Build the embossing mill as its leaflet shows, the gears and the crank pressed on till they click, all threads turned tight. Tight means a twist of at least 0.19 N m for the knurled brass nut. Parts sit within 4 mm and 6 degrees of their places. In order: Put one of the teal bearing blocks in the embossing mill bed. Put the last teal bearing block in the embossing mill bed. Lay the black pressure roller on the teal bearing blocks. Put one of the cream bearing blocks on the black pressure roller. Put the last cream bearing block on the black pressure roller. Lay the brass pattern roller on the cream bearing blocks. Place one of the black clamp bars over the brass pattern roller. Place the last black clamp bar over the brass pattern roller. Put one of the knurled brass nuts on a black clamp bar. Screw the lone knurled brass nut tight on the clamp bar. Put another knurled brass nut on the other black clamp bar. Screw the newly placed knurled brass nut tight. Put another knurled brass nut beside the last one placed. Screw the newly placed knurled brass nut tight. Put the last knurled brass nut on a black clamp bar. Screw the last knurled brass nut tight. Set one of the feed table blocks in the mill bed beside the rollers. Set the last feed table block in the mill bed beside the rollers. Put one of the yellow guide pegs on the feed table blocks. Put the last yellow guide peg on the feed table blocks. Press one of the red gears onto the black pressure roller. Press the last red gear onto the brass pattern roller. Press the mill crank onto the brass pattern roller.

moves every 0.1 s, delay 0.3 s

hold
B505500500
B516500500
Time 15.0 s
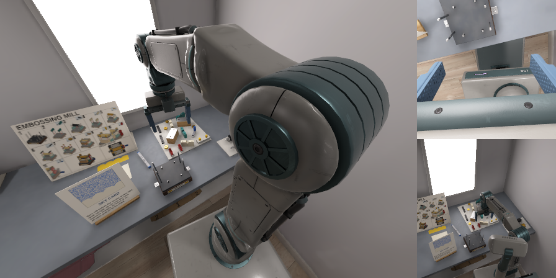C545 R469581345500600499592500539110e521521274

B527500500
B528500500
B517500500
hold
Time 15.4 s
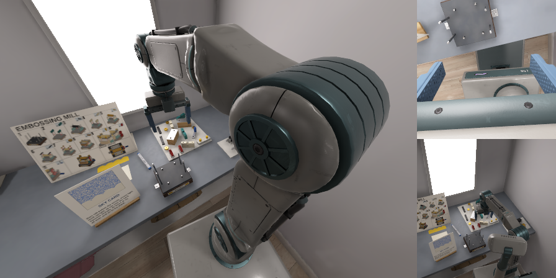C545 R469581345500600500592500539110e521521274

hold
hold
hold
hold
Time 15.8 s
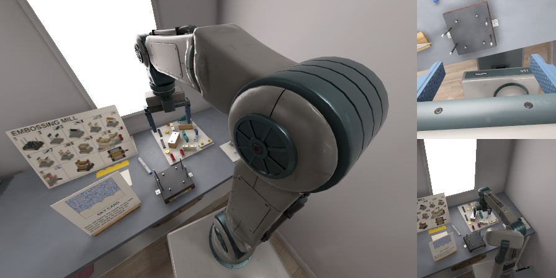C545 R469581345500600500592500539110e521521275

hold
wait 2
R500497500
R500492500e500492500
R500485500e500483500
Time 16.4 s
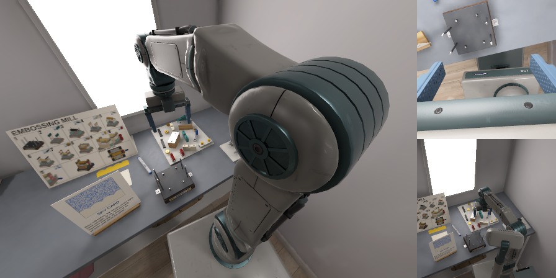C545 R470581345500600499592500539110e521521274

R500478500e500478500
R500474500e500478500
R500474500e500478500
R500475500e500478500
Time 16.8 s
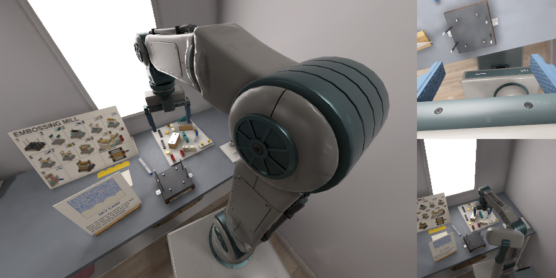C545 R469581345500600499592500539110e521521274

R500478500e500478500
R500479500e500478500
R501480500e500478500
R501478500e500478500
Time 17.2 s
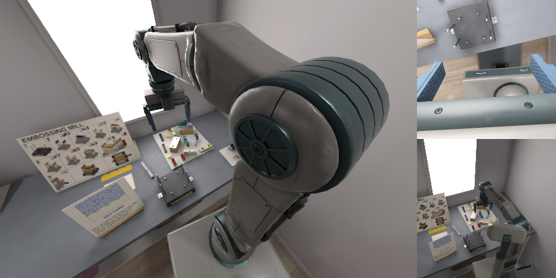C545 R469579345500600500592500539110e521521274

R500478500e500478500
R500479500e500478500
R500479500e500478500
R500479500e500478500
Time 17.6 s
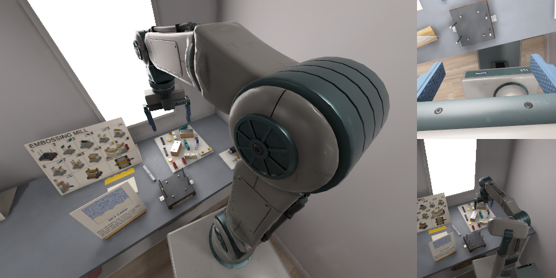C545 R470579345500600499592500539110e521520274

R500483500e500478500
R500490500e500484500
hold
hold
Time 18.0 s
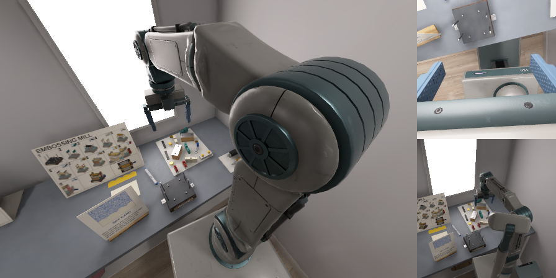C545 R469580345500600499592500539110e521520274

hold
hold
R500494502500500500460
R500491505500500500460
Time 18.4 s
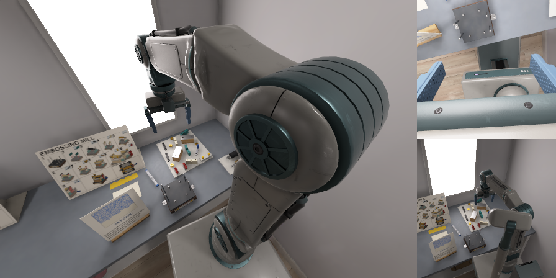C545 R469581345500600499592500539110e521521274

R499501510500500500460
R499518516500500500460
R498535525500500500460
R497547531
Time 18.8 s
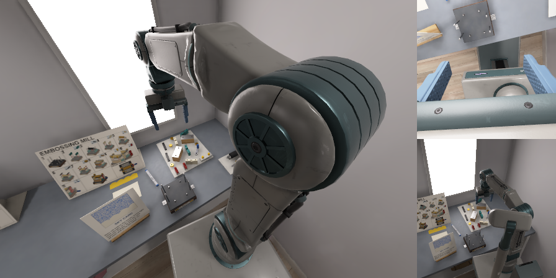C545 R469579346500600500592500539078e520521275

R497554535
R497557537
R497558538
R497559538
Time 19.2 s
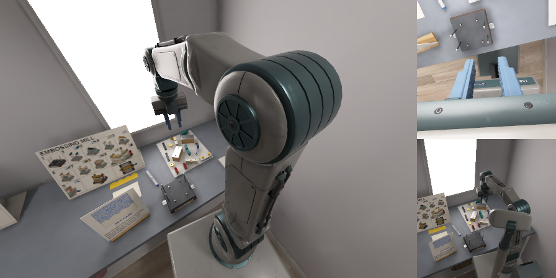C545 R468595357501600499592500539029e514522287

R497558538501499500500
R497558538
R497558538501499501500
R496558538500499501500
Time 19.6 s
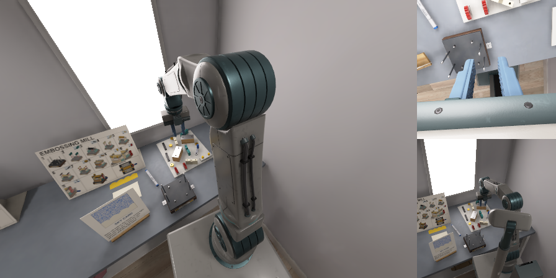C545 R467620373501600499592500539029e506528306

R496558538
R496558538501498500500
R497558538
R497558538501498501500
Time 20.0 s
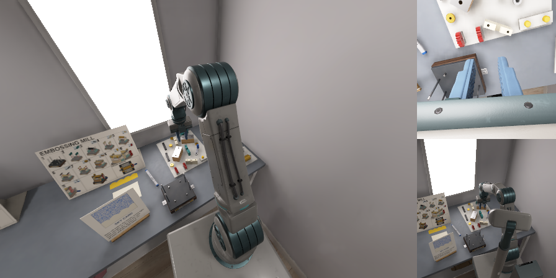C545 R466644388500600499591500541029e499540326

R497555536501498501500
R497549532501498501500
R498538523
R499527512
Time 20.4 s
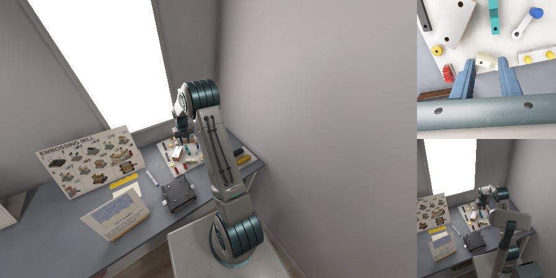C545 R465665402501600499590500543029e494553340

R499514505
hold
hold
hold
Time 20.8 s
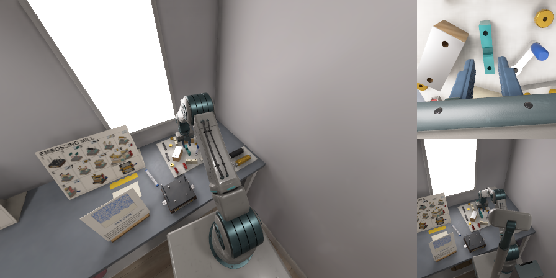C545 R464682411500600499590500544029e492567350

hold
R500509500500498500500
R500519501500497499500
R501525501
R500522501
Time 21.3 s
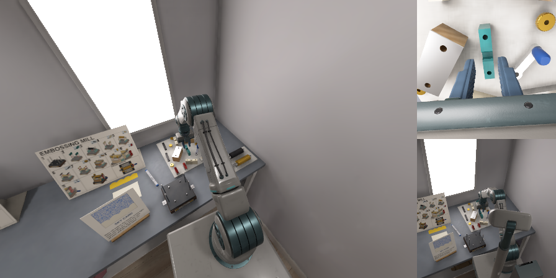C545 R464684412500600500589500545029e492569352

R500513500
hold
hold
hold
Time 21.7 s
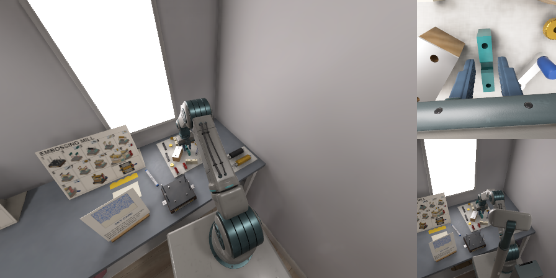C545 R464693412501600500588500547029e490574354

R500500500500500500471
hold
hold
hold
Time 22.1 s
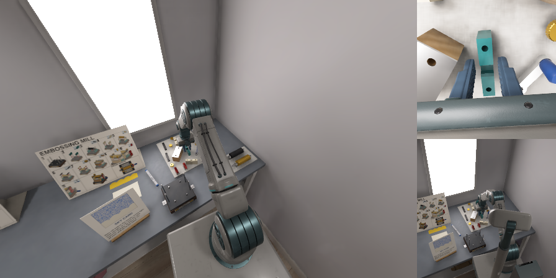C545 R464693412501600500588499547018e490574354

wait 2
R500489500
R500477498
R498463489
R496455479500499500500
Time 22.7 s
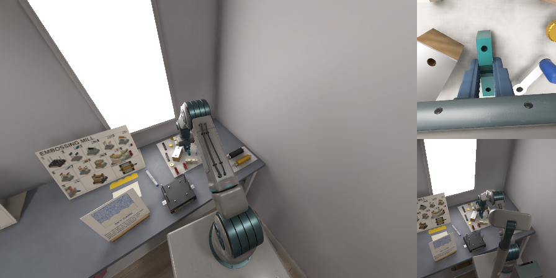C545 R464693412501600500588499547016e490574354

R494448470500498500500
R493447463499497500500
R492448458
R490451455500498500500
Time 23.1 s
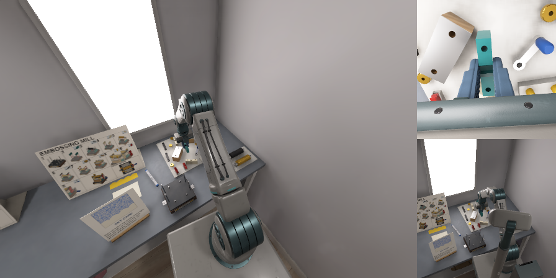C545 R463677407500600500588499548016e491564348

R489459449500498500500
R488468443499498500500
R488479438499498500500
R487488436500498500500
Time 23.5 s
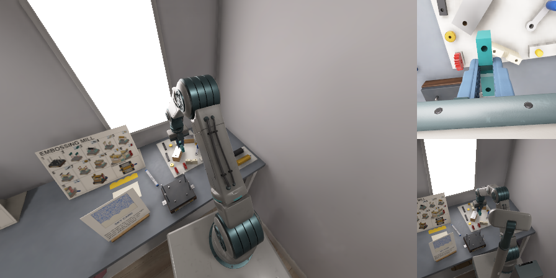C545 R459654386500600501586500551016e495541327

R487496434
R486501434499499500500
R486505435499499500500
R487508437
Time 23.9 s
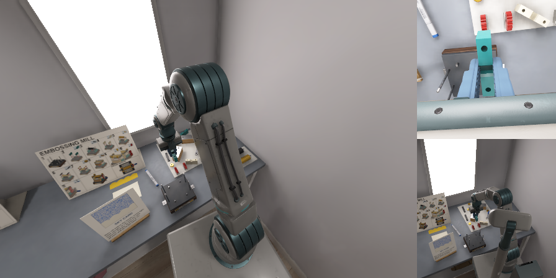C545 R453648360500600501585500553016e497531310

R489510444
R491512455
R494515472
R497517487
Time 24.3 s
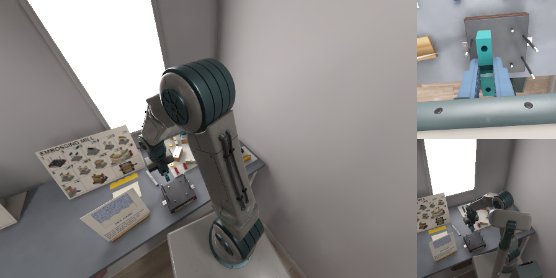C545 R448651334500600501585500553016e496528299

R500512496
hold
R500500500
hold
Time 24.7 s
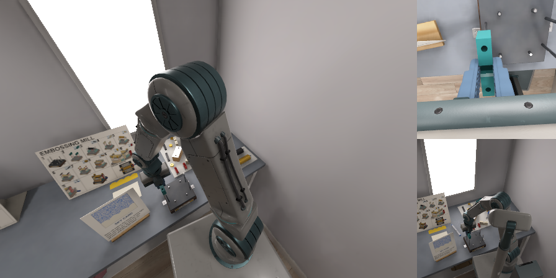C545 R446658326500600500585500553016e492529299

hold
R500502501
R500504501
R500505501
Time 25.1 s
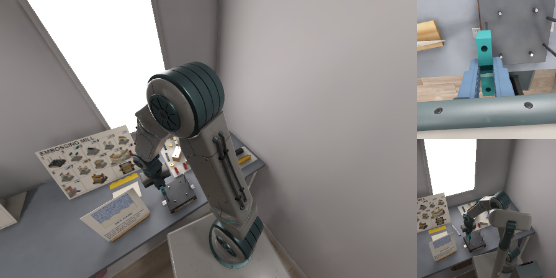C545 R446658326500600500585500553016e492529299

R500505500
R500505500
R500505500
R500506500
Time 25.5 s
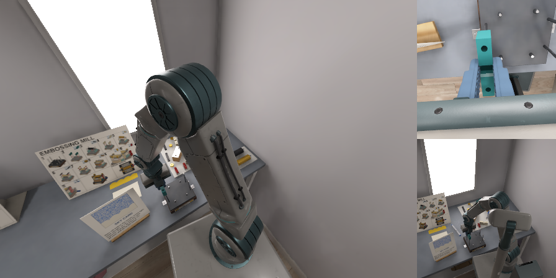C545 R446659326500600500585500553016e491530300

R500506500
R500506500
R500505500
R500505500
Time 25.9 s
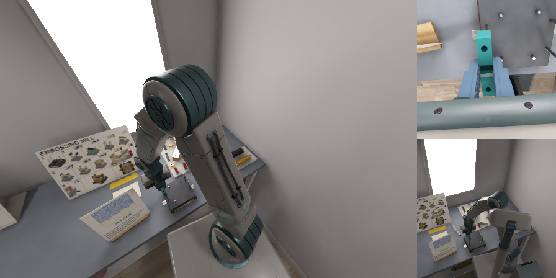C545 R446662326500600500585500553016e489531301

R500505500
R500506500
R500500500
hold
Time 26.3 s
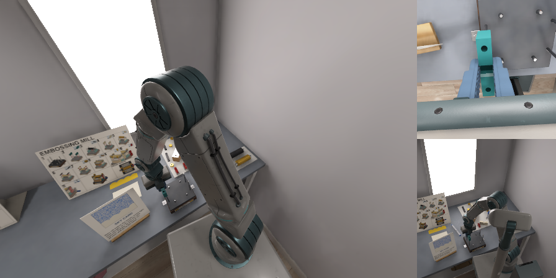C545 R446663326500600500585500553016e488532302

hold
hold
hold
hold
hold
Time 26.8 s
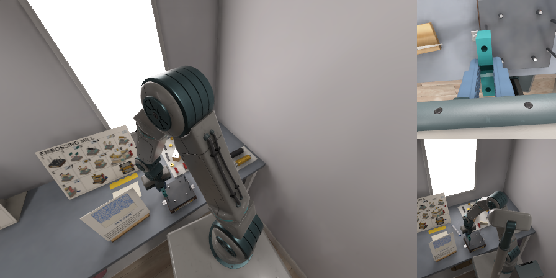C545 R446663326500600500585500553016e488532302

R501501500
R502501500499500500500
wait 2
R500501500
R500503500
R500504500
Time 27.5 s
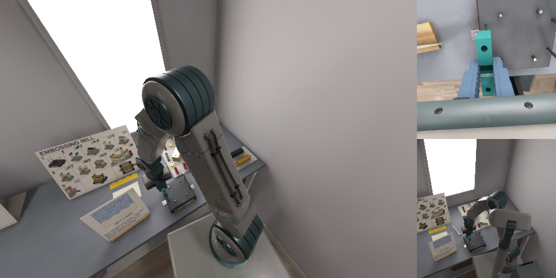C545 R446664326500600499585500553016e489532302

hold
hold
R500500500
hold
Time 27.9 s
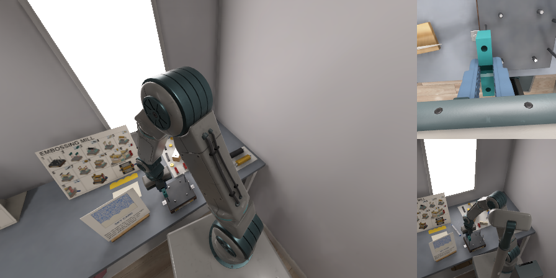C545 R446665326500600499585500553016e488532303

R500502500
R500509500
R501518500
R500525500
R500529500
R501530500
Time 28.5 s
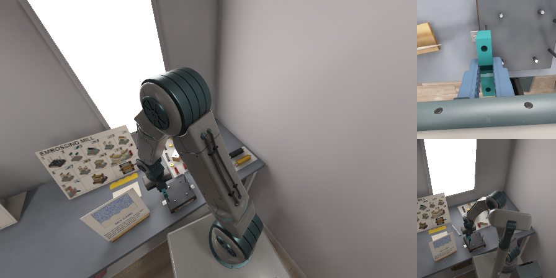C545 R446666326500600500585500553016e486533304

R501529500
R501522500
R501515500
R501508500
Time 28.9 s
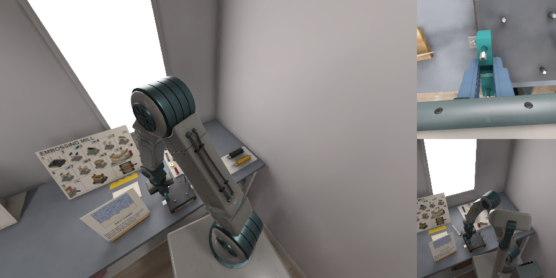C545 R446679326500600499585500553016e476541310

hold
hold
R500500500
hold
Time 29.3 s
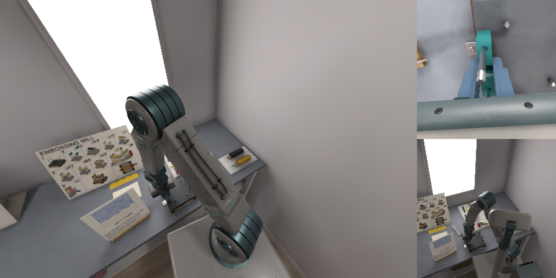C545 R446685326500600500585500553016e473544312

hold
hold
R500500500500500500510
R500500500500500500508
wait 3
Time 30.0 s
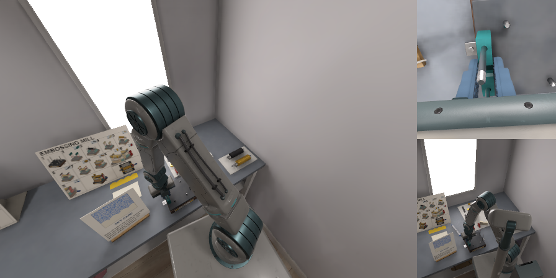C545 R446685326500600500585500553026e473544312

hold
R501488500
R501475500
R500461500
R500454500
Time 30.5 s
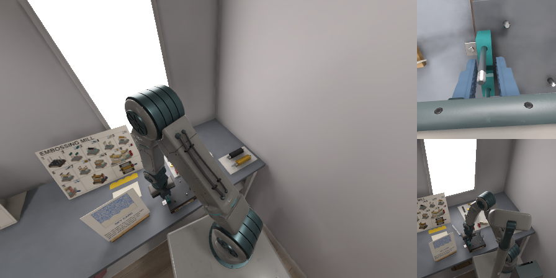C545 R447683326500600500585500553024e474543311

R500455501
R501462503500500500540
R501478513501497501540
R501493526502495502540
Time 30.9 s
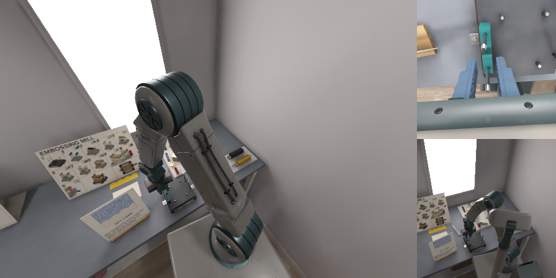C545 R446666326500600500585500553024e487533304

R503504544503492503530
R504509557504489504500
R506511566504488505500
R506512569505488505500
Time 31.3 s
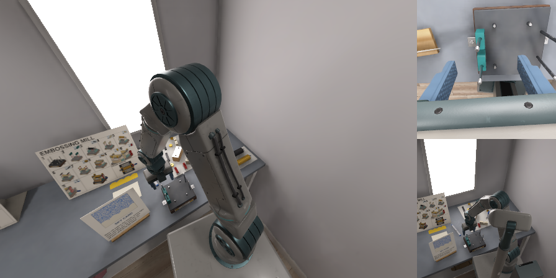C545 R447661337497600502581501559094e492531305

R506512571505490504500
R506512570504491503500
R506512570504492503500
R507512570504494503500
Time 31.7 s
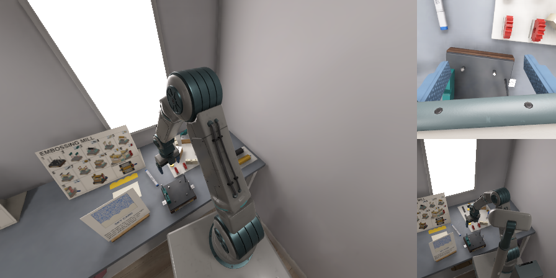C545 R450666365490599507569502572094e494539322

R506512570503495502500
R506512570503495502500
R506512570503496502500
R507512569502497501500
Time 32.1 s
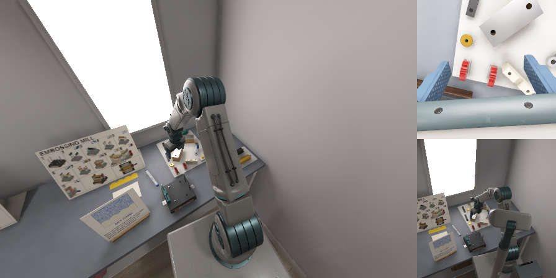C545 R452671394486598510562501579094e499551340

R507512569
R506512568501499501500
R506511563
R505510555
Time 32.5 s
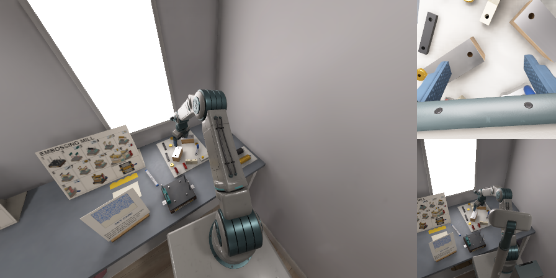C545 R455676423484598511558500582094e502569355

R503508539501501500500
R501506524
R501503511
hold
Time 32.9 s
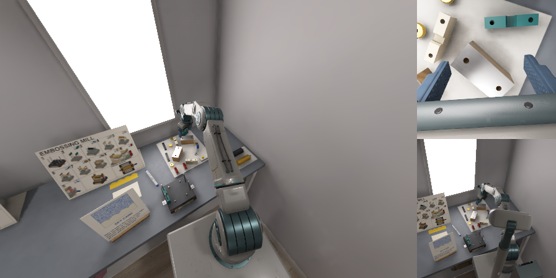C545 R458680444483598511557501582094e502587363

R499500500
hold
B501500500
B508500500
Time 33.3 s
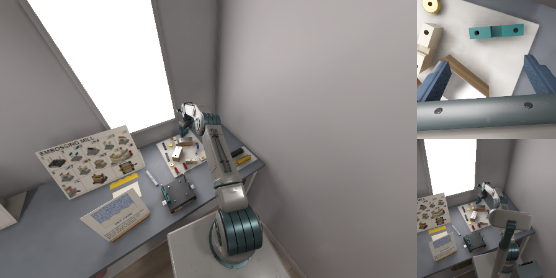C545 R458681449483598512558500582094e500595365

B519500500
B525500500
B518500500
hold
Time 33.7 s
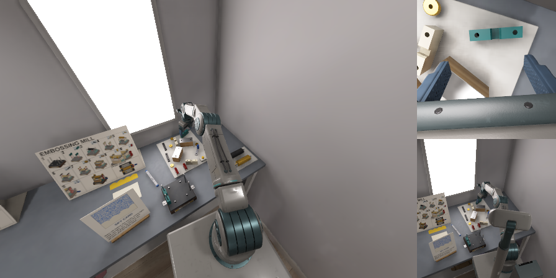C545 R458680449483598512558500582094e500595366

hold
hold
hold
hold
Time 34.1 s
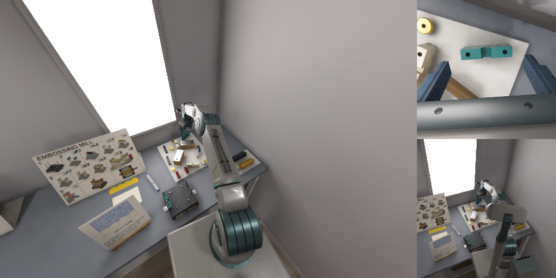C545 R458681449483598512558500582094e500595366

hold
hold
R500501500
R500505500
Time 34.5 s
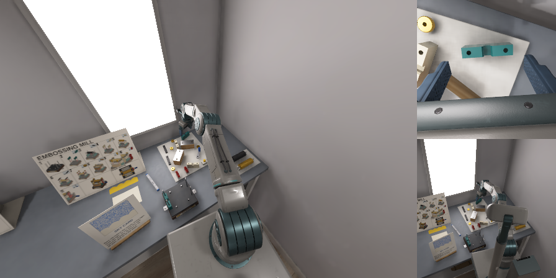C545 R458681449483598512558500582094e500595365

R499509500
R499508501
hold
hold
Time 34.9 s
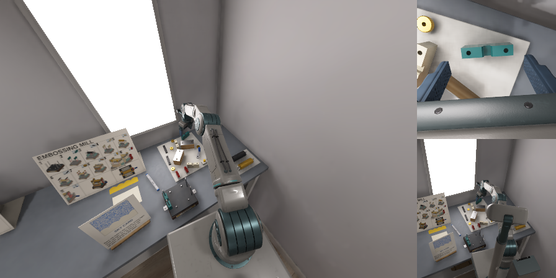C545 R458682449483598512558500582094e500596365

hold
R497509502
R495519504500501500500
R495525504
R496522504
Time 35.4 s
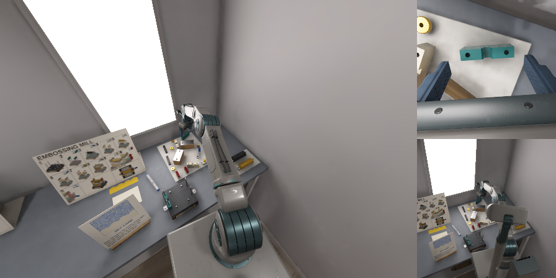C545 R458684449483598512558500582094e499599366

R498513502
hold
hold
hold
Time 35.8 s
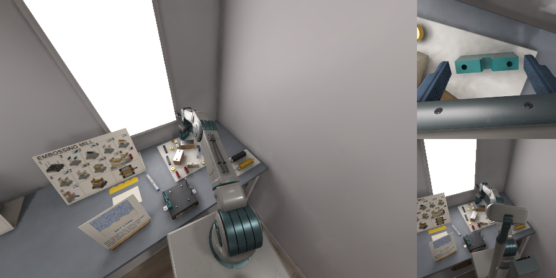C545 R456693451483598512558500581094e497608366

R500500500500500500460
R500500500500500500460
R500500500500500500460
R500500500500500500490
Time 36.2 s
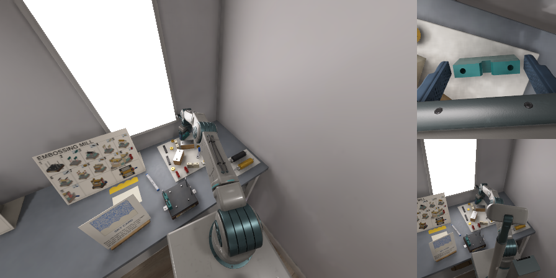C545 R455693451483598512558500581094e497608366

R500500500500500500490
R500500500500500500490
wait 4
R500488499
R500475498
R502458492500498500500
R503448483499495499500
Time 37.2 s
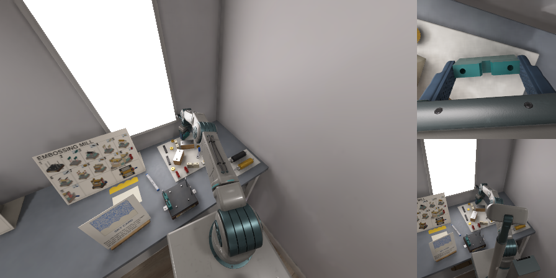C545 R455693451483598512558500581077e497608366

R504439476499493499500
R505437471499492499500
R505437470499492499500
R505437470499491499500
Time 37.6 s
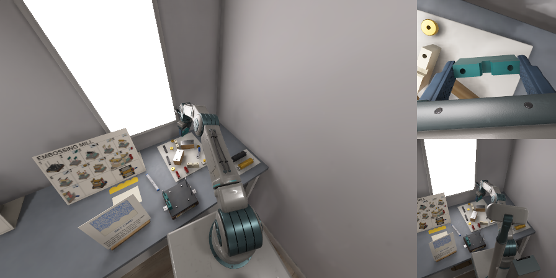C545 R456675446483598511555500584077e501586362

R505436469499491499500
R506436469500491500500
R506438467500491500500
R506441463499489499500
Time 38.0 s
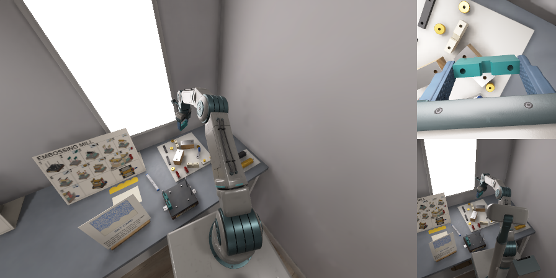C545 R458652435483598509546500589077e505568355

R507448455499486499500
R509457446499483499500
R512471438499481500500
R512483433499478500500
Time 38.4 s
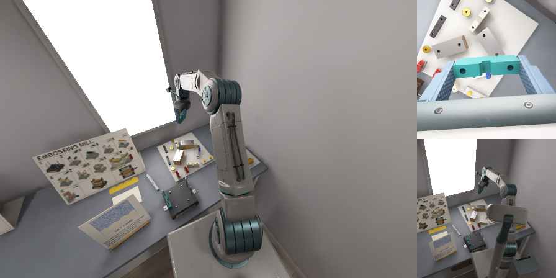C545 R461624419483598506531499595077e512545337

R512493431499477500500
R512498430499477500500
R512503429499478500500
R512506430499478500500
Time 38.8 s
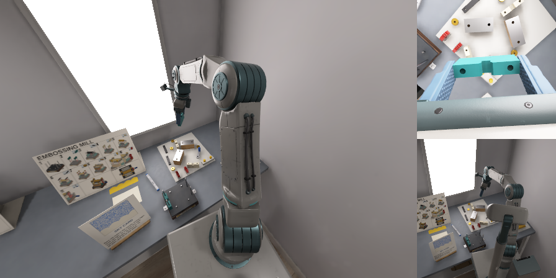C545 R465613393482598501503500600077e519531316

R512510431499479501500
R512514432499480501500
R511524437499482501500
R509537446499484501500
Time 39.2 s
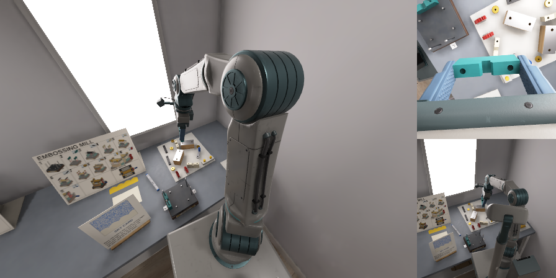C545 R470615364482598495472500596077e519523293

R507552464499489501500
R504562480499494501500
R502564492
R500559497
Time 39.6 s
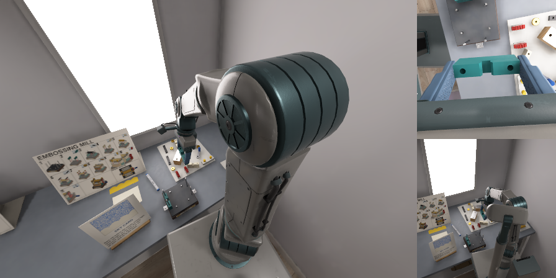C545 R475627339483598490450500586077e517521281

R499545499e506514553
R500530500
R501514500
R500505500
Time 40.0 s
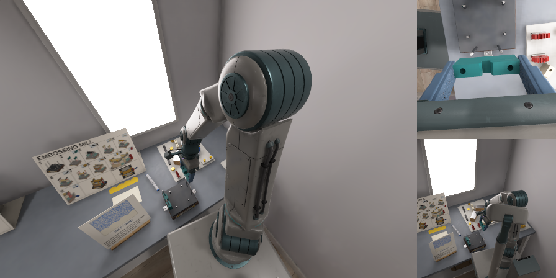C545 R475653335482598488447501585077e520526304

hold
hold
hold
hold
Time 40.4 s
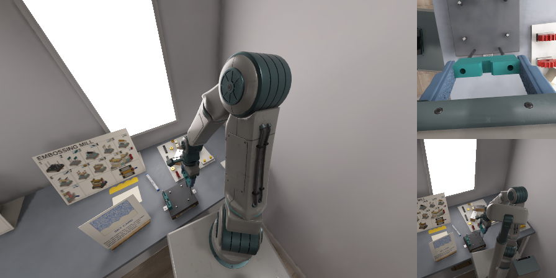C545 R475659335482598488447501585077e520528309

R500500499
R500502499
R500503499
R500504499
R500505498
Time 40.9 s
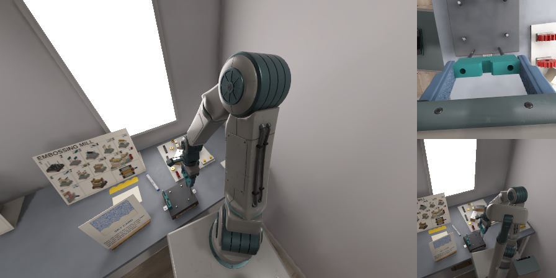C545 R475659335482598488447501585077e520528309

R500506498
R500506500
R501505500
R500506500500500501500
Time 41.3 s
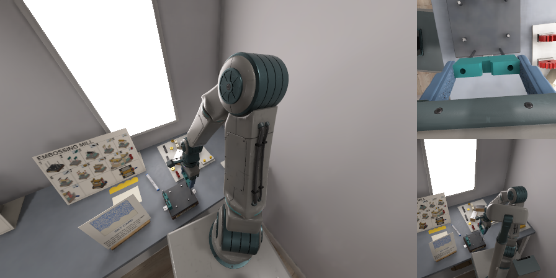C545 R475660335482598488447501585077e520528311

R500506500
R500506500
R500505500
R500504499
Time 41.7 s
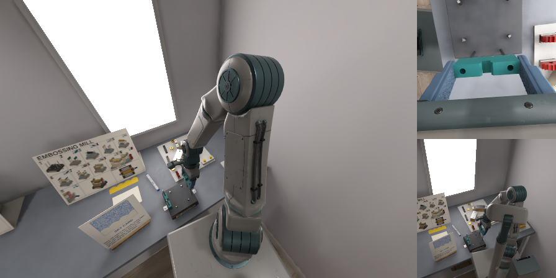C545 R475663335482598488447500585077e520530314

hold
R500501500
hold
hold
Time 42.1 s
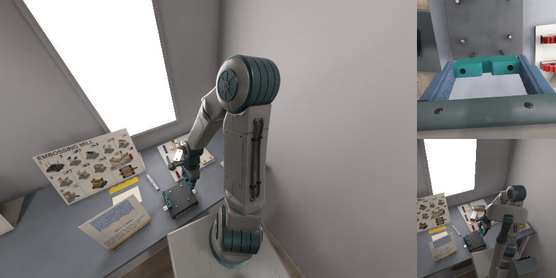C545 R475665335482598488447500585077e519531316

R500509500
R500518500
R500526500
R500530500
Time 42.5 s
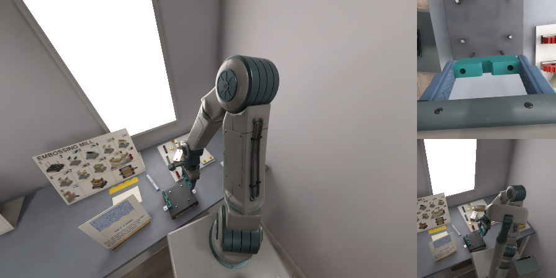C545 R475666335482598489447500585077e519531318

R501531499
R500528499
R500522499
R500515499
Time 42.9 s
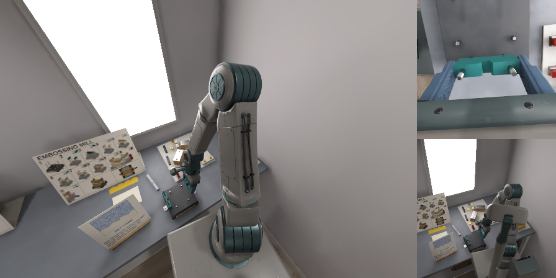C545 R475677335482598488447500585077e515537326

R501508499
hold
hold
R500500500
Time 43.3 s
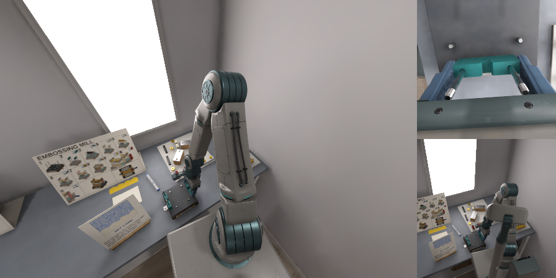C545 R475685335482598488447500585077e511544335

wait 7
R500500500500500500510
R500500500500500500508
hold
hold
hold
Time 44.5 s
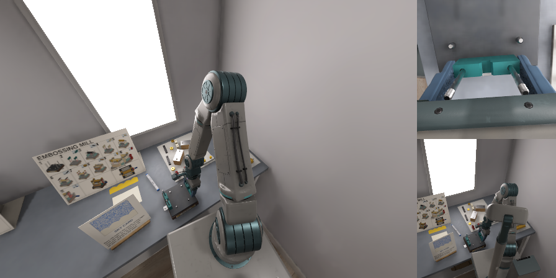C545 R475685335482598488447500585087e511544335

hold
R500489500
R500477500
R501464499
R501456499
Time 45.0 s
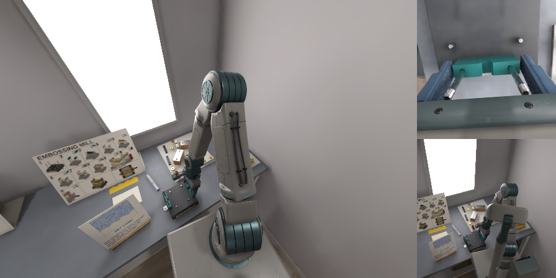C545 R475684335482598488447500585085e511543334

R501456500
R502462502500500500470
R508477507501500499500
R516492514501500497500
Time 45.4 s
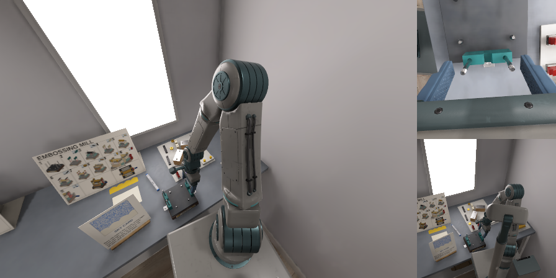C545 R475667335482598489447500585085e519532318

R529504525502500496500
R540510535503501495500
R548514540504501494500
R551515542504500493500
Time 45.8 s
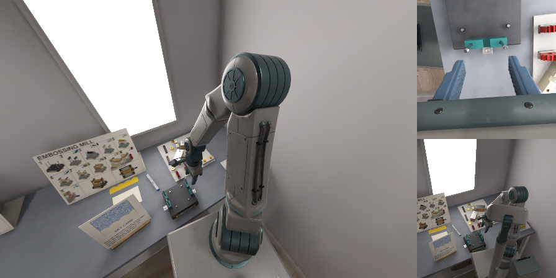C545 R480661339485598490447500585055e522529312

R553516544504500494500
R554515544504500495500
R554515544503501496500
R552515544502501496500
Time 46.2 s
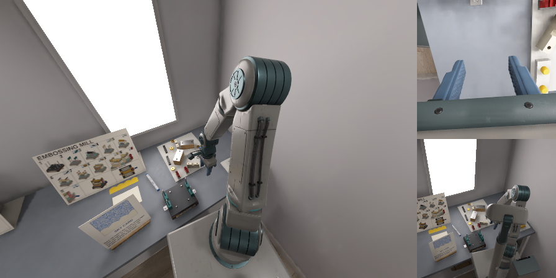C545 R503668357493600495447500585055e528533321

R552515544502500497500
R552515544502500497500
R552515543e524524522
R551515542e525526520
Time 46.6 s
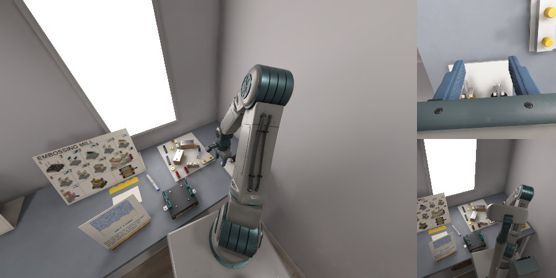C545 R525674375498600498448501585055e537541331

R546513538
R538512532
R525513521
R513514511501500499500
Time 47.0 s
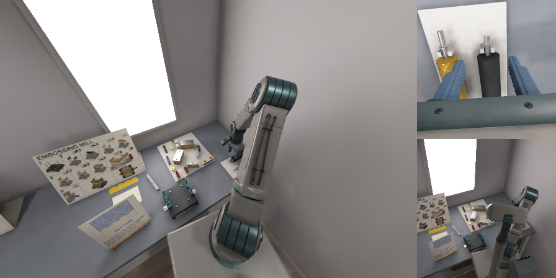C545 R546680392499600499448501585055e548552339

R505509504
hold
hold
hold
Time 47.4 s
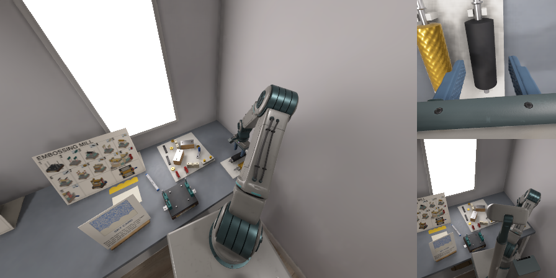C545 R553685398500600499448501585055e552557343

hold
R502509498
R504518496501500500500
R503523496
R502521498
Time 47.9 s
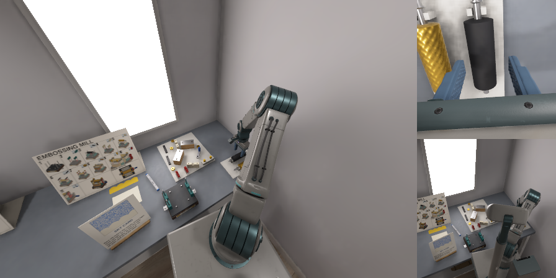C545 R553686398500600500448500585055e553559344

R500513500
hold
hold
hold
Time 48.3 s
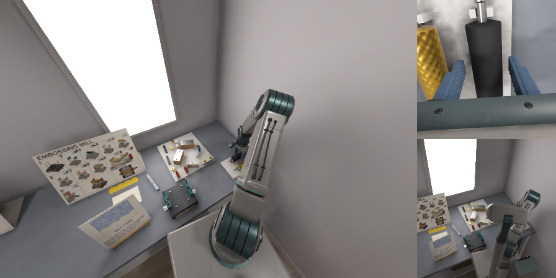C545 R554694397500600500448500585055e554563347

R500500500
R500500500500500500460
R500500500500500500460
R500500500500500500462
hold
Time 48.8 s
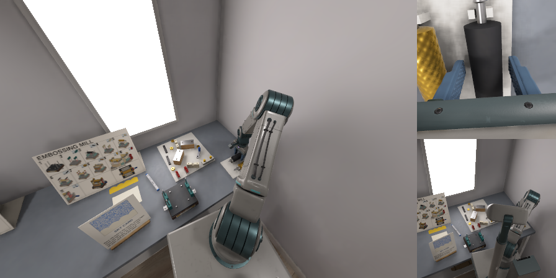C545 R554694397500600500448500585038e554563347

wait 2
R500488500
R498476498500502500500
R489469492500509500500
R479469484500518500500
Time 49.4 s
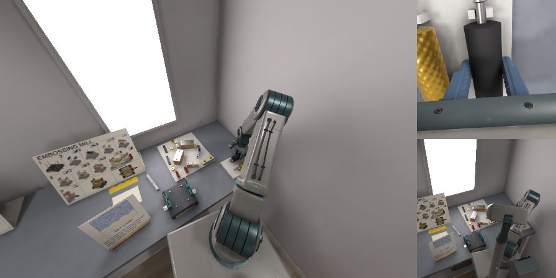C545 R554693397500600500448500585038e554562346

R468470476499529500500
R461471469499536500500
R457473466500539500500
R457475466500540501500
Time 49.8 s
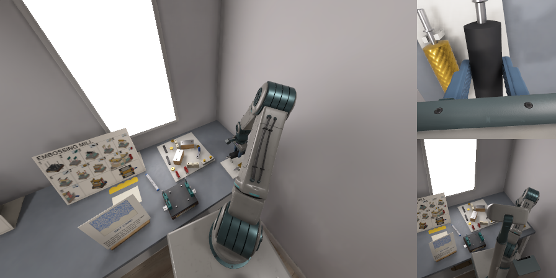C545 R546680391500600500471500596038e545551339

R458478467499541501500
R459481468499541501500
R459485469499541500500
R460488469499541500500
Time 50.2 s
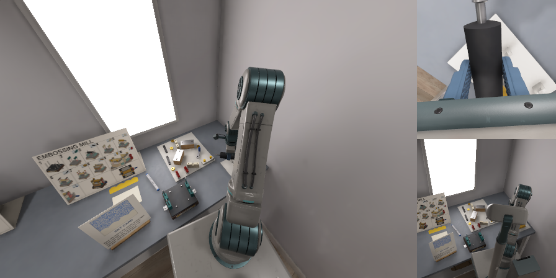C545 R529670377500600501528499596038e529538329

R462491470499541501500
R463492471500541501500
R463492471500541500500
R461491470499540500500
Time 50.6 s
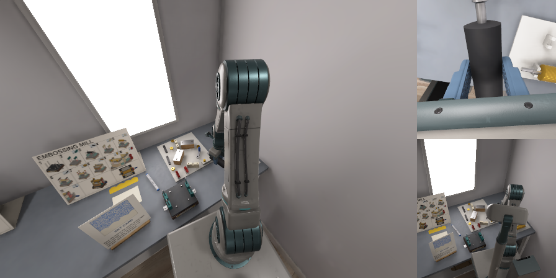C545 R512665365500600500577500563038e515532318

R461491469499540501500
R460491469500541501500
R459492468500542500500
R458491467499541500500
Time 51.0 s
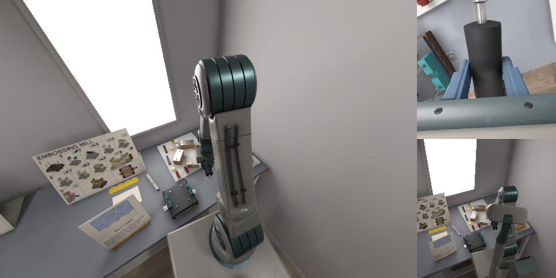C545 R496661352500600500599500510038e506528307

R457491467499541501500
R457490467500540501500
R460492469500537500500
R466496473499532500500
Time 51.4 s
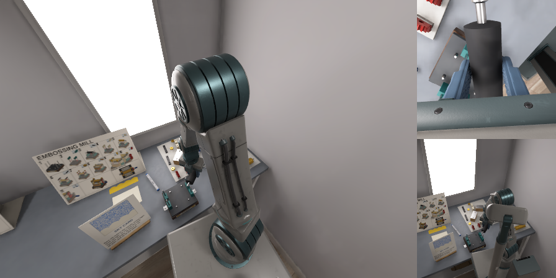C545 R478658339500600499588500452038e500526296

R476508481499523501500
R485521489500514501500
R493533495500507500500
R498538498
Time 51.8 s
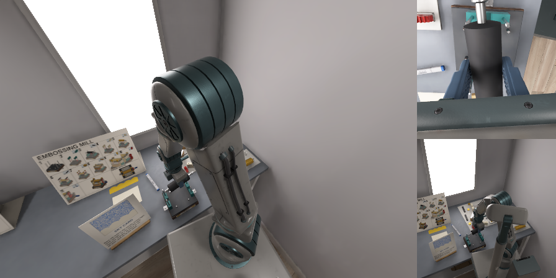C545 R465657329500600499561499420038e497526290

R501535500
R501527500
R501514500
hold
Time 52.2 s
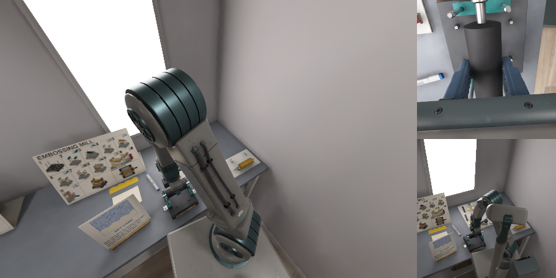C545 R462671326500600499553499415038e485531296

hold
R500499499
R500501500
R500505501
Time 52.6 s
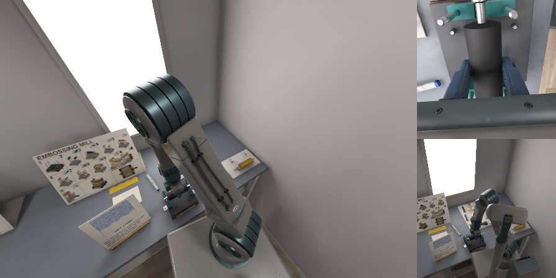C545 R462676327500600499553500415038e480535301

R501509501
R500512501
R500512500
R500512500
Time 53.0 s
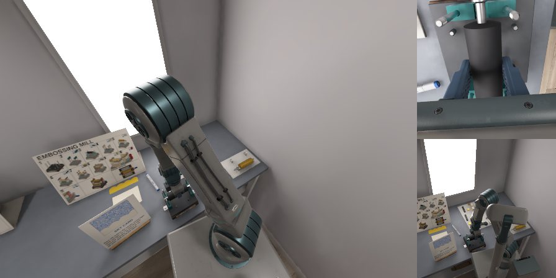C545 R462678327500600499553500415038e479536302

R500511500
hold
hold
R500501500
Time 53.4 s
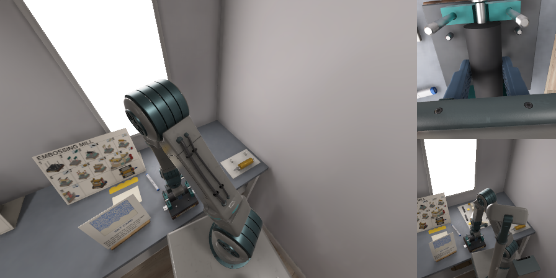C545 R462683327500600499553500415038e476539307

R500502500500500500510
R500502500500500500508
hold
hold
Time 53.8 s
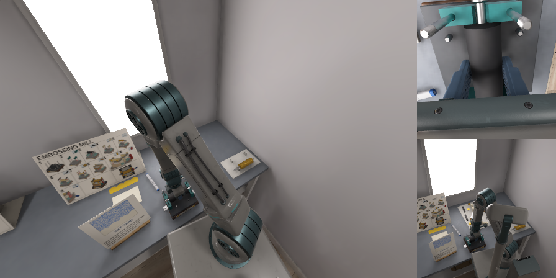C545 R462684327500600499553500415038e476540308

hold
hold
R500488500
R500475500
R500462499
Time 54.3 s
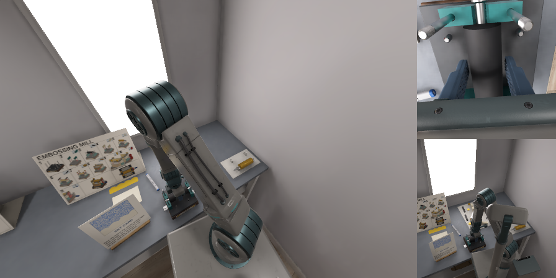C545 R462684327500600499553500415046e475541309

R501456500
R501456501
R501462503500502499486
R503477512500507499500
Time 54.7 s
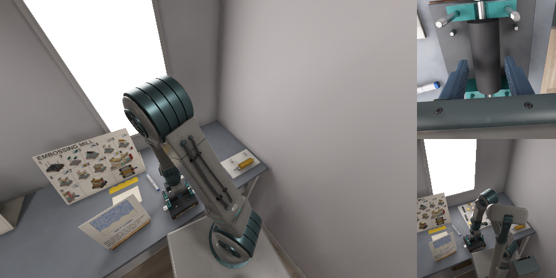C545 R462673327500600499553500415046e484532297

R506491524500514500500
R510502540500522500500
R513506552500527500500
R516509561500526500500
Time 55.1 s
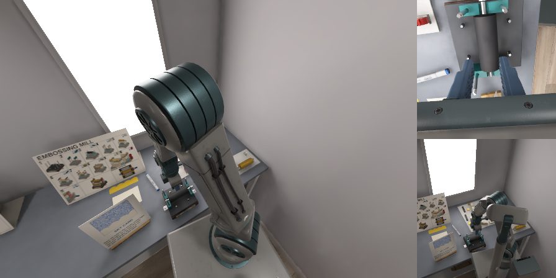C545 R463659330500600499547500412032e491528292

R517511565501521500500
R517520563501514500500
R515529558501509500500
R513537550500505500500
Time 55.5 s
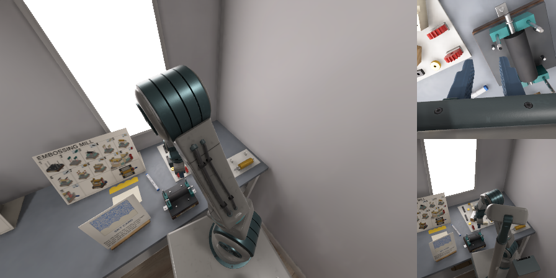C545 R469662352500600499513499401032e485534305

R511539541
R507534526
R503525513
R501513504
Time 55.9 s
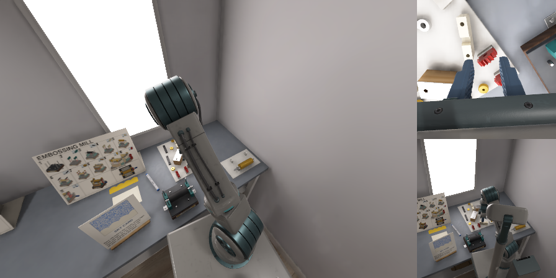C545 R475675375500600499501499400032e480548325

hold
hold
hold
hold
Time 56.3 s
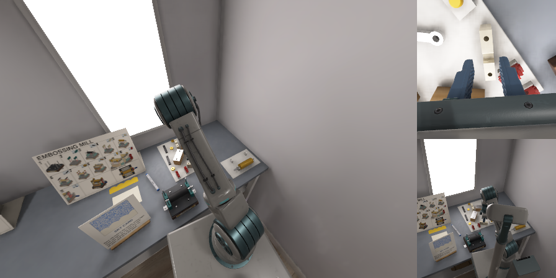C545 R477683381500600500501500400032e479553331

R499509498500499500500
R500517497
R500521498500499500500
R500519499
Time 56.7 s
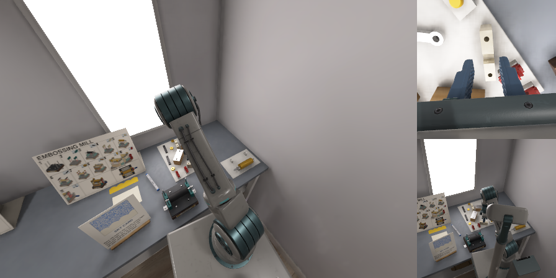C545 R477684381500600500502500400032e479552331

R500512500
hold
R500500500
hold
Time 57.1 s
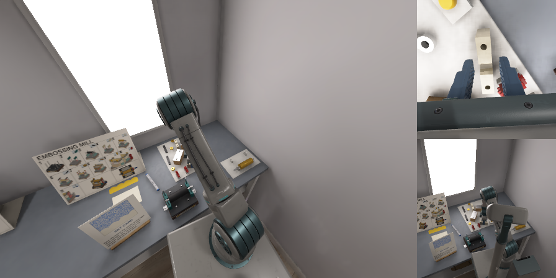C545 R477692380500600500503500400032e478558335

R500500500500500500468
hold
hold
hold
hold
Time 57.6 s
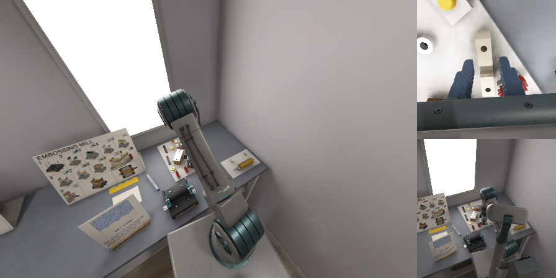C545 R476692380500600500503500400018e478558336

hold
R500487500
R499473499500498500500
R496455495500488500500
R493443490500477500500
R490434487500469499500
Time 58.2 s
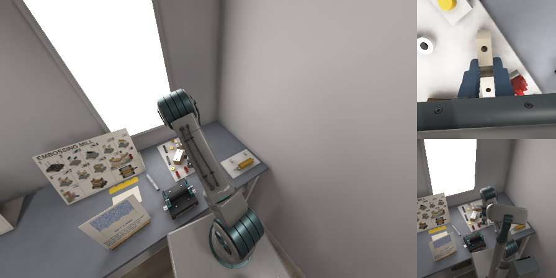C545 R476689380500600500503500400016e479554332

R489432484500464499500
R488430484500462499500
R488430484500461500500
R487429484500461500500
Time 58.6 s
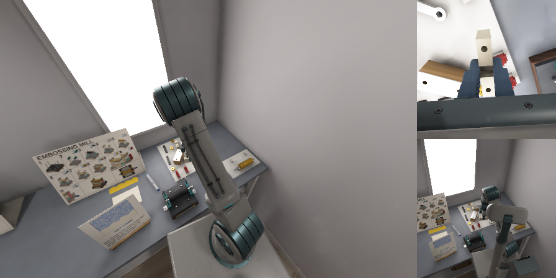C545 R474668376500600500531500405016e483542321

R487431483499461499500
R486436480499460499500
R484444476500458499500
R483458469500458500500
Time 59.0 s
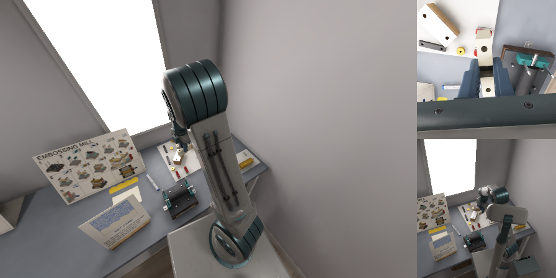C545 R469639370500600501577501436016e496529303

R481472463499458500500
R480487457499459499500
R479497453500461499500
R480506445500468500500
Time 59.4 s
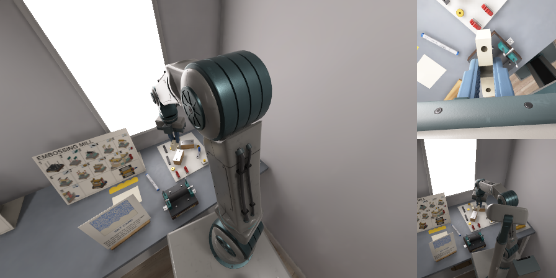C545 R462615357500600501600500498016e509523289

R482513440499477500500
R486525442499488500500
R489537451
R494552469
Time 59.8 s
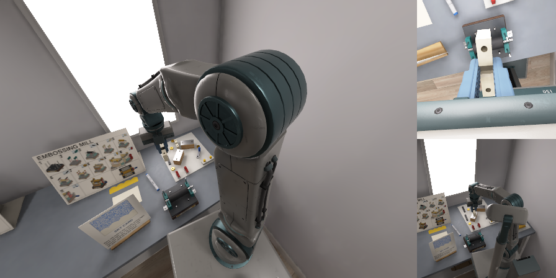C545 R453614336501600501588499547016e514522281

R497564486
R499568496
R500563499500500501500
R501548500
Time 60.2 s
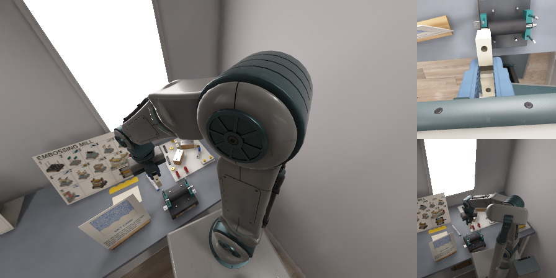C545 R449632319501600500585499553016e507523284

R501532501
R500516501
hold
hold
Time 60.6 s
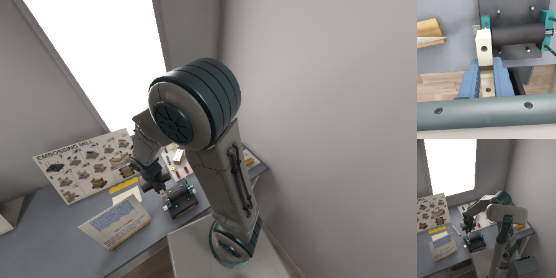C545 R449656319501600500585499553016e493527292

hold
hold
R500501501
R500502501
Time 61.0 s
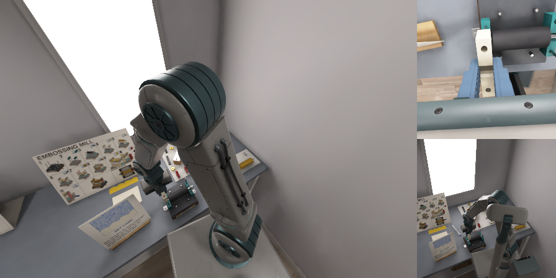C545 R449658319500600500585500553016e492528293

R501504501
R501505500
R500506500
R500506500
R500506500
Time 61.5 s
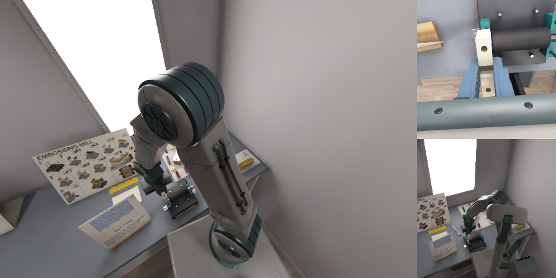C545 R449659319500600500585500553016e492528293

R500506500
R500505500
R500505500
hold
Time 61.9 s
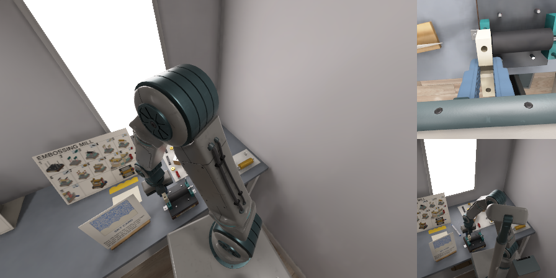C545 R449662319500600500585499553016e489529295

hold
hold
R500513500
R500525500
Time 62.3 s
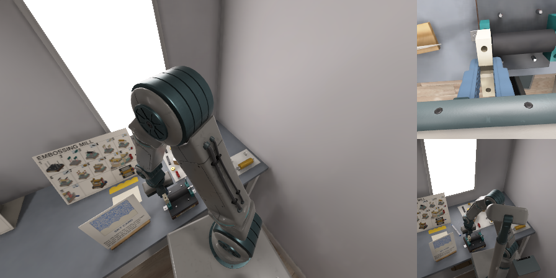C545 R449664319500600500585500553016e488530295

R500528500
R500522500
R501512500
R500504500
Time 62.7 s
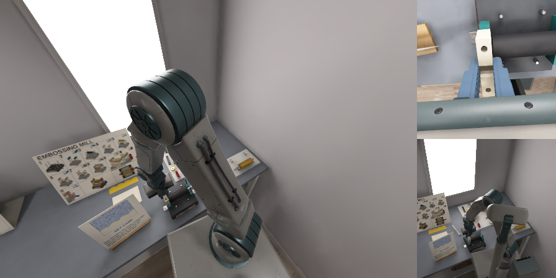C545 R449669319501600500585499553016e484532298

hold
hold
R500500500500500500510
R500500500500500500508
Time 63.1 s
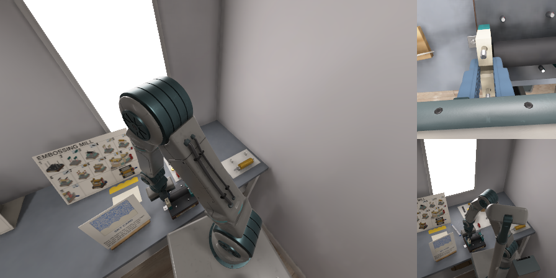C545 R449675319501600500585499553016e479536301

hold
hold
hold
hold
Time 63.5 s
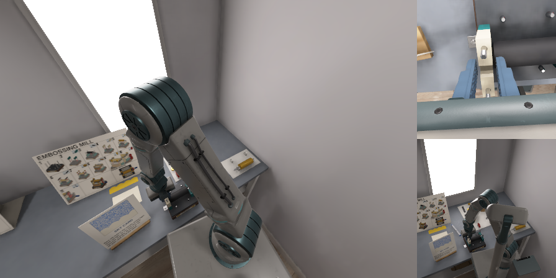C545 R449675319501600500585499553024e479536301

R500489500
R500477500
R500466500
R500464501
R499474508500501500500
R499488517
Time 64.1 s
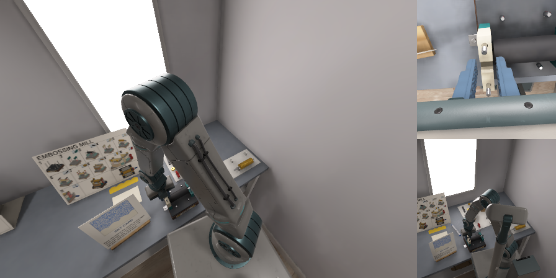C545 R449669319501600500585499553024e485531297

R498501532499503500500
R497508545500504500500
R496512556500504500500
R495513563500504500500
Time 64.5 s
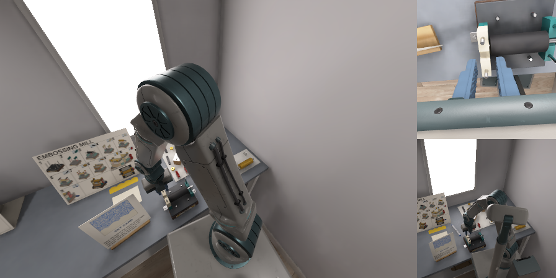C545 R449660324500600500585500552024e490530297

R495514566500504500500
R495515566501504500500
R495515565501503500500e487527537
R495514566501502501500e489529537
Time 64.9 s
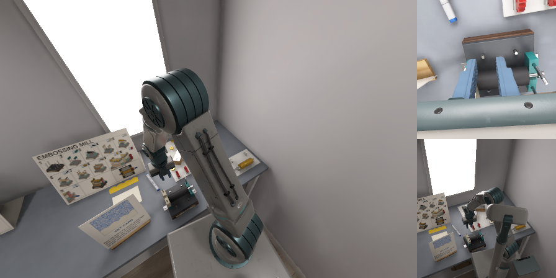C545 R447664344500600499588500548024e485535308

R495514566500502501500
R496514566500502500500
R495515565501502500500
R494514565
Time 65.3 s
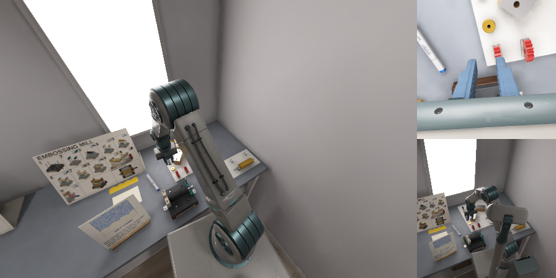C545 R445670372500600500590500544024e480546324

R495514565
R496514564
R496513557
R496511548
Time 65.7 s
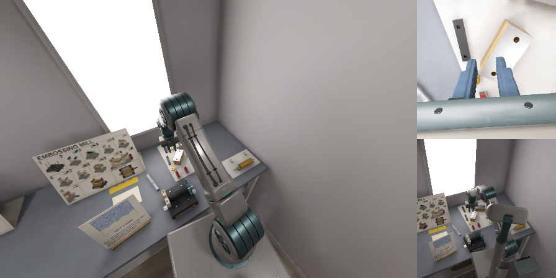C545 R443677403501600500591500541024e478568344

R497512532
R498514517
R499509507
hold
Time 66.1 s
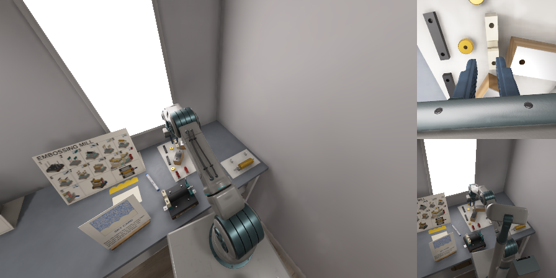C545 R442681423501600500591500541024e478584353

hold
R499500500500501500500
hold
hold
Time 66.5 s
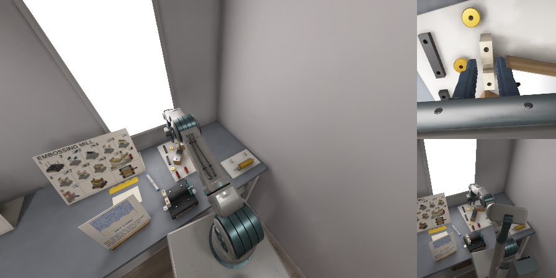C545 R441685428500600500591500542024e477592355

R501506501500500500508
R501514502
R501518502
R500515501
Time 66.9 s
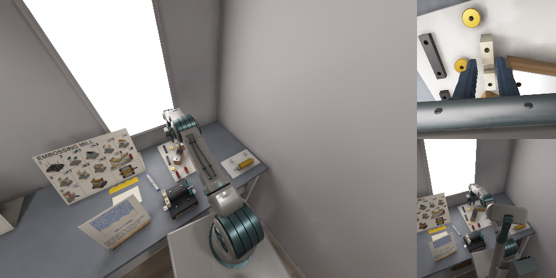C545 R441686428500600500591500541024e477592356

R500508500
R500503500
hold
hold
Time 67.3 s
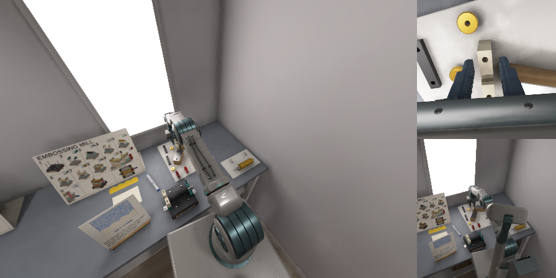C545 R441692428500600500591500541032e477598357

R500500500500500500468
hold
hold
hold
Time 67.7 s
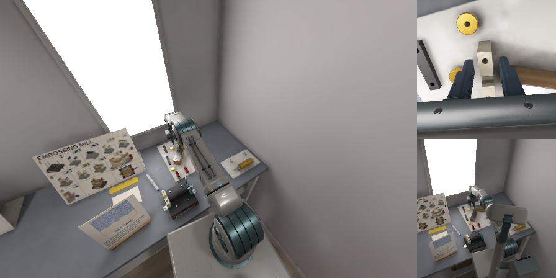C545 R441692428500600500591500541029e477598357

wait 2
R500488499
R501475497500499500500
R504460488500498500500
R509453476500498500500
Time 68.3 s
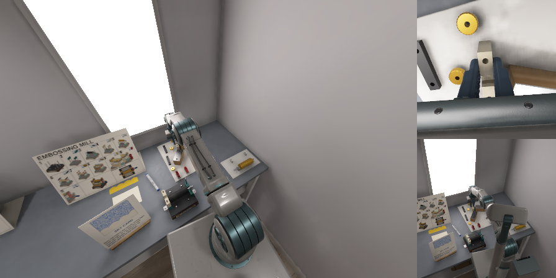C545 R442691428500600500591500541015e477597356

R512446466500497500500
R515445460499496500500
R516448456499496500500
R518452452499496499500
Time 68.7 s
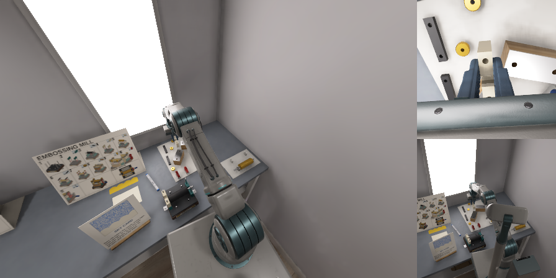C545 R445673420500600501590500544015e480574349

R519461445499497499500
R521470440499497499500
R522481437499497500500
R524489435499497500500
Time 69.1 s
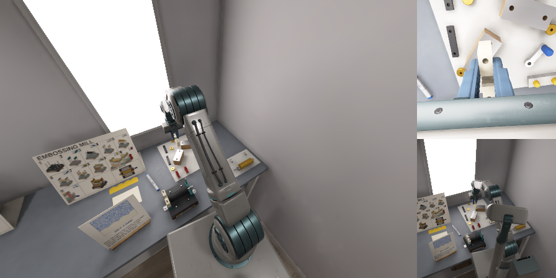C545 R452653400500600500588500548015e487549333

R524497434
R524501433500498499500
R524505434
R523507436
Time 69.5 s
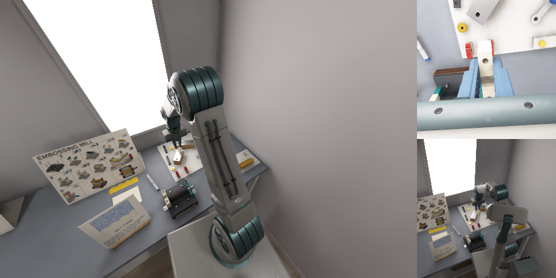C545 R461648373500600500586500551015e497534315

R520510444499500500500
R517513454
R511518471
R505520486
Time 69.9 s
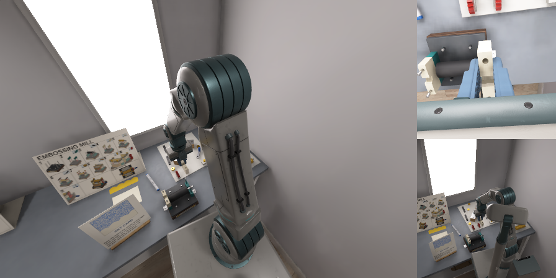C545 R470650349500600500585499553015e503527302

R501514496
hold
hold
hold
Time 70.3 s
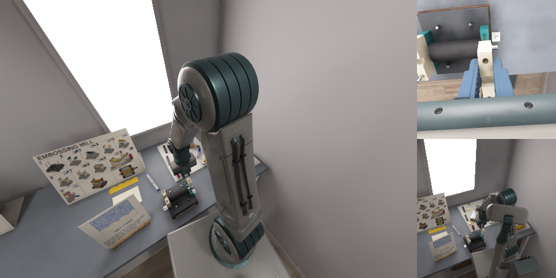C545 R474658338501600500585500553015e503526299

hold
R500501500
R500502499
R499503499
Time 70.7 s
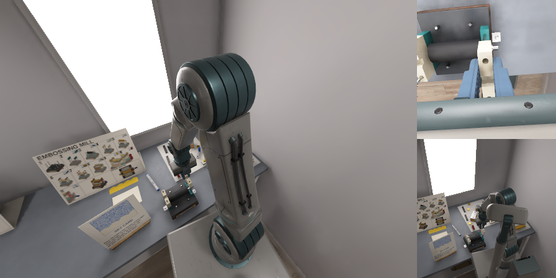C545 R474658338500600500585500553015e503526299

R499503499
R500504499
R500505500
R500506500
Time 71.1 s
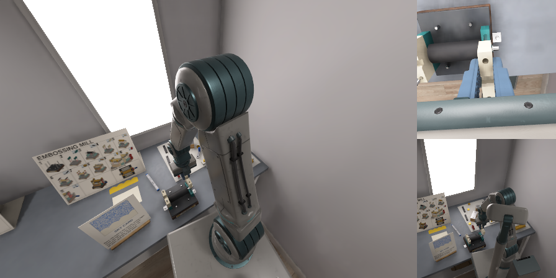C545 R473659338500600500585500553015e502527300

R500506500
R501506500
R500505500
R500505500
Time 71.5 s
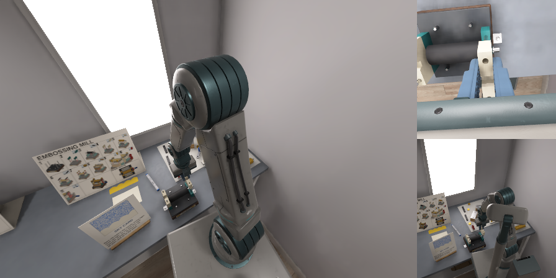C545 R473661338501600500585500553015e501527301

R500505500
hold
R500501500
R500500500
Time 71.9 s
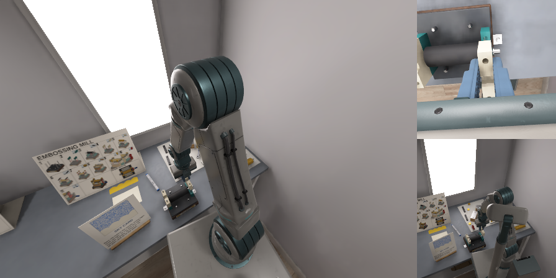C545 R473663338500600500585500553015e500528303

hold
R500502500
R500513500
R500524500
R500527500
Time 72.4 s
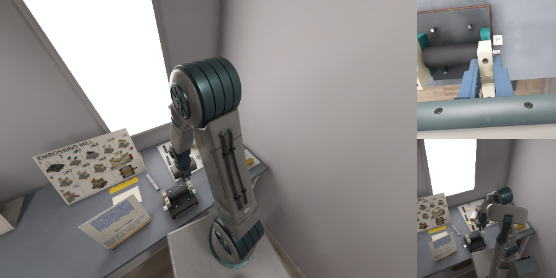C545 R474664338500600500585500553015e499529304

R501522500
R501512499
hold
hold
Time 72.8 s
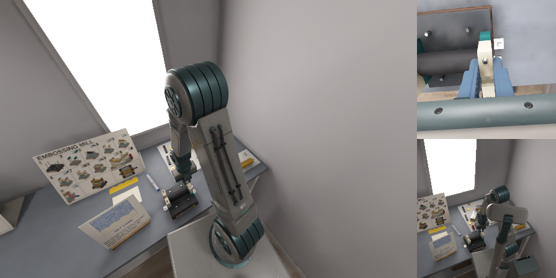C545 R474672338501600500585500553015e494533310

R500500500500500500510
R500500500500500500508
R500500500
hold
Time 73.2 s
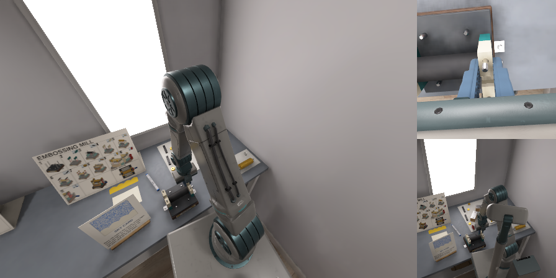C545 R474675338501600500585500553016e492534313

hold
hold
R500488500
R500475500
R501465500
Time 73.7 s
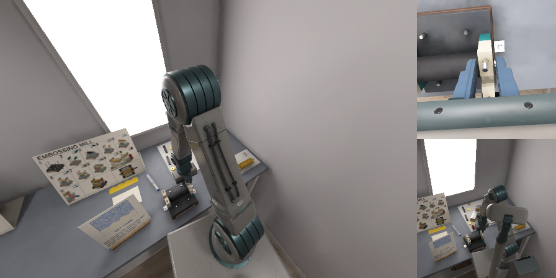C545 R474675338501600500585500553023e492534313

R502464501500501500532
R508475504500506500500
R517490508500513500500
R530503516500522500500
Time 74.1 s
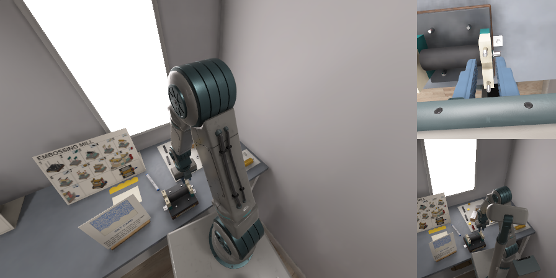C545 R474664338500600500585500553023e498530306

R540510522500530500500
R550514526500536500500
R556515528500539500500
R560515530500539500500
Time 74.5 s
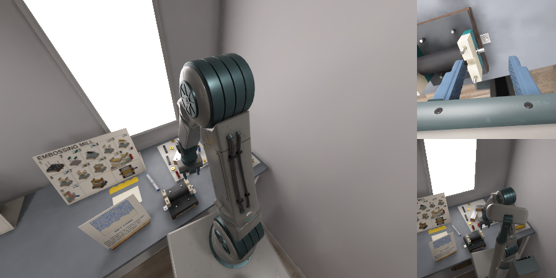C545 R485662344500600500597500525055e504527304

R562516531500538500500
R562516532500536500500
R562516532500534499500
R562516531500531499500
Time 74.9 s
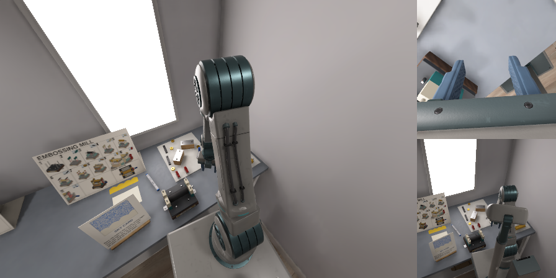C545 R509668356500600500595500470055e509531316

R561516531500527500500
R562516531501522500500
R560516531501518500500
R555515528501514499500
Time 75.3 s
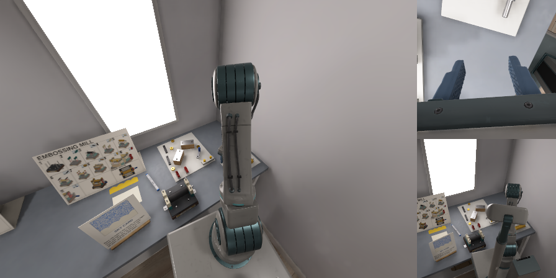C545 R532674367500600499575500434055e516537327

R547513524500510499500
R531514516500506500500
R517514509500504500500
R506510503
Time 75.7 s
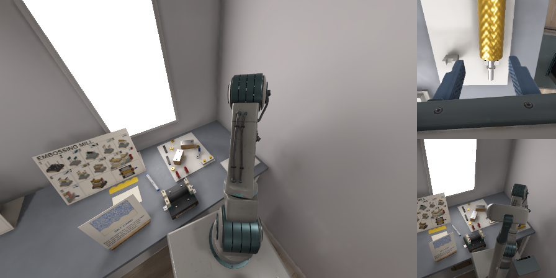C545 R556681379500600500557500418055e528547339

hold
hold
hold
R501509499
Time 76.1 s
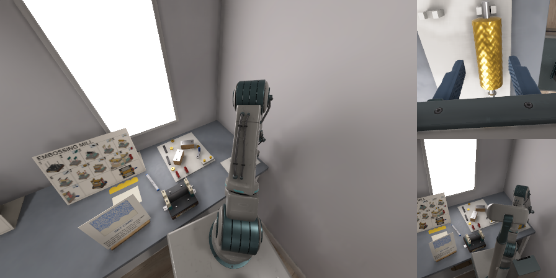C545 R563685383500600499552499415055e533553345

R502518497501501500500
R502523497
R500521499
R500513500
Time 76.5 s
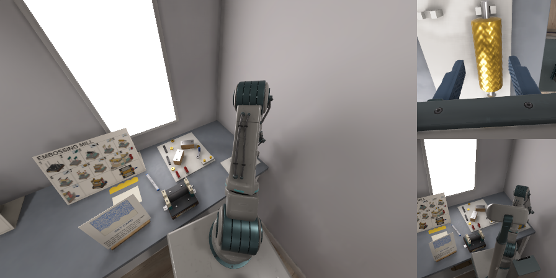C545 R563689382500600500552500415055e535555347

hold
hold
hold
R500500500500500500460
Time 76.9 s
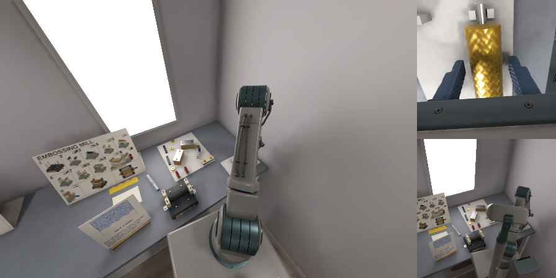C545 R563695382500600500552500414055e537559349

R500500500500500500460
R500499500500500500460
hold
R500500500
hold
R500500500500500500490
R500500500500500500490
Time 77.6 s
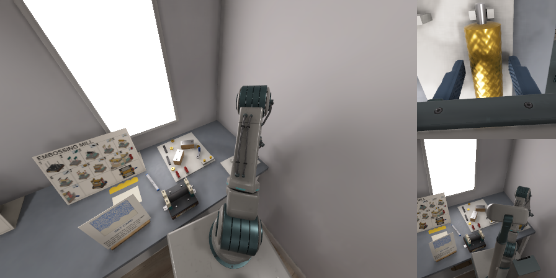C545 R563694382500600500552500414041e537559349

R500500500500500500490
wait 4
R499489500
R498477499500498500500
R494472497500492500500
R489474493500484500500
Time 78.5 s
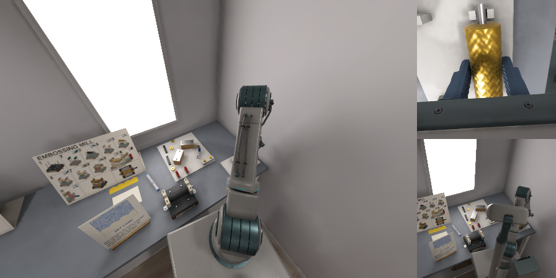C545 R563694382500600500552500414038e537559349

R482478490500475500500
R475480486500467500500
R471482484499462500500
R470481484499460499500
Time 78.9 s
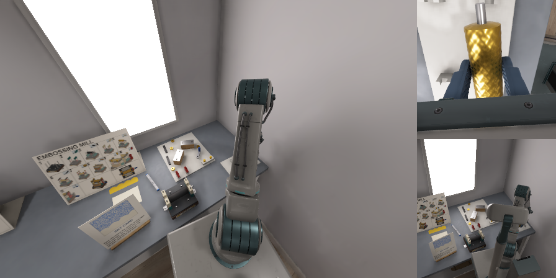C545 R559683379500600500569500428038e533549341

R470481484500460500500
R469481483500460500500
R469482482500460500500
R467483482499460500500
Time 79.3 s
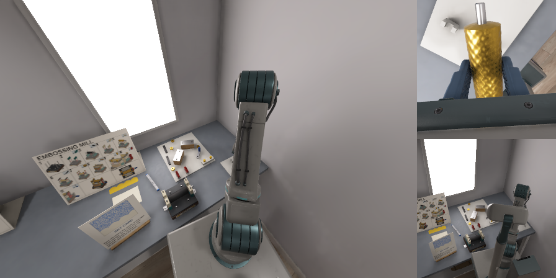C545 R546676373500600500597500477038e530541332

R466484481499460500500
R464485480500460500500
R462487479500460500500
R460489478500460500500
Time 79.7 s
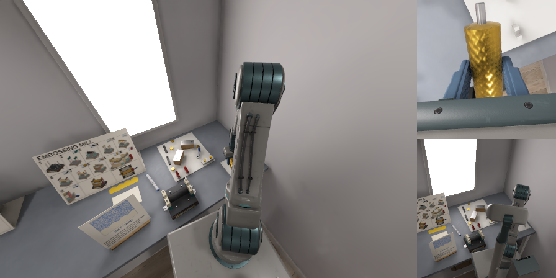C545 R533669365500600499594500535038e527534322

R459490478499460501500
R459491477499460501500
R458491477500460500500
R456491476500459500500
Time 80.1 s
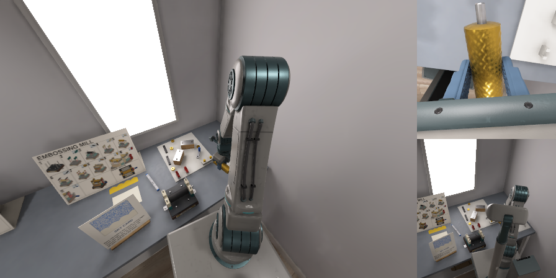C545 R516664356500600500559500581038e523529314

R452490473500460501500
R448489470499462501500
R443488468499466500500
R440488467500471500500
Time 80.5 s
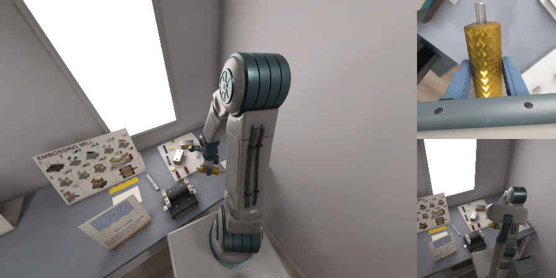C545 R501661348501600499510501599038e520527309

R442489468500476501500
R449491471499481501500
R462503478499487501500
R474515486499492501500
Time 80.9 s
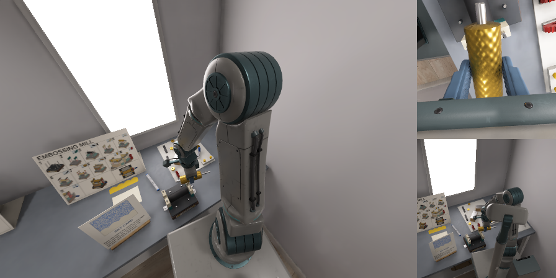C545 R477657335501600500463501593038e514526302

R487523494
R496522498500499500500
R500514499
hold
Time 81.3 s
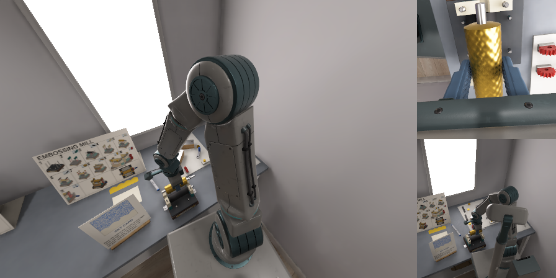C545 R462662327500600499447501585038e505529307

hold
hold
hold
R501505501
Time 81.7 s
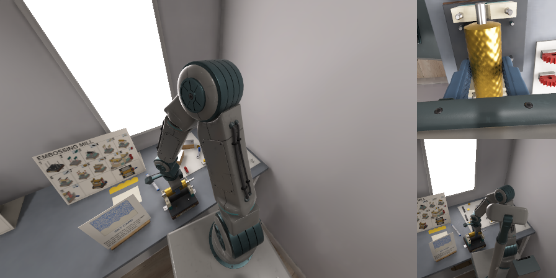C545 R462665326501600499447501585038e502530310

R501511502
R501513502
R500512501
R501511499
R501511500
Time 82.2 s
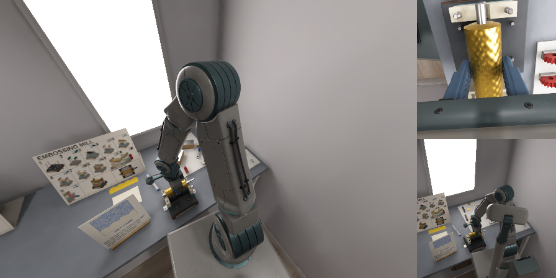C545 R462668327501600499447501585038e500532312

R500506500
R500501500
hold
hold
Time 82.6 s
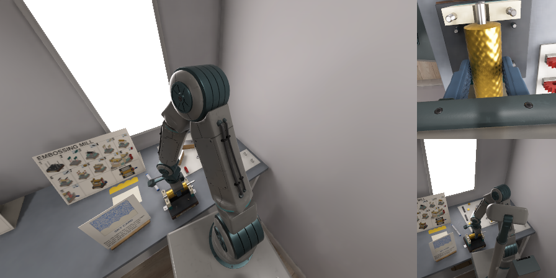C545 R463674327501600499447501585038e495535316

R500500500500500500510
R500500500500500500508
hold
hold
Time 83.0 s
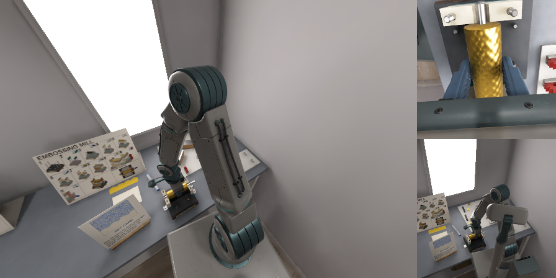C545 R463674327501600499447501585038e495535316

hold
hold
R500489500
R500477500
R501467500
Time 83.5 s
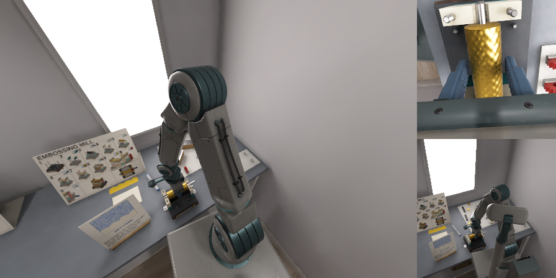C545 R462674327501600499447501585046e495535316

R500467502500500500540
R495479510500501500540
R491494520500502500537
R484507534500503500500
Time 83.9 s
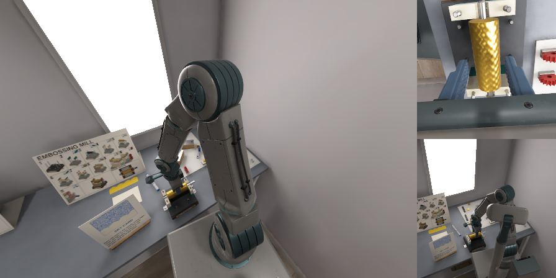C545 R462662328500600499447501585057e504529308

R479514546500504500500
R475518554500504500500
R474519559501503500500
R473520560501503501500
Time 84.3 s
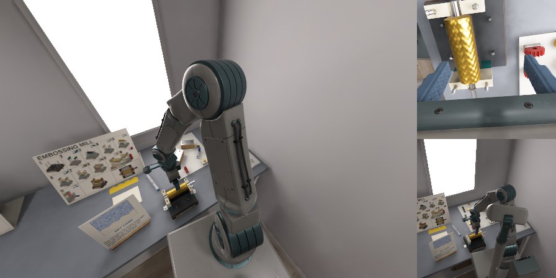C545 R456663341500600499450501587094e502533317

R473520561
R472520561501502500500
R473519560
R475517553
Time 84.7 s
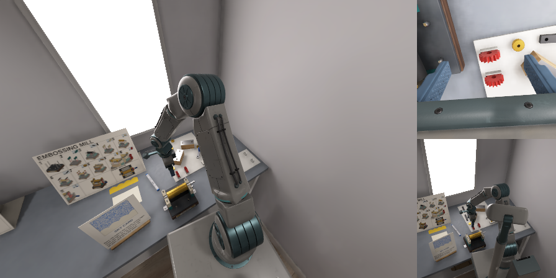C545 R447670362500600499454501589094e496543330

R479515546
R486516531
R492516517
R497510507
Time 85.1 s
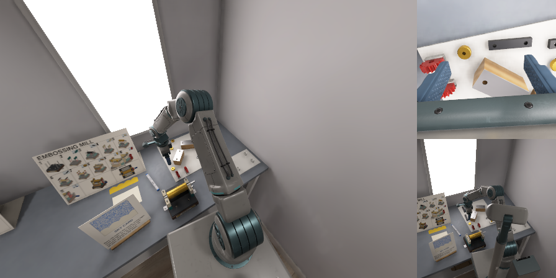C545 R436678385501600499455501589094e490560344

hold
R500500500
hold
R500501500
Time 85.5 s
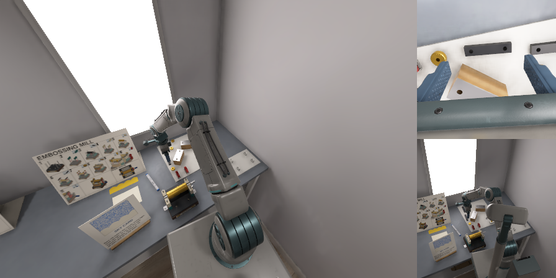C545 R433683392500600500455500589094e486569350

R500509501
R500518501
R499524501
R499525500
R500524500
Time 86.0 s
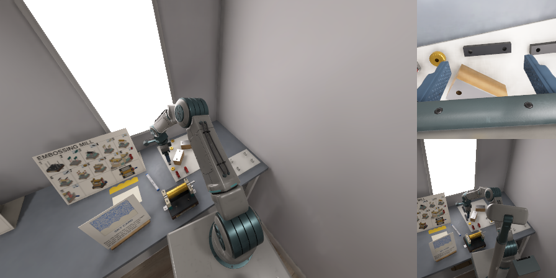C545 R433686393500600500455500589094e485572351

R501522500
R501513500
hold
R500499500
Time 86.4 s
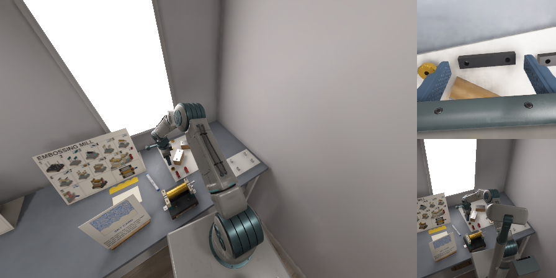C545 R433696393500600500455500589094e483578353

hold
R500500500500500500460
R500500500500500500460
R500500500500500500460
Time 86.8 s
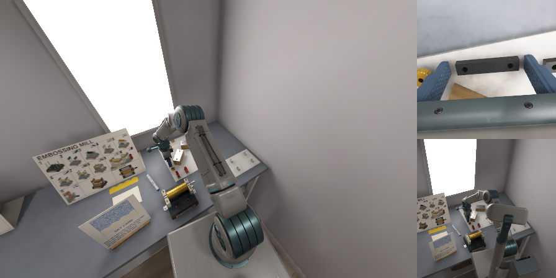C545 R433698393500600500455500589094e483579353

R500500500500500500490
R500499500500500500490
R500499500500500500490
hold
R500500500
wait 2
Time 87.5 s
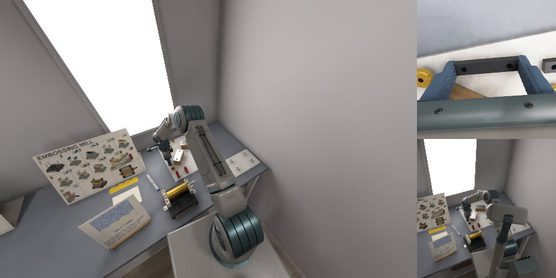C545 R433698393500600500455500589077e483579353

hold
R500487499
R501474496
R504462484500499500500
R508459469500497500500
R510457455500496500500
R512458445499496499500
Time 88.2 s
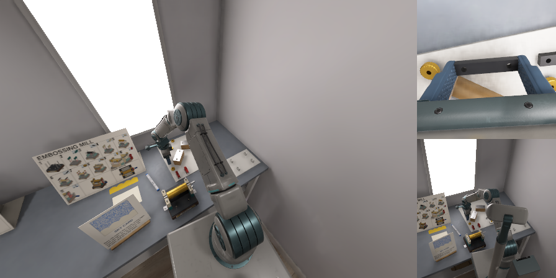C545 R434689390500600500454500589077e485571350

R514463438499497499500
R515470434499497499500
R515476431500497500500
R515480430499498500500
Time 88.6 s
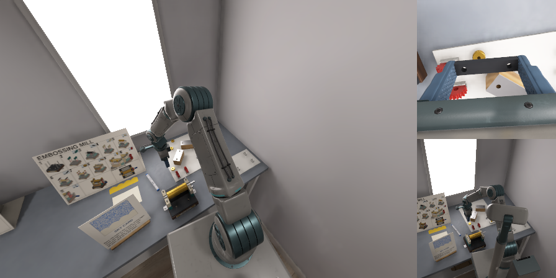C545 R438673372500600501450500587077e489555340

R515482430499498499500
R516483433
R513487441
R511493453
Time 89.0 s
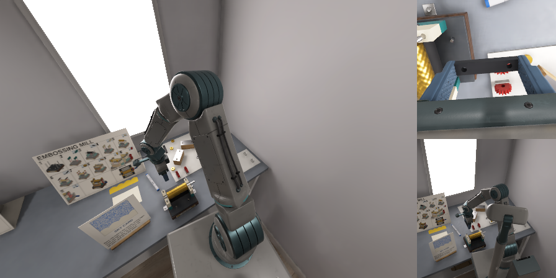C545 R445663340501600501447500585077e495536318

R506505470
R503514485
R501512495
R500505499
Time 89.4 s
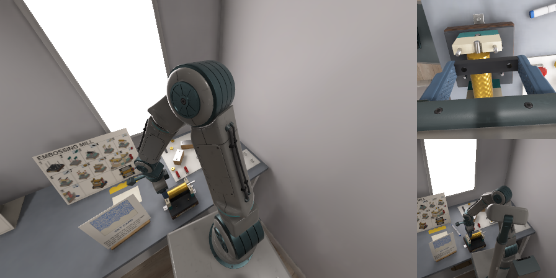C545 R449660321501600501447500585077e497530306

hold
hold
hold
hold
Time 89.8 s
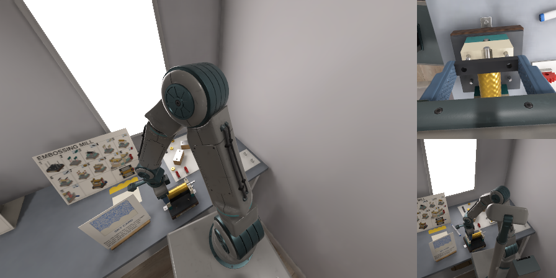C545 R449663319501600500447500585077e495531307

R500501500
R500503501
R500505501
R501506501
R501506500
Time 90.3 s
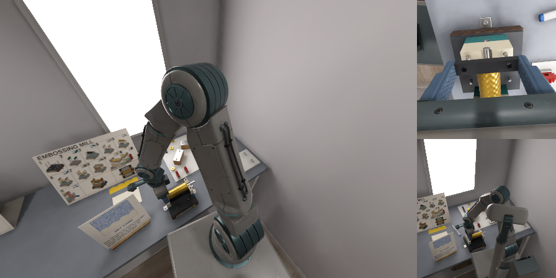C545 R449664319501600500447500585077e495531308

R500505500
R500506500
R500506500
R500505500
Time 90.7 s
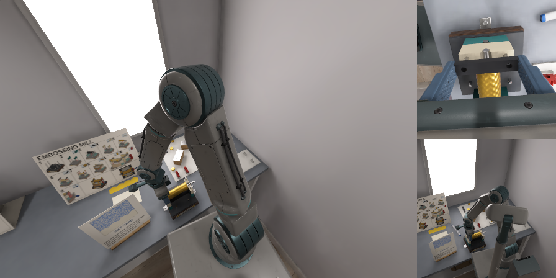C545 R450666319501600500447500585077e493532309

R500505500
R500505500
R500506500
R500504500
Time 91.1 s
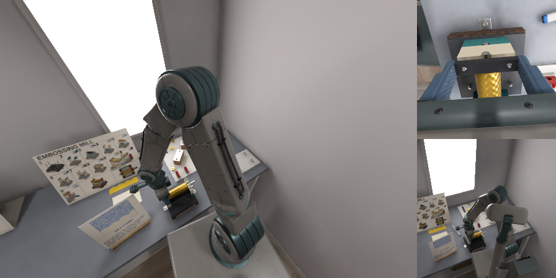C545 R449669319501600500447500585077e491533310

R501502500
hold
hold
hold
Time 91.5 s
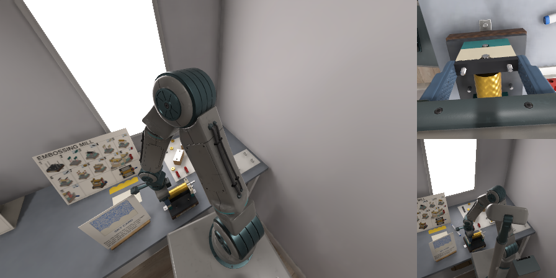C545 R450670319501600500447500585077e490534311

R500500500500500500510
R500500500500500500508
hold
hold
hold
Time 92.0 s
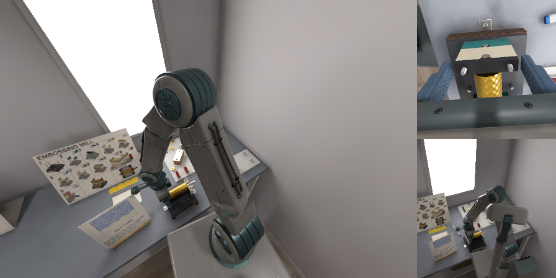C545 R450670319501600500447500585087e490534311

hold
R500488500
R500477501500500500509
R500472503
R499475508
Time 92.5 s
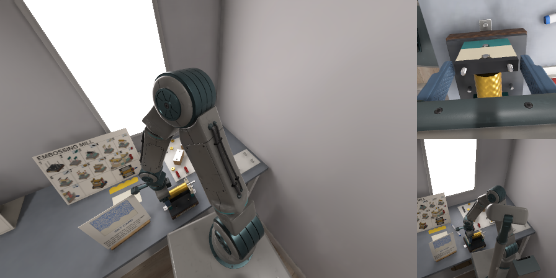C545 R450669319501600500447500585085e491534310

R495484521
R491494535
R487500551
R485501561
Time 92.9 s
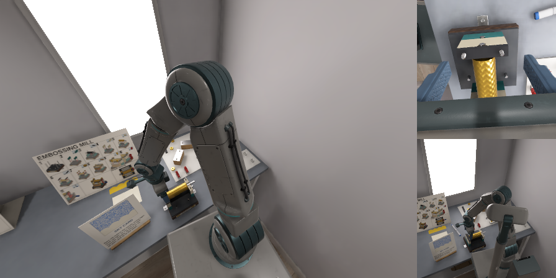C545 R449659322501600501447500585094e497530307

R484501566500500501500
R483502567499501502500
R483504566499501503500
R483506566499501503500
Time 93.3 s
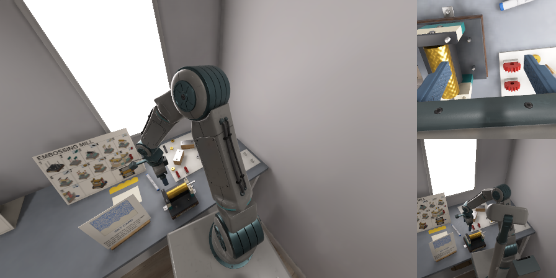C545 R443659347501600500447501585094e497537320

R483509566499501504500
R483513565499502504500
R483520563498502505500
R483526560498502505500
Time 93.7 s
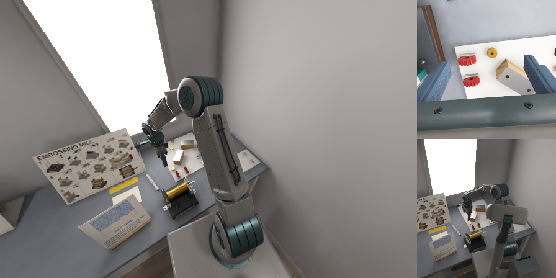C545 R435661375497600497448501585094e495550337

R484533557497502506500
R485538554497502506500
R486539549498502506500
R486537542498501505500
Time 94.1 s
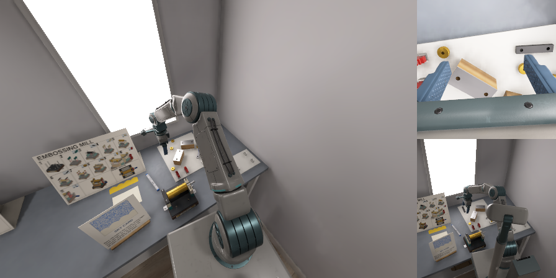C545 R429671400490599493450501587094e492571353

R490531528499501504500
R495524515
R497512505
R498504500500500501500
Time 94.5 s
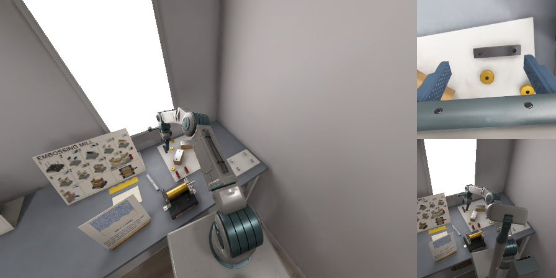C545 R424687417483598489452501588094e487597361

hold
hold
hold
R500500500
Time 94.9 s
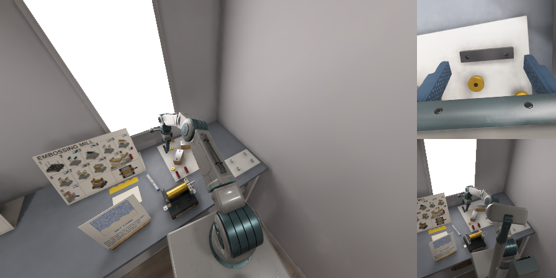C545 R423690419482598489452501588094e486601362

R499504500
R497511499
R495517498
R495518498
R497513498
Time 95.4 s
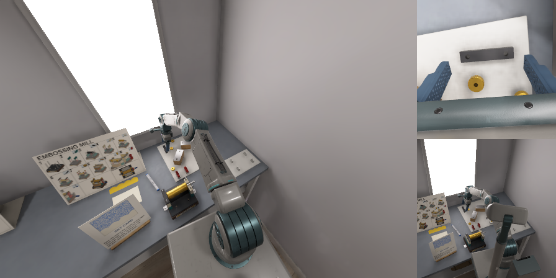C545 R423691419482598489452500588094e485602362

R499506499
R500501500
hold
hold
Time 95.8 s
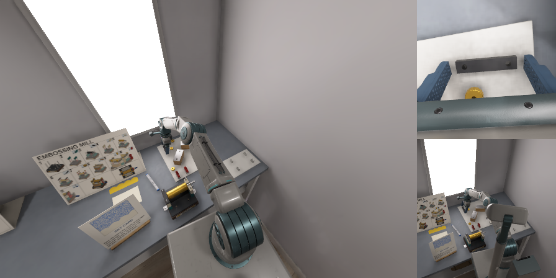C545 R421697418482598489452501588094e484606362

R500500500500500500460
R500500500500500500460
R500500500500500500460
R500500500500500500490
R500500500500500500490
R500500500500500500490
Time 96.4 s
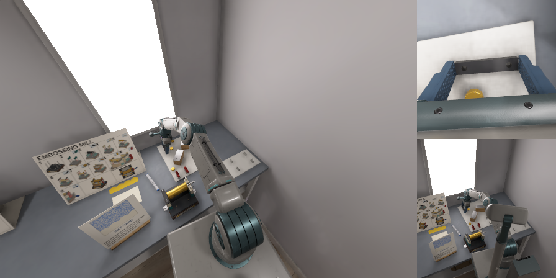C545 R421697418482598489452500588077e484607362

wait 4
R500488500
R502476497
R508467488500499500500
R516466476
R524464464500498500500
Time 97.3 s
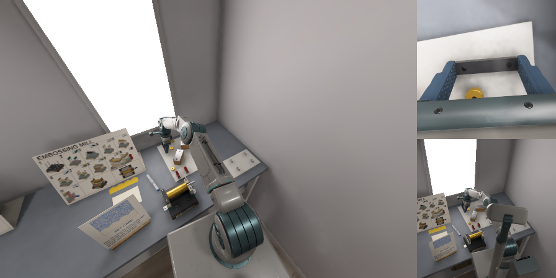C545 R422693417482598489452500588077e485602361

R530464455
R533466450500498500500
R534470447499498499500
R535475445499498499500
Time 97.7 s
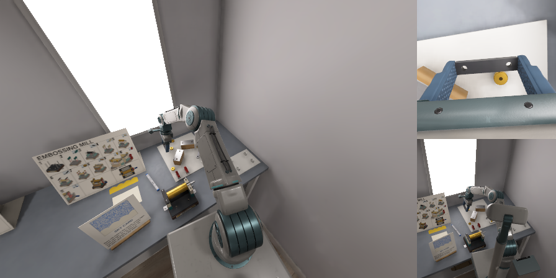C545 R431678404482598490450499587077e496577358

R537480445
R538483444499499500500
R537486443499499500500
R537487443
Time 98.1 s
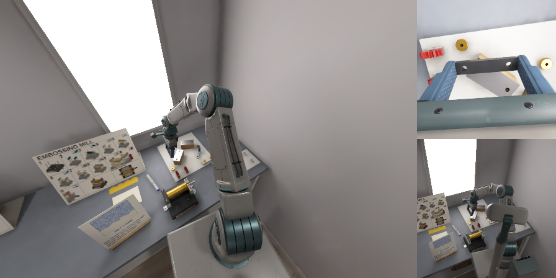C545 R445668382482598490448499586077e509554346

R537487444
R537487444499499500500
R536488446
R531491454
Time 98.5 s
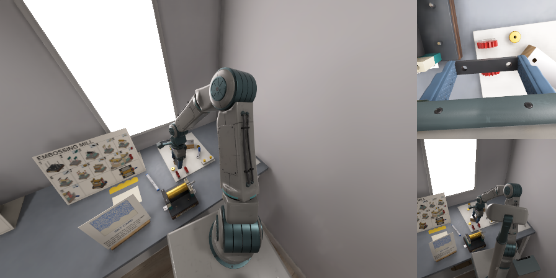C545 R459663361482598490448500585077e516542334

R524497465
R514507479
R506514489
R501511496
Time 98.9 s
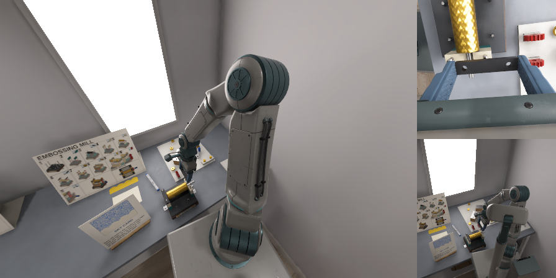C545 R474659339482598489447500585077e525530314

R500504499
hold
hold
R500500501
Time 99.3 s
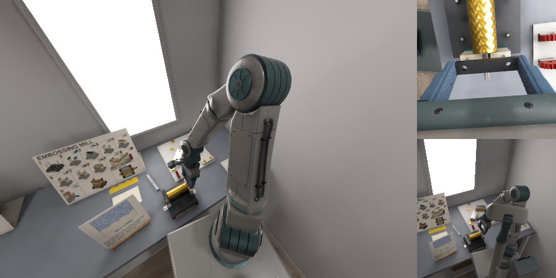C545 R475663335482598488447500585077e525531316

R500501500
R500503499500500499500
R499504499
R499504499
R500504499
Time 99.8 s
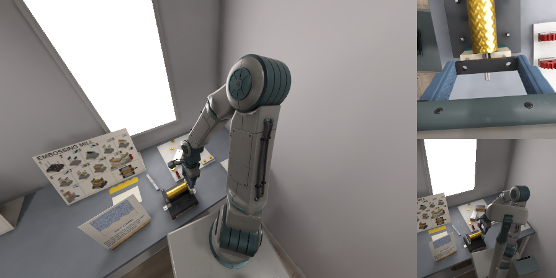C545 R476663335482598489447500585077e524531317

R500505499
R500506500
R500506500
R500505500
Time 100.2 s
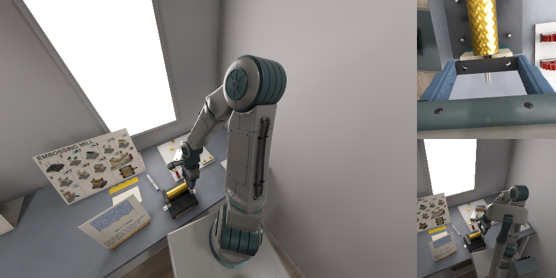C545 R475665335483598489447501585077e523532318

R500505500
R501505500
R501506500
R500506500
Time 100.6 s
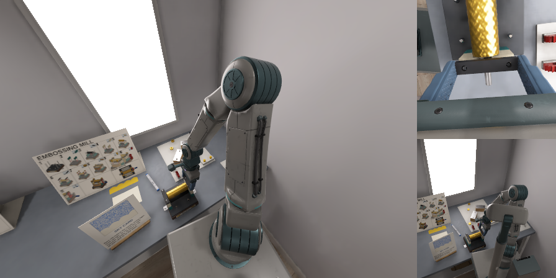C545 R475667335483598489447501585077e522533321

R500505500
R500503500
hold
hold
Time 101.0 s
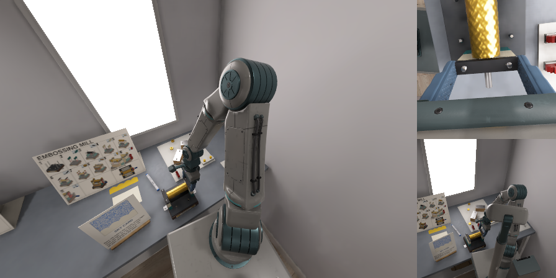C545 R475670335483598489447501585077e521534323

R500500500500500500510
R500500500500500500508
hold
hold
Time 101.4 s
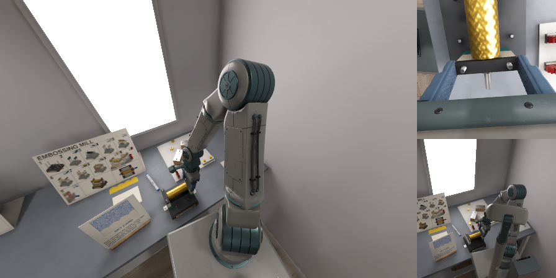C545 R475670335483598489447501585081e521534323

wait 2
R500488500
R500476500500500500460
R498472503501499499460
R494478508502499498470
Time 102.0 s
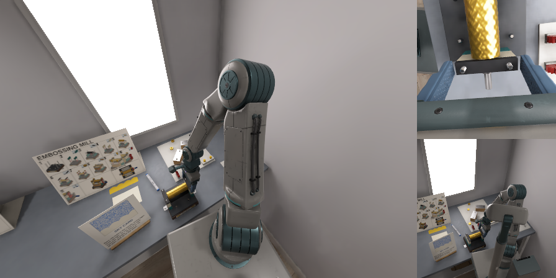C545 R475670335483598489447501585085e521534323

R484491521503499495500
R475502533505499492500
R465508545506499491500
R459511551506499492500
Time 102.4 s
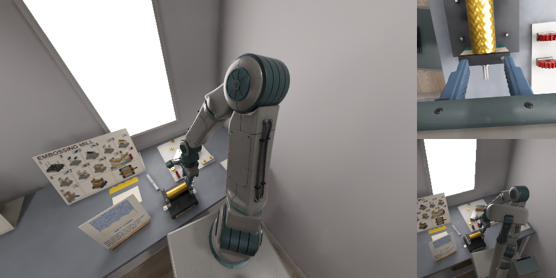C545 R474660338485598491447500585041e521530315

R458519552505499494500
R459528550503499496500
R465538543502500498500
R472543534
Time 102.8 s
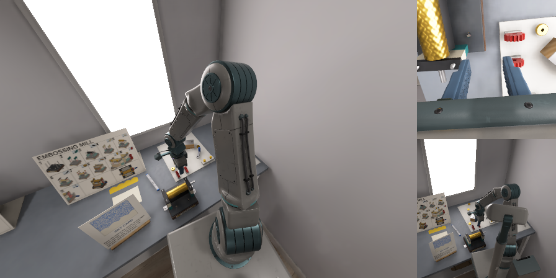C545 R459663356497600498445500584041e505539328

R482538521
R490528512
R497515505
hold
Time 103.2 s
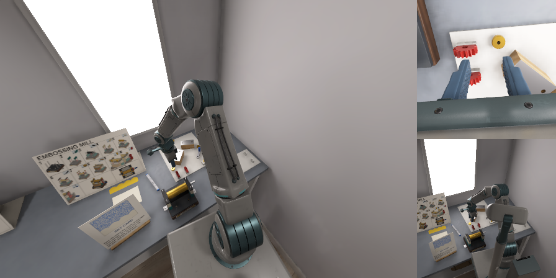C545 R445679373501600500445500583041e493556342

hold
hold
R501508500
R502516500
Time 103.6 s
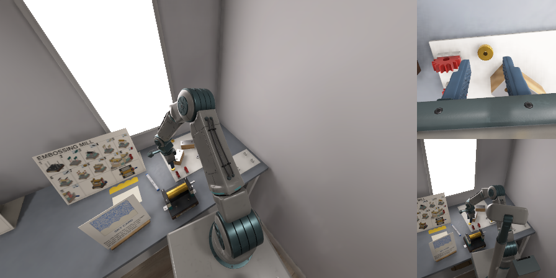C545 R444684375500600500445500583041e491559344

R502521500
R500521500
R500520500
R500517500
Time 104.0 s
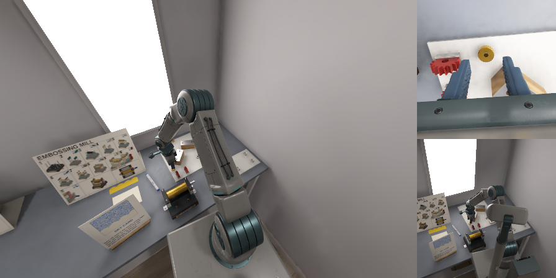C545 R444689375500600500445500583041e490562346

R501510500
hold
R500500500
hold
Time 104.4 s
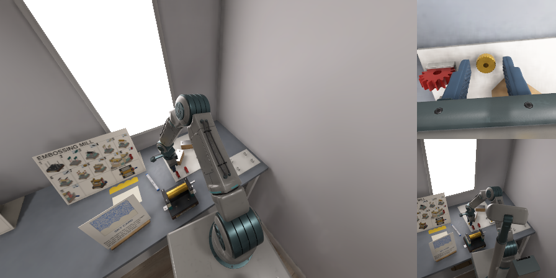C545 R444696375500600500445500583041e487566348

R500500499500500500460
hold
R500500500
hold
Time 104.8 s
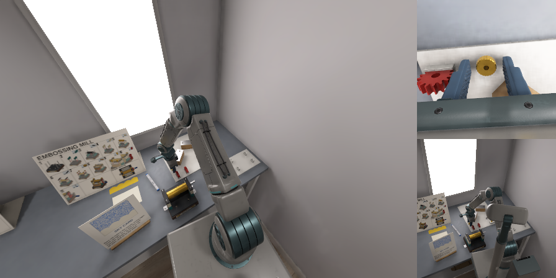C545 R444697375500600500445500583041e487566348

hold
hold
R500489500
R500477497500498500500
R501467485500492500500
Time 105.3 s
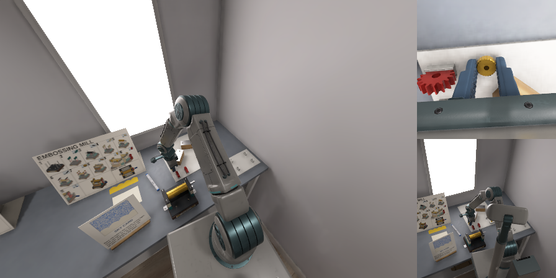C545 R444697375500600500445500583024e487566348

R501465471500485500500
R501464457500476500500
R502464447499469499500
R502463442499465499500
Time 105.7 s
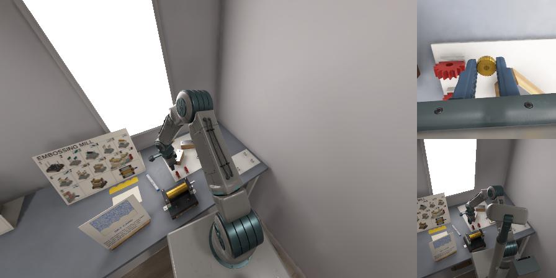C545 R444687371500600501439499579024e490560345

R502463441499464499500
R502465443499465500500
R501468446499468500500
R501475456499474500500
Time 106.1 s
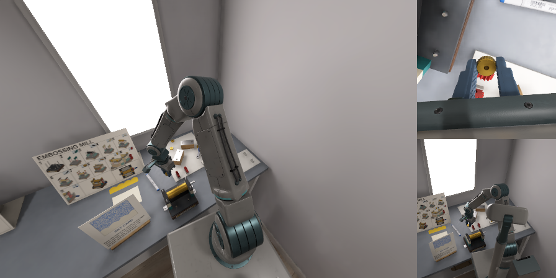C545 R445670346500600500408500539024e497543330

R501484466499481500500
R501499479499489500500
R500511490500495500500
R499511496500498500500
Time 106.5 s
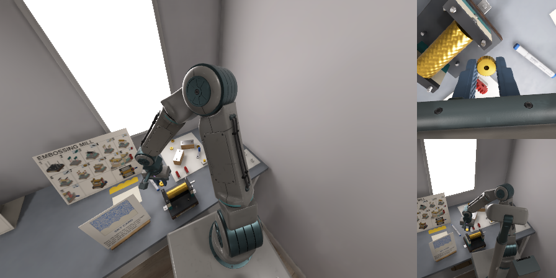C545 R445660329501600500400501504024e502536321

R499504499
hold
hold
hold
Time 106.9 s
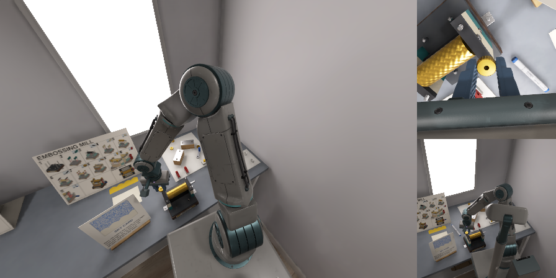C545 R445662324501600500400501496024e501536320

R500501501
R501502502
R501502502
R501502502
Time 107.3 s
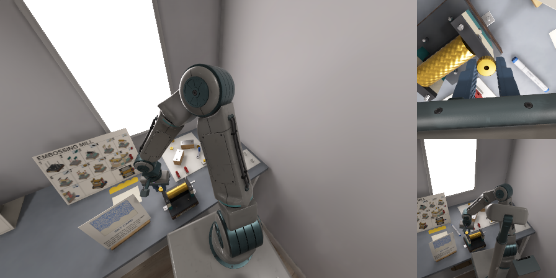C545 R445662325501600500400501496024e500536320

R500503501
R500504501
R500504500
R500504500
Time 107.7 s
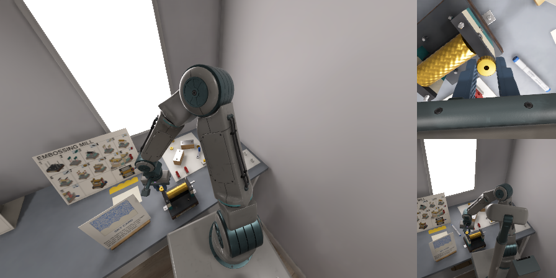C545 R446664325501600499400501496024e500536321

R500504500
R500504500
hold
hold
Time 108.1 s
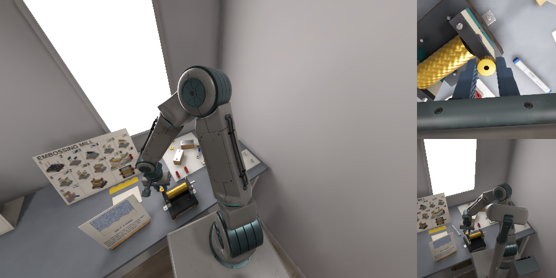C545 R446665325500600500400500496024e499537322

R501501500500524500500
R501501500500548500500
R501501500500560499500
R501501500500561499500
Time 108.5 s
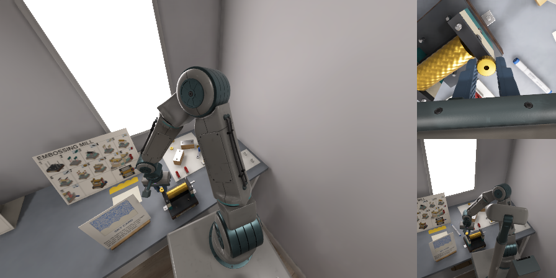C545 R445666325500600500400500508024e498537321

R501501500500561500500
R501501500500561500500
R501502501499561499500
R501502501499560499500
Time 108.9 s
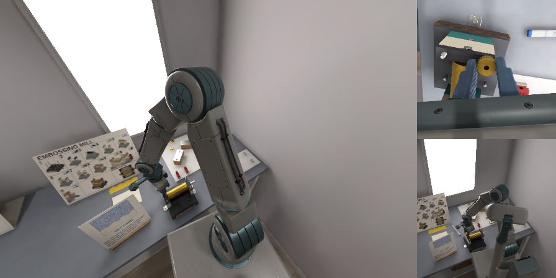C545 R446666325500600500441500581024e493534313

R501502501500560500500
R501502501500561500500
R501502501500561500500
R501502501500560499500
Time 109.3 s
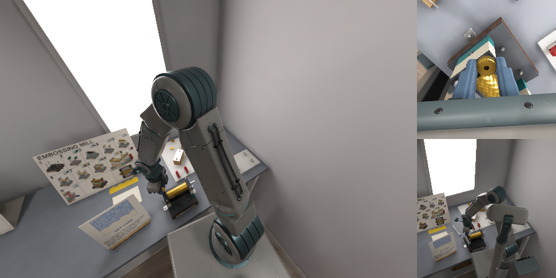C545 R446666325500600500524500597024e489533307

R501502501499560500500
R501502501500561500500
R501502501500561500500
R501502501500561500500e491501490
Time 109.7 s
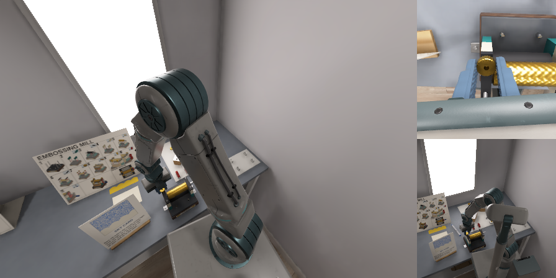C545 R446666325500600500584500554024e486533302

R502502502500561500500
R502502502500561500500
R502502502500560499500
R502502502500560499500
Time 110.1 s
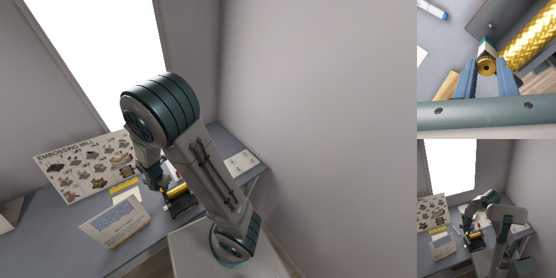C545 R445666325500600500591500459024e482533296

R502502502500561500500
R502502502500561500500
R502502502500561499500
R502502502500561499500
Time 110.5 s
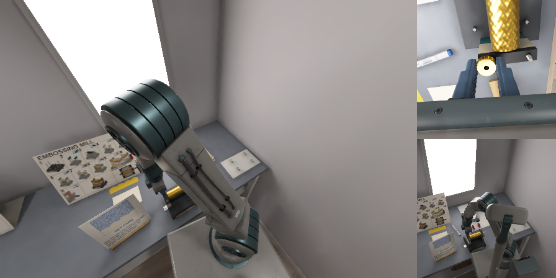C545 R445666325500600500528500404024e478534290

R502502502500560499500
R503503502501556499500e482510476
R503502502501537500500e484509480
R502502502501511500510
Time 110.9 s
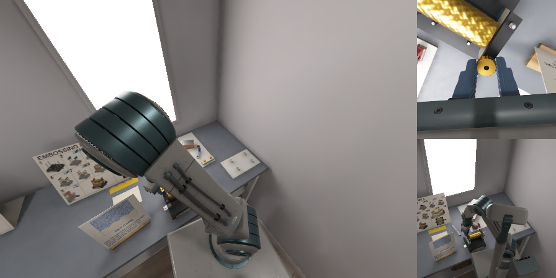C545 R445666325500600499445499417024e473535283

R502502502500478499508
R502502501500453499500
R500500500500441500500
R501500499500438500500
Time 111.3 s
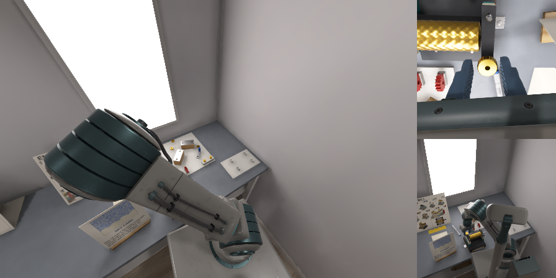C545 R446667325500600500430500429032e469537279

R500499500500438500500
R499500500500439500500
R499500500500439500500
R500500500500439500500
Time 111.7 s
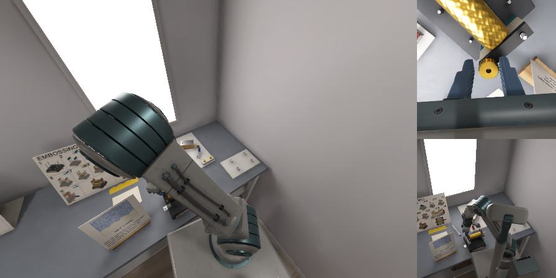C545 R446667325501600500510500400032e474535286

R500499500500439500500
R500500500500439500500
R500500500500439500500
R500500500499439500500
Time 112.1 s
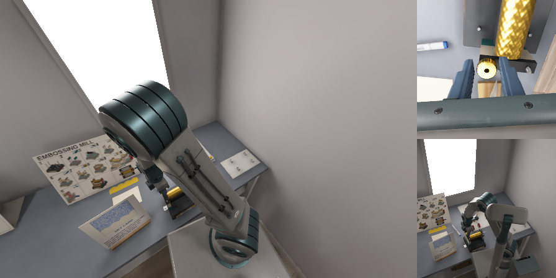C545 R446667325500600500583500445032e479533293

R500499500500439500500
R500500500500439500500
R500500499500438500500
R500500500500438500500
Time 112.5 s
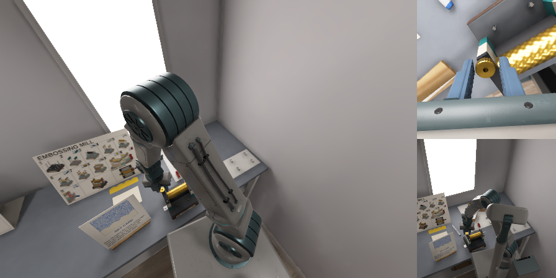C545 R446667325500600500596500530032e483533299

R500500500500439500500
R500500500500439500500
R500500500500439500500
R500500500500439500500
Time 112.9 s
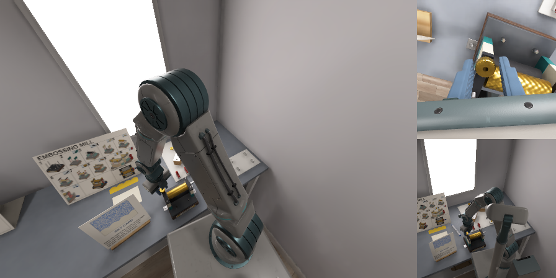C545 R446667325500600500547500588032e486533304

R500500500500439500500
R500500500500439500500
R500500500500439501500
R500500499500439501500
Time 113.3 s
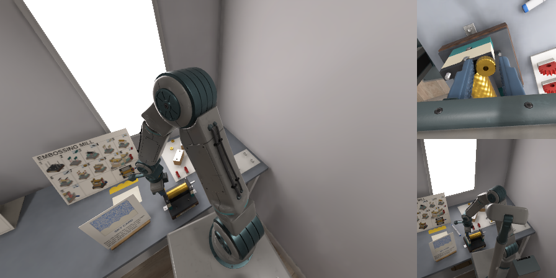C545 R446667325501600500461501592032e490534310

R501500499501439501500
R500499500501439500500
R500500500500439500500e511507517
R500500501500443500500
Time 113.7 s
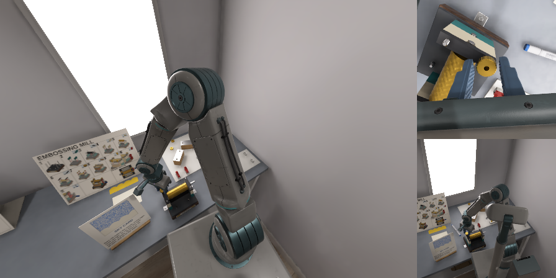C545 R446667325500600500401500517032e496536319

R501500500500463500500
hold
hold
hold
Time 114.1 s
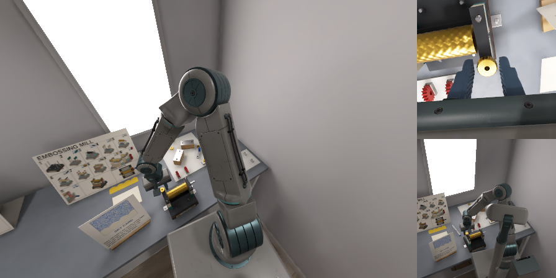C545 R446666325501600500417501445032e500539325

R500500500500525500485
R500500500500549500500
R500500500500560500500
R501500500500562500500
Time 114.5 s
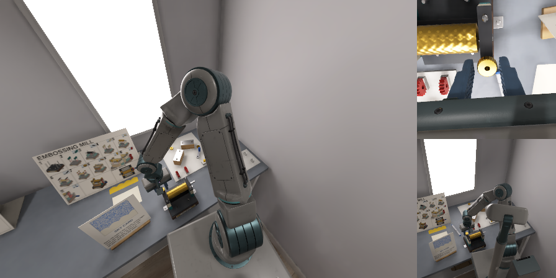C545 R446667325501600500411501454030e499538324

R501500500500562500500
R501500500499562500500
R501500500499561499500
R501500501500561499500
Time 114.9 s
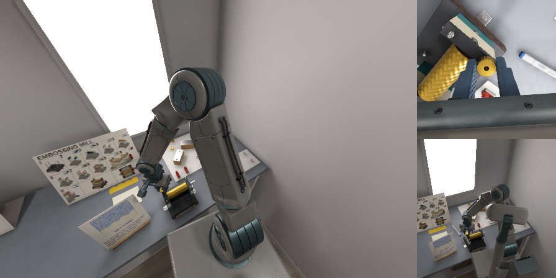C545 R446667325500600500404500529024e495536318

R501500501500561499500
R501501501500561500500
R501501501500561500500
R501501501500562500500
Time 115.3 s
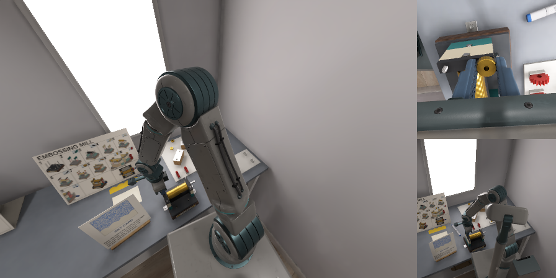C545 R446666325500600500473500596024e490534310

R501501501500562499504
R501501501500561499500
R501501501500561500500
R501501502500561500500
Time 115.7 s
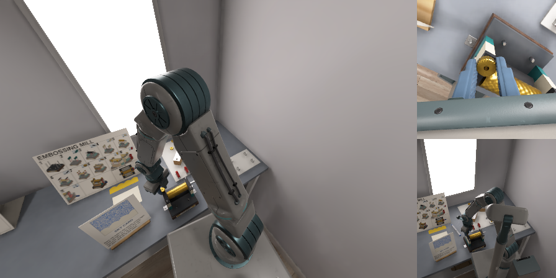C545 R446666325500600500558500582024e486533303

R501501502500561500500
R501501502500562500500
R502501502500562500500
R502501502500561500500
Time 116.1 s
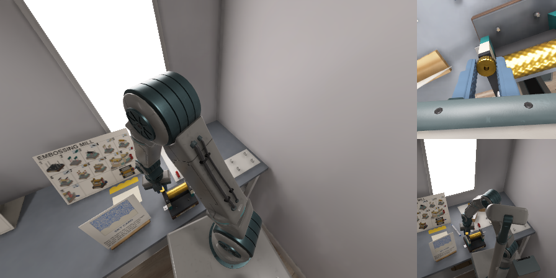C545 R446666325500600500600500507024e482533297

R502501502500561500500
R502501502501562499500
R502501502501562499500
R503501502500561499500
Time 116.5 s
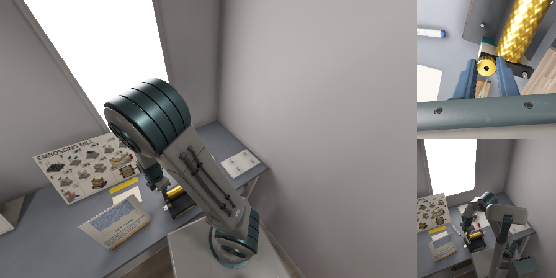C545 R445666325500600499568500427024e478534291

R503501502500561500500
R503501502501561500500
R503501502501561499500
R503501502500558499500
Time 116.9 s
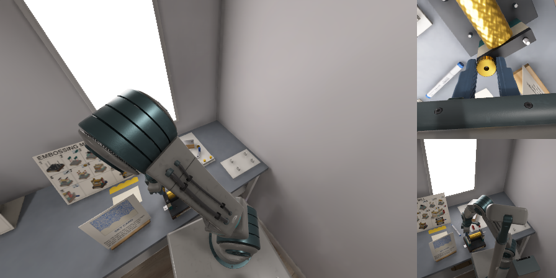C545 R445666325500600499486499401024e473535285

R503501502500537499500
R503501502501510499510
R503501502501478499508
R501501500500452499500
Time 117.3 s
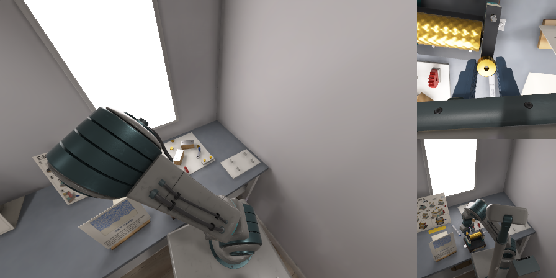C545 R445666325500600499422499437024e469537278

R500501500500440499500
R500500500500438500500
R500500500500439500500
R500499499499439500500
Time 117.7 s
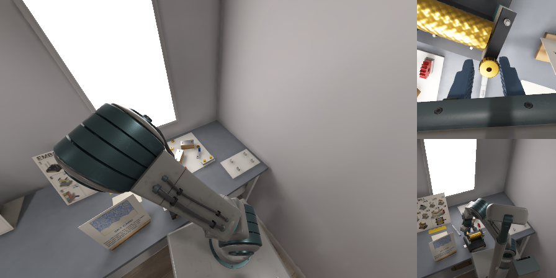C545 R446667325501600500466500406032e471536282

R500500499499438500500
R500500500500438500500
R500500500500439500500
R500500500500439500500
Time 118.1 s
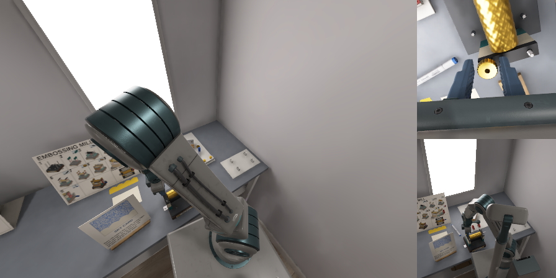C545 R446667325500600500541500409032e475534288

R500500500500439500500
R500499500500439500500
R500499500500439500500
R500500500500439500500
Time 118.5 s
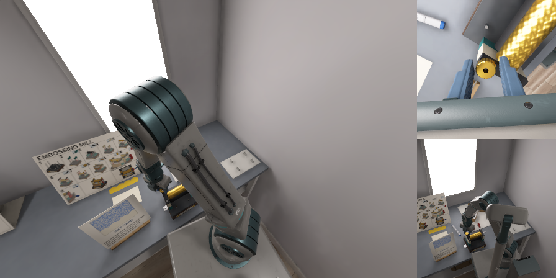C545 R446667325500600500597500475032e480533294

R500500500500439500500
R500500500500439500500
R500500500500439500500
R500500500500439500500
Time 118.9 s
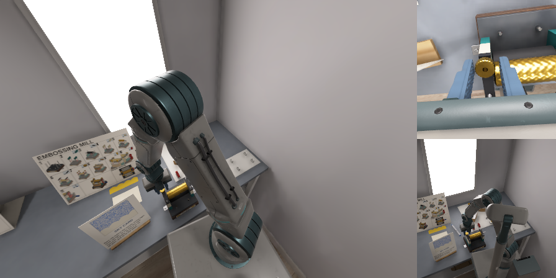C545 R446667325500600500573500568032e485533302

R500500500500439500500
R500500500500439500500e508502512
R500500500500439500500
R500500499500439500500
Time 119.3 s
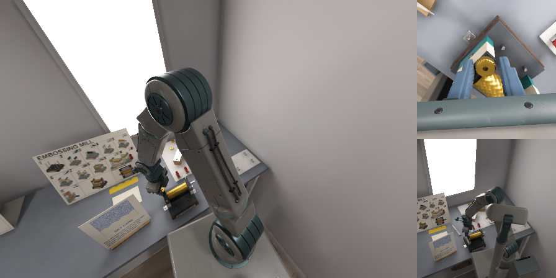C545 R446667325500600500493500600032e489534308

R500500500500439500500
R500500500500438501500
R500500500500438501500
R501499500500439501500
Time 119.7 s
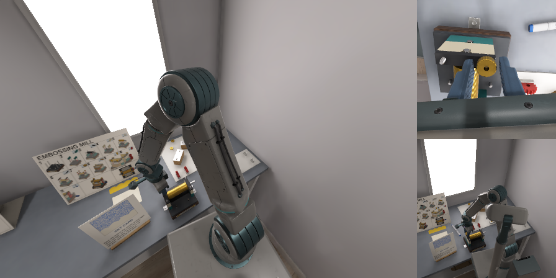C545 R446667325501600500418501558032e492535314

R500499500501439500500
R500500500501443500500
R500500499500464500500
R500500500500486500500
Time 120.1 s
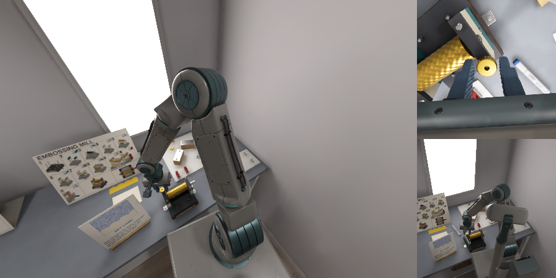C545 R446667325501600500404501473032e497537322

hold
hold
R501500500499525500485
R501500500499550500500
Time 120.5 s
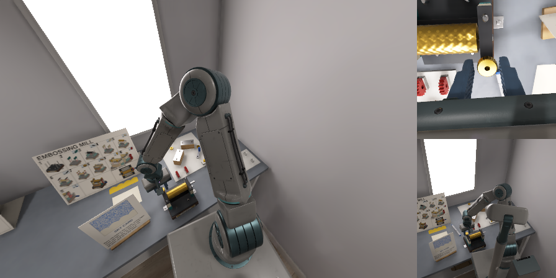C545 R446667325501600500418501443032e499539325

R501500500500561500500
R501500500500562500500
R501500500500562499500
R501500500500562499500
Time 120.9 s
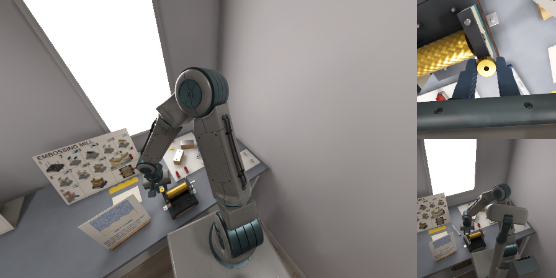C545 R446667325500600500401500484024e498537322

R501501500500561499500
R501501501499561500500
R501501501499561500500
R501501501500562499500
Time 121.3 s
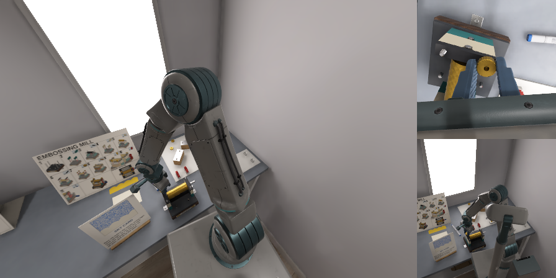C545 R446667325500600500434500575024e491534312

R501501501500562499500
R501501501500561499500
R501501501500561500500
R501501501500561500500
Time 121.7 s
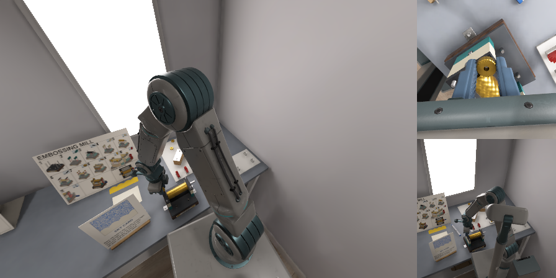C545 R446667325500600500506500600024e488533308

R501501501500561500500
R501501501500562500500
R501501501500562500500
R502501502500561500500
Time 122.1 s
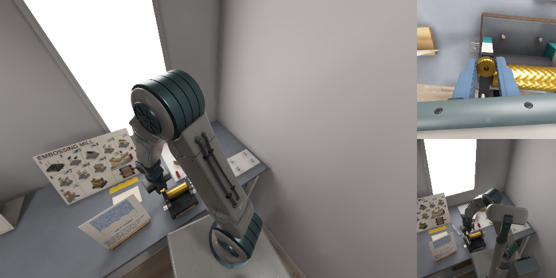C545 R446667325500600500581500559024e484533301

R502501502500561500500
R502501502500562500500
R502501502500562500500
R502501502500561499500
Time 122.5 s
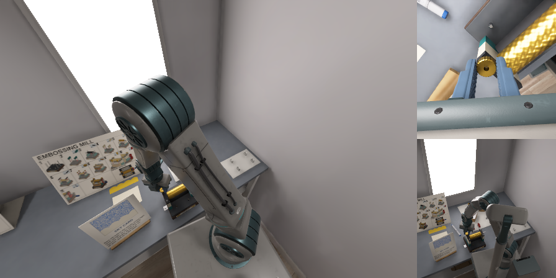C545 R446667325500600500593500463024e480533294

R502501502500561499500
R502501502500561499500
R502501502501561500500
R503501502501562500500
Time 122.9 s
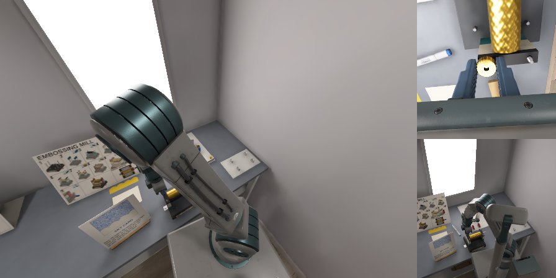C545 R445667325500600499530499405024e475534287

R503502502500562499500
R503502502500557499500
R503501502501537499500
R503501502501510499510
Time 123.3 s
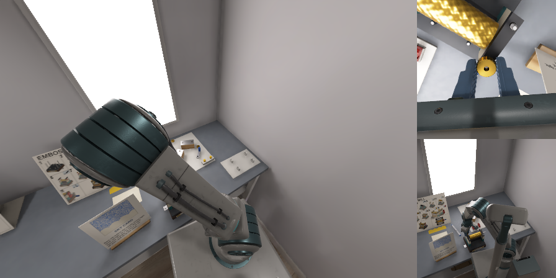C545 R445667325500600499445499417024e470537280

R503501502500478499508
R502501502500452499500
R500501500500440500500
R500500499500438500500
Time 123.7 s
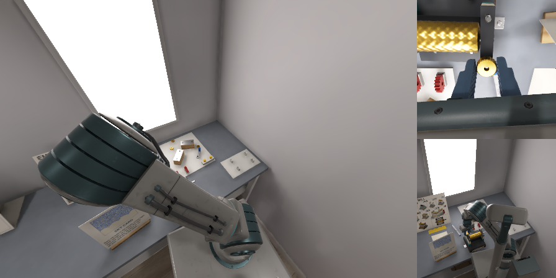C545 R446667325500600500429500429032e469538278

R500500500500438500500
R500500500500438500500
R500500499500439500500
R500500499500439500500
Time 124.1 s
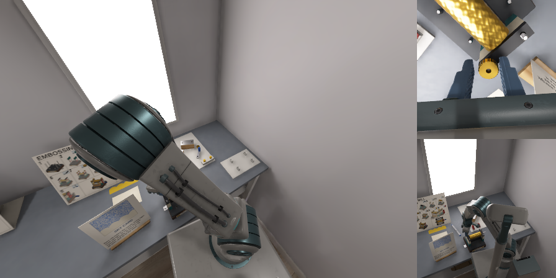C545 R446667325500600500510500400032e473535286

R500499500500439500500
R500500501500439500500
R500500500500439500500
R500500500500439500500
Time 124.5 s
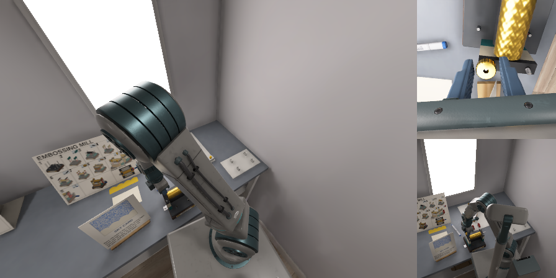C545 R446667325500600500577500436032e477534291

R500500500500439500500
R500500500500439500500
R500499500500439500500
R500499500500439500500
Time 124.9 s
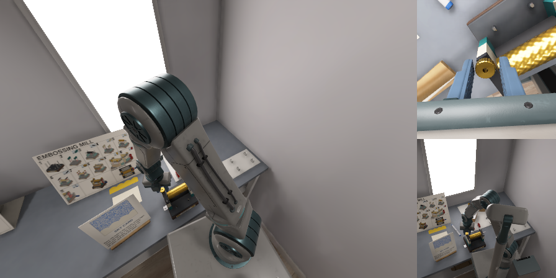C545 R446667325500600500595500530032e482533299

R500500500500439500500
R500500500500439500500
R500500499500439500500
R500500499500439500500
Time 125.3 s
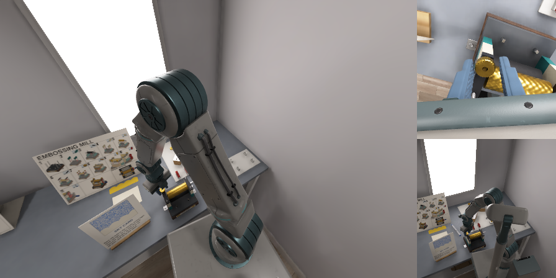C545 R446667325500600500537500593032e486533305

R500500500500438500500
R500500500500438500500
R500500500501439500500
R500500500500439501500
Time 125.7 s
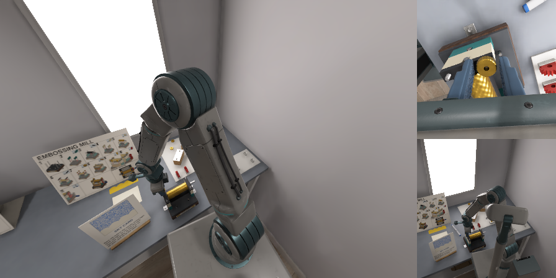C545 R446667325500600500461501592032e489534310

R500500500500439501500
R501500500500439500500e510505516
R500500499500439500500
R499500500500443500500
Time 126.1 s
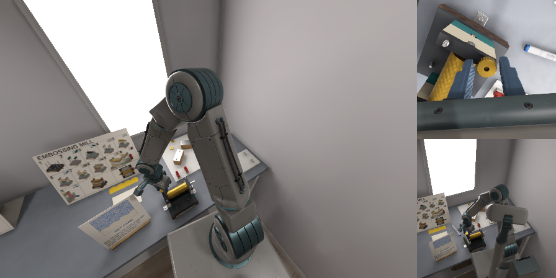C545 R446667325501600500404501527032e494536317

R500500501500464501500
R501499500500486501500
R500500499
R500500500
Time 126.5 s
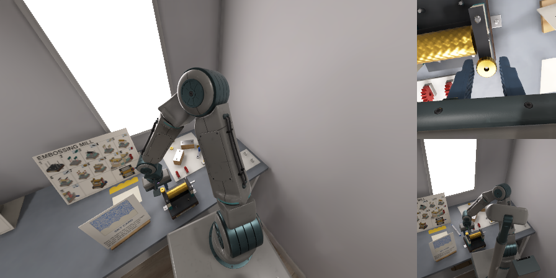C545 R446667325501600500415501447032e498539324

R500500501500505500485
R500500500500525500500
R500500499500547499500
R501501500500559499500
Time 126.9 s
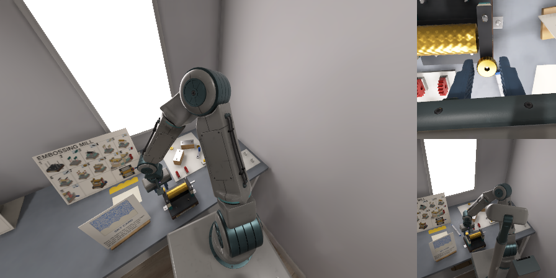C545 R446667325500600500417500445028e499539325

R501501500500562499500
R501501500500562500492
R501501500500561500500
R501501500499561500500
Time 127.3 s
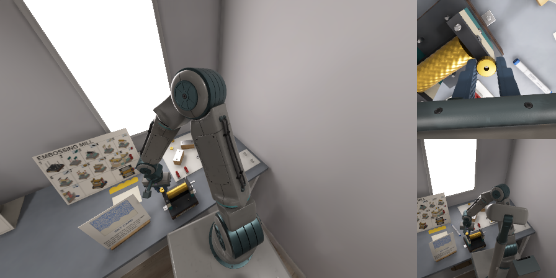C545 R446667325500600500400500507024e496537320

R501501500499561500500
R501501500500562499500
R501501501500562499500
R501501501499561499500
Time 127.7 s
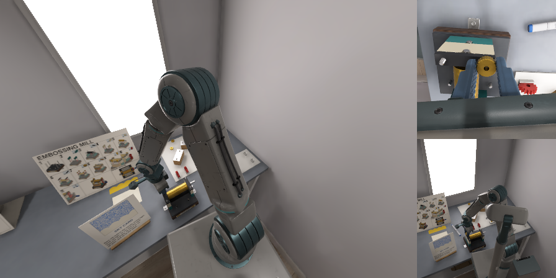C545 R446667325500600500452500588024e490534311

R501501501499561500500
R501501501500561500500
R501501501500562499500
R501501501500562499500
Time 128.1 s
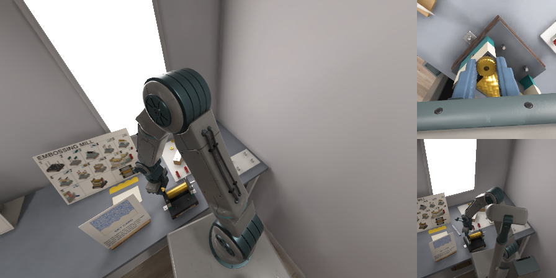C545 R446667325500600500538500593024e486533305

R501501502500561500500
R501501502500561500500
R501501502500562500500
R502501502500562499500
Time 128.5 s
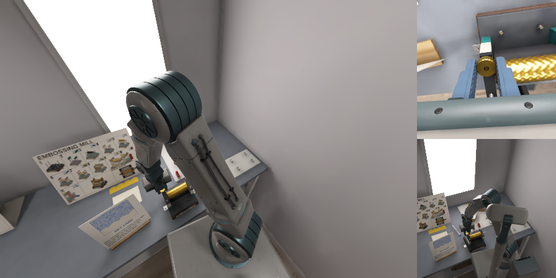C545 R446667325500600500596500529024e482533299

R502501502500561499500
R502501502500561499500
R502501502501561499500
R503501502501562499500
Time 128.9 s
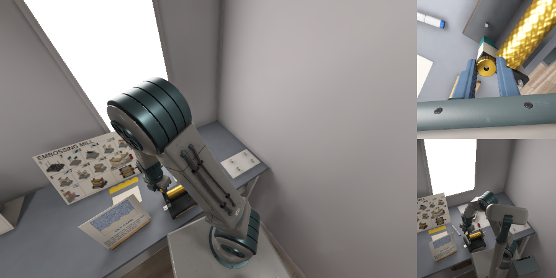C545 R445667325500600499588500453024e479533294

R503502502501562500500
R503502502500561500500
R503502502500561499500
R503502502500562499500
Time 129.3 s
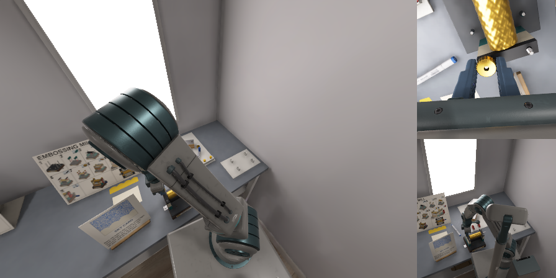C545 R445667325500600499519500402024e475535287

R503502502501558499500
R503501502501537499500
R503501502501510499510
R503501502500478499508
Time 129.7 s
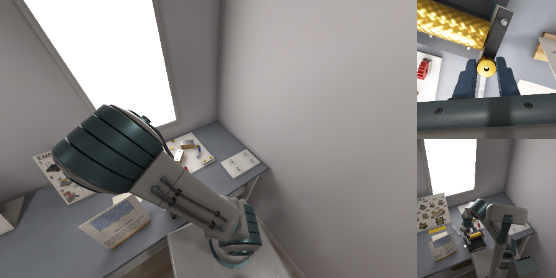C545 R445667325499600499429499430024e469538279

R502501502500453499500
R500501500500441499500
R500500499501439500500
R500500500500440500500
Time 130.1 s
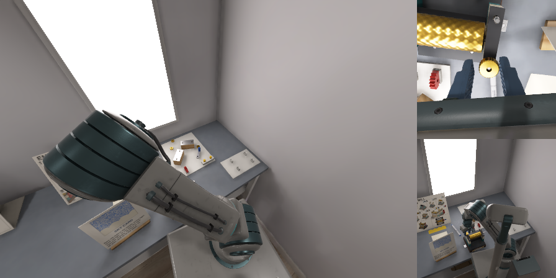C545 R446667325500600499436499423032e468538278

R500500500500440500500
R499500500500440500500
R500500499500440500500
R500500500499440500500
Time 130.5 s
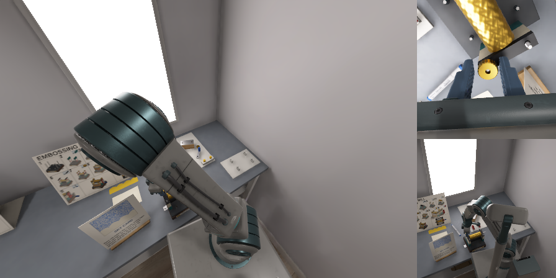C545 R446668325501600500518500402032e473535285

R502499502500440500500
R502500502500440500500
R501500500500440500500
R500500499500440500500
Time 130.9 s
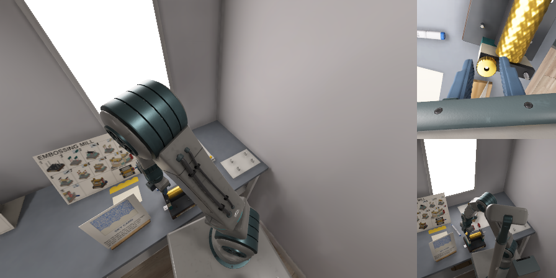C545 R446667325500600500592500461032e479534294

R500500500500440500500
R500500500500440500500
R500500500500440500500
R500500499500440500500
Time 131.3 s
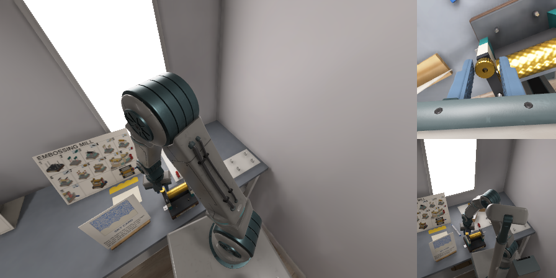C545 R446667325500600500589500545032e483533300

R500500500500440500500
R500500500500440500500
R500500500500440500500
R500500500500440500500
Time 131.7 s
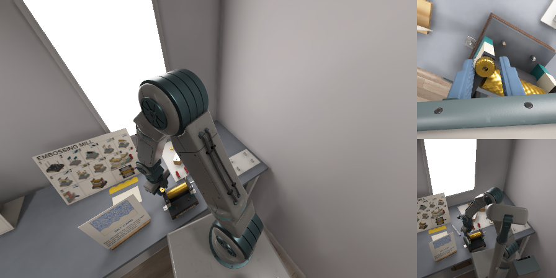C545 R446667325500600500523500597032e487534306

R500500500500440500500
R500500500500440501500
R500500500500444501500
R500500500500464501500
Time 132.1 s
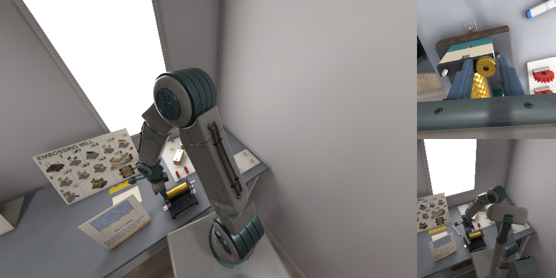C545 R446667325501600500440501580032e491535313

hold
hold
hold
hold
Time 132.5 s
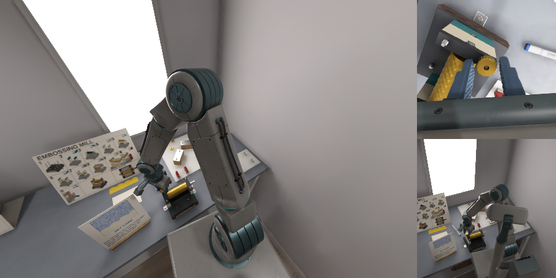C545 R446668325500600499407500538032e494536317

R500500500500519499468
R500500500500538499500
R500500499500547500500
R500500500500546500500
R500500500500536500500
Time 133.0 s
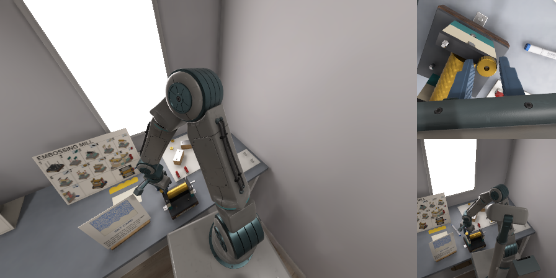C545 R446668325501600500416501554024e492535315

R500500500500524500500
R500500500500517500500
R500500500500515500500
R500500500500516500500
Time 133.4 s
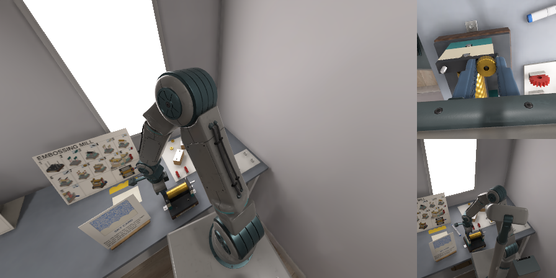C545 R446668325500600500459500591024e490534311

R500500500500518500500
R500500501500528500500
R500500501500540500500
R500500501500547499500
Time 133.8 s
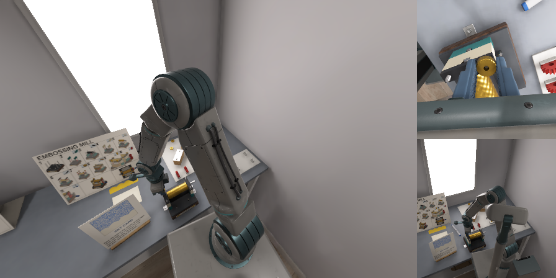C545 R446667325500600500481500598024e489534309

R500500501500546500500
R500500500500496500500
hold
hold
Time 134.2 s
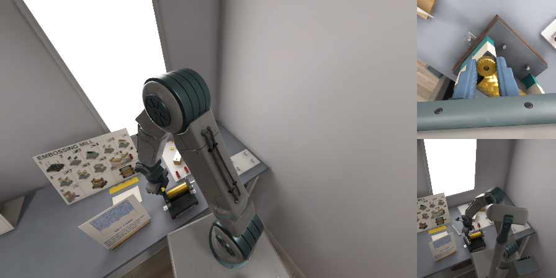C545 R446667325500600500529500596024e486534306

hold
hold
R500500501500510500500
R500500501500519500500
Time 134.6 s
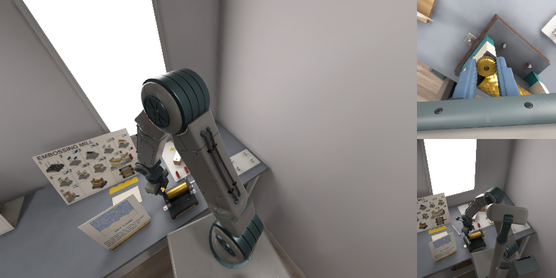C545 R446667325500600500526500596024e487534306

R500500501500516500500
hold
hold
R500500501500501500510
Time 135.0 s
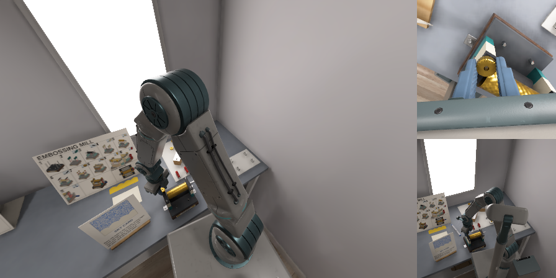C545 R446667325500600500541500591024e486533305

R500500501500501500508
hold
hold
hold
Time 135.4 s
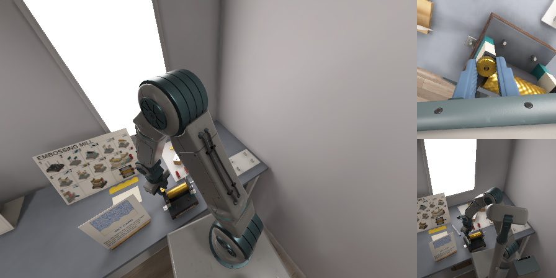C545 R446667325500600500543500590034e486533304

hold
R501490500
R501479500
R501475500
R500478499
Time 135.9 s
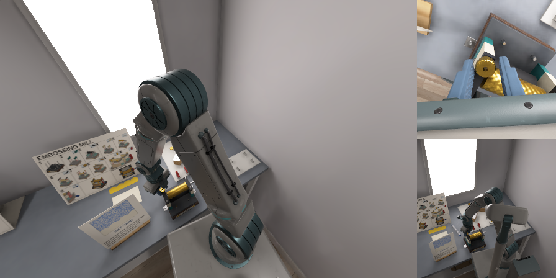C545 R446667325501600500544500590032e487533304

R499487500
hold
hold
hold
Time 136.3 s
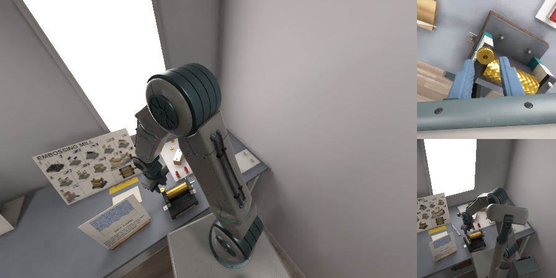C545 R446659325500600500544500590032e492530300

R499501507501500501509
R498503516501500503500
R496508530502500505500
R495513542503500506500
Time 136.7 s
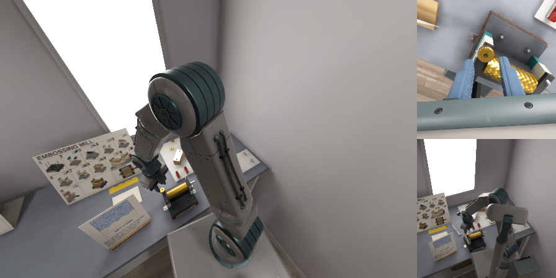C545 R446658325500600500544500590032e492529300

R493517554504500507500
R492519562504501508500
R493520566503501507500
R493520566503501506500
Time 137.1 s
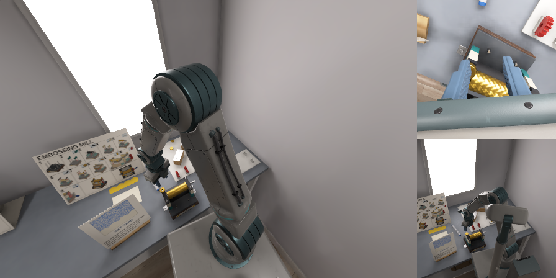C545 R444661336494600503544500590041e491532306

R492520565503500505500
R492520564503500505500
R493520564502500504500
R494520564502501503500
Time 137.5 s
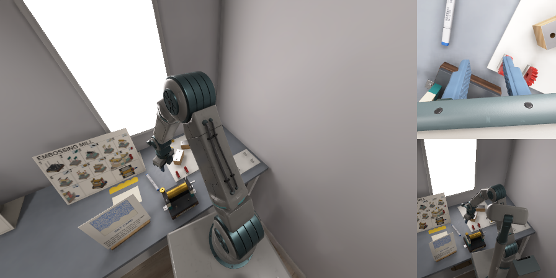C545 R441670366484598508545500589041e490544328

R493520565
R493520563501500501500
R494518557
R496516548
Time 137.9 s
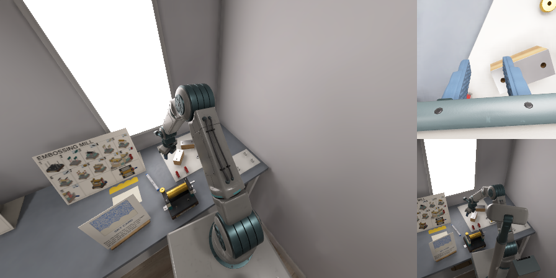C545 R438679393480597510545500589041e491560345

R496515532
R497515517
R498510506
hold
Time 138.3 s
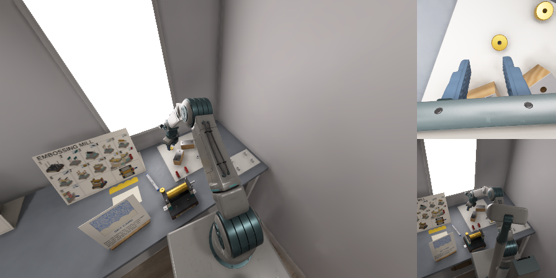C545 R436685414479597510545500589041e490573353

hold
hold
hold
R498507500
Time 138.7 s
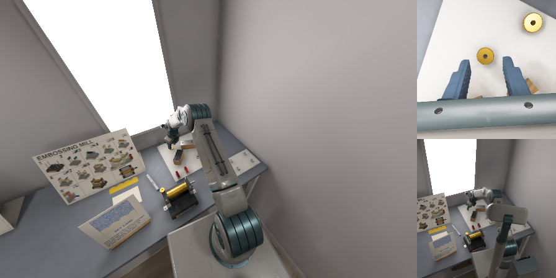C545 R435690418479597510545500589041e490579356

R496514501500500501500
R495518501
R496515502
R498509501
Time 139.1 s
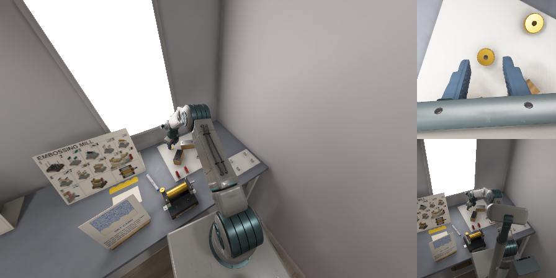C545 R435692418479597510545500590041e489581357

hold
hold
hold
R500500500500500500460
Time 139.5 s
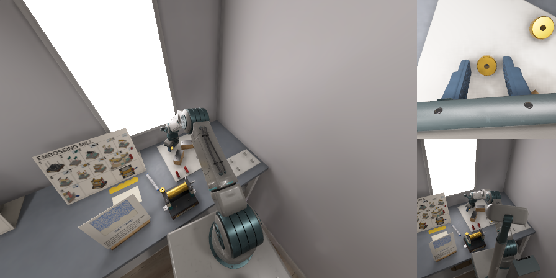C545 R434697419478597510545500589041e488585358

hold
hold
hold
hold
hold
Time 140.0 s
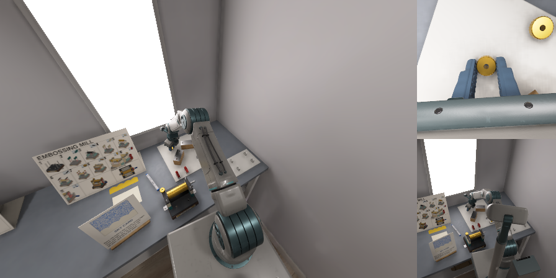C545 R434697419478597511545500590024e488585358

R500487500
R501475497500498500500
R506468488500490499500
R512470477500481499500
R517470467500471498500
R521469458500464498500
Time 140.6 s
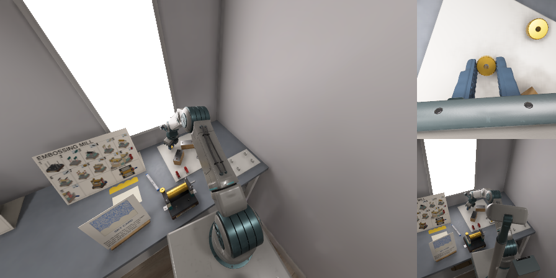C545 R434692418478597511544500590024e489581357

R525469451499460498500
R528470445499460498500
R531473441499463499500
R532477438499466500500
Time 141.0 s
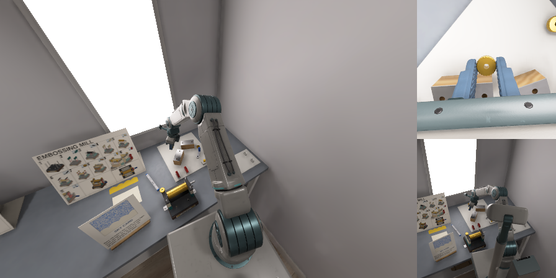C545 R441677403478598501500499600024e503564352

R533481437499471501500
R533485436498475501500
R533486435498480501500
R533486436498484501500
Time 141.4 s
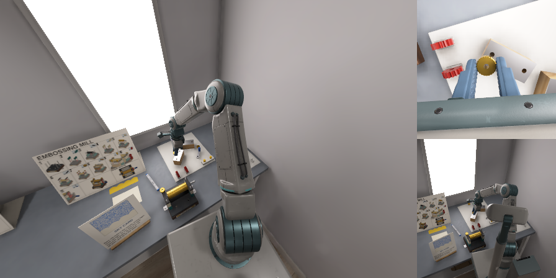C545 R454667378481598489450500587024e518549342

R533486437499490501500
R532488439499495501500
R528491447499498500500
R522496458
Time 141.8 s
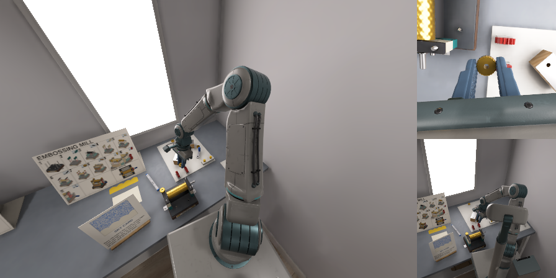C545 R468661352483597483429500570024e528537327

R514506474
R507514487
R502512496
hold
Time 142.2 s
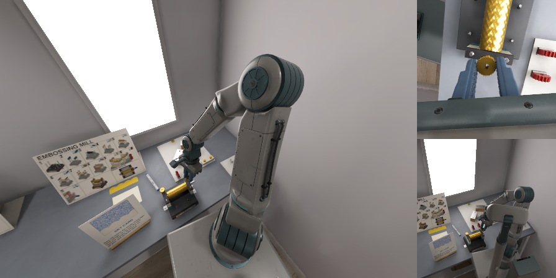C545 R478658332484597482427500568024e531530314

hold
hold
R500500500
R500501499
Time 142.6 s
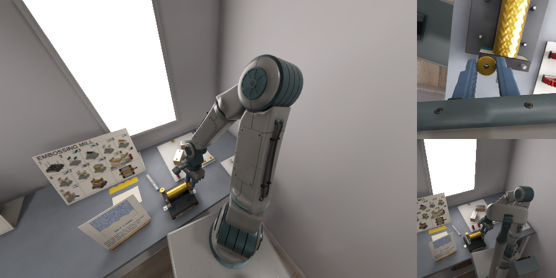C545 R479662330484597482427501569024e531531317

R500502499
R499503499
R499504499499499499500
R500504499
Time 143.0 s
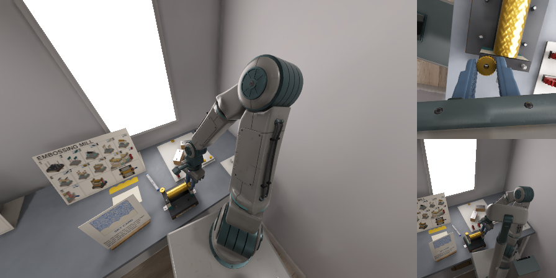C545 R479662329484597482427501569024e531531317

R500504500500500500500
R500504500
R500504500
R501504500
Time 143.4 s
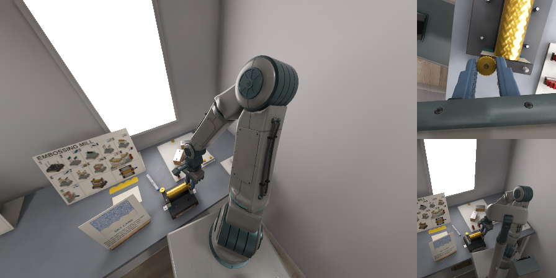C545 R479664329485597481427502568024e530533319

R501504500
hold
R500500500
hold
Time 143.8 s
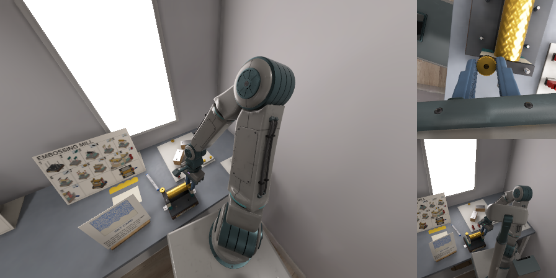C545 R479666329484597481427501568024e529533321

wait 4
R500500500500500500510
R500500499500500500507
hold
hold
hold
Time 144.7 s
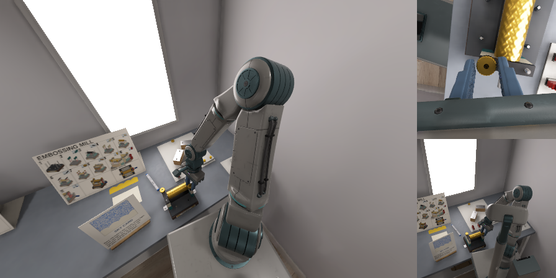C545 R479666329484597481427501568033e529533321

hold
R500500500503500497500
R500500500507500494500
R500500500509500492500
R500500500509500492500
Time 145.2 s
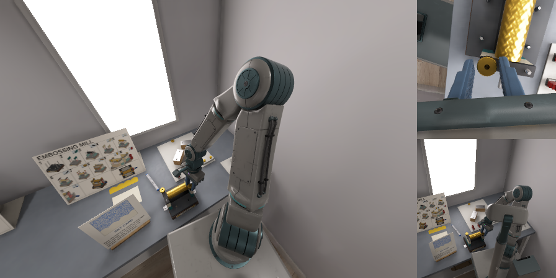C545 R479666329484597482427501568031e529533321

R499500501508500493500
R499500501505500496500
hold
hold
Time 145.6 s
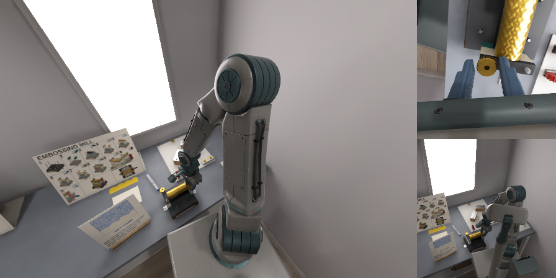C545 R479666329495600494427501568031e518530314

hold
hold
R500499500500500500488
hold
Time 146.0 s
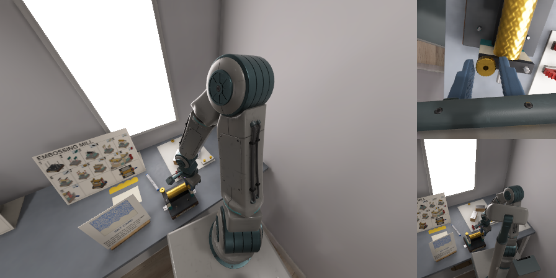C545 R479666329497600497427500568031e515529311

R500500500
hold
hold
hold
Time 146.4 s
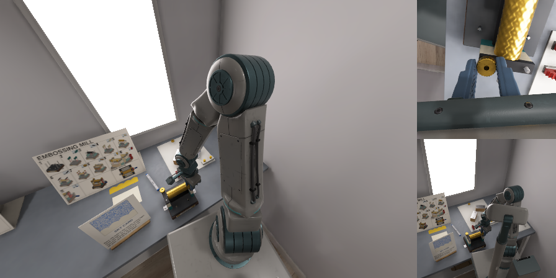C545 R479666329498600497427501568024e515529311

R500500500500524499500
R500500500499548498500
R500500500498560498500
R500500500498560498500
R500500500498560498500
R500500500498560498500
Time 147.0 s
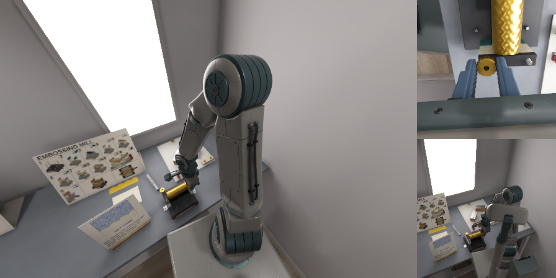C545 R479666329498600497463502593025e511528308

R500500500498561499500
R500500500498561499500
R500500500497561499500
R500500500497560499500
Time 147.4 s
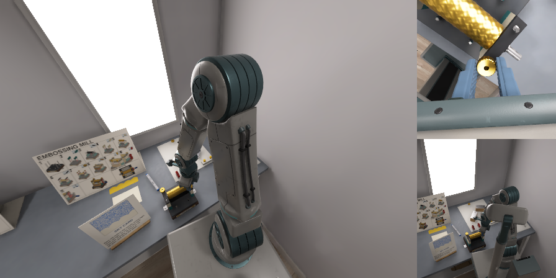C545 R479666329498600498547503588025e506527305

R500500500498560498500
R500501500499560498500
R500501500499560498500
R500501500499560499500
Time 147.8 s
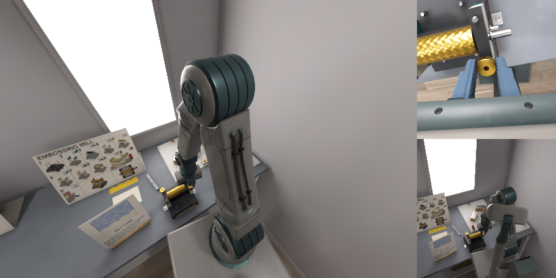C545 R479666329498600497598503519025e502527302

R500501500498560499500
R500500500498560498500
R500500501498561498500
R500500501499561498500
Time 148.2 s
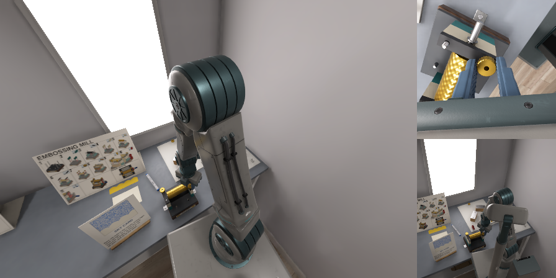C545 R479666329498600497578500437024e499527299

R500501501499560498500
R500501501499560498500
R501501501499560499500e492502495
R501501501499560499500
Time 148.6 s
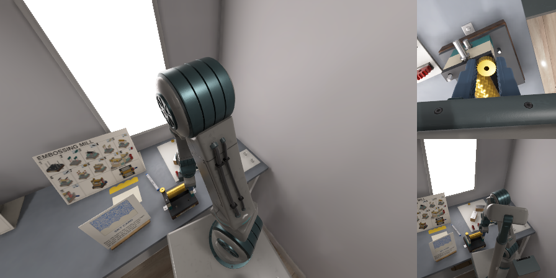C545 R479666329498600497501497400025e494528296

R501501501498560499500
R501501501498557498500e482504490
R501500501499537498500
R501500501500510499510
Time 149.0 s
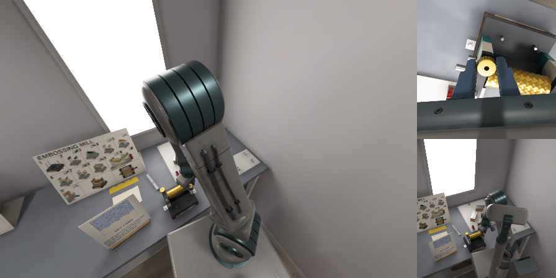C545 R479666329498600497424496435025e490528293

R501501501501478501507
R501501501501455501500
R500500500501444501500
R499499500501441502500
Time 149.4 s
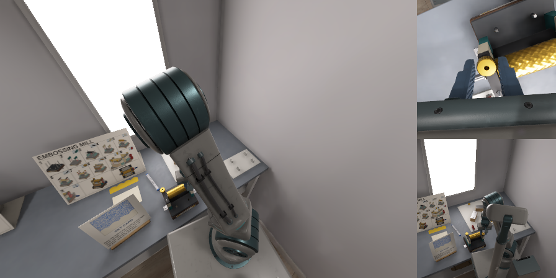C545 R479666329498600497404497471035e487529291

R500499500501441502500
R501500500502441502500
R500500499502442502500
R500500499501442502500
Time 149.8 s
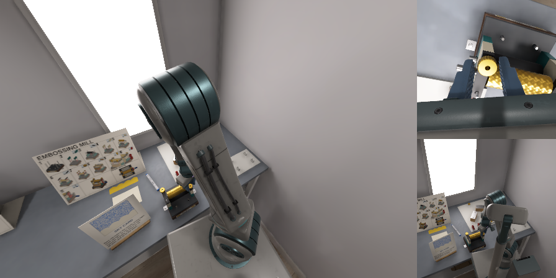C545 R479666329498600497458496409032e493528295

R500500500501442501500
R500500501501441501500
R499500500501441502500
R500500500501442502500
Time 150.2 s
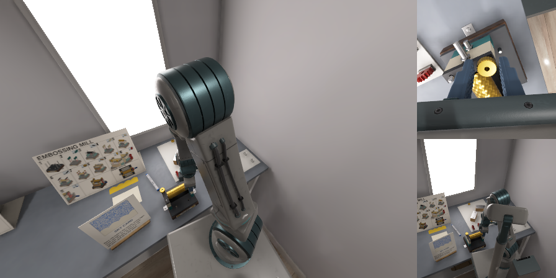C545 R479666329498600497540498408032e497528298

R500500500501442502500
R500500500502442501500
R500500500502442501500
R500500499501442502500
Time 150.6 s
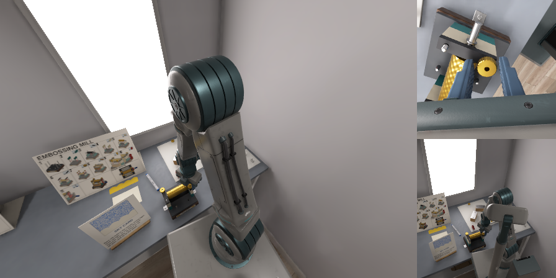C545 R479666329498600497591501460032e500527301

R500500500501442502500
R500500500501441502500
R500500500502441502500
R500500500502442502500
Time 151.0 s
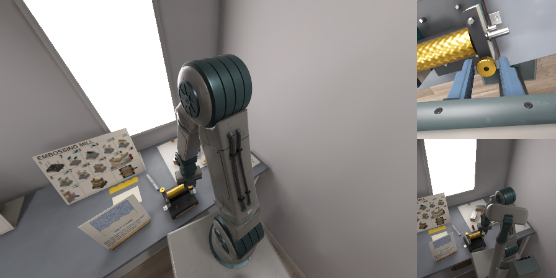C545 R479666329498600497586504551032e505527304

R500499500502442501500
R500499500502442501500
R500500500502442502500
R500500499501442502500
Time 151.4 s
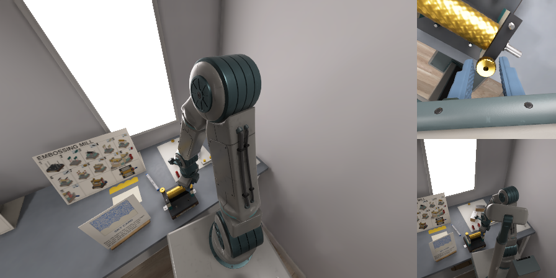C545 R479666329498600497518503598032e509528307

R500500500501441502500
R500500500502442502500
R500500500502442502500e510503508
R500500499502442501500
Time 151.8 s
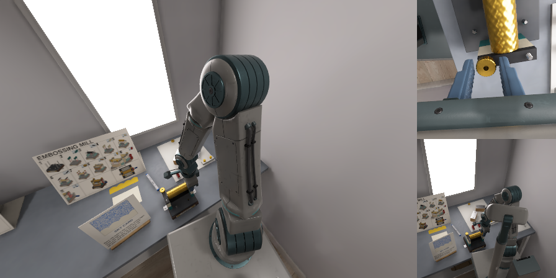C545 R479666329498600497447501585032e512528310

R499500500502441502500
R500500500502445502500
R500500500501466501500
R500500500500487500500
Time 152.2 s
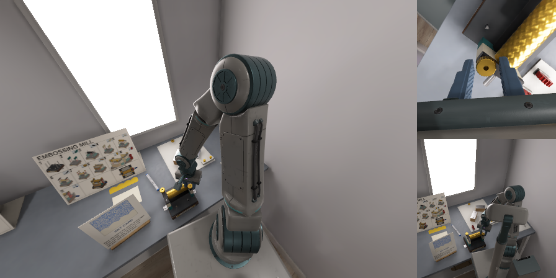C545 R479666329498600497400498506032e519530315

hold
hold
R500500500499524500485
R500500500499547499500
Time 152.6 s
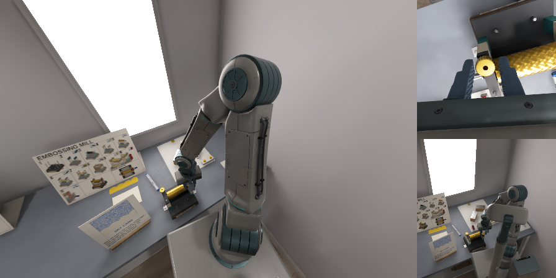C545 R479666329498600497407497464032e521531317

R500500500499558498500
R499500500498559498500
R499500500498559498500
R499500500498559498500
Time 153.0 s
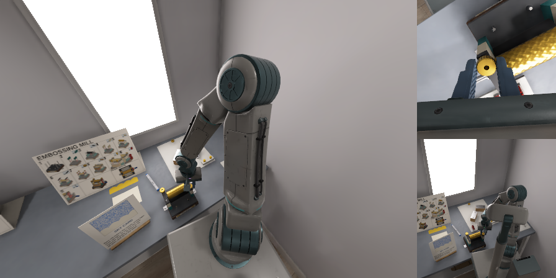C545 R479666329498600497400498496025e519530315

R499500500498559498500
R499500500498559498500
R499500500498559498500
R499500500498558498500
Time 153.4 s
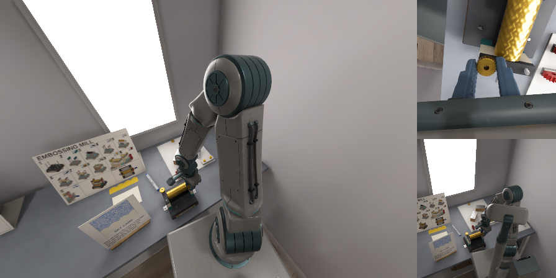C545 R479666329498600497439501579024e511528310

R499500500498558499500
R499500501498559499500
R499500501498559499500
R499500501498559499500
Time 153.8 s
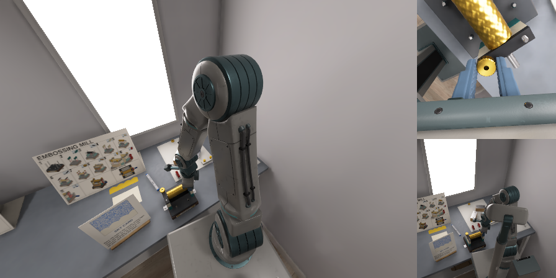C545 R479666329498600497519503598024e507528306

R500500501498559499500
R500500501498558499500
R500500501498558499500
R500500501499559498500
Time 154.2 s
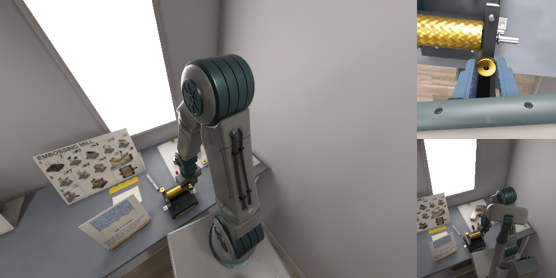C545 R479666329498600497581503559024e504527304

R500500501499559498500
R500500501499558498500
R501500501499558498500
R501500501498559498500
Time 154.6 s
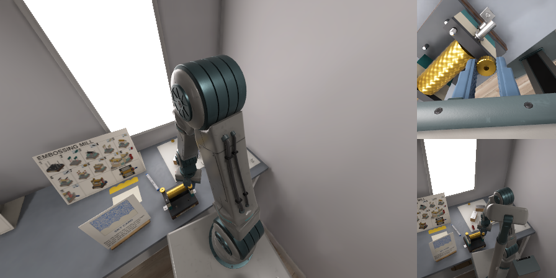C545 R479666329498600497598501478024e500527301

R501500501498559499500
R501501501499559498500
R501501501499558498500
R501501501498558498500
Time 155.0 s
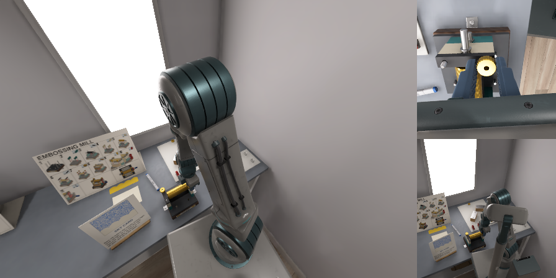C545 R479666329498600497549498413024e496528298

R501501501498559498500
R501501501498559498500
R501501501499558498500
R501501501499554499500
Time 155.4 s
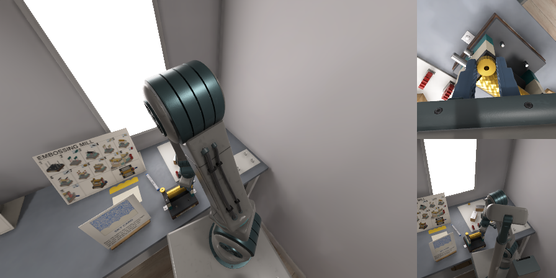C545 R479666329498600497457496410024e490529294

R501501501499535499500
R501501501500510499510
R501501501501479500508
R501500500501455501500
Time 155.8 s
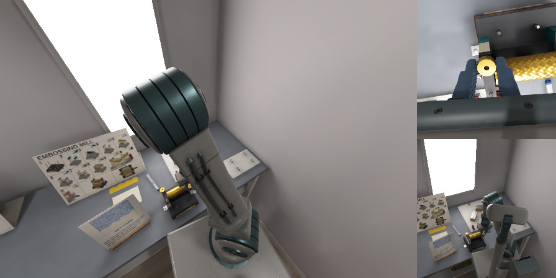C545 R479666329497600497405497468024e485530290

R501500500501443502500
R500500500501441502500
R500500500501442501500
R500499499501442501500
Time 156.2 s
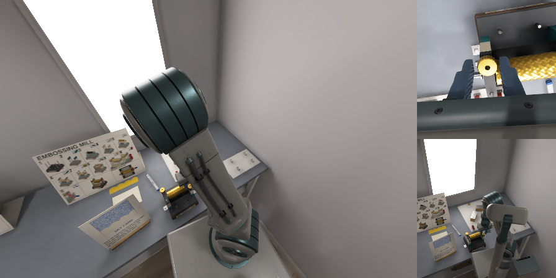C545 R479666329498600497424497435032e489529293

R500499499501441502500
R500500500501441502500
R500500501501442502500
R499500500501442501500
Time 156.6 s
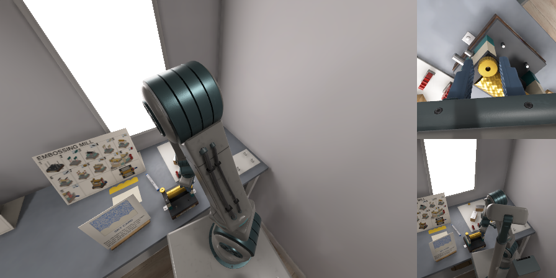C545 R479666329498600497499497400032e494528296

R500500500501442502500
R500500500501442502500
R500500500502442502500
R500500499502441502500
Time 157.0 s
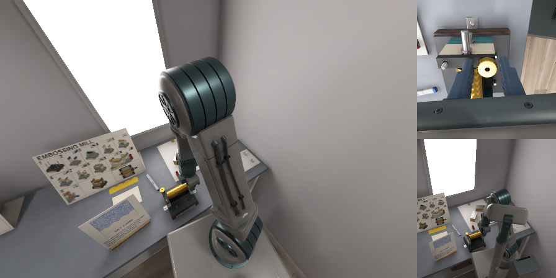C545 R479666329498600497567499426032e497528299

R500500499501441501500
R500500500501442501500
R500500501501442502500
R500500500502442502500
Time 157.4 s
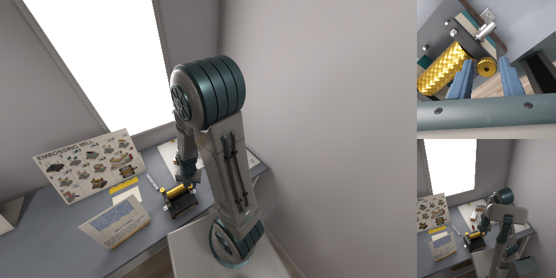C545 R479666329498600497599503512032e502528303

R500500500502442502500
R500500499501442501500
R500500500501442501500
R500499500502442502500
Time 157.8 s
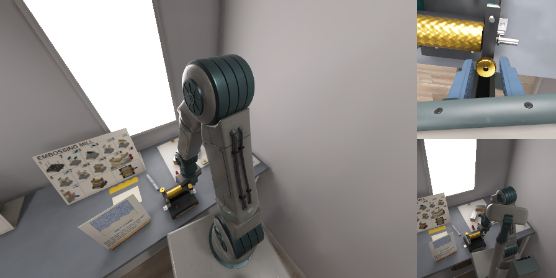C545 R479666329498600497557504582032e506528305

R500499500502441502500
R500500500502441502500
R499500500501442502500
R500500500501442502500
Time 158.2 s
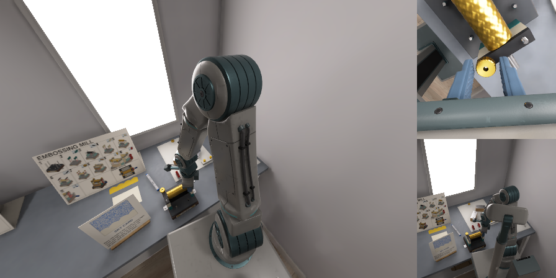C545 R479666329498600497476502597032e510528308

R500500500502442502500
R500500500502442502500
R500500500502442502500
R500500500502446502500e512504509
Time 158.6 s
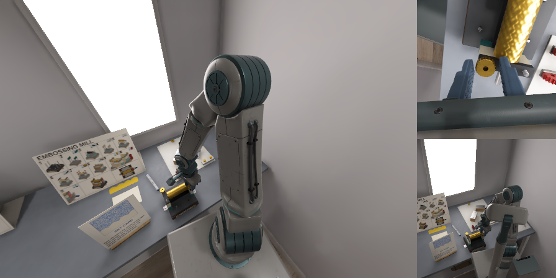C545 R479666329498600497411500546032e516529313

R500500499501465501500
hold
R500500500500498500500
hold
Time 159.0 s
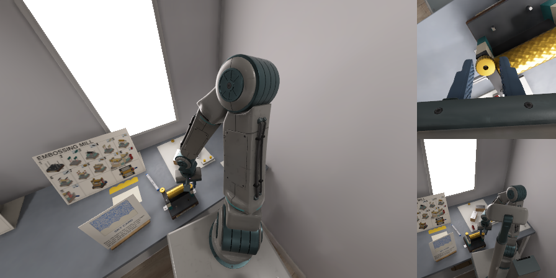C545 R479666329498600497403497476032e520531316

R500500500500504500485
R500500500499524499500
R500500500498545498500
R499500500498557498500
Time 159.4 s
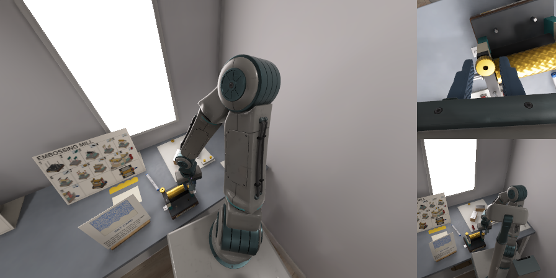C545 R479666329498600497406497465032e520531317

R499500500499559498500
R499500500499559498493
R499500500498559498500
R499500500498559499500
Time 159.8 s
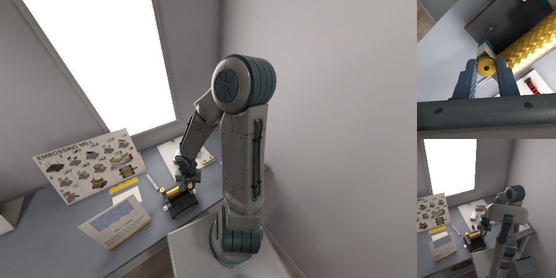C545 R479666329498600496401499517024e516530314

R500500501498559498500
R500500501498559498500
R500500501498559498500
R500500500498558498500
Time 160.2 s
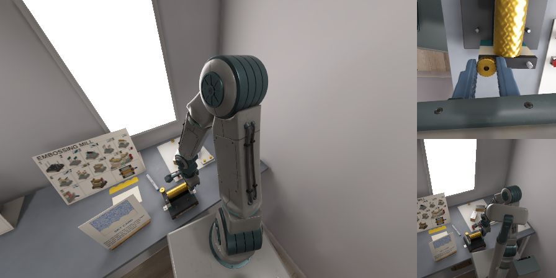C545 R479667329497600497457501590024e510528308

R500500500498558498500
R500500500498559499500
R500500501498559499500
R500500501498558499500
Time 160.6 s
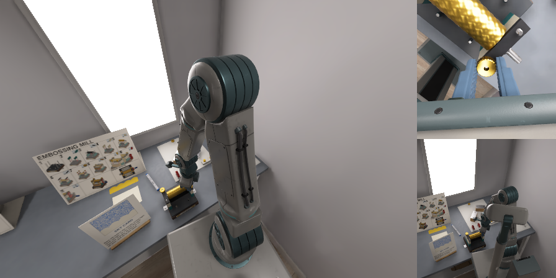C545 R479667329498600498530503595024e506528306

R500500501498558499500
R500500501499559499500
R500500501499559498500
R500500501498558498500
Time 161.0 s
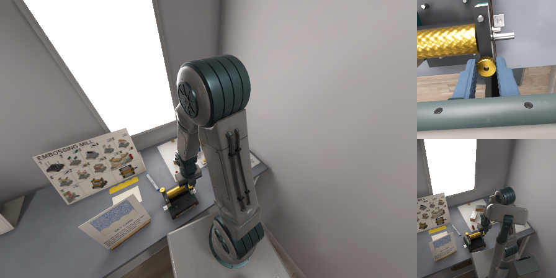C545 R479667329498600497591503541024e502528303

R500500501498558498500
R500500501499558498500
R500500501499559498500
R500501501499559498500
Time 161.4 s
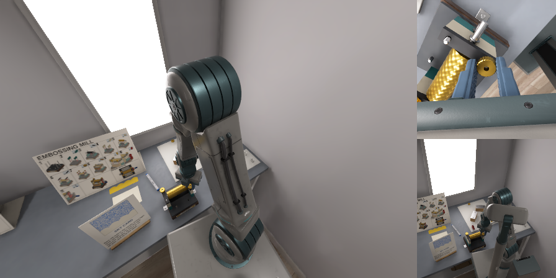C545 R479667329498600496586500449024e497528300

R501501501499558498504
R501501501498558498500
R501501501498559498500
R501501501498559498500
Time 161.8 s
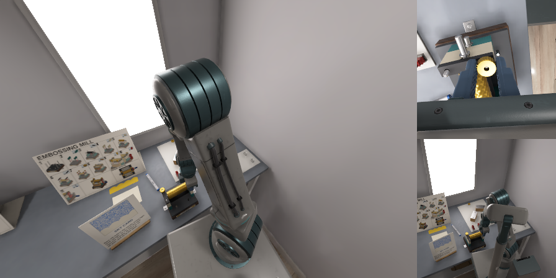C545 R479667329498600497529498404024e494528297

R501501501499558498500
R501501501499558498500
R501501501499555498500
R501501501500535499500
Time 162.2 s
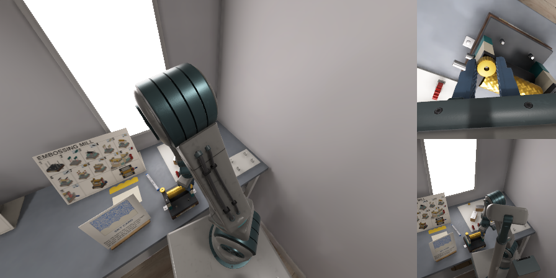C545 R479667329498600497438496421024e488529293

R501500501500510500510
R501500501500479500508
R501501501501454501500
R500501500501443501500
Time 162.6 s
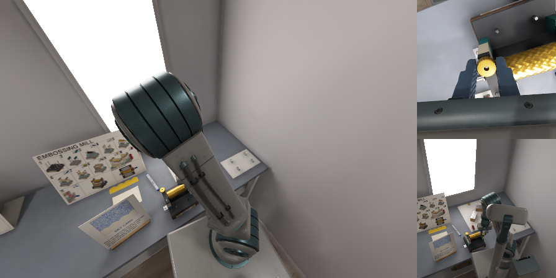C545 R479667329498600497404497471024e484530290

R500500500501441502500
R500499500501441502500
R501500500502441502500
R500500499501442502500
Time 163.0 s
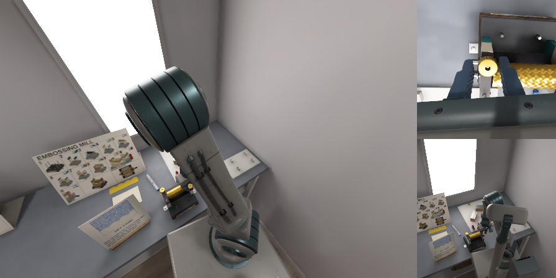C545 R479667329498600497439496421032e488529294

R500500500501442501500
R500500500501442501500
R500500500501442502500
R500500500501442502500
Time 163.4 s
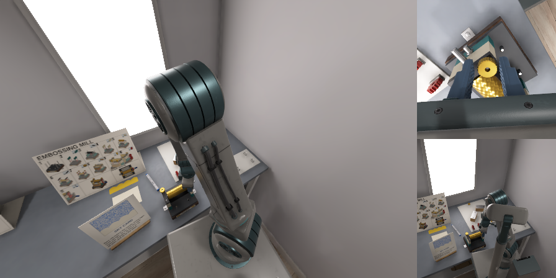C545 R479667329498600497509497400032e493528296

R500499500501441502500
R499499500501441502500
R500500500502442502500
R500500500502442502500
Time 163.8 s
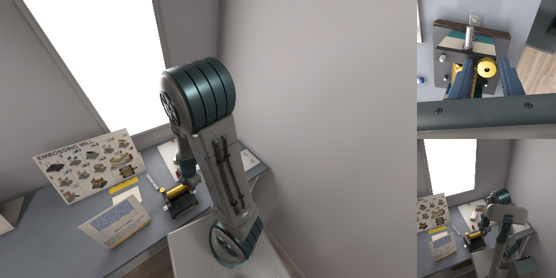C545 R479667329498600497587500450032e498528300

R500500500501442501500
R500500500501442501500
R500500500501442502500
R500500499501441502500
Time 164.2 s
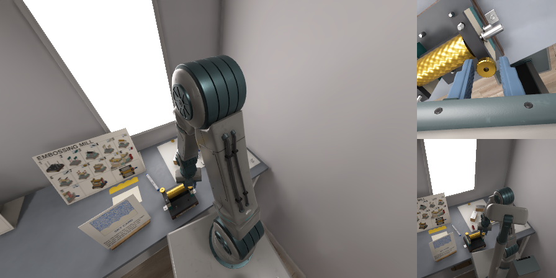C545 R479667329498600497595503532032e502528303

R500500500502441502500
R499500500502442502500
R500500500502442502500
R500500500502442502500
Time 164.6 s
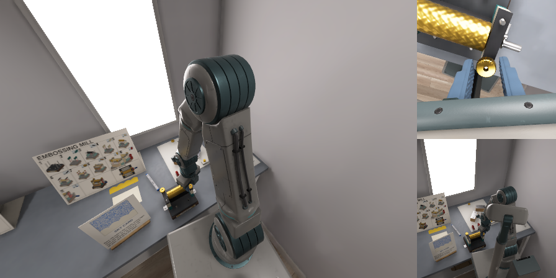C545 R479667329498600497538504592032e506528307

R500500500502442501500
R500500500501442501500
R500500500501442502500
R500500500501442502500
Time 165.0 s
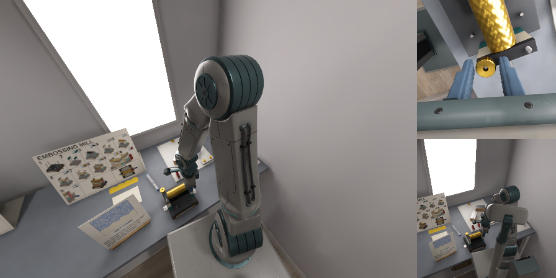C545 R479667329498600497456502590032e511529310

R500500499502442502500
R500499500502442502500
R500499500502445502500
R500500500501465501500
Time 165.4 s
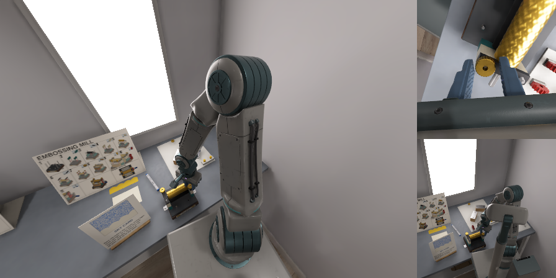C545 R479667329498600497404499527032e516530314

hold
R500500500500498500500
R500500500
hold
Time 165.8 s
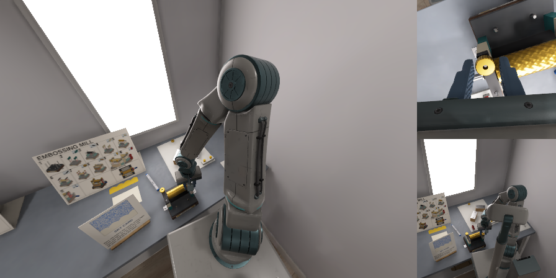C545 R479667329498600497406497466032e520531317

R500500500500504500485
R500500500499524500500
R500500500498545499500
R499500499498557498500
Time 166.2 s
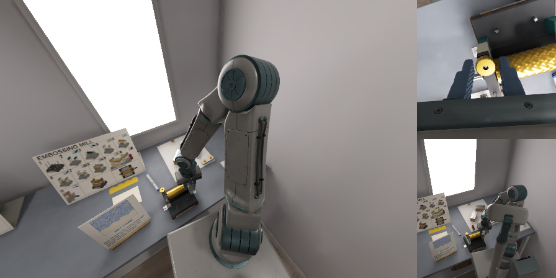C545 R479667329498600497406497465032e520531317

R499500499498559498500
R499500499498559498500
R499500500498559498500
R499500500498559498500
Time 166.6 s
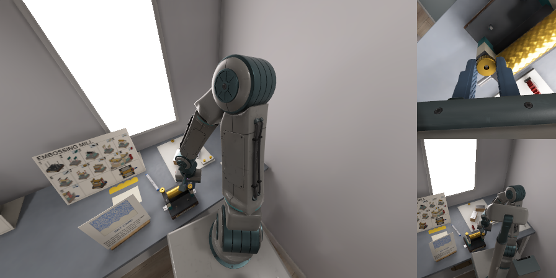C545 R479667329498600497401499517024e516530314

R499500500498559498500
R499500500498559498500
R499500500498559498500
R499500500498559498500
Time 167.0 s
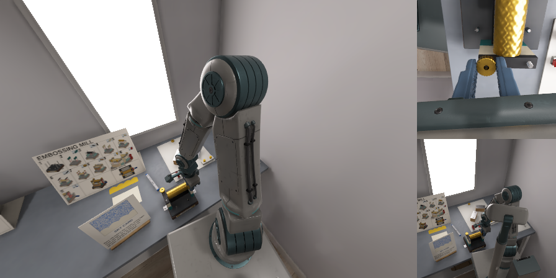C545 R479667329498600497457502590024e510528309

R499500501498559498500
R499500501498559499500
R499500501498559499500
R499501501498559499500
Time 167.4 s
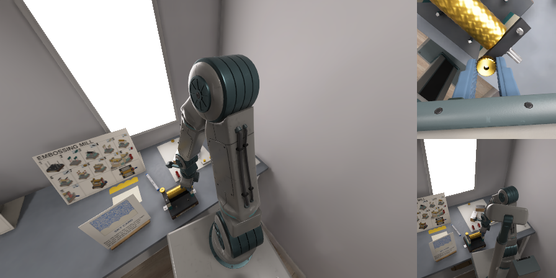C545 R479667329498600497539503592024e505528305

R499501501498559499500
R499501502498559499500
R500501502498559498500
R500501502499559498500
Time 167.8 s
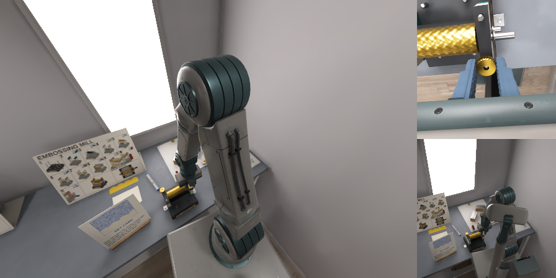C545 R479667329498600497591503541024e502528303

R500501502499559498500
R501501502499559498500
R501501502499559498504
R501501501499559498500
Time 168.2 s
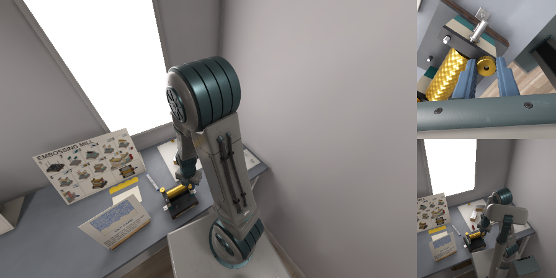C545 R479667329498600497586500449024e497528300

R501501501499559498500
R501501501498559498500
R501501501498559498500
R501501501498559498500
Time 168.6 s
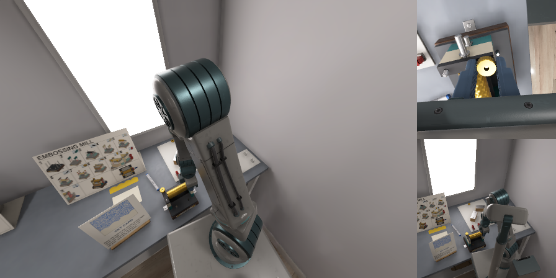C545 R479667329497600497519498402024e493528297

R501500501498559498500
R501501501498559498500
R501501501499555498500
R501500501499535499500
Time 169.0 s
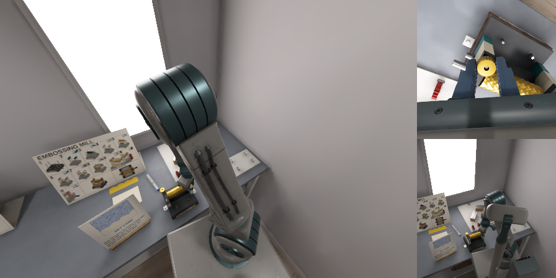C545 R479667329497600497439496421024e487529293

R501500501500510499510
R501500501501478500508
R501500501501452501500
R501500500501440502500
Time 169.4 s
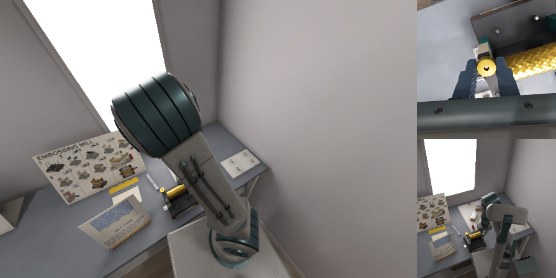C545 R479667329498600497404497472024e483531290

R500500500501439502500
R500500500501439502500
R500500500501439501500
R500500500501439501500
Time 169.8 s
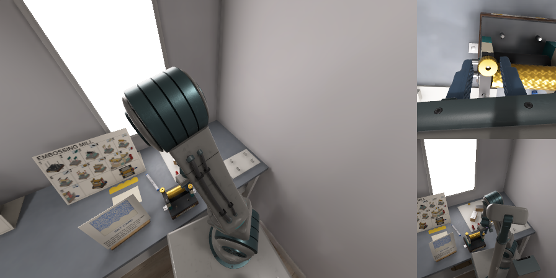C545 R479667329498600497442496419034e489529294

R499500500501439502500
R500500500501439502500
R500500500501439502500
R500500499501439502500
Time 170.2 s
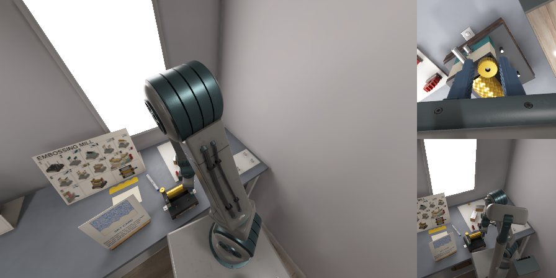C545 R479667329498600497526497404032e494528298

R500500500501439502500
R500500500502439502500
R500499500502439502500
R500499499501439502500
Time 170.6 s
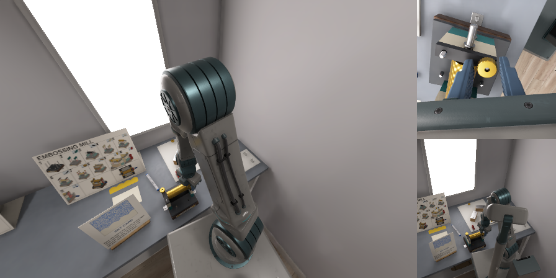C545 R479667329498600497591500460032e498528301

R500500500501443501500
R500500500501463501500
R499500500
R500500500
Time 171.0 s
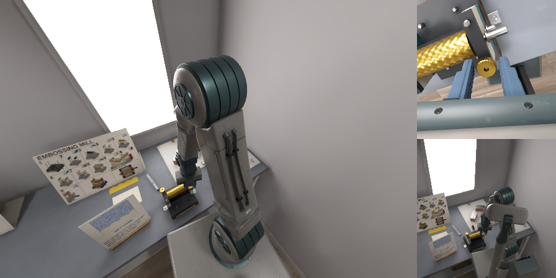C545 R479667329498600497589503545032e503528304

hold
R500500500500503500468
R500500500499518499500
R500500500499535499500
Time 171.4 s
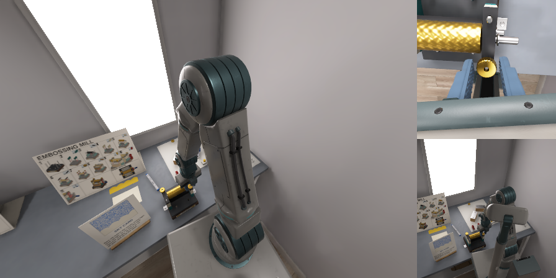C545 R479667329498600497577504564032e503528305

R500500500499544499500
R500500500499543499500
R500500500499533499500
R500500500499522499500
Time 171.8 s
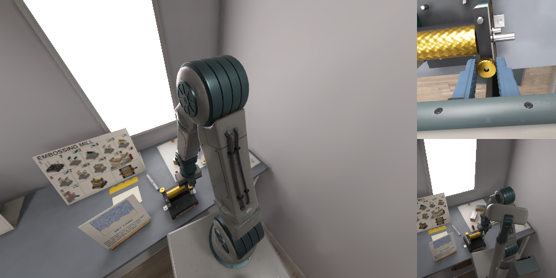C545 R479667329498600497590503543024e502528304

R500500500500497500500
hold
hold
hold
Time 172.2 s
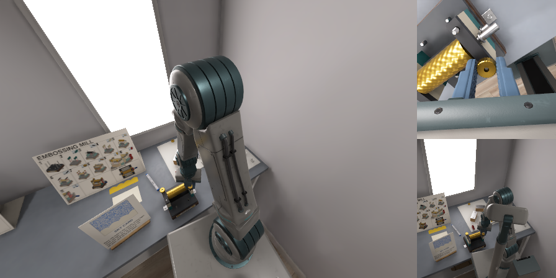C545 R479667329498600497600502495024e500528302

hold
R500500500500510500500
R500500500500519500500
R500500500500516500500
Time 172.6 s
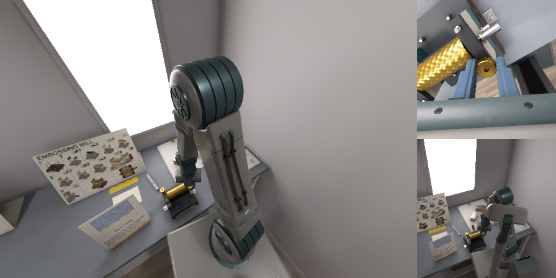C545 R479667329498600497600502504024e500528302

hold
hold
R500500500500501500510
R500500500500501500508
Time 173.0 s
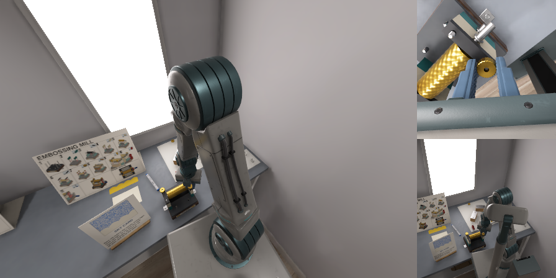C545 R479667329498600497599502486024e499528302

hold
hold
hold
hold
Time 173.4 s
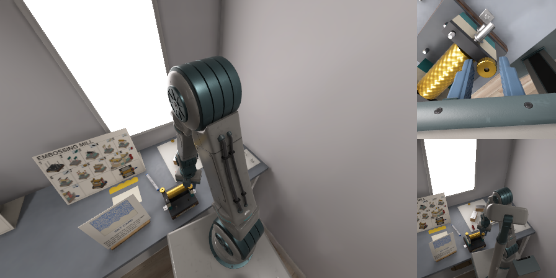C545 R479667329498600497599502485032e499528302

R500489500
R500479500
R500475500
R500479500
R500487500
hold
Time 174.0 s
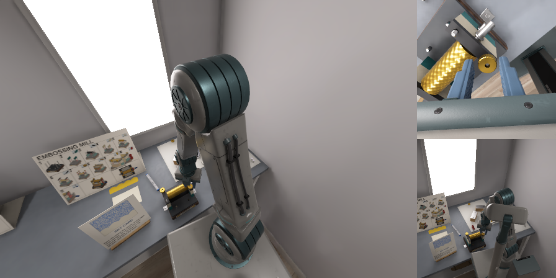C545 R479662329498600497599502485032e504525295

hold
hold
R500501508499500500509
R501503517
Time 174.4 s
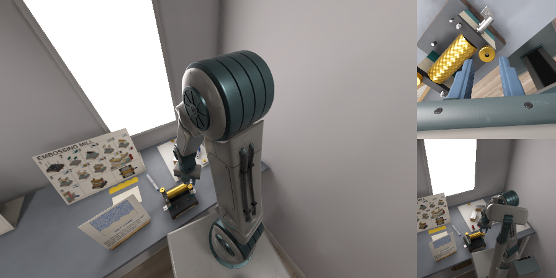C545 R479657329498600497599502485032e506524292

R501507532
R502511544500499500500
R503514555500498500500
R503516563501496500500
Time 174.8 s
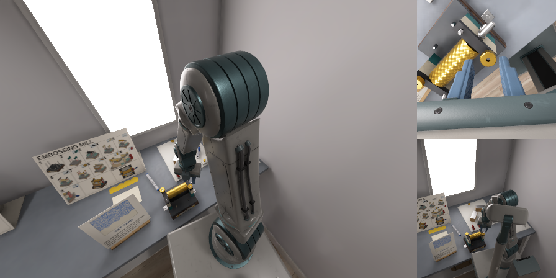C545 R479658334498600496599502485032e504526297

R503517566501492500500
R502517566501488500500
R503517566501485500500
R503517566502482500500
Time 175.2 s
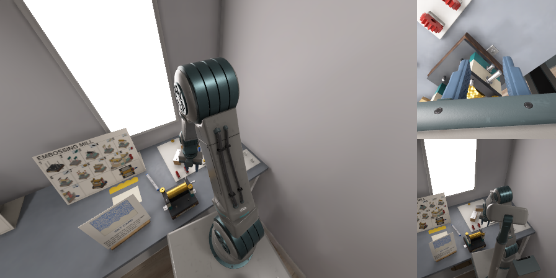C545 R480664358498600496599502490041e498534316

R503517566502478501500
R502516566502474500500
R502516565502468500500
R502515561502465500500
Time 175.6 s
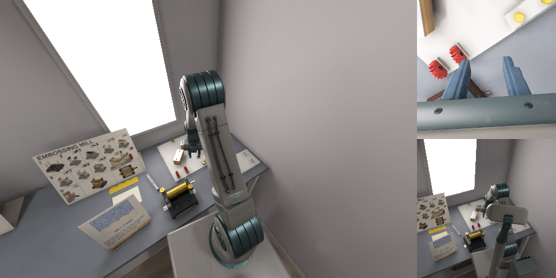C545 R482671385499600497599501513041e498547335

R503513553502467500500
R502511543502472500500
R500512528502481500500
R500514516502489500500
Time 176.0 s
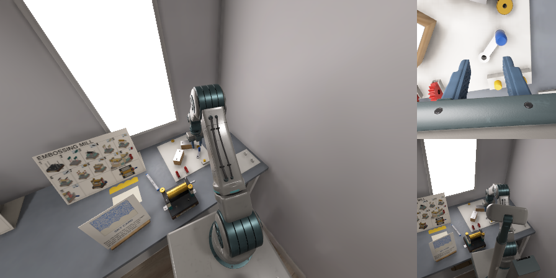C545 R483678412500600498583501556041e502563351

R500510506
hold
R499499500
R499499500500500500500
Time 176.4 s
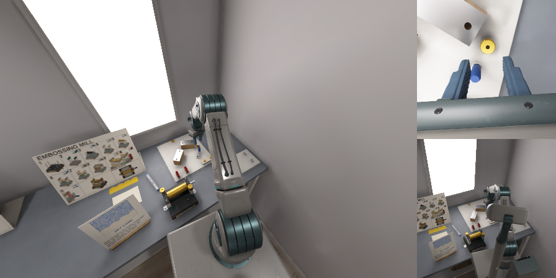C545 R483683422500600499567500574041e504571356

hold
hold
R499508500
R499516501
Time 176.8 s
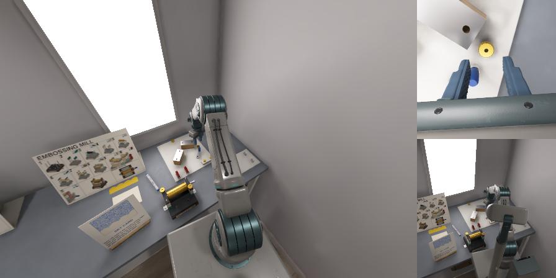C545 R483683423500600500567500574041e503571356

R499523501
R500524500
R500522499
R500518500501500501500
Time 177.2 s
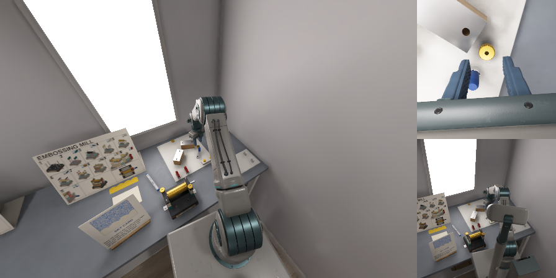C545 R483687423500600500567500574041e503573357

R500511500
hold
hold
hold
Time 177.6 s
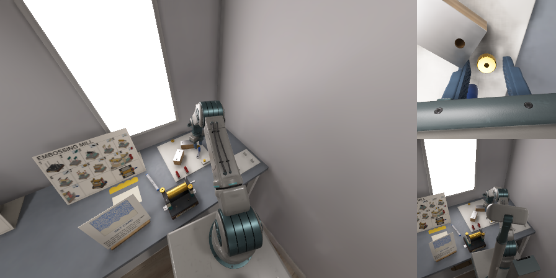C545 R483696423500600500567500574041e503579360

R500499500500500500460
hold
hold
R500500500
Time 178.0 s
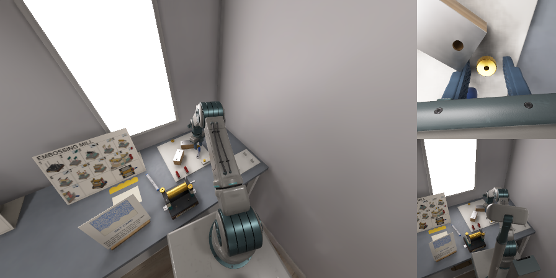C545 R483697423499600500567500575041e502579360

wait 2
R500488499
R500475497500498500500
R498465485500491500500
R496462470500482499500
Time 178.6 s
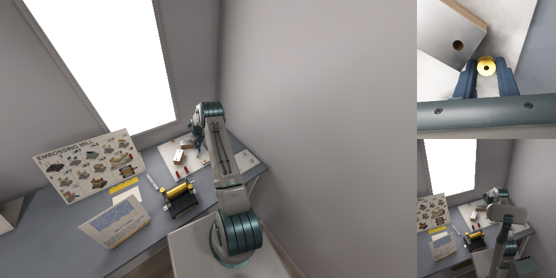C545 R483696423499600500567500575024e502579360

R494459455500473499500
R492459445499467499500
R493464440499463499500
R492471439499461500500
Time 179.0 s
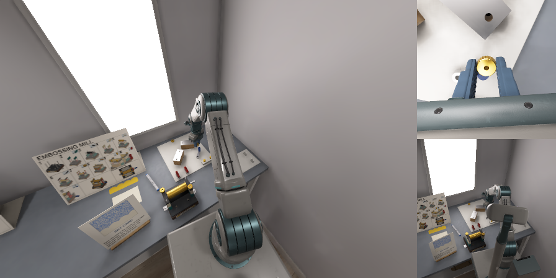C545 R481680411500600501547499588024e505562351

R492478439499459500500
R492483440499459500500
R492485440499459499500
R492486439499459499500
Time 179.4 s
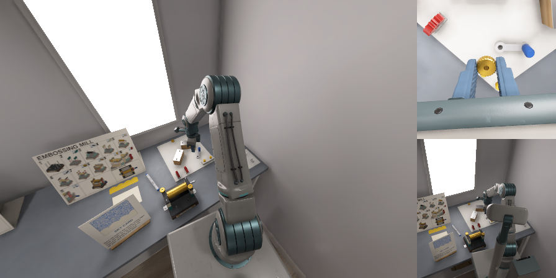C545 R478667386500600500494500600024e510544336

R492486437499459500500
R492486437499461500500
R493489445499466500500
R494495456499473500500
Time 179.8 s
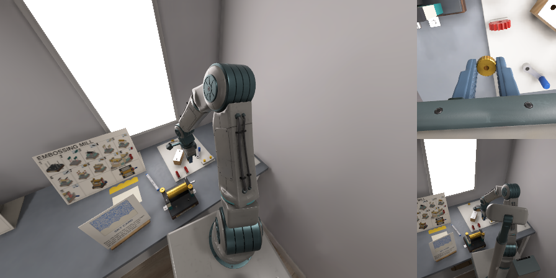C545 R474661361501600500439501579024e513534322

R496506473499483500500
R498514486499492500500
R499512495
hold
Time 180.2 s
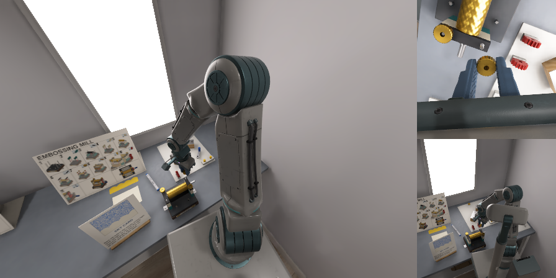C545 R472658343502600499414502550024e514530313

hold
hold
hold
hold
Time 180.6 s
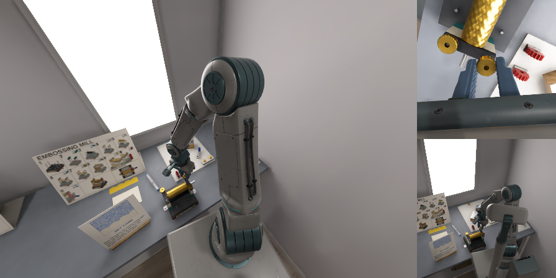C545 R472662341502600499412502547024e512531315

R500501500
R500503501
R500504502
R500504501
R500504500
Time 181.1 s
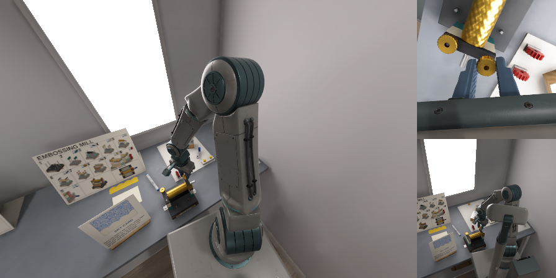C545 R472662341501600499412502547024e512531316

R501504500
R501504500
R501505500
R500504500
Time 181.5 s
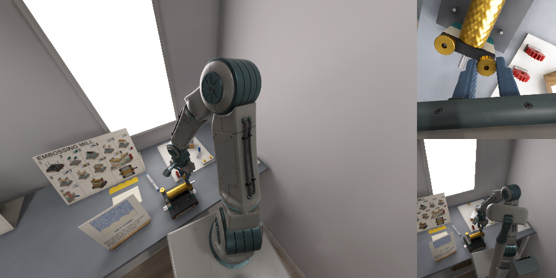C545 R472664341501600499412502547024e511532317

hold
hold
R500500501501524500500
R500500501501548500500
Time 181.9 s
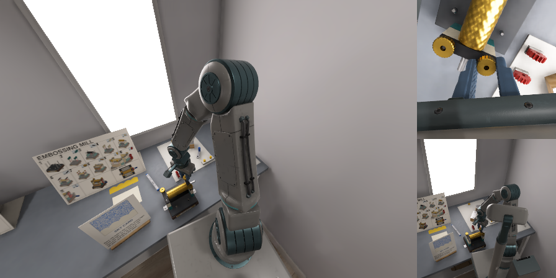C545 R472666341501600499412502547024e511532318

R500500501501559499500
R500501501500560499500
R500501501500560499500
R500501501501560499500
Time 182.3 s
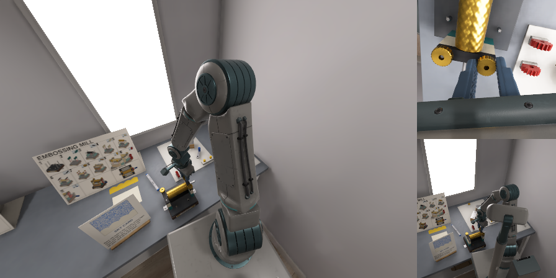C545 R472666341501600499440501580024e507531315

R500501501501559499500
R501501501501559500500
R501501502501560500500
R501501502501560499500
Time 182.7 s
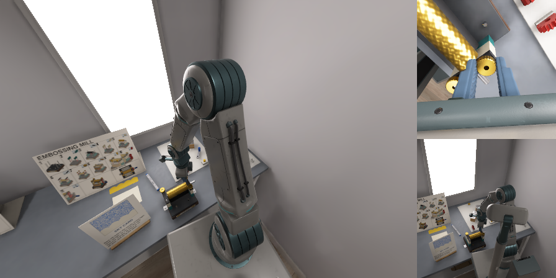C545 R472666341501600499522501598024e501531311

R501501502500560499500
R501501502501560499500
R501501502501560499500
R501501502501560499500
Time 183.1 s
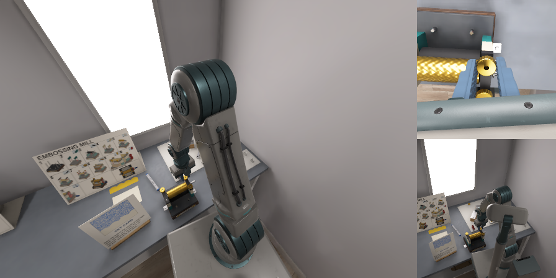C545 R472666341501600499583500556024e498531308

R502501502501560499500
R502501502501560499500
R502501502501560499500
R502501502501560499500
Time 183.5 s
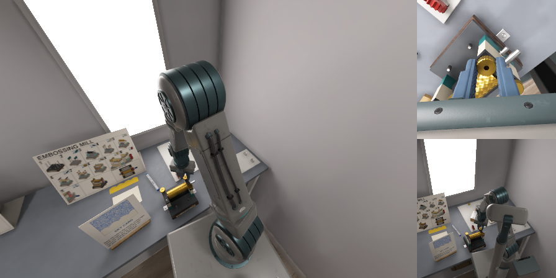C545 R472666341501600499593499463024e492531304

R502501502501559499500
R502501502501559499500
R503501502501560499500
R503501502501560499500
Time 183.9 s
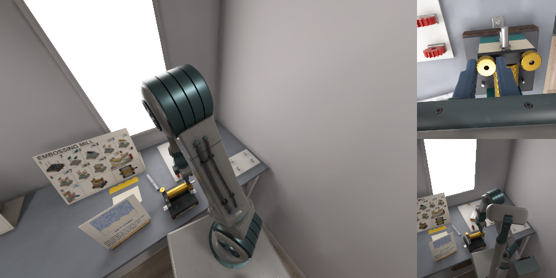C545 R472666341500600499542499409024e488531301

R503501502501560498500
R503501502501560498500
R503501502501560498500
R503502501501556499500e475511484
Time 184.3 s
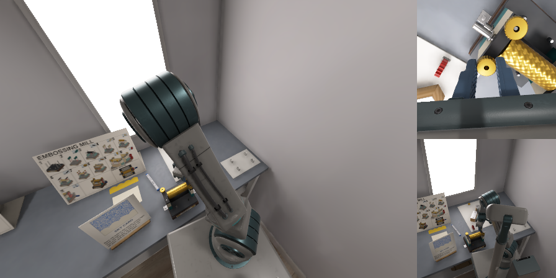C545 R472666341500600499459499409024e482533296

R503501502501536499500
R503501502501510498510
R503501502500478499508
R503502501500452499500
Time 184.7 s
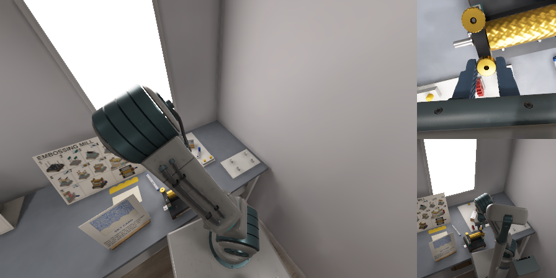C545 R471666341500600499403500477024e472537289

R501501500500440500500
R500500499500438500500
R500500500499438500500
R500500500499439500500
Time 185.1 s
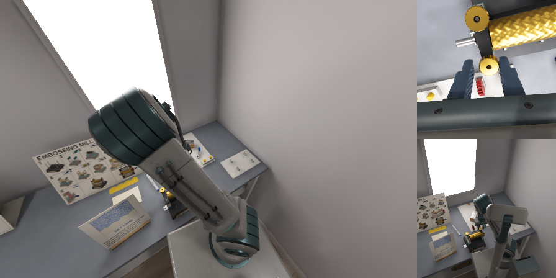C545 R472666341501600499419500441032e476535293

R500499500499439500500
R500499499499438500500
R500500500499438501500
R500500501499439501500
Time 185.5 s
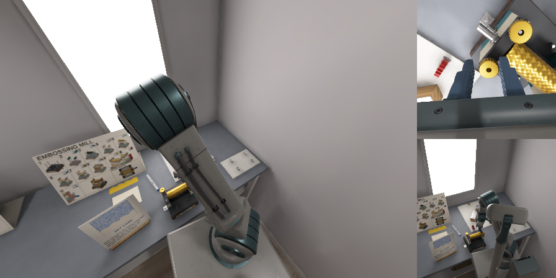C545 R472666342501600499484500401032e482533297

R500500500499439500500
R499500500499439500500
R500500500499439500500
R500500500499439501500
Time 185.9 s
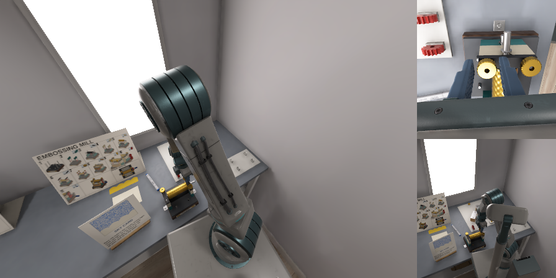C545 R472666342501600499575499434032e489531302

R500500499499438501500
R500500500499438501500
R500500500500439500500
R500500500500439500500
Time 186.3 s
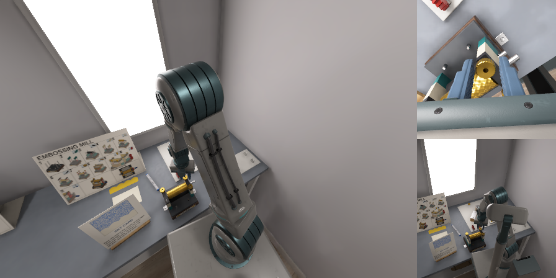C545 R472666342501600499600499505032e493531305

R500500499499439500500
R500500500499439501500
R500500500499439501500
R500500500500438501500
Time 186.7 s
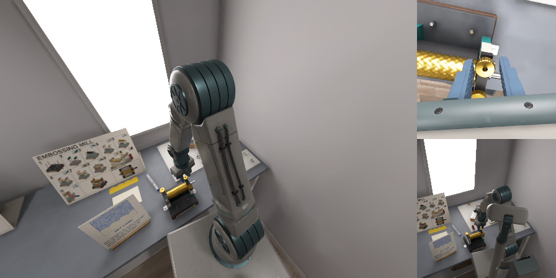C545 R472666342502600499549500587032e500531311

R500499500500438501500e510501507
R500499500500439500500
R500500500500439500500
R500500500500439501500
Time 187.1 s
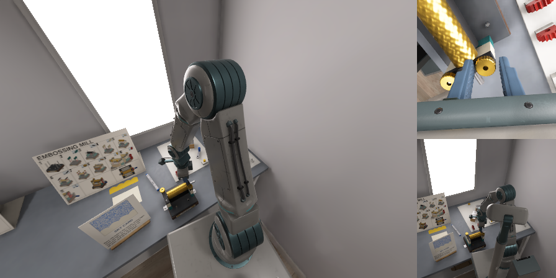C545 R472666342501600499462501593032e505531314

R500500500499439501500
R500500500500443500500
R500500500500463500500
hold
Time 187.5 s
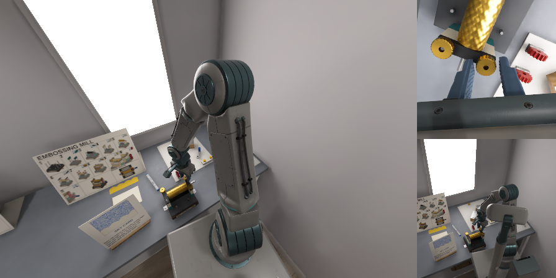C545 R472666341501600499404501529032e511533319

R500500500500498500500
hold
R500500500500504500485
R500500500500525500500
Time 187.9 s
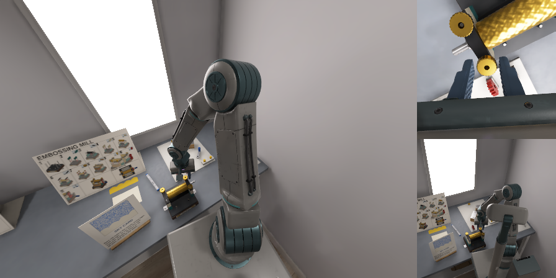C545 R472666342502600499401501486032e513534321

R501500500500548500500
R500500500500559500500
R500500500500561499500
R500500500500562499500
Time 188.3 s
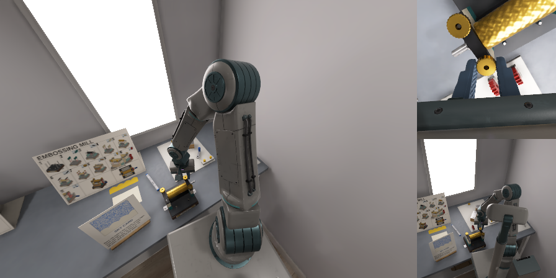C545 R472666342502600499400502499024e512533320

R500500500501562499500
R500500500501561499500
R500500501500561499500
R500500501500562500500
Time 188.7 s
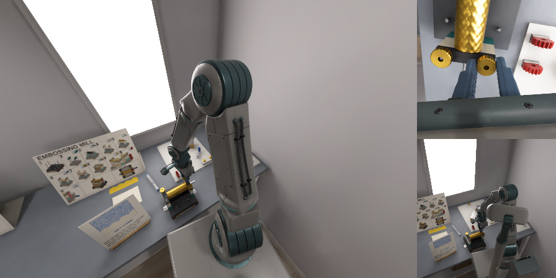C545 R472666341501600499444502583024e505531314

R500500501501562500500
R500501502501562499500
R500501502501561499500
R500501502501561499500
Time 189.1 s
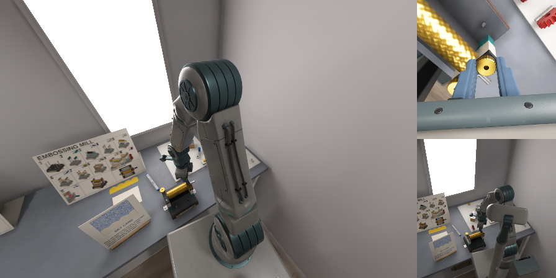C545 R472666341501600499530501595024e499531310

R500501502501562500500
R501501503501562500500
R501501503501562499500
R501501503501561499500
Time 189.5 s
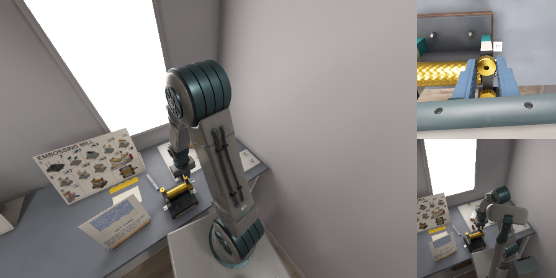C545 R472666341501600499593499537024e494531306

R502501502501561499500
R502501502501562499500
R502501502501562499500
R502501502501562499504
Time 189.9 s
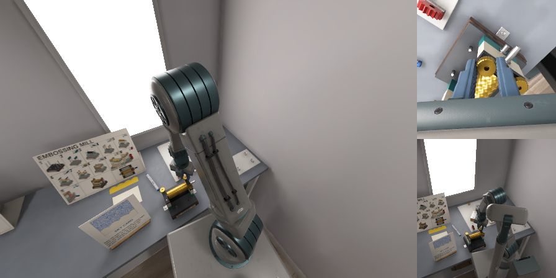C545 R472666341501600498587498451024e489531303

R502501502501561499500
R502501502501561498500
R502501502501562498500
R502501502501562499500
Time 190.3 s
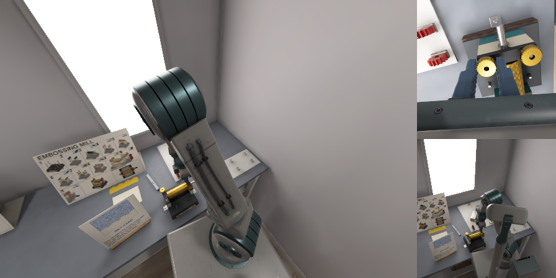C545 R472666341500600498516498401024e483533298

R502501502502562499500
R503501502502562498500
R503501502501558498500
R503501502501537499500e482510488
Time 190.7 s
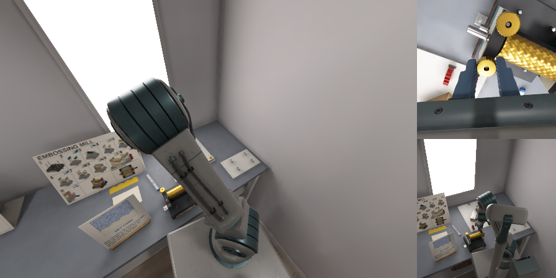C545 R472666341500600498442499418024e478534294

R503501502501510499510
R503501502501477499508
R502501501500452499500
R500500500499440500500
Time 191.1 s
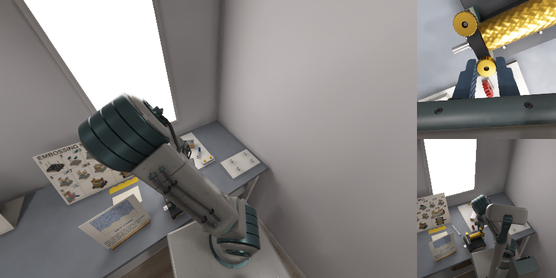C545 R472666341500600498402500482024e470538288

R500500499499438500500
R500500500499439500500
R500500500499439500500
R500500500499438501500
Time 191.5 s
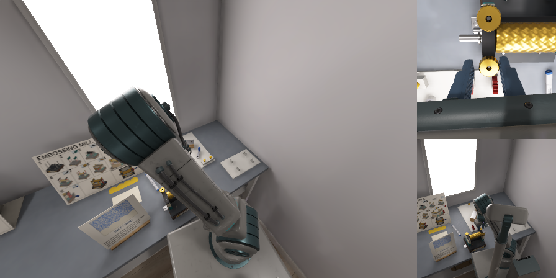C545 R472666342501600499435500424032e476535293

R500500500499438501500
R501500500499439500500
R500499500499439500500
R499499500499439501500
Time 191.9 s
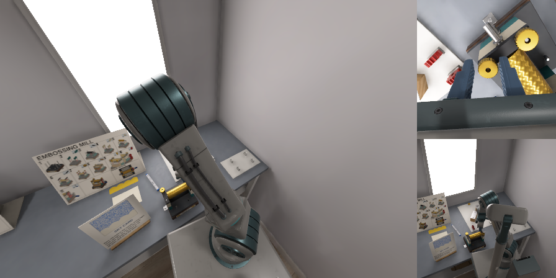C545 R472667342501600499507499400032e482533297

R500500500499439501500
R500500500499438501500
R500500500499438500500
R500500500500439500500
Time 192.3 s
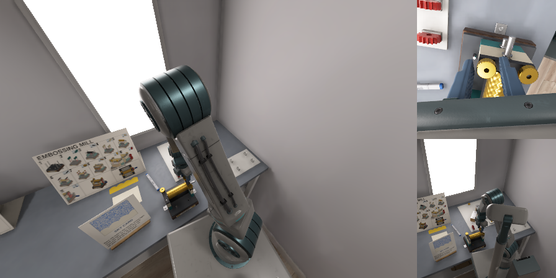C545 R472666342501600499588498452032e490531303

R500500500500439501500
R500500499499439501500
R500500500499439500500
R500500500500439500500
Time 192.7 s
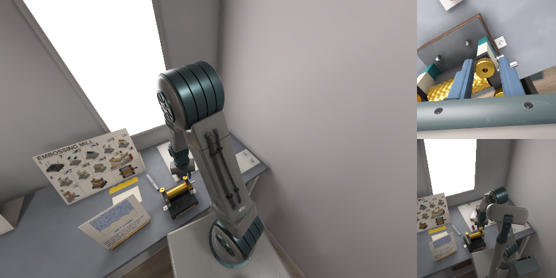C545 R472667342501600499592499538032e495531307

R500500500500438500500
R500500499499438500500
R500500500499439500500
R500500500499439501500
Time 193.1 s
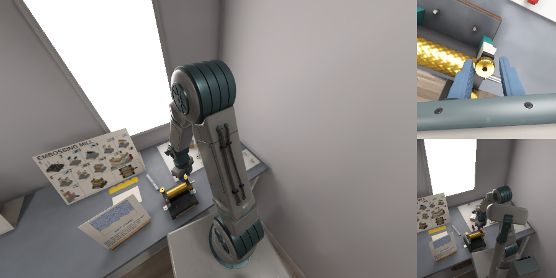C545 R472667342501600499528500596032e500531311

R500500500500439501500
R500500500500439501500
R500500500500439501500
R500499500499439501500e513503510
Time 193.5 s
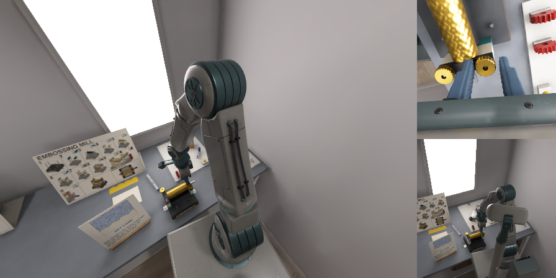C545 R472667341502600499453502588032e505532314

R500499500500442500500
R499500500500463500500
R500501500500486500500
hold
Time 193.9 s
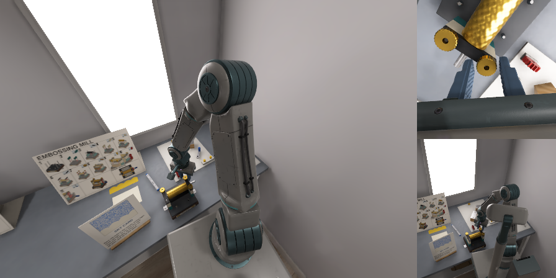C545 R472666342501600499400501508032e511533319

hold
R500500499500525500485
R500500500500550500500
R501500500500561499500
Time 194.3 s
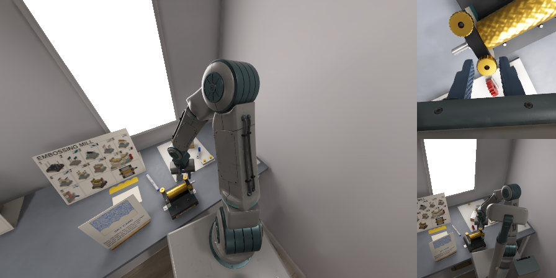C545 R472667342501600499401501486032e512533320

R500500500500562499500
R500500500500562499500
R500500500500561499500
R500500500500561499500
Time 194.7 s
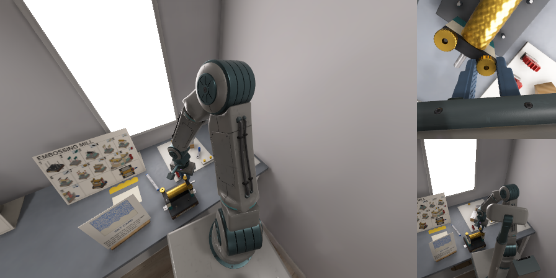C545 R472667342501600499414501551024e507532316

R500500501500561499500
R500500501501562499500
R500500501501562499500
R500500502501561499500
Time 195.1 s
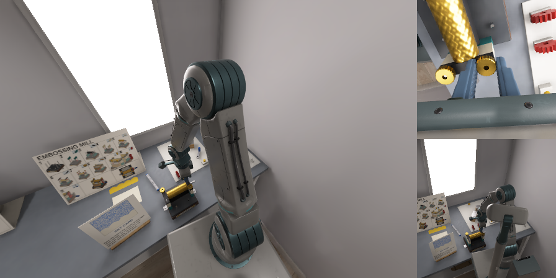C545 R472667341501600499485501599024e501531312

R500500502501561500500
R500500502501562500500
R500500502501562499500
R501500503501562499500
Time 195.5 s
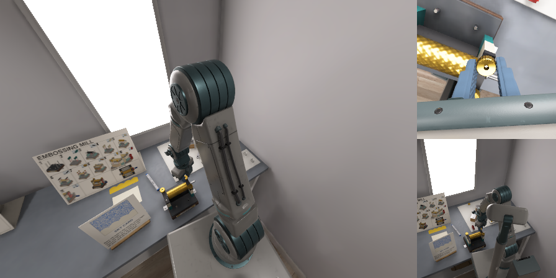C545 R472667341501600499559500581024e497531309

R501501503501561499500
R502501503501561499500
R502501503501562499500
R502501503501562499500
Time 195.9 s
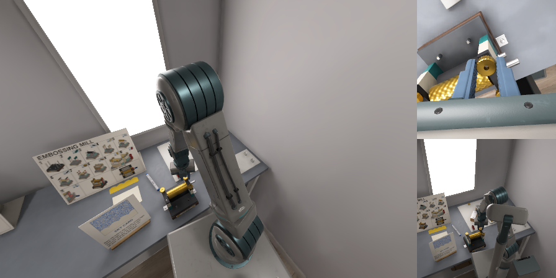C545 R472667341501600498600499493024e491531304

R503501503501562498500
R503501503501562498500
R503501502501561498500
R503501502501561499500
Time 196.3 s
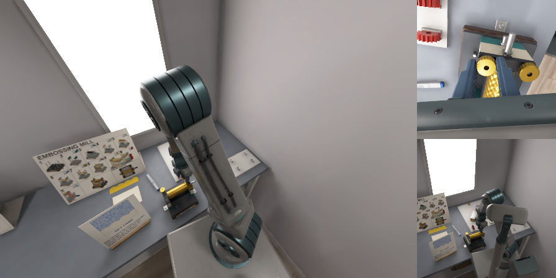C545 R471667341500600498557499418024e485532300

R503501502501562499500
R504501502501562499500
R504501501501562498500
R504501501501562498500
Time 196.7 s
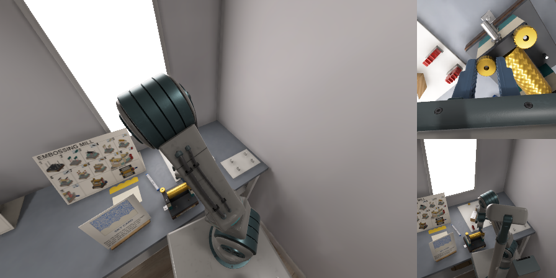C545 R471667341500600498472498404024e478534295

R504501501501557498500
R503501501501536498500
R503501501501510498510
R503501501500478499508
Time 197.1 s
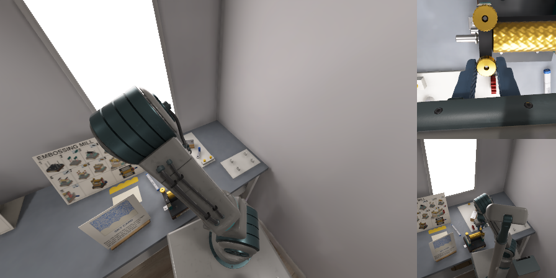C545 R471667341500600498408499461024e471538289

R502501500499453499500
R501500500499440500500
R500500500499438500500
R500500500499438500500
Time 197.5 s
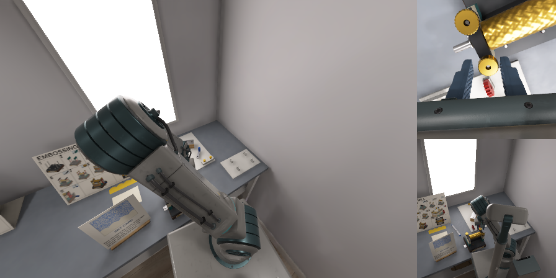C545 R472667342501600499408500460032e472537291

R500500500499439501500
R500500500499439501500
R500499500499439501500
R500499499499438500500
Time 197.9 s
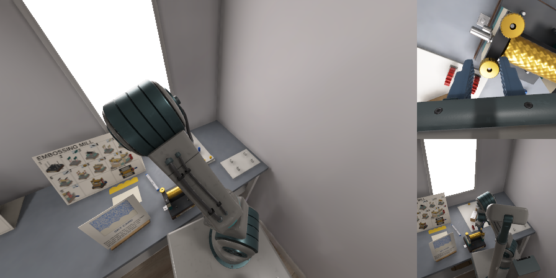C545 R472667342502600499474499404032e480534296

R500500500500438500500
R500500500499439501500
R500500500499439501500
R500500500499439500500
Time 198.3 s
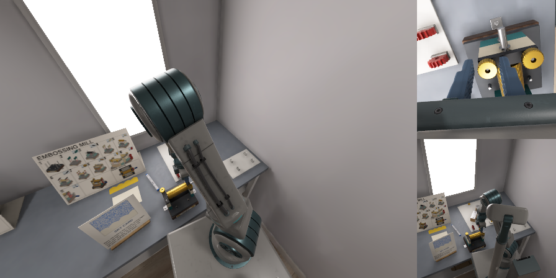C545 R472667341501600499549498413032e485532300

R500500499500439500500
R499500500499439500500
R500500500499438501500
R500500500499438501500
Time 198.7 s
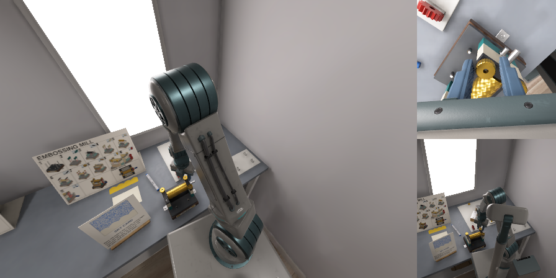C545 R472667341502600499600498494032e492531305

R500499500500439500500
R500500500500439500500
R500500500499439500500
R500500500499439500500
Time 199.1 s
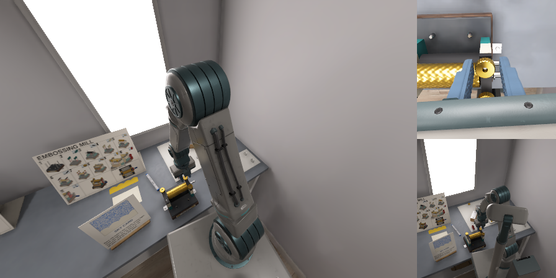C545 R472667341501600499567500575032e498531309

R500500500499439501500
R500500499500439501500
R500500500500438501500
R500500500500438501500e511502509
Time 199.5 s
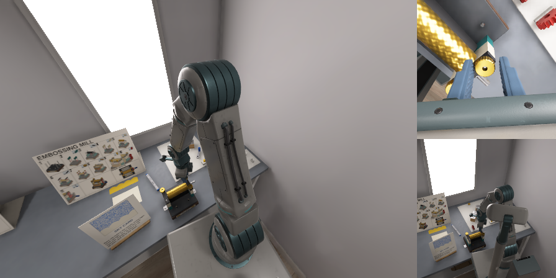C545 R472667342502600499495501600032e501531313

R500500500499439500500
R500500499499439500500
R500499500500443501500
R500499500500463501500
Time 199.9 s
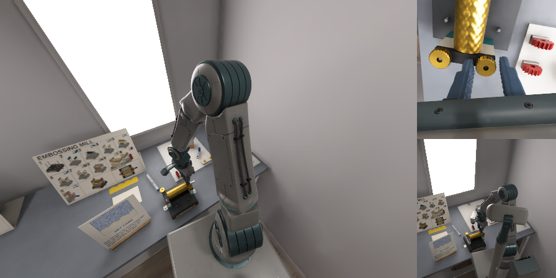C545 R472667342501600499413501550032e508533318

R500500500
R499500500500498500500
R500500500
R500500500500504500485
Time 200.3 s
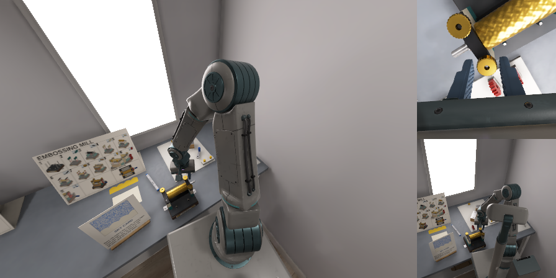C545 R472667341501600499401501486032e512534321

R500500500500525500500
R501500500500548500500
R501500500500560499500
R500500500500561499493
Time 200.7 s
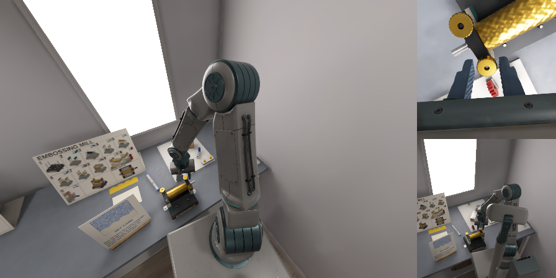C545 R472667341501600499400501491024e511533320

R500500500501561499500
R500500501501562499500
R500501501500562499500
R500501501500562499500
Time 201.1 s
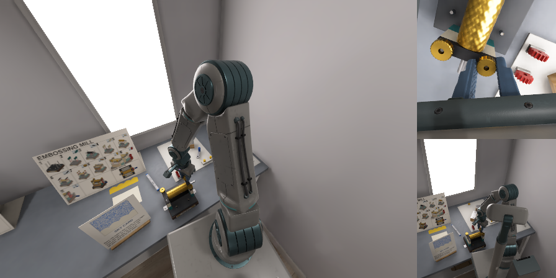C545 R472667341501600499427501568024e505532316

R500501501500561499500
R500501501501561499500
R500501502501562500500
R500501502501562500500
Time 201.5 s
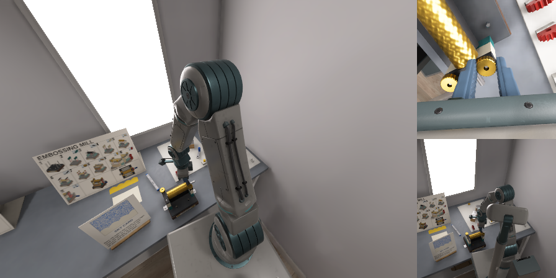C545 R472667341501600499497501600024e501531312

R501501502501561500500
R501501502501561499500
R501501502501562499500
R501501502501562499500
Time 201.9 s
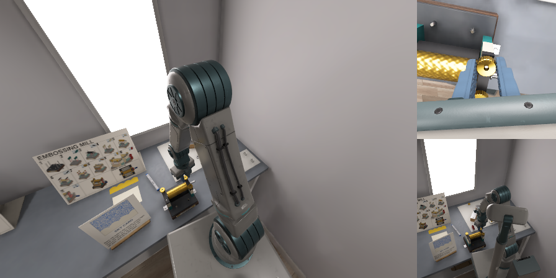C545 R472667341501600499576500565024e496531309

R502501502501562499500
R502501502501561499500
R502501502501561499500
R502501502501562499500
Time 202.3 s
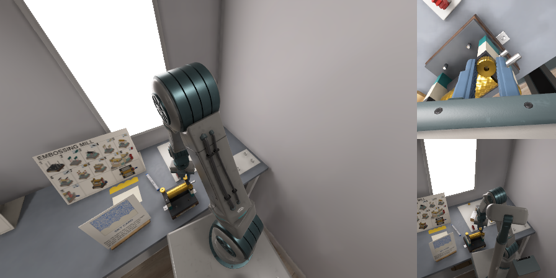C545 R472667341501600499596499471024e489532303

R502501502501562499500
R502501502501562499500
R502501502501562499500
R503501502501561499500
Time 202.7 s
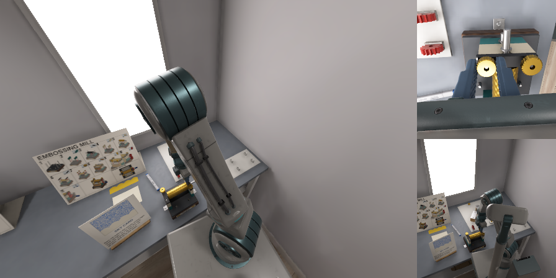C545 R472667341501600499548499412024e485532300

R503501502501561498500
R503501502501562498500
R503501502501562498500
R503501502502558499500
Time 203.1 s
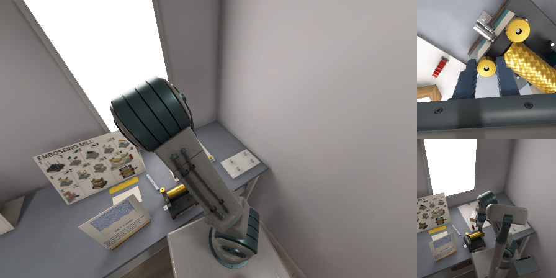C545 R472667341500600499462499408024e478534295

R503501502501537499500
R503501502501510499510
R503501502500478499508
R502501500500453499500
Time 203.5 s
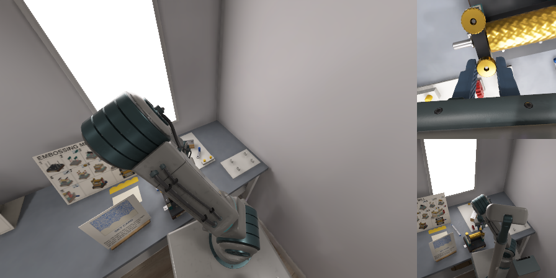C545 R472667341500600498405500470024e470538290

R500500500499442500500
R501500499499440500500
R500500500499440500500
R500500500500439500500
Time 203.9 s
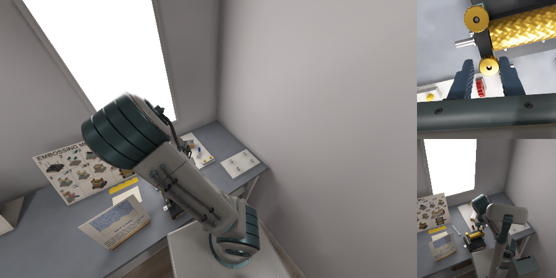C545 R472667341501600499419500442032e474536292

R499500500499439501500
R500500500499440501500
R500500500499440500500
R500500500499440500500
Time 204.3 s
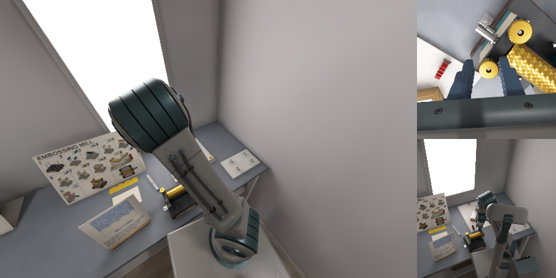C545 R472667342502600499493500400032e481534298

R500500500499440500500
R500499500499441501500
R500499499499440501500
R500500500499440501500
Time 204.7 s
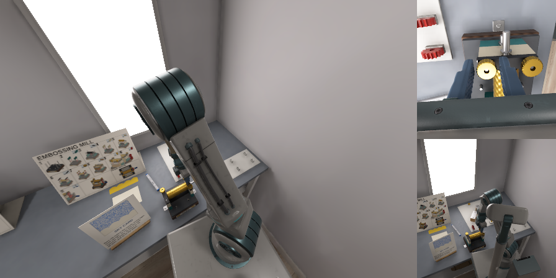C545 R472668341502600499564498423032e486532301

R500500500499440500500
R500500500500444500500
R500500500500464500500
R500500500
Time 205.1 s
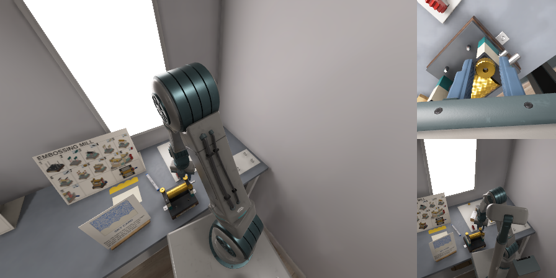C545 R472667341501600499600499499032e492531306

hold
hold
R500500500500519500468
R500500500500539500500
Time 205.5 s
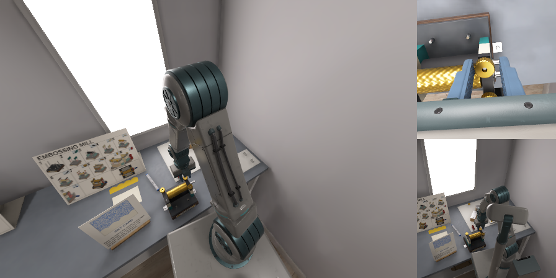C545 R472667341502600499586499551032e495531308

R501500500501548500500
R502500501501548500500
R502500501500548499500
R502500501500548499500
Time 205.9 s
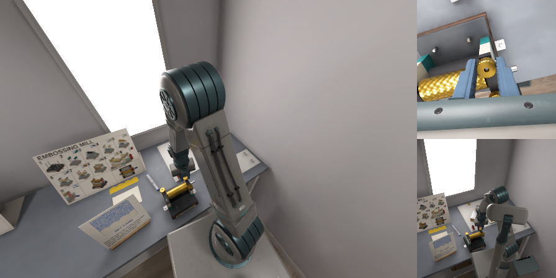C545 R472667341501600499596499526024e493531307

R501500501501548499500
R501500501501546499500
R501500501501536499500
R501500501501524499500
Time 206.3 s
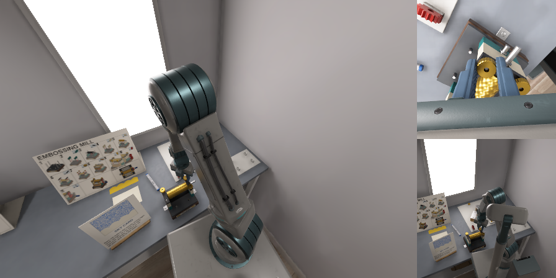C545 R472667341501600498591499459024e489532304

R501500501500517499500
R501500501500516500500
R501500501500516500500
R501500501500518499500
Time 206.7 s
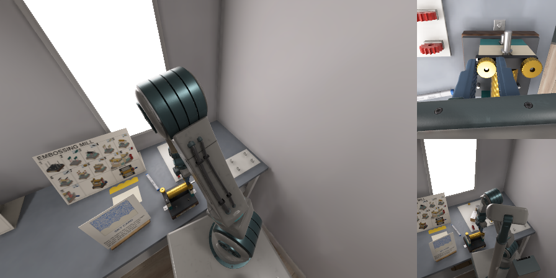C545 R472667341501600499556499417024e485532301

R501500501501528499500
R502501502501540499500
R502501502501546500500
R501501502501546500500
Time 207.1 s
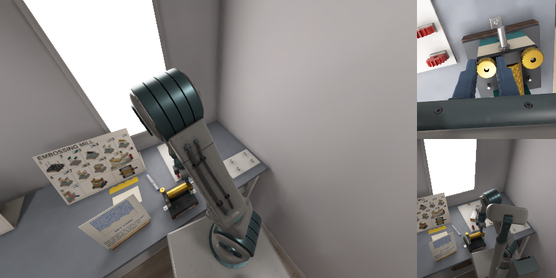C545 R472667341501600499532498405024e483533299

R500500501500483500500
hold
hold
hold
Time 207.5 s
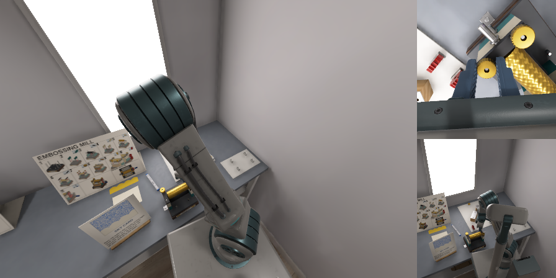C545 R472667341501600499477499403024e480534298

hold
R500500501500510500500
R500500501500519500500
R500500501500516500500
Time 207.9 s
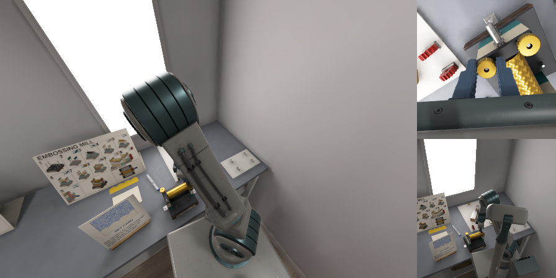C545 R472667341501600499508499400024e482533298

hold
hold
R500500501500501500510
R500500501500501500508
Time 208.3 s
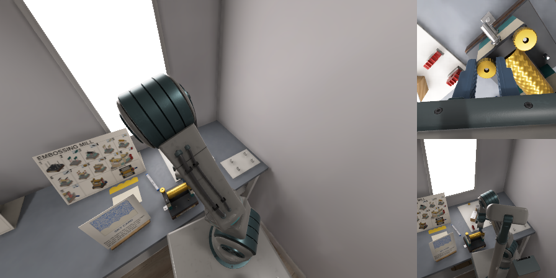C545 R472667341501600498491499400024e480534297

hold
hold
hold
hold
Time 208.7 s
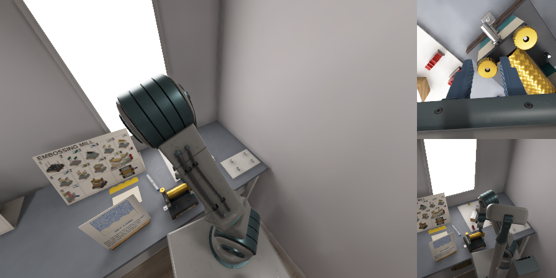C545 R472668341501600498490499401032e480534297

R500490500
R500479500
R500475499
R500478500
R500487501
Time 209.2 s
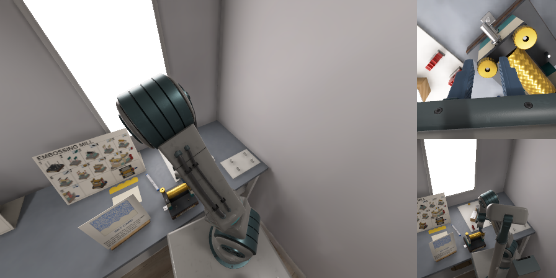C545 R472666341501600498489498401032e481533296

hold
hold
hold
R497501506501496500509
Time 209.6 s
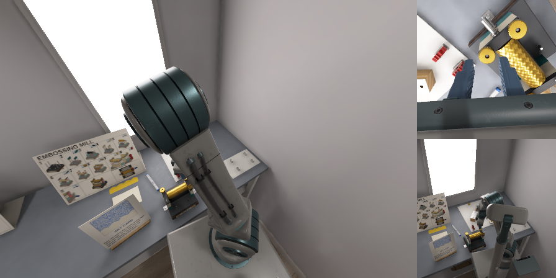C545 R472657341501600498489499401032e487529291

R494503514502490500500
R489508528502482500500
R484512540502474501500
R479516551503467501500
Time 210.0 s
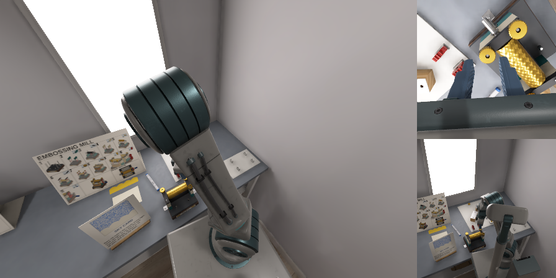C545 R471658343501600499493499400041e485530292

R477518557504463501500
R477518558505462501500
R478517556505461500500
R479516554506461500500
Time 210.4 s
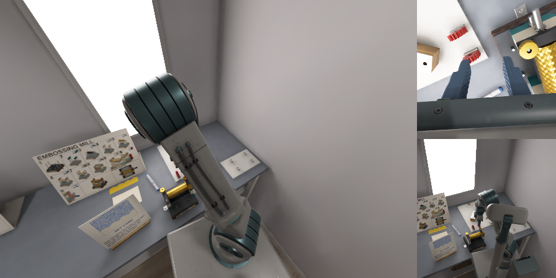C545 R464663361500600503533503406041e478538307

R478516553506461499500
R478516553506461499500
R478516553507461499500
R478516554507461499500
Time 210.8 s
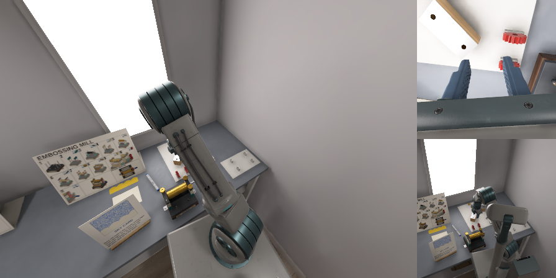C545 R455670384496600509578508438041e476549324

R478517556507461498500
R477518558508461497500
R476517559508462497500
R478515554508466497500
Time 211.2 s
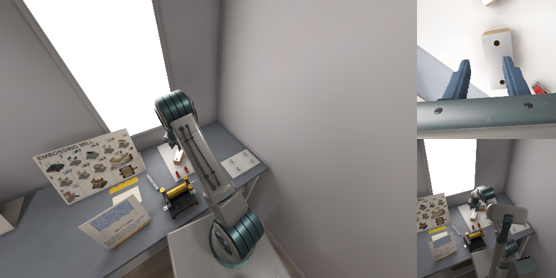C545 R446677406492599514599509491041e477563340

R482515546507471497500
R487515531505480498500
R493515517503489499500
R497509507
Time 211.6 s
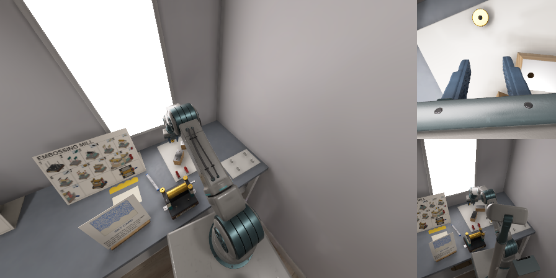C545 R437685429488598519591503542041e479584353

R499503502501499500500
hold
hold
hold
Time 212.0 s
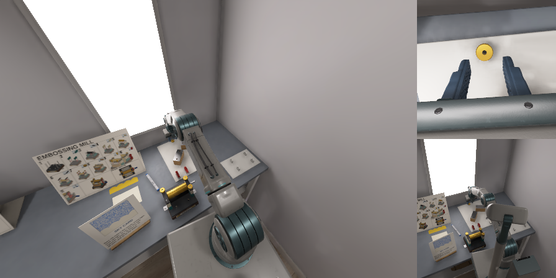C545 R434690436487597520584500555041e479591356

R497507503
R494514506
R494519506
R496517504
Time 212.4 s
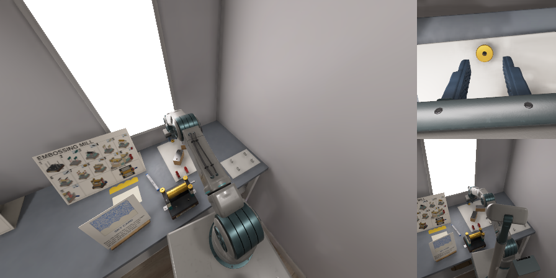C545 R434690436487597520584500555041e478593356

R499510501
hold
R500500500
hold
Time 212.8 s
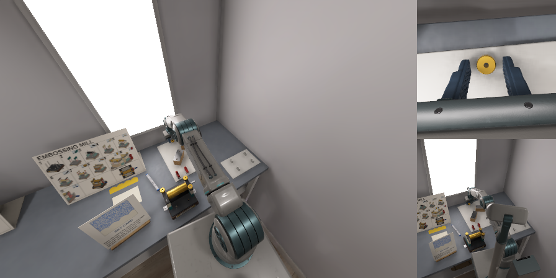C545 R432696438487597520584500555041e477600357

R500500500500499500460
hold
R500500500500500500500
hold
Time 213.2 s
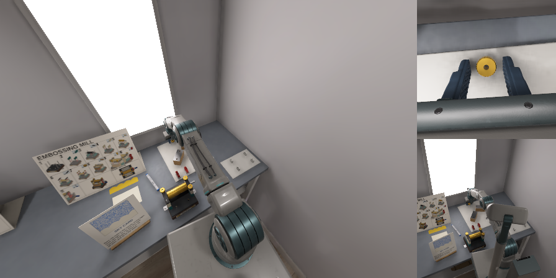C545 R432697438487597520584500555039e477601357

hold
hold
R500488500
R501477497500498500500
R503472485500492498500
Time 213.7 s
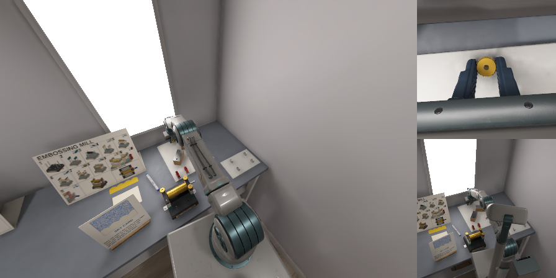C545 R432697438487597520583500555024e477601358

R505476471499484497500
R507479454498475495500
R510482441498468493500
R511483433498463493500
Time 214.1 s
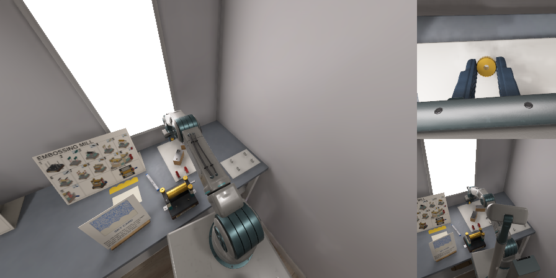C545 R433688432487597519576498564024e479588355

R511483432497461494500
R511483433497460495500
R511484435497460495500
R510484436497460497500
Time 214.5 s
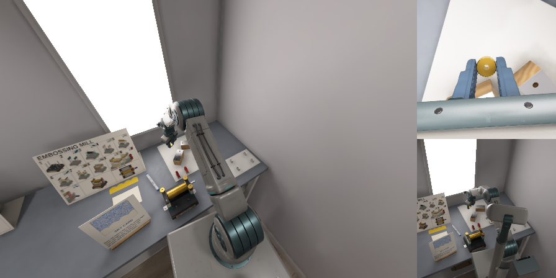C545 R437680406488599510536495593024e486566347

R510484438496460498500
R511484438495460498500
R511485438495460498500
R510484438496460499500
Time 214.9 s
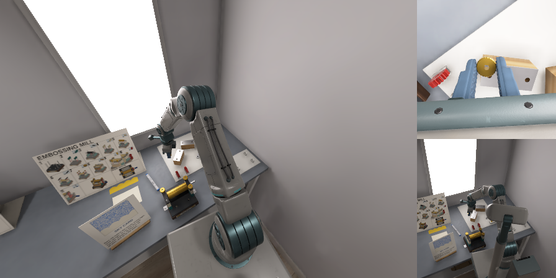C545 R441674383490600501486498599024e492555342

R511484437496460500500
R512483435495460502500
R511483433494460503500
R511482433494461503500
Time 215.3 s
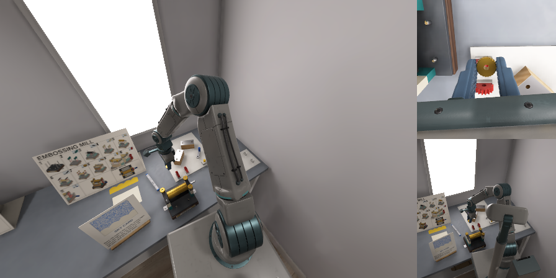C545 R446668357495599491434504575024e500546335

R511483435494464504500
R509488445494470504500
R508494457495476503500
R504505474496485502500e497501501
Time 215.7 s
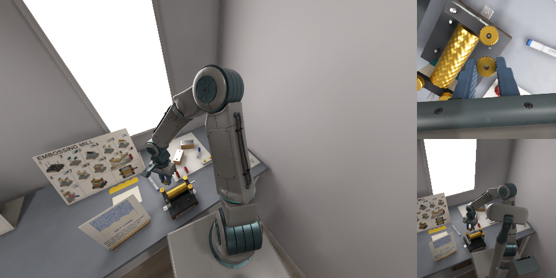C545 R451660326500598481402504521024e508537325

R501513486498493501500e491506507
R500512495
hold
R500500500500500500500
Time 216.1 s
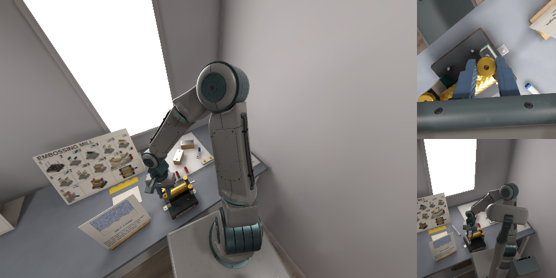C545 R453661313502597476400501497024e508537325

hold
hold
R499501501500500501500
R499503501
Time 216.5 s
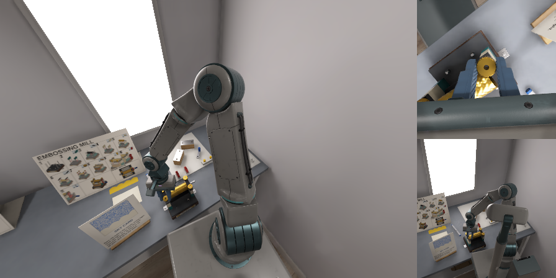C545 R453663313502597475400501496024e507537326

R500505501
R500505500
R500504499
R500504500
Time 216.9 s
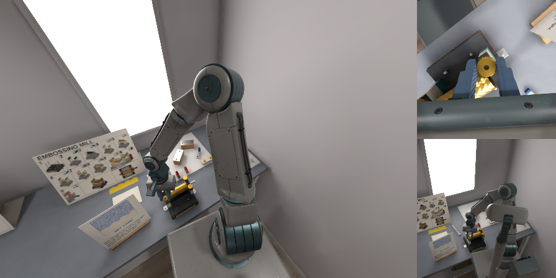C545 R453664313501597475400501496024e507538327

R500504500
R500504500
hold
R500501500
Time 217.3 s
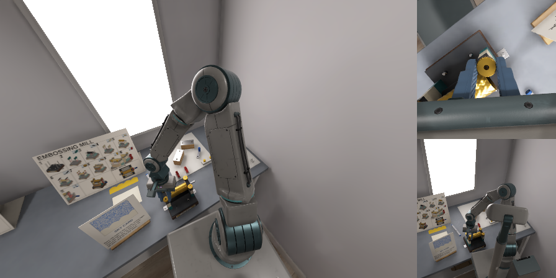C545 R453666313502597475400501496024e506539328

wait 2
R499500500500500500510
R499500500500500500507
hold
R501500500
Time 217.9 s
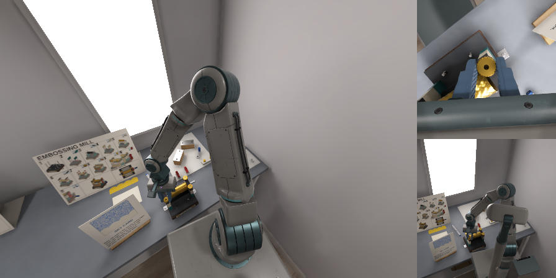C545 R453666313502597475400501496024e505539328

hold
hold
hold
R500500500504500501500
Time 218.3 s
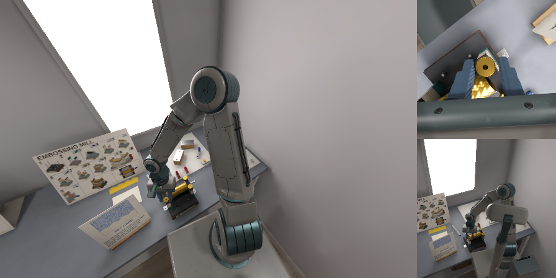C545 R453666313502597475400501496031e505539328

R500500500509500501500
R500500499512500500500
R500499500513500500500
R500499500512500501500
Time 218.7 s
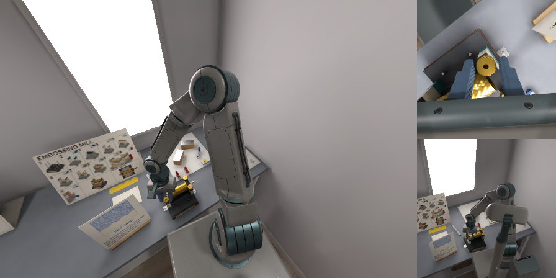C545 R453666313501598481400500497031e503537324

R500499500510500501500
R500499500
R499499501502500500500
hold
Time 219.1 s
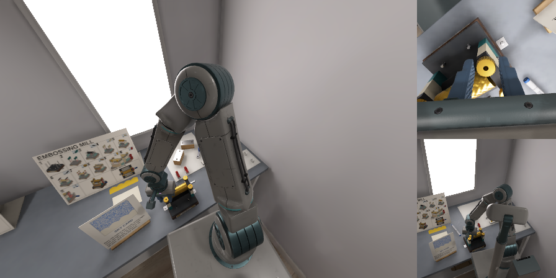C545 R453666313500600498400500497031e498532313

hold
R500500499500500500488
hold
R499500500
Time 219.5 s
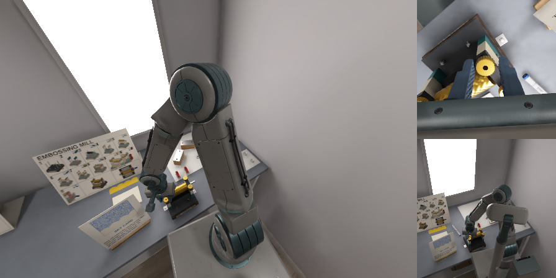C545 R453666313500600500400500497031e498532311

hold
hold
hold
R499501500500524500500
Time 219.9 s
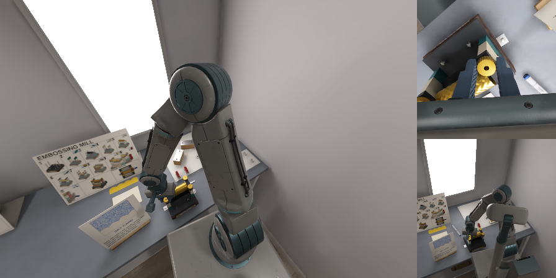C545 R453666313500600500400500497024e498532311

R500501500500548500500
R500501500500560500500
R500501500499561500500
R500501500499561500500
R500501500500560500500
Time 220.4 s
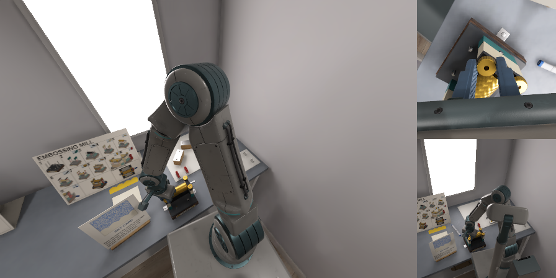C545 R453666313500600500413500549024e495531307

R500501500500560500500
R500501500499560500500
R500501500499561500500
R500501500499560500500
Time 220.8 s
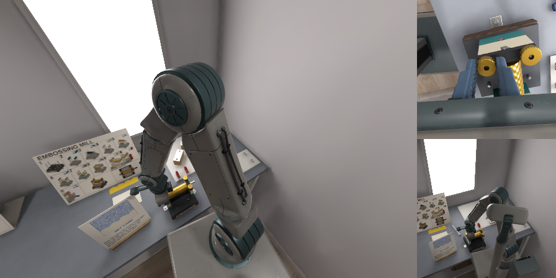C545 R453666313500600500481500598024e492530301

R500501500499560500500
R500501500499560500500
R500501500499560500500
R500501500500560500500
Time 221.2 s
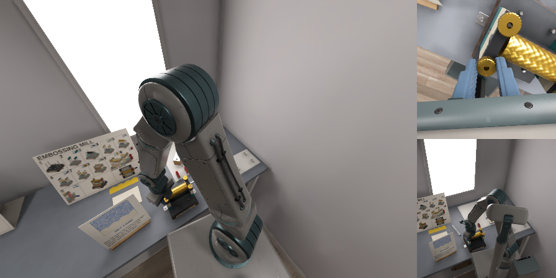C545 R453666313500600500563500578024e489529296

R500501500500560500500
R500501500499560500500
R500501500499560500500
R500501500500560500500
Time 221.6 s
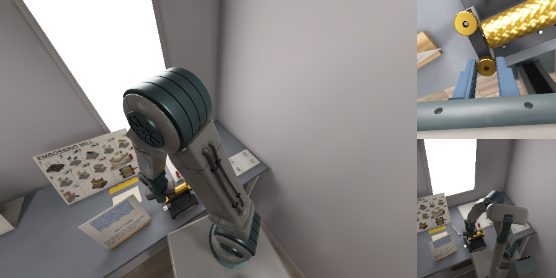C545 R453666313500600500600500502024e486529290

R500501500500560500500
R500501500500560500500
R500501501500560500500
R500501501500560500500
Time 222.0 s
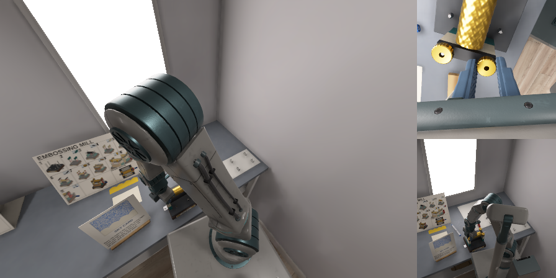C545 R453666313500600500574500433024e484530287

R500501501500560500500
R500501501500561500500
R501502501500561500500
R501502501501556500500e484509476
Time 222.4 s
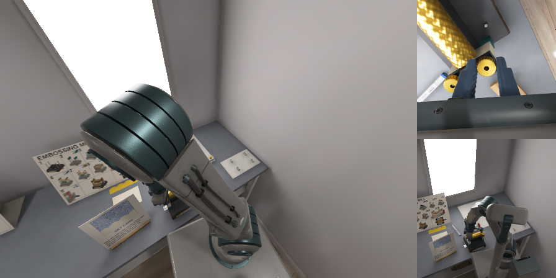C545 R453666313500600499485499401024e480531279

R501501501501536500500
R501501501501510500510
R501501501500478500508
R501501501500452499500
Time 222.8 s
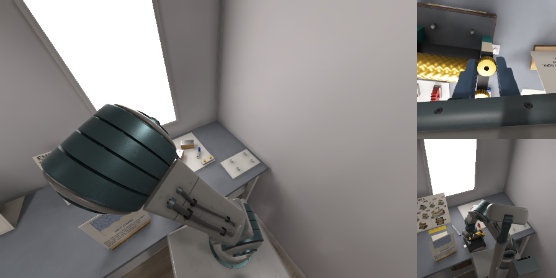C545 R453666313500600500422500437024e476533272

R500500500500440499500
R500500500500438500500
R500500500500439500500
R500500500500439500500
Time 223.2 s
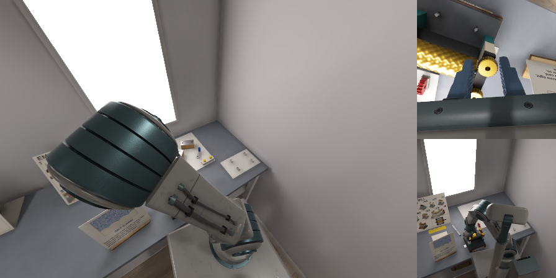C545 R453666313500600500466500406032e478532276

R499500500500439500500
R500500500500439500500
R500500500500439500500
R500499500500438500500
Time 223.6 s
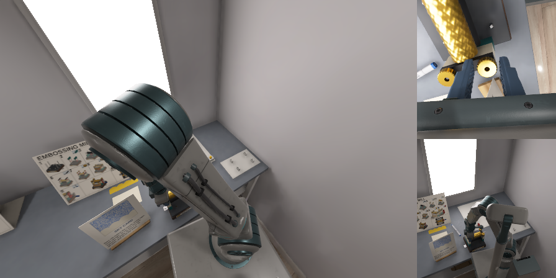C545 R453666313500600500542500409032e481531281

R500499500500438500500
R500500500500439500500
R500500499500439500500
R500500499500439500500
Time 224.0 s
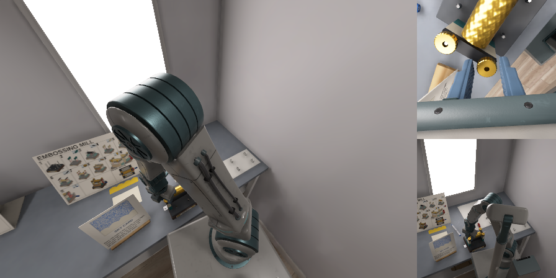C545 R453666313500600500599500487032e485530289

R500500500500439500500e505500509
R500500500501439500500
R500500500501439500500
R501500500500439500500
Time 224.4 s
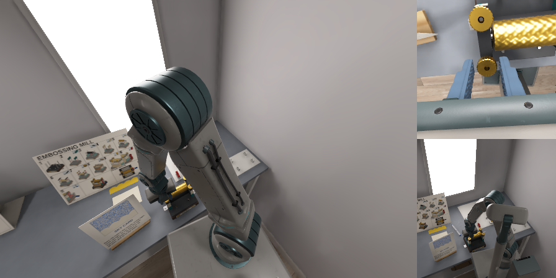C545 R453666313500600500573500569032e488529294

R501500500500439500500
R500500500500439500500
R500500500501438500500
R500500500501439500500
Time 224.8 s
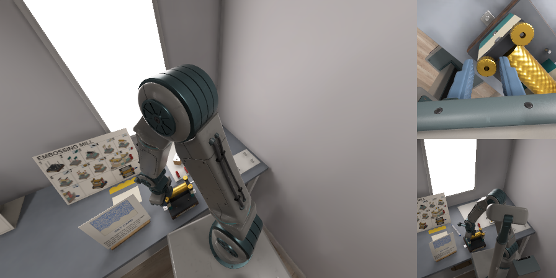C545 R453666313500600500493500600032e491530298

R500500500500439500500
R500500500500439500500
R500500500500439501500
R500500499500439501500
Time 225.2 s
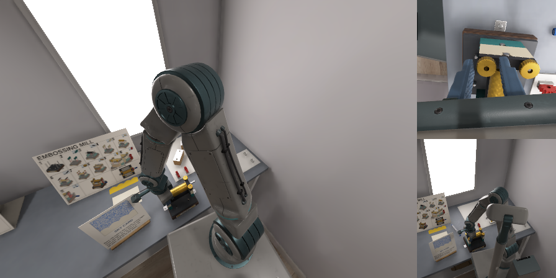C545 R453666313500600500425500566032e493530303

R500499500501439500500
R500499500501443500500
R500500500500463500500
hold
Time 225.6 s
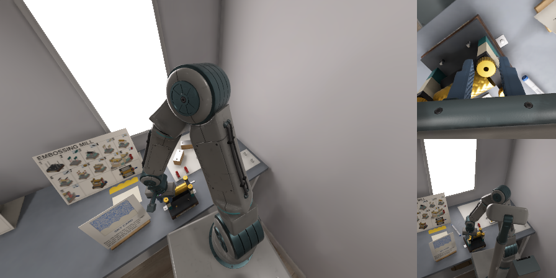C545 R453666313500600500404500472032e497532311

R500500500500498500500
hold
R500500500500504500485
R500500500500525500500
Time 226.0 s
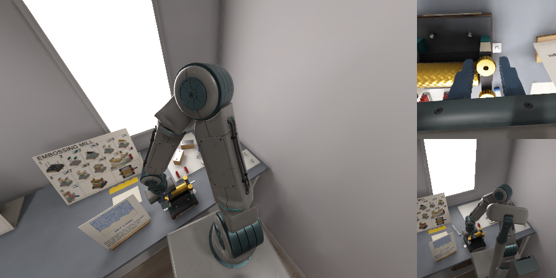C545 R453666313500600500418500442032e499533315

R499500500500548500500
R499501500499559500500
R500501500499561500500
R500501500500562500500
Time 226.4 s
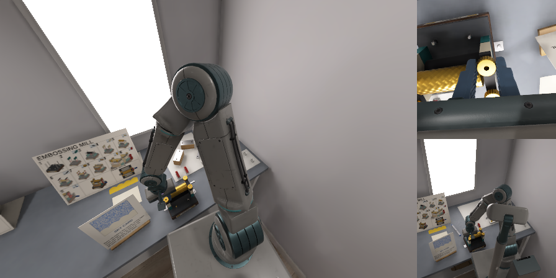C545 R453666313500600500404501473024e497532311

R500501500500562500500
R500501500499562500500
R500501500499562500500
R500501500500562500500
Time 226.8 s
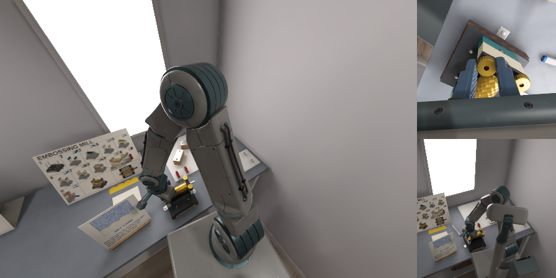C545 R453666313500600500418500557024e494530305

R500501500499562500500
R500501500499562500500
R500501500499562500500
R500501500499561500500
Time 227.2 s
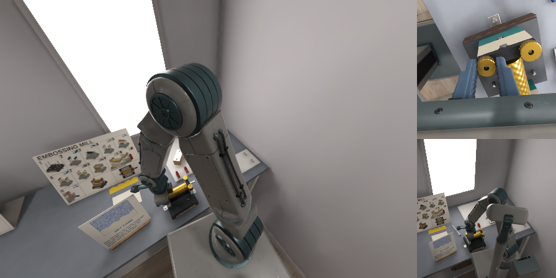C545 R453666313500600500482500598024e492530300

R500501500499561500500
R500501500499562500500
R500501500499562500500
R500501500499561500500
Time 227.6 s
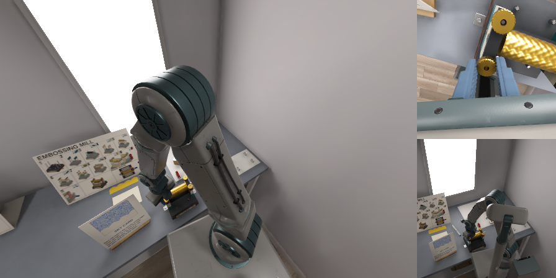C545 R453666313500600500565500576024e489529295

R500501500500561500500
R500501500500562500500
R500501500500562500500
R500501501500561500500
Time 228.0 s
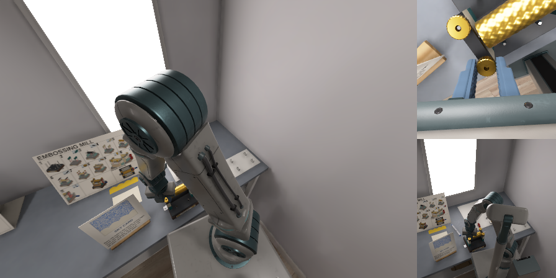C545 R453666313500600500600500497024e486530290

R501501501500561501500
R501501501500562501500
R501501501500562500500
R501501501500561500500
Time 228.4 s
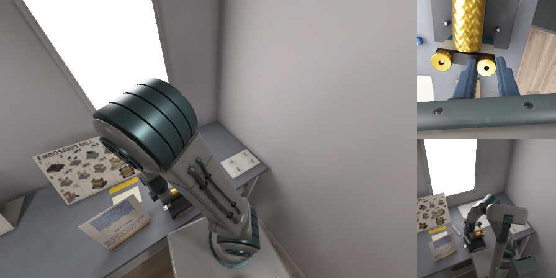C545 R453666313500600500560500420024e482530284

R501502501500561500500e486506480
R501502501500562500500
R501502501500558500500
R501501501500537500500e489507484
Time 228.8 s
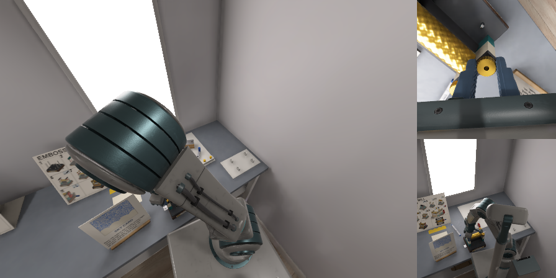C545 R453666313500600500465500406024e478532276

R501501501500510500510
R501501501500477499508
R501501501500453499500
R500500500500441500500
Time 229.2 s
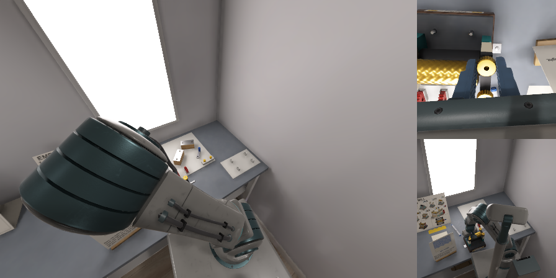C545 R453666313500600500422500438026e474534270

R500500500500438500500
R500500500500438500500
R500500500500439500500
R500500500500439500500
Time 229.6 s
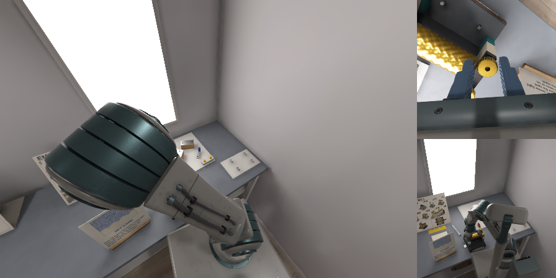C545 R453667313500600500488500401032e477532276

R500500500500439500500
R500500500500438500500
R500500500500439500500
R500499499500439500500
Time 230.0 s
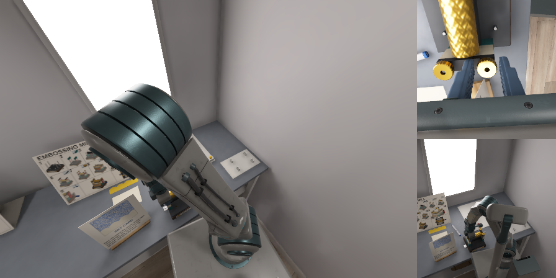C545 R453667313500600500561500421032e480531281

R500499499500439500500
R500500500500439500500
R500500500500439500500
R500500500500439500500
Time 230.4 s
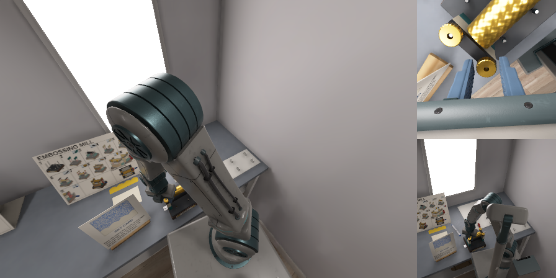C545 R453667313500600500600500509032e485530289

R500500500501439500500
R500500500501439500500
R500500500500438500500
R500500500500438500500
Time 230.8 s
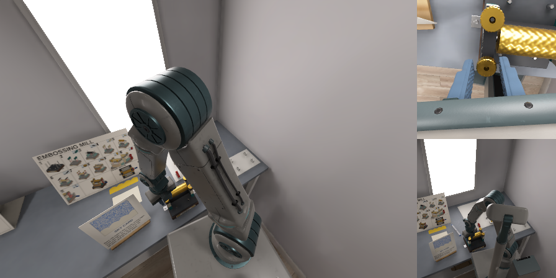C545 R453667313500600500556500583032e488530295

R500500500500439500500
R500500499501439500500
R500500500501439500500e506501510
R500500500500439500500
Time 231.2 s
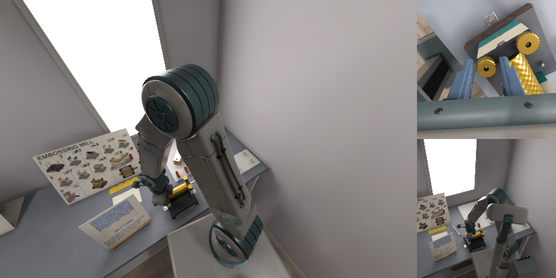C545 R453667313500600500470500596032e491530300

R500500500500439500500
R500500500500439500500
R500500500501439501500
R500499500501439501500
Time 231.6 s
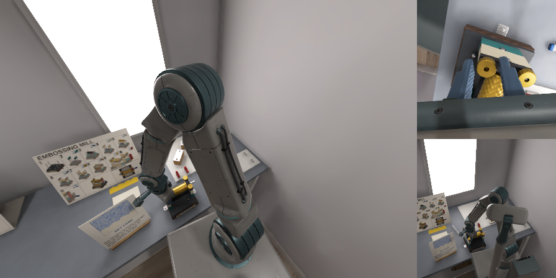C545 R453667313500600500407500537032e494531306

R501499500500443500500
R500500500500463500500
hold
hold
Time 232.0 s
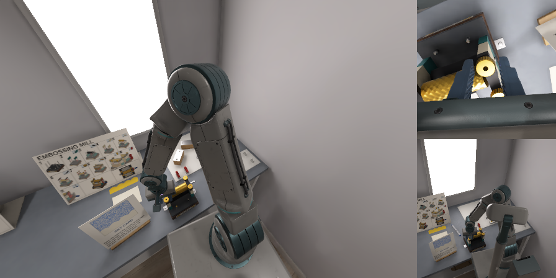C545 R453667313500600500408500462032e497532311

hold
R501500500500525500485
R501500500499549500500
R500500499499561500500
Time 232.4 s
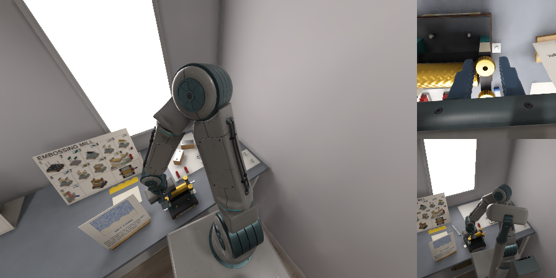C545 R453667313500600500418500443032e498533314

R500500499499562500500
R500500499500562499500
R500500500500561499500
R500500500499561500500
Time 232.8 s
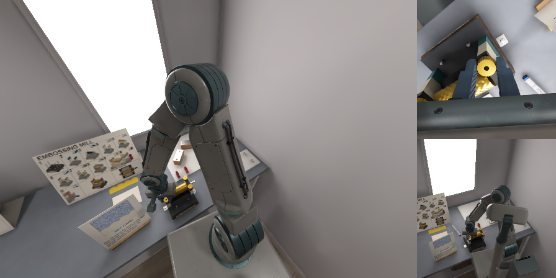C545 R453667313500600500402500517024e495531308

R500500500499562500500
R500500500499562500500
R500500500499561500500
R500501500499561500500
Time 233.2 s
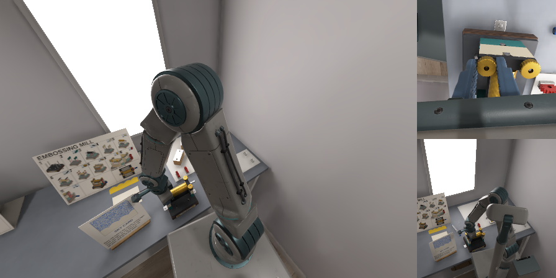C545 R453667313500600500452500587024e492530301

R500501500499561500500
R500501500500561500500
R500501500500562500500
R500501500499562500500
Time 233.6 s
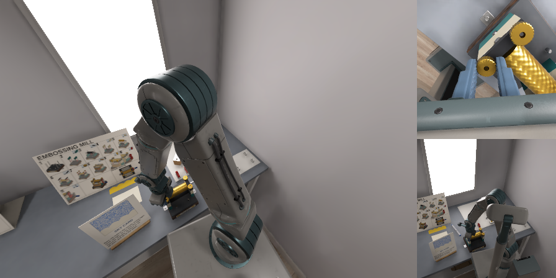C545 R453667313500600500527500596024e489530297

R500501500499561500500
R500501501499561500500
R500501501500561500500
R500501501500561500500
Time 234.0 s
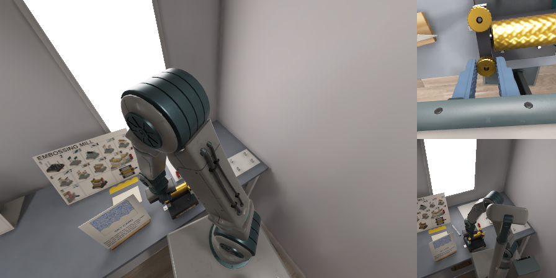C545 R453667313500600500596500529024e486530291

R501501501500561500500
R501501501500562500500
R501501501500562500500
R501501501500561500500e488504482
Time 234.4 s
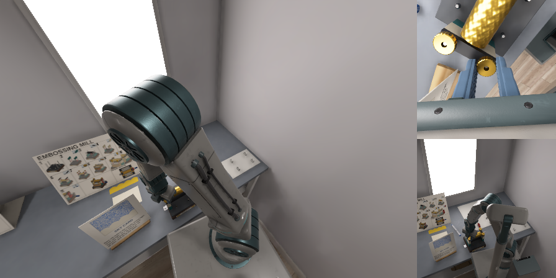C545 R453667313500600500589500454024e483530287

R501501501500561500500
R501501501500561500500
R501501501500562500500
R501501501500562500500
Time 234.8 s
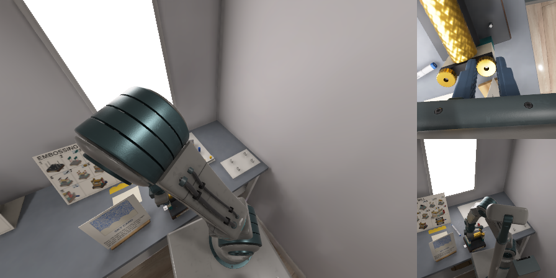C545 R453667313500600500509500400024e479532278

R501501501500557500500
R501501501500536500500
R501501501500510500510
R501501501500478500508
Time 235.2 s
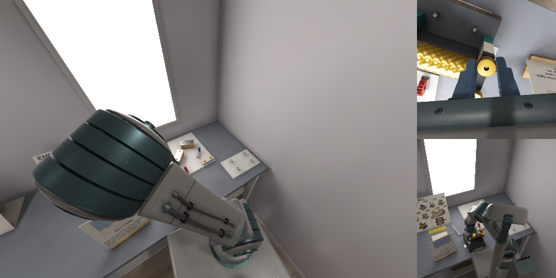C545 R453667313500600500430500429024e474534270

R501501500500453499500
R500500500500441499500
R500500500500438500500
R500499500500438500500
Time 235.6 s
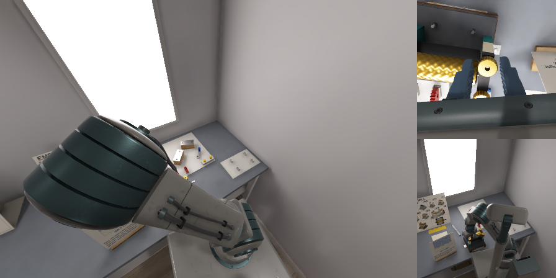C545 R453667313500600500446500416032e475534272

R501499500500438500500
R500500500500439500500
R500500500500439500500
R500500500500439500500
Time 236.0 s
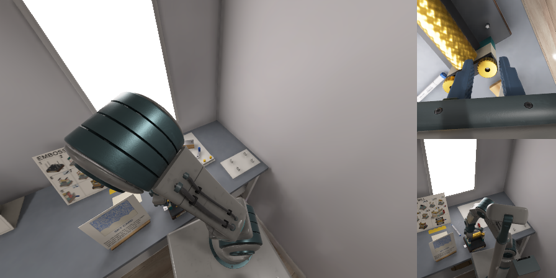C545 R453667313500600500532500405032e479531280

R500500499500439500500
R500500500500439500500
R500500500500439500500
R500500500500439500500
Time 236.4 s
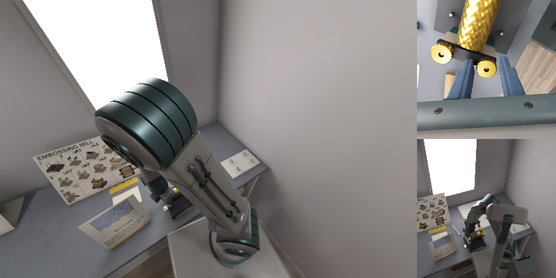C545 R453667313500600500589500455032e482530285

R500500500500439500500
R500500500501439500500
R500500500501439500500
R500500499500438499500
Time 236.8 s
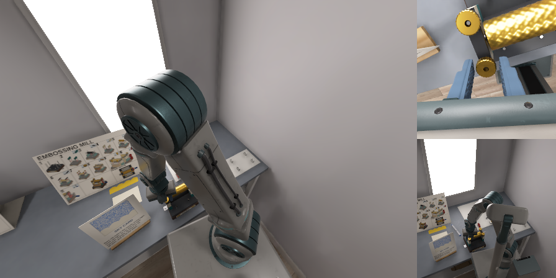C545 R453667313500600500586500551032e486530292

R500500500500439499500
R500500500500439500500
R500499500500439501500e507501510
R500499500500439500500
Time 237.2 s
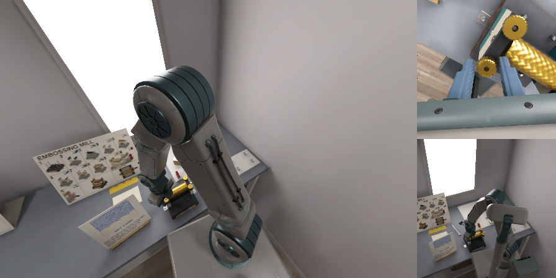C545 R453667313500600500515500599032e489530298

R500500499501439500500
R500500500501439500500
R500500500500439501500
R500500500500438500500
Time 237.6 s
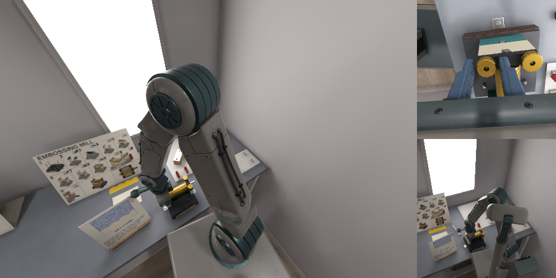C545 R453667313500600500441500581032e491530301

R500500500500438500500
R500500500501439500500
R500500500500443501500
R500500500500464501500
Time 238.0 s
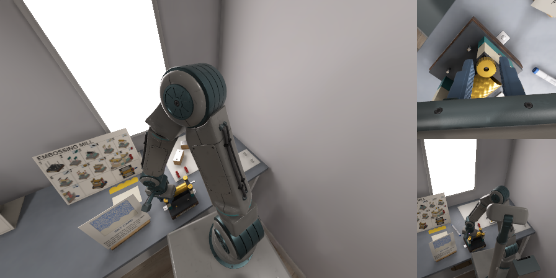C545 R453667313500600500400500493032e495532309

R500499500500486500500
hold
hold
R500501501500525500485
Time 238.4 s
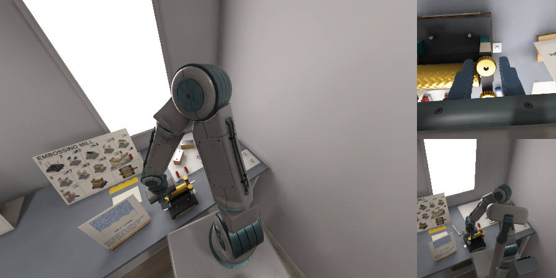C545 R453667313500600500418500443032e498533314

R500501500500550500500
R500500499500561500500
R500500499499562500500
R500500499499562500500
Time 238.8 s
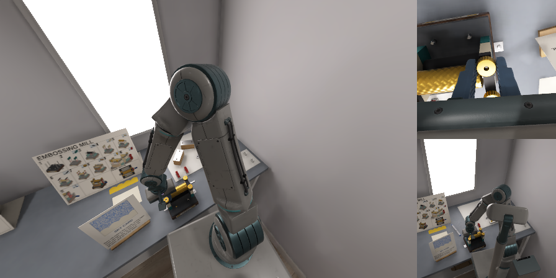C545 R453667313500600500407500462024e497533313

R500500499499562500500
R500500500500562500500
R500500500500562500500
R500500500499561500500
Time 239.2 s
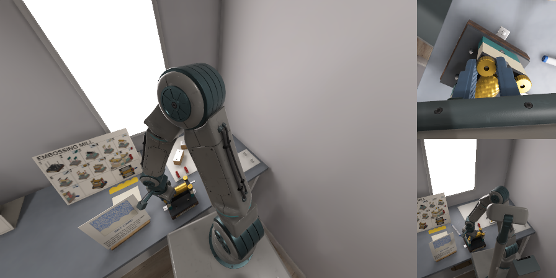C545 R453667313500600500418500558024e493531304

R500500500499561500500
R500501500499561500500
R500501500499561500500
R500501500499562500500
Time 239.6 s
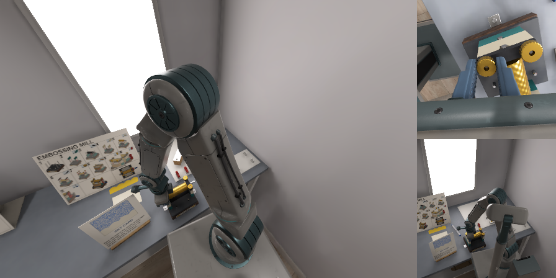C545 R453667313500600500494500600024e490530299

R500501500499562500500
R500501500499561500500
R500501500499561500500
R500501501500561500500
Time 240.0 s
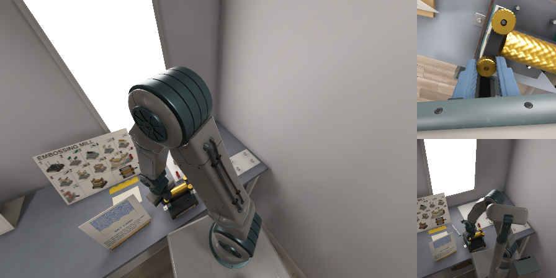C545 R453667313500600500574500567024e487530293

R500501501500561500500
R500501501500562500500
R501501501500562500500
R501501501500561500500
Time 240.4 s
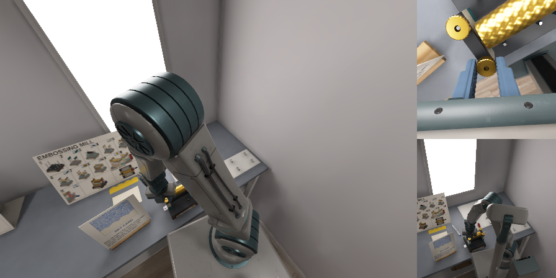C545 R453667313500600500600500497024e484530289

R501501501500561500500
R501501501500562500500
R501501501500562500500
R501501501500561500500
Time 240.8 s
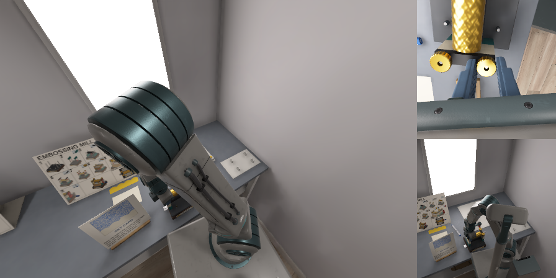C545 R453667313500600500551500414024e480531282

R501501501500561500500
R501501501500561500500
R501501501500557500500
R501501501500537500500e490506485
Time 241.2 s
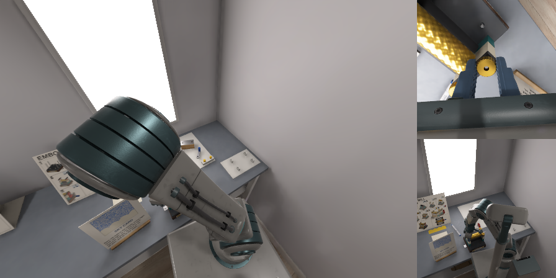C545 R453667313500600500465500406024e476533275

R501501501500511500510
R501501501500478500508
R501501501500452500500
R501500500500440500500
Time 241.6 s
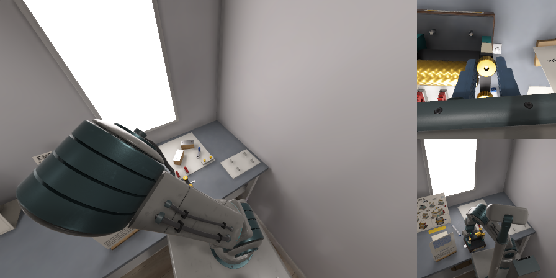C545 R453667313500600500422500437034e473535269

R500500499501439500500
R500500500501439500500
R500500500500439499500
R500499500500439499500
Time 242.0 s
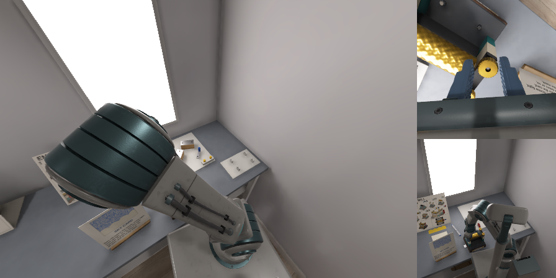C545 R453667313500600500477500403032e475533275

R500499500500439500500
R500500500500439500500
R500500500500439500500
R500500499500439500500
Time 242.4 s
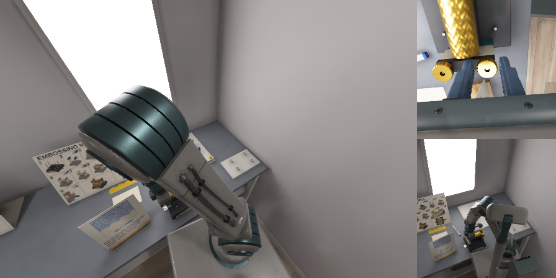C545 R453667313500600500569500428032e481531283

R500500499500439500500
R500500500500439500500
R500500500500439500500
R500500500500439500500
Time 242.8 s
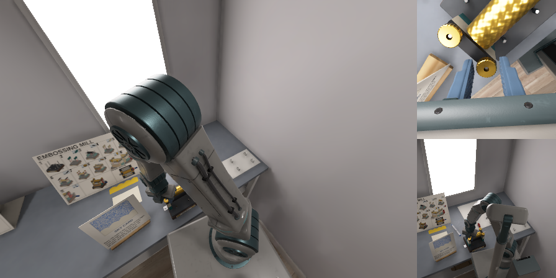C545 R453667313500600500600500508032e484530289

R500500500500443500500
R500500500500463500500
hold
hold
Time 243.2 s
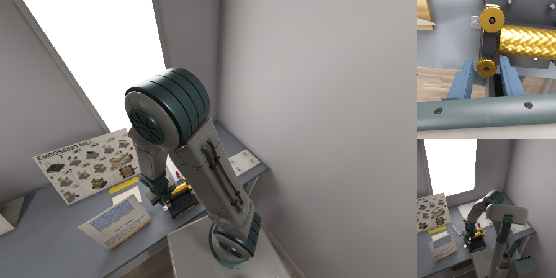C545 R453667313500600500558500581032e487530295

hold
R500500500500518500468
R500500500500536500500
R500500500500544500500
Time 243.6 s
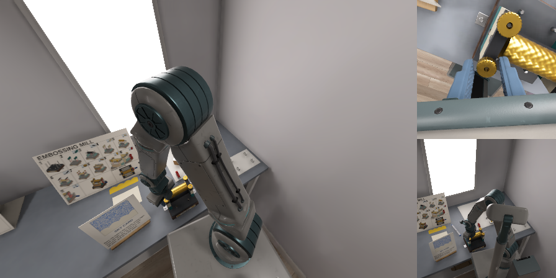C545 R453667313500600500548500588032e488530296

R500500500500545500500
R500500500500545500500
R500500500499543500500
R500500500499533500500
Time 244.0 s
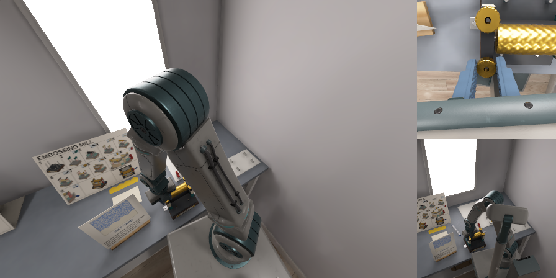C545 R453667313500600500588500548024e486530292

R500500500500522500500
R500500500500516500500
R500500500500515500500
R500500500500496500500
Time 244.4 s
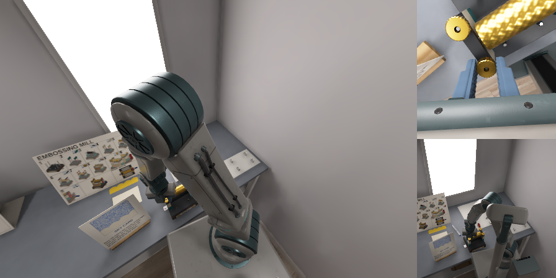C545 R453667313500600500600500502024e484530289

hold
hold
hold
hold
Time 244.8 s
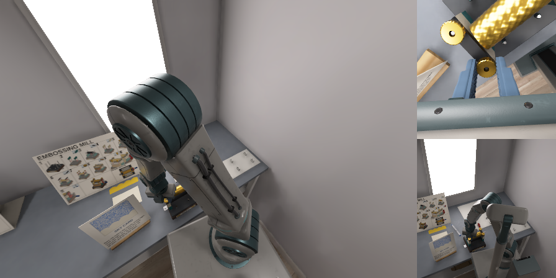C545 R453667313500600500600500499024e484530289

R500500500500510500500
R500500500500519500500
R500500500500516500500
hold
hold
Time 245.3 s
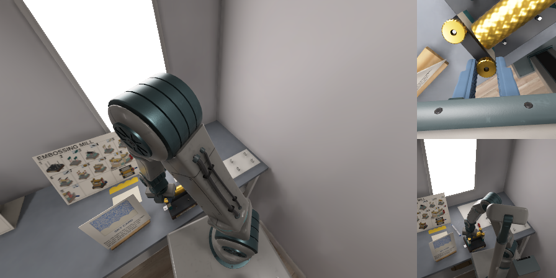C545 R453667313500600500600500495024e484530288

R500500500500506500500
R500500500500510500500
hold
hold
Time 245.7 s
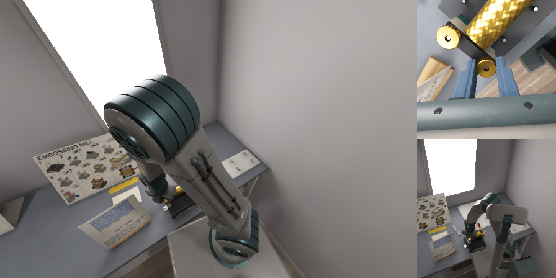C545 R453667313500600500598500481024e483530287

hold
R500500500500501501510
R500500500500501500508
R500500500500501500500
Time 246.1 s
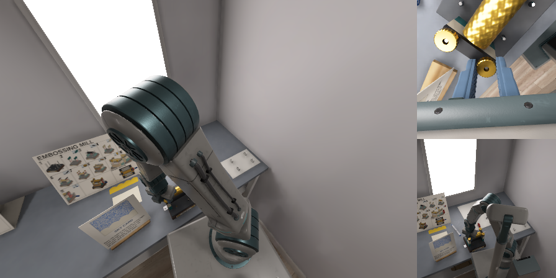C545 R453667313500600500596500474024e483530287

R500500500
hold
hold
hold
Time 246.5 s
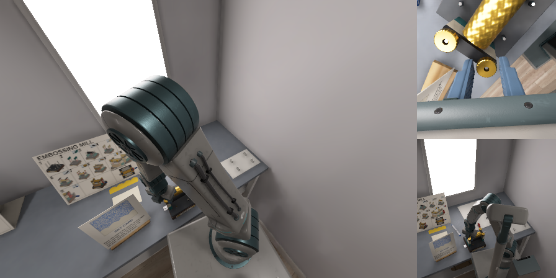C545 R453668313500600500596500473032e483530287

R500490500
R500479500
R501475500
R501478500
R500487500
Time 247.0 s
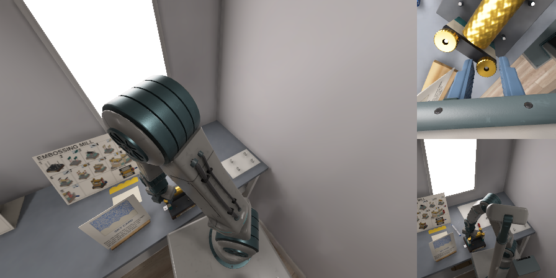C545 R453665313500600500596500472032e487528285

R500495500
hold
hold
R500500508500500500540
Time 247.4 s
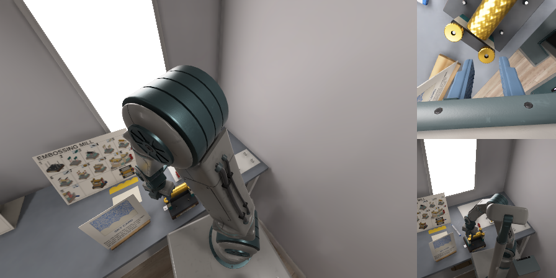C545 R453657313500600500596500472032e492526283

R501501518500499499540
R503503534500499499540
R504505547500500500540
R505507560500500500538
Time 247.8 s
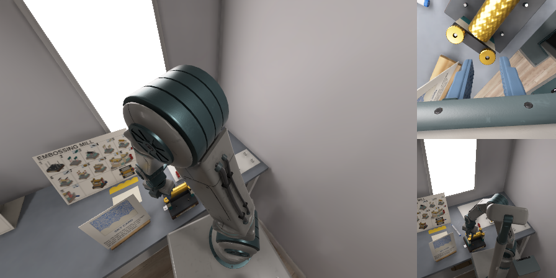C545 R453658317500600500596500473064e491527285

R506508567500499500500
R506509570500498500500
R507508570501497500500
R506508569501495500500
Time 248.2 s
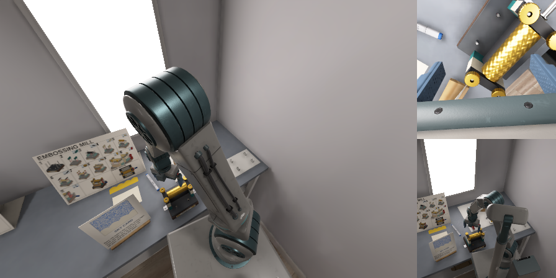C545 R455660340501600500596499474110e485531296

R506508569501494500500
R506509569500493500500
R506510569500492501500
R506513568501491501500
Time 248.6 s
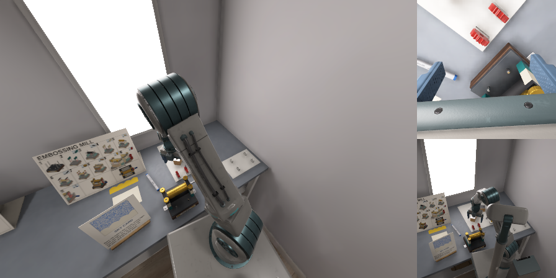C545 R458664369501600500598499480110e481540314

R506516568501489500500
R505520566501487500500
R505522565500486500500
R505521559500487501500
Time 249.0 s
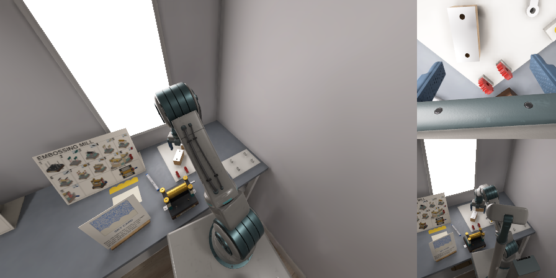C545 R460669397501600500600499494110e480554333

R505520551501488501500
R503519534501492501500
R501517519501495500500
R499510507
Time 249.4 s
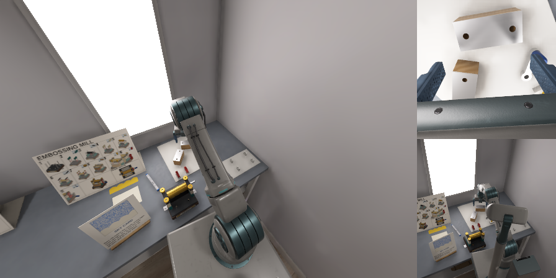C545 R463678422500600499599500513110e483573350

hold
hold
hold
R499508501500501500500
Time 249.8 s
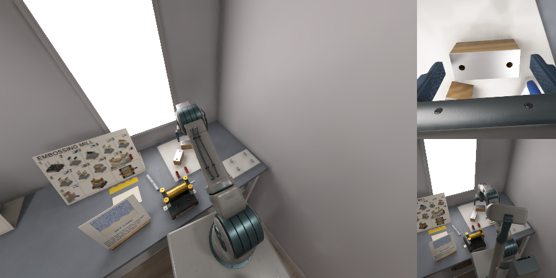C545 R463682427500600500599500517110e484580354

R499515501
R499519501499501500500
R499515501500501500500
R500510500
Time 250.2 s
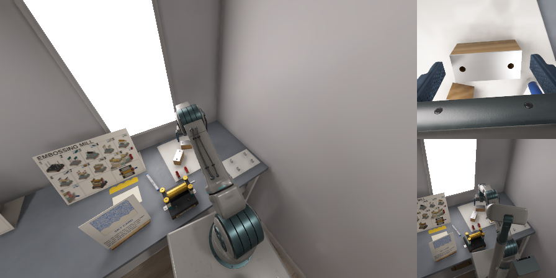C545 R463686427500600500599500516110e483582355

hold
hold
hold
R500500500500500500460
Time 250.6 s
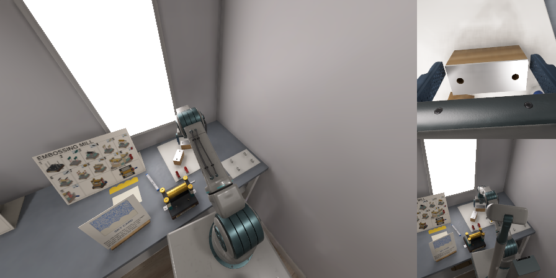C545 R463690428500600500599500515110e483585356

R500500500500500500460
R500500500500500500460
R500499500500500500490
R500499500500500500490
R500499500500500500490
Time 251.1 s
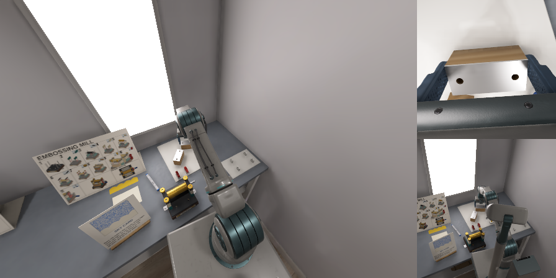C545 R463690428501600500599499515096e483585356

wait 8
R500488499
R500476497500499500500
R499464487500496500500
R497460475500492500500e498459478
R495457462500489500500
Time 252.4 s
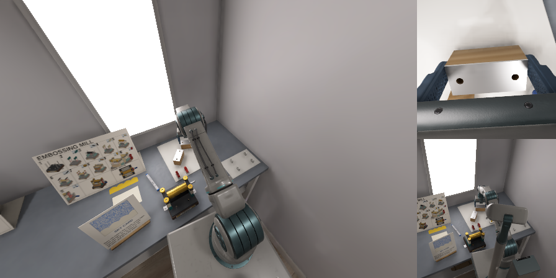C545 R463685427501600500599499516096e483582354

R495458452500487500500
R494462445499486500500
R493467441499487499500
R493476437499488499500
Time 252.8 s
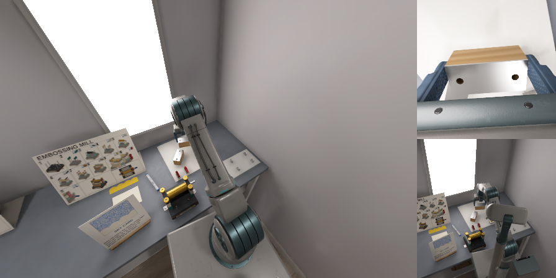C545 R461671416500600500596500527096e483568347

R493483435500490499500
R493488434500492500500
R493491433499493500500
R493493432499495500500
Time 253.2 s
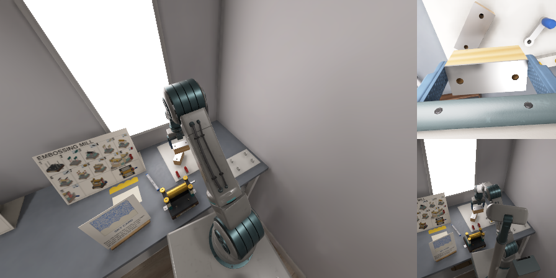C545 R458658387501600501589499546096e486544325

R493494434499497500500
R493494440
R494498449
R496510464
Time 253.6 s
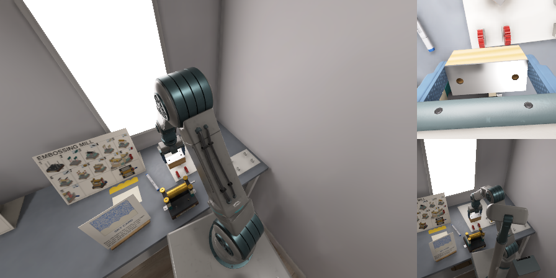C545 R455655359500600500585500552096e490534309

R498522478
R499532491
R500536497
R502531497
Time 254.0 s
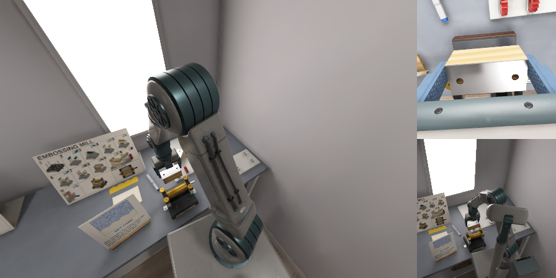C545 R453657344500600500585500553096e490531302

R504524494
R506518491
R506515491
R504508495
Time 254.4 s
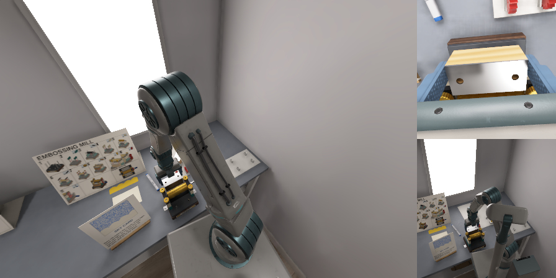C545 R454672341501600500585500553096e482537309

hold
R500499500
hold
hold
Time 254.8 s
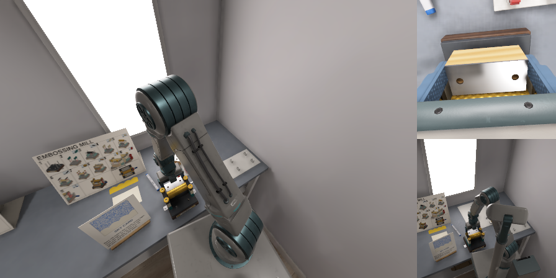C545 R455676339500600500585500553096e480538310

hold
R500500500
R500502500
R500504500
R500505500
R500504500
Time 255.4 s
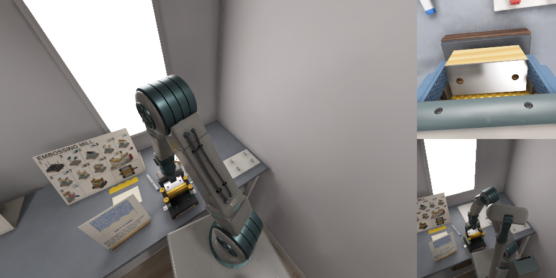C545 R455676339500600500585500553096e480539310

R500504500
R500504500
R500504500
R500504500
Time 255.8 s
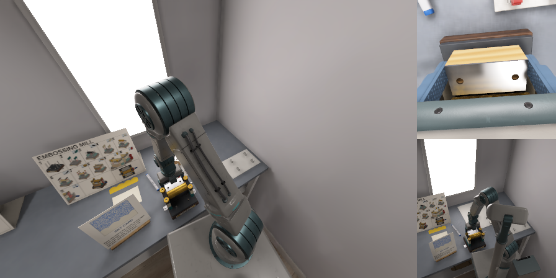C545 R455679339501600500585500553096e479540312

R500504500
R500503500
hold
hold
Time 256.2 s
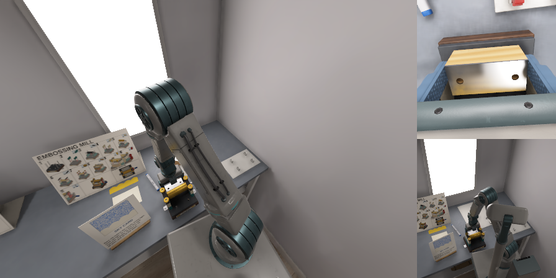C545 R455681339501600500585500553096e478541313

hold
R500500500500500500510
R500500500500500500508
hold
hold
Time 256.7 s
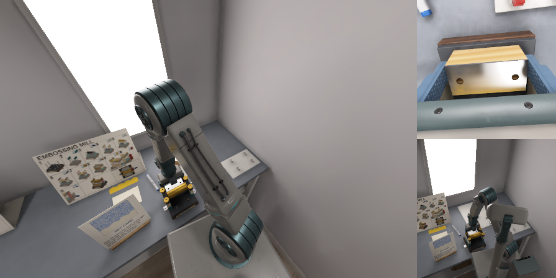C545 R455681339501600500585500553096e477542313

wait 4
R501501500
hold
hold
hold
R500489500
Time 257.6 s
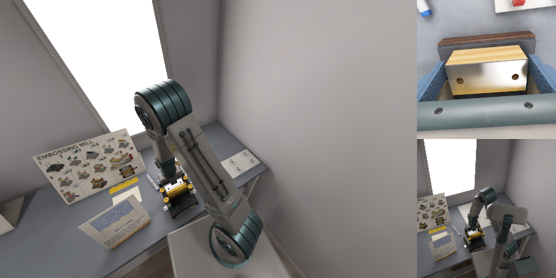C545 R455682339501600500585500553104e477542314

R500476500
R500463500
R500455500
R500452500
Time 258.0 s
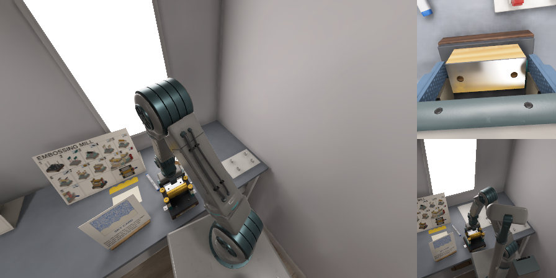C545 R455677339500600500585500553104e480539311

R500453500
R500462500
R500473500
R500486500
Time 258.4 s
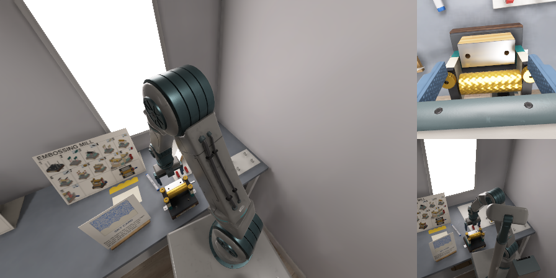C545 R455660339500600500585500553104e488532302

hold
hold
hold
hold
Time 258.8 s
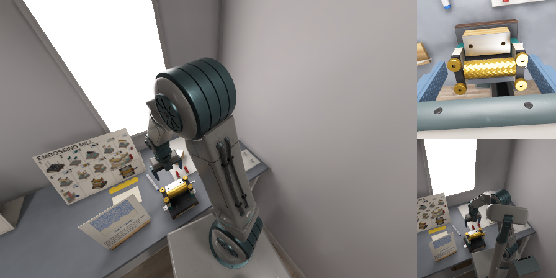C545 R455650339500600500585500553104e496527296

R500493503500500500506
R499488508
R499495519
R497507531
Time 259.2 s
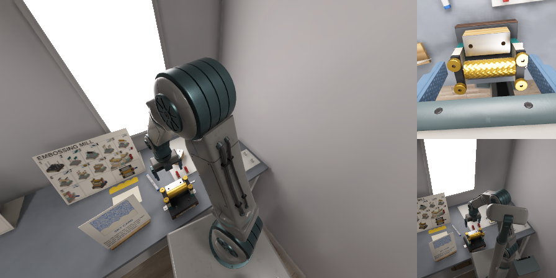C545 R455650339500600500585500553110e496527296

R496519544500498499500
R495526553500496500500
R495529558500491500500
R495529561500486500500
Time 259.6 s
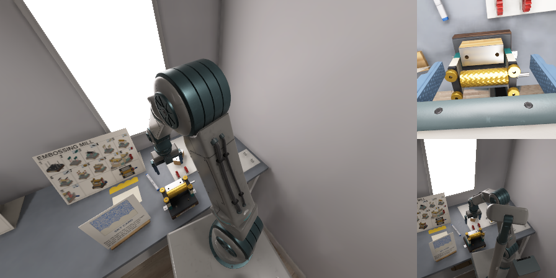C545 R454651351501600500585499553110e492530303

R494529561501482501500
R494530561501478501500
R495529560501471501500e494540546
R495528558501466500500e498541544
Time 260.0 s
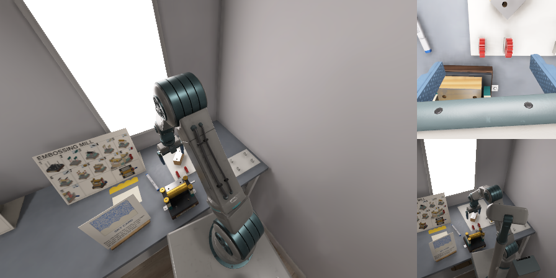C545 R452662373501600499576500565110e486540318

R495524550501467501500e503538538
R496519540501470501500
R497513528501478501500
R498509517501486500500
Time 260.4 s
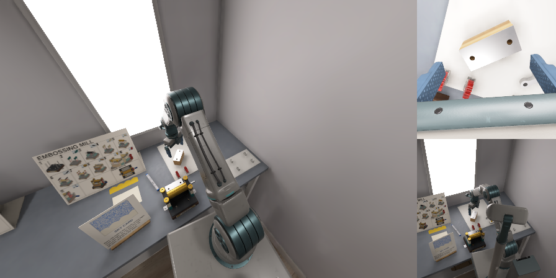C545 R450675399501600499538500593110e484560341

R499505508501493500500
hold
hold
hold
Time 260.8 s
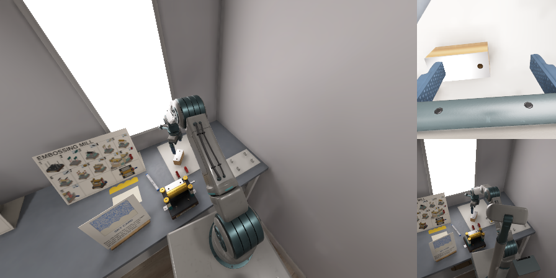C545 R449679408500600500515500599110e485568348

R500500500 B499500500
B490500500
B477500500
B466500500
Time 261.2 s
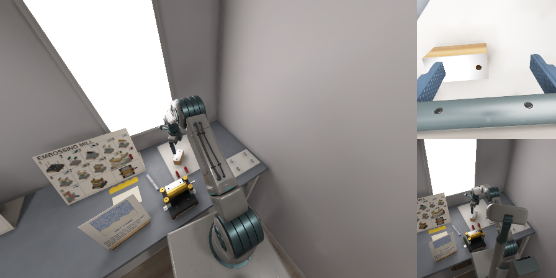C545 R449679408500600500514500599110e485568348

B465500500
B476500500
hold
hold
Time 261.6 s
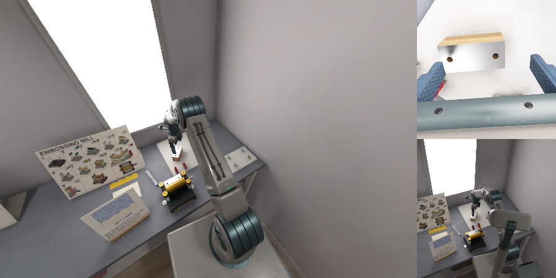C545 R449679408500600501515499599110e485568348

hold
hold
hold
hold
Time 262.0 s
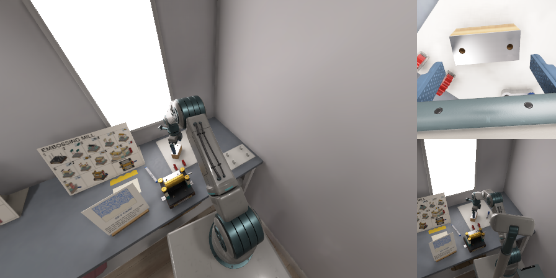C545 R449680408500600500515500599110e485568347

R500506500
R500511500
R500509501
hold
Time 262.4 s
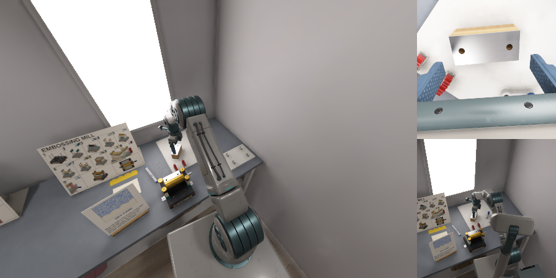C545 R449680408500600500515500599110e485568348

R500500500
hold
R500502500
R500507499499500500500
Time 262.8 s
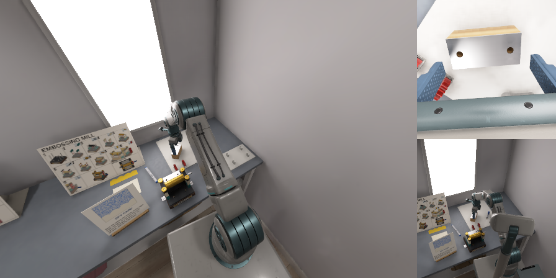C545 R449682408500600500515500599110e484570349

R499514499
R499518499
R500516500
R501509500
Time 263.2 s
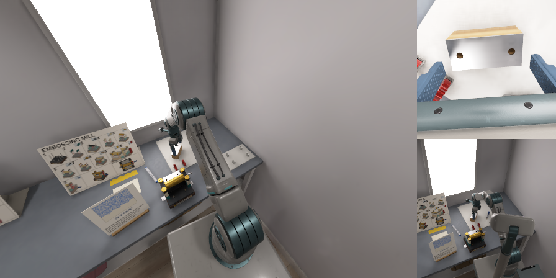C545 R449684408500600500515500599110e484571349

R500503500
hold
hold
R500500500500500500460
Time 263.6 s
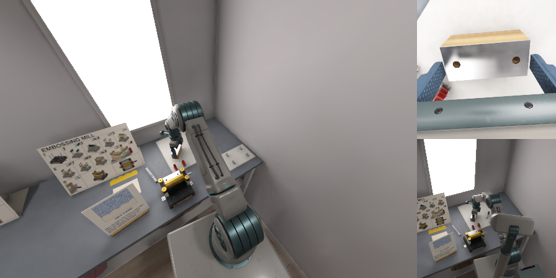C545 R448690408500600500515500599110e483574351

R500500500500500500460
R500500500499500500460
R500499500499500500490
R500500500500500500490
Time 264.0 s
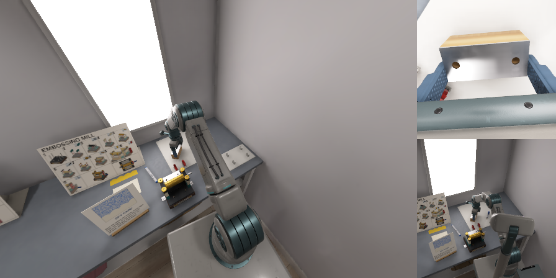C545 R448690408500600500515500599096e483574351

R500500500500500500490
hold
hold
hold
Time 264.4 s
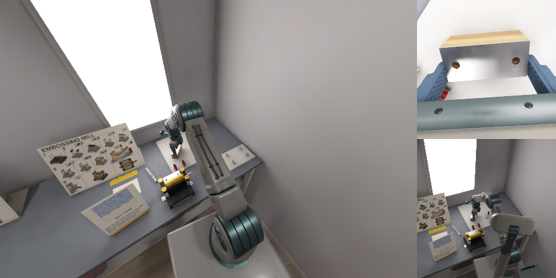C545 R448690408500600499515501599096e483575351

hold
R500488500
R501475497
R503460487500502500500
R506451474500503500500
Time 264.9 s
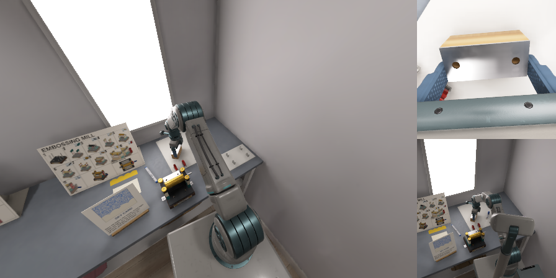C545 R448689408500600499515501599096e483574351

R508446464500504500500
R509446456500505499500
R511450450500508499500
R512456445500511500500
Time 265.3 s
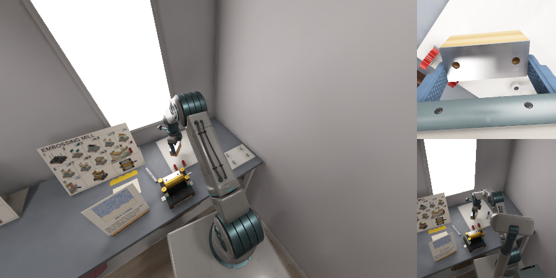C545 R450670399500600499518501598096e487557341

R513466440499514500500
R514476435499518500500
R515484432499521500500
R516489430500523500500
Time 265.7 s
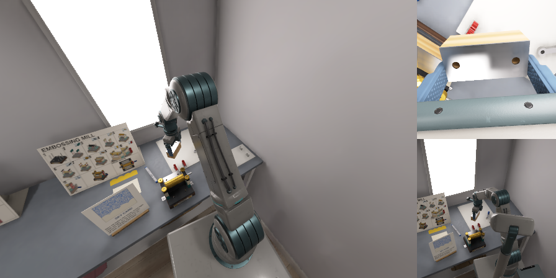C545 R455652376500600500533500594096e494538321

R516492430500525499500
R515494432499527500500
R513499438499526500500
R512507448499522500500
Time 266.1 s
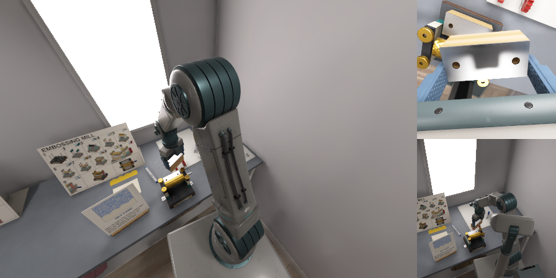C545 R461647348500600500562500579096e501527300

R508522465500515500500
R504536481500509500500
R501545492
R500545498
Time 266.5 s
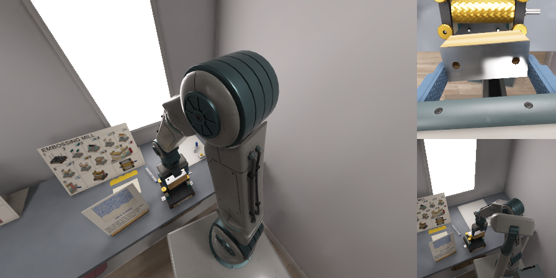C545 R466649328500600500582500558096e507523289

R498537502
R496528506
R495520509
R495516509
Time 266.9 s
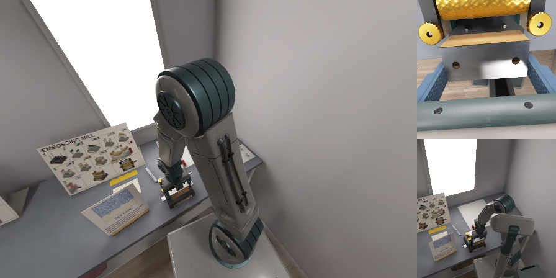C545 R466668325501600500585500553096e493530301

R497509506
hold
hold
hold
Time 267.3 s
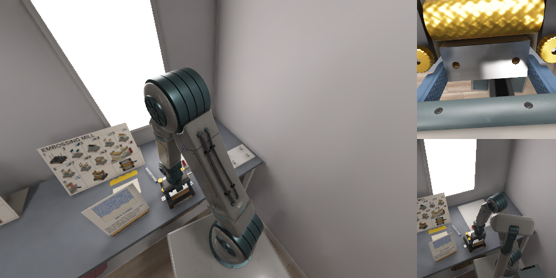C545 R464676328501600500585500553096e486534307

hold
R500501500
R500502500
R500503500
R500503500499500500500
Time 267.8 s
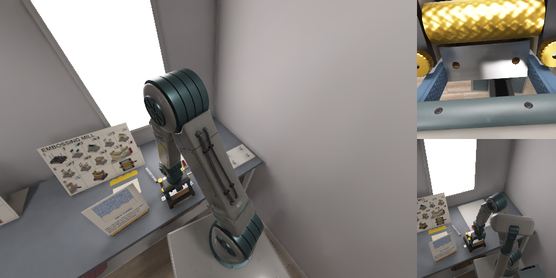C545 R464676328500600500585500553096e486534307

R501504500
R501505500
R500505500
R500504500
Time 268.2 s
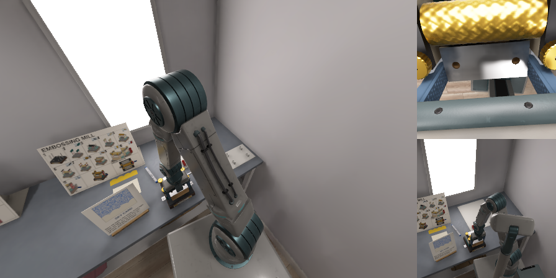C545 R464677328500600499585500553096e485536310

R500504500
R500504500
R500504500
R500504500
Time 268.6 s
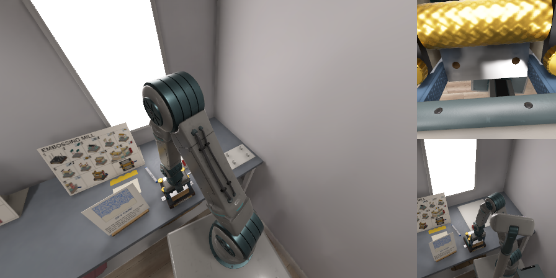C545 R464679328501600499585500553096e483537311

hold
hold
hold
hold
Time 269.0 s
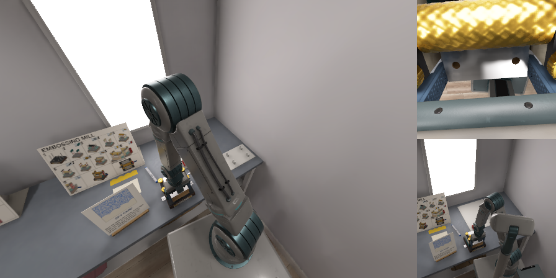C545 R464681328501600499585500553096e482538312

R501500500500500500510
R501500500500500500508
hold
hold
hold
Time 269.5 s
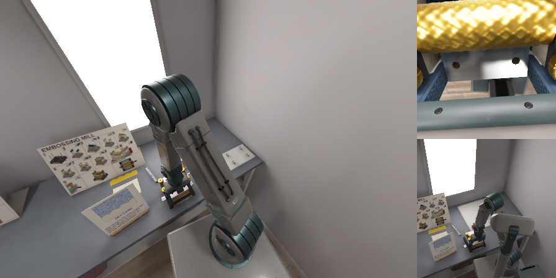C545 R464681328500600499585500553106e482538312

hold
R500488500
R500475500
R500461500
R500456500500500500460
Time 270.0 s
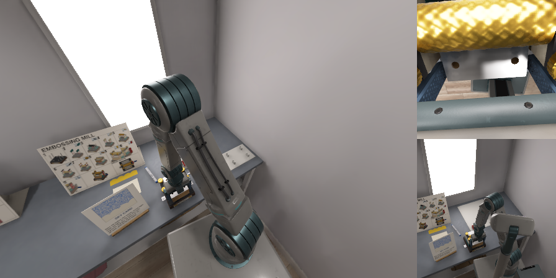C545 R464680328501600499585500553104e484537311

R501459503500500500460
R503469508500500499460
R507483522500500499461
R512494537
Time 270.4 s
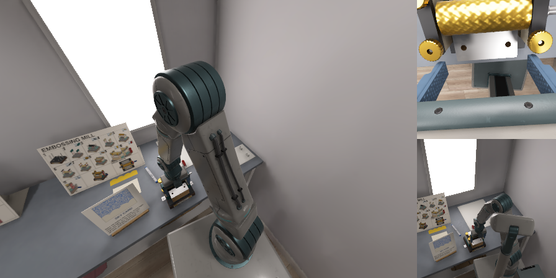C545 R464663329500600500585500553071e496528300

R517499551
R521500561
R522502566
R523505566
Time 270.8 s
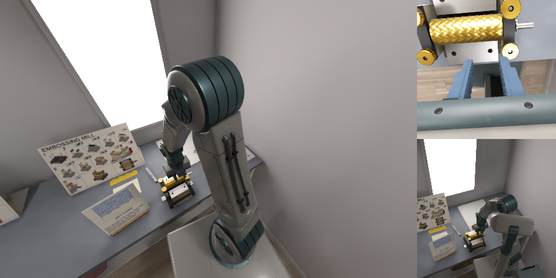C545 R469659342501600499585500553032e500528303

R523510565501499500500
R522516564e500523542
R521525561e499529546
R519533558501499501500e501534547
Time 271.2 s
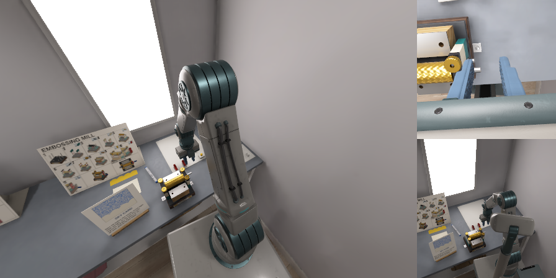C545 R477660366501600499584500554032e500532314

R517537551
R515537543501499500500
R509532529501499500500
R504525516
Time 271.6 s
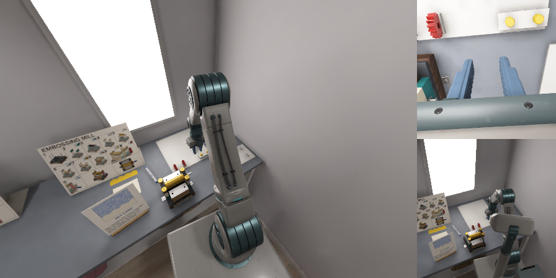C545 R487673393500600499584501555032e501548338

R501513506
hold
hold
hold
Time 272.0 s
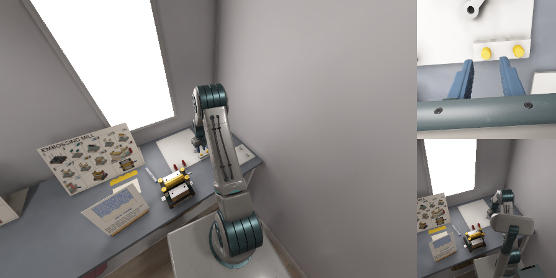C545 R490683402500600500583500556032e502557346

hold
hold
R500510498
R501520497
R500526498
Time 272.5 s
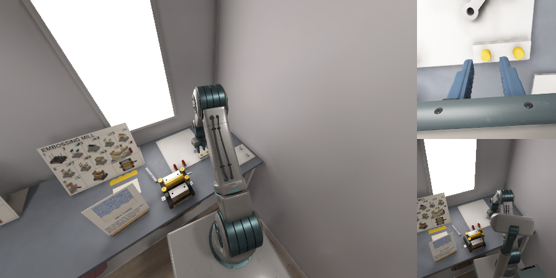C545 R490683402500600500583500556032e502557347

R500523500
R500514500
hold
hold
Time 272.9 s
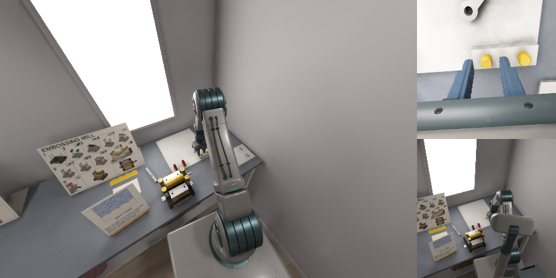C545 R490692401500600500583500556032e501563351

hold
R500500500500500500468
hold
hold
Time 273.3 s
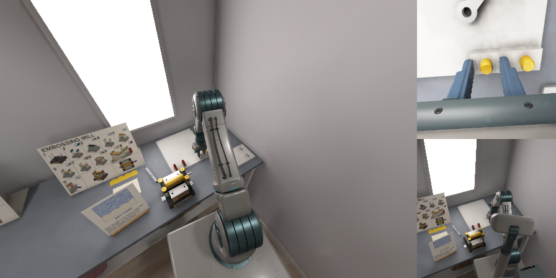C545 R490694401500600500583500556032e501564351

hold
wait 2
R500488500
R499475498500499500500
R495461489500495500500
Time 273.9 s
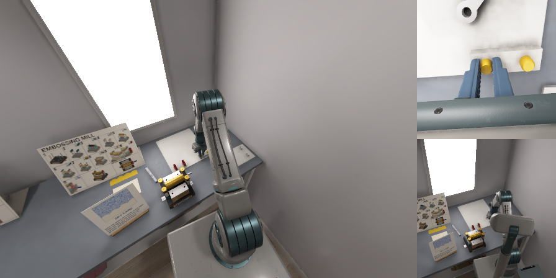C545 R490694401500600500583500556015e501564351

R490454478499491500500
R485449468499488499500
R483448462500485499500
R481451456500484500500
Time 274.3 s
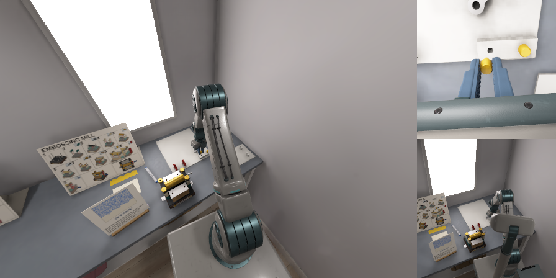C545 R488679397500600500579500561015e502553343

R479457452499485500500
R476468446499486499500
R473479441499487499500
R472489438499489500500
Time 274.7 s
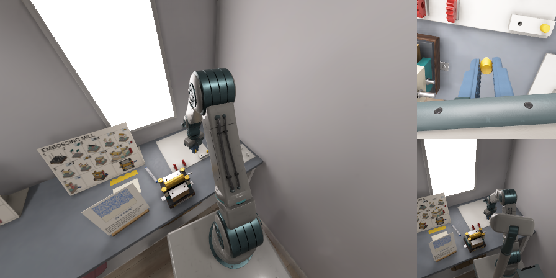C545 R480659379500600500564500577015e503537324

R472496437499491500500
R472503437499493500500
R472507438499495500500
R475511444
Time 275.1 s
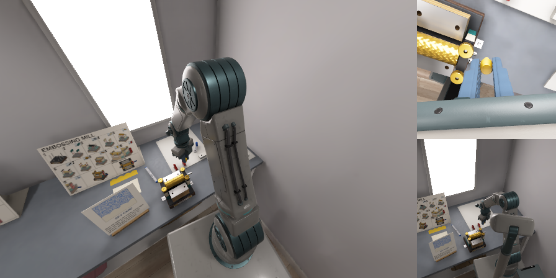C545 R468653354501600500551500586015e502529307

R479515452
R486524467
R492532482
R497532494
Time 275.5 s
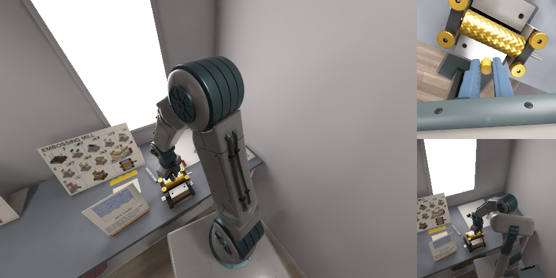C545 R458658331501600500547500588015e498528300

R499526499
R500515500
hold
hold
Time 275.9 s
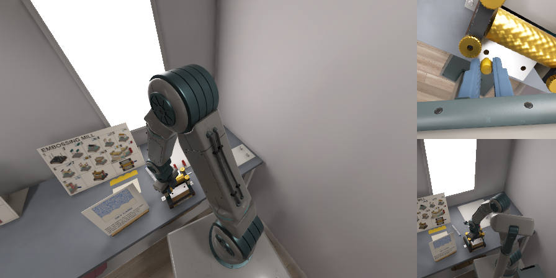C545 R456669326501600499547500588015e490532304

hold
R500501500
R500503500
R500505500500500501500
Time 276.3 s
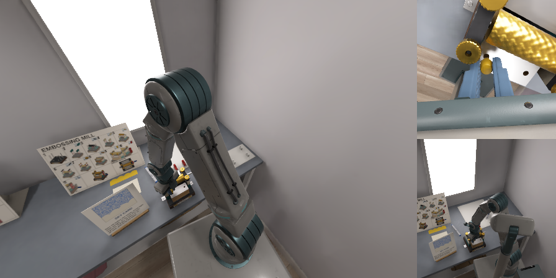C545 R456671326501600499547500588015e487534306

R501505500
R501505499
R500505500
R500505500
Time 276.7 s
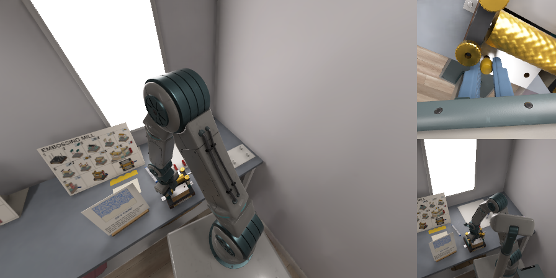C545 R456673326500600499547500588015e486534307

R500505500
R500505500
R500505500
R500503500
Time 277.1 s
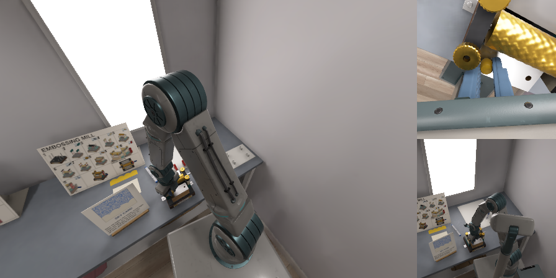C545 R456675326500600499547500588015e485536309

hold
hold
R500500500500500500510
R500500500500500500508
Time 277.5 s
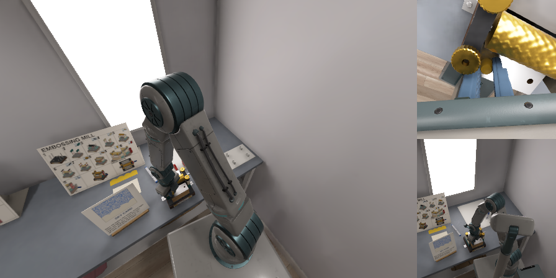C545 R456677326500600499547500588015e483536309

hold
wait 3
R500489500
R500476500
R501464500
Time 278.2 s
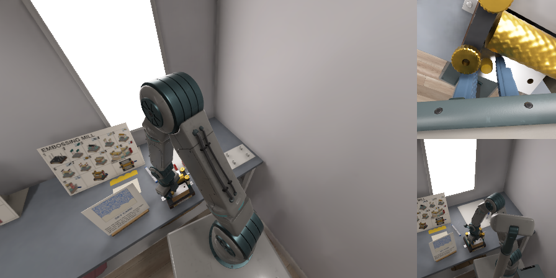C545 R456677326500600499547500588023e483536309

R501460501500501500509
R503469507500505500500
R507482514500510500500
R514493527500519499500
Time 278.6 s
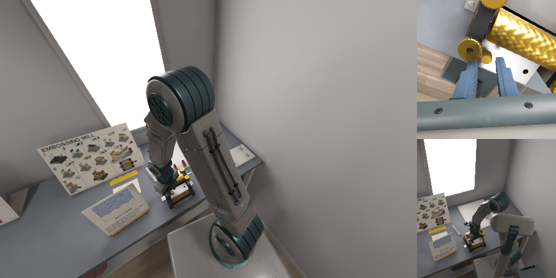C545 R456666326500600500547500588023e494530302

R520497538500527500500
R526500548500534500500
R530501556500536500500
R532502560500533500500
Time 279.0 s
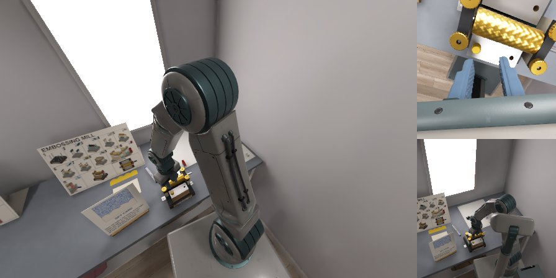C545 R460659334501600500564500577032e498528302

R533503561500529500500
R533506561501524500500
R532509561501519500500
R532515560501515500500
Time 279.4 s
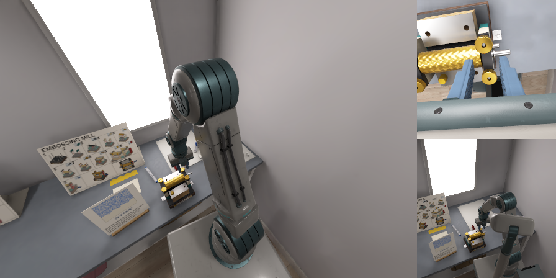C545 R472659357500600499592501538032e500532312

R531521558500511500500
R529529554500507499500
R527535551501504500500
R525537546
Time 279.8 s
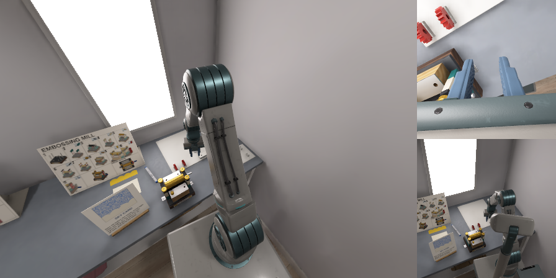C545 R486664382500600500599500512032e501541329

R522535540501500500500
R514530527
R506524514
R501513505
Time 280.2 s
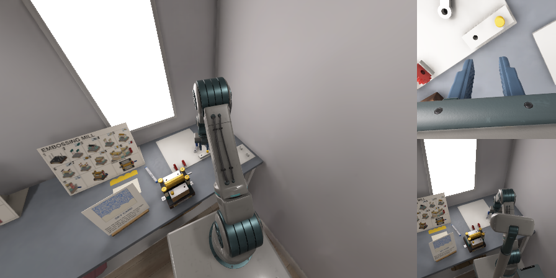C545 R497678402500600500600500507032e504556346

hold
R500499500500500500500
hold
R500500500
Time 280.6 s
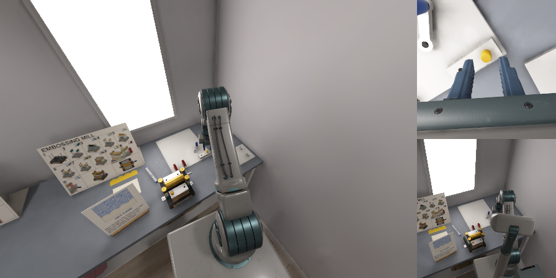C545 R500686408500600500600500507032e505561351

R500501500
R500508500
R499515500
R499518500
R500516500
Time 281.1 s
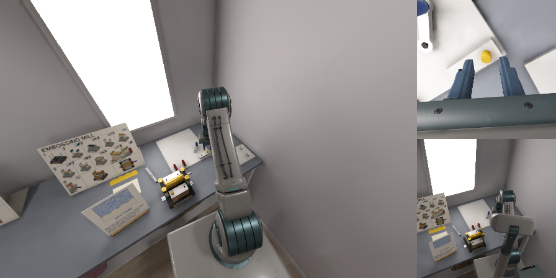C545 R500686408500600500600500507032e505562351

R501510499
hold
hold
hold
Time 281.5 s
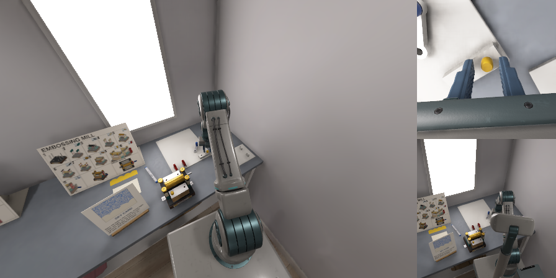C545 R500693408500600500600500507032e505566354

R500500500500500500468
hold
hold
hold
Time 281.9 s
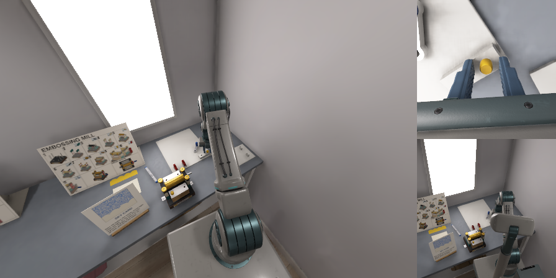C545 R500694408500600500600500507020e505566354

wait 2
R500489500
R499476498
R495462490
R492454480
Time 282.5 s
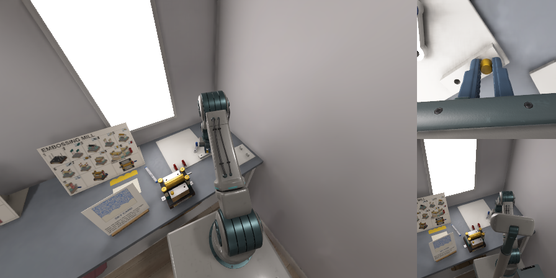C545 R500692408500600500600500507015e505565353

R488449470
R485448463
R483451458
R481456454
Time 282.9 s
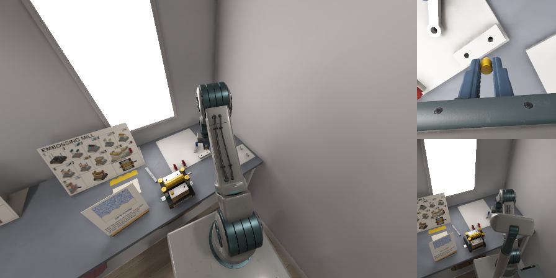C545 R498677402500600500600500507015e504555346

R479466447
R476477442
R475489439
R474496438499501500500
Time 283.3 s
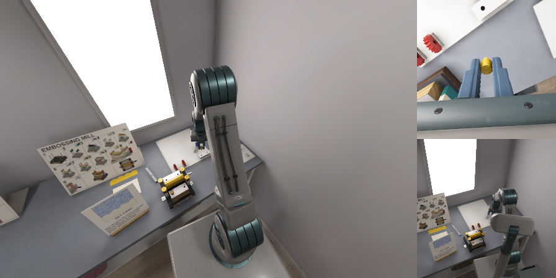C545 R489656381500600500600500507015e503535321

R474503438
R475507439499501499500
R478512444499501499500
R481516453
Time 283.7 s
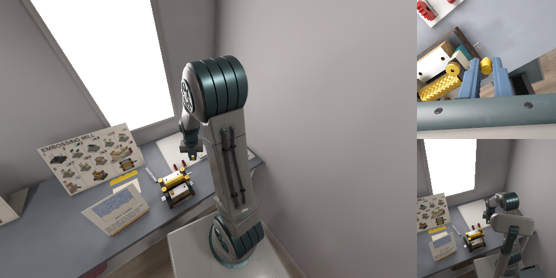C545 R478654356500600500600500506015e503528305

R487524469500501501500
R493531484
R498532495
R499526499
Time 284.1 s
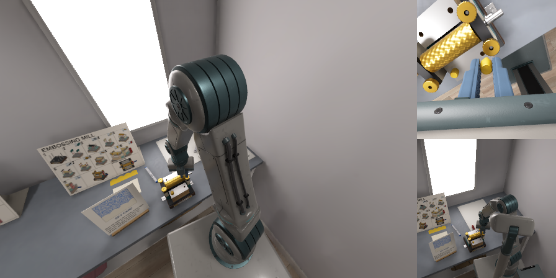C545 R471659337501600500600499505015e500527299

R500514500500500500500
hold
hold
hold
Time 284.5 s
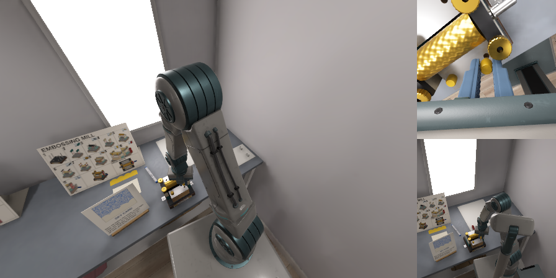C545 R470671335501600500600499504015e491532307

R500500500
R500502499
R500503499
R500503499
R500503499
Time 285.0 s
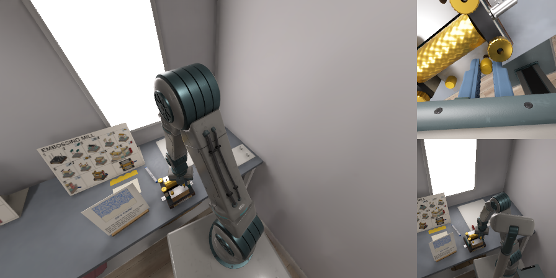C545 R470671335501600500600499504015e491532307

R500504499
R500505500
R500505500
R500504500
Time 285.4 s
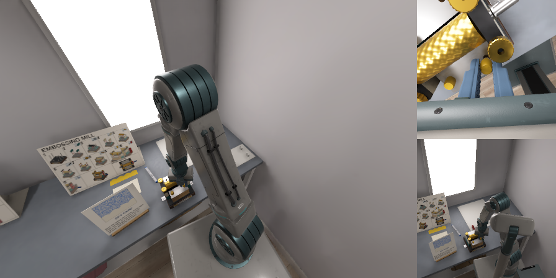C545 R470673334501600500600499504015e490533308

R500504500
R500505500
R500505500
R500505500
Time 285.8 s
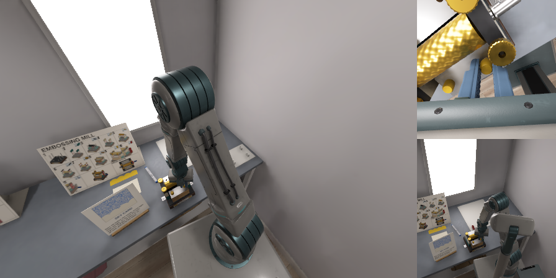C545 R470675334501600500600499504015e489534309

hold
hold
hold
R500500500500499501510
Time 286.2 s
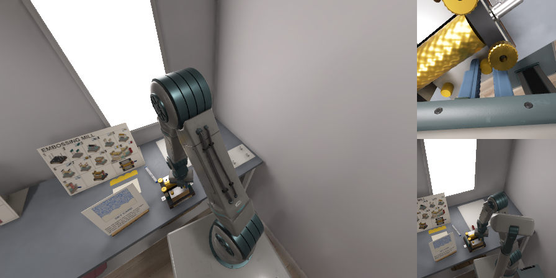C545 R470677334501600500600499504015e488535311

R500500500499499501508
R501500500499500500500
hold
R500500500
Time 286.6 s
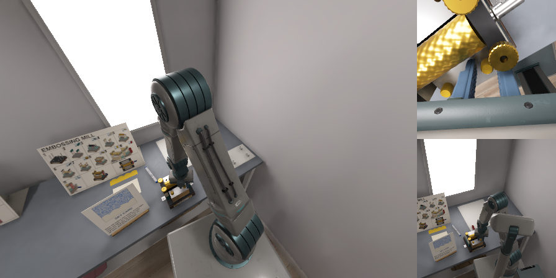C545 R470677334500600500600500505025e488535311

hold
hold
R500487500
R500473500
R500461500501500500500
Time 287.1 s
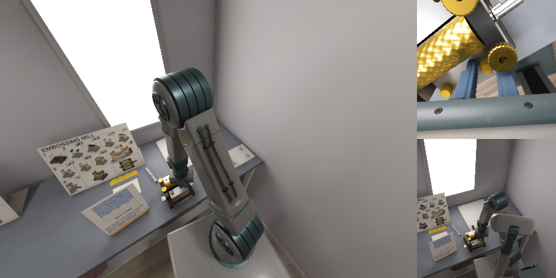C545 R470677334500600499600500505023e488535312

R499458502501500500537
R495465513500500500500
R490475526499501500500
R482484544498508501500
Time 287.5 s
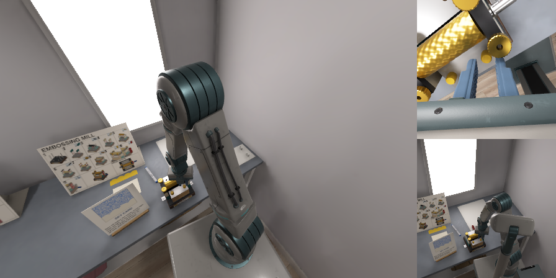C545 R470665335500600500600500505027e497528301

R477490556498516502500
R475503559496527503500
R476518555494536504500
R480536545493541505500
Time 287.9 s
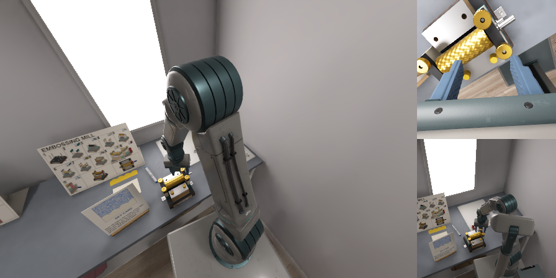C545 R464655348499600498600501497060e496530305

R484548535493541504500
R488550526493538503500
R490546521493533503500
R493537514495523503500
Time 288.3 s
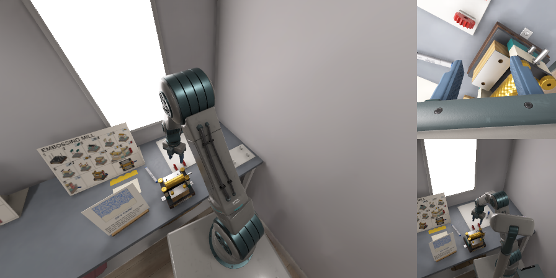C545 R455664369491599492585503448060e486543324

R497528507498513502500
R498515502500506501500
R499505500
hold
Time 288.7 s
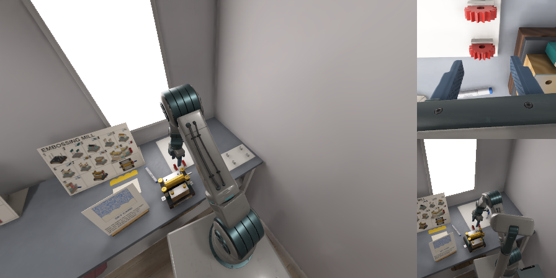C545 R451682377484598488558499418060e481555335

R501500500
R500502500
R499511499
R497521499
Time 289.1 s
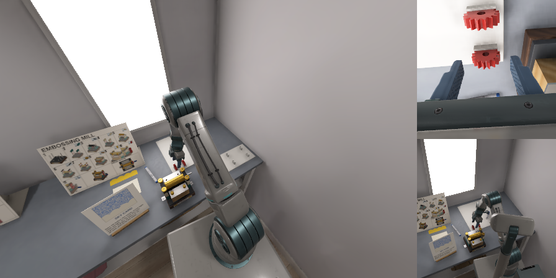C545 R451684377483598489555500416060e481556336

R496526498
R496524497
R498515497
R499506499
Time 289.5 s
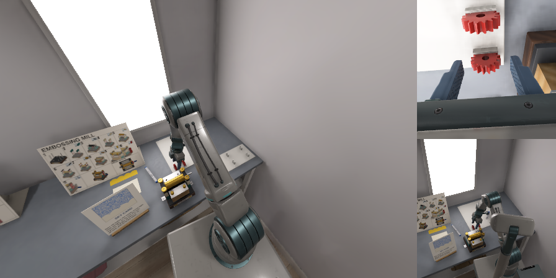C545 R451689377483598489555500417060e480559338

hold
hold
R500499500500500500460
R500499500500500500460
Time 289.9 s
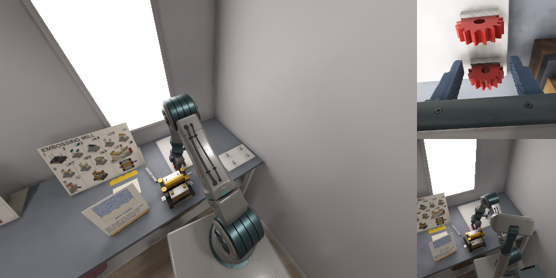C545 R449696376483598489555500417060e479563341

R501500500500500500460
R501500500500500500490
R500500500500500500490
R500500500500500500490
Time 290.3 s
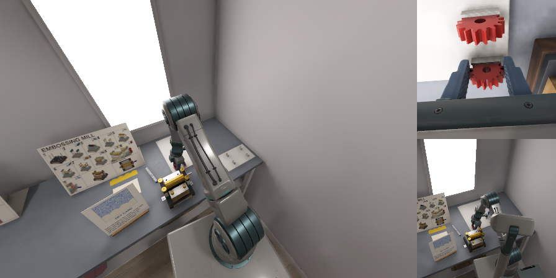C545 R449695376483598489555500417042e479563341

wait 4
R500488500
R500475500
R500461500
R500453500
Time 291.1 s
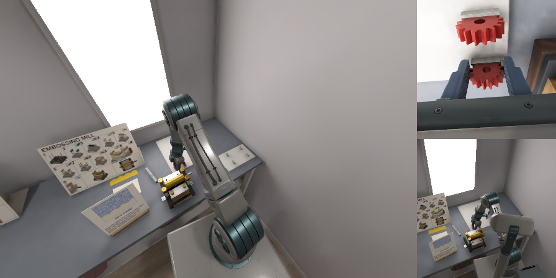C545 R450694376483598489555500417042e479562340

R500448501
R501448499
R503452498
R508459495
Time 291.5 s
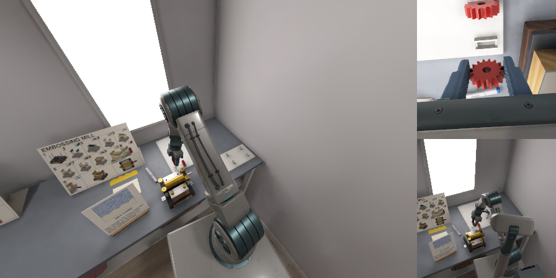C545 R449675376483598489555500417042e482551331

R522471488
R536483479500501500500
R550494471500502500500
R556502467
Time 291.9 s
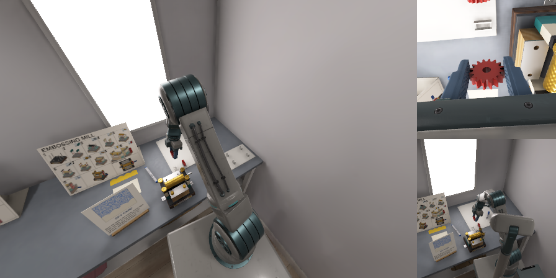C545 R454658374483598489555500417042e488541321

R554514468
R545526473
R528540483
R513548492
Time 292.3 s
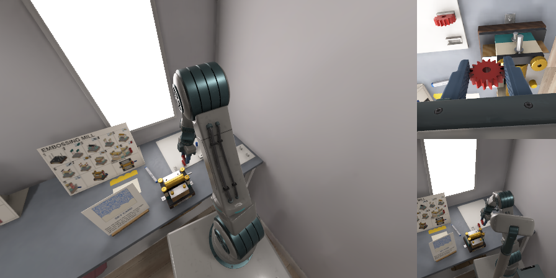C545 R472658363482598489553501415042e497534315

R503548497
R498541498
R493527495
R489514492500501500500
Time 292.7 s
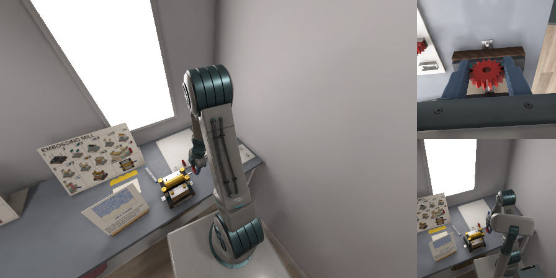C545 R483677356483598489554500416042e500540327

R491505494
hold
hold
R500499500
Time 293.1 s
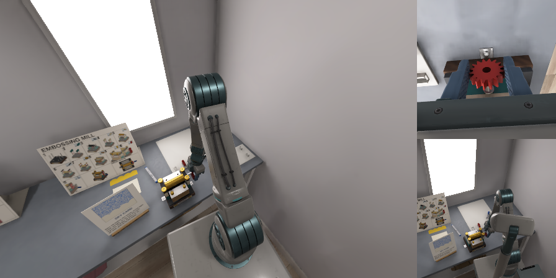C545 R479685354483598489553500415042e499544333

hold
hold
R499500499
R498499499
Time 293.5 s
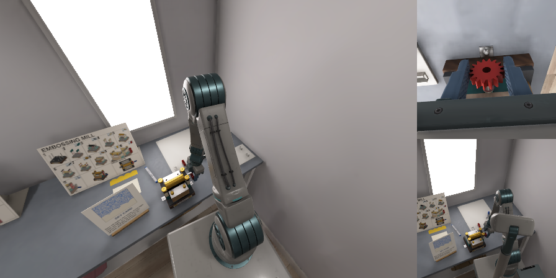C545 R479685354483598489553500415042e498545333

R497499498
R497499498
R497499498
R496499498
R496500497
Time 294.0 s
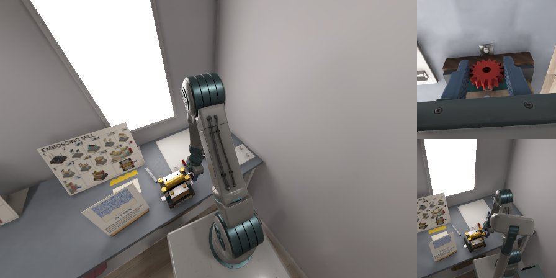C545 R478685353483598489553500415042e497544332

R496500497
R495500497
R494500496
R493500495
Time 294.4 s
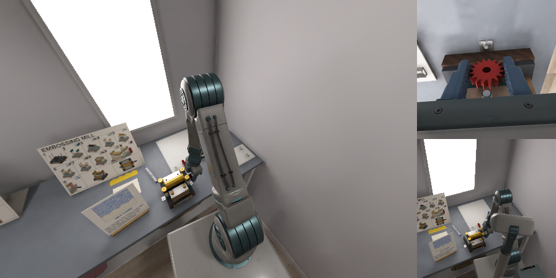C545 R477684352483598489553500415042e497544331

R500500500500500500500
hold
R504499503500500500500
R500499500
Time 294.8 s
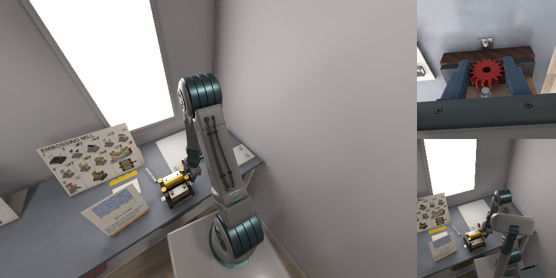C545 R475685351483598489553500415042e496544331

R500499500
hold
hold
hold
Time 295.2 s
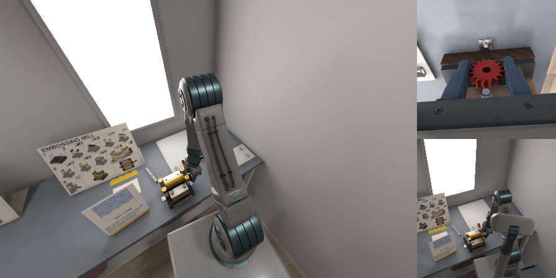C545 R476685352483598489553500415042e496544331

R500501500
R499501499
R498500498
R497499498
R496500498
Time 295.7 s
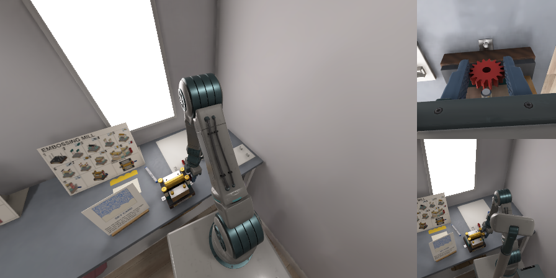C545 R476685352483598489553500415042e496544331

R496500498
R496500497
hold
hold
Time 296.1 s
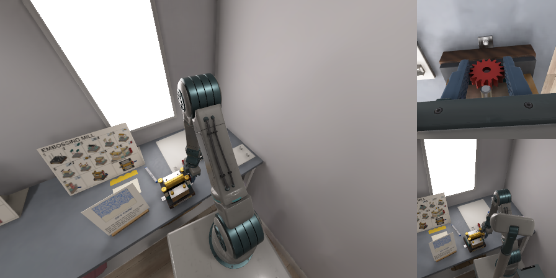C545 R475685351483598489553500415042e495544331

hold
R502499501
R504499503
R504500503
hold
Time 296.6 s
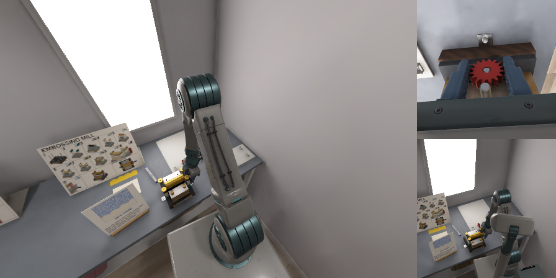C545 R474685351483598489553500415042e495544331

R503500502
hold
hold
R501500501
R500500500
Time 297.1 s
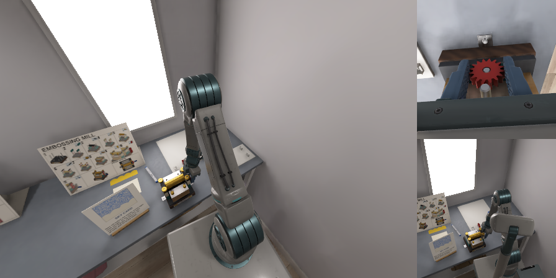C545 R475685351483598489553499415042e495544331

R499500500
hold
hold
R499499500500500501510
R499499500500500501508
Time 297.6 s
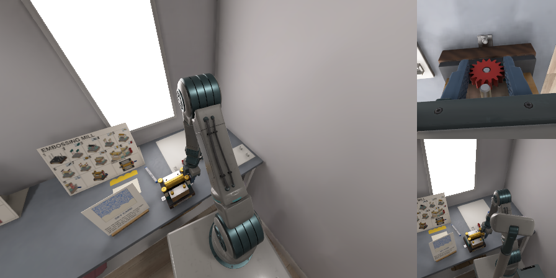C545 R474685351483598489553500415042e495544331

R500500500500500500500
hold
hold
hold
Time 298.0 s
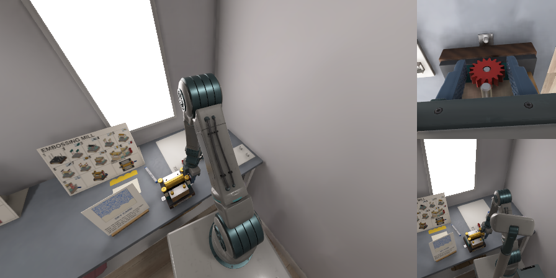C545 R474685351483598489553500415050e495544331

R503490501
R506479503
R506469504
R504466506500500500510
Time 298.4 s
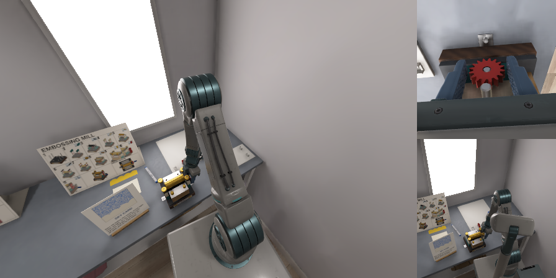C545 R475684351483598489553500415050e495543330

R499470515
R492477525
R485484539
R480491549500499500500
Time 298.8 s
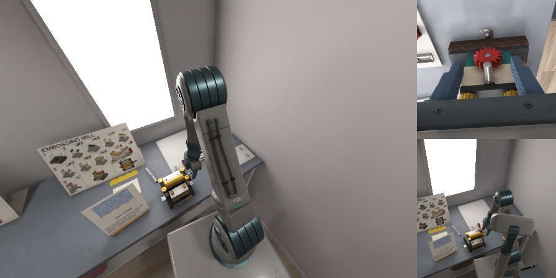C545 R476672353483598489553500415060e497537322

R480506550
R482520545500499500500
R485532537500499500500
R488538529500499501500
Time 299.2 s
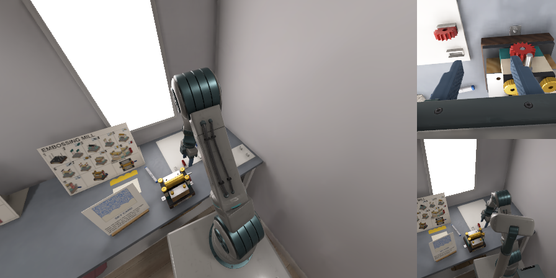C545 R469667373483598489554500416060e492541326

R493534518
R497525509
R498512502
R500504500501500500500
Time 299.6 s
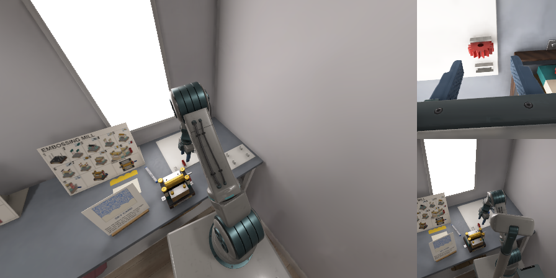C545 R464681385483598488555499417060e487555338

hold
hold
R498511499
R496522497
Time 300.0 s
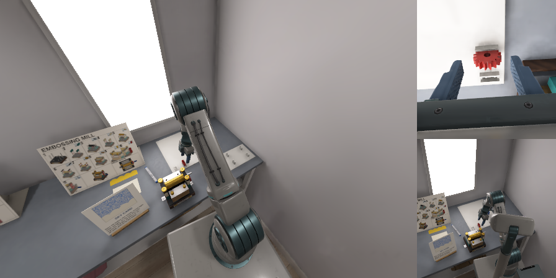C545 R464684386483598489555500417060e486557340

R495527496
R496524496
R498515498
hold
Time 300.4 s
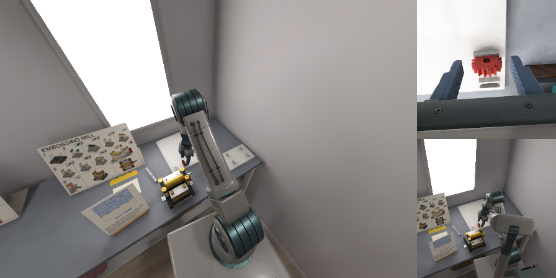C545 R463691385483598488555500417060e485562343

hold
hold
R500500500500500500460
R500500500500500500460
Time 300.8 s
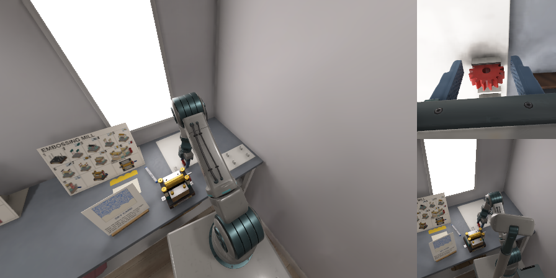C545 R462695385483598489555500417060e484564345

R500500500500500500460
R500500500500500500490
R500500500500500500490
R500500500500500500490
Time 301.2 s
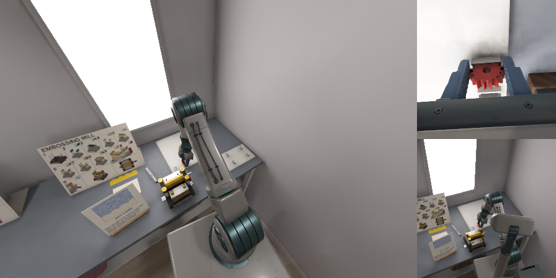C545 R462695385483598489555500417042e484564345

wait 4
R500488499
R501474498
R505457493
R510448487
R514442480
R519445474498500499500
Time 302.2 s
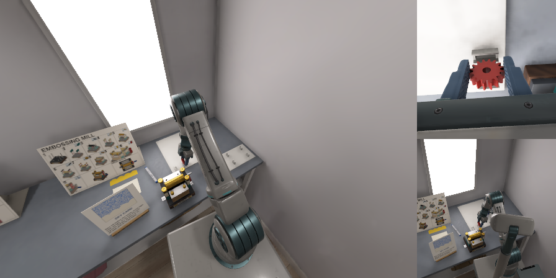C545 R462688384483598489555500417042e485561342

R526457464495500497500
R532473455493501495500
R532488454490501493500
R528500461489502493500
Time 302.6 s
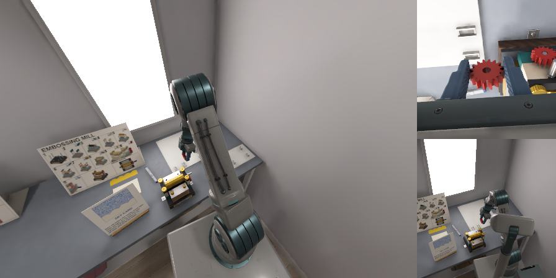C545 R470664372484598487555498416042e493540324

R518517475492501494500
R509531487495501497500
R503534495
R501528500
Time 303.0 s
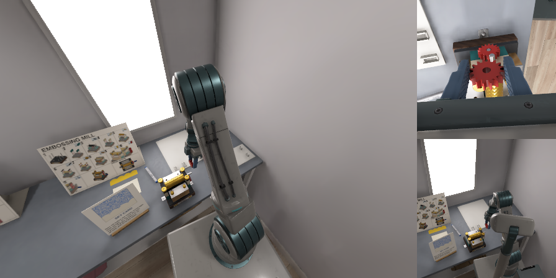C545 R481662357491597476552484416042e496536318

R501516500
hold
hold
hold
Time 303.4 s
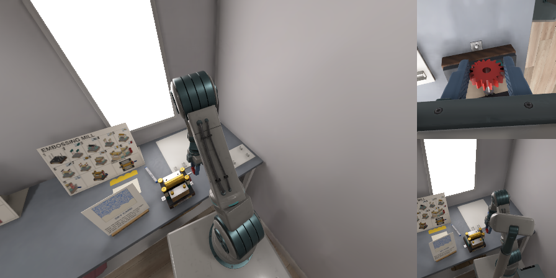C545 R482674355493596473552480417042e492542326

R499500500
R497500498499500499500
R495500497
R495500497499500500500
R496500497
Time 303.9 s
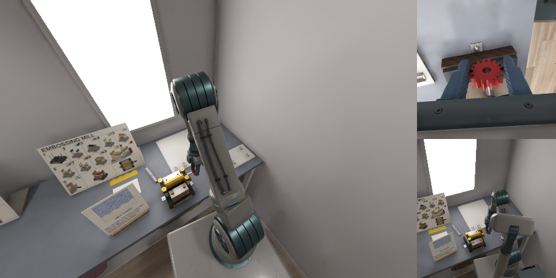C545 R482675355492596473552481417042e492543327

R496500497
R495500497
R495499497
R495499497
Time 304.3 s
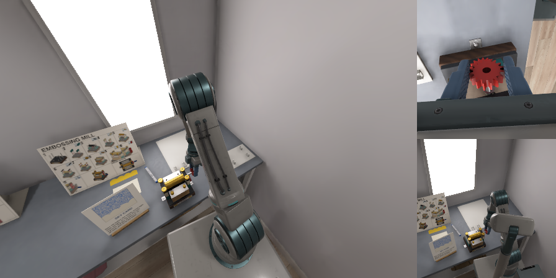C545 R480675354493596472552479417042e491543327

R495500497
R495500497
R495500497
R495500497
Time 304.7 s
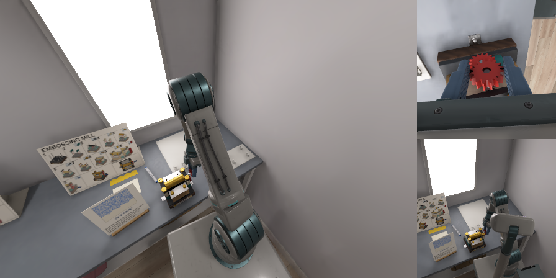C545 R478675353493596472552479417042e490543326

R495500496
R495500496
R495500497
R497500498
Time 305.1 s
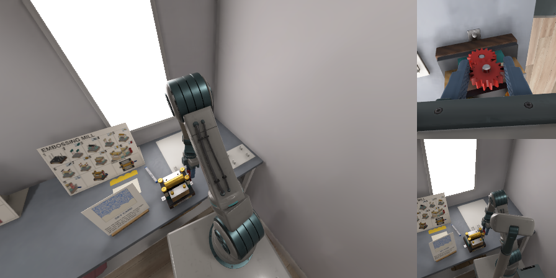C545 R476675352493596472552479417042e489542325

hold
R498500498
hold
hold
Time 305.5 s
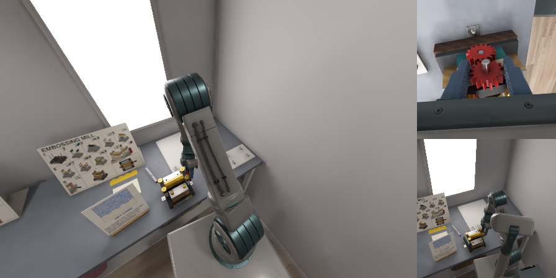C545 R474675350493596472552479417042e488542324

R501499500
R504499502
R504500503
R503500502
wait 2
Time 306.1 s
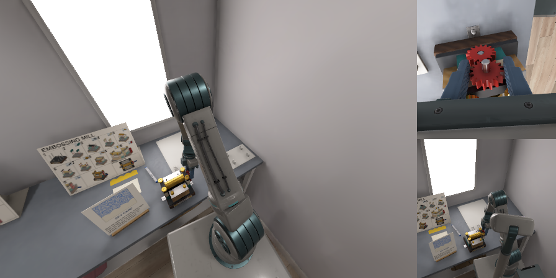C545 R475675351493596472552479417042e489542325

R501499501
R499500500
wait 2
R499500500
hold
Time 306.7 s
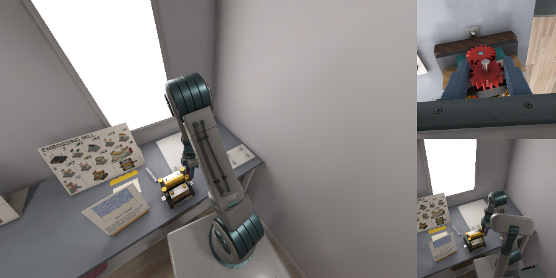C545 R475675351493596472552479417042e488542325

R499500499
hold
R499500499500500500510
R500500500500500500508
hold
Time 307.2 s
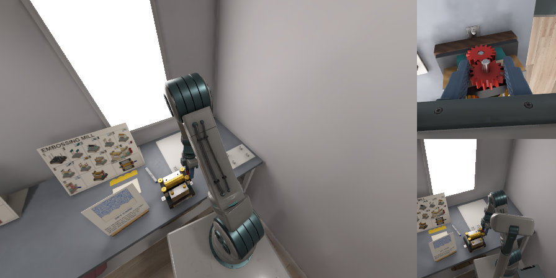C545 R475675351493596472552479417042e488542325

hold
hold
hold
R503488502
R507475504500500500488
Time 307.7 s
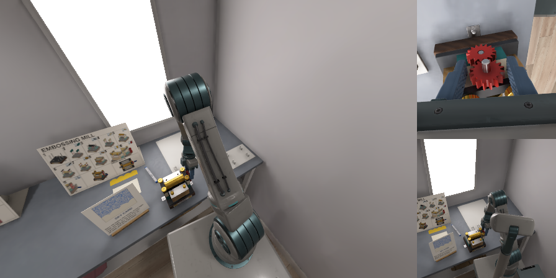C545 R475675351493596472552479417050e488542325

R507468506501500500500
R505471508502500499500
R502485519507500498500
R501502532513500497500
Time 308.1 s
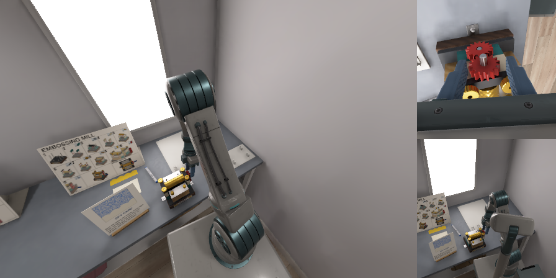C545 R477666352493596472552480417038e492538320

R500515549518496496500
R500521563520491496500
R499524570518481496500
R499524571514473496500
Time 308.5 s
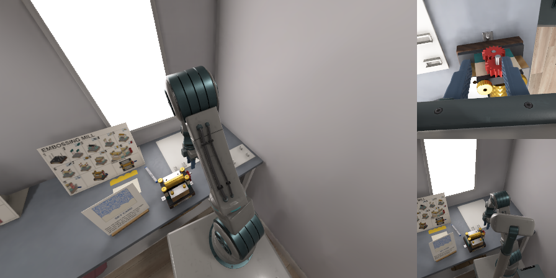C545 R477665365497599488553492415038e490538319

R499522565512466494500
R500519556512462493500
R499514543511464493500
R500511533509470493500
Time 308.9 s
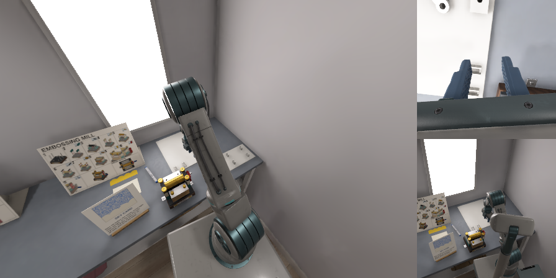C545 R478675393504599510579503439038e485549331

R499513522506480495500
R499514513503489497500
R500510505502495499500
hold
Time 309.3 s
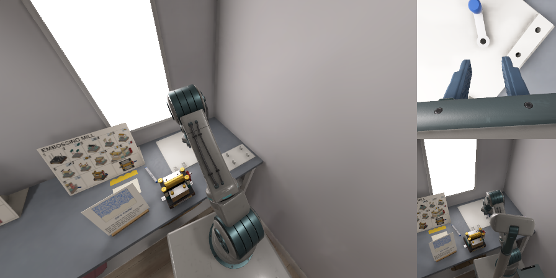C545 R477680408505597524597500477038e485556339

hold
hold
R500509503
R501517505499500500500
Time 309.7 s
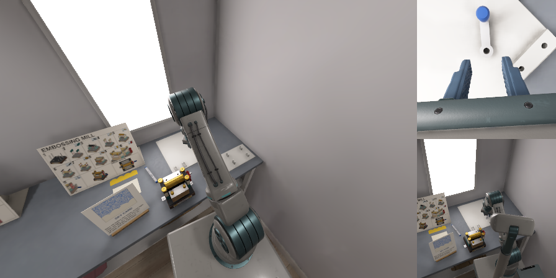C545 R477683409505597526598499482038e484558340

R501523507
R501524506
R501523505
R501519505
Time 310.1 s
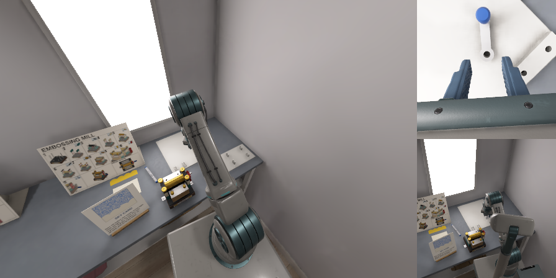C545 R477688411505597525598499482038e484561342

R501511504
R501504501
hold
hold
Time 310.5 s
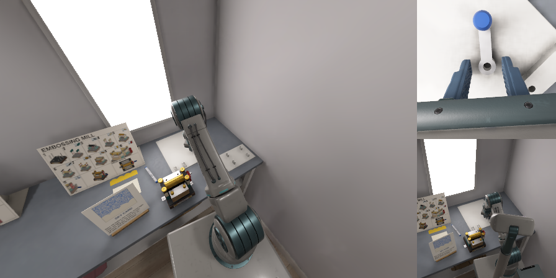C545 R478697413505597525598499482038e483569347

R500500500500501500462
hold
R500500500500500500500
hold
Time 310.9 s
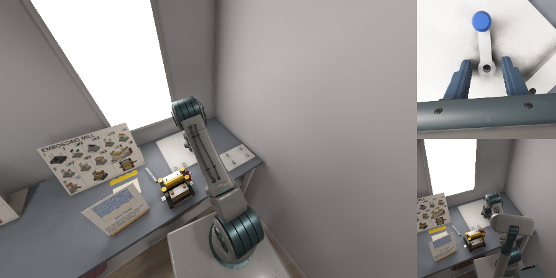C545 R478697413505597525598499482038e483569348

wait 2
R500488499
R501474497499502501500
R502462489496510502500
R504458478492519504500
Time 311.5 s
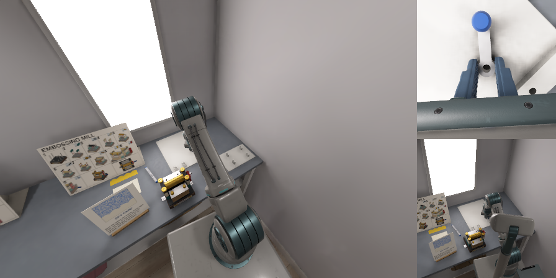C545 R478697413505597525598499481021e483568347

R505454467488528507500
R505454458485533510500
R506461451481533513500
R505471446478530518500
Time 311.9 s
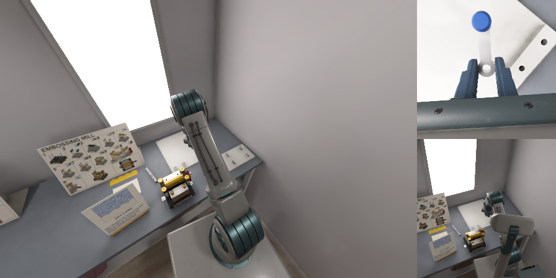C545 R479681406505598517593502463021e487555338

R504481444475524523500
R503487444474519527500
R500490450474513530500
R498491458475507533500
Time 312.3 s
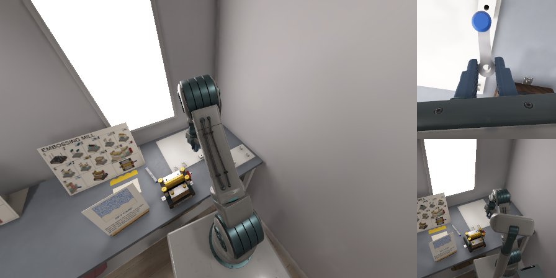C545 R481667389490599494570503429021e497545333

R498492465476503535500
R499492470477501535500
R500494475480500532500
R500499479484500527500
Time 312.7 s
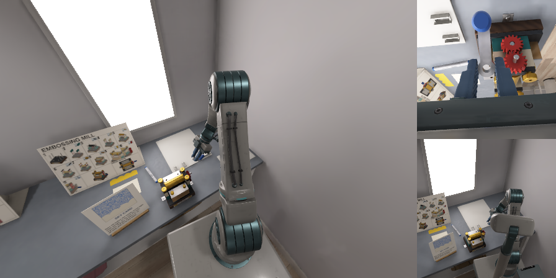C545 R481662368449579467554500416021e516544337

R500514485488500519500
R500528490492500512500
R500532496
R500527499
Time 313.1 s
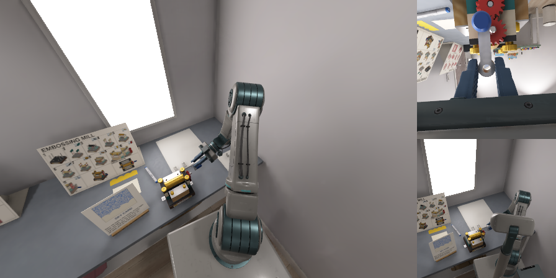C545 R480661356420533450553500415021e533563353

R500516500
R500506500500500500500
hold
hold
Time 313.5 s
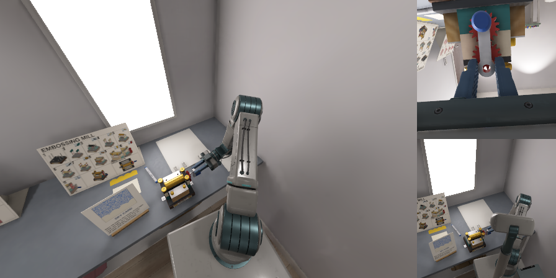C545 R480672355418525449553499415021e536574359

R500500499
R498500498
R497499498
R497499498
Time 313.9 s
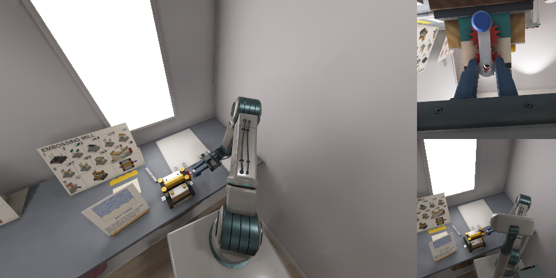C545 R480673355418525449553499415021e536575359

R497500498
R497500498
R496500498
R496500497
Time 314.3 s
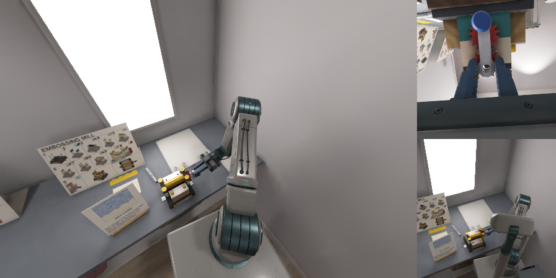C545 R479673354418525449553499415021e535574359

R496500497
R495500497
R494500496
R493500496
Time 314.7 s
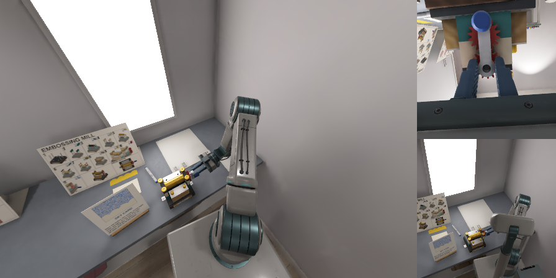C545 R478673353418525449553499415021e535574359

R495500497
R496500497
R496500497
R497500498
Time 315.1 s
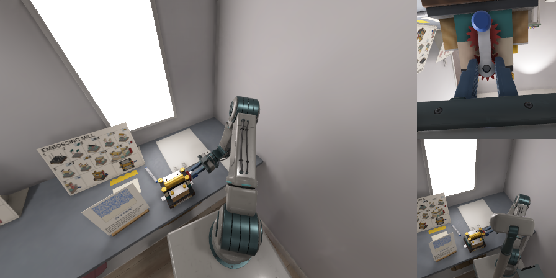C545 R476673352418525449553499415021e534574359

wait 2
R501500500
R504500502
R505500503
hold
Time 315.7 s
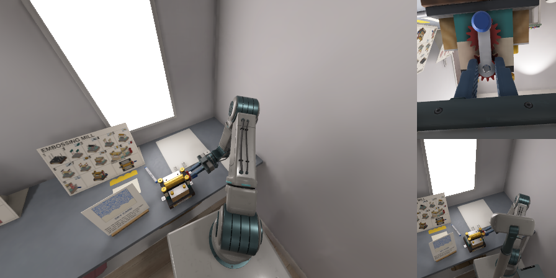C545 R475673352418525449553500415021e534574359

hold
R501500501
R500500500
hold
R500500500
R500500500
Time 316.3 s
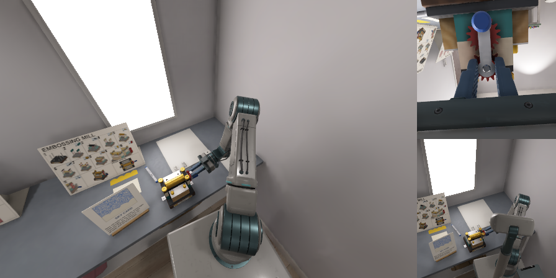C545 R476673352418525449553499415021e534574359

hold
R500500500500500500510
R500500500500500500508
R499500500
hold
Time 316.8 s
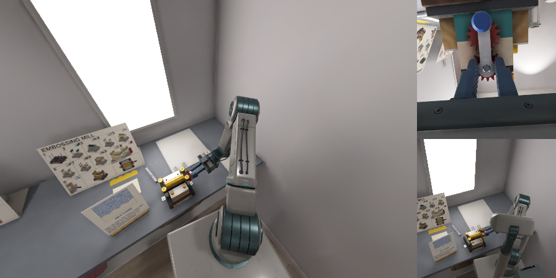C545 R476673352418525449553499415021e534574359

hold
hold
R503489501502500497500
R507477504505500493500
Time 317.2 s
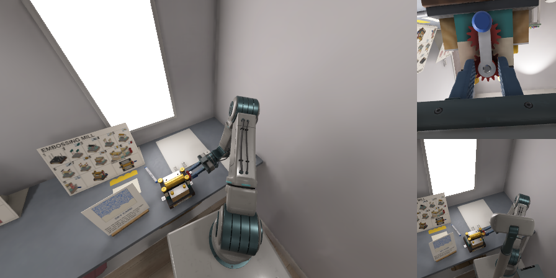C545 R476673352418525449553499415029e534574359

R512466507510500484500
R515462509514500477500
R517461510517500473500
R517463510517500473500
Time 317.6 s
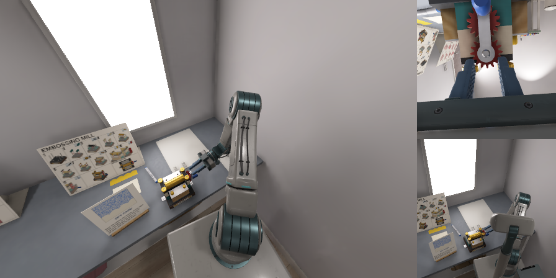C545 R478665353421538451553499415029e531561351

R514470510514500478500
R510478508510500484500
R506489504505500491500
hold
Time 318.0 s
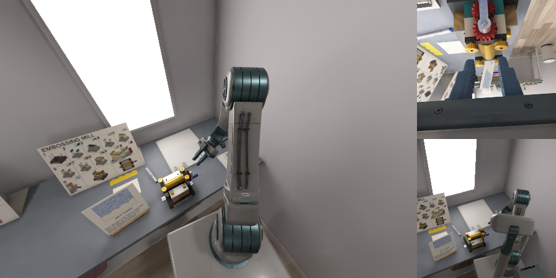C545 R485650358442573464552500415029e522536327

hold
hold
hold
hold
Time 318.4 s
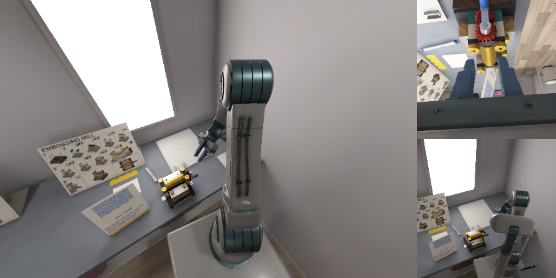C545 R487647358448579468552499415029e520533321

hold
hold
hold
hold
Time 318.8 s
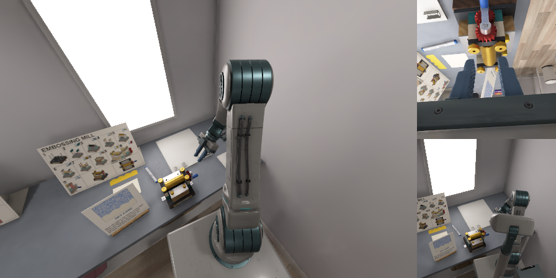C545 R487647358448579468552499415029e520533321

hold
hold
hold
hold
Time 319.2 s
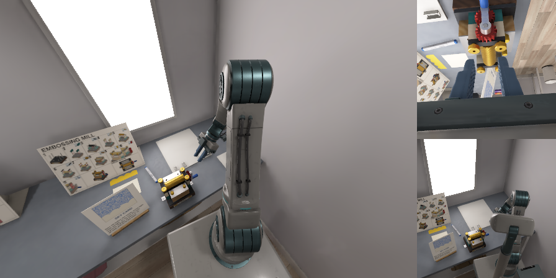C545 R487647358448579468552500415029e520533321

done
